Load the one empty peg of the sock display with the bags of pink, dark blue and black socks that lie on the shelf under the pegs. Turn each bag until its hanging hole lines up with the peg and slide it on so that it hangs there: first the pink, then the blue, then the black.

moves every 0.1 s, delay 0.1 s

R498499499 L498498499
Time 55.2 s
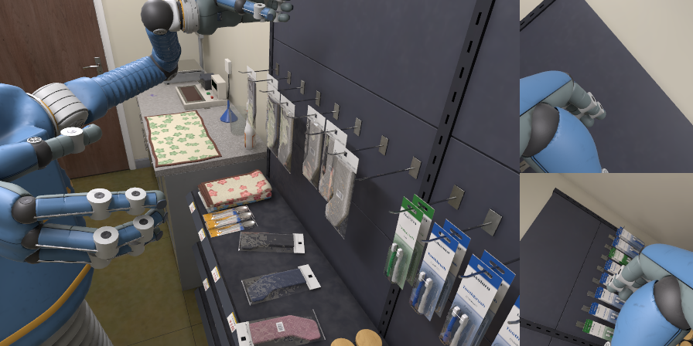C531 R451564359572508569567521428154t526483696i537667699m507668700r478668694e312536257 L512532514596506472472507404153t526517696i537333699m507332700r478331694e410592584

hold
Li502500500m501500500r500517502
L497498499i503500500m502500500r500566490
Li504500500m503500500r502593454
Lm503500500r504576417
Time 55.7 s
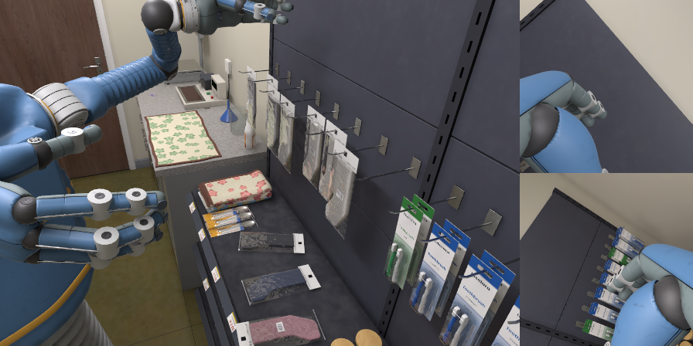C531 R451564359572508569566521428154t526483696i537667699m507668700r478668694e312536257 L512532514596506472472507404153t526517696i540333699m509332700r478381690e411591584

Lr504533429
hold
Lr500500490
Lt500499500i500501501m500501500
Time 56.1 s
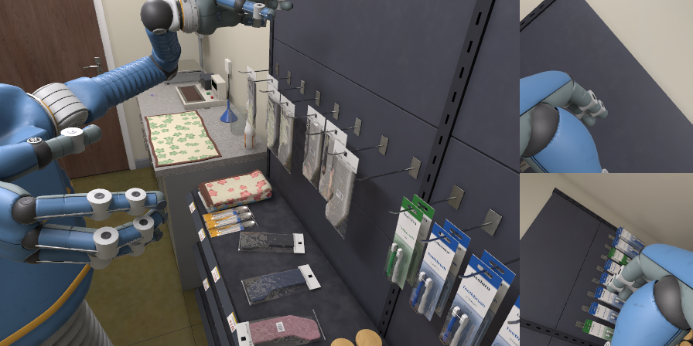C531 R451564359572508569566521428154t526483696i537667699m507668700r478668694e312536257 L512532514596506472472507404153t526518696i541333699m511332700r482435609e410592584

R499495501500499502500 L502499494502501500500t500491502i500508501m500509500
R502489504499498505500 L508500486506502501500t500493502m500511500
R505483507499497507500 L518503474511503502500t500494501m500505500
R507480509498497509500 L526505463516505503500t500498500i500502500m500503500
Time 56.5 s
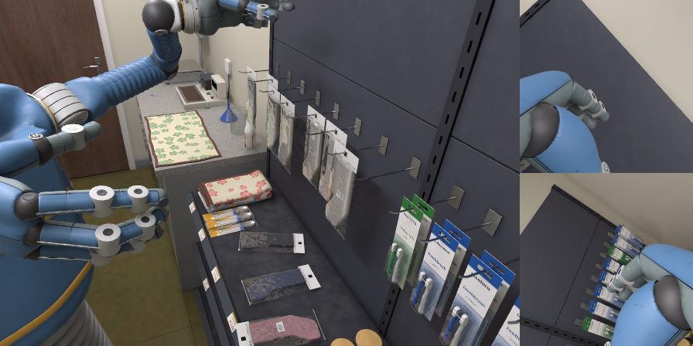C531 R452562360570512570567523429154t526483696i537667698m507668700r478668694e310532260 L515533510595509471470512405143t526511698i541341700m511342700r481436607e412590583

R507479509498497510500 L532508455519506504500
R507479509498497510500e495467526 L534509450521507505500
R506478509498497510500e501475521 L533511448522507504500
R506478509498497510500e508484515 L530512446522507504500t500504500i500499500
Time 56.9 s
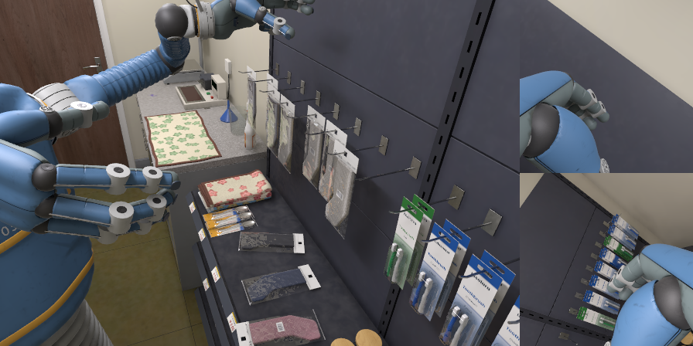C531 R455557364566520573567530432154t526483696i537667698m507668700r478668694e308523266 L526537497592520468463529412140t527509698i541343700m511343699r481436607e418584580

R506477509497497510500e515491510 L526514446522507503500t500498500i500503500m500504500r500500498
R507478510498497510500e519493509 L523516446522508502500t500498499i500501500m501500500r500500499
R507478510498496510500 L520519446522508502500t500494501i500502500m500502500r500500499
R508479510498496509500 L517521447522508501500t500500499i501499500m500498500r500500501
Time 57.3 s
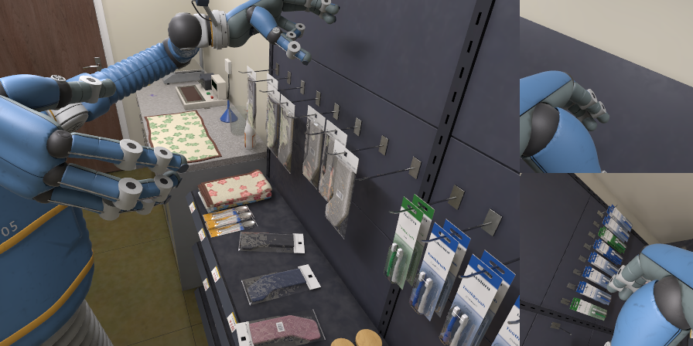C531 R457550367560530574564537433154t526483696i537667698m507668700r478668694e310519270 L535543478589533468455549426136t527507698i541344700m511345700r481436606e426577573

R508478510498496509500 L512523447522508501500t500501500
R508479510499496509500 L508524446522508500500i500499500
R507479510499496509500 L505527446522508500500
R507479510499496509500 L502529446522508499500
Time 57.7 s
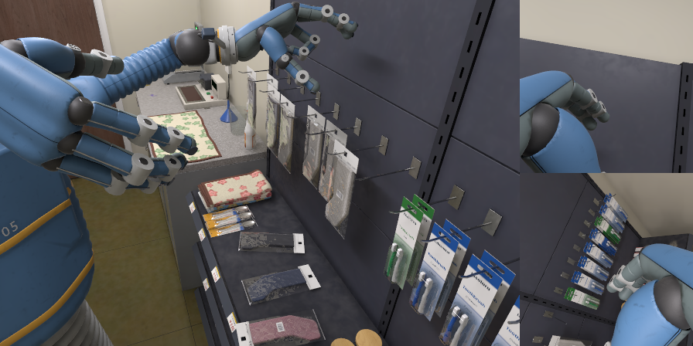C531 R460544371552539576562544435154t526483696i537667698m507668700r478668694e316515274 L541552461585543471448566445138t527508698i542343700m511343700r481436607e434571565

R508479510499496509500 L499531448522508498500e521493477
R508479511499496509500 L496533450522509498500e520496477
R508479511499496509500 L493537452522509498500e519498478
R508480511499496509500 L491540453522509498500
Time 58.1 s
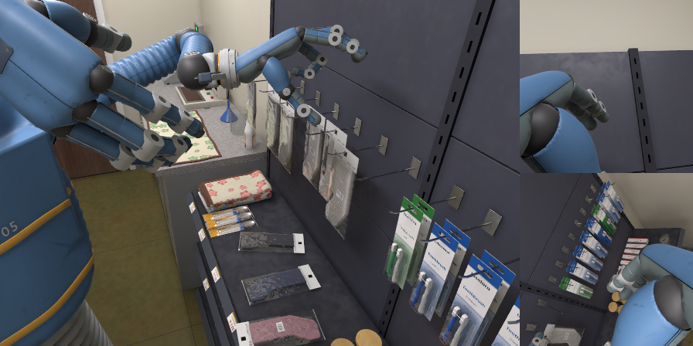C531 R463538375543547577559550437154t526483696i537667698m507668700r478668694e325513279 L541564443584549476446578469138t527508698i541343700m511343699r481436607e441568558

R508480510499496508500 L488543454522509498500
R507482508499497507500 L486546455522510498500
R504487506499497505500 L485549458521510498500
L484552461521510498500e516503479
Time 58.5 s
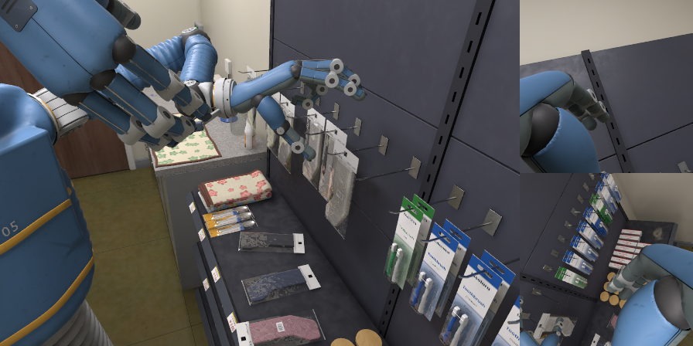C531 R466532378535553578555555438154t526483696i537667698m507668700r478668694e334511286 L538580428583552481446584497138t527508698i541343700m511343699r481436607e446566550

R498497501 L483556465521510499500e516507479
R497498500501500499500 L482558468520510499500
L483560472519509500500
L483561477519509500500
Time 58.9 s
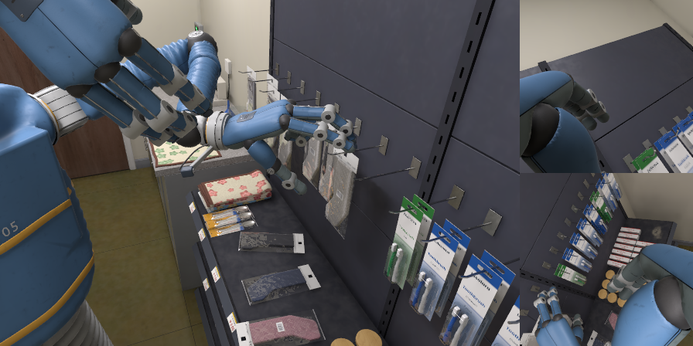C531 R466531379533553578555556438154t526483696i537667698m507668700r478668694e337510288 L533602416583555487450582526138t527508698i541343700m511343699r481436607e453567542

L484563480518509501500e513509482
L484563484518509501500e512512484
L484565487517508502500e512512485
L484565490516508502500e512513482
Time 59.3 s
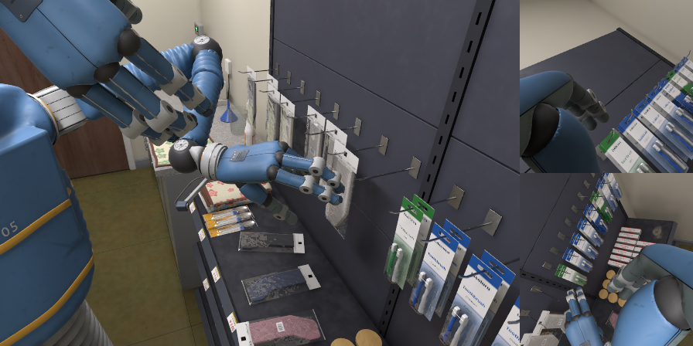C531 R466531379533553578556556438154t526483696i537667698m507668700r478668694e337510288 L528624410582557491453574548138t527508698i541343700m511343699r481436607e457571536

L483565492516507503500e512512482
L483565494516507503500e512512481
L483565497515507503500e511513481
L484566500515507503500e510514483
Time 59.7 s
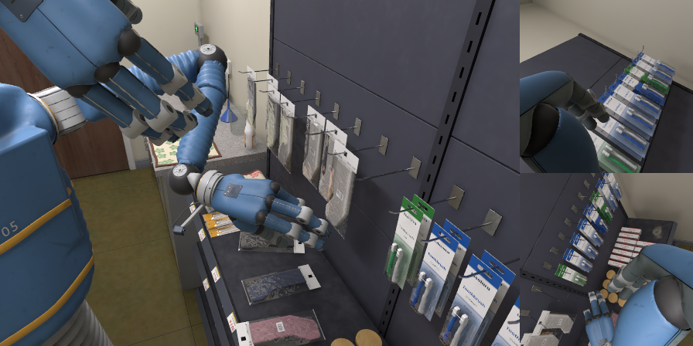C531 R466531379533553578556556438154t526483696i537667698m507668700r478668694e337510288 L523644408580560495456564563138t527508698i541344700m511343699r481436607e460574532

L483565502515506503500e510516484
L483565504515506504500
L482564505514506504500
L482564507514505504500e510516481
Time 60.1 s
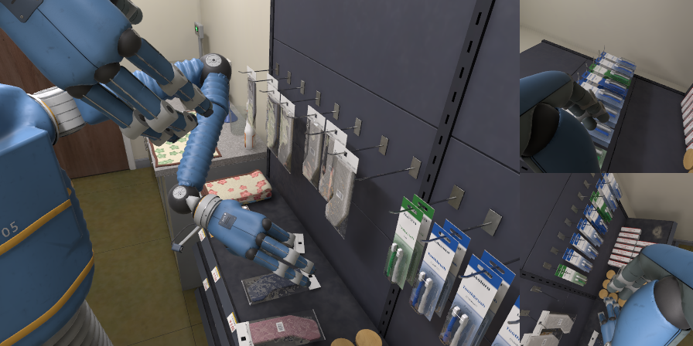C531 R466531379533553578555556438154t526483696i537667698m507668700r478668694e337510288 L518668409578562500459551576138t527508698i541344700m511343699r481436607e463579526

L480564509514505504500e509519482
L479563510514505504500
L478563511513506504500
L478562513513506503500e508520479
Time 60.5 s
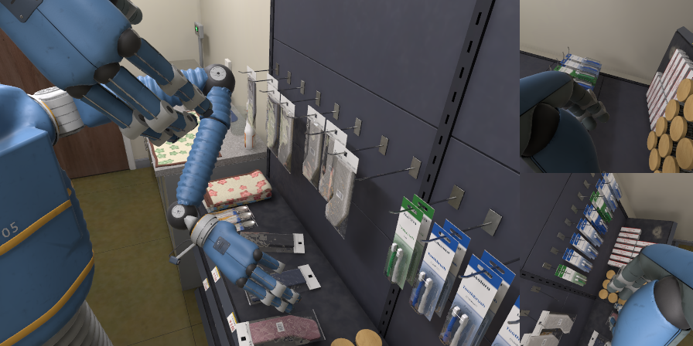C531 R466531379533553578555556438154t526483696i537667698m507668700r478668694e337511288 L512690412576565506463536586138t527508698i541344700m511343699r481436607e466585520

L477562514513505504500e507523481
Re506500500 L476561515513505504500
L476559515513505504500
L477555514511505504500e505522478
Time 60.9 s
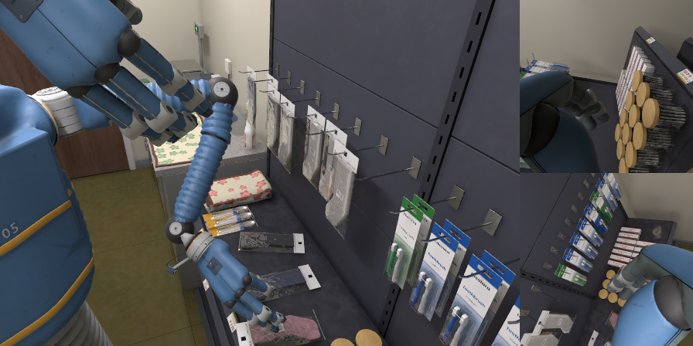C531 R467531379533553578556556439154t526483696i537667698m507668700r478668694e337510288 L504715418574566512468519593138t527508698i541344700m511343699r481436607e469595512

L480547512510504503500e504520483
L484537510508503503500
L489522506505502502500
hold
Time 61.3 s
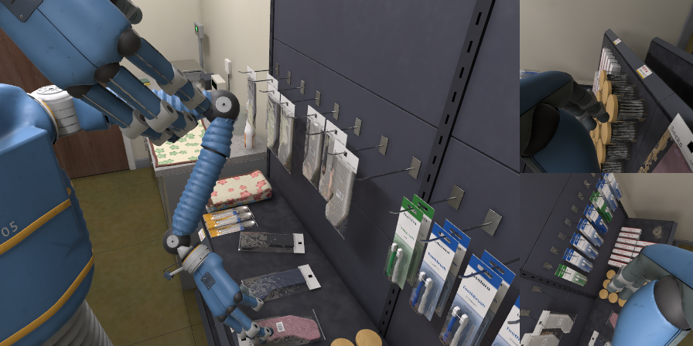C531 R466531379533553578556556439154t526483696i537667698m507668700r478668694e337510288 L498728422573566515471510595138t527508698i541344700m511343699r481436607e470600507

hold
hold
hold
hold
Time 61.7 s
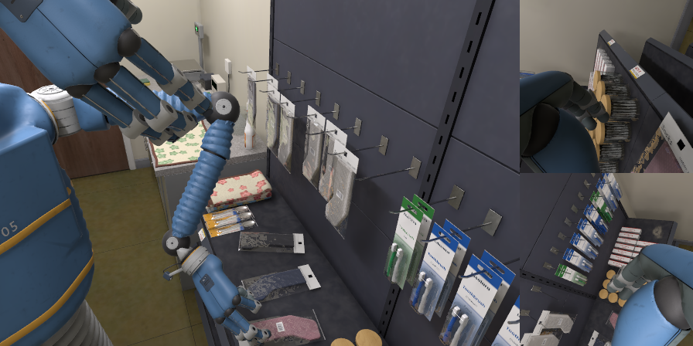C531 R466531379533553578556556439154t526483696i537667698m507668700r478668694e337510288 L498730423573567516472508596138t527508698i541344700m511343699r481436607e470601506

hold
R496497499 L498497499
L497497499
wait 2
R497498499
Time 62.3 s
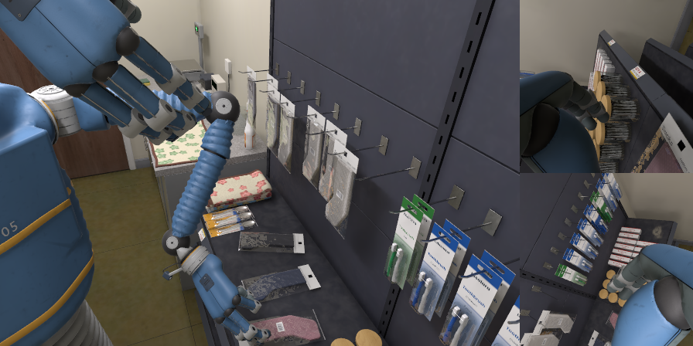C531 R466531379533553578556556438154t526483696i537667698m507668700r478668694e336510288 L497730422572567516472508596138t527508698i541344700m511343699r481436607e470601506

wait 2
L506501501499500504500
L514505503498500508500
L525510507497500513500
R498499499 L532513509496500517500e495482523
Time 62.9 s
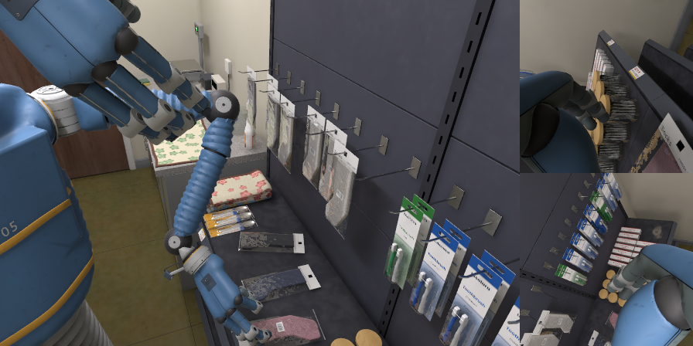C531 R466531379533553578556556439154t526483696i537667698m507668700r478668694e336510288 L500732423569571515471508595138t527508698i541344700m511343699r481436607e470598509

L536514510495501520500e494483524
L537515510495501521500e494488523
L536515510495501521500
L534516509495500521500
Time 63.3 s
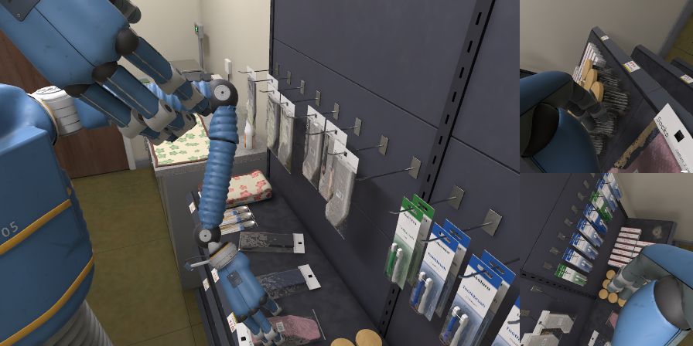C531 R466531379533553578556556438154t526483696i537667698m507668700r478668694e336510288 L510738426554583512471505595138t527508698i541344700m511343699r481436607e469594515

L529516508495501520500
L524517507495501518500
L517518505495502516500
L511519504496502514500
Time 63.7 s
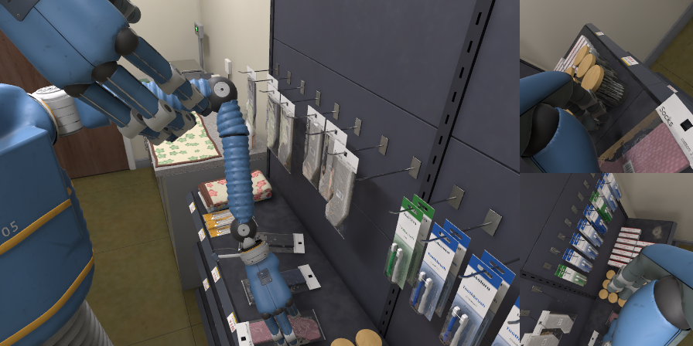C531 R466531379533553578556556438154t526483696i537667698m507668700r478668694e336510287 L519745428532595508471502596138t527508698i541344700m511343699r481436607e468594517

L507518502497503511500
L504518502498502509500
L501517501498501505500
L500514500499500502500
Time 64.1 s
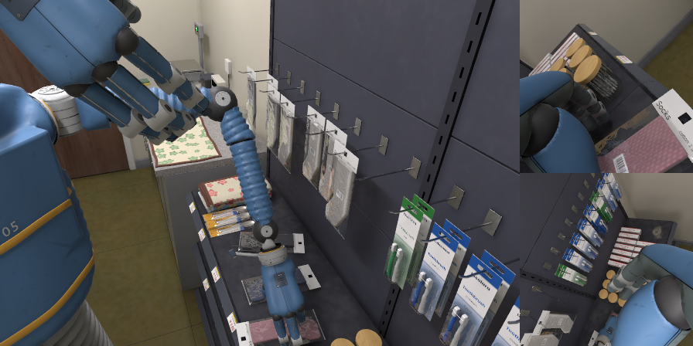C531 R466531379533553578556556438154t526483696i537667698m507668700r478668694e336510287 L522753429516599504474501597138t527508698i541344700m511343699r481436607e468602516

L499508500
hold
L498500501
hold
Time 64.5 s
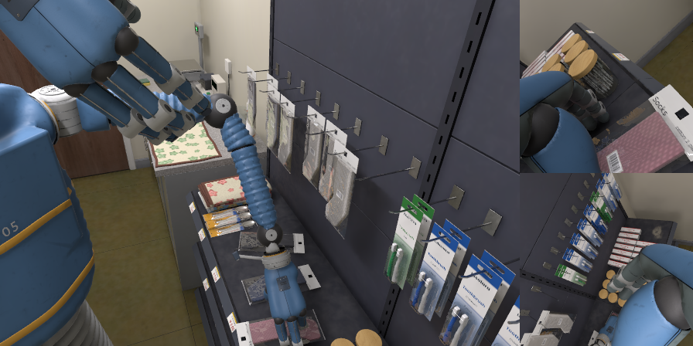C531 R466531379533553578556556438154t526483696i537667698m507668700r478668694e336510287 L522757429514599503475501597138t527508698i541343700m511343699r481436607e467607517

L499499500500500500500
hold
hold
Li501501500
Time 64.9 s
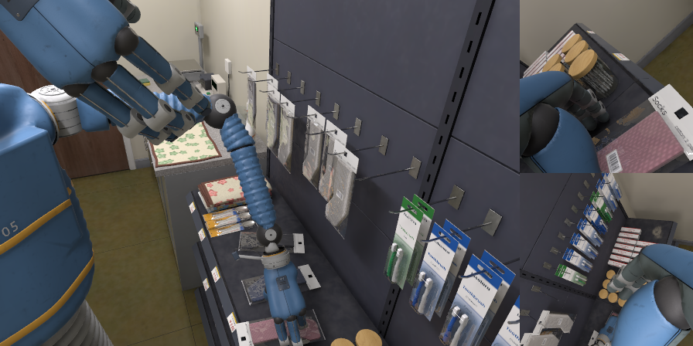C531 R466531379533553578556556439154t526483696i537667698m507668700r478668694e336510287 L522757429514599502474502597139t527508698i541343700m511343699r481436607e467607517

L498499499
L498500499t500499500
L498501499t499499499
Li500501500
L498502500
hold
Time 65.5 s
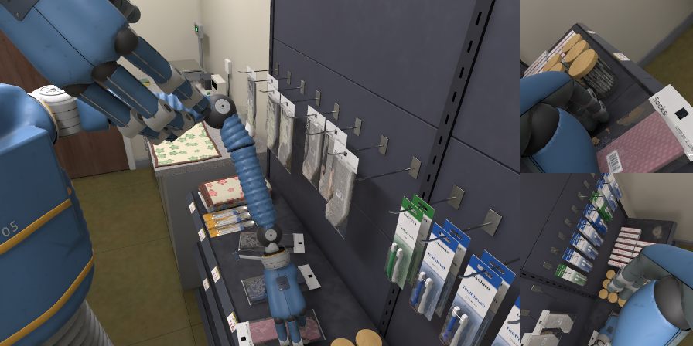C531 R466531379533553578556556439154t526483696i537667698m507668700r478668694e336510287 L522757429514599502474502597139t526508697i542343700m511343699r481436607e467608517

Lt500498501
hold
hold
Lt501498501
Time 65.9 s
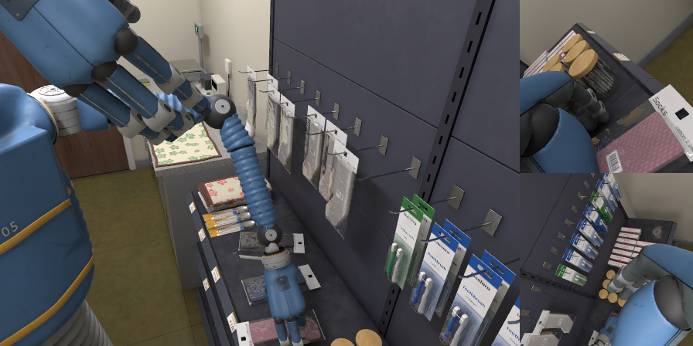C531 R466531379533553578556556439154t526483696i537667698m507668700r478668694e336510287 L522757429514599502474502597138t526508698i542343700m511343699r481436607e467608517

L498501500t501494500i500505500m500504500
L498499500i500506500m500505500
L498496500i500507500m500505500
Lt500493500i500507500m500505500
Lt500493500i500507500m500505500
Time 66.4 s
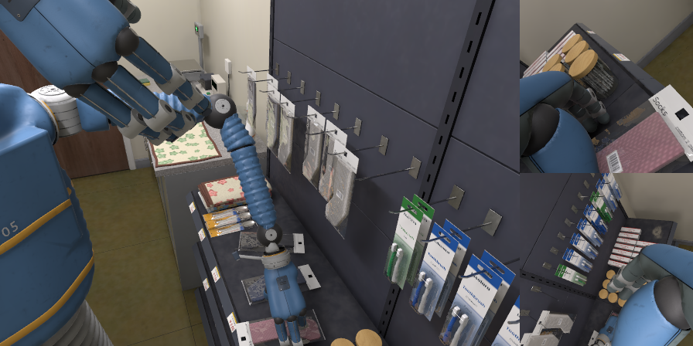C531 R466531379533553578556556439154t526483696i537667698m507668700r478668694e336510287 L522756429514599502474501597126t527502698i542350699m511349699r481436607e467607517

Lt500493500i500507500m500505500
Lt500493500i500508500m500505500
Lt500493500i500508500m500505500
Lt500494500i500507500m500505500
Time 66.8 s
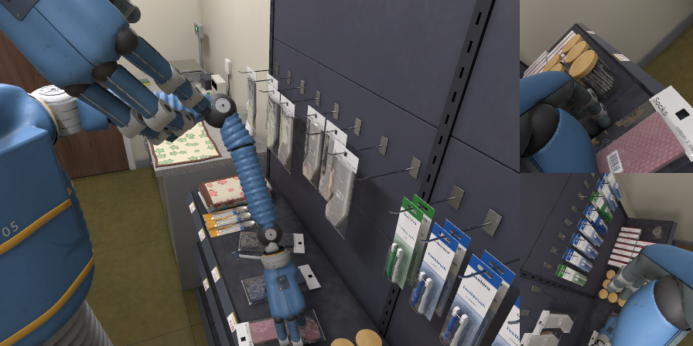C531 R466531379533553578556556439154t526483696i537667698m507668700r478668694e336510287 L522756429514599502475501597109t527492698i542359699m511356699r481436607e467607517

Lt500494501i500507501m500505500
Lt500494501i500507501m500505500
Lt500495500i500506500m500505500
Li500505500m500505500
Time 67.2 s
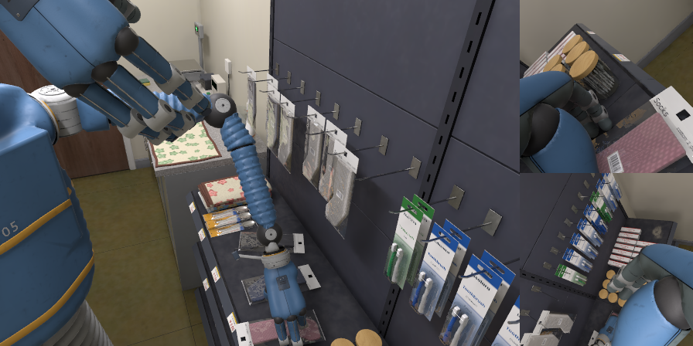C531 R466531379533553578556556439154t526483696i537667698m507668700r478668694e336510287 L522756429514599502475502597097t526487698i542365700m511362699r481436607e467607517

Lt500497500i500505500m500505500
Lt500496500i500505500m500505500
Lt500495500i500505500m500505500
Li500505500m500505500
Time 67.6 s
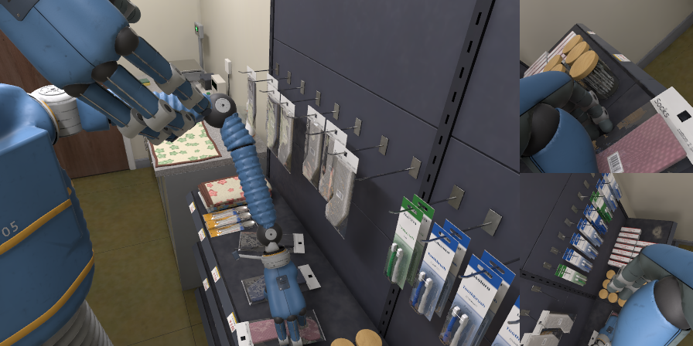C531 R466531379533553578556556439154t526483696i537667698m507668700r478668694e336510287 L522756429514599502475502597089t526484698i542369700m511368700r481436607e467607517

Lt500496500i500505500m500505500
Lt500495500i500505500m500505500
Li500505500m500505500
Lt500495500i500505500m500505500
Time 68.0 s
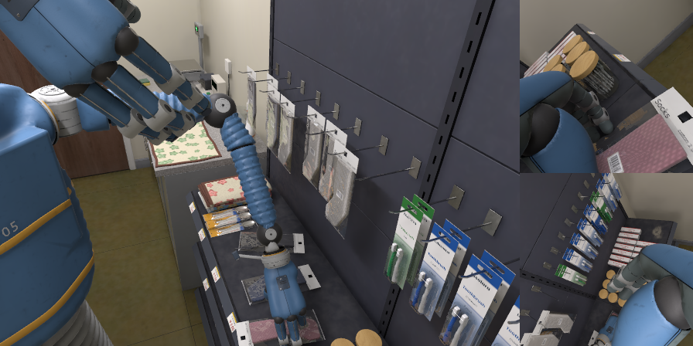C531 R466531379533553578556556439154t526483696i537667698m507668700r478668694e336510287 L522756429514599502475502597082t526480698i542372700m511374700r481436607e467607517

Li500505500m500505500
Lt500495500i500505500m500505500
Li500505500m500505500
Lt500495500i500505500m500506500
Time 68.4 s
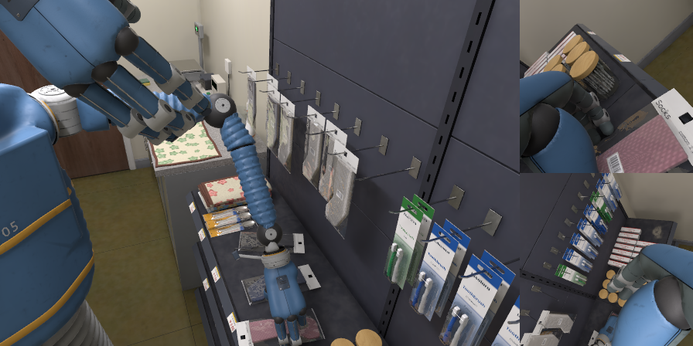C531 R466531379533553578556556439154t526483696i537667698m507668700r478668694e336510287 L522756429514599502475502597075t526478698i542375700m511379700r481436607e467607517

Lt500495500i500505500m500506500
Lt500495500i500506500m500506500
Lt500495500m500506499
Lt500495500i500506500m500507499
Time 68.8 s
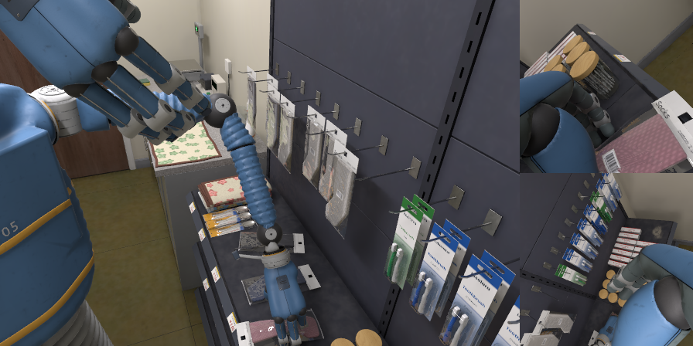C531 R466531379533553578556556439154t526483696i537667698m507668700r478668694e336510287 L522756429514599502475502597067t526475698i542379700m511385700r481436607e467607518

Lt500494500i500506500
Lt500494500i500506500m500506500
Lt500494500i500506500m500505500
Lt500493500i500507500m500506500
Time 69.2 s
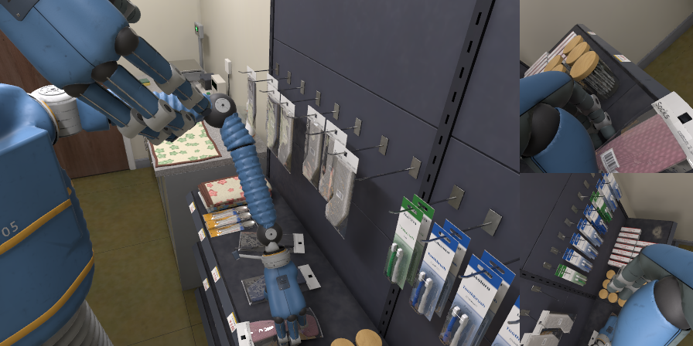C531 R466531379533553578556556439154t526483696i537667698m507668700r478668694e336510287 L522756429514599502474502597057t526471699i542385700m511390700r481436607e467607518

Lt500493499i500507499m500507499
Lt500493499i500507499m500507499
Lt500493499i500507499m500507499
Lt500494500i500505500m500506500
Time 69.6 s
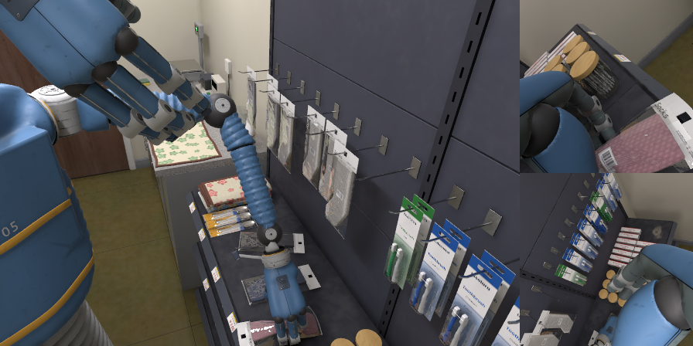C531 R466531379533553578556556439154t526483696i537667698m507668700r478668694e336510287 L522756429514599502474502597045t526465698i542391700m511397700r481436607e467607518

Li500504500m500506500
Lt500494500i500505500m500506499
Lt500493500i500506500m500507499
Lt500493500i500506500m500507500
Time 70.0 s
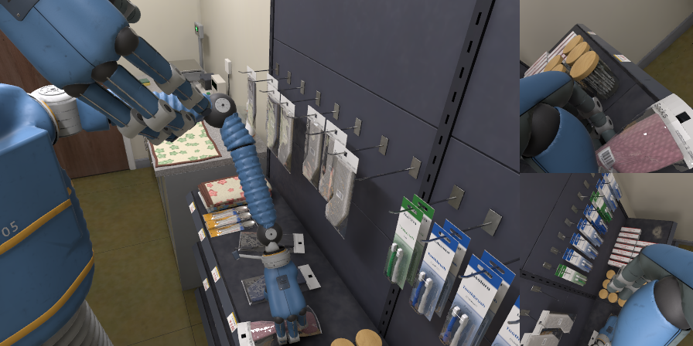C531 R466531379533553578556556439154t526483696i537667698m507668700r478668694e336510287 L522756429514599502474502597034t527460699i542396700m511403700r481436607e467607517

Lt500492500i500506500m500506500
Lt500492499i500507499m500507499
Lt500491499i500507499m500508499
Lt500492499i500507500m500507499
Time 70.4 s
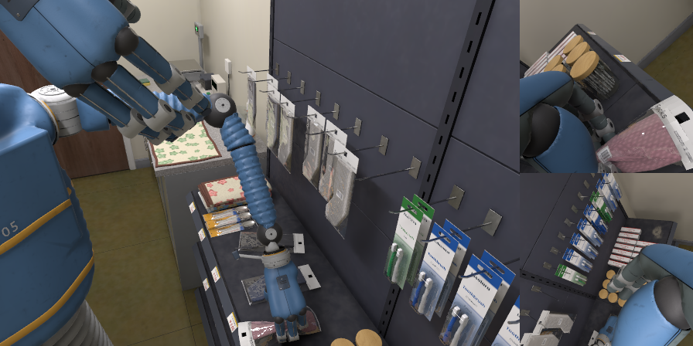C531 R466531379533553578556556439154t526483696i537667698m507668700r478668694e336510287 L522756429514599502474502597023t527455699i542402700m511409700r481436607e467607517

Lt499493499m500507499
Lt499493500i500506500m500507499
L498500501t500493499i499508499m500507499
Lt500496499i499508499
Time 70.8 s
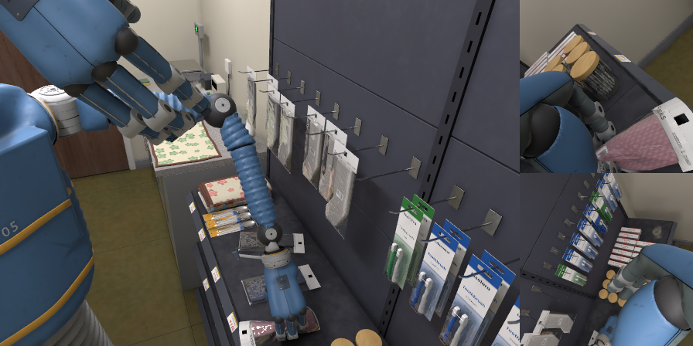C531 R466531379533553578556556439154t526483696i537667698m507668700r478668694e336510287 L522756429514599502474502597011t526449699i542408701m511416700r481436607e467607517

Lt500498499i500507499
Li500507499
Li500506500
Li499506499
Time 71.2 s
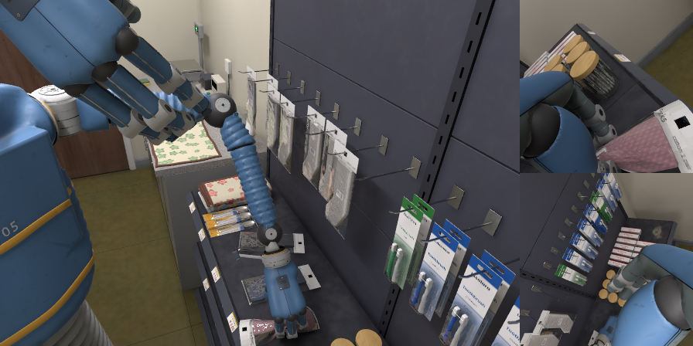C531 R466531379533553578556556439154t526483696i537667698m507668700r478668694e336510287 L522756429514599502474502597007t526450699i542415700m512418700r481436607e467607517

Lt501486497i498505498m499506497r500500498
Lt502475494i497509496m498511495r500500495
Lt503467489i497512494m498515492
Lr500500495
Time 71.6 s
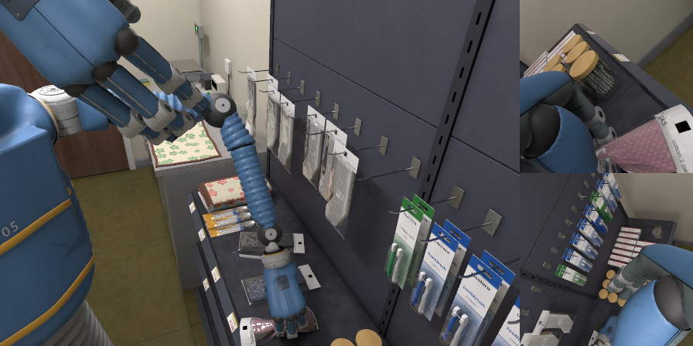C531 R466531379533553578556556439154t526483696i537667698m507668700r478668694e336510287 L522756429514599502475501597001t526445698i541418699m511419700r481435603e467606517

Lt503470490r500500495
Li497512495r500499495
Lr500499496
Lr500499496
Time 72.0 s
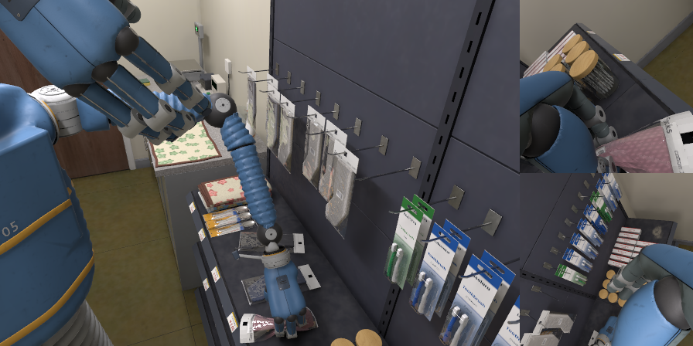C531 R466531379533553578556556439154t526483696i537667698m507668700r478668694e336510287 L522756429514599502475501597000t527444698i542418699m512419700r481435597e467606517

Li496513495r500499496
Lr500499496
Lr500498497
Lr500498498
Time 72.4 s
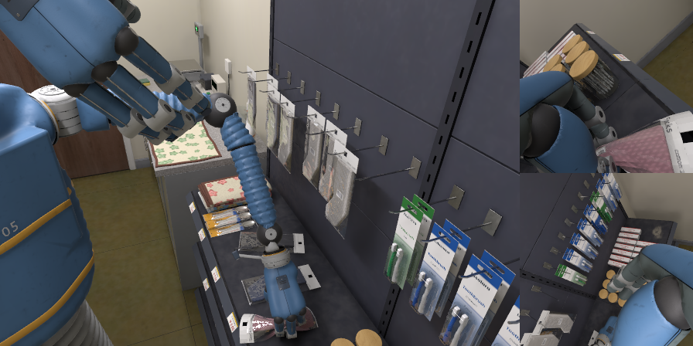C531 R466531379533553578556556439154t526483696i537667698m507668700r478668694e336510287 L522756429514599502475501597000t527444698i541418699m512419700r481433592e467606517

Lr500498499
hold
hold
hold
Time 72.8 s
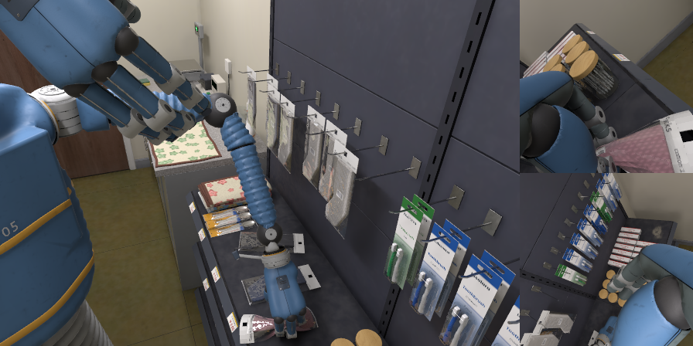C531 R466531379533553578556556439154t526483696i537667698m507668700r478668694e336510287 L522756429514599502475501597000t527444698i541418699m512419700r481431590e467606517

hold
hold
hold
hold
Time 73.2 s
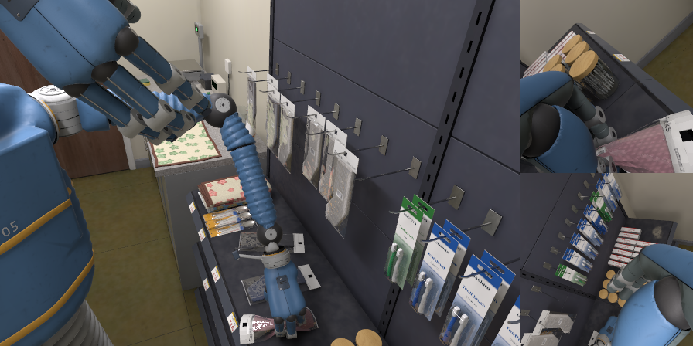C531 R466531379533553578556556439154t526483696i537667698m507668700r478668694e336510287 L522756429514599502475501597000t527444698i541418699m512419700r481431590e467606517

hold
hold
hold
hold
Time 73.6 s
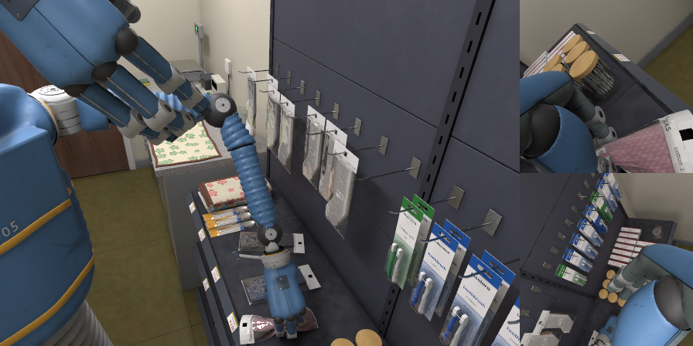C531 R466531379533553578556556439154t526483696i537667698m507668700r478668694e336510287 L522756429514599502475501597000t527444698i541418699m512419700r481431590e467606517

hold
hold
hold
hold
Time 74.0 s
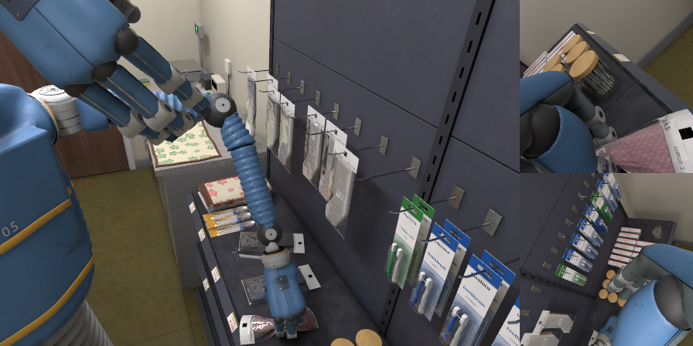C531 R466531379533553578556556439154t526483696i537667698m507668700r478668694e336510287 L522756429514599502475501597000t527444698i541418699m512419700r481431590e467606517

hold
hold
hold
hold
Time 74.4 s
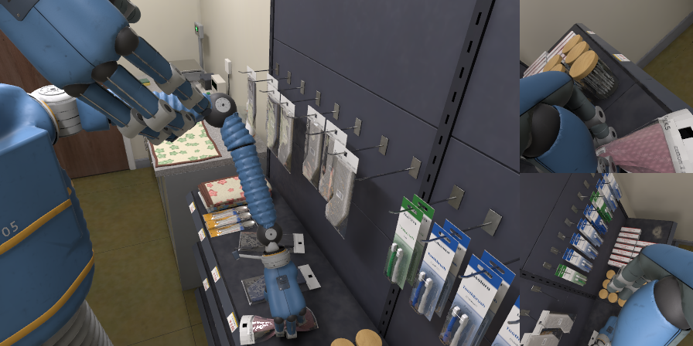C531 R466531379533553578556556439154t526483696i537667698m507668700r478668694e336510287 L522756429514599502475501597000t527444698i541418699m512419700r481431590e467606517

hold
hold
hold
hold
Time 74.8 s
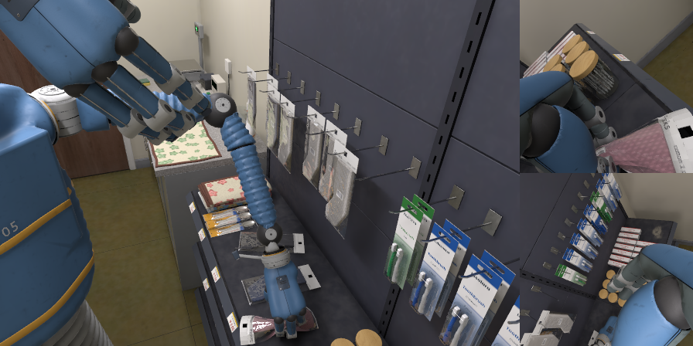C531 R466531379533553578556556439154t526483696i537667698m507668700r478668694e336510287 L522756429514599502475501597000t527444698i541418699m512419700r481431590e467606517

hold
hold
hold
hold
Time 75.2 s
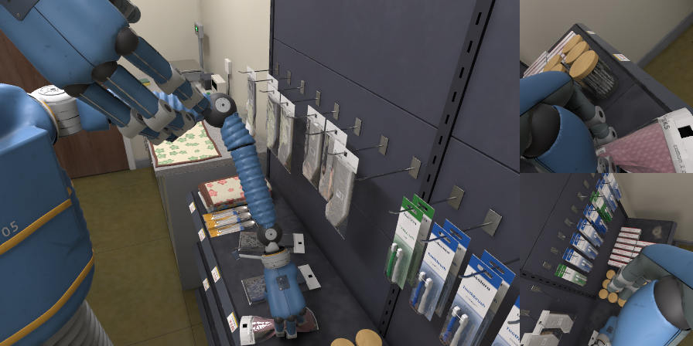C531 R466531379533553578556556439154t526483696i537667698m507668700r478668694e336510287 L522756429514599502475501597000t526444698i541418699m512419700r481431590e467606517

hold
hold
hold
hold
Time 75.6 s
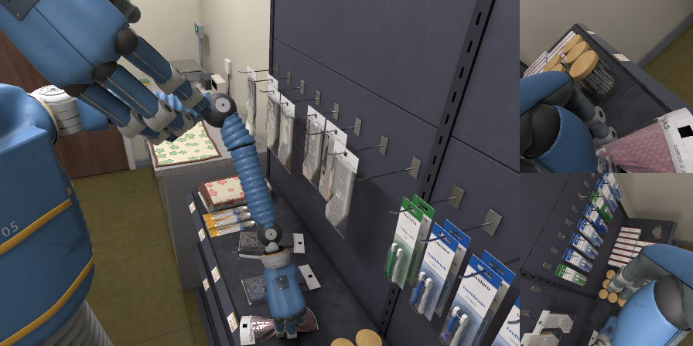C531 R466531379533553578556556439154t526483696i537667698m507668700r478668694e336510287 L522756429514599502475501597000t526444698i541418699m512419700r481431590e467606517

hold
hold
hold
hold
hold
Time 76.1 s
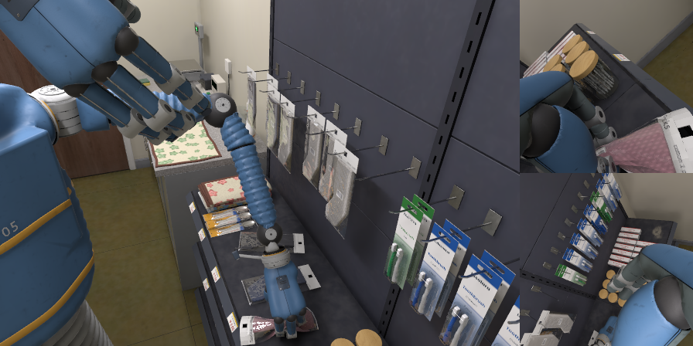C531 R466531379533553578556556439154t526483696i537667698m507668700r478668694e336510287 L522756429514599502475501597000t527444698i541418699m512419700r481431590e467606517

hold
hold
L497488499
L495477498500499500500
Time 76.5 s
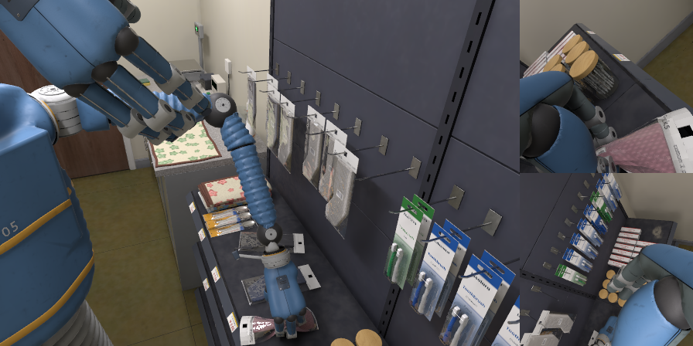C531 R466531379533553578556556439154t526483696i537667698m507668700r478668694e336510287 L522755429514599502475501597000t526444698i541418699m512419700r481431590e467606517

L494465496499496500500t503473491i497512495m498514493
L494461494498493500500t503472490i497513495m498514492
L495462493498489500500t503471490m497515492
L497467492497486501500
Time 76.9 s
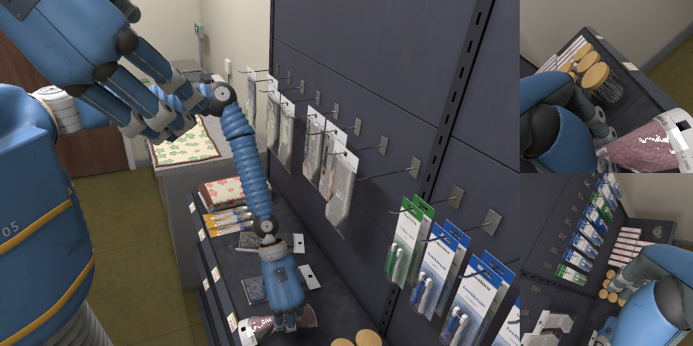C531 R466531379533553578556556439154t526483696i537667698m507668700r478668694e336510287 L520744427514599501468504595000t526444698i542418699m512419700r481431590e467595519

L498471491497484501500
L499473490496482501500
L499473490495481501500
L499472491495480501500e500487497
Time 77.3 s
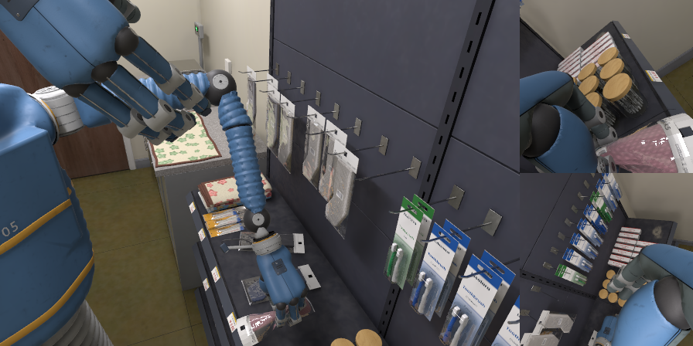C531 R466531379533553578556556439154t526483696i537667698m507668700r478668694e336510287 L520735424514599498449509585000t526443698i542418700m510419700r481431590e467587519

L498472492494480501500e499492501
L497471492493479500500
L496471493493479500500
L497470494492478500500
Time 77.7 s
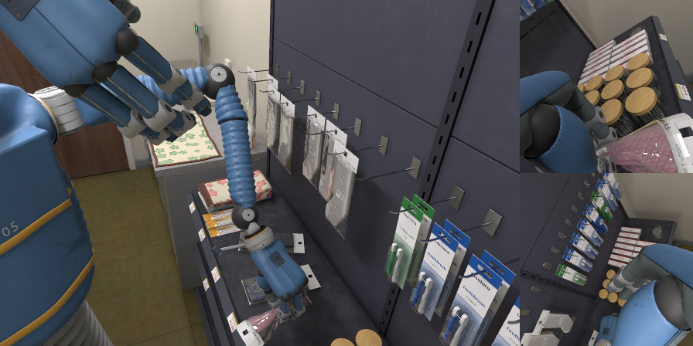C531 R466531379533553578556556439154t526483696i537667698m507668700r478668694e336510287 L520726421514599494429515569000t527443698i542418700m509419700r481431590e466584522

L497470494492479500500
L497471494492479500500
L497471494491479500500
L497472495491478500500
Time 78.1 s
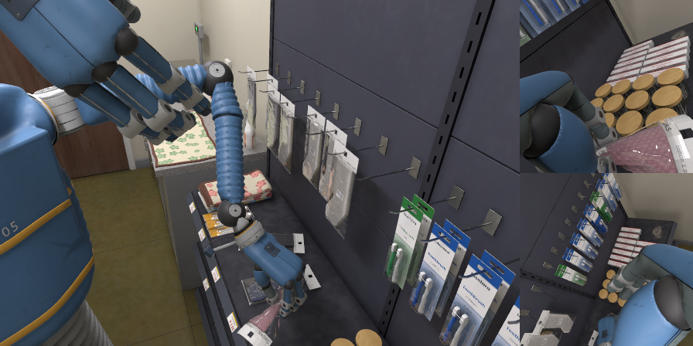C531 R466531379533553578556556439154t526483696i537667698m507668700r478668694e336510287 L520717420517598488415520549000t527443698i542418700m509419700r481431590e465584524

L497472495491479499500e501506499
L497472495491479499500
L497472495491479498500
L498472495491479497500
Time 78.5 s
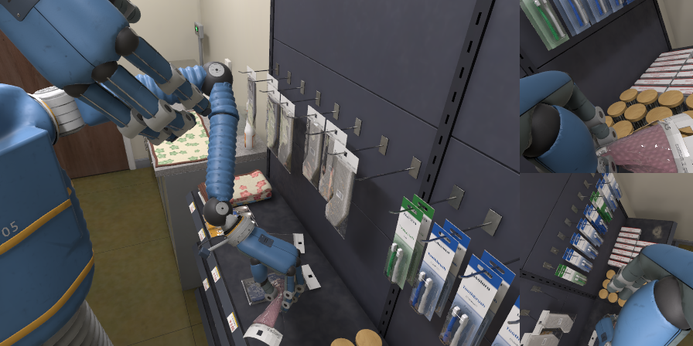C531 R466531379533553578556556439154t526483696i537667698m507668700r478668694e336510287 L519708418522596482406526523000t527443698i542418700m509419700r481431590e464585526

L498472495491479497500
L497473495491479497500
L497473495490479496500
L497473495490479495500e508510479
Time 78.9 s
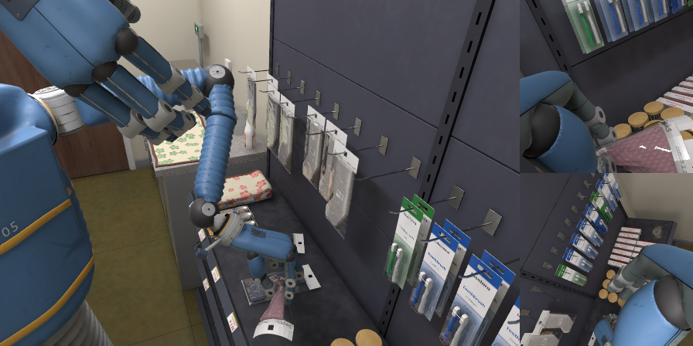C531 R466531379533553578556556439154t526483696i537667698m507668700r478668694e336510287 L519698416530593477405530495000t526443698i542418700m509419700r481431590e465586523

L497473496491479495500e508512478
L496473496491479495500e509509473
L495474497491479494500e509510471
L495474497491480494500
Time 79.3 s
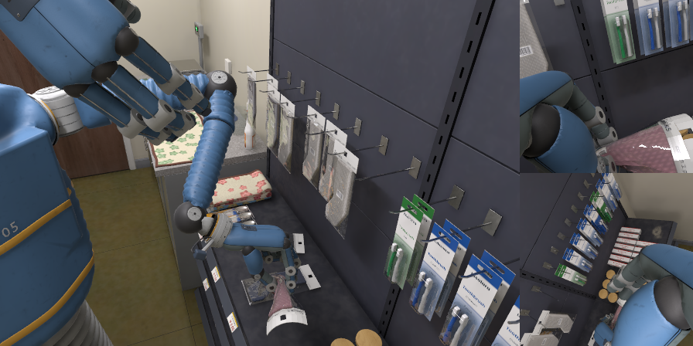C531 R466531379533553578556556439154t526483696i537667698m507668700r478668694e336510288 L519689416542588476411533468000t526443698i542418700m509419700r481431590e468589517

L494475497491480493500
L494475498491480493500
L494475498490479493500
L494476499490479493500
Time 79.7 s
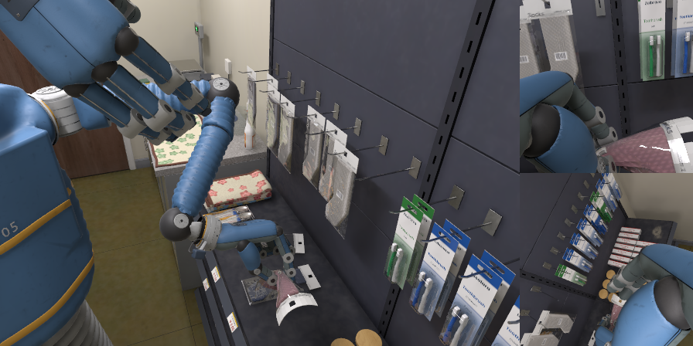C531 R466531379533553578556556439154t526483696i537667698m507668700r478668694e336510288 L518680415554581477424534444000t526443698i542418700m509419700r481431590e470592509

Re507502501 L494476499490479493500e506503463
L494477499491479493500e505493456
L495477498491479493500e504480451
L495476498491479493500e502466448
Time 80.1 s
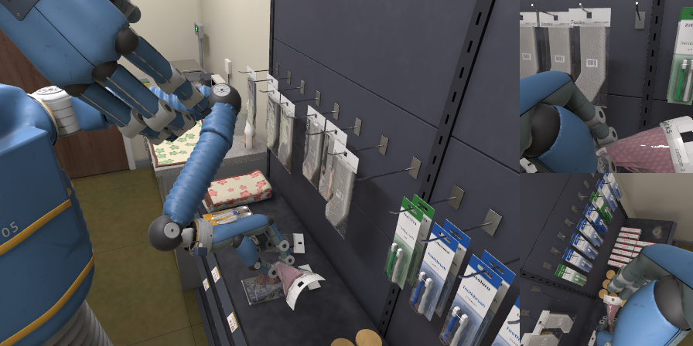C531 R466531379533553578556556438154t526483696i537667698m507668700r478668694e336510288 L517673416565574482444531424000t526443698i542418700m509419700r481431590e472593498

L497475499491479493500e498457444
L497475499490479493500e495455446
L499476499490479494500e492461450
L500475499490479494500e491468456
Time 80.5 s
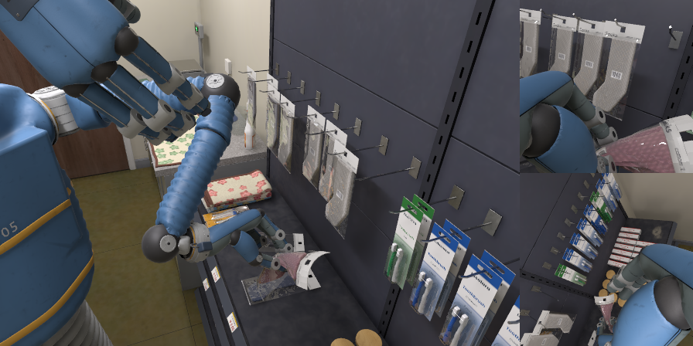C531 R466531378533553578556556439154t526483696i537667698m507668700r478668694e336510288 L517664417576564491469524408000t526443698i542418700m509419700r481431590e471577478

L502475500491479494500e491473463
L503476500491479494500e491478466
L505476501490479495500e492482473
L506476501490480495500e492483477
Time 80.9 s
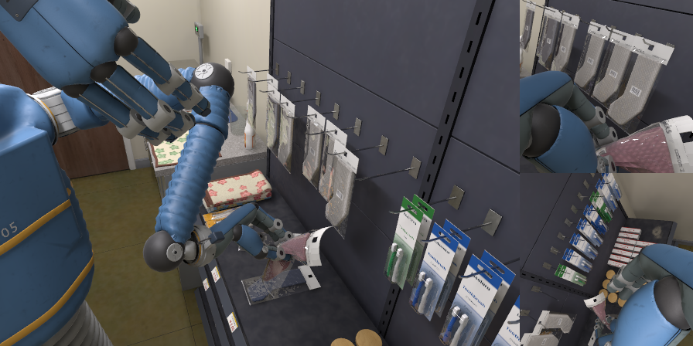C531 R466531378533553578556556439154t526483696i537667698m507668700r478668694e336510288 L518656418581558504495514401000t526443698i542418700m509419700r481431590e469568467

L507476502490480495500e493486481
L508477502491482495500e492485481
L509477503491482495500e491483482
L510478504492484495500e490481482
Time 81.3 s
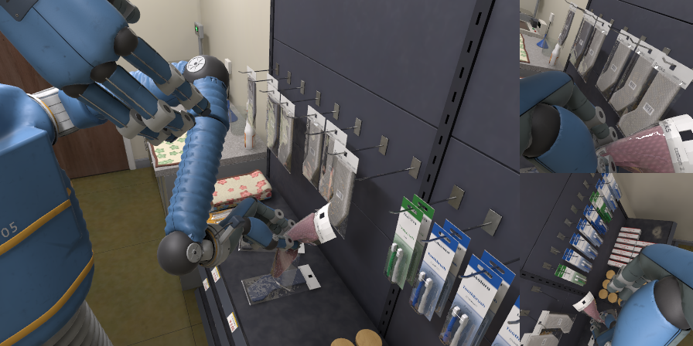C531 R466531378533553578556556438154t526483696i537667698m507668700r478668694e336510288 L522648419582554516518503402000t526442698i542418700m509419700r481431590e466562462

L510477505492485496500e489480483
L512478506493486496500e489480485
L515478507494489497500e489481486
L518478508495492498500e489481488
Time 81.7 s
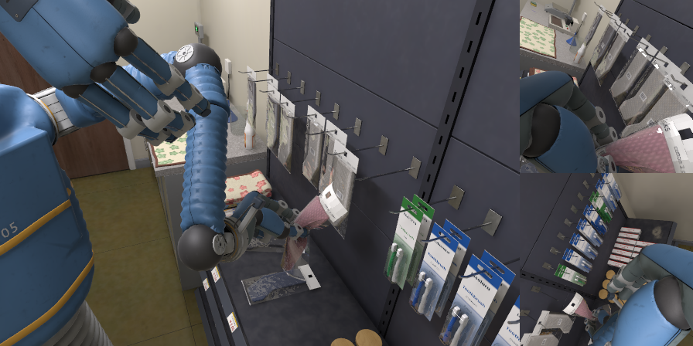C531 R466531378533553578556556439154t526483696i537667698m507668700r478668694e336510288 L525642421582552526533494406000t526443698i542418700m509419700r481431590e463556458

L518481508497496499500e489481488
L516485507e489483488
L510490505e492490489
hold
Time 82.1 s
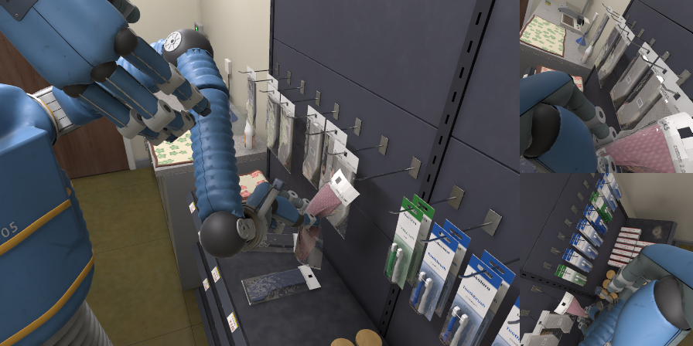C531 R466531378533553578556556439154t526483696i537667698m507668700r478668694e336510288 L532636424581552528539490408000t526442698i542418700m509419700r481431590e459548455

hold
Lt503474491i497513495m500514493
Lt502481494i497510496m500511494r500499499
Lt502487496i498506497m500508496r500499498
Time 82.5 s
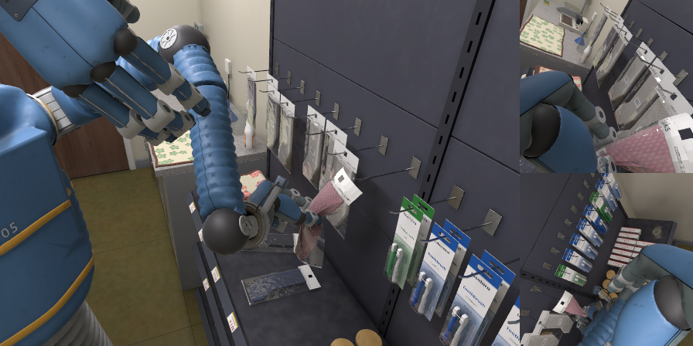C531 R466531378533553578556556439154t526483696i537667698m507668700r478668694e336510288 L533636424581552528538490408000t526443698i542418700m510418701r481431590e457546455

Li498506498m500508496r500500499
L498498501
L498498502
Li498507497r500500501
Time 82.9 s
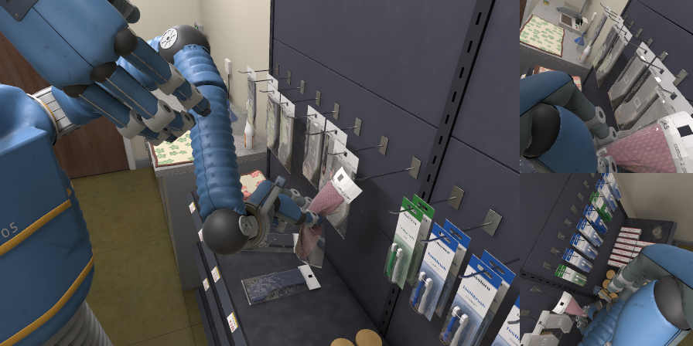C531 R466531378533553578556556439154t526483696i537667698m507668700r478668694e336510288 L532636424581552528538490408000t527444698i542417700m511418701r481431589e457546455

Lt501486496
hold
hold
hold
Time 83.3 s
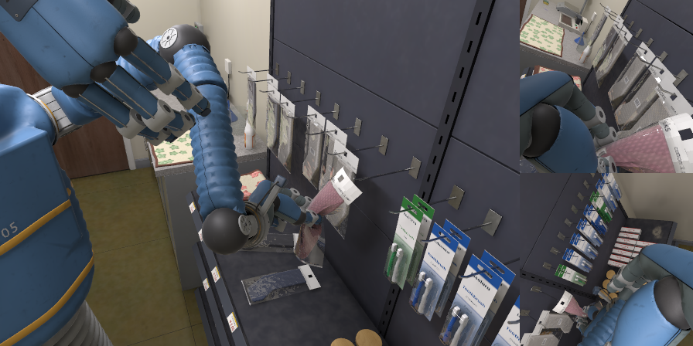C531 R466531378533553578556556439154t526483696i537667698m507668700r478668694e336510288 L532636424581552528538490408000t527444698i542418700m511418701r481431590e457546455

hold
hold
hold
hold
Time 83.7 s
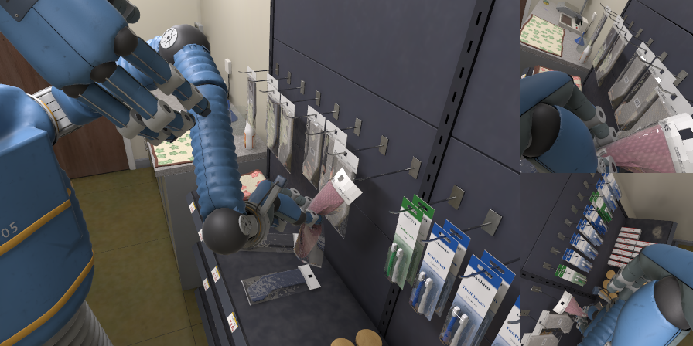C531 R466531378533553578556556439154t526483696i537667698m507668700r478668694e336510288 L532636424581552528538490408000t527444698i542418700m511419700r481431590e458546455

hold
hold
hold
hold
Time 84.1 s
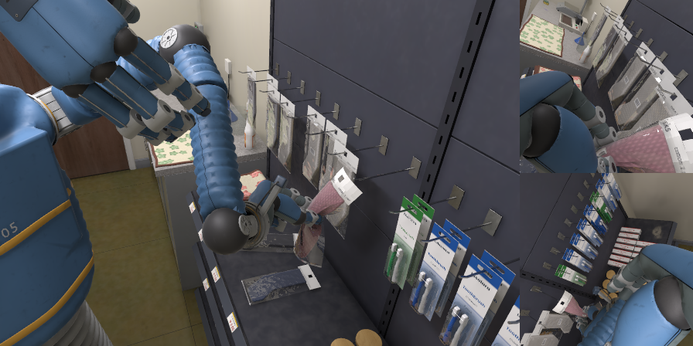C531 R466531378533553578556556439154t526483696i537667698m507668700r478668694e336510288 L532636424581552528538490408000t527444698i542418700m511418700r481431590e457546455

hold
hold
hold
hold
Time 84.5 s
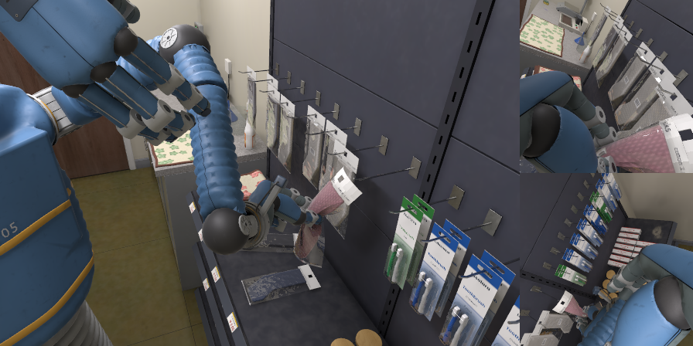C531 R466531378533553578556556439154t526483696i537667698m507668700r478668694e336510288 L532636424581552528538490408000t527444698i542418700m511418700r481431590e457546455

hold
hold
hold
hold
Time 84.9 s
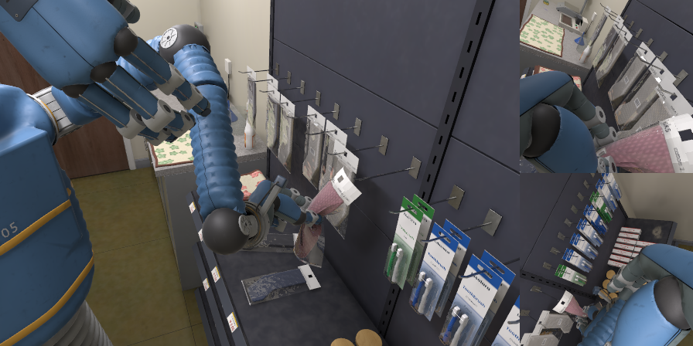C531 R466531378533553578556556439154t526483696i537667698m507668700r478668694e336510288 L532636424581552528538490408000t527444698i542418700m511418700r481431590e457546455

hold
hold
hold
hold
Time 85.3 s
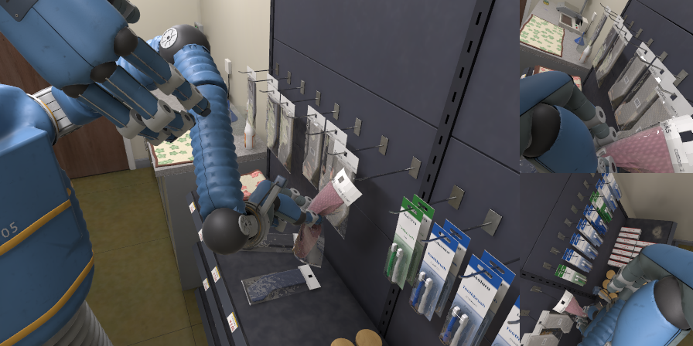C531 R466531378533553578556556439154t526483696i537667698m507668700r478668694e336510288 L532636424581552528538490408000t527444698i542418700m511418700r481431590e457546455

hold
hold
hold
hold
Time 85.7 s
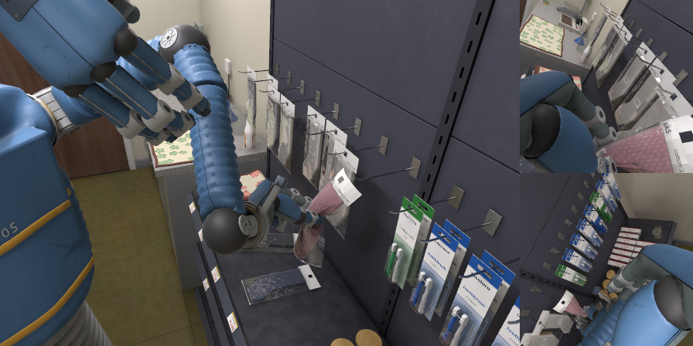C531 R466531378533553578556556439154t526483696i537667698m507668700r478668694e336510288 L532636424581552528538490408000t527444698i542418700m511418700r481431590e457546455

hold
hold
hold
L500500501500500499500
L502500501500499498500e498504488
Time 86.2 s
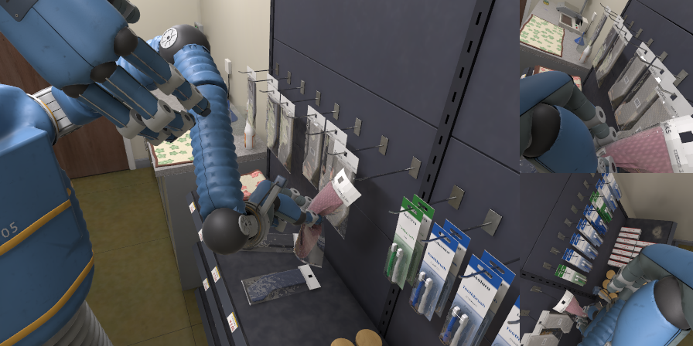C531 R466531378533553578556556439154t526483696i537667698m507668700r478668694e336510288 L532636424581552528538490408000t527444698i542418700m511418700r481431590e457546455

L506502502500499496500e497504483
L510503502501499494500e495504479
L513504502501500493500t501483495i498508497m499509495e495506476
L515505503501500492500t502480494i497509497m498511495e494507474
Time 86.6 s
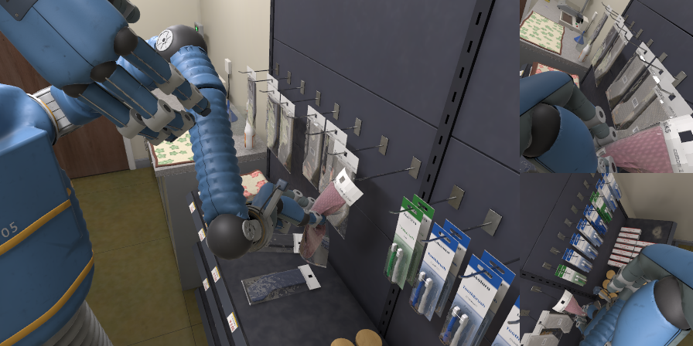C531 R466531378533553578556556439154t526483696i537667698m507668700r478668694e336510288 L535637425583547529539489408000t527444698i542418700m512418700r481431590e456545452

L515504503500499492500t502477493i497510496m498512494e496510478
L513503503500499493500t502474491i497512495m498513493
L509502503500500495500t503472490i497513494m499514492
L506501503500500496500t503471490i496513495m499515492
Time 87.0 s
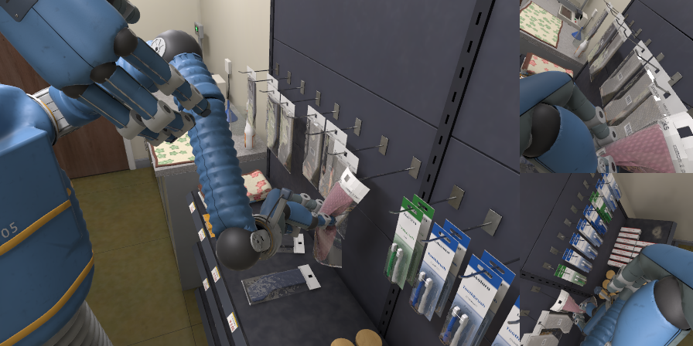C531 R466531378533553578556556439154t526483696i537667698m507668700r478668694e336510288 L541639426587539531539486409000t526443698i542419699m510419700r481431590e454547445

Lt503474491i496512495m499513493
L500499501t502480494i497509497m499511495r500500499
Lt501486496i499507497m499508496
Lt501487496m499507496
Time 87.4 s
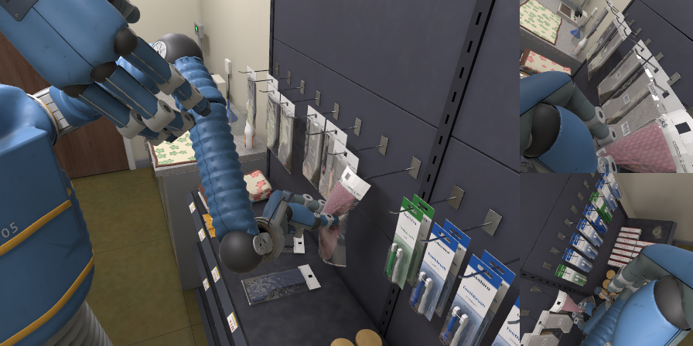C531 R466531378533553578556556439154t526483696i537667698m507668700r478668694e336510288 L543639426588537531538485409000t527443698i541418700m512419700r481431589e455548444

Lt501486496
Li498506498r500500501
hold
hold
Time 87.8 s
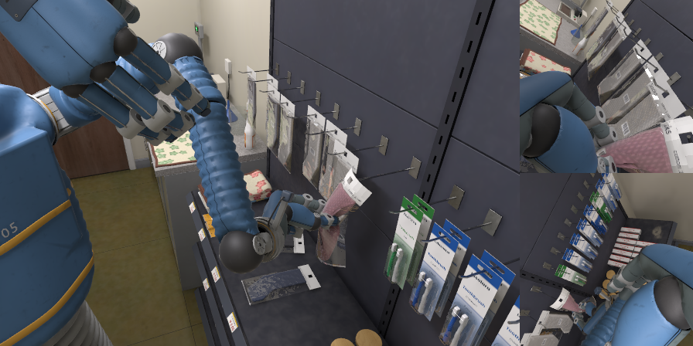C531 R466531378533553578556556439154t526483696i537667698m507668700r478668694e336510288 L543639426588537530538485409000t527444698i542418700m511418700r481431589e455548444

hold
hold
hold
hold
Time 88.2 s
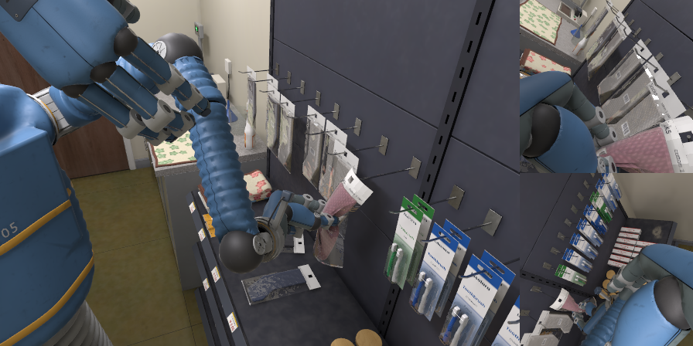C531 R466531378533553578556556439154t526483696i537667698m507668700r478668694e336510288 L543639426588537530538485409000t526444698i542418700m511418700r481431590e455548444

hold
hold
hold
hold
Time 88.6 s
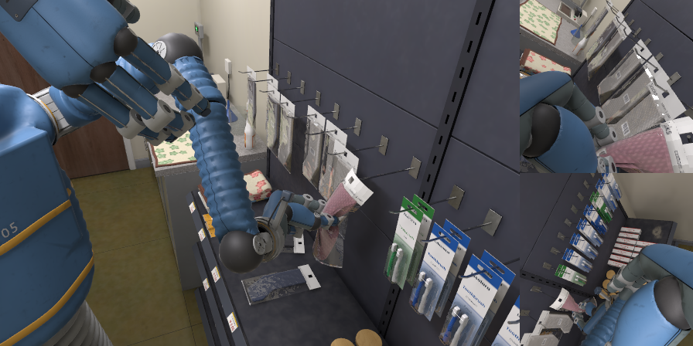C531 R466531378533553578556556439154t526483696i537667698m507668700r478668694e336510288 L543639426588537530538485409000t526444698i542418700m511418700r481431590e455548444

hold
hold
hold
hold
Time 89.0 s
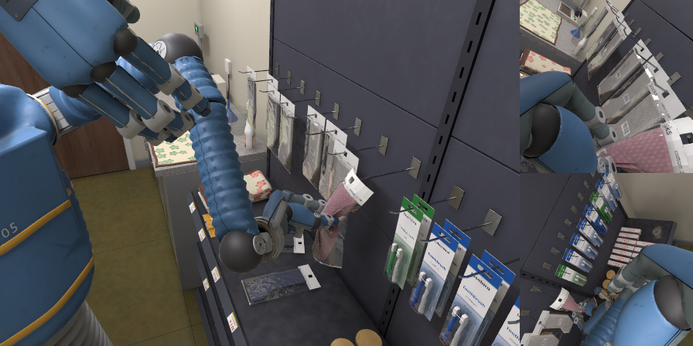C531 R466531378533553578556556439154t526483696i537667698m507668700r478668694e336510288 L543639426588537530538485409000t526444698i542418700m511418700r481431590e455548444

hold
hold
hold
hold
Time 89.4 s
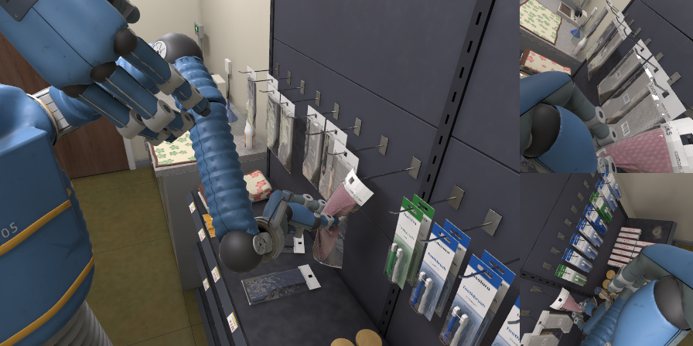C531 R466531378533553578556556439154t526483696i537667698m507668700r478668694e336510288 L543639426588537530538485409000t526444698i542418700m511418700r481431590e455548444

hold
hold
hold
hold
hold
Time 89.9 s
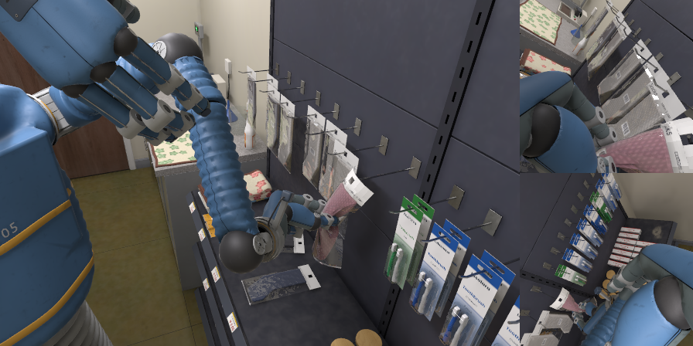C531 R466531378533553578556556439154t526483696i537667698m507668700r478668694e336510288 L543639426588537530538485409000t526444698i542418700m511418700r481431590e455548444

hold
hold
hold
hold
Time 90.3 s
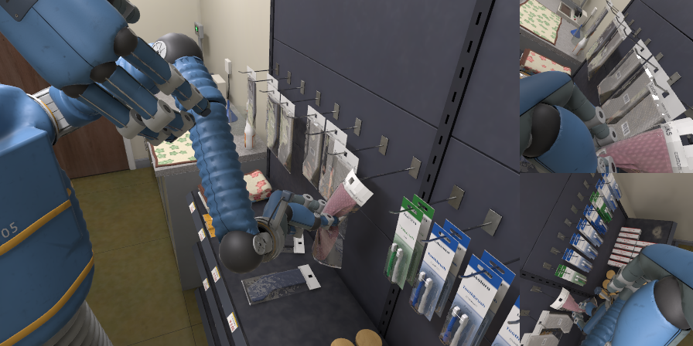C531 R466531378533553578556556439154t526483696i537667698m507668700r478668694e336510288 L543639426588537530538485409000t526444698i542418700m511418700r481431590e455548444

hold
hold
hold
hold
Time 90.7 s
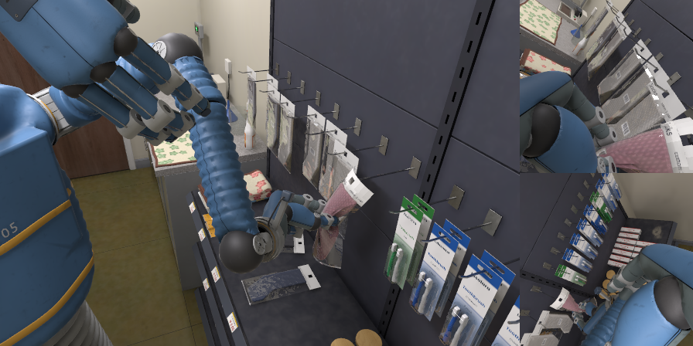C531 R466531378533553578556556439154t526483696i537667698m507668700r478668694e336510288 L543639426588537530538485409000t526444698i542418700m511418700r481431590e455548444

hold
hold
hold
hold
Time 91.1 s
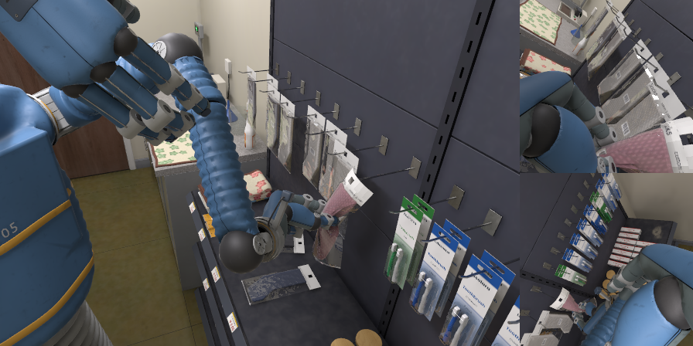C531 R466531378533553578556556439154t526483696i537667698m507668700r478668694e336510288 L543639426588537530538485409000t526444698i542418700m511418700r481431590e455548444

hold
hold
hold
hold
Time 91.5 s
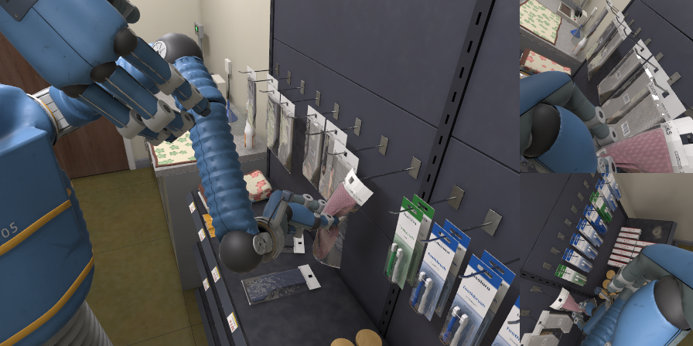C531 R466531378533553578556556439154t526483696i537667698m507668700r478668694e336510288 L543639426588537530538485409000t526444698i542418700m511418700r481431590e455548444

hold
hold
hold
hold
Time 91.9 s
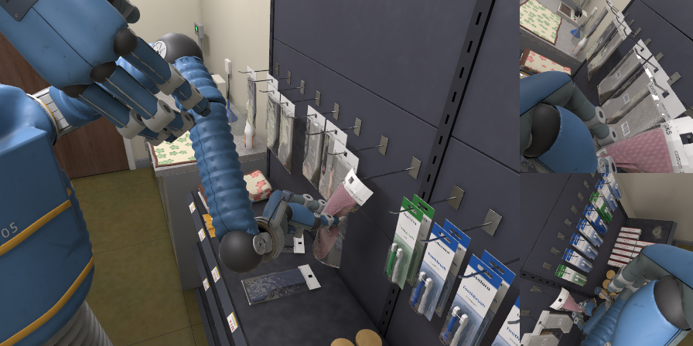C531 R466531378533553578556556439154t526483696i537667698m507668700r478668694e336510288 L543639426588537530538485409000t526444698i542418700m511418700r481431590e455548444

hold
hold
hold
hold
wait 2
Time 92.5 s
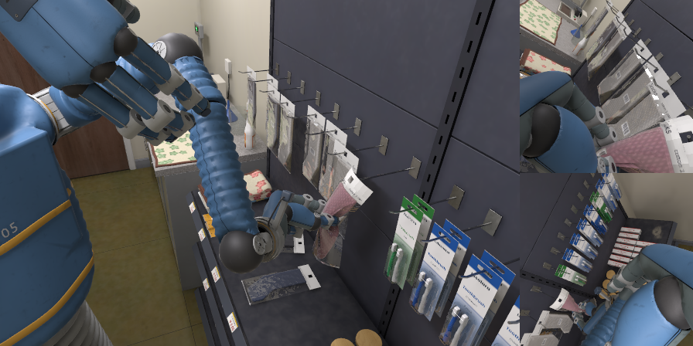C531 R466531378533553578556556439154t526483696i537667698m507668700r478668694e336510288 L543639426588537530538485409000t526444698i542418700m511418700r481431590e455548444

hold
hold
hold
hold
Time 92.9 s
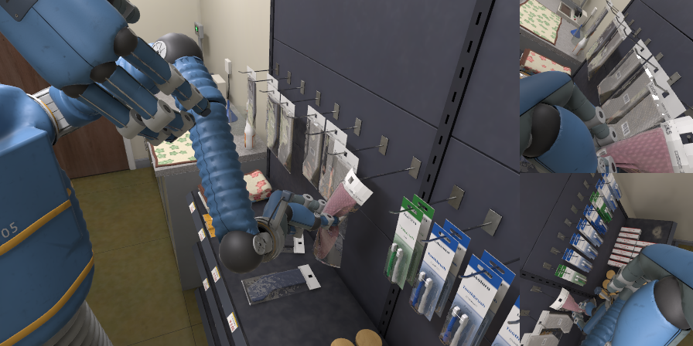C531 R466531378533553578556556439154t526483696i537667698m507668700r478668694e336510288 L543639426588537530538485409000t526444698i542418700m511418700r481431590e455548444

hold
hold
hold
hold
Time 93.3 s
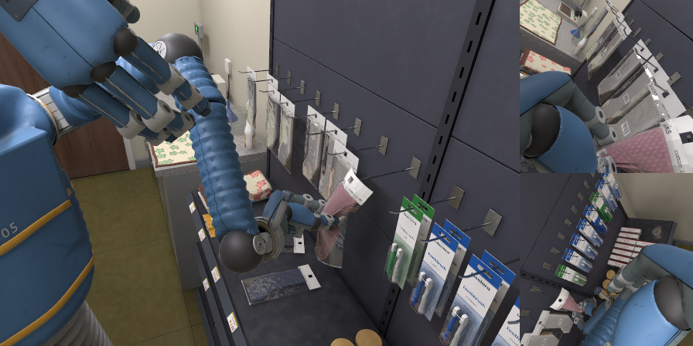C531 R466531378533553578556556439154t526483696i537667698m507668700r478668694e336510288 L543639426588537530538485409000t526444698i542418700m511418700r481431590e455548444

hold
hold
hold
hold
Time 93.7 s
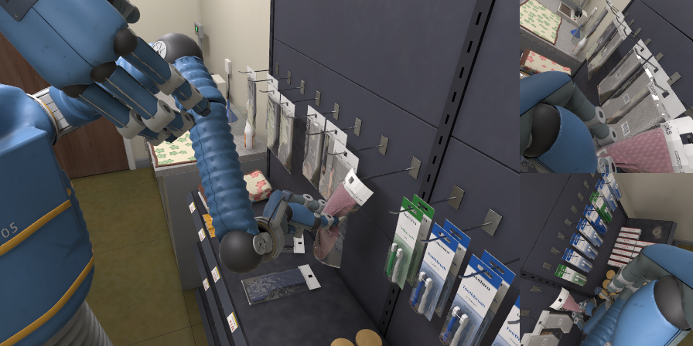C531 R466531378533553578556556439154t526483696i537667698m507668700r478668694e336510288 L543639426588537530538485409000t526444698i542418700m511418700r481431590e455548444

hold
hold
hold
hold
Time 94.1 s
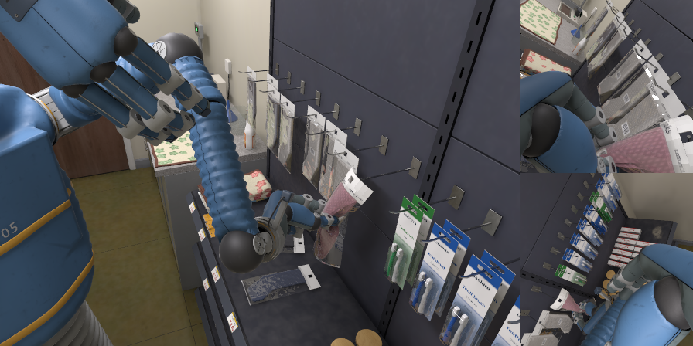C531 R466531378533553578556556439154t526483696i537667698m507668700r478668694e336510288 L543639426588537530538485409000t526444698i542418700m511418700r481431590e455548444

hold
hold
hold
hold
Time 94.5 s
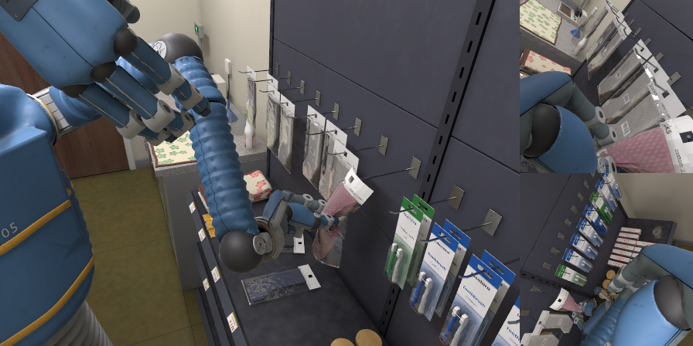C531 R466531378533553578556556439154t526483696i537667698m507668700r478668694e336510288 L543639426588537530538485409000t526444698i542418700m511418700r481431590e455548444

hold
hold
hold
hold
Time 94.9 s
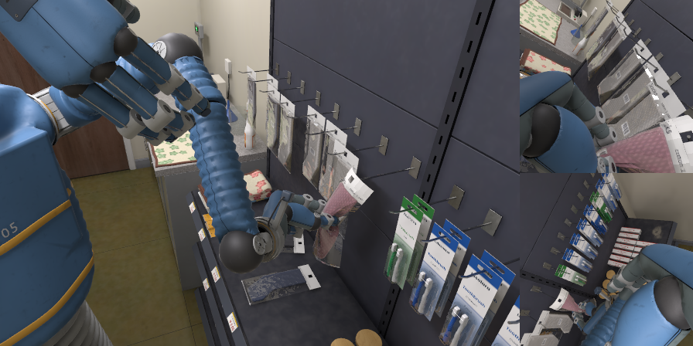C531 R466531378533553578556556439154t526483696i537667698m507668700r478668694e336510288 L543639426588537530538485409000t526444698i542418700m511418700r481431590e455548444

hold
hold
hold
hold
hold
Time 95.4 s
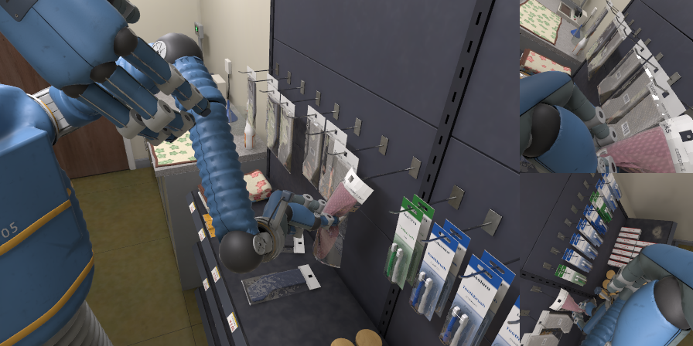C531 R466531378533553578556556439154t526483696i537667698m507668700r478668694e336510288 L543639426588537530538485409000t526444698i542418700m511418700r481431590e455548444

hold
hold
hold
hold
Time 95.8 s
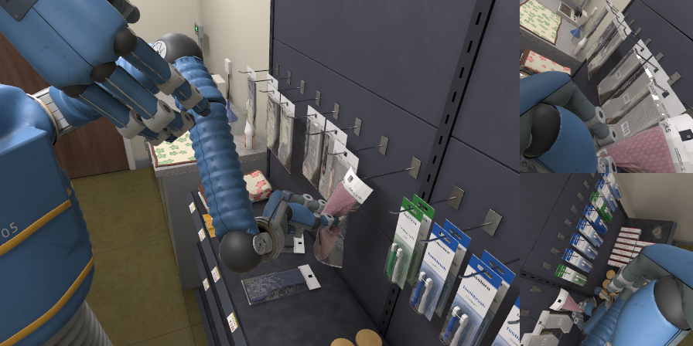C531 R466531378533553578556556439154t526483696i537667698m507668700r478668694e336510288 L543639426588537530538485409000t526444698i542418700m511418700r481431590e455548444

hold
L501498500
L503498499
L505498499
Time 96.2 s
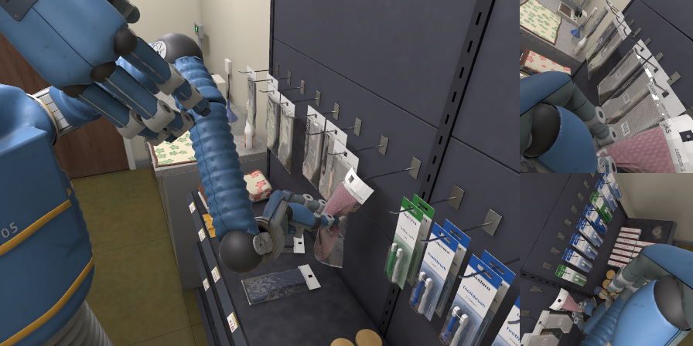C531 R466531378533553578556556439154t526483696i537667698m507668700r478668694e336510288 L543639426588537530538485409000t526444698i542418700m511418700r481431590e455548444

L505498500
L505498502
L505499503
L505499504
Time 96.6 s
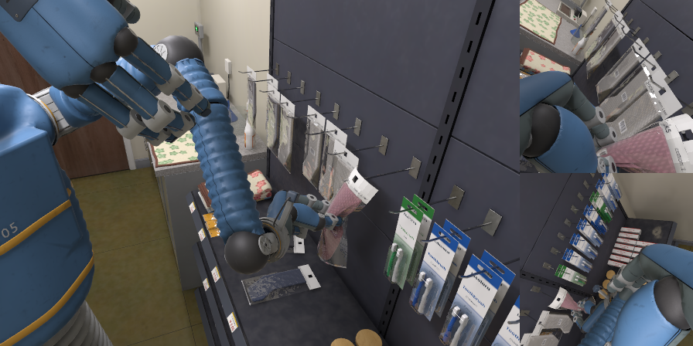C531 R466531378533553578556556439154t526483696i537667698m507668700r478668694e336510288 L546639426588537531538485409000t526444698i542418700m511418700r481431590e455549444

L505500504
L505500504
L505501503
L506501503
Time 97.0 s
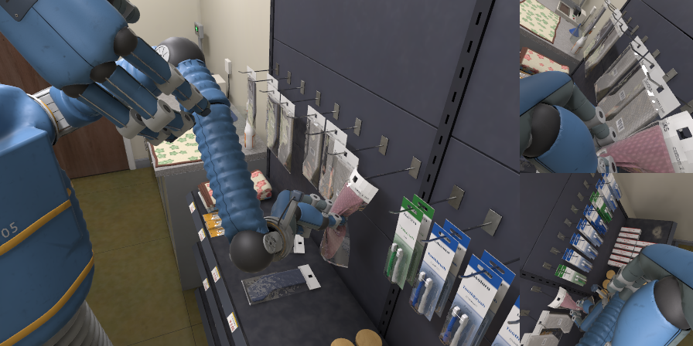C531 R466531378533553578556556439154t526483696i537667698m507668700r478668694e336510288 L548640427588537531538485409000t527444698i542418700m511418700r481431590e456550444

L505502503
L506502504
L505502504
L504500503
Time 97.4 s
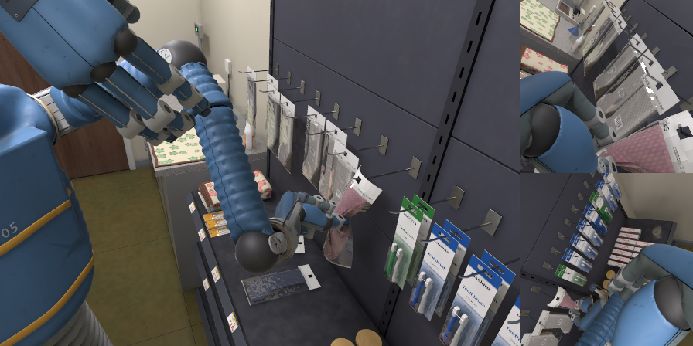C531 R466531378533553578556556439154t526483696i537667698m507668700r478668694e336510288 L550641428588537531538485409000t527444698i542418700m511418700r481431590e457552444

hold
hold
hold
hold
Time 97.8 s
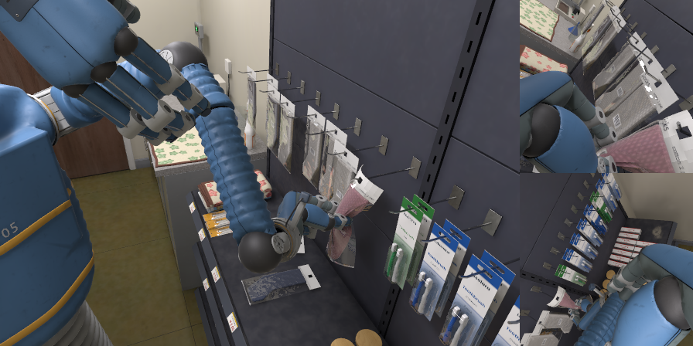C531 R466531378533553578556556439154t526483696i537667698m507668700r478668694e336510288 L551641428588537531538485409000t527444698i542418700m511418700r481431590e457552445

hold
hold
hold
hold
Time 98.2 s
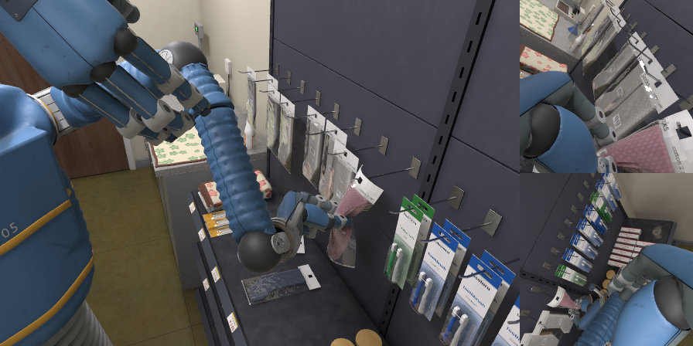C531 R466531378533553578556556439154t526483696i537667698m507668700r478668694e336510288 L551641428588537530538485409000t527444698i542418700m511419700r481431590e457552445

hold
hold
hold
hold
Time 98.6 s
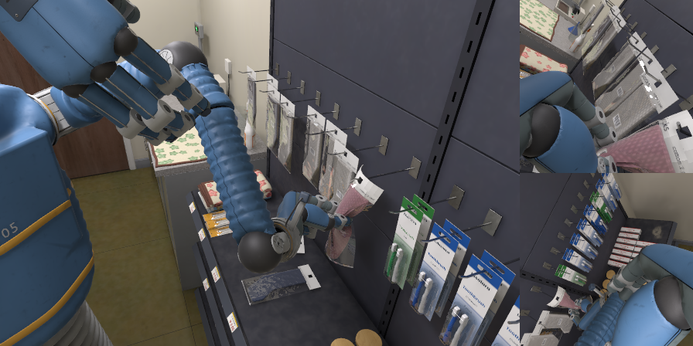C531 R466531378533553578556556439154t526483696i537667698m507668700r478668694e336510288 L551641428588537530538485409000t527444698i542418700m511419700r481431590e457552445

hold
hold
hold
hold
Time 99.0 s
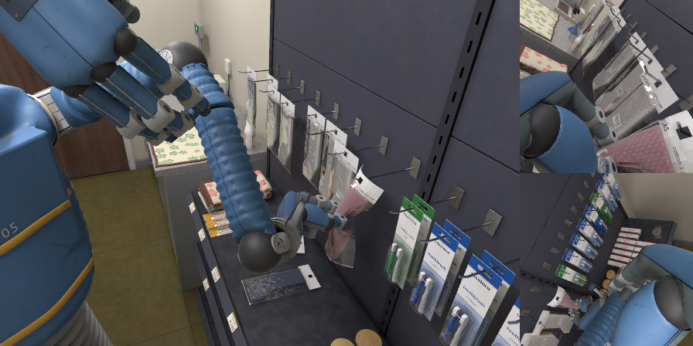C531 R466531378533553578556556439154t526483696i537667698m507668700r478668694e336510288 L551641428588537530538485409000t527444698i542418700m511419700r481431590e457552445

hold
hold
hold
hold
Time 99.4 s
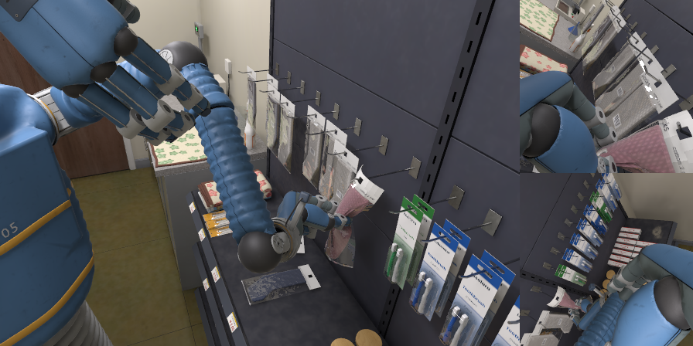C531 R466531378533553578556556439154t526483696i537667698m507668700r478668694e336510288 L551641428588537530538485409000t527444698i542418700m511419700r481431590e457552445

hold
hold
hold
hold
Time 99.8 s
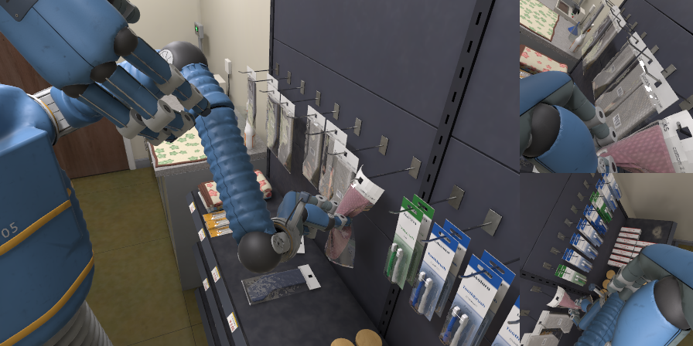C531 R466531378533553578556556439154t526483696i537667698m507668700r478668694e336510288 L551641428588537530538485409000t527444698i542418700m511419700r481431590e457552445

hold
hold
hold
hold
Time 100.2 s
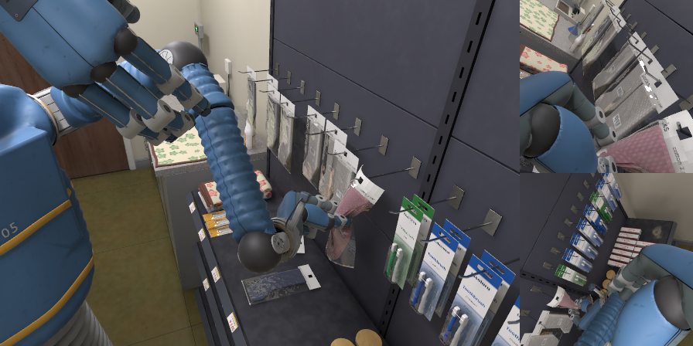C531 R466531378533553578556556439154t526483696i537667698m507668700r478668694e336510288 L551641428588537530538485409000t527444698i542418700m511419700r481431590e457552445

hold
hold
hold
hold
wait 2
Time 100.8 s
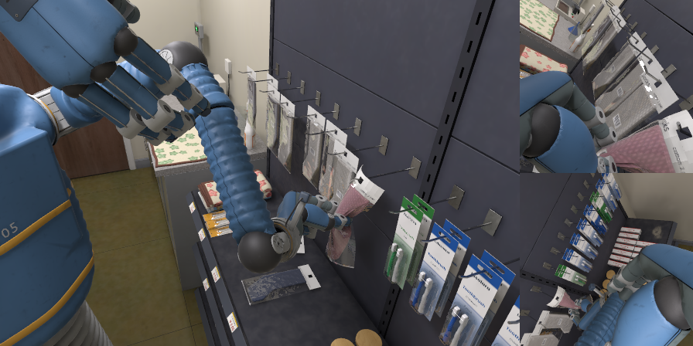C531 R466531378533553578556556439154t526483696i537667698m507668700r478668694e336510288 L551641428588537530538485409000t527444698i542418700m511419700r481431590e457552445

hold
L499498501
L501498501
L505498502499500501500
L508497503498500502500
L511497504497500503500
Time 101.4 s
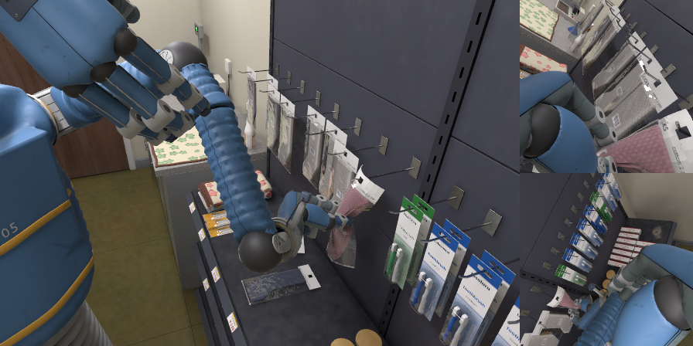C531 R466531378533553578556556439154t526483696i537667698m507668700r478668694e336510288 L552641428587538530538485409000t527444698i542418700m511419700r481431590e457552445

L514497504496500503500
L516496505496500503500
L517496505495500503500t501484495i498507497m499508496
L518496505495500503500t501481495i498509497m499510496
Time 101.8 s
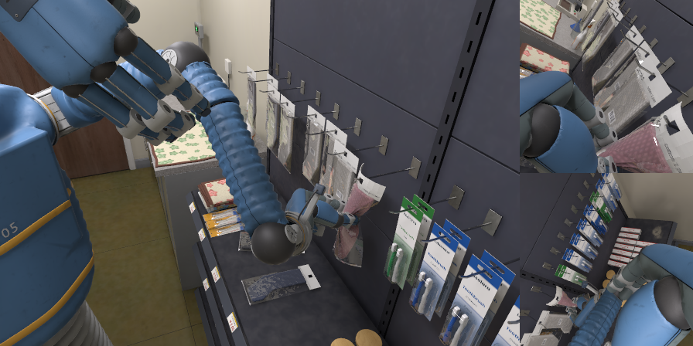C531 R466531378533553578556556439154t526483696i537667698m507668700r478668694e336510288 L558641430586543529539483410000t527444698i542418700m511419700r481431590e459553448

L518497505495500503500t502479493i498510496m499511495
L517497505496501503500t502476492i497511496m499512494
L515496505496501503500t502473491i496513495m498514493
L513496504496501502500t502471489i496514494m498515492
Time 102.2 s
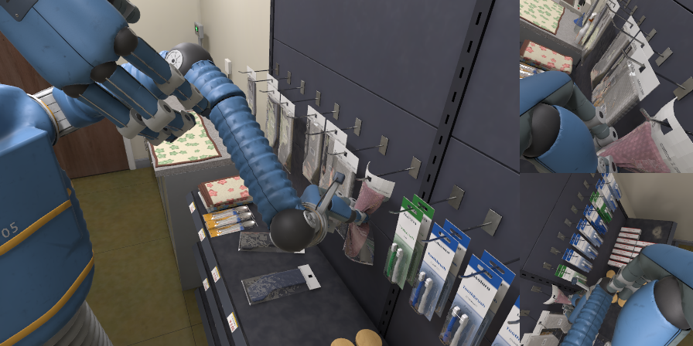C531 R466531378533553578556556439154t526483696i537667698m507668700r478668694e336510288 L564641431584548527541480411000t527443698i542418700m512419700r481431590e460554451

L511496503497500502500
L508497503498500501500
L505497502
L501497501499501500500
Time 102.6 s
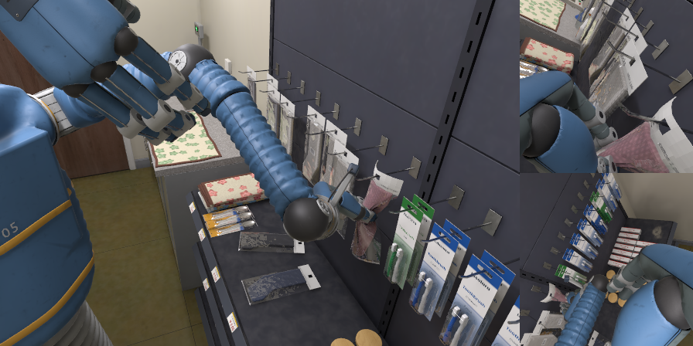C531 R466531378533553578556556439154t526483696i537667698m507668700r478668694e336510288 L568640432582551526542478412000t527443698i542419700m513419700r481431590e461555452

hold
hold
L498498500
hold
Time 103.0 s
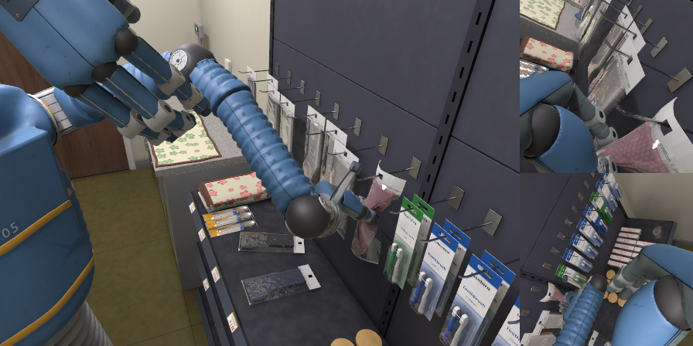C531 R466531378533553578556556439154t526483696i537667698m507668700r478668694e336510288 L569640432582551525541477412000t527443698i542418700m513419700r481431590e461555453

hold
hold
hold
hold
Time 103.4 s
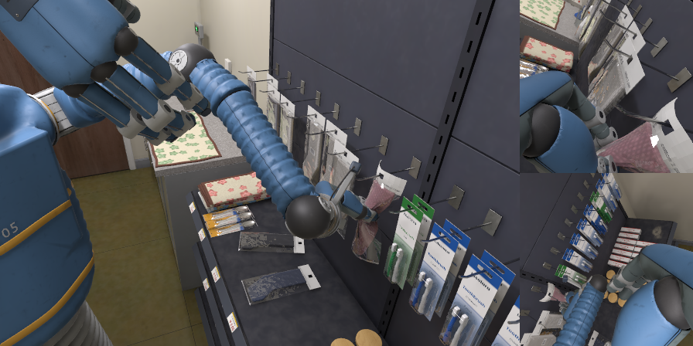C531 R466531378533553578556556439154t526483696i537667698m507668700r478668694e336510288 L569640432582551525541477412000t527443698i542418700m513419700r481431590e461555453

hold
hold
hold
hold
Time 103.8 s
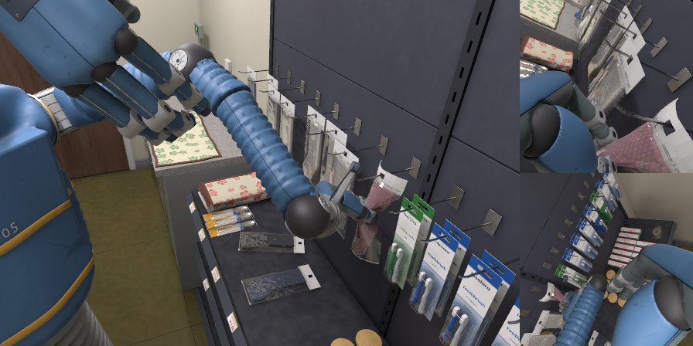C531 R466531378533553578556556439154t526483696i537667698m507668700r478668694e336510288 L569640432582551525541477412000t527443698i542418700m513419700r481431590e461555453

hold
hold
hold
hold
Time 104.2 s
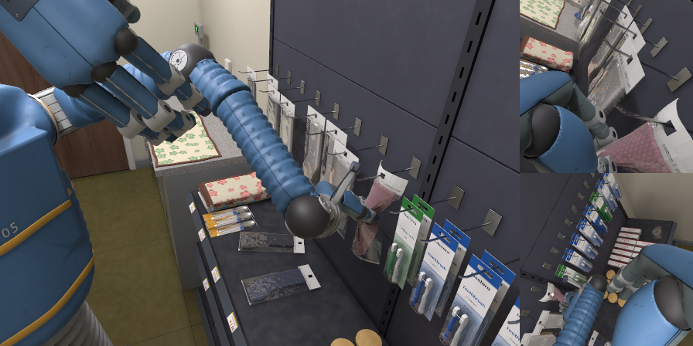C531 R466531378533553578556556439154t526483696i537667698m507668700r478668694e336510288 L569640432582551525541477412000t527443698i542418700m513419700r481431590e461555453

hold
hold
hold
hold
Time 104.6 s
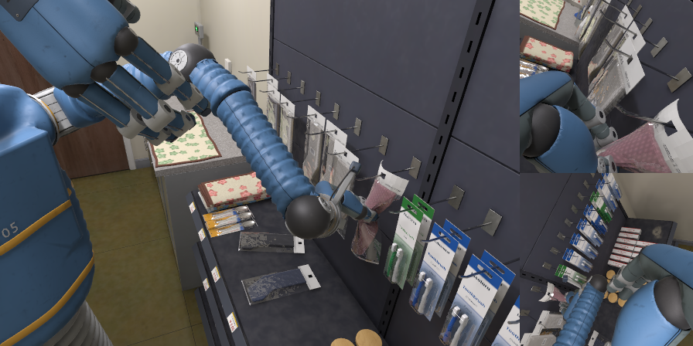C531 R466531378533553578556556439154t526483696i537667698m507668700r478668694e336510288 L569640432582551525541477412000t527443698i542418700m513419700r481431590e461555453

hold
hold
hold
hold
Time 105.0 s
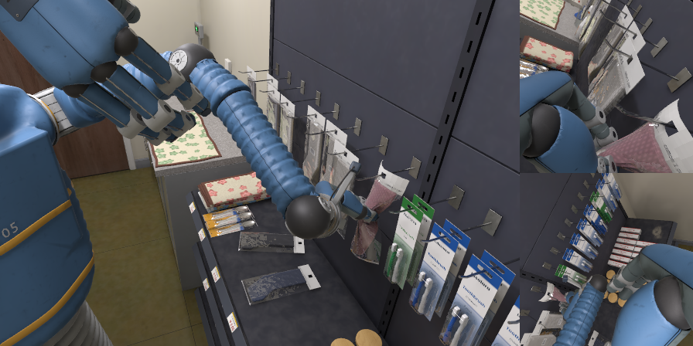C531 R466531378533553578556556439154t526483696i537667698m507668700r478668694e336510288 L569640432582551525541477412000t527443698i542418700m513419700r481431590e461555453

hold
hold
hold
hold
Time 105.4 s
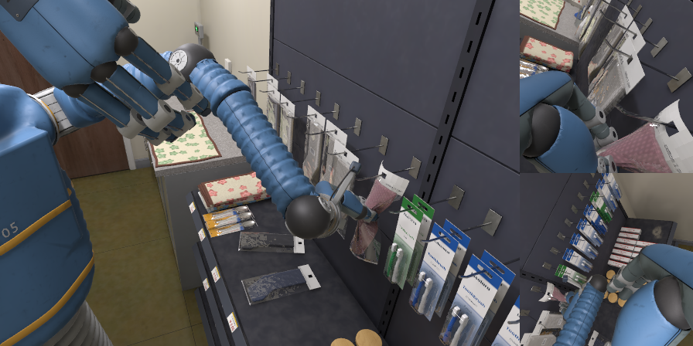C531 R466531378533553578556556439154t526483696i537667698m507668700r478668694e336510288 L569640432582551525541477412000t527443698i542418700m513419700r481431590e461555453

hold
hold
hold
hold
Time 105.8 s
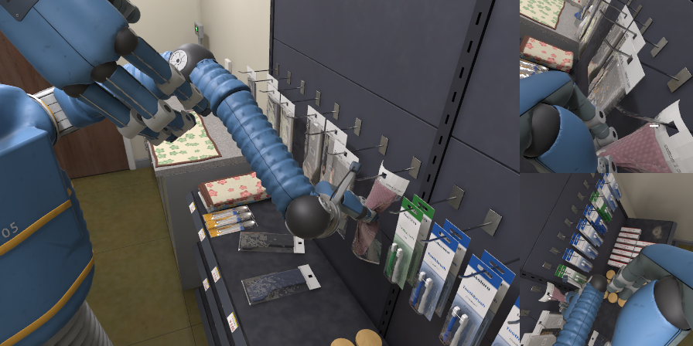C531 R466531378533553578556556439154t526483696i537667698m507668700r478668694e336510288 L569640432582551525541477412000t527443698i542418700m513419700r481431590e461555453

hold
hold
hold
hold
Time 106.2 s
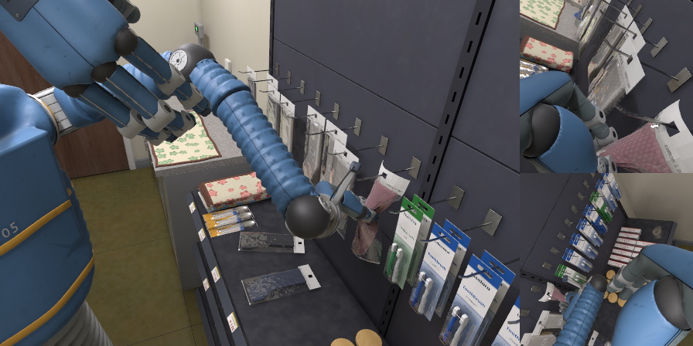C531 R466531378533553578556556439154t526483696i537667698m507668700r478668694e336510288 L569640432582551525541477412000t527443698i542418700m513419700r481431590e461555453

hold
hold
hold
Lt503471490
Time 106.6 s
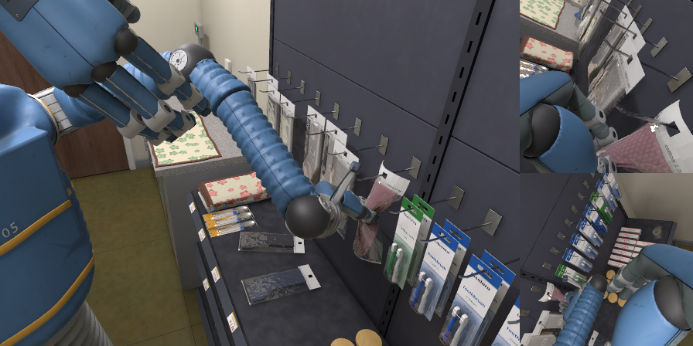C531 R466531378533553578556556439154t526483696i537667698m507668700r478668694e336510288 L569640432582551525541477412000t527443698i542419700m513418700r481431590e461555453

hold
hold
hold
hold
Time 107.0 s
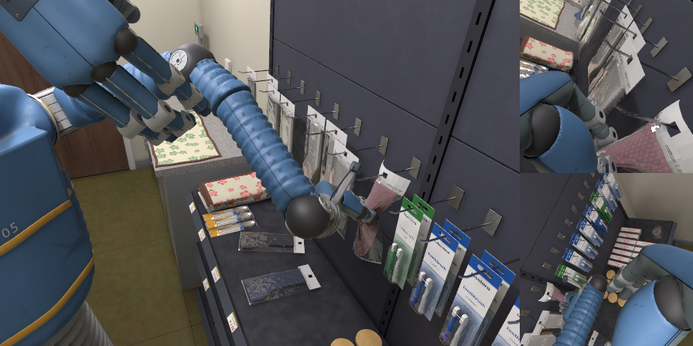C531 R466531378533553578556556439154t526483696i537667698m507668700r478668694e336510288 L569640432582551525541477412000t527443698i542419700m513419700r481431590e461555453

hold
hold
hold
hold
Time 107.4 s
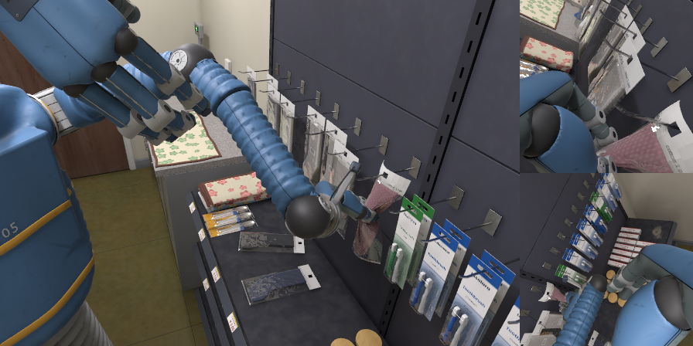C531 R466531378533553578556556439154t526483696i537667698m507668700r478668694e336510288 L569640432582551525541477412000t527443698i542419700m513419700r481431590e461555453

hold
hold
hold
hold
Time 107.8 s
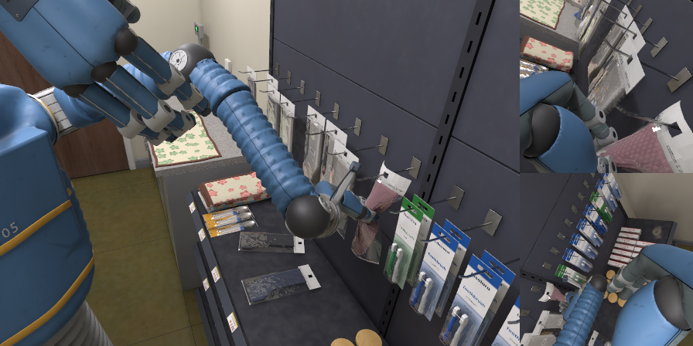C531 R466531378533553578556556439154t526483696i537667698m507668700r478668694e336510288 L569640432582551525541477412000t527443698i542419699m513419700r481431590e461555453

hold
hold
hold
L498499501
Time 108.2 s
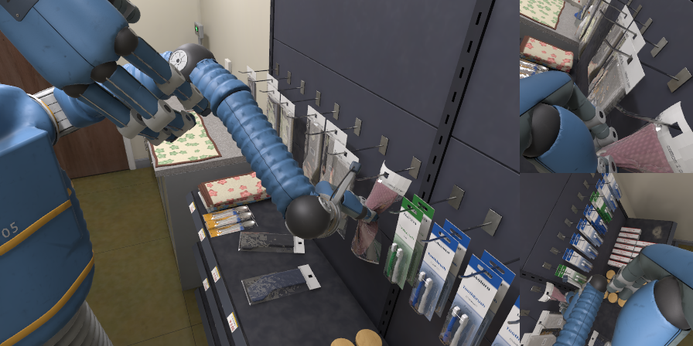C531 R466531378533553578556556439154t526483696i537667698m507668700r478668694e336510288 L569640432582551525541477412000t527443698i542419700m513419700r481431590e461555453

L499500501
L499502501
L499502501
hold
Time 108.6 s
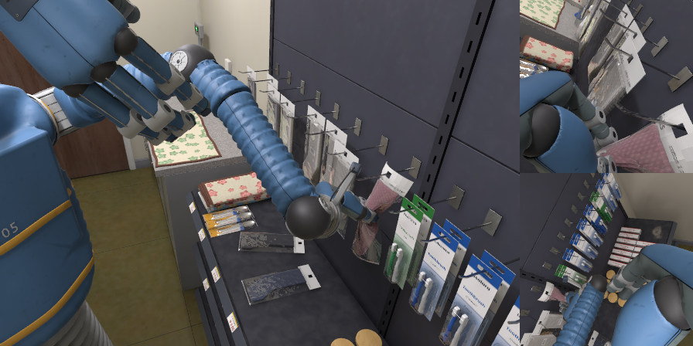C531 R466531378533553578556556439154t526483696i537667698m507668700r478668694e336510288 L569641432582551525541477412000t527443698i542419699m513419700r481431590e461556453

hold
hold
hold
hold
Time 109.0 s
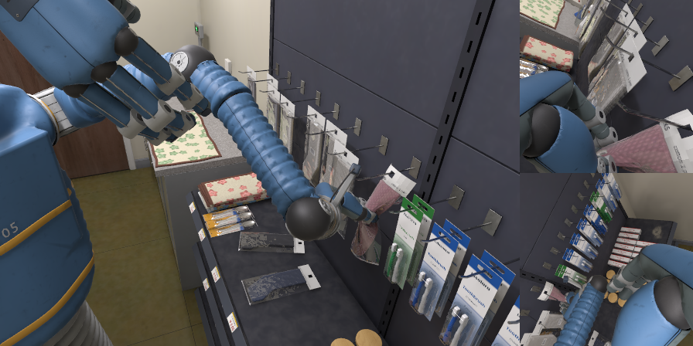C531 R466531378533553578556556439154t526483696i537667698m507668700r478668694e336510288 L569642432582551525541477412000t527443698i542419699m513419700r481431590e461556453

hold
hold
hold
hold
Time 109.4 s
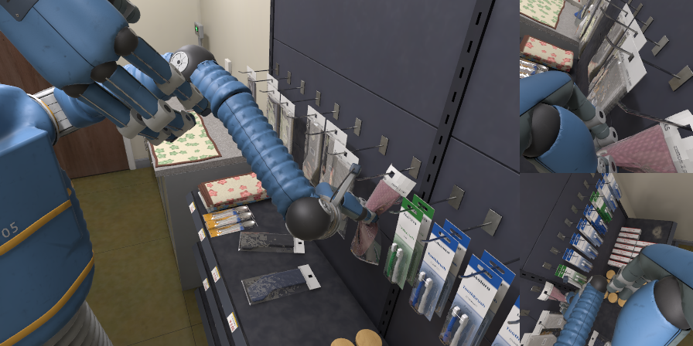C531 R466531378533553578556556439154t526483696i537667698m507668700r478668694e336510288 L569642432582551525541477412000t527443698i542419699m513419700r481431590e461556453

Lt502476491i497509496m497510493r500501501
Lt501497497i500489500m499490498r500503507
Lt500522501i502465503m499467502r500504514
Lt500531502i502460502m500465501r500501511
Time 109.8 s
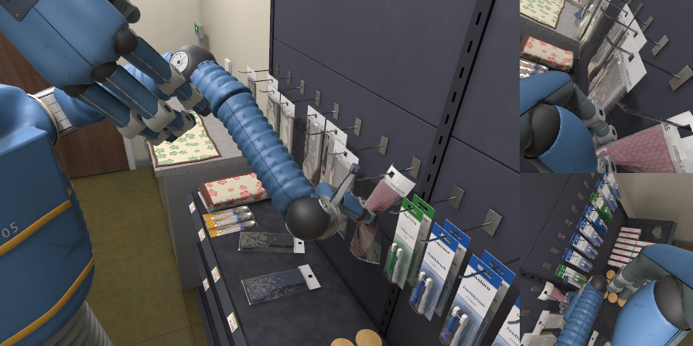C531 R466531378533553578556556439154t526483696i537667698m507668700r478668694e336510288 L569642432582551525541477412017t527447697i543404701m512404700r481434597e461556453

Lt500531501i498471499m499473499r500501509
Lt500519499i497486496m499482496
Lt500505499i498499498m500493498
Lt500497500i500502500m500501500
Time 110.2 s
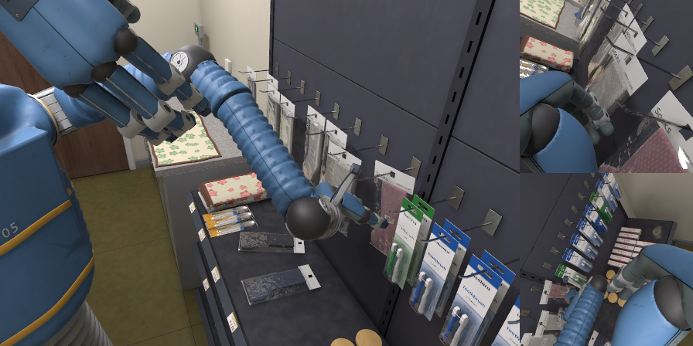C531 R466531378533553578556556439154t526483696i537667698m507668700r478668694e336510288 L569642432582551525541477412078t526478698i541375699m511373698r482435606e461556453

Lt500494500i501504501m500505501
hold
hold
hold
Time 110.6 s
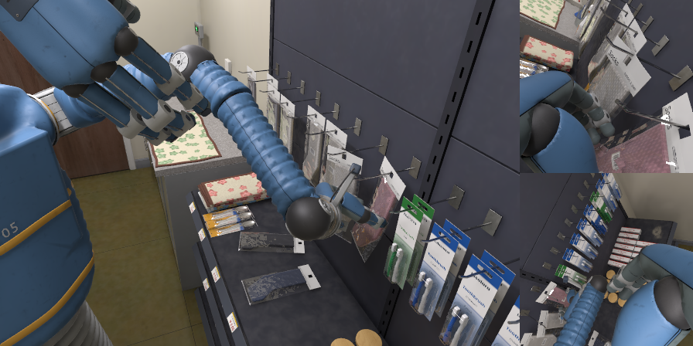C531 R466531378533553578556556439154t526483696i537667698m507668700r478668694e336510288 L569642432582551525541477412068t526472698i542378700m511378699r482435606e461556453

hold
hold
hold
hold
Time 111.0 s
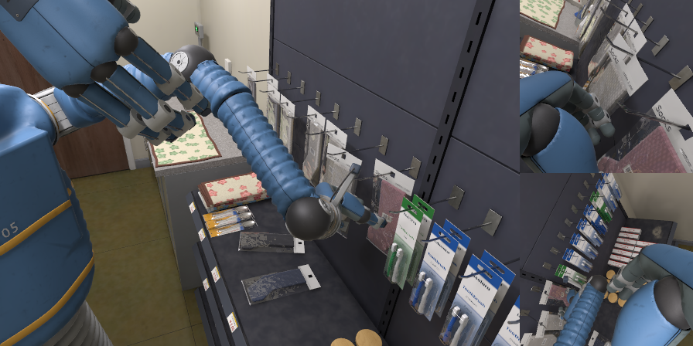C531 R466531378533553578556556439154t526483696i537667698m507668700r478668694e336510288 L569642432582551525541477412068t526472698i542379700m511378699r482435606e461556453

hold
hold
hold
hold
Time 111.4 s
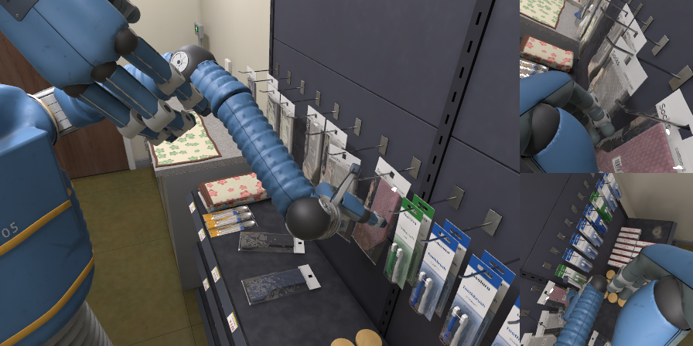C531 R466531378533553578556556439154t526483696i537667698m507668700r478668694e336510288 L569642432582551525541477412068t526472698i542379700m511378699r482435606e461556453

hold
hold
hold
hold
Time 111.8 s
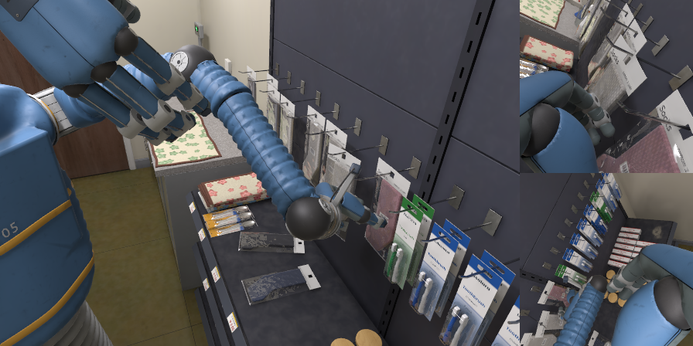C531 R466531378533553578556556439154t526483696i537667698m507668700r478668694e336510288 L569642432582551525541477412068t526472698i542379700m511378699r482435606e461556453

hold
hold
hold
hold
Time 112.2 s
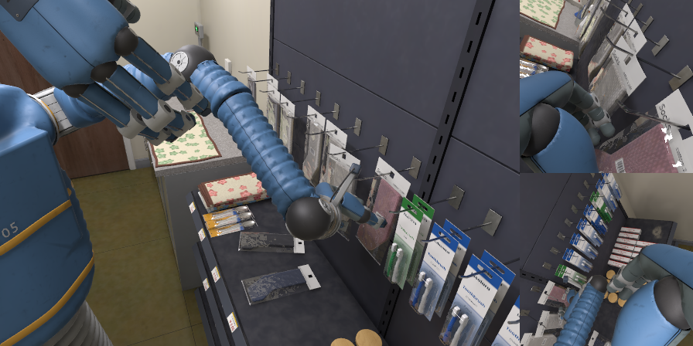C531 R466531378533553578556556439154t526483696i537667698m507668700r478668694e336510288 L569642432582551525541477412068t526472698i542379700m511378699r482435606e461556453

hold
hold
hold
hold
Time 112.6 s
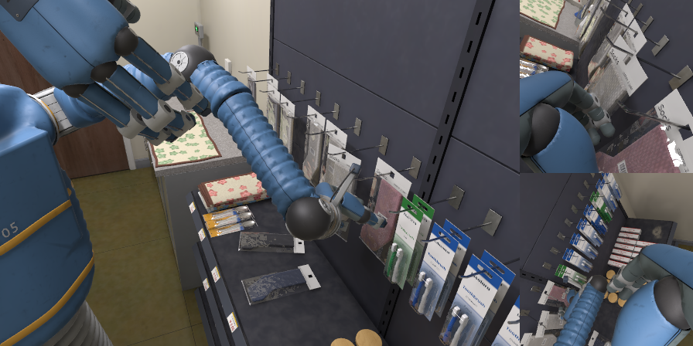C531 R466531378533553578556556439154t526483696i537667698m507668700r478668694e336510288 L569642432582551525541477412068t526472698i542379700m511378699r482435606e461556453

hold
hold
hold
hold
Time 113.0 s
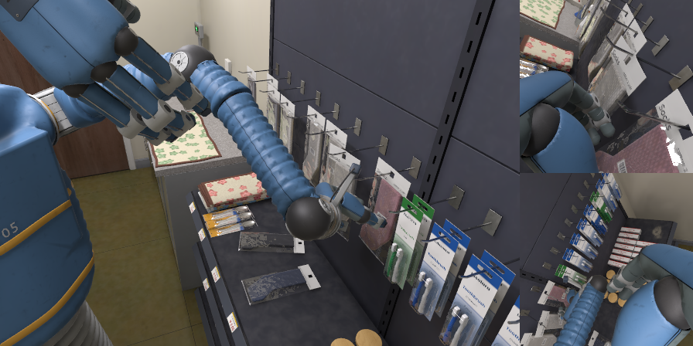C531 R466531378533553578556556439154t526483696i537667698m507668700r478668694e336510288 L569642432582551525541477412068t526472698i542379700m511378699r482435606e461556453

hold
hold
hold
hold
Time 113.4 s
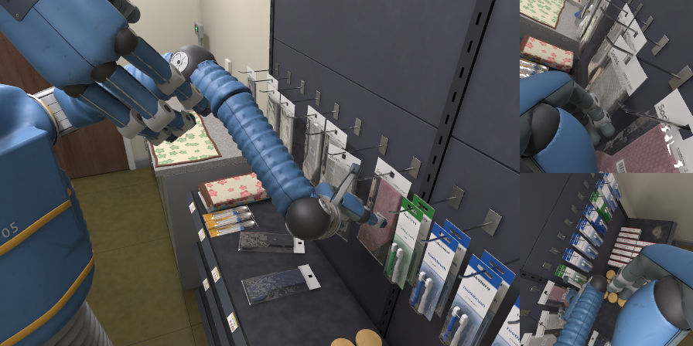C531 R466531378533553578556556439154t526483696i537667698m507668700r478668694e336510288 L569642432582551525541477412068t526472698i542379700m511378699r482435606e461556453

hold
hold
hold
hold
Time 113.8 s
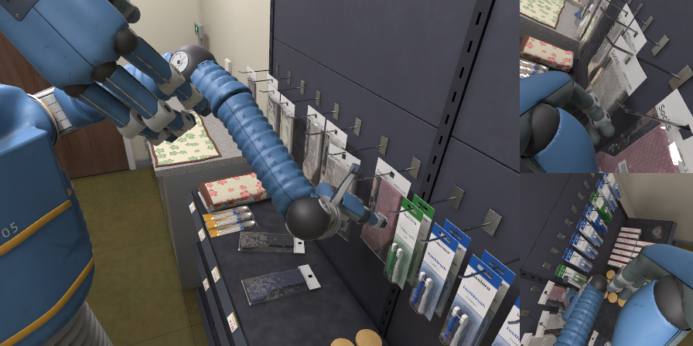C531 R466531378533553578556556439154t526483696i537667698m507668700r478668694e336510288 L569642432582551525541477412068t526472698i542379700m511378699r482435606e461556453

hold
hold
hold
hold
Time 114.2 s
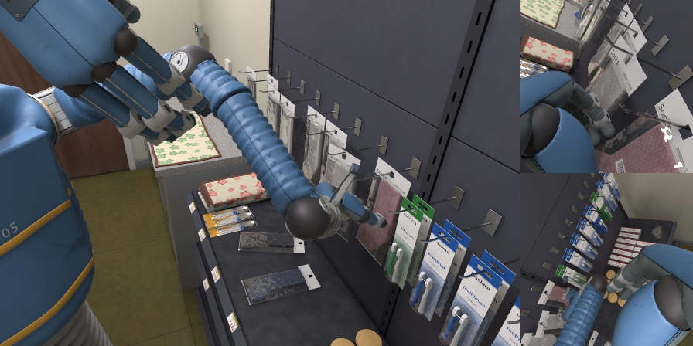C531 R466531378533553578556556439154t526483696i537667698m507668700r478668694e336510288 L569642432582551525541477412068t526472698i542379700m511378699r482435606e461556453

hold
hold
hold
hold
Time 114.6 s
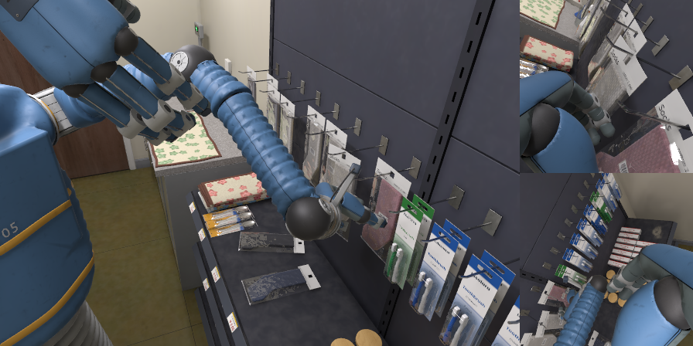C531 R466531378533553578556556439154t526483696i537667698m507668700r478668694e336510288 L569642432582551525541477412068t526472698i542379700m511378699r482435606e461556453

hold
hold
hold
hold
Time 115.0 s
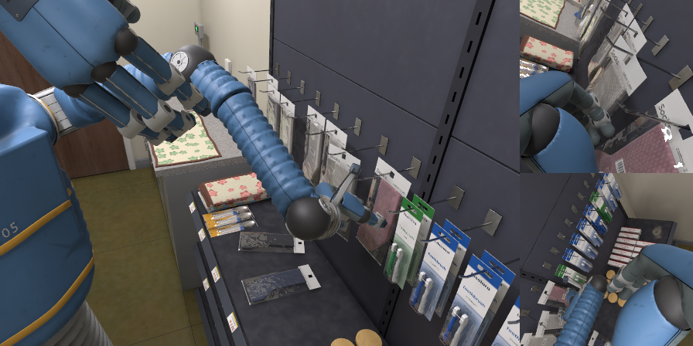C531 R466531378533553578556556439154t526483696i537667698m507668700r478668694e336510288 L569642432582551525541477412068t526472698i542379700m511378699r482435606e461556453

hold
hold
hold
hold
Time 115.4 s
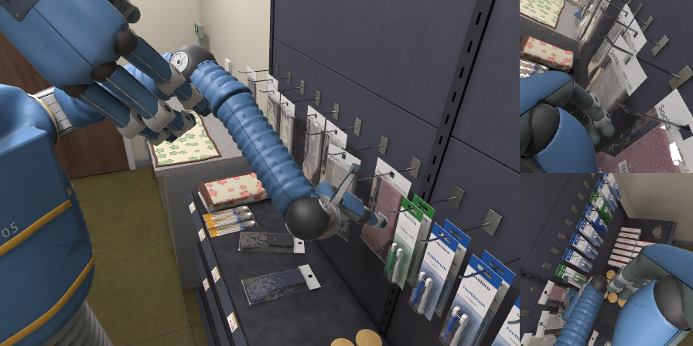C531 R466531378533553578556556439154t526483696i537667698m507668700r478668694e336510288 L569642432582551525541477412068t526472698i542379700m511378699r482435606e461556453

hold
hold
hold
hold
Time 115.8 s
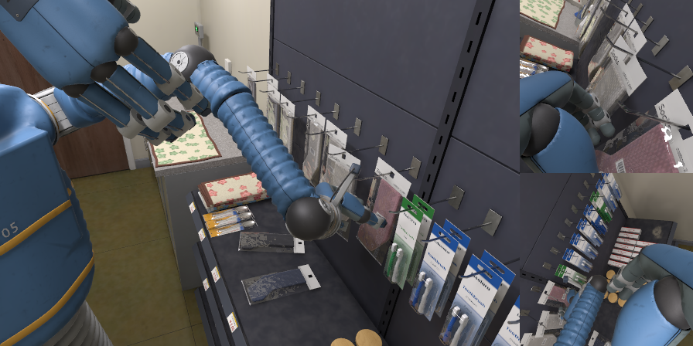C531 R466531378533553578556556439154t526483696i537667698m507668700r478668694e336510288 L569642432582551525541477412068t526472698i542379700m511378699r482435606e461556453

hold
hold
hold
hold
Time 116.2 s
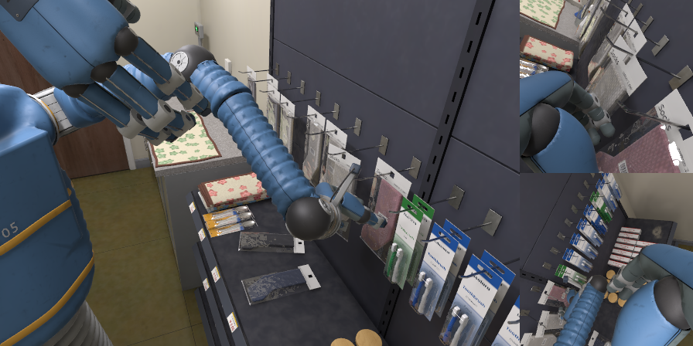C531 R466531378533553578556556439154t526483696i537667698m507668700r478668694e336510288 L569642432582551525541477412068t526472698i542379700m511378699r482435606e461556453

hold
hold
hold
hold
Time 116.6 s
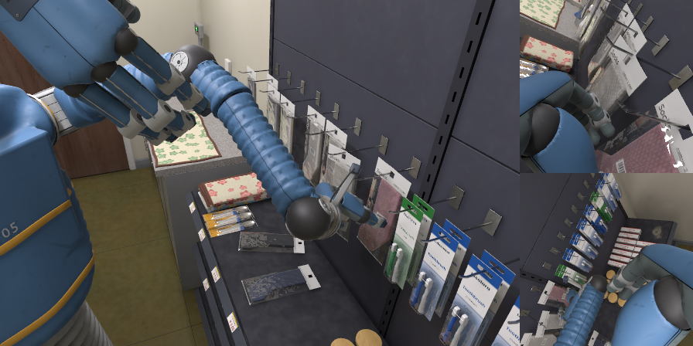C531 R466531378533553578556556439154t526483696i537667698m507668700r478668694e336510288 L569642432582551525541477412068t526472698i542379700m511378699r482435606e461556453

hold
hold
hold
hold
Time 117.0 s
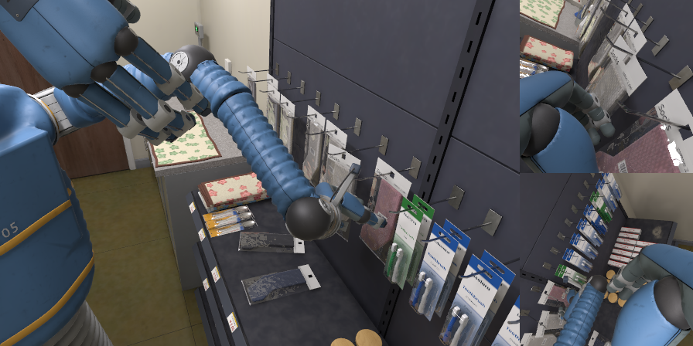C531 R466531378533553578556556439154t526483696i537667698m507668700r478668694e336510288 L569642432582551525541477412068t526472698i542379700m511378699r482435606e461556453

hold
hold
hold
hold
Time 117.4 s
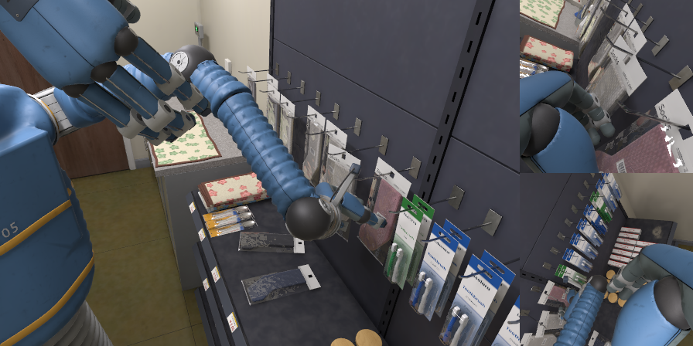C531 R466531378533553578556556439154t526483696i537667698m507668700r478668694e336510288 L569642432582551525541477412068t526472698i542379700m511378699r482435606e461556453

hold
hold
hold
hold
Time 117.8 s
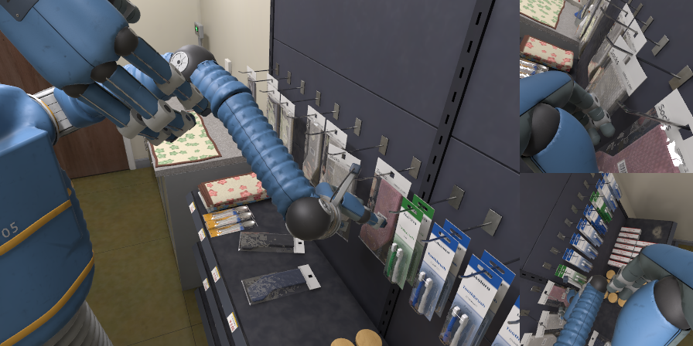C531 R466531378533553578556556439154t526483696i537667698m507668700r478668694e336510288 L569642432582551525541477412068t526472698i542379700m511378699r482435606e461556453

hold
hold
hold
hold
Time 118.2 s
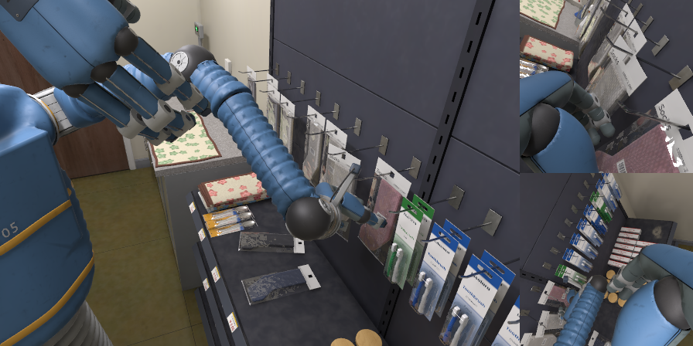C531 R466531378533553578556556439154t526483696i537667698m507668700r478668694e336510288 L569642432582551525541477412068t526472698i542379700m511378699r482435606e461556453

hold
hold
hold
hold
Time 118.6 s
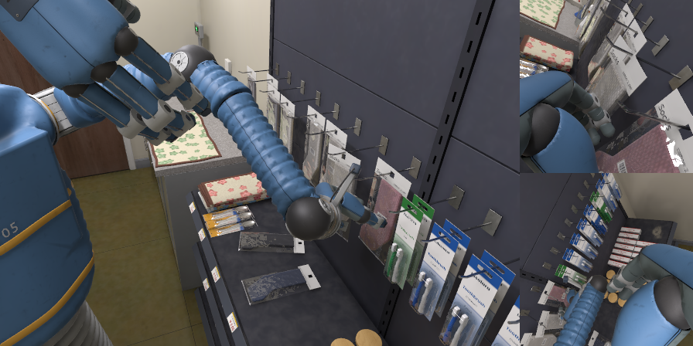C531 R466531378533553578556556439154t526483696i537667698m507668700r478668694e336510288 L569642432582551525541477412068t526472698i542379700m511378699r482435606e461556453

hold
hold
hold
hold
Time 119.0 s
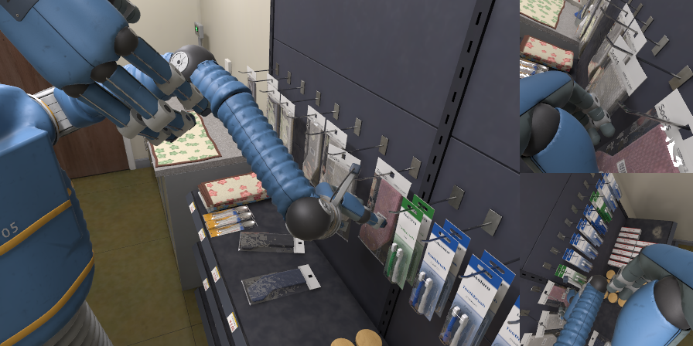C531 R466531378533553578556556439154t526483696i537667698m507668700r478668694e336510288 L569642432582551525541477412068t526472698i542379700m511378699r482435606e461556453

hold
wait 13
L489498495t500507500i500493500m500493500
L479498490t500515500i500484500m500485500
L469499484t500522500i500478500m500478500
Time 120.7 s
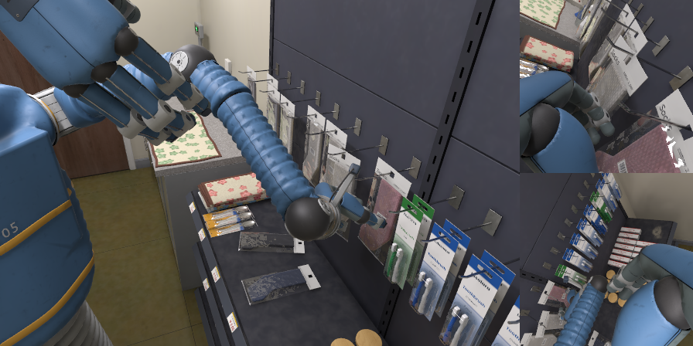C531 R466531378533553578556556439154t526483696i537667698m507668700r478668694e336510288 L568642432582551525541477412076t526476698i542374700m511374699r482435606e461556453

L464499482t500524501i500475500m500475501
L460501481t500520500i500481499m500480500
L458502481t500512500i500489500
L455507483502500502500
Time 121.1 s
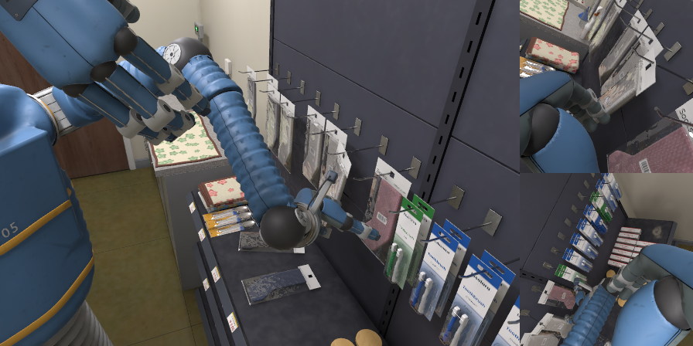C531 R466531378533553578556556439154t526483696i537667698m507668700r478668694e336510288 L556642425583550524540477411133t526504698i542345700m511345700r482435606e459552451

L453513485505501505500
L454522491509503509500
L459529496512505512500
L465534502515506514500
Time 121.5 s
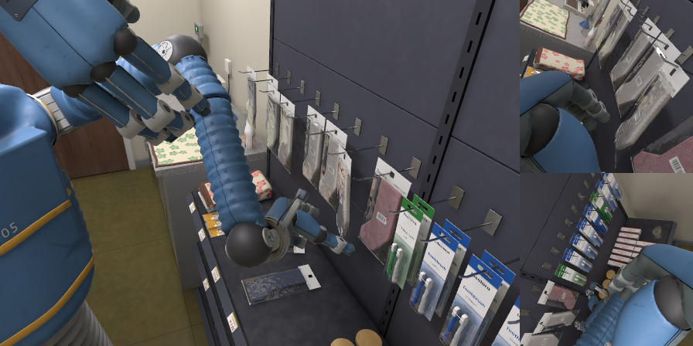C531 R466531378533553578556556439154t526483696i537667698m507668700r478668694e336510288 L541647421581554525538485409138t526507698i542343700m511343699r482435606e457549447

L472536506516506515500
L476536508516506515500
L479536509516507515500
L480535509516508515500
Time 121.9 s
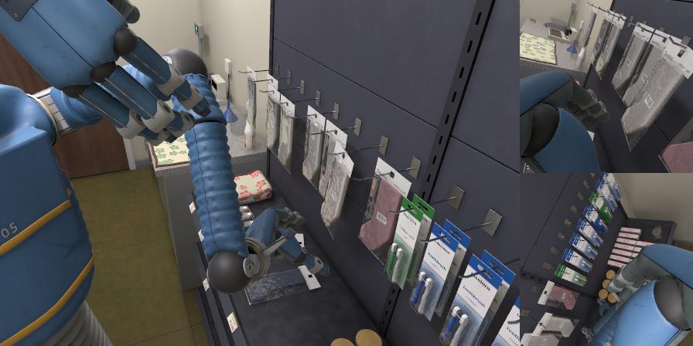C531 R466531378533553578556556439154t526483696i537667698m507668700r478668694e336510288 L531660422573562530531508405138t526507698i542343700m511343699r482435606e457555442

L481534510516509515500
L482532509515509515500e495521474
L483531510515509515500e492518472
L485529509515509515500
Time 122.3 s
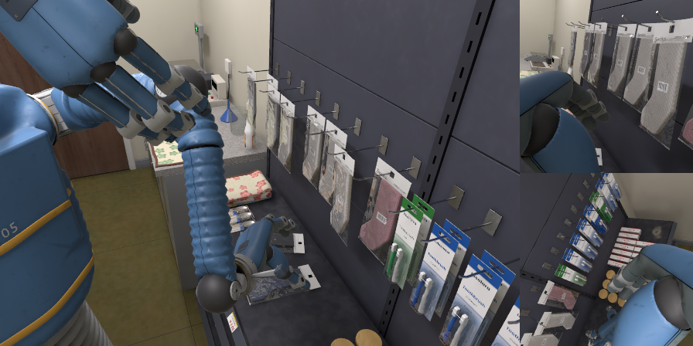C531 R466531378533553578556556439154t526483696i537667698m507668700r478668694e336510288 L524673426565568534518531406138t526507698i542343700m511343699r482435606e457562437

L487529509515509515500
L489529509515509515500
L492529510515510515500
L494529510515510516500
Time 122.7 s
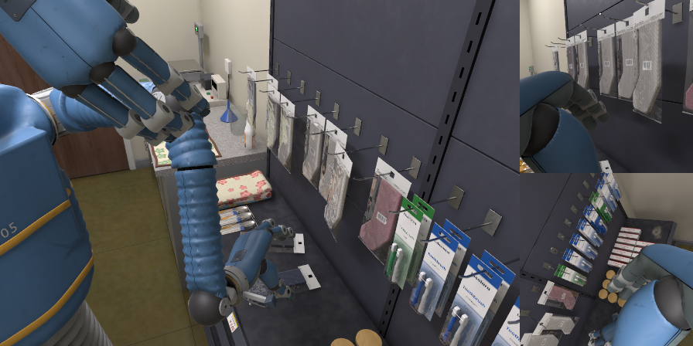C531 R466531378533553578556556439154t526483696i537667698m507668700r478668694e336510288 L520684429556572541500549413138t526507698i542343700m511343699r482435606e456568430

L495529510514510516500
L496529509513510516500
L497528510513511516500
L499527510513511516500
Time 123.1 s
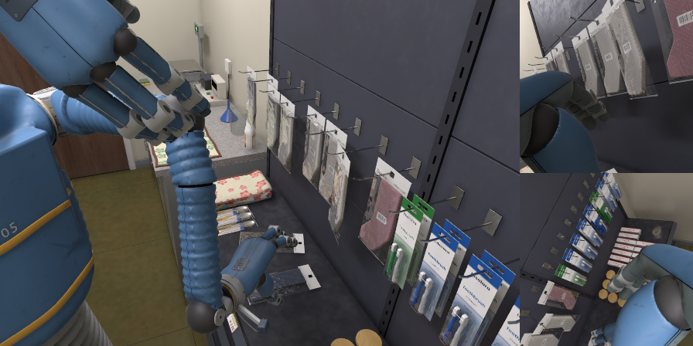C531 R466531378533553578556556439154t526483696i537667698m507668700r478668694e336510288 L518694432547575547479561424138t526507698i542343700m511343699r482435606e456575427

L501527511512511516500
L502527511511512516500
L504526512511512517500
L505526512511512517500
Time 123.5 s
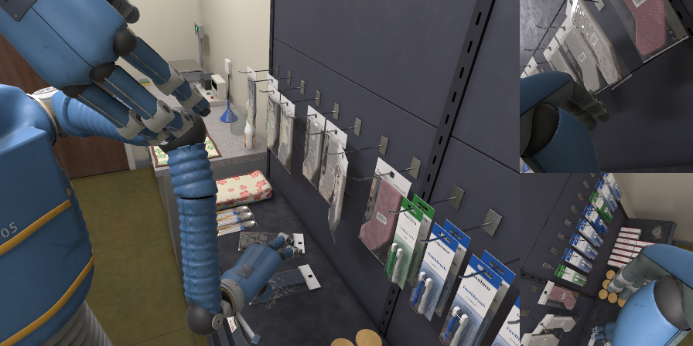C531 R466531378533553578556556439154t526483696i537667698m507668700r478668694e336510288 L519704436539575553457566438138t526507698i542343700m511343699r482435606e457581427

L505524512510511516500
L503516509506508511500
L501507505
L500500502500502501500
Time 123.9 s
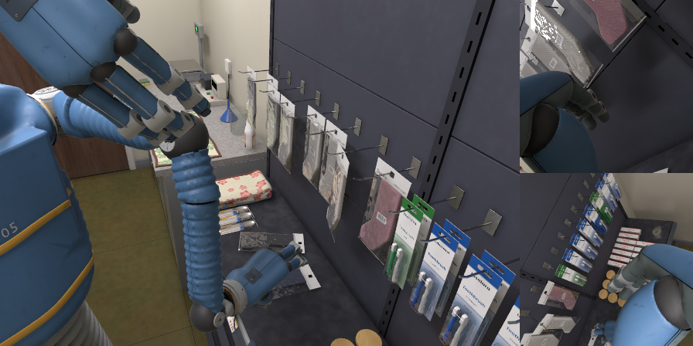C531 R466531378533553578556556439154t526483696i537667698m507668700r478668694e336510288 L520712440532575558439563451138t526507698i542343700m511343699r482435606e458585428

hold
hold
hold
hold
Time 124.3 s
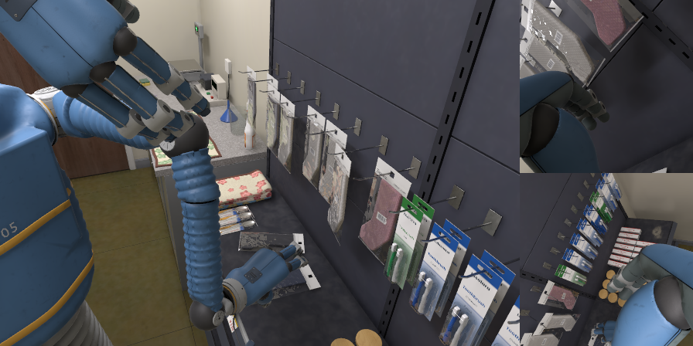C531 R466531378533553578556556439154t526483696i537667698m507668700r478668694e336510288 L520712440532576557438562452138t526507698i542343700m511343699r482435606e458585428

hold
L499499501
L500499501
hold
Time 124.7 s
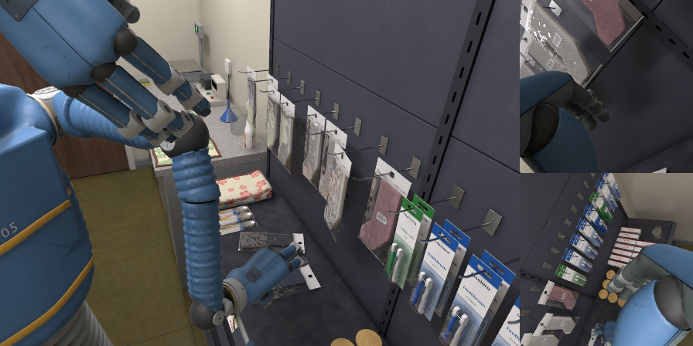C531 R466531378533553578556556439154t526483696i537667698m507668700r478668694e336510288 L520712440532576557438562452138t526507698i542343700m511343699r482435606e458585428

hold
hold
hold
L502507505503504506500
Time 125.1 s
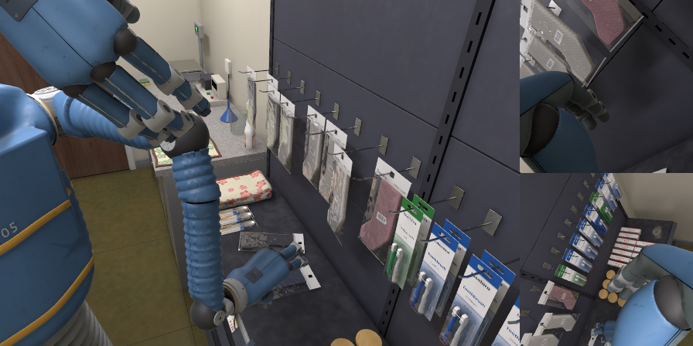C531 R466531378533553578556556439154t526483696i537667698m507668700r478668694e336510288 L521712440532576557439562452138t526507698i542343700m511343699r482435606e458585428

L505516509507508512500
L509522514509512516500
L510523514509514517500
L511520515509515516500
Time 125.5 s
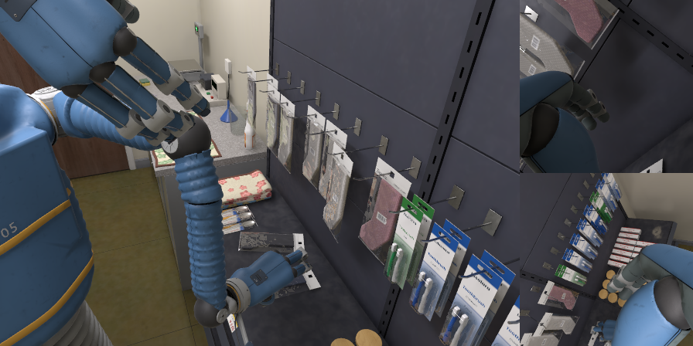C531 R466531378533553578556556439154t526483696i537667698m507668700r478668694e336510288 L522718443527575560427557463138t526507698i542343700m511343699r482435606e459586429

L511519515508515516500
L512516515508515516500
L512515515507516516500
L513512515506517515500
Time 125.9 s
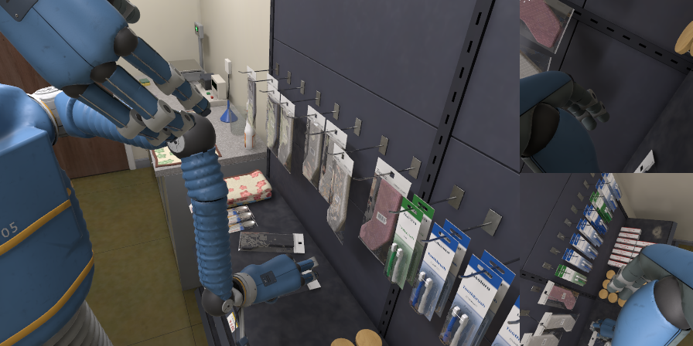C531 R466531378533553578556556439154t526483696i537667698m507668700r478668694e336510288 L527726448522573565410541485138t526507698i542343700m511343699r482435606e461587434

L513511516505518515500
L513509516504518514500
L511508516504518514500
L509506516504519513500
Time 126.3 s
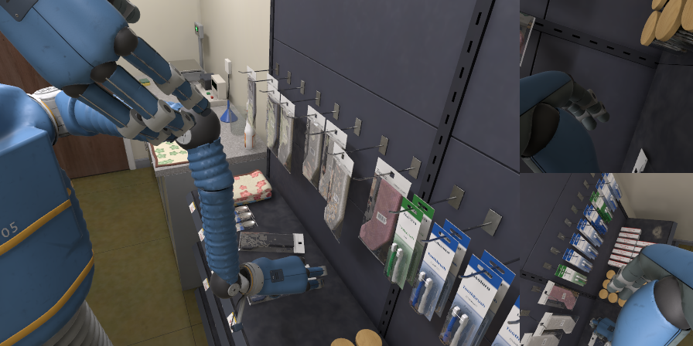C531 R466531378533553578556556439154t526483696i537667698m507668700r478668694e336510288 L531730453523573565404526504138t526507698i542343700m511343699r482435606e463584438

L507504516503519513500
L505501516503520512500
L503500516502520511500
L501498516502521510500
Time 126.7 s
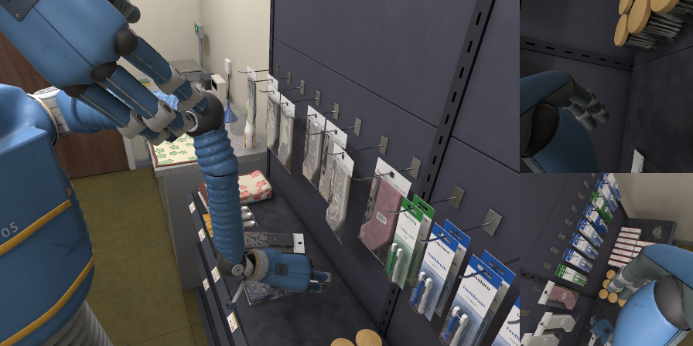C531 R466531379533553578556556439154t526483696i537667698m507668700r478668694e336510288 L535732459527573562405509531138t526507698i542343700m511343699r482435606e465577446

L498498517502521509500
L494497518502522507500
L490498519502522506500
L486498520502522504500e509496541
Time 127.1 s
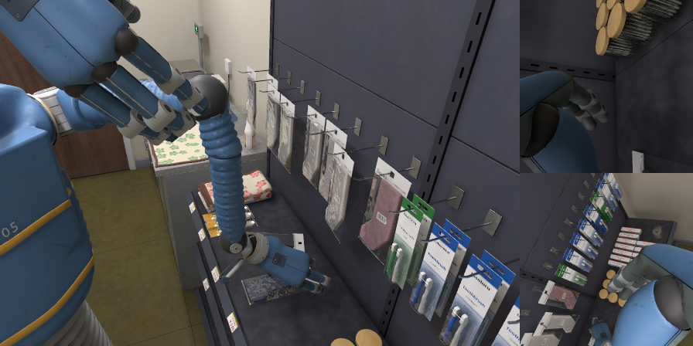C531 R466531379533553578556556439154t526483696i537667698m507668700r478668694e336510288 L535732464535574557415499552138t526507698i542343700m511343699r482435606e467573453

L483499520502522502500e509500543
L479499521501522499500e508504541
L477499519501522496500e507510536
L473499516500522493500e507516532
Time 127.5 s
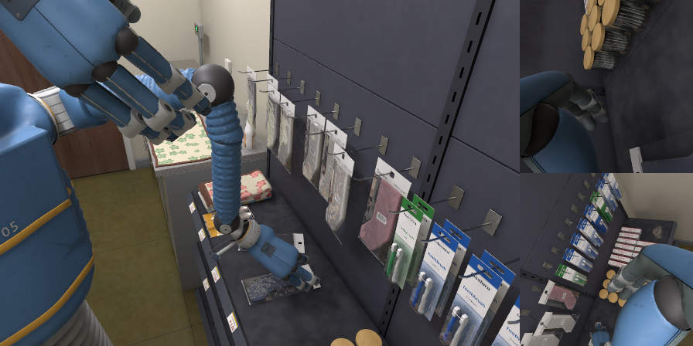C531 R466531379533553578556556439154t526483696i537667698m507668700r478668694e336510288 L529732470550573546435497576138t526507698i542343700m511343699r482435606e470571471

L471499514499521490500
L471499512498519489500
L472500510498516489500
L478499508499513490500
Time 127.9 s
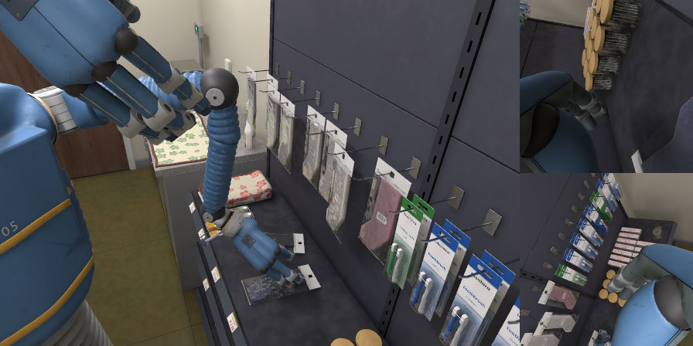C531 R466531379533553578556556439154t526483696i537667698m507668700r478668694e336510287 L520731474568567530455505589138t526507698i542343700m511343699r482435606e472578480

L483498505499509492500
L490498503500505495500
hold
hold
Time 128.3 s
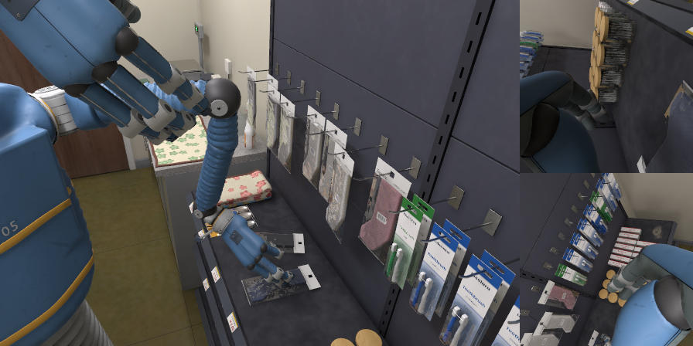C531 R466531379533553578556556439154t526483696i537667698m507668700r478668694e336510287 L516731475575562523464509593138t526507698i542343700m511343699r482435606e472584482

hold
hold
hold
hold
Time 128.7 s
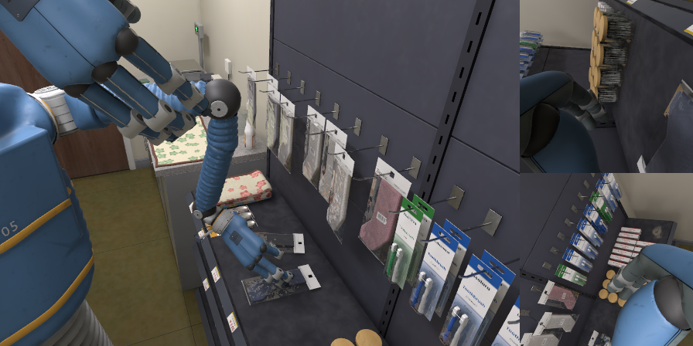C531 R466531379533553578556556439154t526483696i537667698m507668700r478668694e336510287 L516731475575562524464509593138t526507698i542343700m511343699r482435606e473584482

hold
L498497498
hold
hold
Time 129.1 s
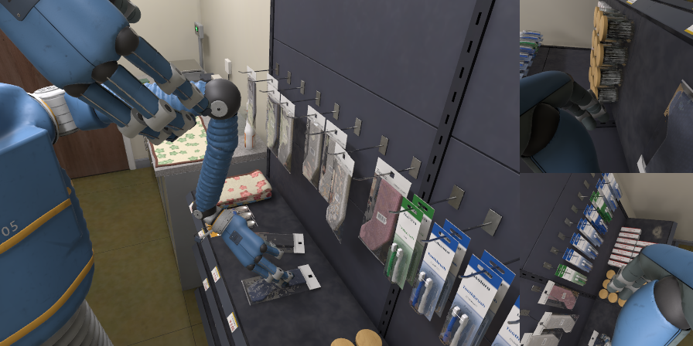C531 R466531379533553578556556439154t526483696i537667698m507668700r478668694e336510287 L516731475575562524463509593138t526507698i542343700m511343699r482435606e473584482

L499498500
hold
hold
L500500500499500503500
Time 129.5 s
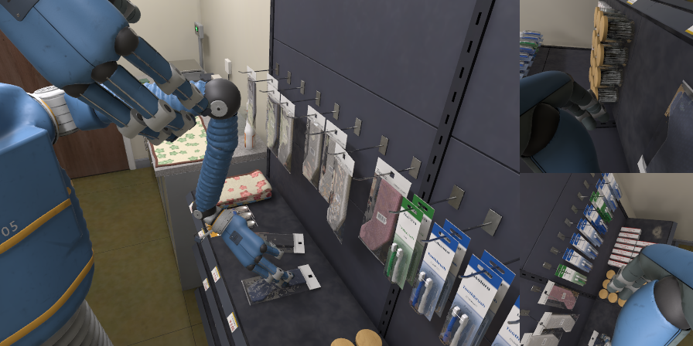C531 R466531379533553578556556439154t526483696i537667698m507668700r478668694e336510287 L516731475575562524463509593138t526507698i542343700m511343699r482435606e473584482

L501503500498500507500
L504506501496500512500
L505508502495500515500
L507509503494500517500
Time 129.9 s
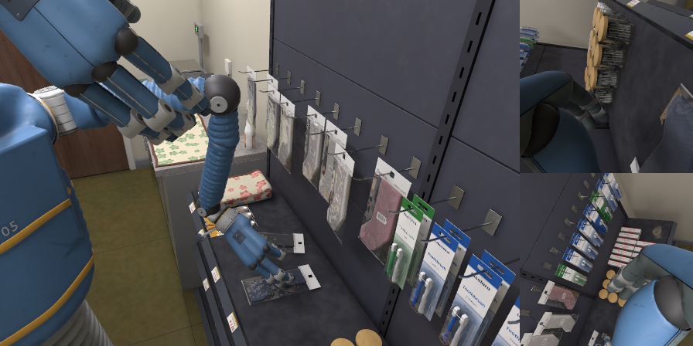C531 R466531379533553578556556439154t526483696i537667698m507668700r478668694e336510287 L518734475568570521463508592138t526507698i542343700m511343699r482435606e472580484

L507510503494501519500
L507510503494501519500
L507511503494500519500
L507511503494500519500
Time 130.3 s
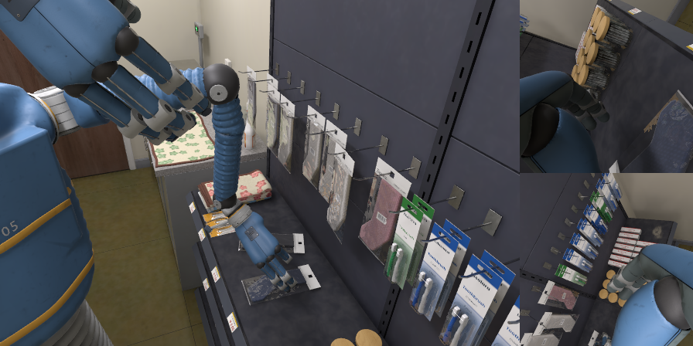C531 R466531379533553578556556439154t526483696i537667698m507668700r478668694e336510287 L519739475553583516462506592138t526507698i542343700m511343699r482435606e471576488

L507512503494500518500
L507513503494501518500
L506515503494502516500
L506516503495502515500
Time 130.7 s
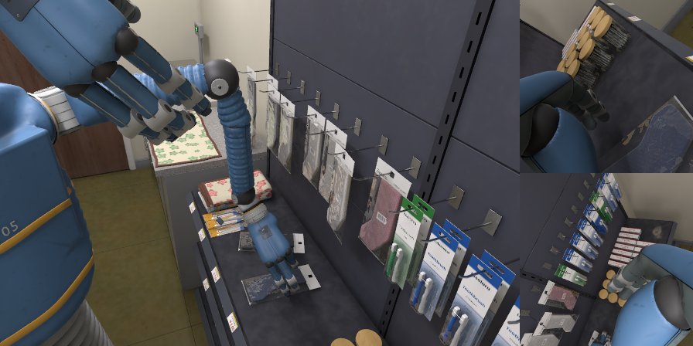C531 R466531379533553578556556438154t526483696i537667698m507668700r478668694e336510287 L521745476533594510462503592138t526507698i542343700m511343699r482435606e471575496

L505517503496502513500
L504516501497502511500
L502516501497502509500e503528497
L501514500498502505500
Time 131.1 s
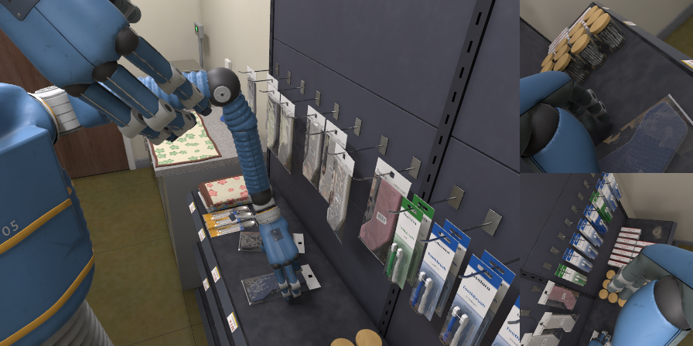C531 R466531379533553578556556438154t526483696i537667698m507668700r478668694e336510287 L522751477517598505465501594138t526507698i542343700m511343699r482435606e471581499

L500512501499501503500
L499508500
hold
hold
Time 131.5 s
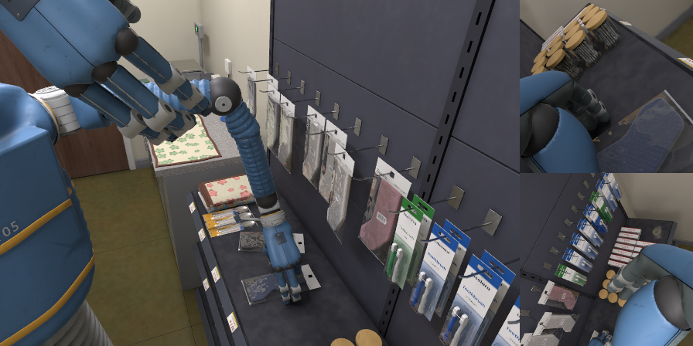C531 R466531379533553578556556439154t526483696i537667698m507668700r478668694e336510287 L523756477513599503466501594138t526507698i542343700m511343699r482435606e472588499

hold
hold
Lt500496500i500503500m500506501
L498498500
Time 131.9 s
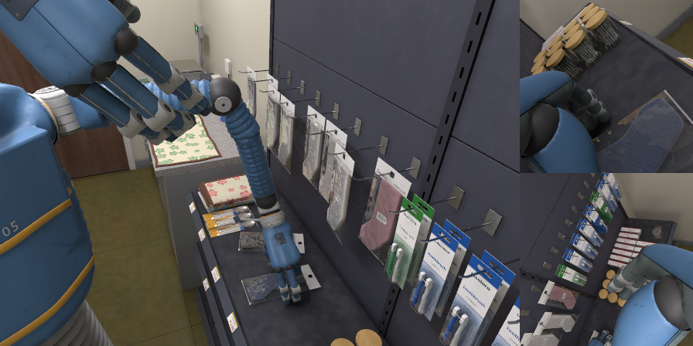C531 R466531379533553578556556439154t526483696i537667698m507668700r478668694e336510287 L523756477513599503466501594138t526507698i542343700m511343699r482435606e472588499

Lt500496500i500503500m500505500
Lt500496500i500503500m500504500
Lt500496500m500504500
Lt500497500i500503500m500505500
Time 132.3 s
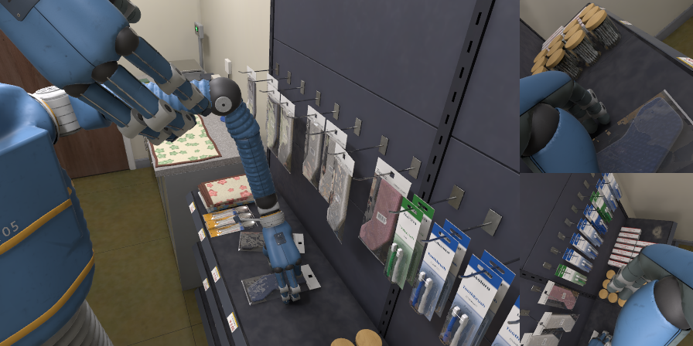C531 R466531379533553578556556439154t526483696i537667698m507668700r478668694e336510287 L522756477513599503466501594124t527500698i542349700m511351700r482435606e472588499

Lt500497500m500504500
Lt500497500i500503500m500505500
Lt500497500m500505500
Lt500497500i500503500m500505500
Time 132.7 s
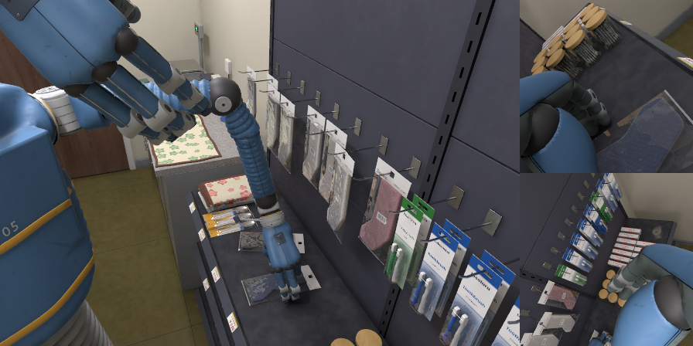C531 R466531379533553578556556439154t526483696i537667698m507668700r478668694e336510287 L522756477513599503466501594116t527496698i542352700m511357700r482435606e472588499

Lt500497500m500505500
Lt500497500i500503500m500505500
Lt500497500m500505500
Lt500497500i500503500m500505500
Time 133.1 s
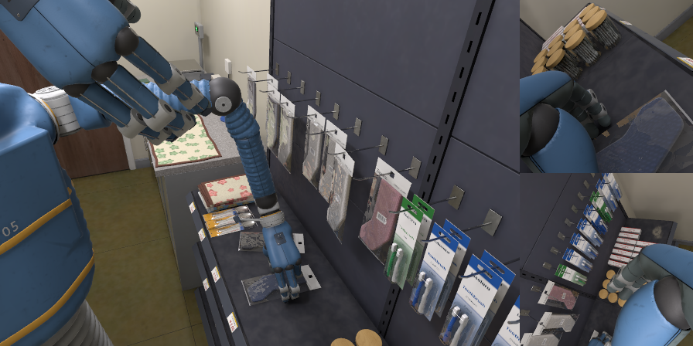C531 R466531379533553578556556439154t526483696i537667698m507668700r478668694e336510287 L522756477513599503466501594109t527493698i542354700m511363700r482435606e472588499

Lt500497500i500503500m501505500
Lt500497500m501505500
Lt500497500i500503500m500505500
Lt500497500i500503500m500506500
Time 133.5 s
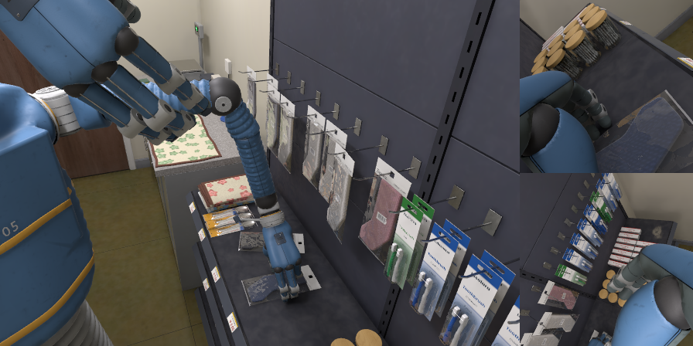C531 R466531379533553578556556439154t526483696i537667698m507668700r478668694e336510287 L522756477513599503466501594102t527491698i542357700m511369700r482435606e472588499

Lt500496500i500503500m500506500
Li500504500m500506500
Lt500496500m500506500
Lt500496500i500504500m500506500
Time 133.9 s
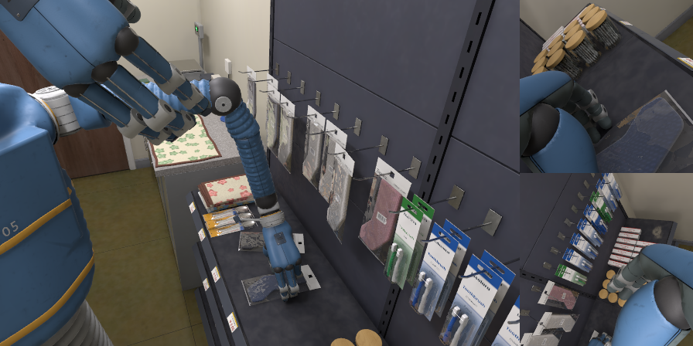C531 R466531379533553578556556439154t526483696i537667698m507668700r478668694e336510287 L522756477513599503466502594093t527488698i542361700m511376700r482435606e472588499

Lt500496500i500504500m500507499
Lt500496500i500504500m500507499
Lt500496500i500504500m500507499
Lt500495500i500504500m500506500
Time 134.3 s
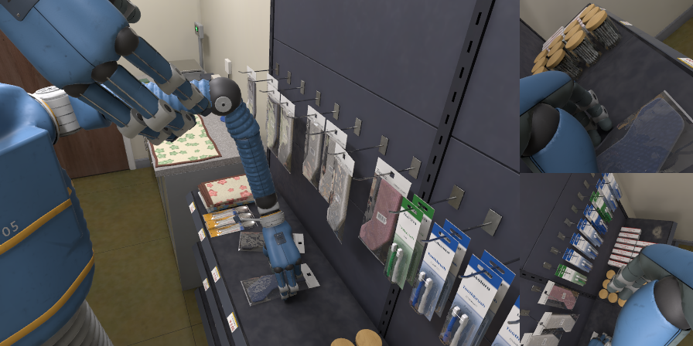C531 R466531379533553578556556439154t526483696i537667698m507668700r478668694e336510287 L522756477513599503466502594085t527485698i542365700m511382700r482435606e472588499

Li500504500m500506500
Lt500495500i500504500m500506500
Lt499495500i500504500m500507499
Lt499495500i500505500m500507499
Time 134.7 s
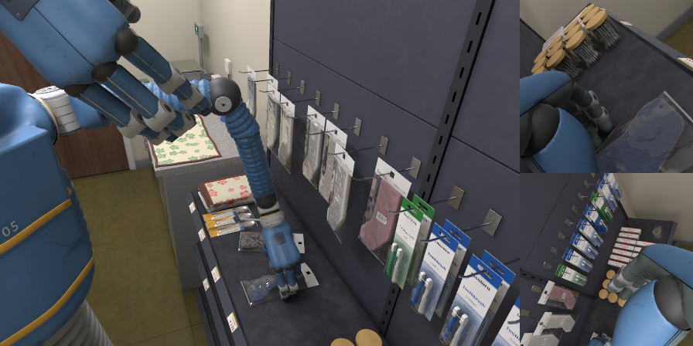C531 R466531379533553578556556439154t526483696i537667698m507668700r478668694e336510287 L522756477513599503466502594077t527481698i542368700m511388700r482435606e472588499

Lt500495500m500506500
Lt500494500i500505500m500506500
Lt500494500i500505500m500506500
Lt500494500i500505500m500507499
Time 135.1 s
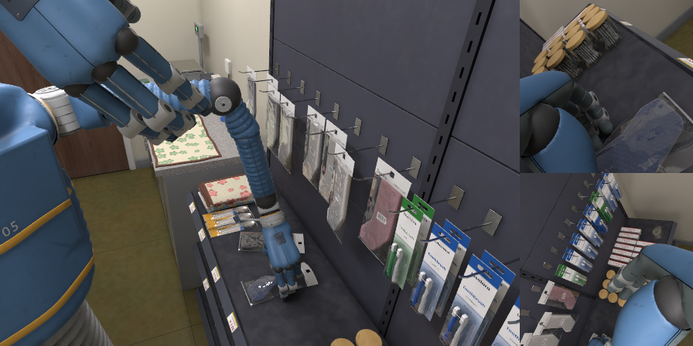C531 R466531379533553578556556439154t526483696i537667698m507668700r478668694e336510287 L522756477513599503466502594068t527477698i541373700m511394701r482435606e472588499

Lt500494500i500505500m500507499
Lt500493500i500505500m500507499
Lt500493499i500505499m500507499
Lt500493499i500506499m500507499
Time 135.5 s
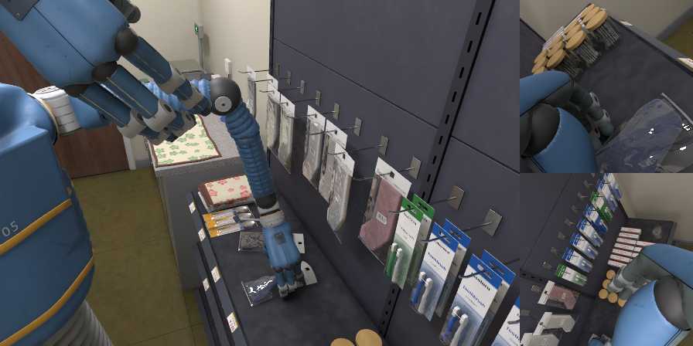C531 R466531379533553578556556439154t526483696i537667698m507668700r478668694e336510287 L522756477513599503466502594058t527473699i541377700m511400700r482435606e472588499

Lt500493500i500505500m500506500
Lt500494500m500506500
Lt500494500i500504500m500507499
Lt499493500i500505500m499508499
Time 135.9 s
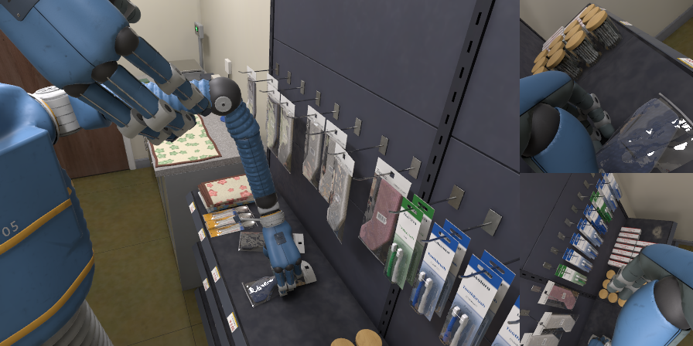C531 R466531379533553578556556439154t526483696i537667698m507668700r478668694e336510287 L522756477513599503466502594048t527468698i541382700m512406701r482435606e472588499

Lt499493500i500505500m499507499
Lt500492499i500504500m500507499
Lt500492499i500505500m500507499
Lt500492499i500505500m500507499
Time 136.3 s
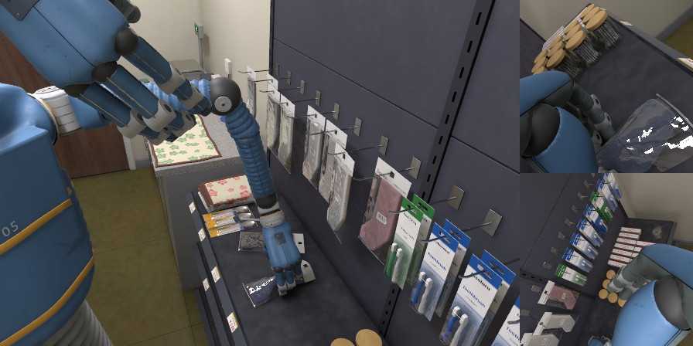C531 R466531379533553578556556439154t526483696i537667698m507668700r478668694e336510287 L522756477513599503466502594034t527461698i541387700m511414700r482435606e472588499

Li500505500m500506499
Lt500494500i500505500
Lt500494500i500505500
Lt500494500i500506500
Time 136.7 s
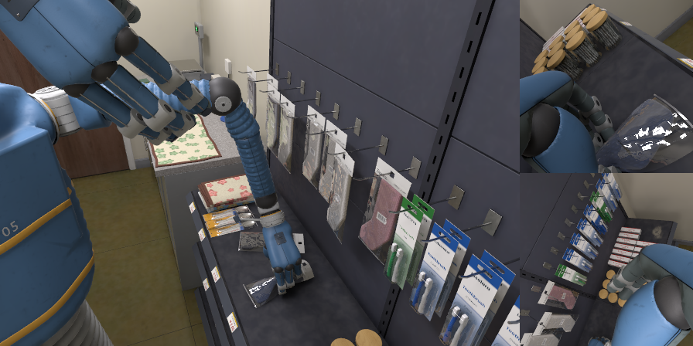C531 R466531379533553578556556439154t526483696i537667698m507668700r478668694e336510287 L523756476513599503466502594026t527457698i541391700m512418700r482435606e472588499

Lt499493500i500506500
Lt499492499i500506499
Lt500492499i500507499
Lt500492499
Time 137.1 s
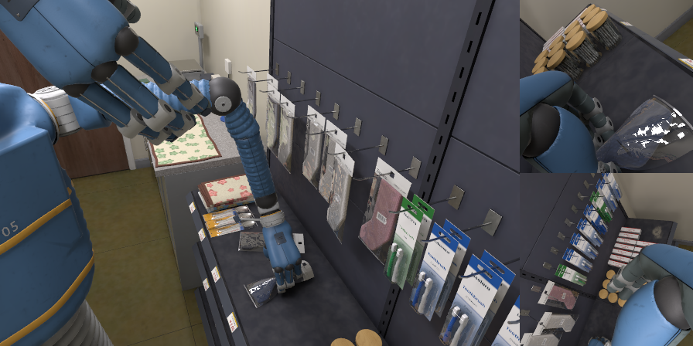C531 R466531379533553578556556439154t526483696i537667698m507668700r478668694e336510287 L522756477513599503466502594017t526451698i542397700m512418700r482435606e472588499

Li500505500
Lt500499499i500505500
Li500505500
Li500506500
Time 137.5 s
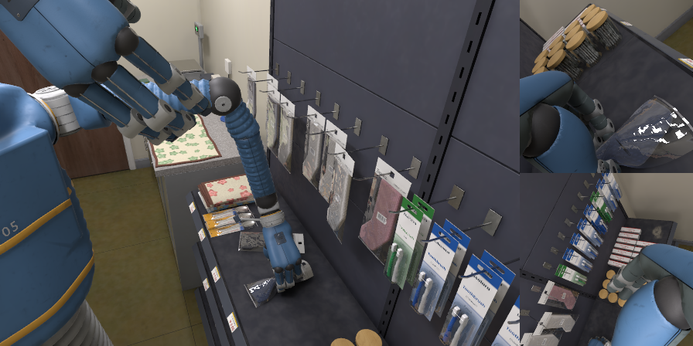C531 R466531379533553578556556439154t526483696i537667698m507668700r478668694e336510287 L523756476513599503466502594013t527449698i542402700m512418700r482435606e472588499

Lt500498500i500506500
Lt500498500i500507499
Li500508499
Li500507499
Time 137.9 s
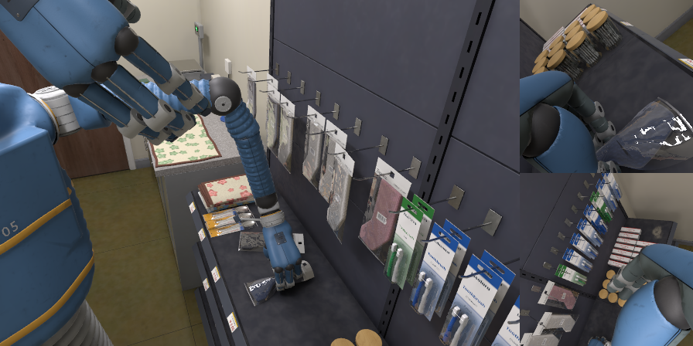C531 R466531379533553578556556439154t526483696i537667698m507668700r478668694e336510287 L523756476513599503466502594011t526451698i542409700m512418700r482435606e472588499

Li499506500
Li499506500
Li499506499
Lt500496499i500506499
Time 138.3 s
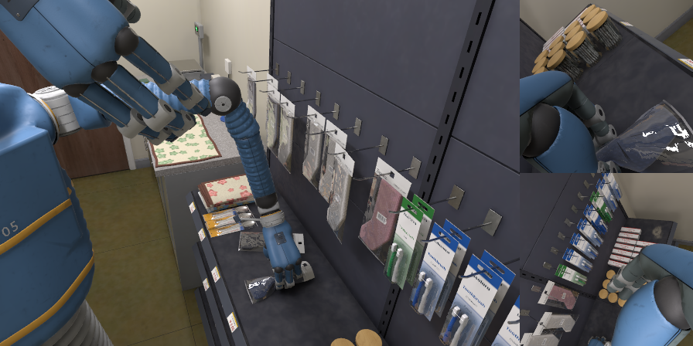C531 R466531379533553578556556439154t526483696i537667698m507668700r478668694e336510287 L522756476513599503466502594009t526451699i542414700m512418700r482435606e472588499

Lt501485497i499506498m499507497r500500498
Lt502475493i498510496m498511494r500500495
Lt503468490i496514494m498514492
Lr500500495
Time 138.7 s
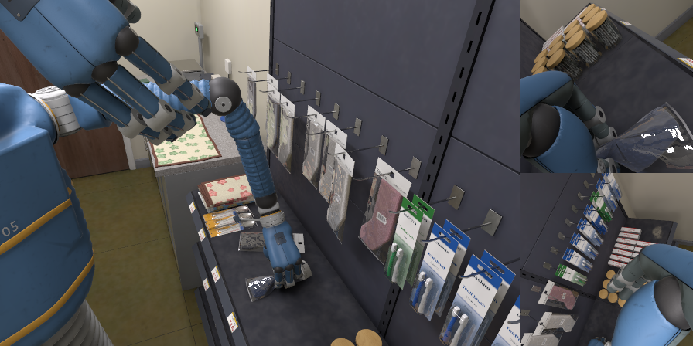C531 R466531379533553578556556439154t526483696i537667698m507668700r478668694e336510287 L522756477513599503466502594000t526445698i542418699m511420699r482435603e472588499

Lr500500495
hold
Lt504471490r500499496
Lr500499496
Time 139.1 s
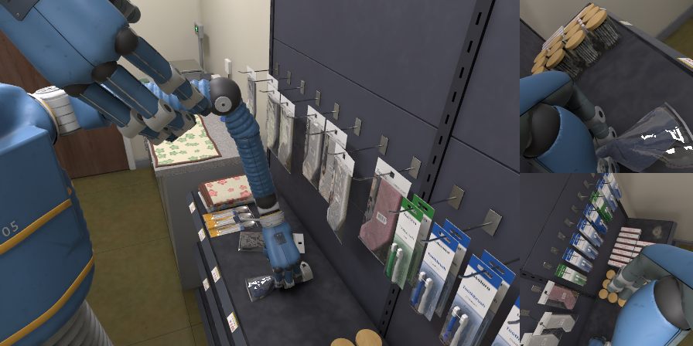C531 R466531379533553578556556439154t526483696i537667698m507668700r478668694e336510287 L522756477513599503466501594000t525444698i541419699m512419700r482435597e472588499

Lr500499496
Lr500499496
Lr500498497
Lr500498498
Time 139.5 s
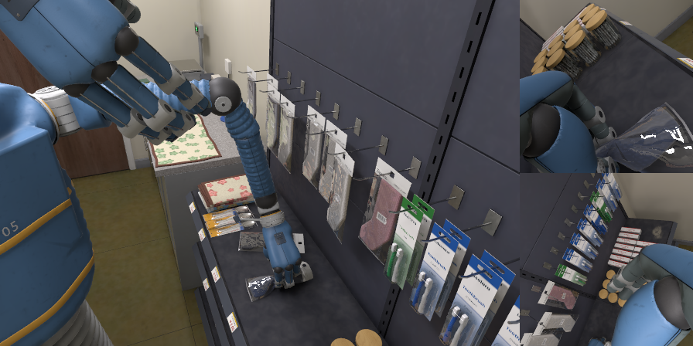C531 R466531379533553578556556439154t526483696i537667698m507668700r478668694e336510287 L522756477513599503466501594000t526444697i541419699m512419700r481433591e472588499

hold
Lr500499499
hold
hold
hold
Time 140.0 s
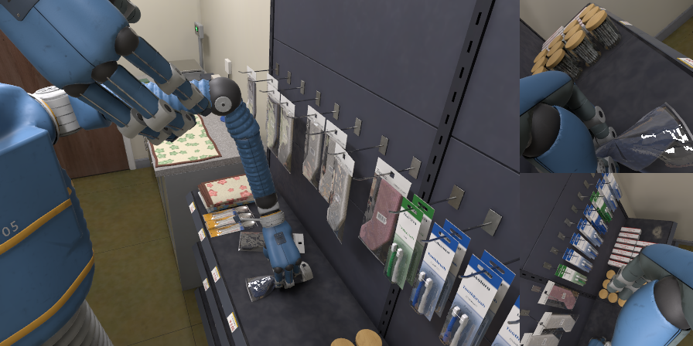C531 R466531379533553578556556439154t526483696i537667698m507668700r478668694e336510287 L522756477513599503466501594000t526444697i541419699m512419700r481431590e472588499

hold
hold
hold
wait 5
Li497513495
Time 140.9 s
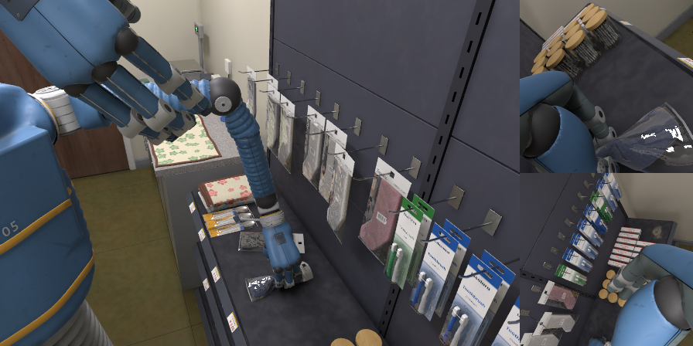C531 R466531379533553578556556439154t526483696i537667698m507668700r478668694e336510287 L522756477513599503466501594000t526444697i541419699m512419700r481431590e472588499

hold
hold
hold
hold
hold
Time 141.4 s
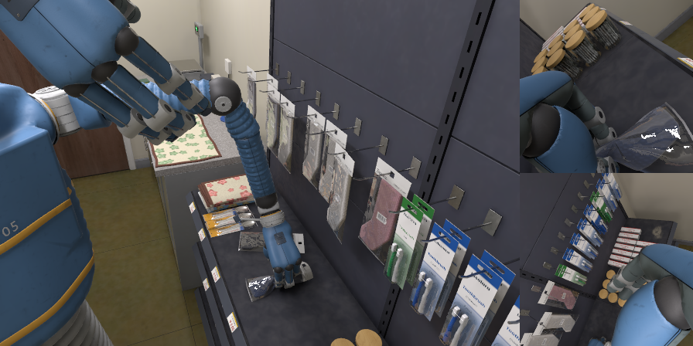C531 R466531379533553578556556439154t526483696i537667698m507668700r478668694e336510287 L522756477513599503466501594000t526444697i541419699m512419700r481431590e472588499

hold
hold
hold
hold
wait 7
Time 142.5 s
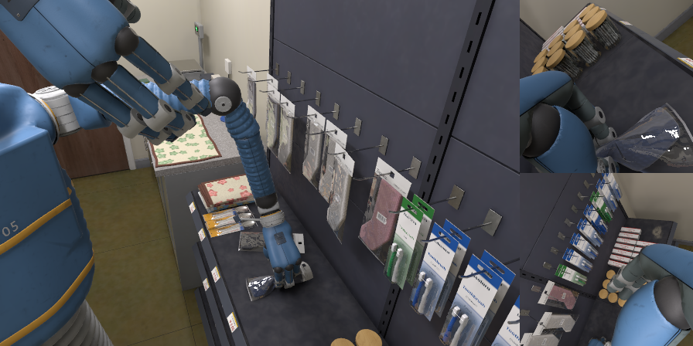C531 R466531379533553578556556439154t526483696i537667698m507668700r478668694e336510287 L522756477513599503466501594000t526444697i541419699m512419700r481431590e472588499

hold
hold
hold
hold
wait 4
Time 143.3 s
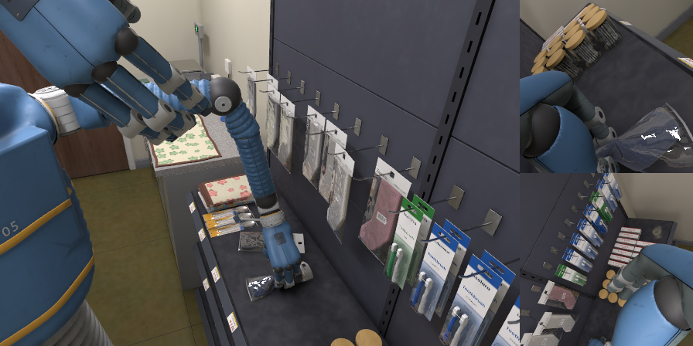C531 R466531379533553578556556439154t526483696i537667698m507668700r478668694e336510287 L522756477513599503466501594000t526444697i541419699m512419700r481431590e472588499

hold
L496488499501500497500
L494477497502500494500
L491465495502500491500
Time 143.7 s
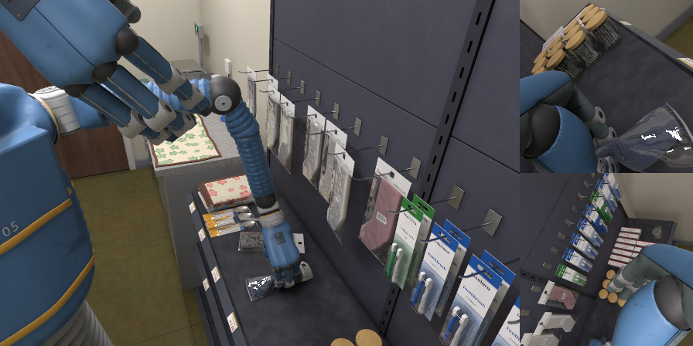C531 R466531379533553578556556439154t526483696i537667698m507668700r478668694e336510287 L522755477515599504466501594000t526444697i541418700m512419700r481431590e472587499

L489459492501502490500
L487456489499504490500
L487454486498506490500
L486451481497507489500
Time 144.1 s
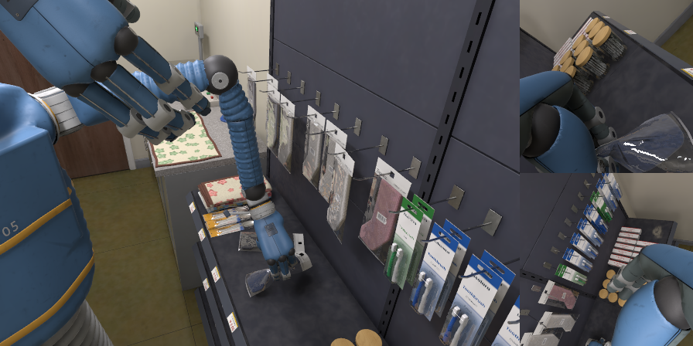C531 R466531379533553578556556439154t526483696i537667698m507668700r478668694e336510287 L520741474527596504468505595000t526444697i541418700m512419700r481431590e469574503

L485449477496508487500e490469508
L481449471496509485500e489470509
L477450466495509483500e491475505
L474455461496509481500
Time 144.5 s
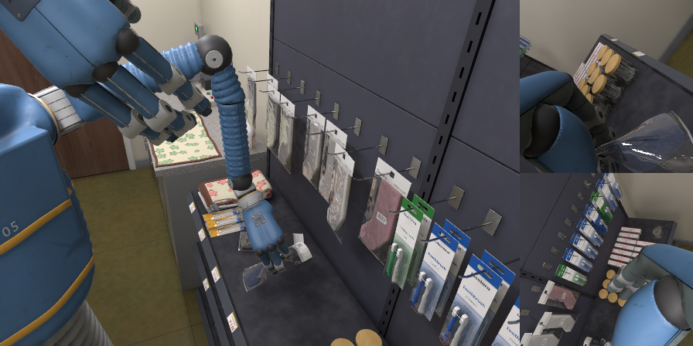C531 R466531379533553578556556439154t526483696i537667698m507668700r478668694e336510287 L516724466543590498478513597000t526444697i541418700m512419700r481431590e465562507

L473461459497507479500
L474469457499505478500
L476475457500502477500
L481477457502500477500
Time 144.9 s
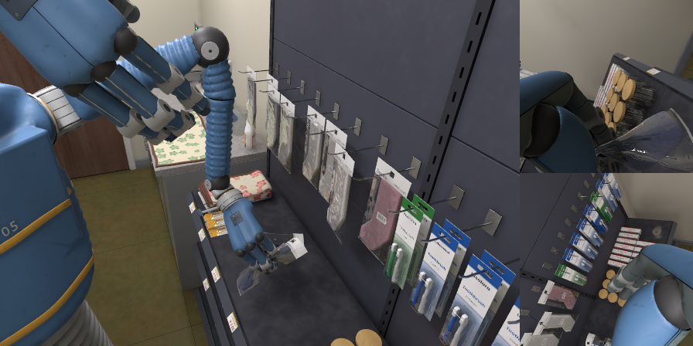C531 R466531379533553578556556439154t526483696i537667698m507668700r478668694e336510287 L508710452564576492489520597000t526444697i541418700m512419700r481431590e464556505

L485478459504497477500
L492473459505495478500
L497468460506493479500
L504460460508491480500e502501453
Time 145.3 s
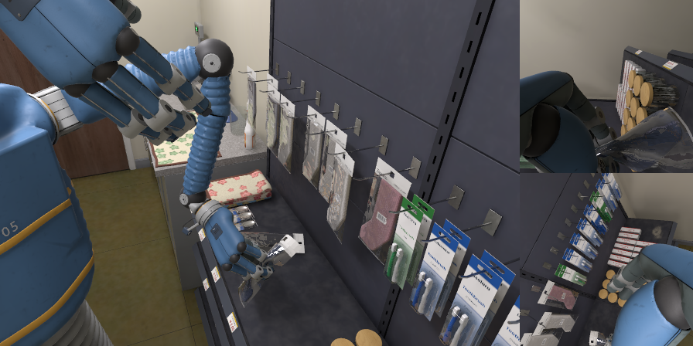C531 R466531379533553578556556438154t526483696i537667698m507668700r478668694e336510288 L506702439582557499489517598000t527444697i541418700m512419700r481431590e467561494

L509454461509490482500e497491452
L514448462510490484500e491479453
L518445464511491486500e486470456
L521442467511492488500e481462462
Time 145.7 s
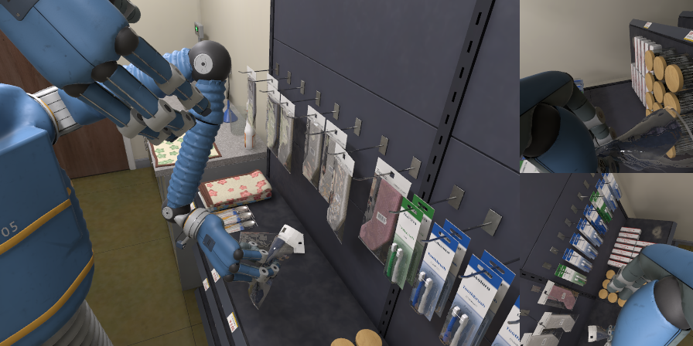C531 R466531378533553578556556438154t526483696i537667698m507668700r478668694e336510288 L510686427591538516480509597000t527443697i541418700m512419700r481431590e467559478

L523441470511492490500e477457467
L525440473511493492500e473453472
L525441476511494494500e471453478
L525442479510496496500
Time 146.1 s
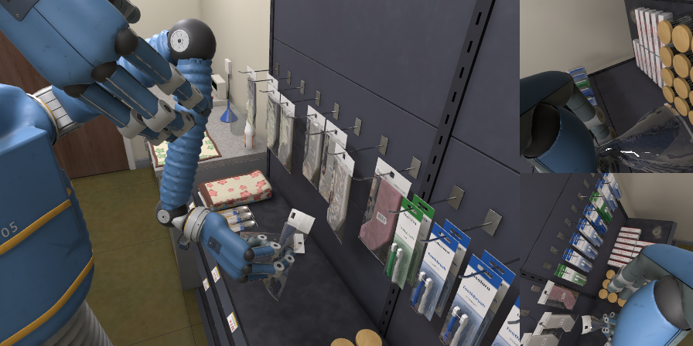C531 R466531378533553578556556439154t526483696i537667698m507668700r478668694e336510288 L519666419592525529470497595000t527443697i541418700m512419700r481431590e459545466

L523445482509497497500
L523449486507498498500
L521455490506499498500e478471500
L522462495
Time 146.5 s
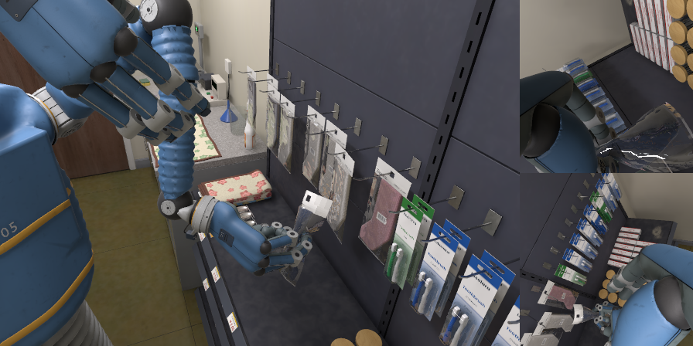C531 R466531378533553578556556439154t526483696i537667698m507668700r478668694e336510288 L528646413591517537465487593000t527443697i541418700m512419700r481431590e446526460

L522470500502500499500
L521478505
L517484506
L510490505
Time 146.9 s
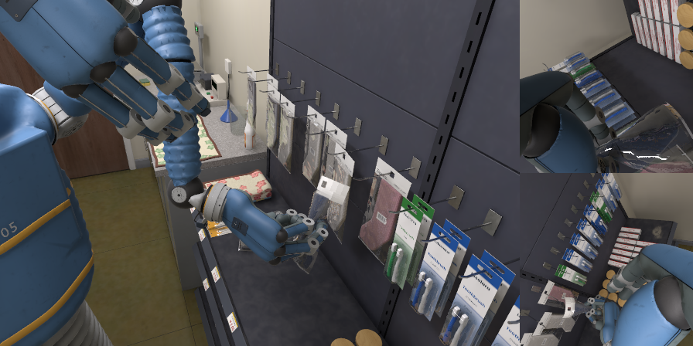C531 R466531378533553578556556439154t526483696i537667698m507668700r478668694e336510288 L535638413591516538465485592000t527443697i541418700m512419700r481431590e443521463

hold
Lt502478493i498511495m498512494r500500499
Lt501484496i498508497m499509496r500499498
Lt501488497i499506498m499507497r500499499
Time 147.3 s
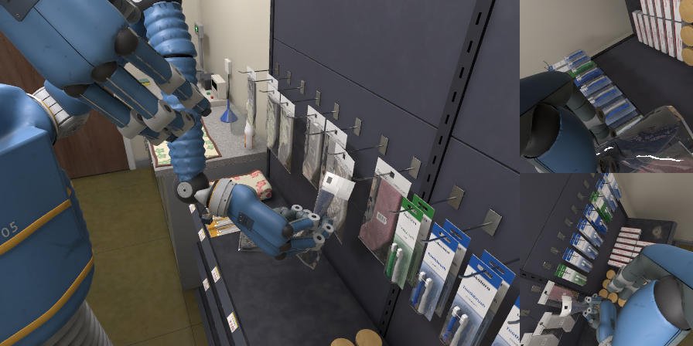C531 R466531378533553578556556439154t526483696i537667698m507668700r478668694e336510288 L537637414591516537465485593000t527444697i542418700m511419700r481431589e442520465

Lm499508496
Lt501487496r500501501
hold
L498499501
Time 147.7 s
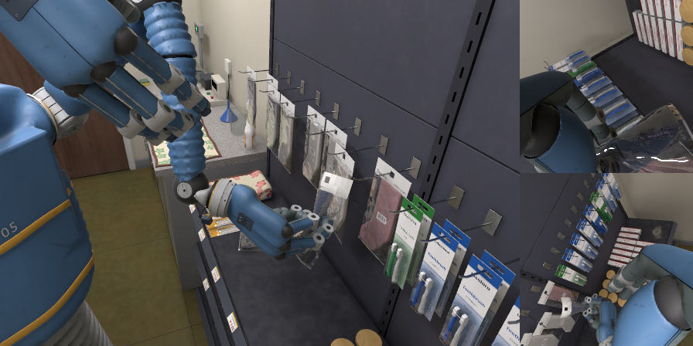C531 R466531378533553578556556439154t526483696i537667698m507668700r478668694e336510288 L537637414591516537465485593000t527444698i542417700m511418700r481431589e443520465

hold
hold
hold
hold
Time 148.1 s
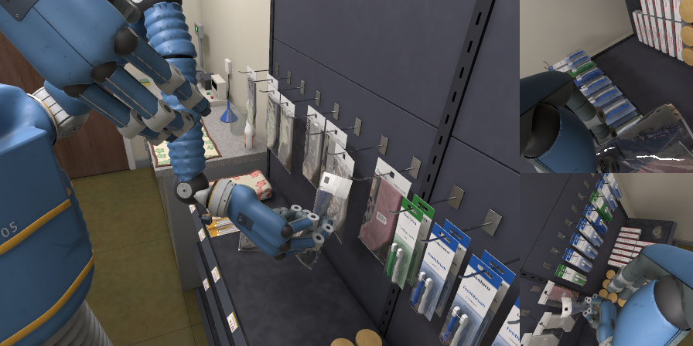C531 R466531378533553578556556439154t526483696i537667698m507668700r478668694e336510288 L537637414591516537465485593000t527443698i542417700m511418700r481431589e443520465

hold
hold
hold
hold
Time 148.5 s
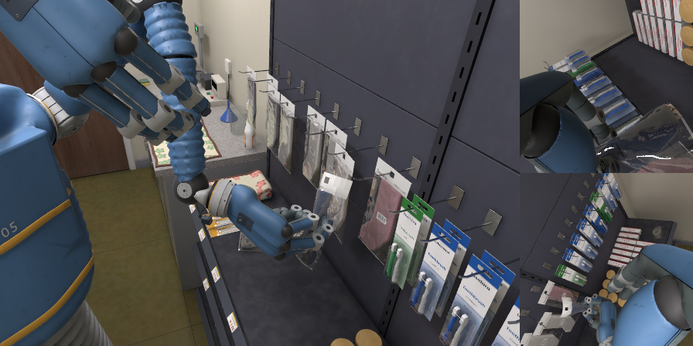C531 R466531378533553578556556439154t526483696i537667698m507668700r478668694e336510288 L537637414591516537465485593000t527443698i542417700m511418700r481431589e443520465

hold
hold
hold
hold
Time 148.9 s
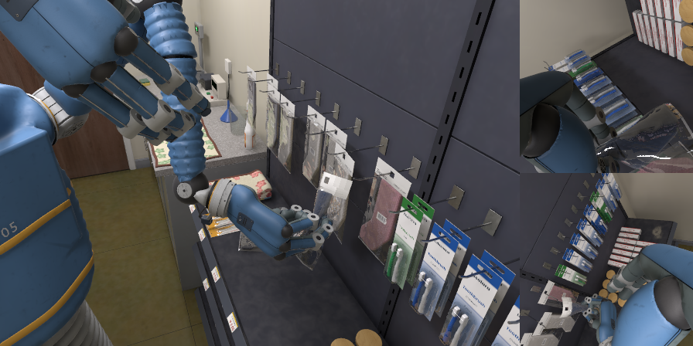C531 R466531378533553578556556439154t526483696i537667698m507668700r478668694e336510288 L537637414591516537465485593000t527443698i542417700m511418700r481431589e443520465

hold
hold
hold
hold
hold
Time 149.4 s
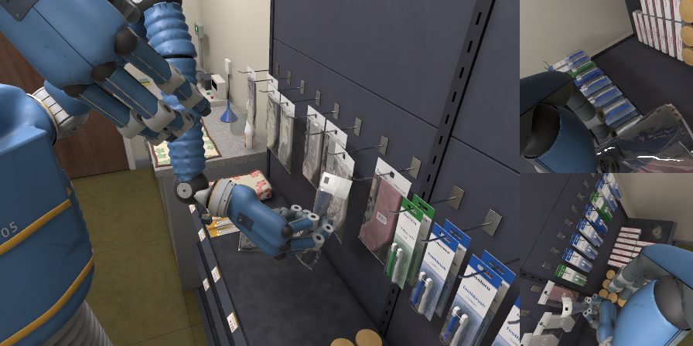C531 R466531378533553578556556439154t526483696i537667698m507668700r478668694e336510288 L537637414591516537465485593000t527443697i542417700m511418700r481431589e443520465

hold
hold
hold
hold
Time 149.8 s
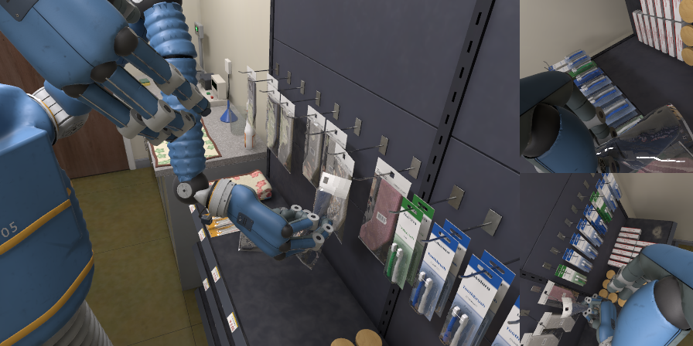C531 R466531378533553578556556439154t526483696i537667698m507668700r478668694e336510288 L537637414591516537465485593000t527443697i542417700m511418700r481431589e443520465

hold
hold
hold
hold
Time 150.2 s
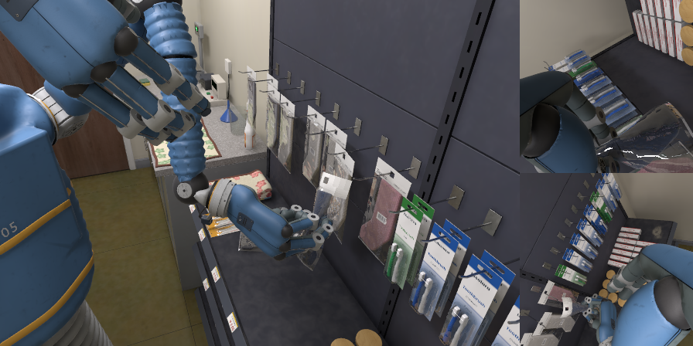C531 R466531378533553578556556439154t526483696i537667698m507668700r478668694e336510288 L537637414591516537465485593000t527443697i542417700m511418700r481431589e443520465

hold
hold
hold
hold
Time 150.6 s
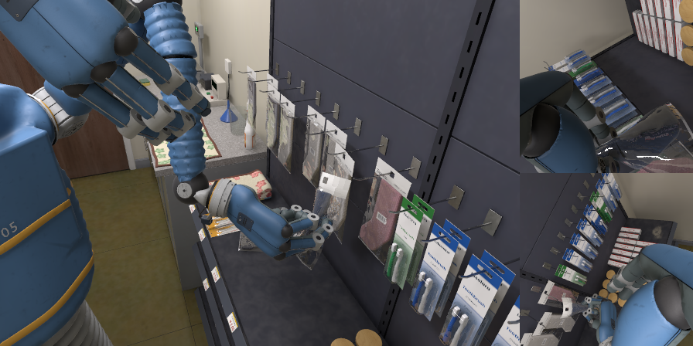C531 R466531378533553578556556439154t526483696i537667698m507668700r478668694e336510288 L537637414591516537465485593000t527443697i542417700m511418700r481431589e443520465

hold
hold
hold
hold
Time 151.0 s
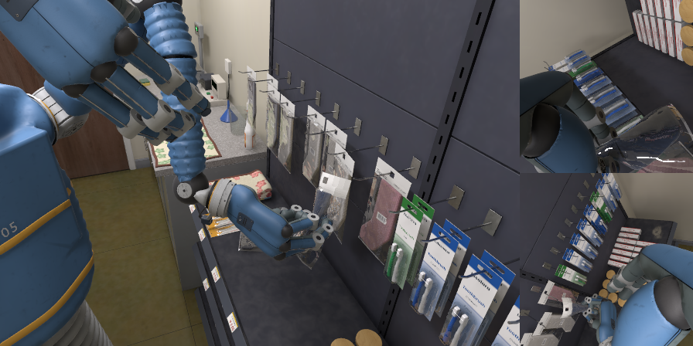C531 R466531378533553578556556439154t526483696i537667698m507668700r478668694e336510288 L537637414591516537465485593000t527443697i542417700m511418700r481431589e443520465

hold
hold
hold
hold
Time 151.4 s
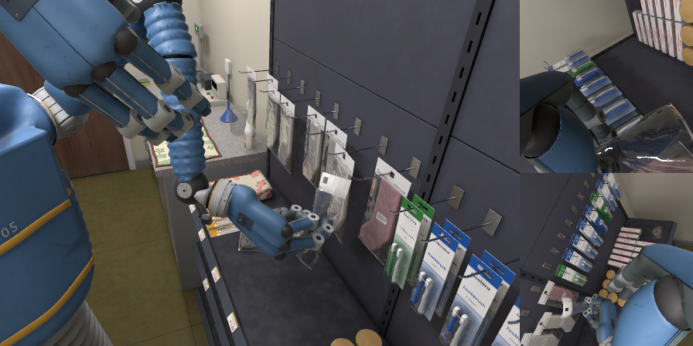C531 R466531378533553578556556439154t526483696i537667698m507668700r478668694e336510288 L537637414591516537465485593000t527443697i542417700m511418700r481431589e443520465

hold
hold
hold
hold
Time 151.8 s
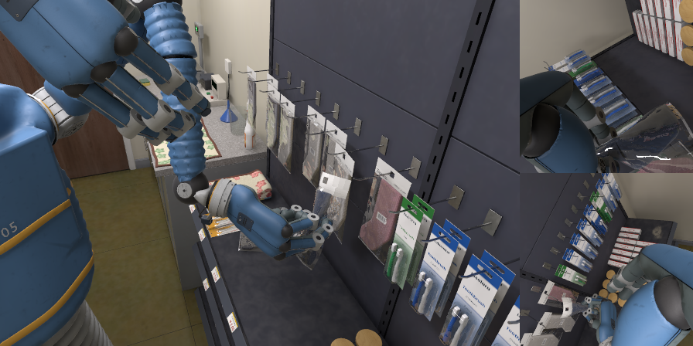C531 R466531378533553578556556439154t526483696i537667698m507668700r478668694e336510288 L537637414591516537465485593000t527443697i542417700m511418700r481431589e443520465

hold
hold
hold
hold
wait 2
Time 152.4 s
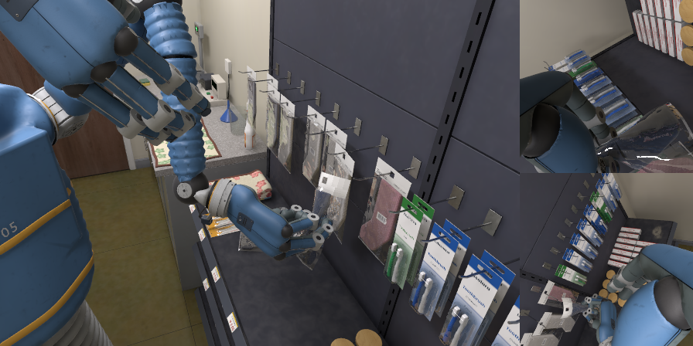C531 R466531378533553578556556439154t526483696i537667698m507668700r478668694e336510288 L537637414591516537465485593000t527443697i543417700m511418700r481431589e443520465

hold
hold
hold
hold
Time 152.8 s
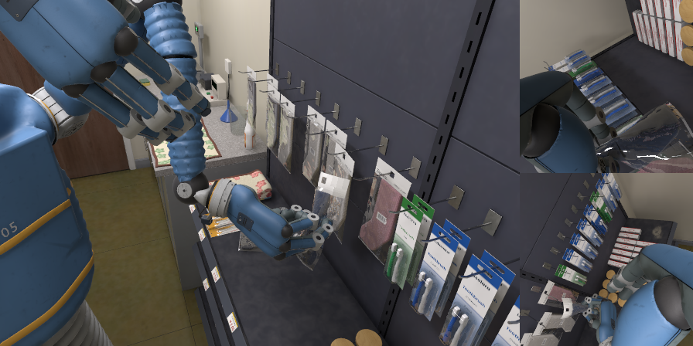C531 R466531378533553578556556439154t526483696i537667698m507668700r478668694e336510288 L537637414591516537465485593000t527443697i543417700m511418700r481431589e443520465

hold
hold
hold
hold
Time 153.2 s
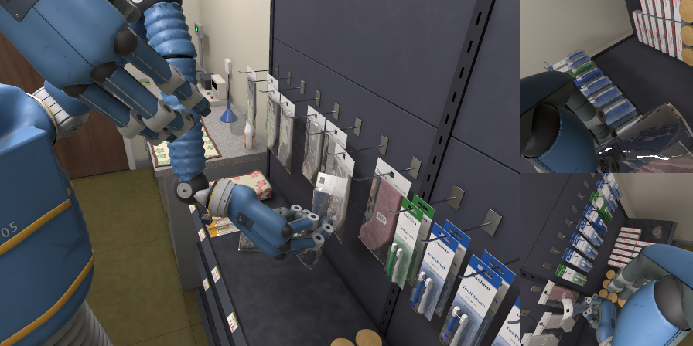C531 R466531378533553578556556439154t526483696i537667698m507668700r478668694e336510288 L537637414591516537465485593000t527443697i543417700m511418700r481431589e443520465

hold
hold
hold
hold
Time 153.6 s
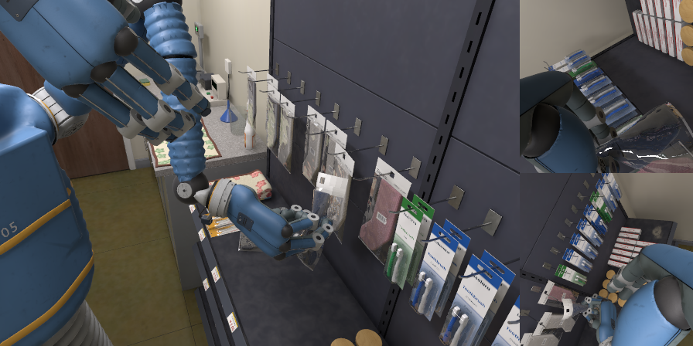C531 R466531378533553578556556439154t526483696i537667698m507668700r478668694e336510288 L537637414591516537465485593000t527443697i543417700m511418700r481431589e443520465

hold
hold
hold
Lt501488497
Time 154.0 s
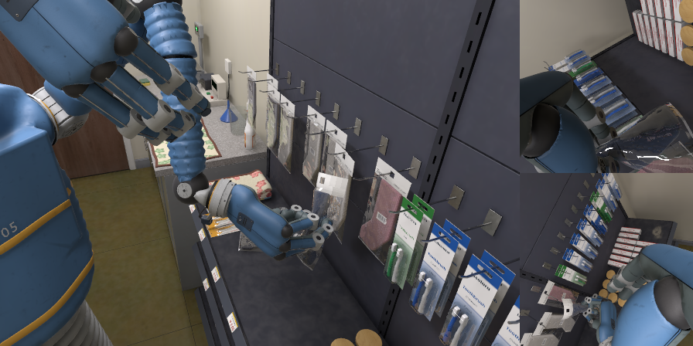C531 R466531378533553578556556439154t526483696i537667698m507668700r478668694e336510288 L537637414591516537465485593000t527443697i543417700m511418700r481431589e443520465

hold
hold
hold
hold
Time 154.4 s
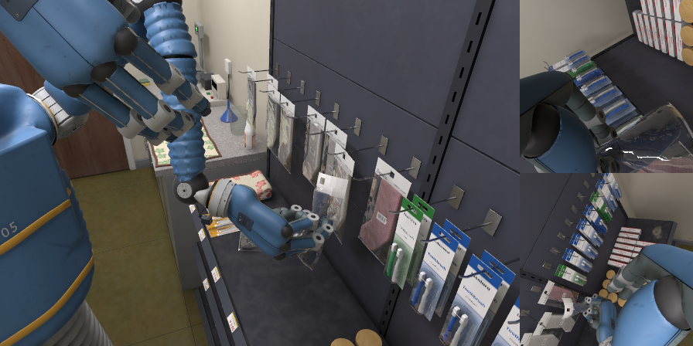C531 R466531378533553578556556439154t526483696i537667698m507668700r478668694e336510288 L537637414591516537465485593000t527443698i543417700m511418700r481431589e443520465

hold
hold
hold
hold
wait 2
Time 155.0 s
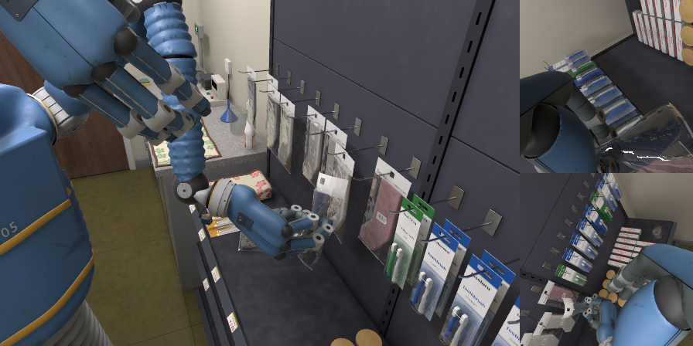C531 R466531378533553578556556439154t526483696i537667698m507668700r478668694e336510288 L537637414591516537465485593000t527443698i543417700m511418700r481431589e443520465

hold
hold
hold
L501498500501500500500
L504498501
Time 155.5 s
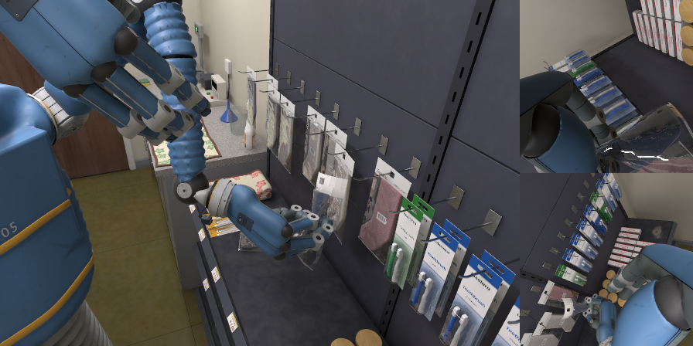C531 R466531378533553578556556439154t526483696i537667698m507668700r478668694e336510288 L537637414591516537465485593000t527443698i543417700m511418700r481431589e443520465

L509498502503501500500
L514499503504502500500e506506503
L518499504505503500500
L520499505505503501500t501485495i497509496m499509495
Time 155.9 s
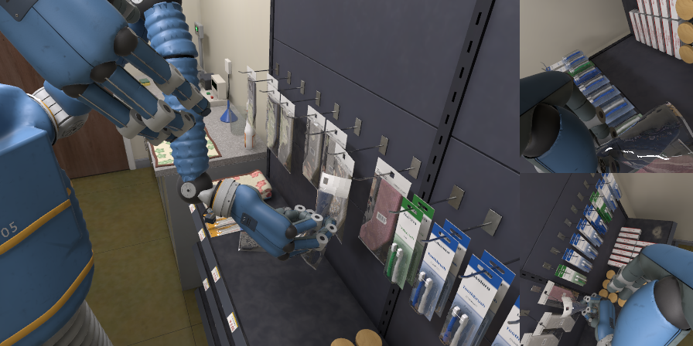C531 R466531378533553578556556439154t526483696i537667698m507668700r478668694e336510288 L540637414592515537466483592000t527443698i543417700m511418700r481431589e443521465

L520499505505503501500t501482494i497510496m499511494
L518498504504503500500t502479494i497511496m499512494
L513498503503503500500t502477492i497513495m498513493
L509498502502502500500t503474491i496514494m498514492
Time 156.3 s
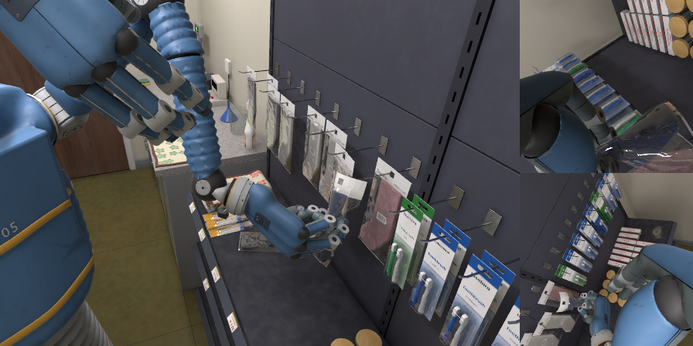C531 R466531378533553578556556439154t526483696i537667698m507668700r478668694e336510288 L547637416593513535469477592000t527443697i542417700m512418700r481431589e444521466

L504498501t503473490i496515494m498515492
Lt503476492i496513495m499514493
Lt502482494i497510496m498511494r500499499
Lt501489497i497508497m499509496
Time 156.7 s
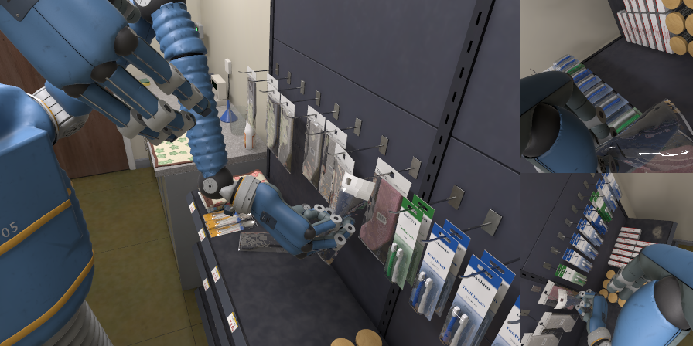C531 R466531379533553578556556439154t526483696i537667698m507668700r478668694e336510288 L550637416593513533470475592000t527442697i543417700m512418701r481431589e444522467

hold
Lm499508496r500500501
Li498508497
hold
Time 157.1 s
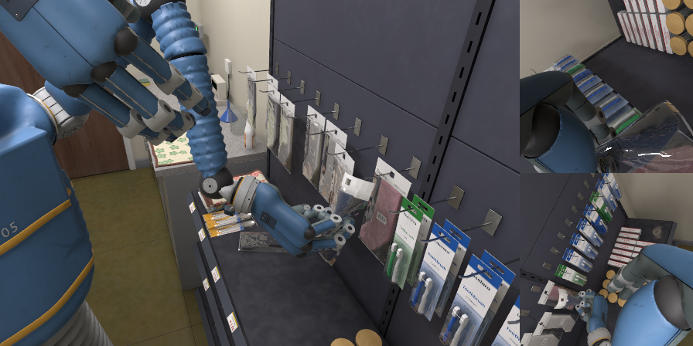C531 R466531378533553578556556439154t526483696i537667698m507668700r478668694e336510288 L550637416593513533470475592000t527443698i542417700m512418701r481430589e444522467

hold
Lr500501500
hold
hold
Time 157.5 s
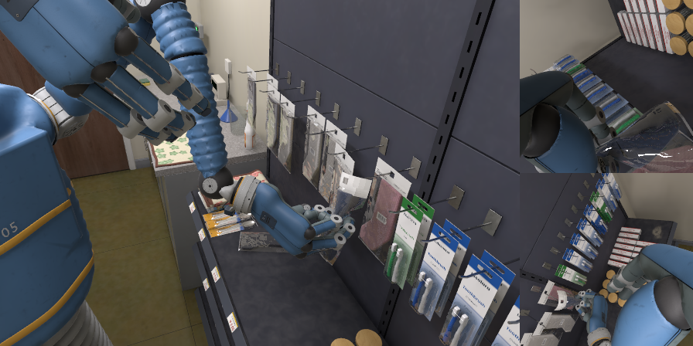C531 R466531378533553578556556439154t526483696i537667698m507668700r478668694e336510288 L550637416593513533470475592000t527443697i542417700m511418701r481431590e444522467

hold
hold
hold
hold
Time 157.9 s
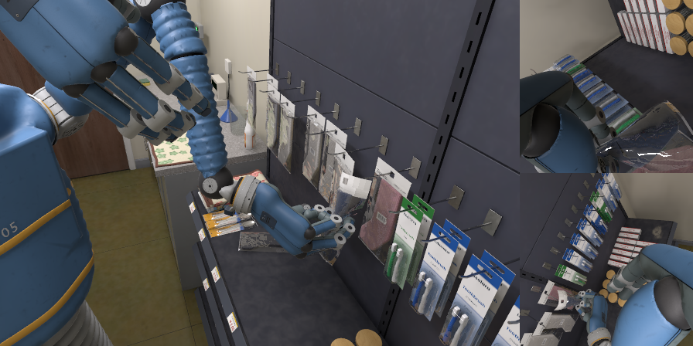C531 R466531378533553578556556439154t526483696i537667698m507668700r478668694e336510288 L550637416593513533470475592000t527443697i542417700m511418701r481431590e444522467

hold
hold
hold
hold
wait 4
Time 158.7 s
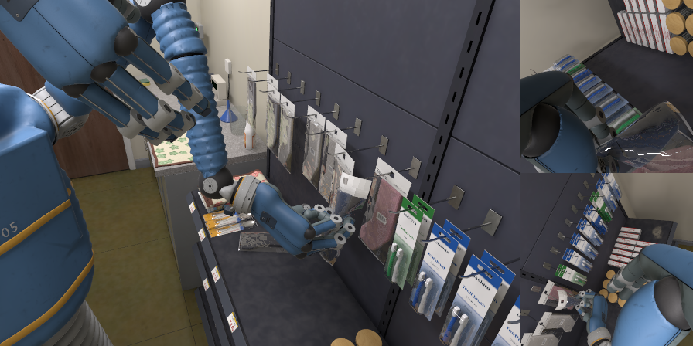C531 R466531378533553578556556439154t526483696i537667698m507668700r478668694e336510288 L550637416593513533470475592000t527443697i542417700m511418701r481431590e444522467

hold
hold
hold
hold
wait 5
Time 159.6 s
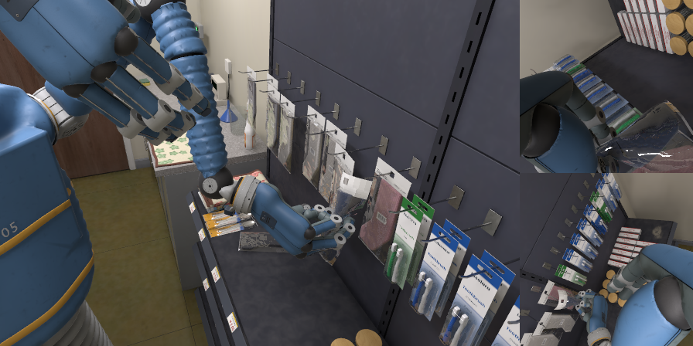C531 R466531378533553578556556439154t526483696i537667698m507668700r478668694e336510288 L550637416593513533470475592000t527443697i542417700m511418701r481431590e444522467

hold
hold
hold
hold
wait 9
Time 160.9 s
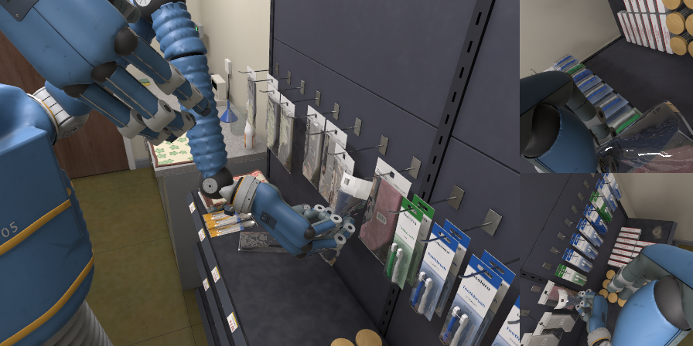C531 R466531378533553578556556439154t526483696i537667698m507668700r478668694e336510288 L550637416593513533470475592000t527443697i542417700m511418701r481431590e444522467

hold
hold
hold
hold
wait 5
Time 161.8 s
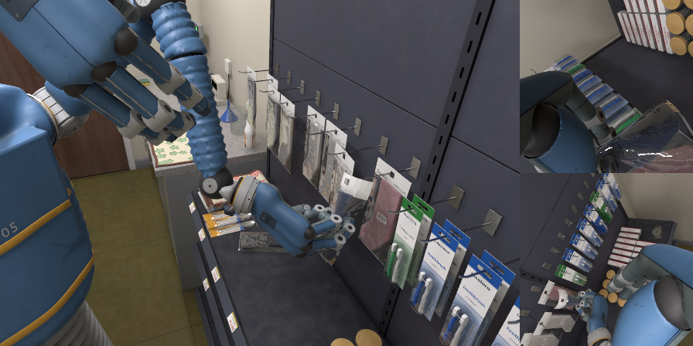C531 R466531378533553578556556439154t526483696i537667698m507668700r478668694e336510288 L550637416593513533470475592000t527443697i542417700m511418701r481431590e444522467

hold
hold
hold
hold
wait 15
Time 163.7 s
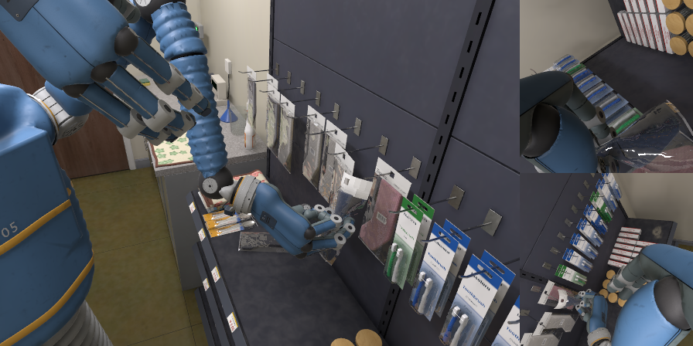C531 R466531378533553578556556439154t526483696i537667698m507668700r478668694e336510288 L550637416593513533470475592000t527443697i542417700m511418701r481431590e444522467

L500497501
L502497502
L504496503
L505497503
L505497503
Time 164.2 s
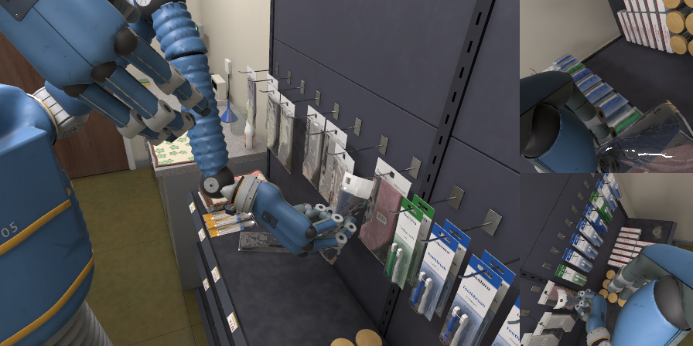C531 R466531378533553578556556439154t526483696i537667698m507668700r478668694e336510288 L551637417593513533470475592000t527443697i542417700m511418701r481431590e444522467

L504498503
L504498503
L504498503
L504498502
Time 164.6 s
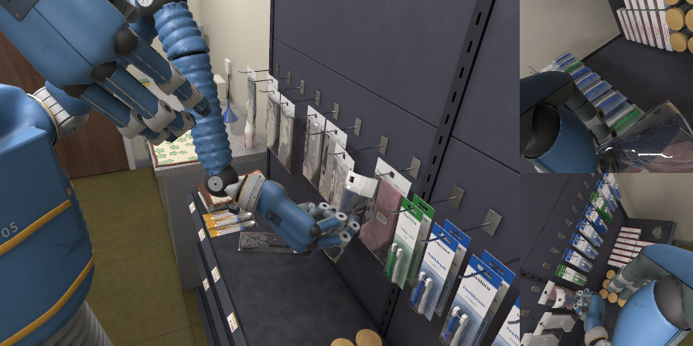C531 R466531378533553578556556439154t526483696i537667698m507668700r478668694e336510288 L553637418593513534470475592000t527443697i542417700m511418701r481431590e444522468

L504498502e507507502
L505498502e507508502
L505498502e507508502
L505499503
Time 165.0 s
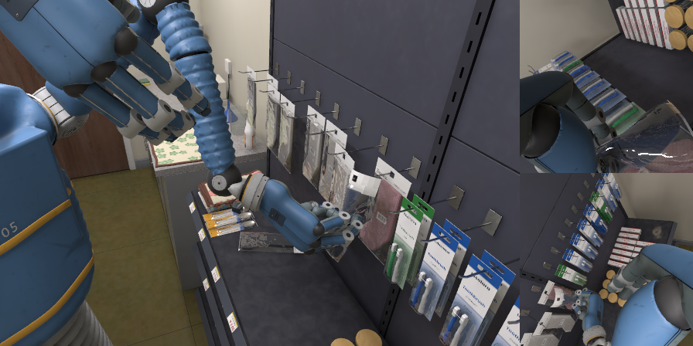C531 R466531378533553578556556439154t526483696i537667698m507668700r478668694e336510288 L556637419593513534470475592000t527443697i542417700m511418701r481431590e446523470

L504500503
L504500502
L504501502
L505501502
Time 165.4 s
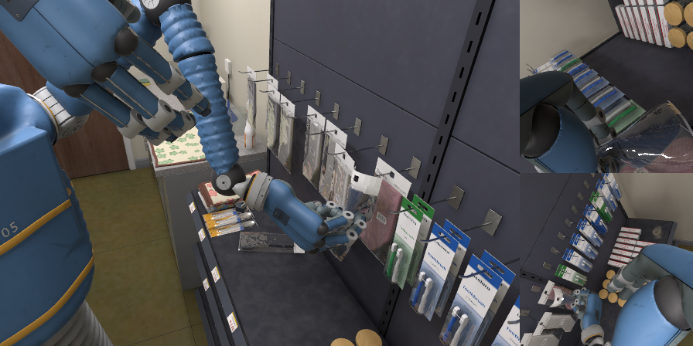C531 R466531379533553578556556439154t526483696i537667698m507668700r478668694e336510288 L558637420593513534470475592000t527443697i542417700m511418701r481431590e447524470

L505501502
L505501502
L505501502
hold
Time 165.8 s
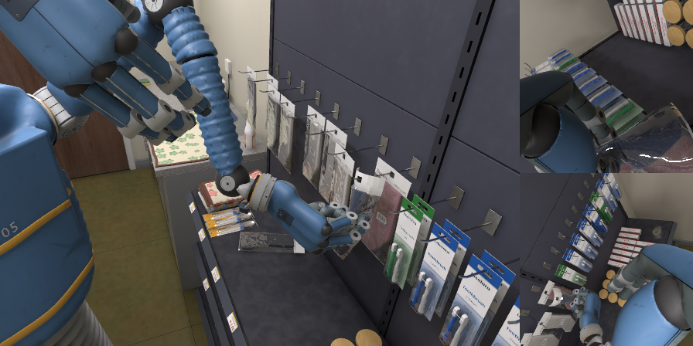C531 R466531379533553578556556439154t526483696i537667698m507668700r478668694e336510288 L560638420593513534470475592000t527443697i542417700m511418701r481431590e448525471

hold
hold
hold
hold
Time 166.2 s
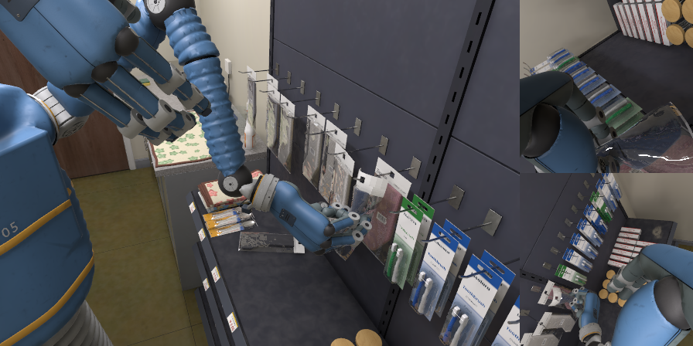C531 R466531379533553578556556439154t526483696i537667698m507668700r478668694e336510288 L561639421593513533470475592000t527443697i542417700m511418701r481431590e448526471

hold
hold
hold
hold
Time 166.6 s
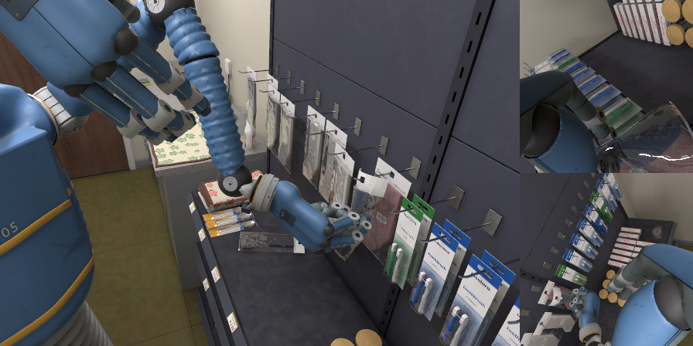C531 R466531379533553578556556439154t526483696i537667698m507668700r478668694e336510288 L561639421593513533470475592000t527443697i542417700m511418701r481431590e448526471

hold
hold
hold
hold
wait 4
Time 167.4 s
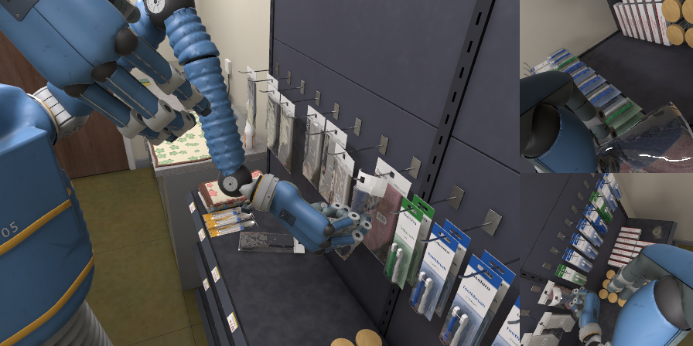C531 R466531379533553578556556439154t526483696i537667698m507668700r478668694e336510288 L561639421593513533470475592000t527443697i542417700m511418701r481431590e448526471

L499497500500500502500
L501497502499501504500
L505495504498502507500
L507495506497503510500t501485496i497509497m499510495
L509494507497503512500t501482494i497511496m499511494
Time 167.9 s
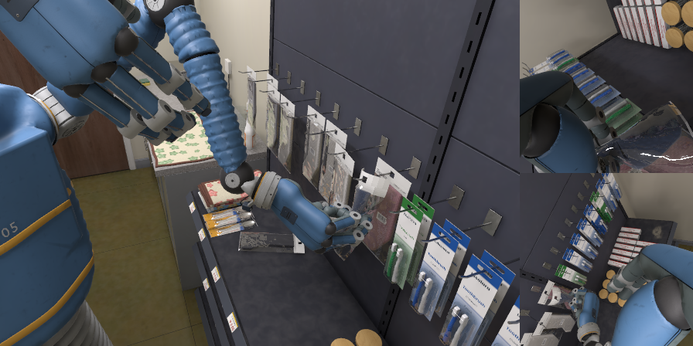C531 R466531378533553578556556439154t526483696i537667698m507668700r478668694e336510288 L562639421593518532473474593000t527443697i542417700m511418701r481431590e447524475

L508495506497503512500t501480493i497513495m499512493
L507495505497503510500t502477492i496514494m499513492
L504496503497502508500t502475491i496515494m499515492
L502497502t502474491i495516494
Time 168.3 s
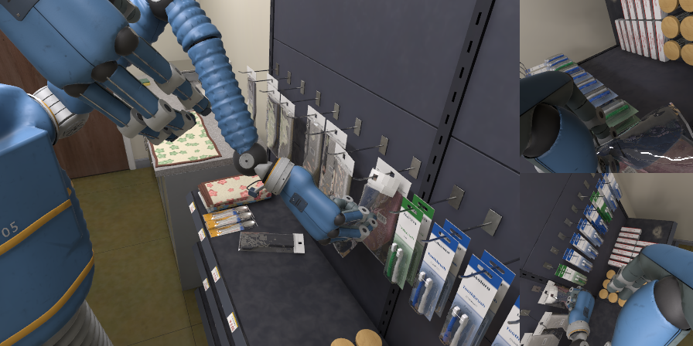C531 R466531379533553578556556439154t526483696i537667698m507668700r478668694e336510288 L565639423591531529479474594000t527441697i542416700m511418700r481431590e446521483

L500497500
hold
Lt501479493i497514494m498513493
Lt500485496i498511496m499510495r500499499
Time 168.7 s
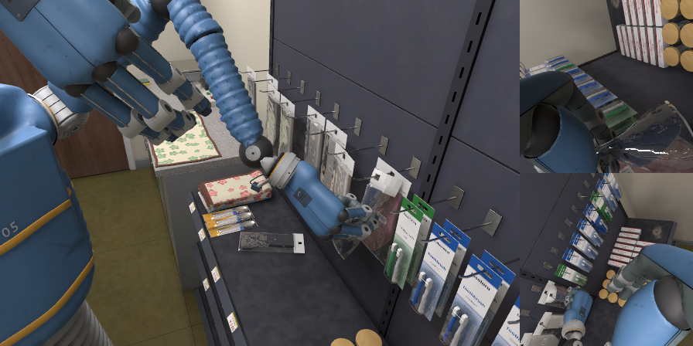C531 R466531379533553578556556439154t526483696i537667698m507668700r478668694e336510288 L566639423590534528480475595000t528441697i542416701m511418700r481431590e445521484

Lt500489497i498509497m499508496
hold
Lr500500501
hold
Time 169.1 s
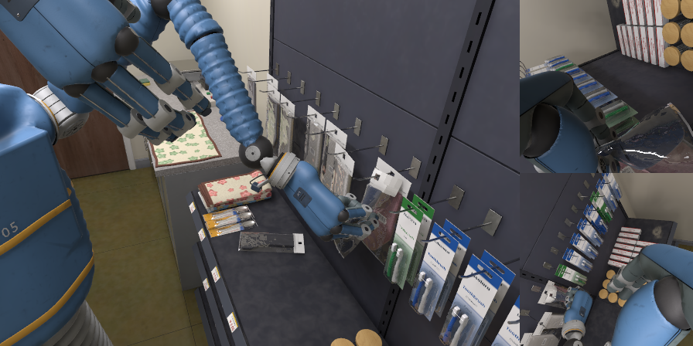C531 R466531379533553578556556439154t526483696i537667698m507668700r478668694e336510288 L566639424590534528480475595000t528442698i542416701m511418701r481430589e446521484

Lt500489497i498508497m499507496r500501501
Lt499500499i500496499m500494499r500502504
Lt499518500i501476501m500478500r500505510
Lt498529501i501462501m500459502r500501511
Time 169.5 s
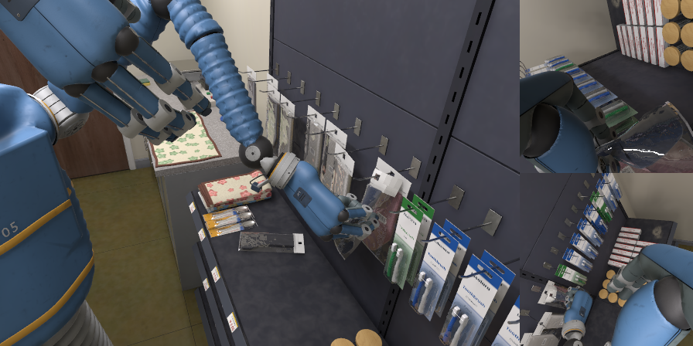C531 R466531379533553578556556439154t526483696i537667698m507668700r478668694e336510288 L566639424590534528480475595001t528443697i542415701m511417700r481431591e446522484

Lt499528500i499473499m500467499r500501509
Lt499519499i497481496m500479497r500501508
Lt499510499i498493498m500495498
Li500498500
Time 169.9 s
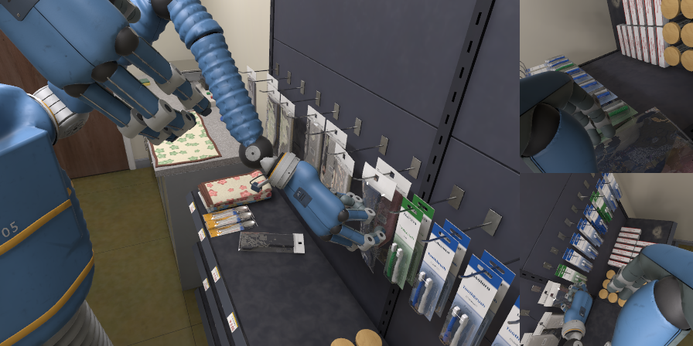C531 R466531379533553578556556439154t526483696i537667698m507668700r478668694e336510288 L566639424590534528480475595070t527475698i542379700m511377699r482435604e446522484

Li501503501m500503501
Lt500499500
Lt500497500
Li500502500
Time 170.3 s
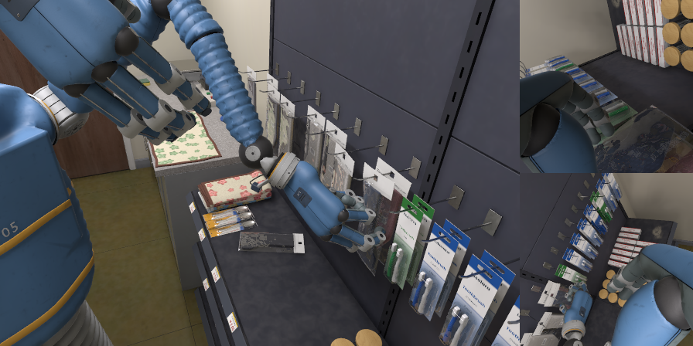C531 R466531379533553578556556439154t526483696i537667698m507668700r478668694e336510288 L566639424590534528480475595076t526479697i542378700m511377700r482435607e446522484

Lt501489500i499506499m500505499r500500496
Lt501482499i499509499m500508498r500500495
Lt501484499i499508499m500508499r500500495
Li500506500m500506500r500500495
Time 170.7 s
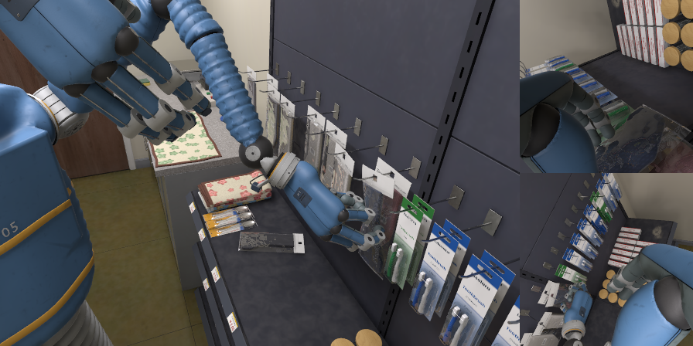C531 R466531379533553578556556439154t526483696i537667698m507668700r478668694e336510288 L566639424590534528480475595059t528468697i541384699m511383699r482435603e446522484

Lt499496500i500504500m500505500r500500495
Lt499499500i501503500r500499495
Lt499500500m500502500r500499496
Lt499501501r500499496
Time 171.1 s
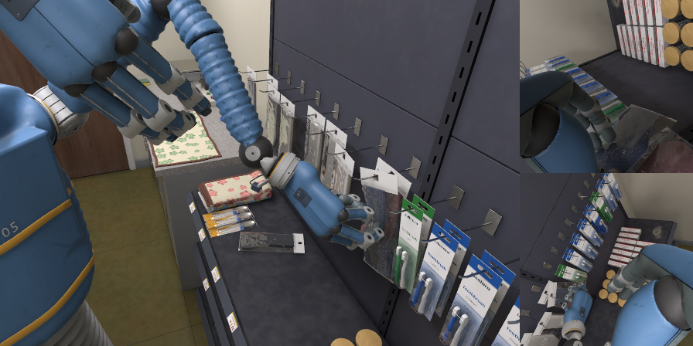C531 R466531379533553578556556439154t526483696i537667698m507668700r478668694e336510288 L566639424590534528480475595044t528460697i541391699m511390698r481435596e446521484

Lt499502501m500501501r500498497
Lr500499500
Li500501501r500500503
Lm500501500r500501505
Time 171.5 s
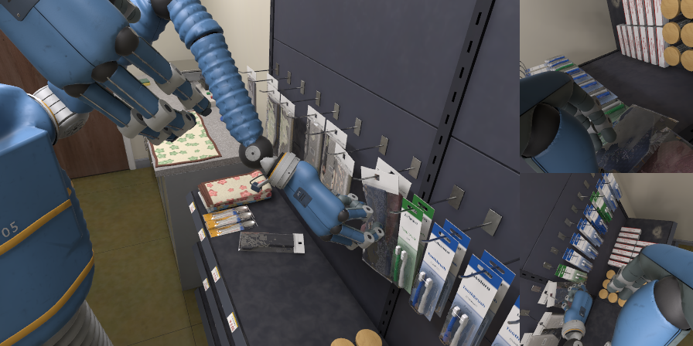C531 R466531379533553578556556439154t526483696i537667698m507668700r478668694e336510288 L566639424590534528480475595045t527462698i542391699m511390699r481433594e446521484

Lr500501505
L497498500t499501500r500501504
L495498503t499513502i501487502m500487502r500501504
L493498505t499531502i501466502m500472503r500501506e504505505
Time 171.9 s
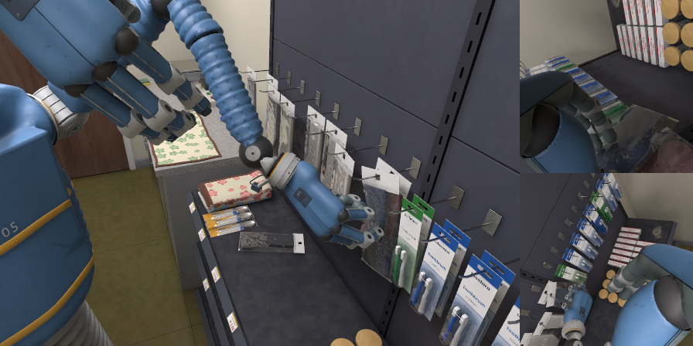C531 R466531379533553578556556439154t526483696i537667698m507668700r478668694e336510288 L566639424590534528480475595045t527462698i542392700m511391699r482434599e446521484

L490498507t500535500i500457500m500456500r500501506e503504507
L488498507t500533497i499467497r500500504e503503506
L486498506t500521497m500481498e501501501
L484499503t500509499i500495499
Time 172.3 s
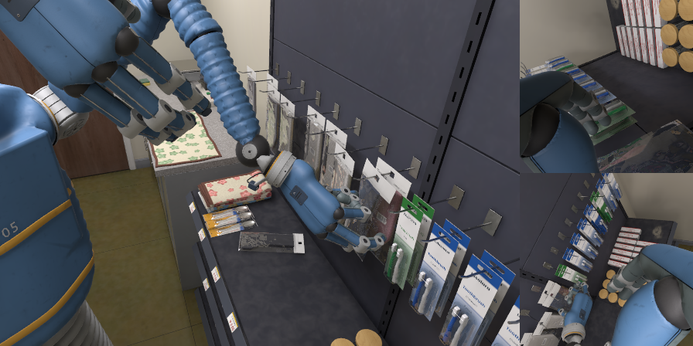C531 R466531379533553578556556439154t526483696i537667698m507668700r478668694e336510288 L564639426590534527481475595125t526500699i542348701m511349701r482436606e445521488

L480500499t500501500i500499500
L475500495
L469500491
L462502489t500499500
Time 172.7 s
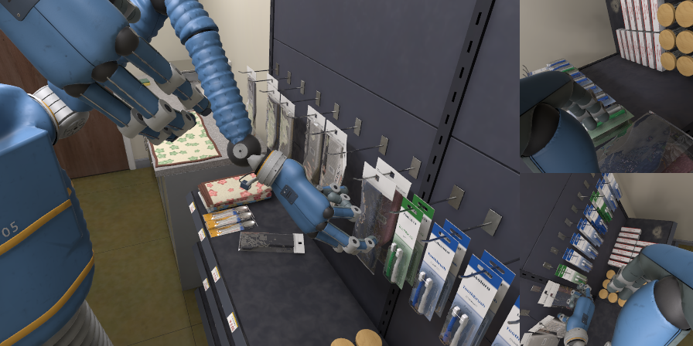C531 R466531379533553578556556439154t526483696i537667698m507668700r478668694e336510288 L558639426590534527481475595139t526508698i542343700m511343700r482435606e443519488

L456505489e496495483
L451511492500499500500
L450521503499498500500
L451531514498497500500e514515497
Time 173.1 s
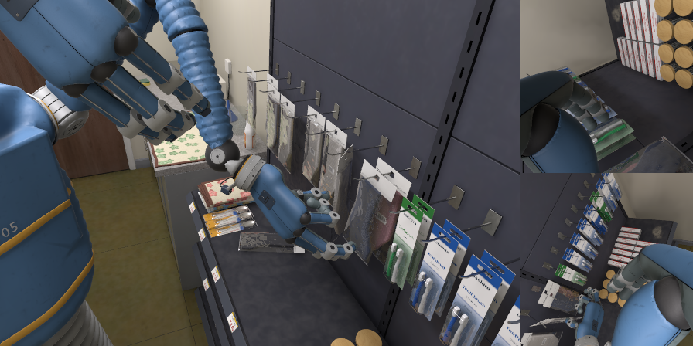C531 R466531378533553578556556439154t526483696i537667698m507668700r478668694e336510288 L544641422590534527480476595138t526507698i542343700m511343700r482435606e441516485

L455540525497497500500e523525507
L459544533497497499500e528533514
L464546541497498499500e531539521
L469547545496499499500e531543528
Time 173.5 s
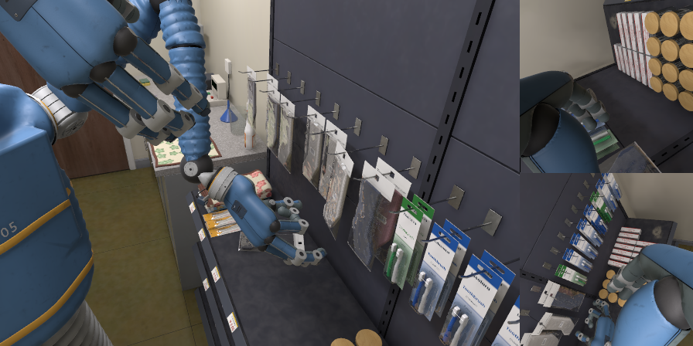C531 R466531378533553578556556439154t526483696i537667698m507668700r478668694e336510288 L528653429589535528478480595138t526507698i542343700m511343700r482435606e446522488

L475547549496500500500e529546535
L479548551496501500500e525548539
L483547553496501501500e520548543
L486547554496501501500e515547545
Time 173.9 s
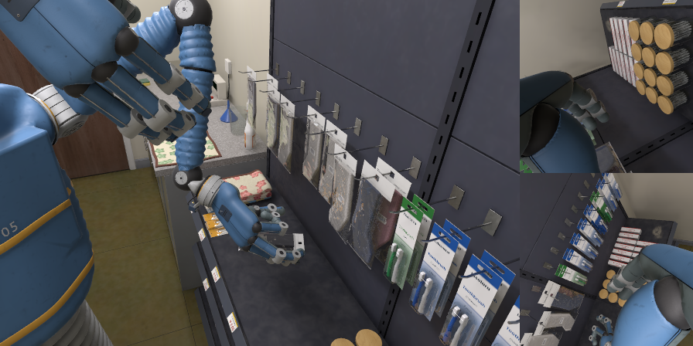C531 R466531379533553578556556439154t526483696i537667698m507668700r478668694e336510288 L519669444590536526478485596138t526507698i542343700m511343700r482435606e455536501

L489545555495501502500
L490545556496502502500
L492543557495503503500
L491542558496503504500e495533545
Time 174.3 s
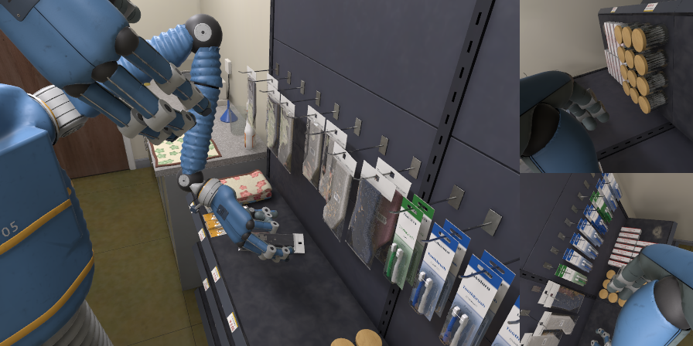C531 R466531379533553578556556439154t526483696i537667698m507668700r478668694e336510287 L515687465590539520482492598138t526507698i542343700m511343700r482435606e458555522

L493540559496503504500e492530543
L493540560496503505500e490527540
L494538560496503506500e488525536
L494537560496503507500e488523532
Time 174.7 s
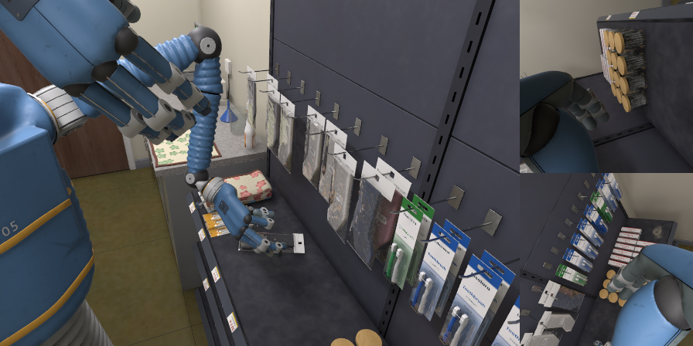C531 R466531379533553578556556439154t526483696i537667698m507668700r478668694e336510287 L513702484589544513487498599138t526507698i542343700m511343700r482435606e454564538

L494536561496503507500e490523527
L494536561496503507500
L494535562496502507500
L495534561496502508500
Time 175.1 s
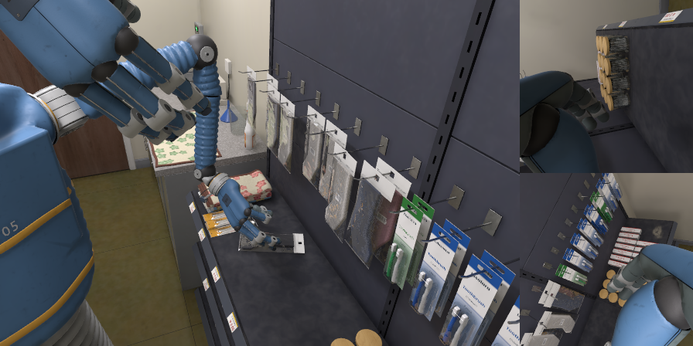C531 R466531379533553578556556439154t526483696i537667698m507668700r478668694e336510287 L511715505586551504493503600138t526507698i542343700m511343700r482435606e450572547

L495532560497502508500
L496529555498502507500
L496522545499502506500
L497515532499501504500
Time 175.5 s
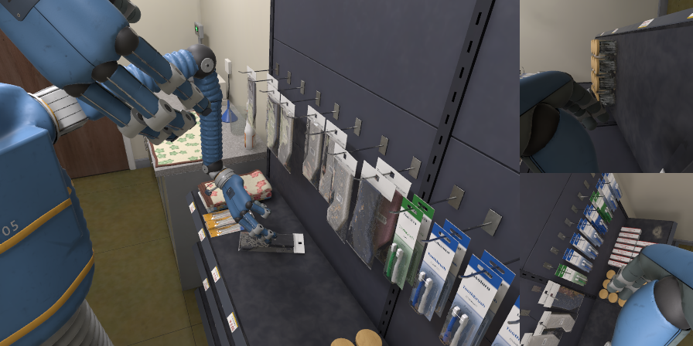C531 R466531379533553578556556438154t526483696i537667698m507668700r478668694e336510287 L509727524581559498497508600138t526507698i542343700m511343700r482435606e449581552

L498507517
L499502507501498501500
hold
hold
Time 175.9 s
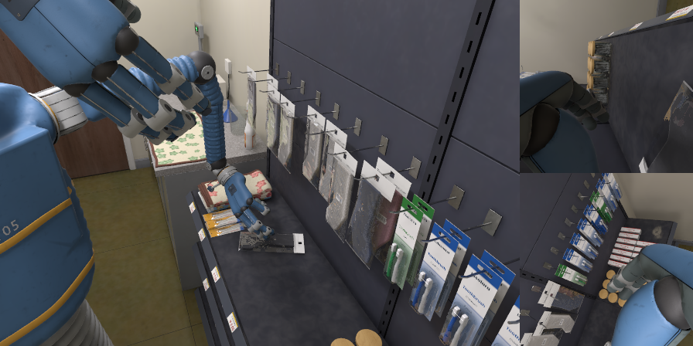C531 R466531379533553578556556438154t526483696i537667698m507668700r478668694e336510287 L509731531579561496498510600138t526507698i542343700m511343700r482435606e448584553

hold
hold
hold
hold
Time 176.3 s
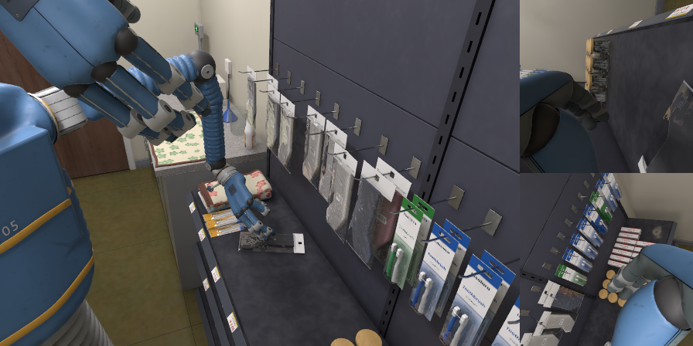C531 R466531379533553578556556439154t526483696i537667698m507668700r478668694e336510287 L509731531579561497497509600138t526507698i542343700m511343700r482435606e448583553

hold
L498497499
hold
hold
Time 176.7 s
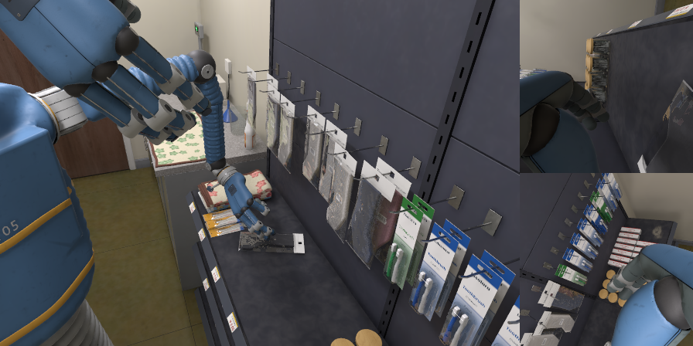C531 R466531379533553578556556439154t526483696i537667698m507668700r478668694e336510287 L509731531579561497497509600138t526507698i542343700m511343700r482435606e448583553

hold
hold
hold
hold
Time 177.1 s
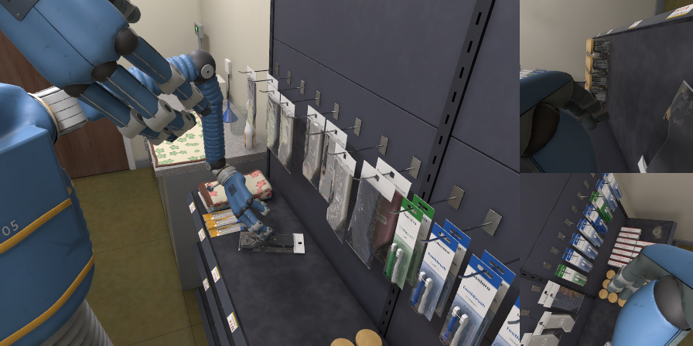C531 R466531379533553578556556439154t526483696i537667698m507668700r478668694e336510287 L509731531579561497497509600138t526507698i542343700m511343700r482435606e448583553

hold
hold
L500501499500500504500
L503504499500501508500e508499489
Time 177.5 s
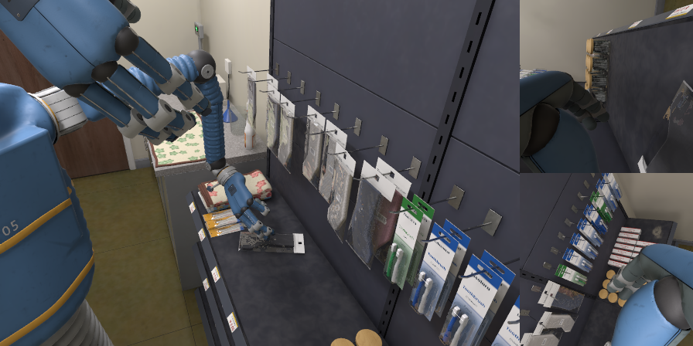C531 R466531379533553578556556439154t526483696i537667698m507668700r478668694e336510287 L509731531579561497497509600138t526507698i542343700m511343700r482435606e448583553

L506507500501501513500
L508510500501500516500
L510512499501500519500
L510513499501500520500
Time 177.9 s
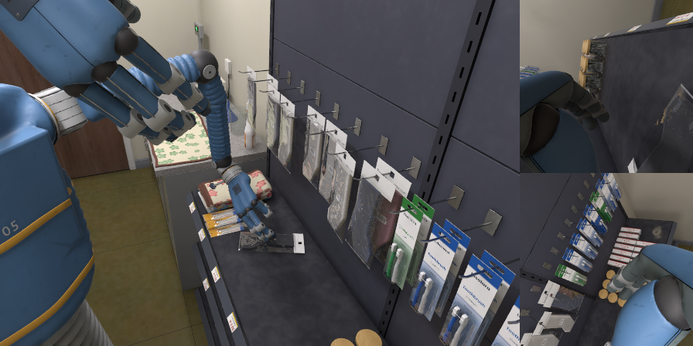C531 R466531379533553578556556438154t526483696i537667698m507668700r478668694e336511287 L511735531569573497496508600138t526507698i542343700m511343700r482435606e454581545

L510514499502501520500
L509515500502501520500
L510516500502501519500
L510517500502500518500
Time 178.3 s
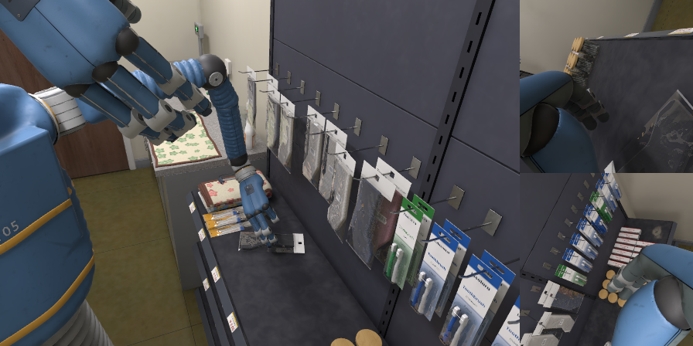C531 R466531379533553578555556438154t526483696i537667698m507668700r478668694e336510287 L513742531549587496496506600138t526507698i542343700m511343700r482435606e461585533

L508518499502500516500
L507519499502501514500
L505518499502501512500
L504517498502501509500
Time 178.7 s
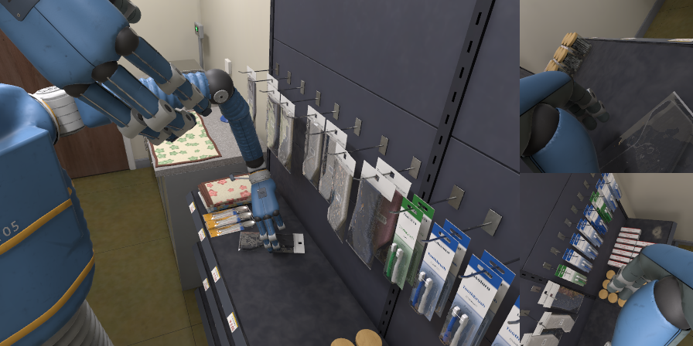C531 R466531379533553578555556438154t526483696i537667698m507668700r478668694e336510287 L515748531532595497496505600138t526507698i542343700m511343700r482435606e465592525

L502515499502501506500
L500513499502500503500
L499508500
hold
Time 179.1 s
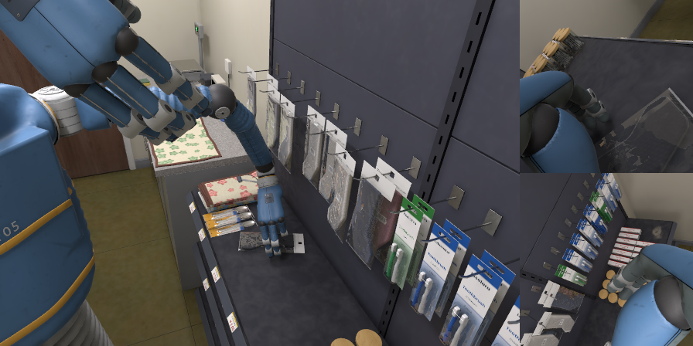C531 R466531379533553578556556438154t526483696i537667698m507668700r478668694e336510287 L516755531521598498498503600138t526507698i542343700m511343700r482435606e467602520

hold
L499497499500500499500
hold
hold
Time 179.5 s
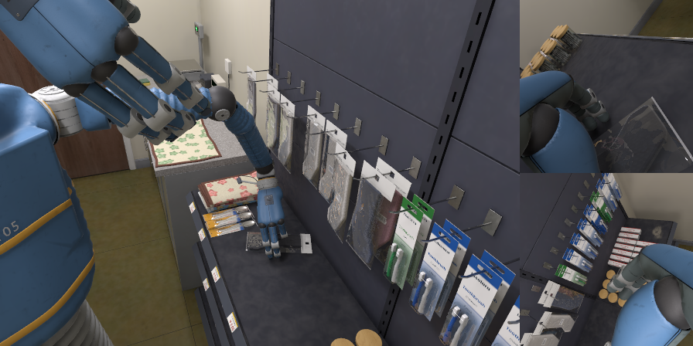C531 R466531379533553578556556439154t526483696i537667698m507668700r478668694e336510287 L516756531522597498497502600138t526507698i542343700m511343700r482435606e467602520

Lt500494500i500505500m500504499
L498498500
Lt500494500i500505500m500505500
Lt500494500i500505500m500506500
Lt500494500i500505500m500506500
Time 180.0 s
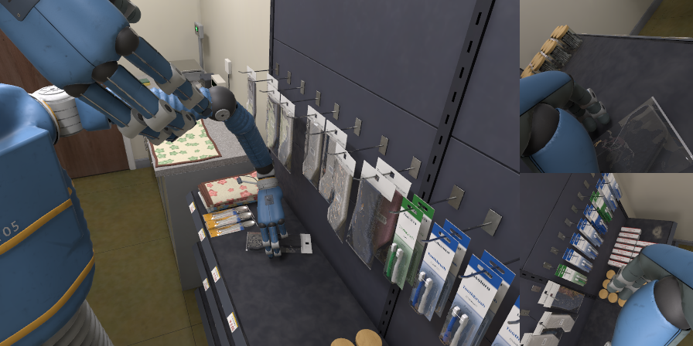C531 R466531379533553578556556439154t526483696i537667698m507668700r478668694e336510287 L516756531522597498497502600126t527500698i542349700m511348699r482435606e467602520

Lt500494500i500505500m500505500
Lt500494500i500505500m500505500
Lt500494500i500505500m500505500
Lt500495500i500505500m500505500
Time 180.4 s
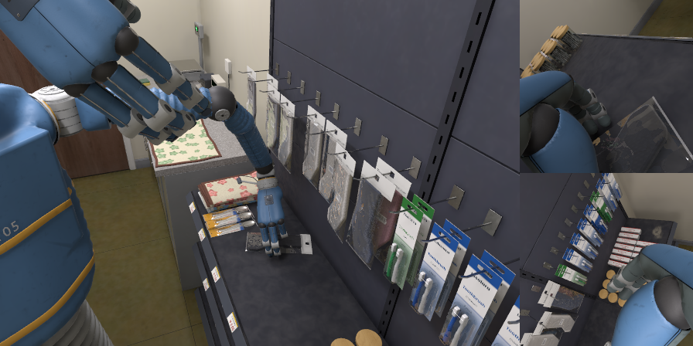C531 R466531379533553578556556439154t526483696i537667698m507668700r478668694e336510287 L516756531522597498497502600113t527494698i542355700m511354699r482435606e467602520

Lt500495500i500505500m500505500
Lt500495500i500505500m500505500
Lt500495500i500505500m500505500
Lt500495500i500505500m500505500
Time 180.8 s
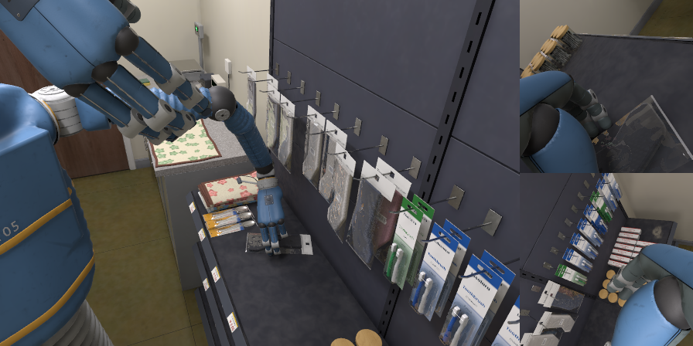C531 R466531379533553578556556439154t526483696i537667698m507668700r478668694e336510287 L516756531522597498497502600100t527487698i542362700m511362699r482435606e467602520

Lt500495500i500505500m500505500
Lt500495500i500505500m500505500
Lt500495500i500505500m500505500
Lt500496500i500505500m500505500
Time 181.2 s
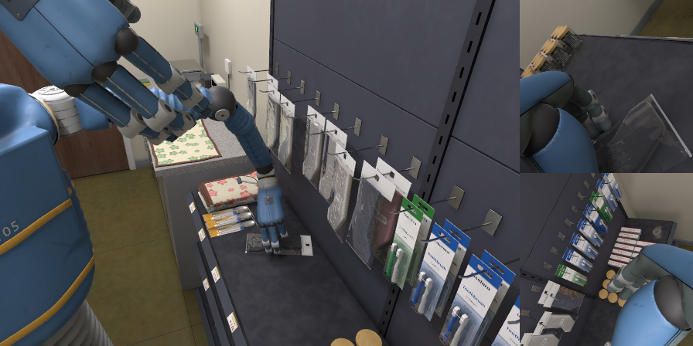C531 R466531379533553578556556439154t526483696i537667698m507668700r478668694e336510287 L516756531522597498497503600089t526482698i541366700m511368699r482435606e466602521

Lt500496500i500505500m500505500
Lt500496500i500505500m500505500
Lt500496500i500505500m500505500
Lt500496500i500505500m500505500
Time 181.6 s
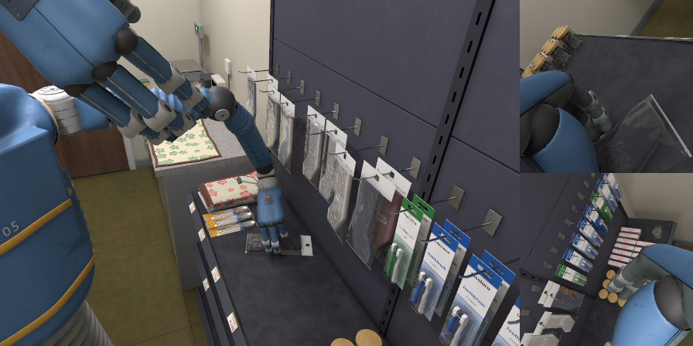C531 R466531379533553578556556439154t526483696i537667698m507668700r478668694e336510287 L516756531522597498497503600081t526479698i541370700m511374699r482435606e466602521

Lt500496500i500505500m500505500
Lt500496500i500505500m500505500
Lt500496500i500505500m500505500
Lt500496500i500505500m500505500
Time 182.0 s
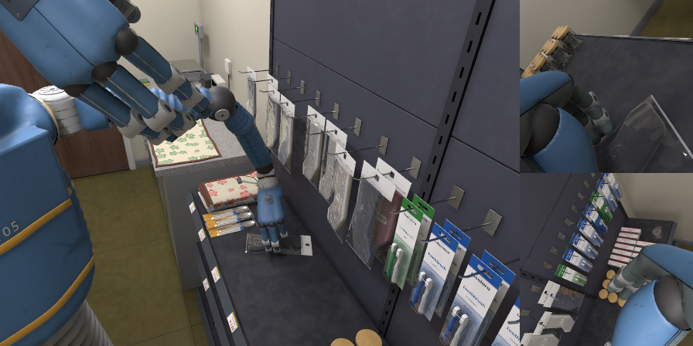C531 R466531379533553578556556439154t526483696i537667698m507668700r478668694e336510287 L516756531522597498497503600074t526477698i541374700m511378700r482435606e466602521

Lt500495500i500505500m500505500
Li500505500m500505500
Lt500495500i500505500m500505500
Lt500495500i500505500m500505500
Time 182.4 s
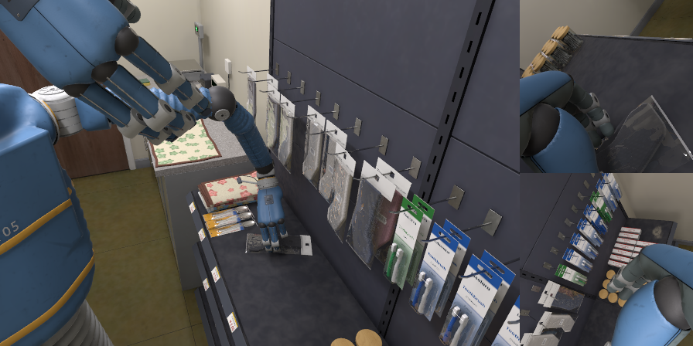C531 R466531379533553578556556439154t526483696i537667698m507668700r478668694e336510287 L516756531522597498497503600066t526473698i541378700m511384700r482435606e466602521

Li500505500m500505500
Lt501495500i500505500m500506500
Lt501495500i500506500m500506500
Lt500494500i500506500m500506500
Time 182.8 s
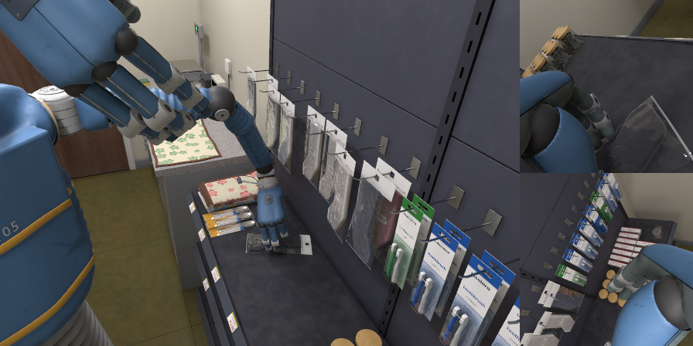C531 R466531379533553578556556439154t526483696i537667698m507668700r478668694e336510287 L516756531522597498497503600060t526471698i541381700m511389700r482435606e466602521

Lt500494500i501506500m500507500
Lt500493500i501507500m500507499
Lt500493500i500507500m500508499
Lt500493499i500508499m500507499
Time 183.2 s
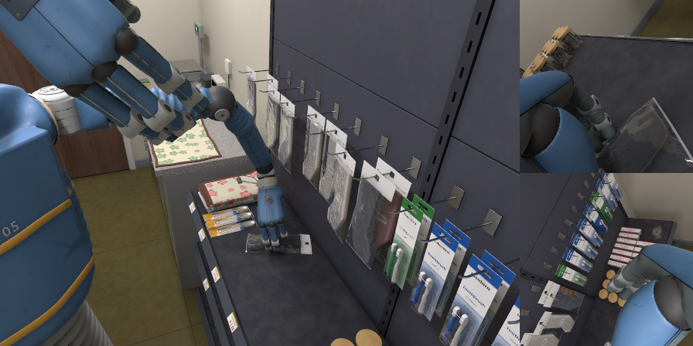C531 R466531379533553578556556439154t526483696i537667698m507668700r478668694e336510287 L516755531522597498497503600049t526467699i542387700m511395701r482435606e466602521

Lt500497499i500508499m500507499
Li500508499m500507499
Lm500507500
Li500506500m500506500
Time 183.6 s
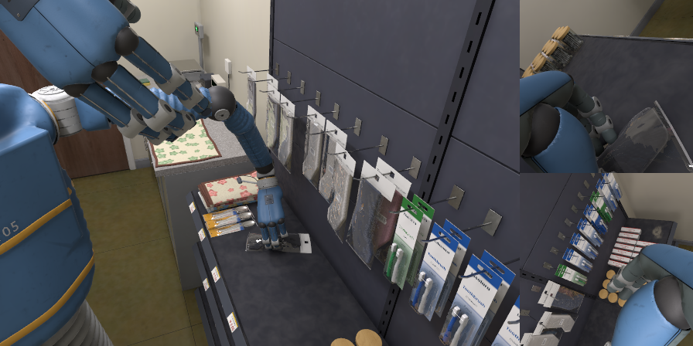C531 R466531379533553578556556439154t526483696i537667698m507668700r478668694e336510287 L516755531522597498497503600042t526465698i542394700m511401700r482435606e466602521

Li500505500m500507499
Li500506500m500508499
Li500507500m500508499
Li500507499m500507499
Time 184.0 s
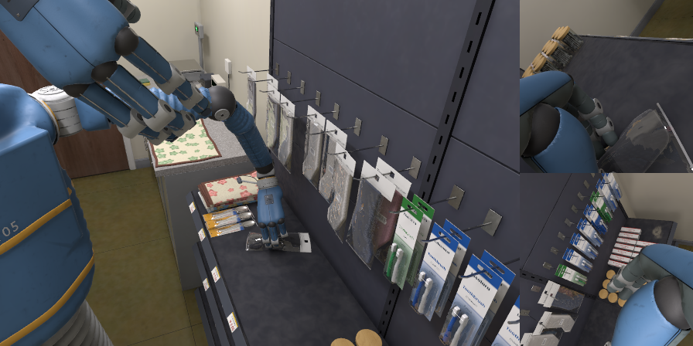C531 R466531379533553578556556439154t526483696i537667698m507668700r478668694e336510287 L516755531522597498497503600037t526466698i542398700m511407701r482435606e467602521

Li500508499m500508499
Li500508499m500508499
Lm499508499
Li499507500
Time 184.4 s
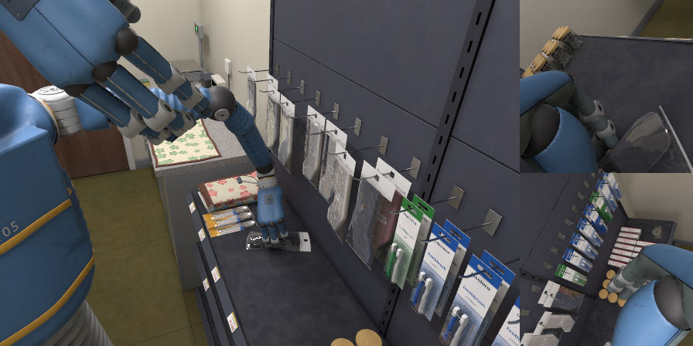C531 R466531379533553578556556439154t526483696i537667698m507668700r478668694e336510287 L516755531522597498497503600029t526466698i542406700m512415701r482435606e467602521

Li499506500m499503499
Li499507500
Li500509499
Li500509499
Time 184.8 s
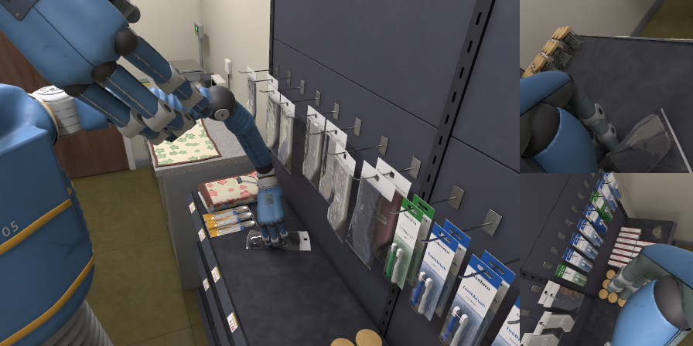C531 R466531379533553578556556439154t526483696i537667698m507668700r478668694e336510287 L516755530522597498497503600026t526466698i542411701m511417701r482435606e467602521

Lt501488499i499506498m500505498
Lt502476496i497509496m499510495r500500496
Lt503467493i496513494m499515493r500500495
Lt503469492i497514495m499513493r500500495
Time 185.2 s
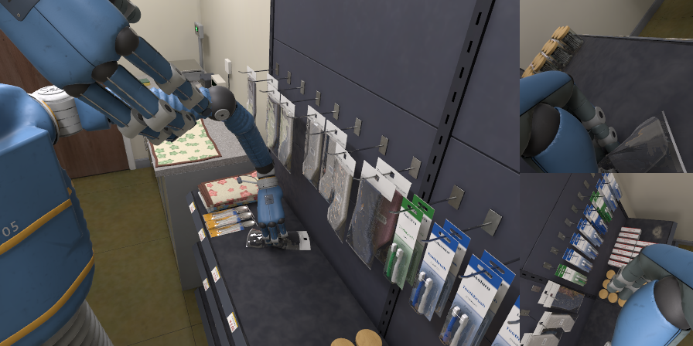C531 R466531379533553578556556439154t526483696i537667698m507668700r478668694e336510287 L516755531522597498497503600013t526458698i541418700m511420699r482435605e466602521

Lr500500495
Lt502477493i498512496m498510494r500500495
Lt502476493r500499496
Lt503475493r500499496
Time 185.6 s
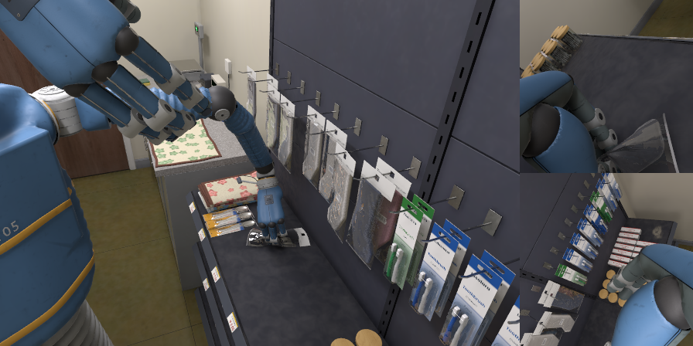C531 R466531379533553578556556439154t526483696i537667698m507668700r478668694e336510287 L516756531522597498497502600001t527449696i541423699m512423698r482435598e467602521

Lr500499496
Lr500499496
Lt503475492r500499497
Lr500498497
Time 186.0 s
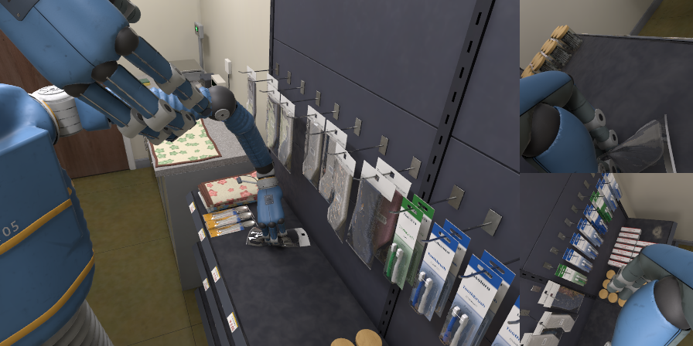C531 R466531379533553578556556439154t526483696i537667698m507668700r478668694e336510287 L516756531522597498497502600000t527449697i541423699m511423698r482434593e467602521

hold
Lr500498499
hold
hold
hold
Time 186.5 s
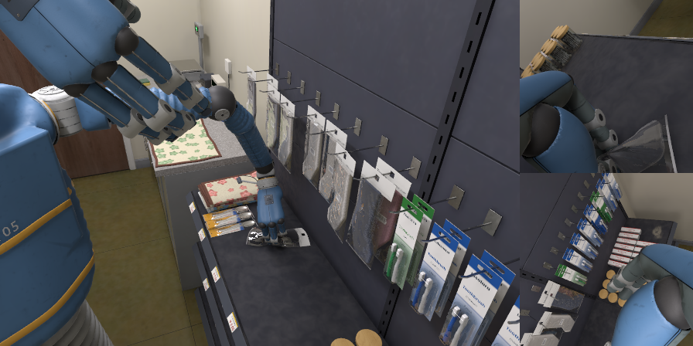C531 R466531379533553578556556439154t526483696i537667698m507668700r478668694e336510287 L516756531522597498497502600000t527448696i541422699m511423698r481431590e467602520

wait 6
L495489498500500497500
L490478496500500494500e499476508
L485467491500500491500e497458509
L483462487500500491500e495454511
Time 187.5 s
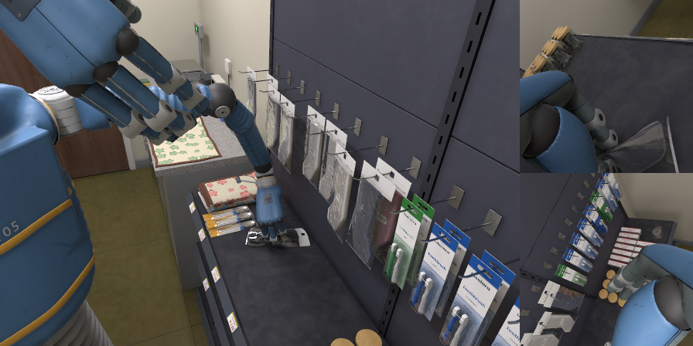C531 R466531379533553578556556439154t526483696i537667698m507668700r478668694e336510287 L516753531525597499497502600000t527448696i542422699m511423698r481431590e466598521

L483460480499501491500e494455507
L484459474499501490500
L485459468499502490500
L485458463500502489500
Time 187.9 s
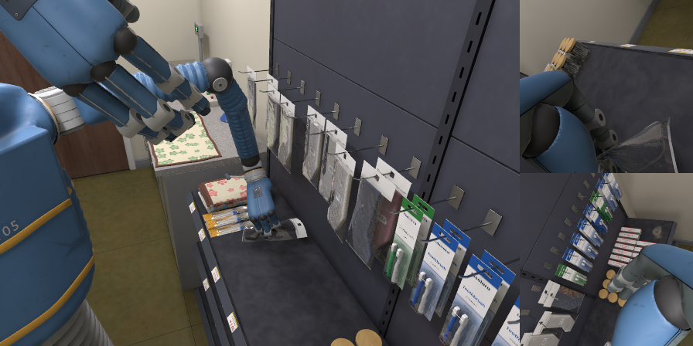C531 R466531379533553578556556439154t526483696i537667698m507668700r478668694e336510287 L511741525537593499498502600000t527448696i542422699m511423698r481431590e464579526

L483457457500502489500
L481457452499501488500
L479458447499501487500
L478461445499500487500
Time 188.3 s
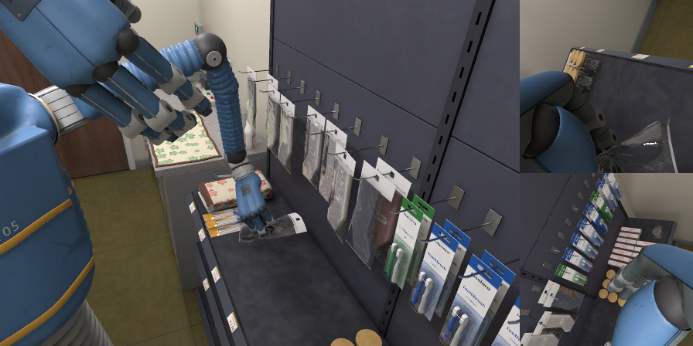C531 R466531379533553578556556439154t526483696i537667698m507668700r478668694e336510287 L506727511551586499499501600000t527448696i542422699m511423698r481431590e459562527

L478465441500500486500
L479469438500499485500
L480473435500499484500
L482474434500498483500
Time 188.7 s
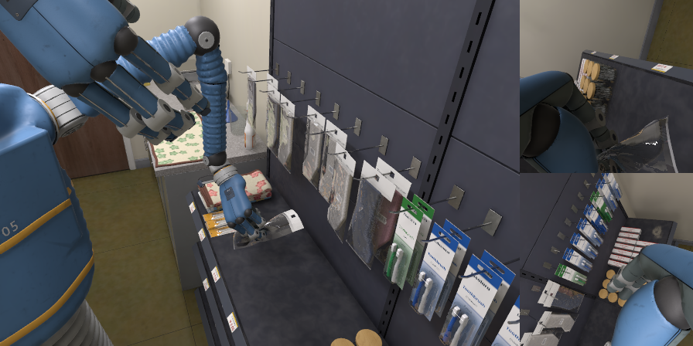C531 R466531379533553578556556439154t526483696i537667698m507668700r478668694e336510287 L501714492565576501497501600000t527448696i542422699m511423698r481431590e456553526

L485475434501497482500
L489474434501496481500
L496471435502496481500
L502467437502496482500e518518462
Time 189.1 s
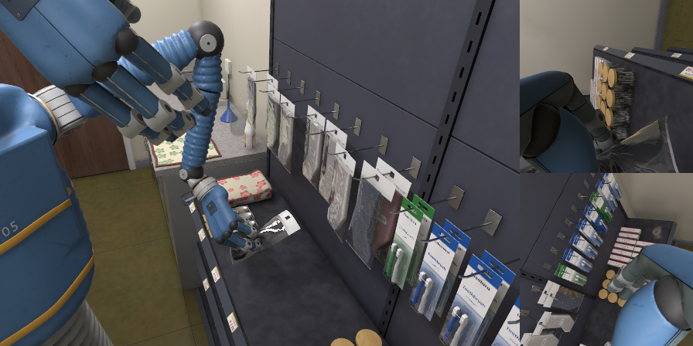C531 R466531379533553578555556438154t526483696i537667698m507668700r478668694e336510287 L497705470579561507492499600000t527448696i542422699m511423698r481431590e460556518

L509463441503496484500e513509458
L514460444503496485500e509502456
L519457447504496486500e505492453
L522456449504496487500e501485453
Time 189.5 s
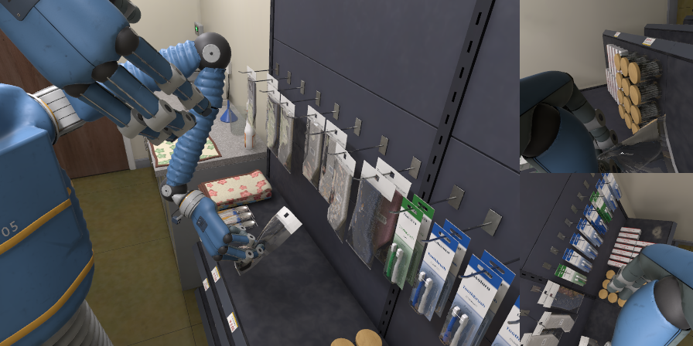C531 R466531379533553578555556438154t526483696i537667698m507668700r478668694e336510288 L501691448589542517483496599000t527448696i542422699m511423698r481431590e466559500

L525454452505496488500t502476493e497478455
L526452454506496489500e492474457
L528450456506496490500e489470461
L529449458506496491500e485468463
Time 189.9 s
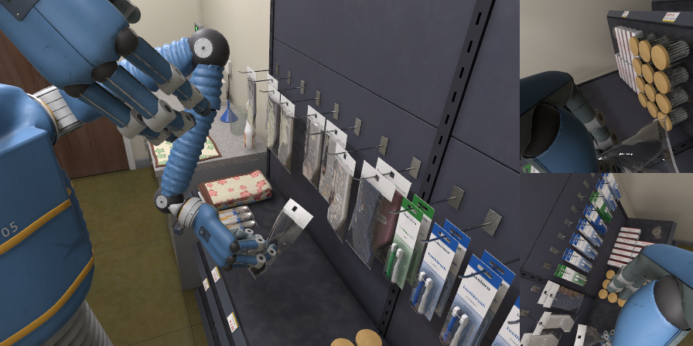C531 R466531379533553578555556438154t526483696i537667698m507668700r478668694e336510288 L509677435592530524477492597000t528448696i542422699m511423698r481431590e465553488

L529449460506497492500t502476492e483468466
L529450462506497492500e483470470
L528451465506498493500e482472474
L526453469505498494500e483475478
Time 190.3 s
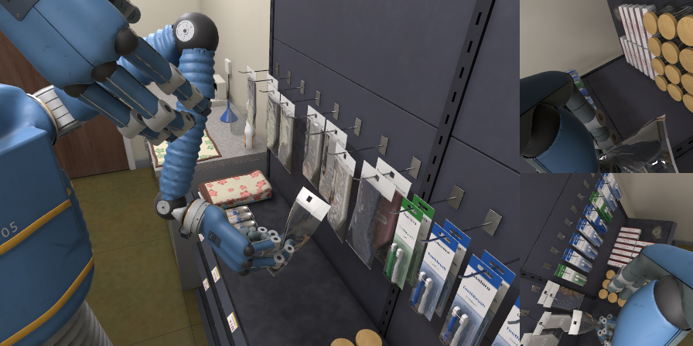C531 R466531378533553578556556438154t526483696i537667698m507668700r478668694e336510288 L519660422593518532471486595000t528447697i542422699m511423698r481431590e459542475

L525456473504499494500e484478483
L524460478503499495500e487482489
L524466486502500496500
L523472494
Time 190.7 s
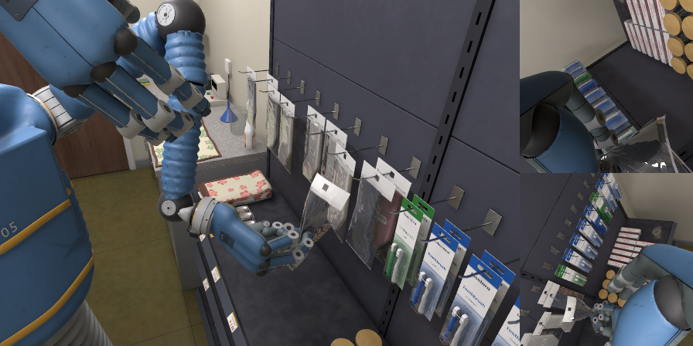C531 R466531378533553578556556438154t526483696i537667698m507668700r478668694e336510288 L529646412593510536466482592000t528447696i542421699m511423698r481431590e453533468

L521478501
L518483505500501499500
L511489506
L505494503
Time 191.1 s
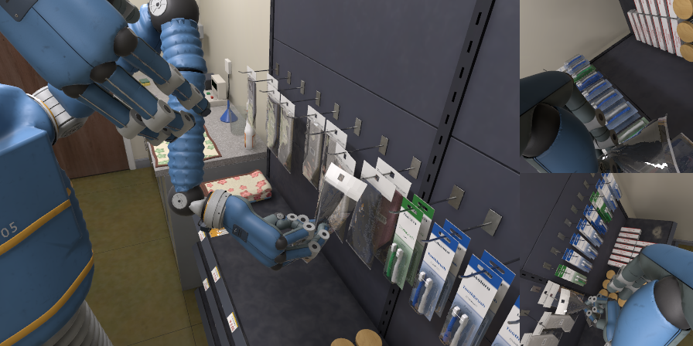C531 R466531378533553578556556439154t526483696i537667698m507668700r478668694e336510288 L536638411593508536466481592000t528447696i542421699m511423698r481431590e450529470

Lt501478494i496511495m498509495
Lt500485496i497508497m499507497r500500499
Lt500491498i498506498m499504498r500499498
Lr500500499
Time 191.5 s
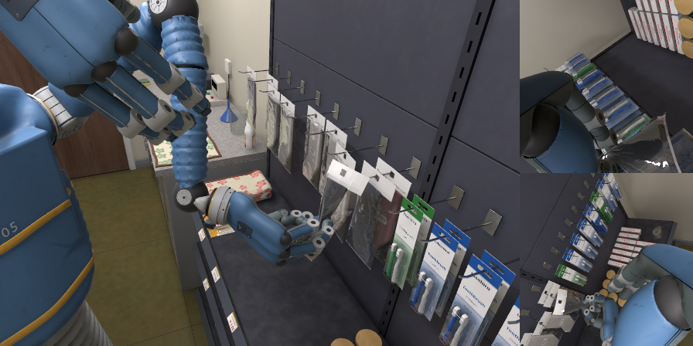C531 R466531378533553578556556439154t526483696i537667698m507668700r478668694e336510288 L538637412593507535466482592000t528447697i541420700m511422699r481431590e450528471

hold
hold
Lr500500501
hold
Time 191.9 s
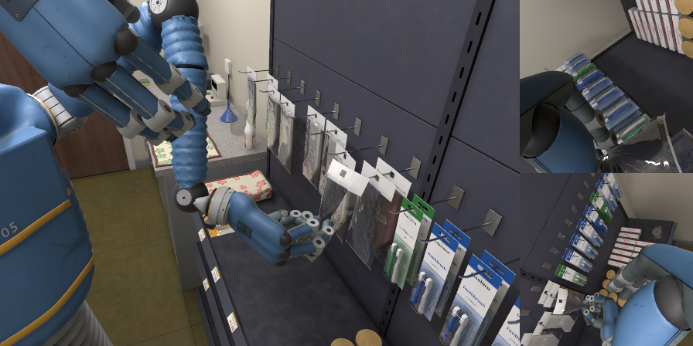C531 R466531378533553578556556439154t526483696i537667698m507668700r478668694e336510288 L538637412593507535466482592001t528448697i541420700m510422699r482431589e450528471

hold
hold
hold
hold
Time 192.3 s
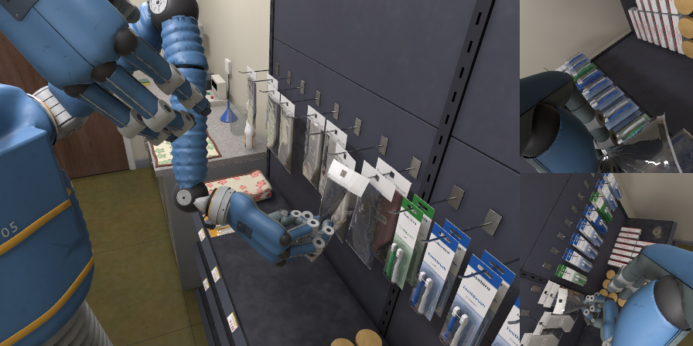C531 R466531378533553578556556439154t526483696i537667698m507668700r478668694e336510288 L538637412593507535466482592001t528448697i541420700m510422699r481431590e450528471

hold
hold
hold
hold
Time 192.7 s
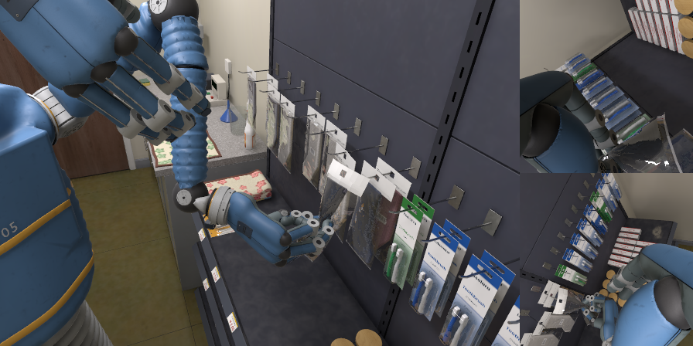C531 R466531378533553578556556439154t526483696i537667698m507668700r478668694e336510288 L538637412593507535466482592001t528448697i541420700m510422699r481431590e450528471

L500499501
L501501503500502499500
L503504505501504498500
L505507507502506498500e510513508
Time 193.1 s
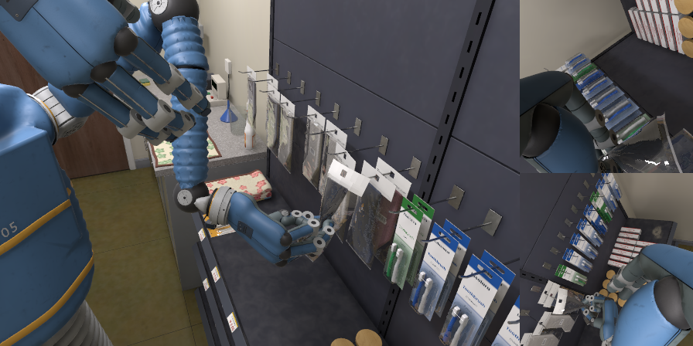C531 R466531378533553578556556439154t526483696i537667698m507668700r478668694e336510288 L538637412594507535467482593001t528448697i541420700m510422699r481431590e450528471

L508509509502507497500e512516510
L509510510502507497500t500487497i498508497m500505497e513517512
L509510510502507497500t500488497i498507497
L507509509502507497500t500487497
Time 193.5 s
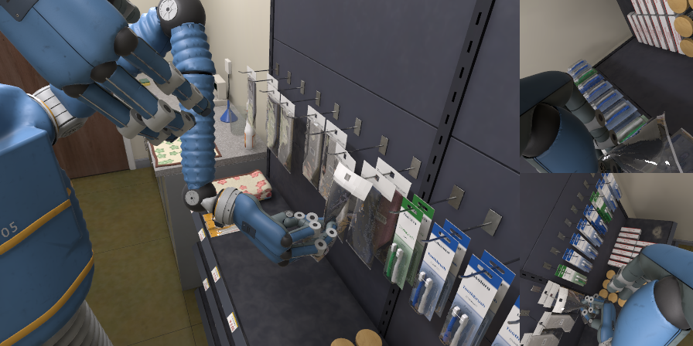C531 R466531378533553578556556439154t526483696i537667698m507668700r478668694e336510288 L542640414596503527474481595001t528448697i541421700m511422699r481431590e453532475

L505507507502505497500t500485495i498509496m499507496
L502505504501504498500t501482495i498510496m499508496
Lt501479493i497512495m499509495
L499499501t501477493i496513495m499510495
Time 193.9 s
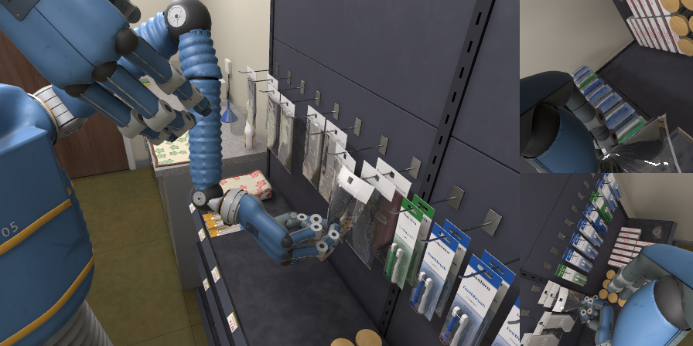C531 R466531379533553578556556438154t526483696i537667698m507668700r478668694e336510288 L544643416598500521479480596000t528447697i542421700m511422698r481431590e456535478

Lt501476492m498511494
Lt500482494i497511495m498508495
Lt500488497i498508497m499505497r500499499
Lt500492498i499506497m500504498r500500499
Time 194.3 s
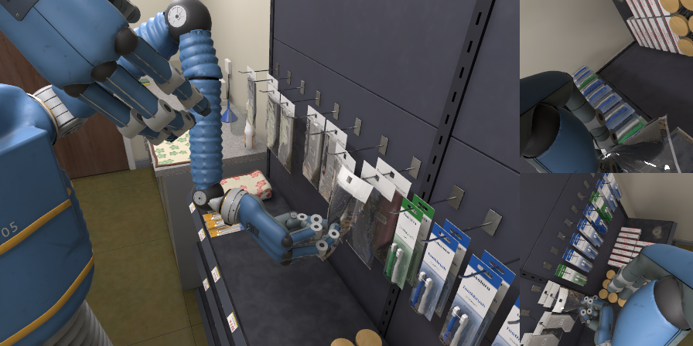C531 R466531379533553578556556439154t526483696i537667698m507668700r478668694e336510288 L544643416598500521480480596000t528447697i542420700m510422698r481430589e456535479

hold
Lm500504498r500501500
Li498506498
Lr500500501
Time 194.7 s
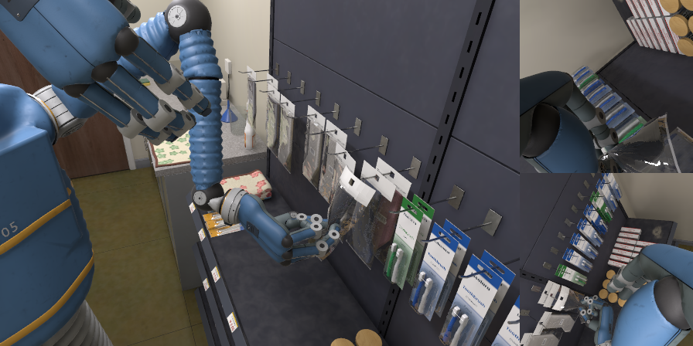C531 R466531379533553578556556439154t526483696i537667698m507668700r478668694e336510288 L544643416598500521480480596001t528448697i542420699m511422699r481431589e456535479

hold
hold
hold
hold
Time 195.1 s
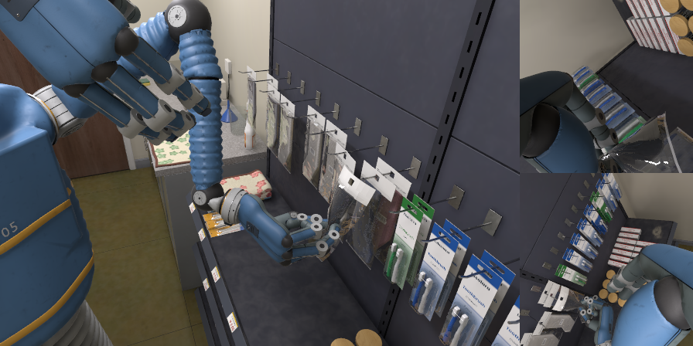C531 R466531379533553578556556439154t526483696i537667698m507668700r478668694e336510288 L544643416598500521480480596001t528448697i542420700m511422699r481431590e456535479

hold
hold
hold
hold
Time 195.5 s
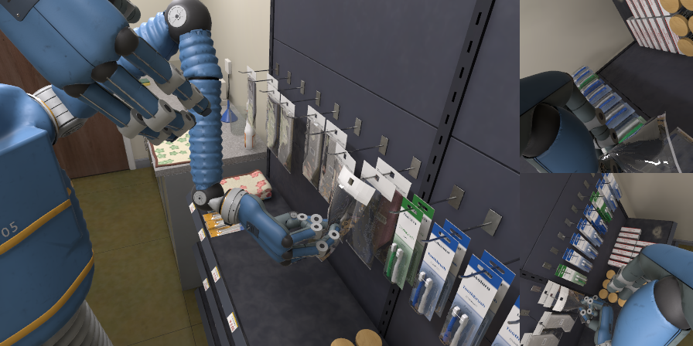C531 R466531379533553578556556439154t526483696i537667698m507668700r478668694e336510288 L544643416598500521480480596001t528448697i542420700m511422699r481431590e456535479

hold
hold
hold
hold
hold
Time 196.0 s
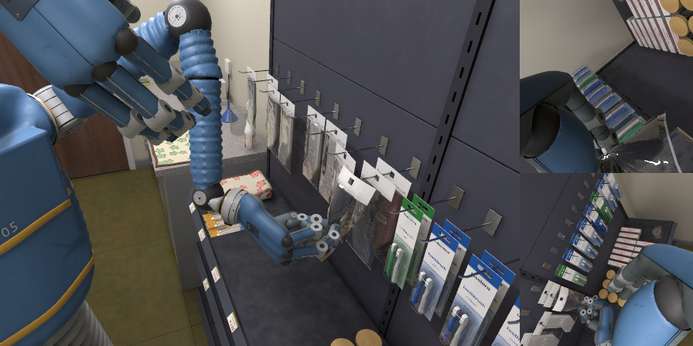C531 R466531379533553578556556439154t526483696i537667698m507668700r478668694e336510288 L544643416598500521480480596001t528448697i542420700m511422699r481431590e456535479

hold
hold
hold
hold
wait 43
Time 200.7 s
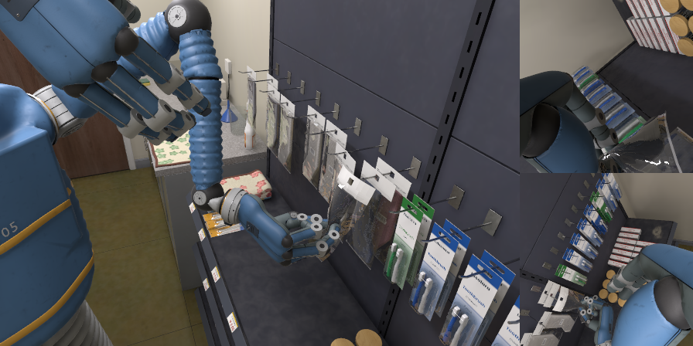C531 R466531379533553578556556439154t526483696i537667698m507668700r478668694e336510288 L544643416598500521480480596001t528448697i542420700m511422699r481431590e456535479

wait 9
L499498501
L500498503
L502497505
L502497505
L503497504
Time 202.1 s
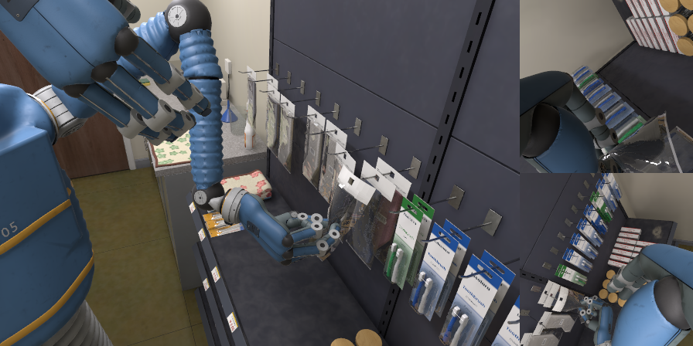C531 R466531379533553578556556439154t526483696i537667698m507668700r478668694e336510288 L544643417598500521480480596001t528448697i542420700m511422699r481431590e456535480

L504498503
L505498502
L505498502
L504498502
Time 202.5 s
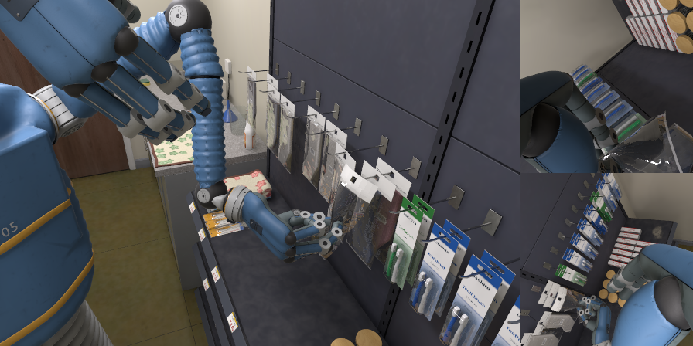C531 R466531379533553578556556439154t526483696i537667698m507668700r478668694e336510288 L546643419598500521480480596001t528448697i542420700m511422699r481431590e456535481

L504499502
L504499502
L504500502
L504500502
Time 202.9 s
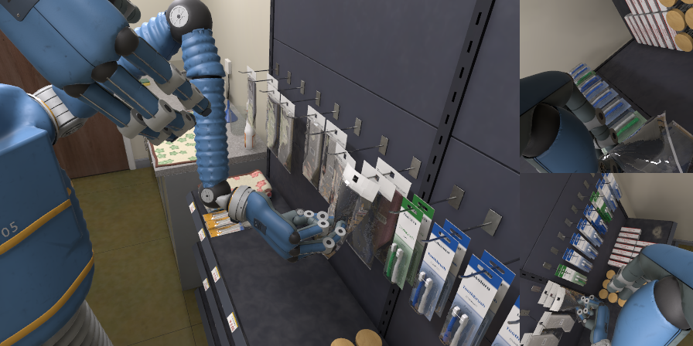C531 R466531379533553578556556439154t526483696i537667698m507668700r478668694e336510288 L548643419598500521479480596001t528448697i542420700m511422699r481431590e456536481

L504500502
L504501502
L505501502
L505502502
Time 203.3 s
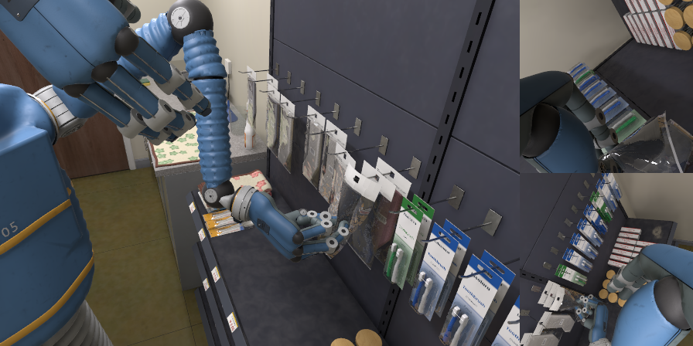C531 R466531379533553578556556438154t526483696i537667698m507668700r478668694e336510288 L550644420598500521480480596001t528448697i542420700m511422699r481431590e457536482

L505501502e505509502
hold
hold
hold
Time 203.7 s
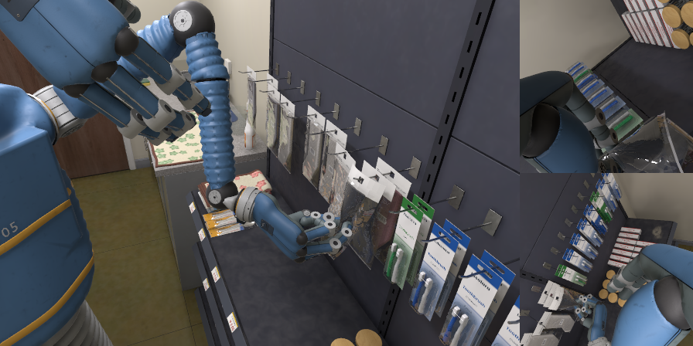C531 R466531379533553578556556438154t526483696i537667698m507668700r478668694e336510288 L553645421598500521479480596001t528448697i542420700m511422699r481431590e457538482

hold
hold
hold
L499498500
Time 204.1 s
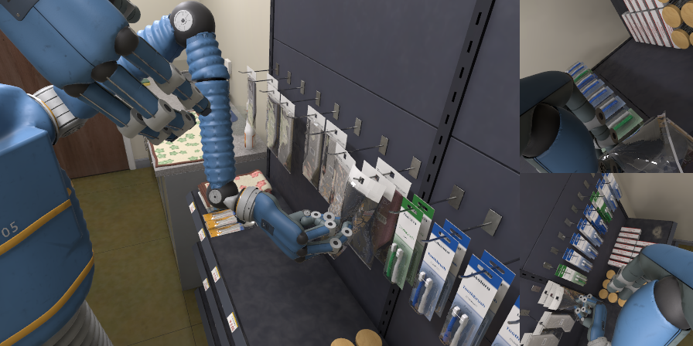C531 R466531379533553578556556439154t526483696i537667698m507668700r478668694e336510288 L553645421598500521480480596001t528448697i542420700m511422699r481431590e457538483

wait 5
L499498499
hold
hold
hold
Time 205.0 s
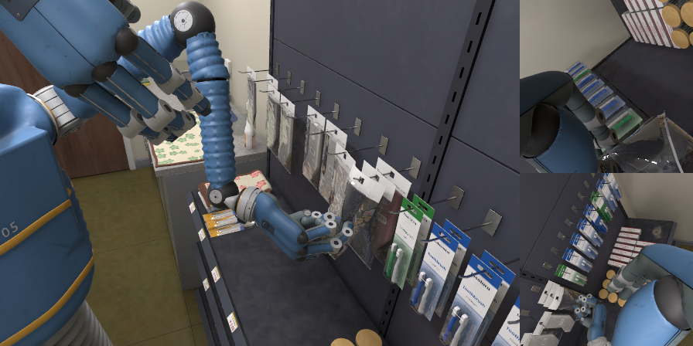C531 R466531379533553578556556439154t526483696i537667698m507668700r478668694e336510288 L553645421598500521480480596001t528448697i542420700m511422699r481431590e458538483

hold
hold
hold
hold
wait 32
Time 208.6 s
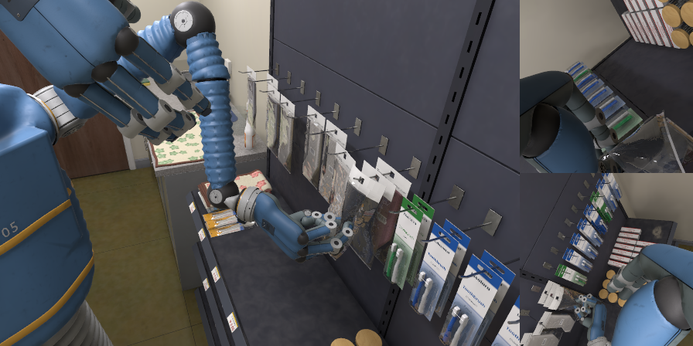C531 R466531379533553578556556439154t526483696i537667698m507668700r478668694e336510288 L553645421598500521480480596001t528448697i542420700m511422699r481431590e457538483

hold
L500498500500501500500
L502498501
L505498502499502500500
L507499503498502501500
L507499503498502501500
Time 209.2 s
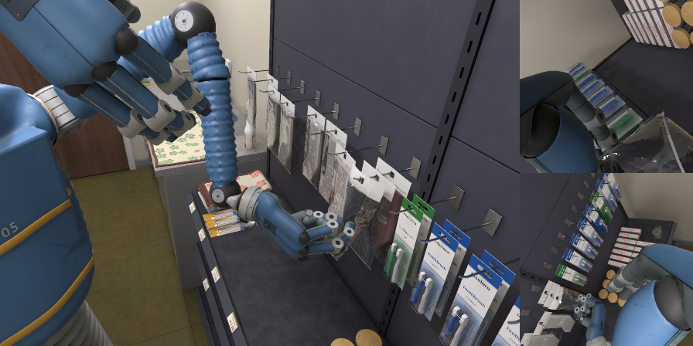C531 R466531379533553578556556439154t526483696i537667698m507668700r478668694e336510288 L555645421598500519481480596001t528448697i542420700m511422699r481431590e458538484

L505499503498502501500
hold
hold
hold
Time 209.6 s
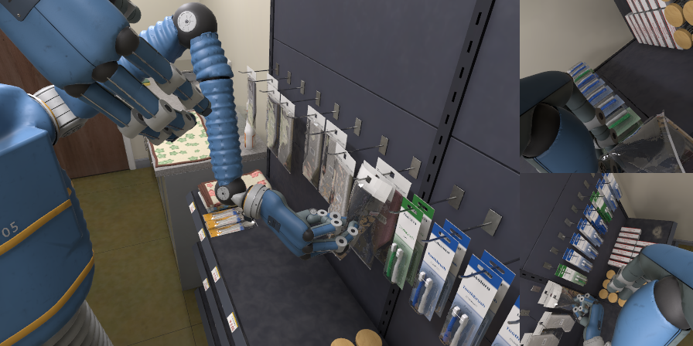C531 R466531379533553578556556439154t526483696i537667698m507668700r478668694e336510288 L557646422598502518483482597001t528448697i542420700m511422699r481431590e458539487

hold
hold
L498498499
L498498498
hold
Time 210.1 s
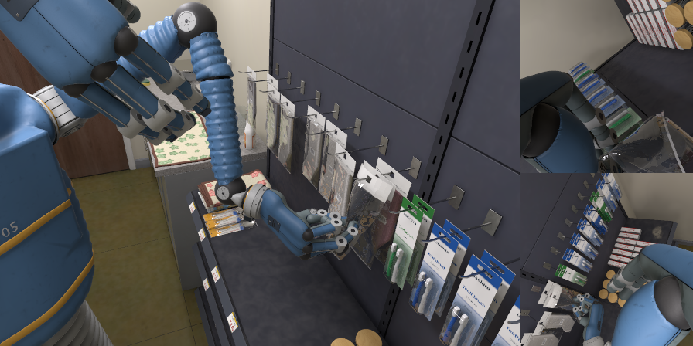C531 R466531379533553578556556439154t526483696i537667698m507668700r478668694e336510288 L557646422598502517483482597001t528448697i542420700m511422699r481431590e458539487

hold
hold
Lm500504498
Lt499499499i500495500m500492500r500502504
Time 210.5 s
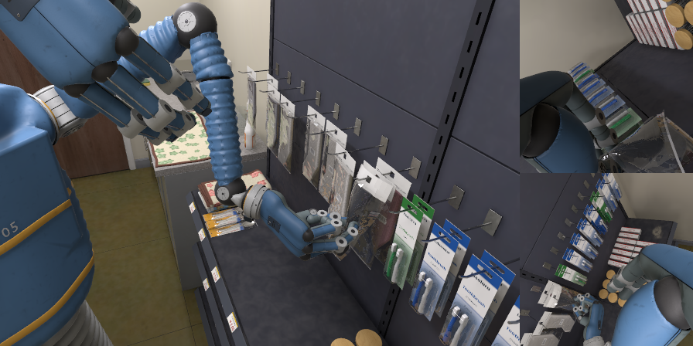C531 R466531379533553578556556439154t526483696i537667698m507668700r478668694e336510288 L557646422598502518483482597001t528448697i542420700m511422699r481431590e458539487

Lt498513501i502475502m501472503r500505510
Lt498523501i500468501m500465502r500502509
Lt499522500i500471499m499475499r500503511
Lt500516499i497479497m499481498r500501508
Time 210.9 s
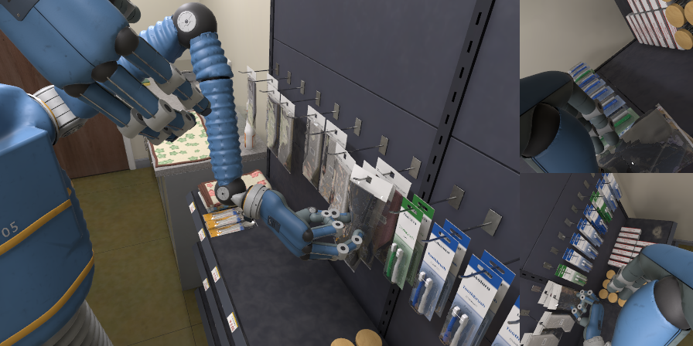C531 R466531379533553578556556439154t526483696i537667698m507668700r478668694e336510288 L557646422598502517483482597055t527469698i543388701m511388700r482435601e458539487

Lt500510499i499489498m500490499
Li500496500
hold
Lt499500501i500501501
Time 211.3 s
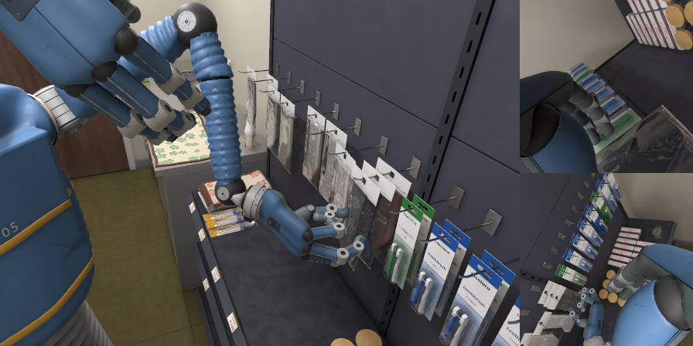C531 R466531379533553578556556439154t526483696i537667698m507668700r478668694e336510288 L557646422598502517483482597074t527478697i542377699m511378699r482436606e458539487

Lt499497501
Lt500495501
Lt500495501
Lt500496500
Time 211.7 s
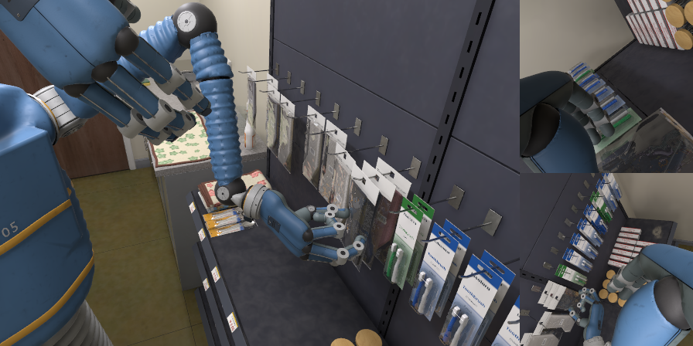C531 R466531379533553578556556439154t526483696i537667698m507668700r478668694e336510288 L557646422598502517483482597070t527474698i542378700m511378699r482436606e458539487

Lt499497500
hold
hold
hold
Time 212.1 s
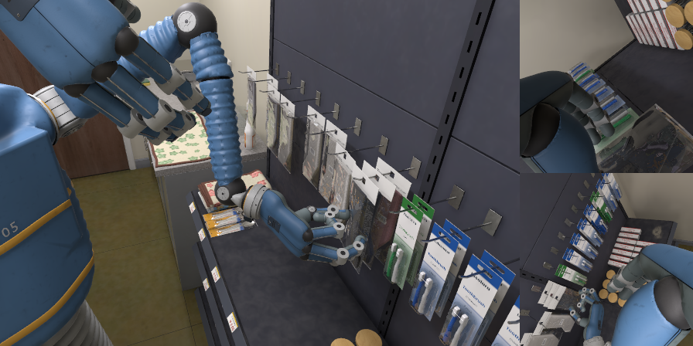C531 R466531379533553578556556439154t526483696i537667698m507668700r478668694e336510288 L557646422598502517483482597067t526471698i542378700m511378699r482436606e458539487

hold
hold
hold
hold
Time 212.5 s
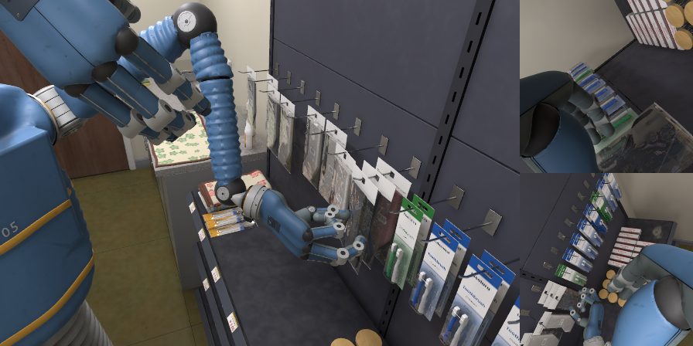C531 R466531379533553578556556439154t526483696i537667698m507668700r478668694e336510288 L557646422598502517483482597067t526471698i542378700m511378699r482436606e458539487

Lt500501499
hold
hold
hold
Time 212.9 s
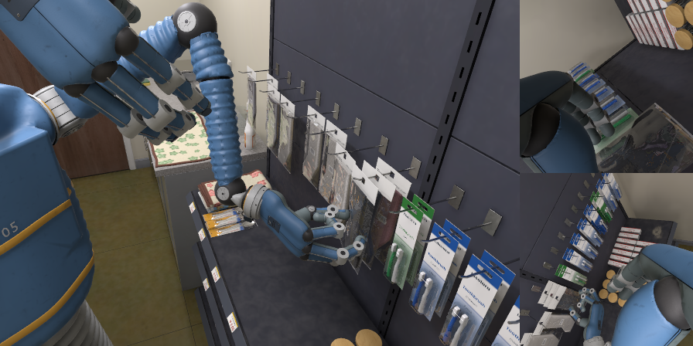C531 R466531379533553578556556439154t526483696i537667698m507668700r478668694e336510288 L557646422598502517483482597068t526472697i542378700m511378699r482436606e458539487

hold
hold
Lt500500501
hold
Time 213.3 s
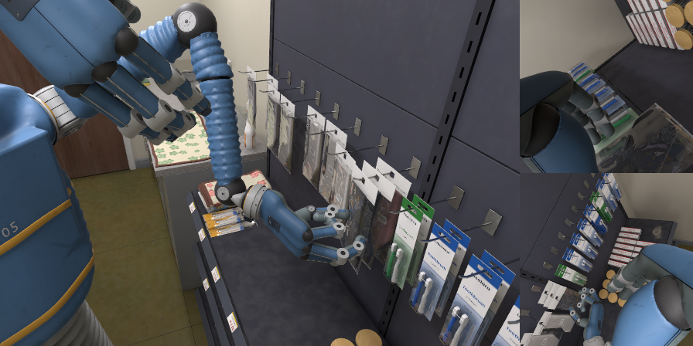C531 R466531379533553578556556439154t526483696i537667698m507668700r478668694e336510288 L557646422598502517483482597068t526472697i542378700m511378699r482436606e458539487

hold
L493495498499499499500
L487491496497497497500
L481485494495495496500t499500500
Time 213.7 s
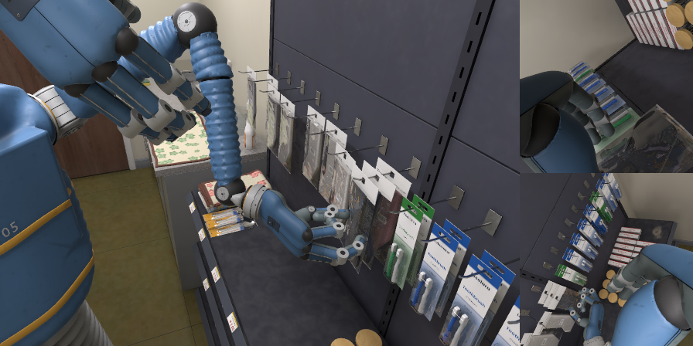C531 R466531379533553578556556439154t526483696i537667698m507668700r478668694e336510288 L556646422598501518483483597068t527472698i542378700m511378699r482436606e458539487

L481480494495493495500
L484474496495492494500e501500490
L489470498495493494500
L494467500495493495500
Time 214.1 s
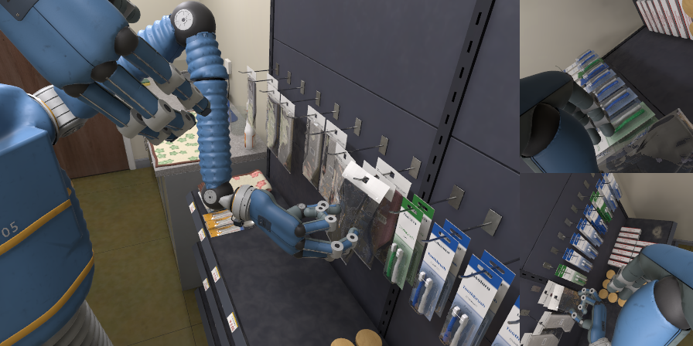C531 R466531378533553578556556439154t526483696i537667698m507668700r478668694e336510288 L550638421596497526474491596068t527472698i542378700m511378699r482436606e457538484

L498466502495494495500
L500467502496495495500
L502469503496495496500t499500499e496495500
L508474504498496496500e498498502
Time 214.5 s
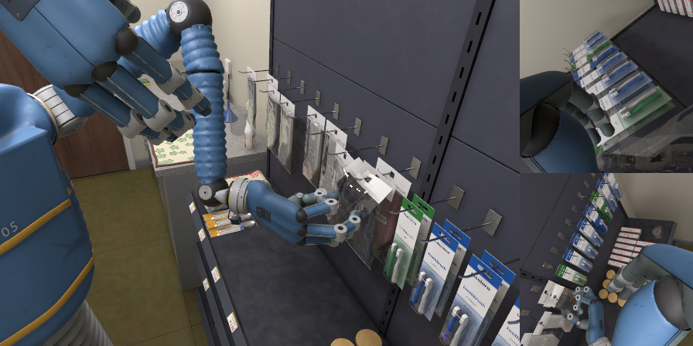C531 R466531379533553578556556439154t526483696i537667698m507668700r478668694e336510288 L550628422595494532468497595068t527472698i542378700m511378699r482436606e456535484

L514482506
L517490507
L517494507500500499500
L516496506
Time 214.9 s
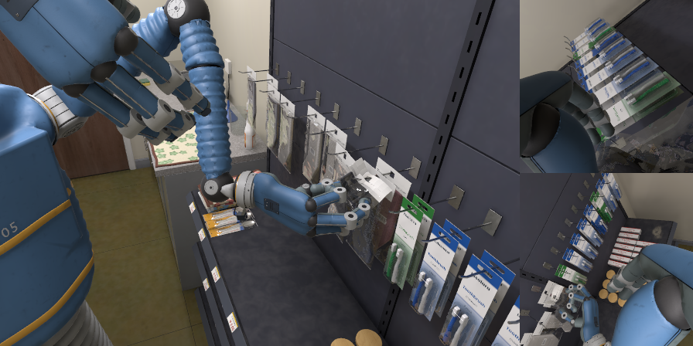C531 R466531379533553578556556439154t526483696i537667698m507668700r478668694e336510288 L555623424593493535465499594069t527473697i542378700m511378699r482436606e454533486

L514497506
L512497505t499499501
L510498504
L507498502
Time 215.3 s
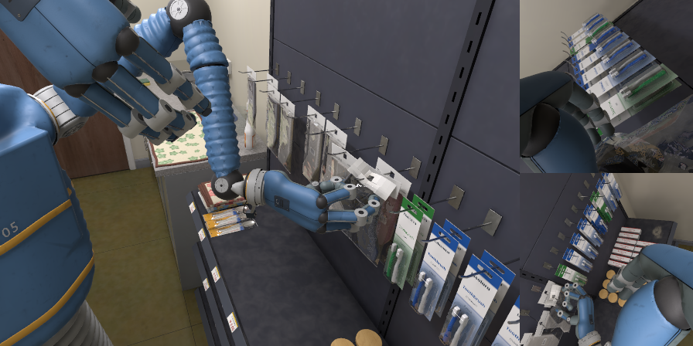C531 R466531379533553578556556439154t526483696i537667698m507668700r478668694e336510288 L560623426593493535465500594069t527473698i542378700m511378699r482436606e455534487

hold
Lt499498500
hold
Lt499498499
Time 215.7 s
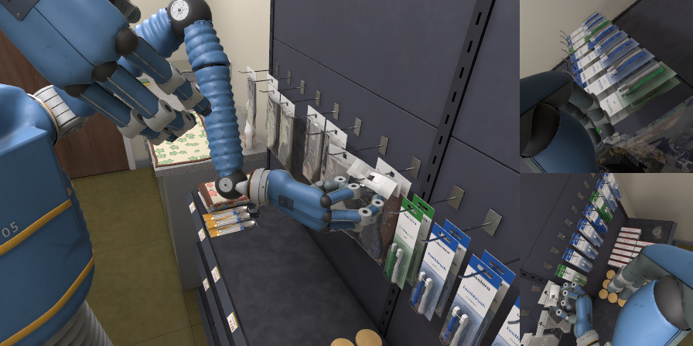C531 R466531379533553578556556438154t526483696i537667698m507668700r478668694e336510288 L562623427593493535465500594068t527472699i542378700m511378699r482436606e455534488

hold
hold
Lt498500500
hold
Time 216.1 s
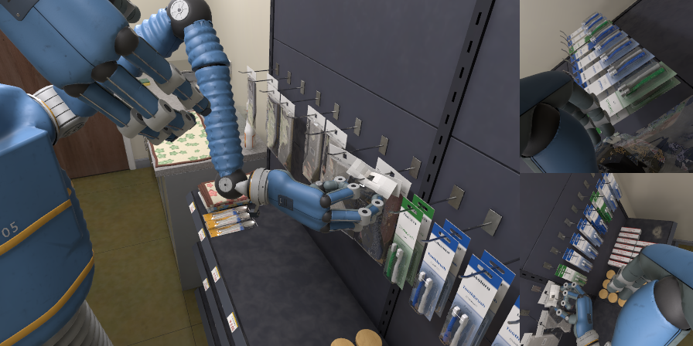C531 R466531379533553578556556439154t526483696i537667698m507668700r478668694e336510288 L562623427593493535465500594068t527472698i542378700m511378699r482436606e455534488

hold
hold
hold
hold
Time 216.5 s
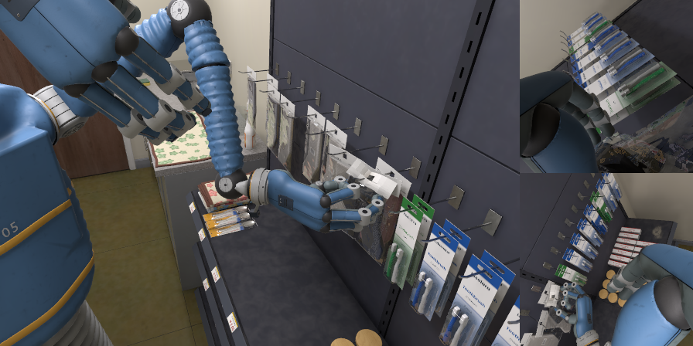C531 R466531379533553578556556439154t526483696i537667698m507668700r478668694e336510288 L562623427593493535465500594068t526472698i542378700m511378699r482436606e455534488

hold
hold
hold
hold
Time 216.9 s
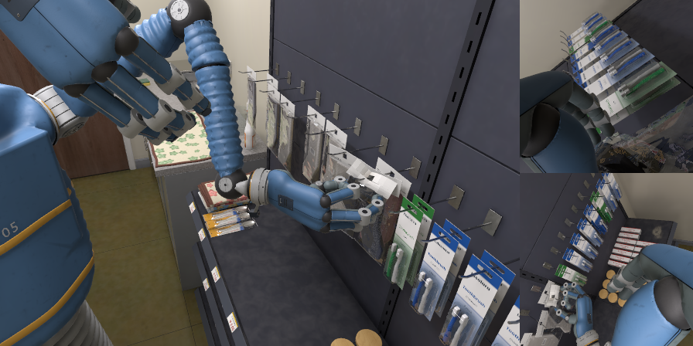C531 R466531379533553578556556439154t526483696i537667698m507668700r478668694e336510288 L562623427593493535465500594068t526472698i542378700m511378699r482436606e455534488

hold
Lt499499500
hold
hold
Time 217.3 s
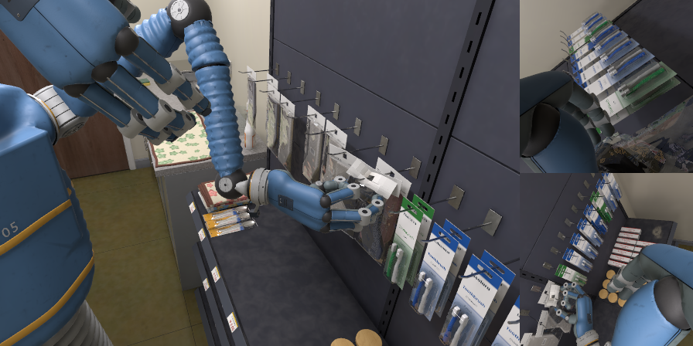C531 R466531379533553578556556439154t526483696i537667698m507668700r478668694e336510288 L562623427593493535465500594068t526472698i542378700m511378699r482436606e455534488

hold
Lt499498499
hold
hold
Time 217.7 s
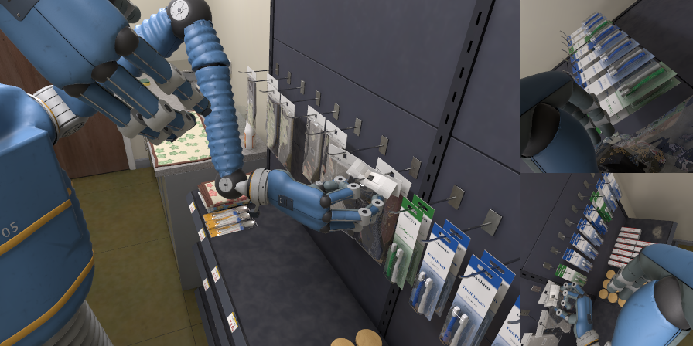C531 R466531379533553578556556439154t526483696i537667698m507668700r478668694e336510288 L562623427593493535465500594067t526471698i542378700m511378699r482436606e455534488

hold
Lt499500500
hold
hold
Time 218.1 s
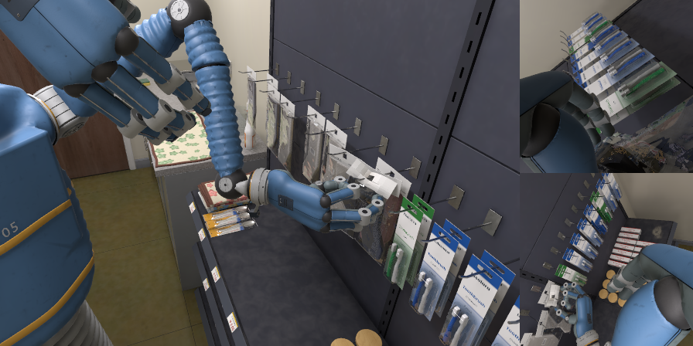C531 R466531379533553578556556439154t526483696i537667698m507668700r478668694e336510288 L562623427593493535465500594068t526472697i542378700m511378699r482436606e455534488

hold
L497501499497501497500t499500501
L495505498495501495500
L494510498492502493500
L493512497491502491500e521536494
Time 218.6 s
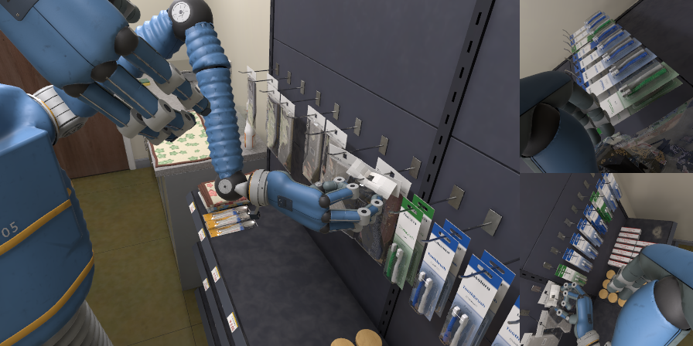C531 R466531379533553578556556439154t526483696i537667698m507668700r478668694e336510288 L561623426594492534466503594069t526473698i542378700m511378699r482436606e456536488

L493512497491502490500e521539493
L492512497491502490500
L492512497491502490500t500498499
L491512496492502491500
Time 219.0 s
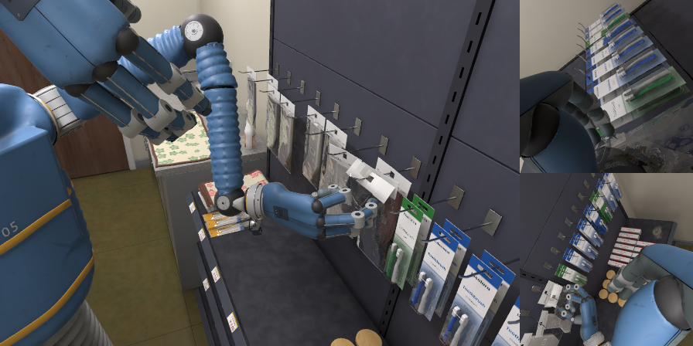C531 R466531379533553578556556438154t526483696i537667698m507668700r478668694e336510288 L560628426593486534469517593069t526473699i542378700m511378699r482436606e462547487

L491511495492502491500
L491511495492502491500
L491511496492501492500
L491510497493501492500
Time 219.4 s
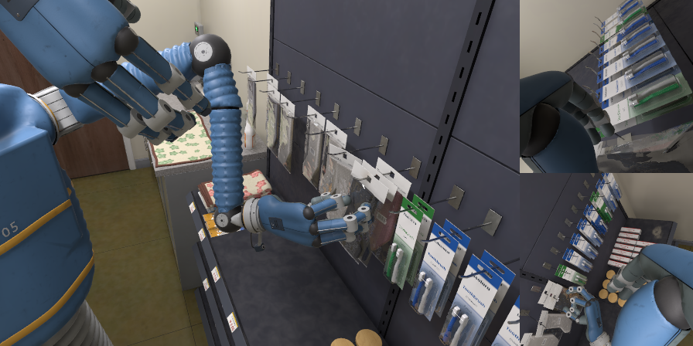C531 R466531379533553578556556438154t526483696i537667698m507668700r478668694e336510288 L557632424592481533474530592067t526471698i542378700m511378699r482436606e467558484

L491509496494501493500t500501500
L491508496494501493500
L491507496495501494500
L492506496495501494500
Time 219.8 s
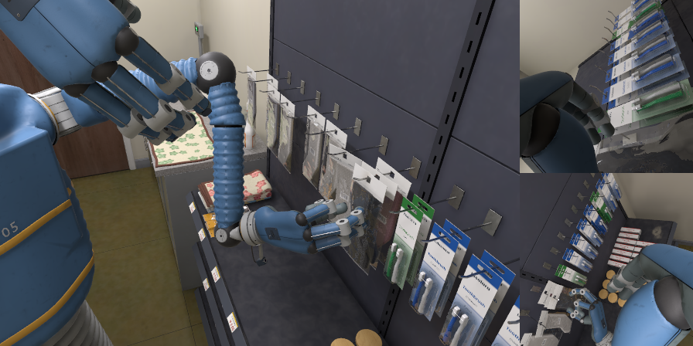C531 R466531379533553578556556438154t526483696i537667698m507668700r478668694e336510288 L555635423591476534478540589068t526472698i542378700m511378699r482436606e470567481

L494503498
hold
hold
hold
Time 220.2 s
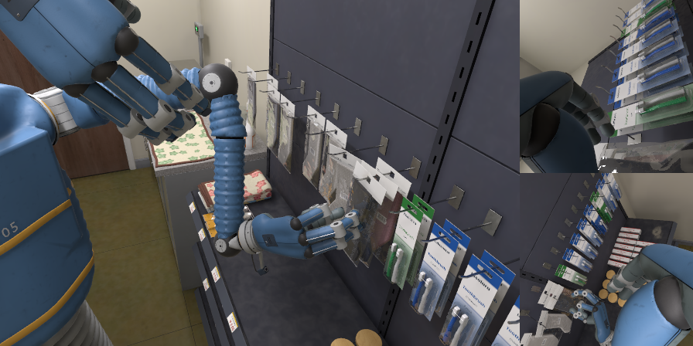C531 R466531379533553578556556438154t526483696i537667698m507668700r478668694e336510288 L553637422590472534481545587068t526472698i542378700m511378699r482436606e471573478

hold
hold
hold
hold
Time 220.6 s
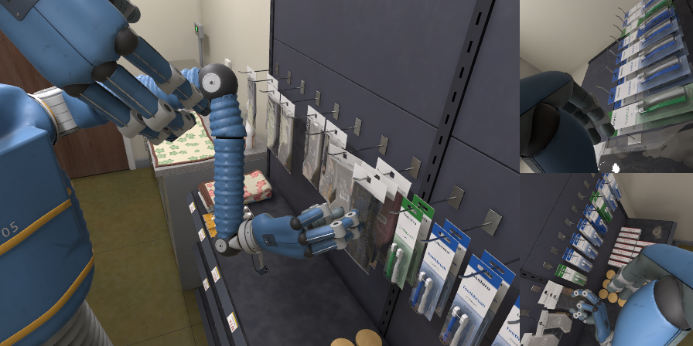C531 R466531379533553578556556439154t526483696i537667698m507668700r478668694e336510288 L553637422590472534481545587068t526472698i542378700m511378699r482436606e471573478

hold
hold
hold
hold
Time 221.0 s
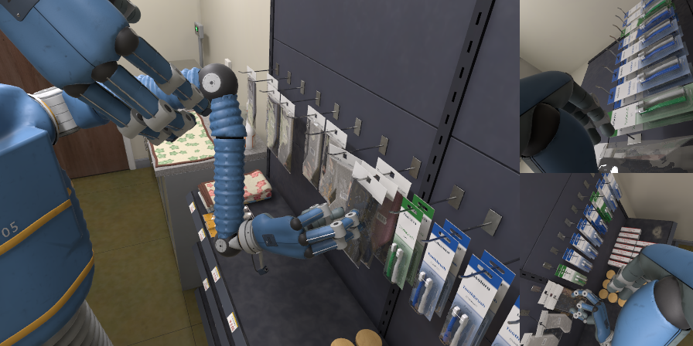C531 R466531379533553578556556439154t526483696i537667698m507668700r478668694e336510288 L553637422590472534481545587068t526472698i542378700m511378699r482436606e471573478

hold
hold
hold
hold
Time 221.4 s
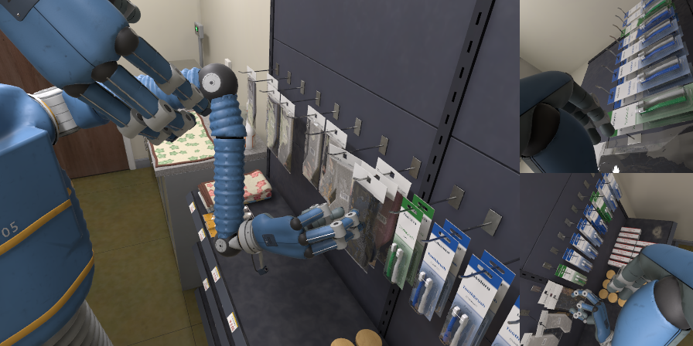C531 R466531379533553578556556439154t526483696i537667698m507668700r478668694e336510288 L553637422590472534481545587068t526472698i542378700m511378699r482436606e471573478

hold
hold
hold
hold
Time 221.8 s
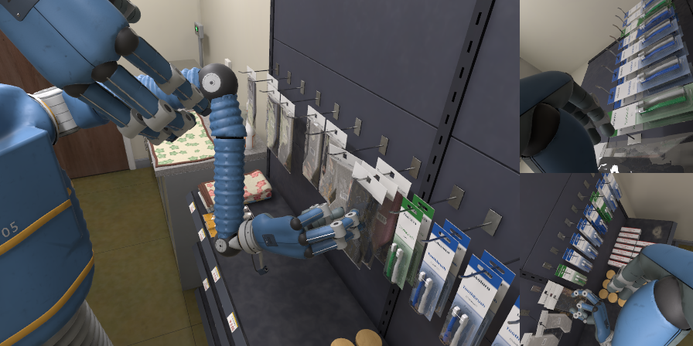C531 R466531379533553578556556439154t526483696i537667698m507668700r478668694e336510288 L553637422590472534481545587068t526472698i542378700m511378699r482436606e471573478

hold
hold
hold
hold
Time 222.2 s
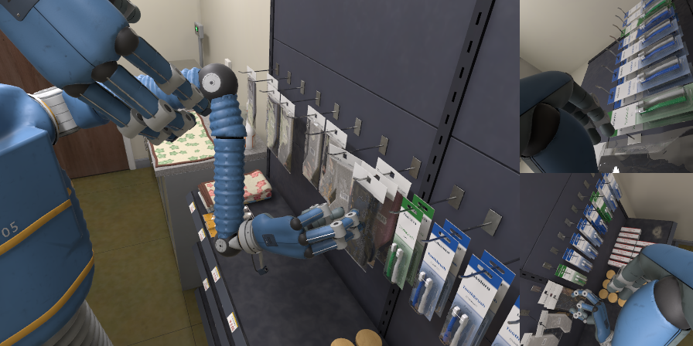C531 R466531379533553578556556439154t526483696i537667698m507668700r478668694e336510288 L553637422590472534481545587068t526472698i542378700m511378699r482436606e471573478

hold
hold
hold
hold
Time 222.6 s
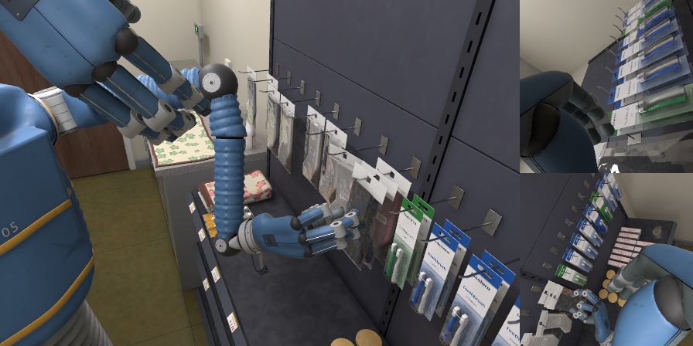C531 R466531379533553578556556439154t526483696i537667698m507668700r478668694e336510288 L553637422590472534481545587068t526472698i542378700m511378699r482436606e471573478

hold
hold
hold
hold
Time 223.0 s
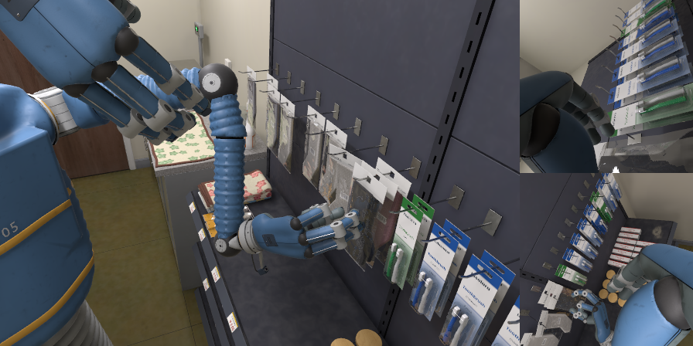C531 R466531379533553578556556439154t526483696i537667698m507668700r478668694e336510288 L553637422590472534481545587068t526472698i542378700m511378699r482436606e471573478

hold
hold
hold
hold
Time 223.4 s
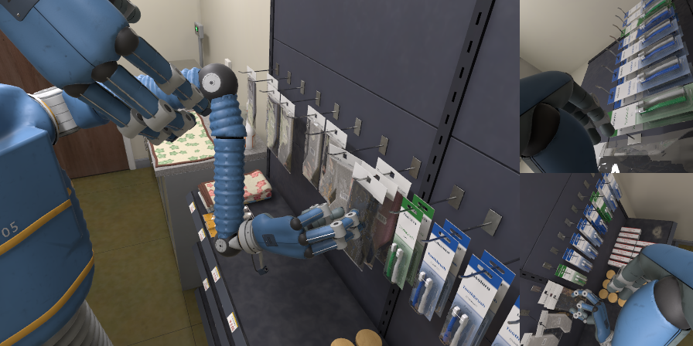C531 R466531379533553578556556439154t526483696i537667698m507668700r478668694e336510288 L553637422590472534481545587068t526472698i542378700m511378699r482436606e471573478

hold
hold
hold
hold
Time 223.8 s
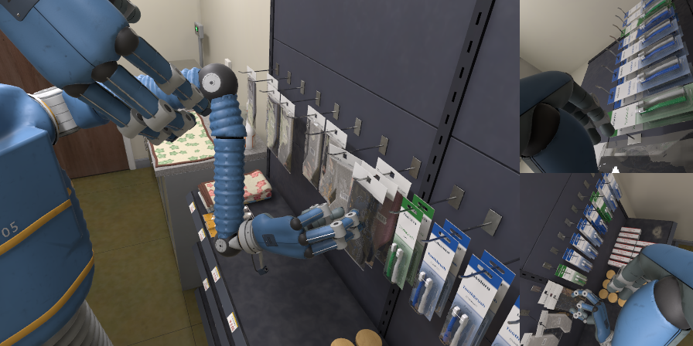C531 R466531379533553578556556439154t526483696i537667698m507668700r478668694e336510288 L553637422590472534481545587068t526472698i542378700m511378699r482436606e471573478

hold
hold
hold
hold
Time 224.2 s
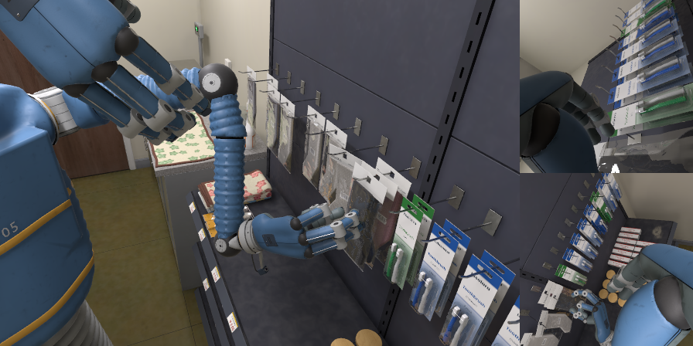C531 R466531379533553578556556439154t526483696i537667698m507668700r478668694e336510288 L553637422590472534481545587068t526472698i542378700m511378699r482436606e471573478

hold
hold
hold
hold
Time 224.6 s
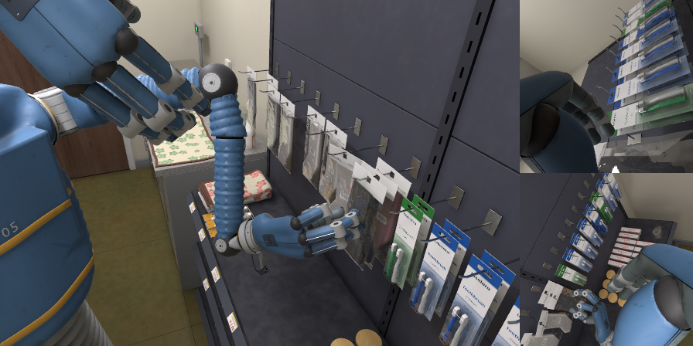C531 R466531379533553578556556439154t526483696i537667698m507668700r478668694e336510288 L553637422590472534481545587068t526472698i542378700m511378699r482436606e471573478

hold
hold
hold
hold
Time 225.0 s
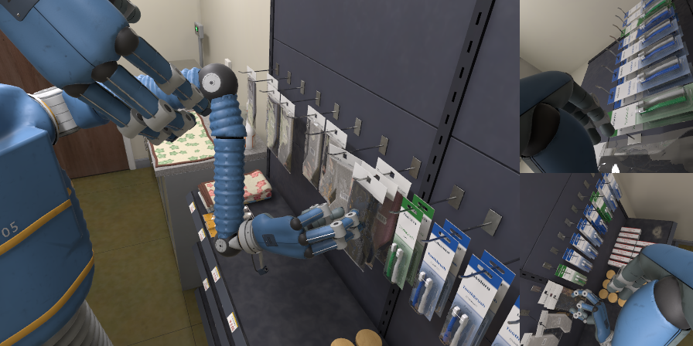C531 R466531379533553578556556439154t526483696i537667698m507668700r478668694e336510288 L553637422590472534481545587068t526472698i542378700m511378699r482436606e471573478

hold
hold
hold
L488499495499500503500t500507500i500493499m500493500
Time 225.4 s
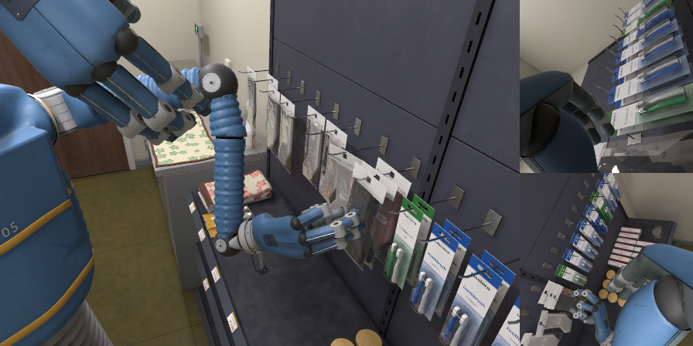C531 R466531379533553578556556439154t526483696i537667698m507668700r478668694e336510288 L553637422590472534481545587068t526472698i542378700m511378699r482436606e471573478

L477499491498500506500t500516500i500485499m500485500e500499502
L465500486496500510500t500523500i500478500m500478500e499494502
L458500485495500512500t500524500i500475500m500476500e498491501
L455502483495500514500t500518500i500485500m500481500e498492501
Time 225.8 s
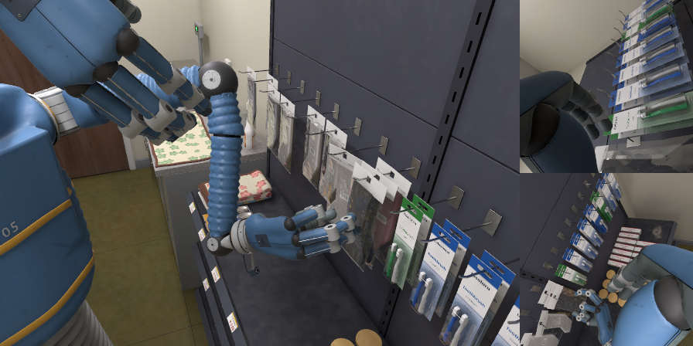C531 R466531379533553578556556439154t526483696i537667698m507668700r478668694e336510288 L546638420592481535477546586107t526491698i542358700m511358699r482436606e470570480

L455504483494500515500t500512500i500489500m500489500
L456506483494500516500i500495500
L459506484493500516500
L465506487495500514500
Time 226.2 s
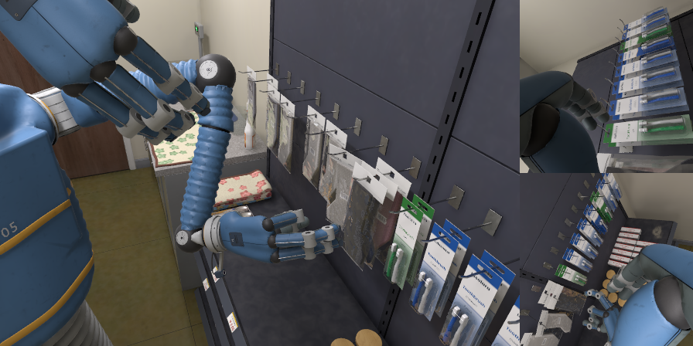C531 R466531378533553578556556439154t526483696i537667698m507668700r478668694e336510288 L531642414594500535469547583138t526507698i542343700m511343700r482436606e469567481

L473504490496500511500
L483502494
hold
L497499499499500501500
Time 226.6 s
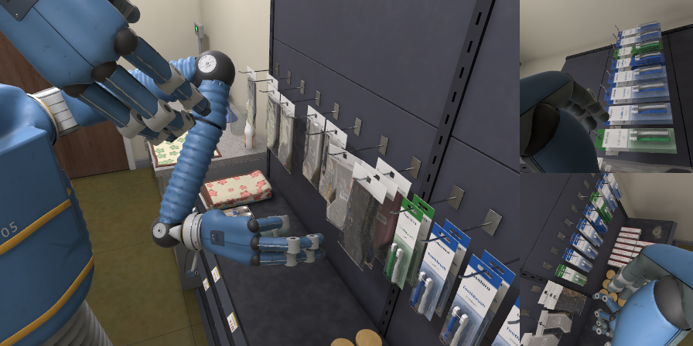C531 R466531378533553578556556439154t526483696i537667698m507668700r478668694e336510288 L523644411593513535463546581138t526508698i542343700m511343700r482436606e469566482

hold
hold
hold
hold
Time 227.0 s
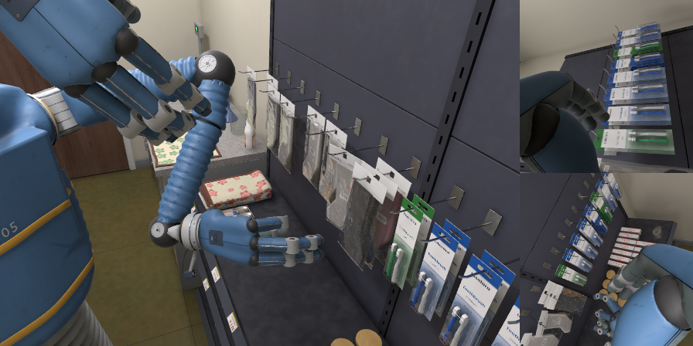C531 R466531378533553578556556439154t526483696i537667698m507668700r478668694e336510288 L523644411593514535463547580138t526508698i542343700m511343700r482436606e469566482

hold
L498499501
hold
hold
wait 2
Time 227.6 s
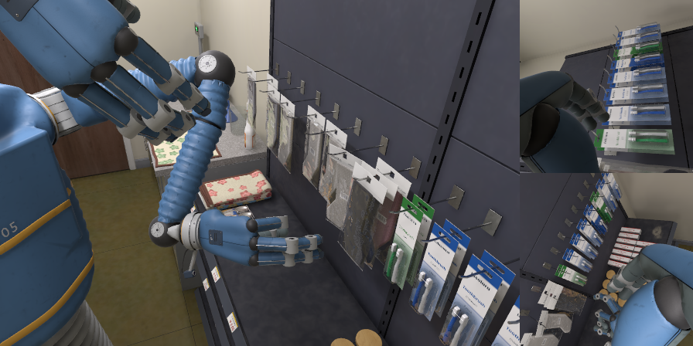C531 R466531378533553578556556439154t526483696i537667698m507668700r478668694e336510288 L523644411593514535463547580138t526508698i542343700m511343700r482436606e469566482

hold
hold
hold
hold
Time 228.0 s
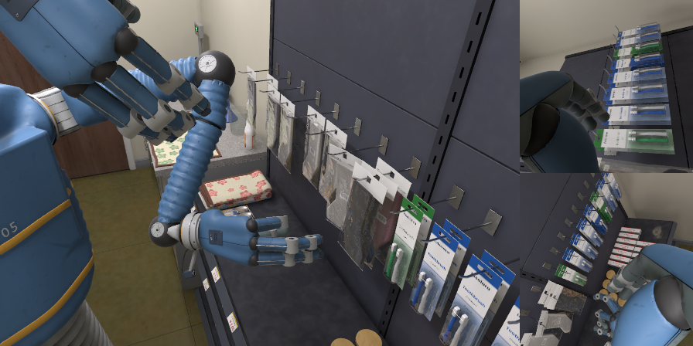C531 R466531378533553578556556439154t526483696i537667698m507668700r478668694e336510288 L523644411593514535463547580138t526508698i542343700m511343700r482436606e469566482

hold
hold
hold
hold
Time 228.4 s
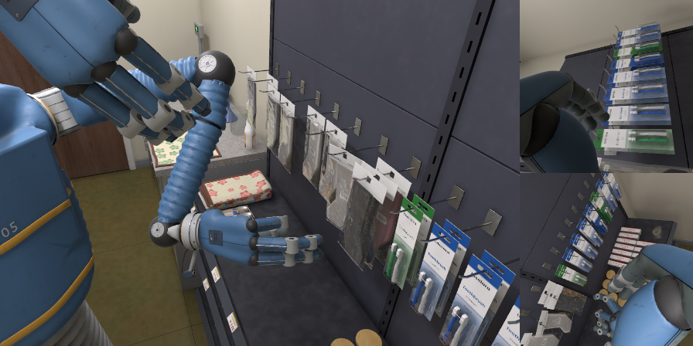C531 R466531378533553578556556439154t526483696i537667698m507668700r478668694e336510288 L523644411593514535463547580138t526508698i542343700m511343700r482436606e469566482

done
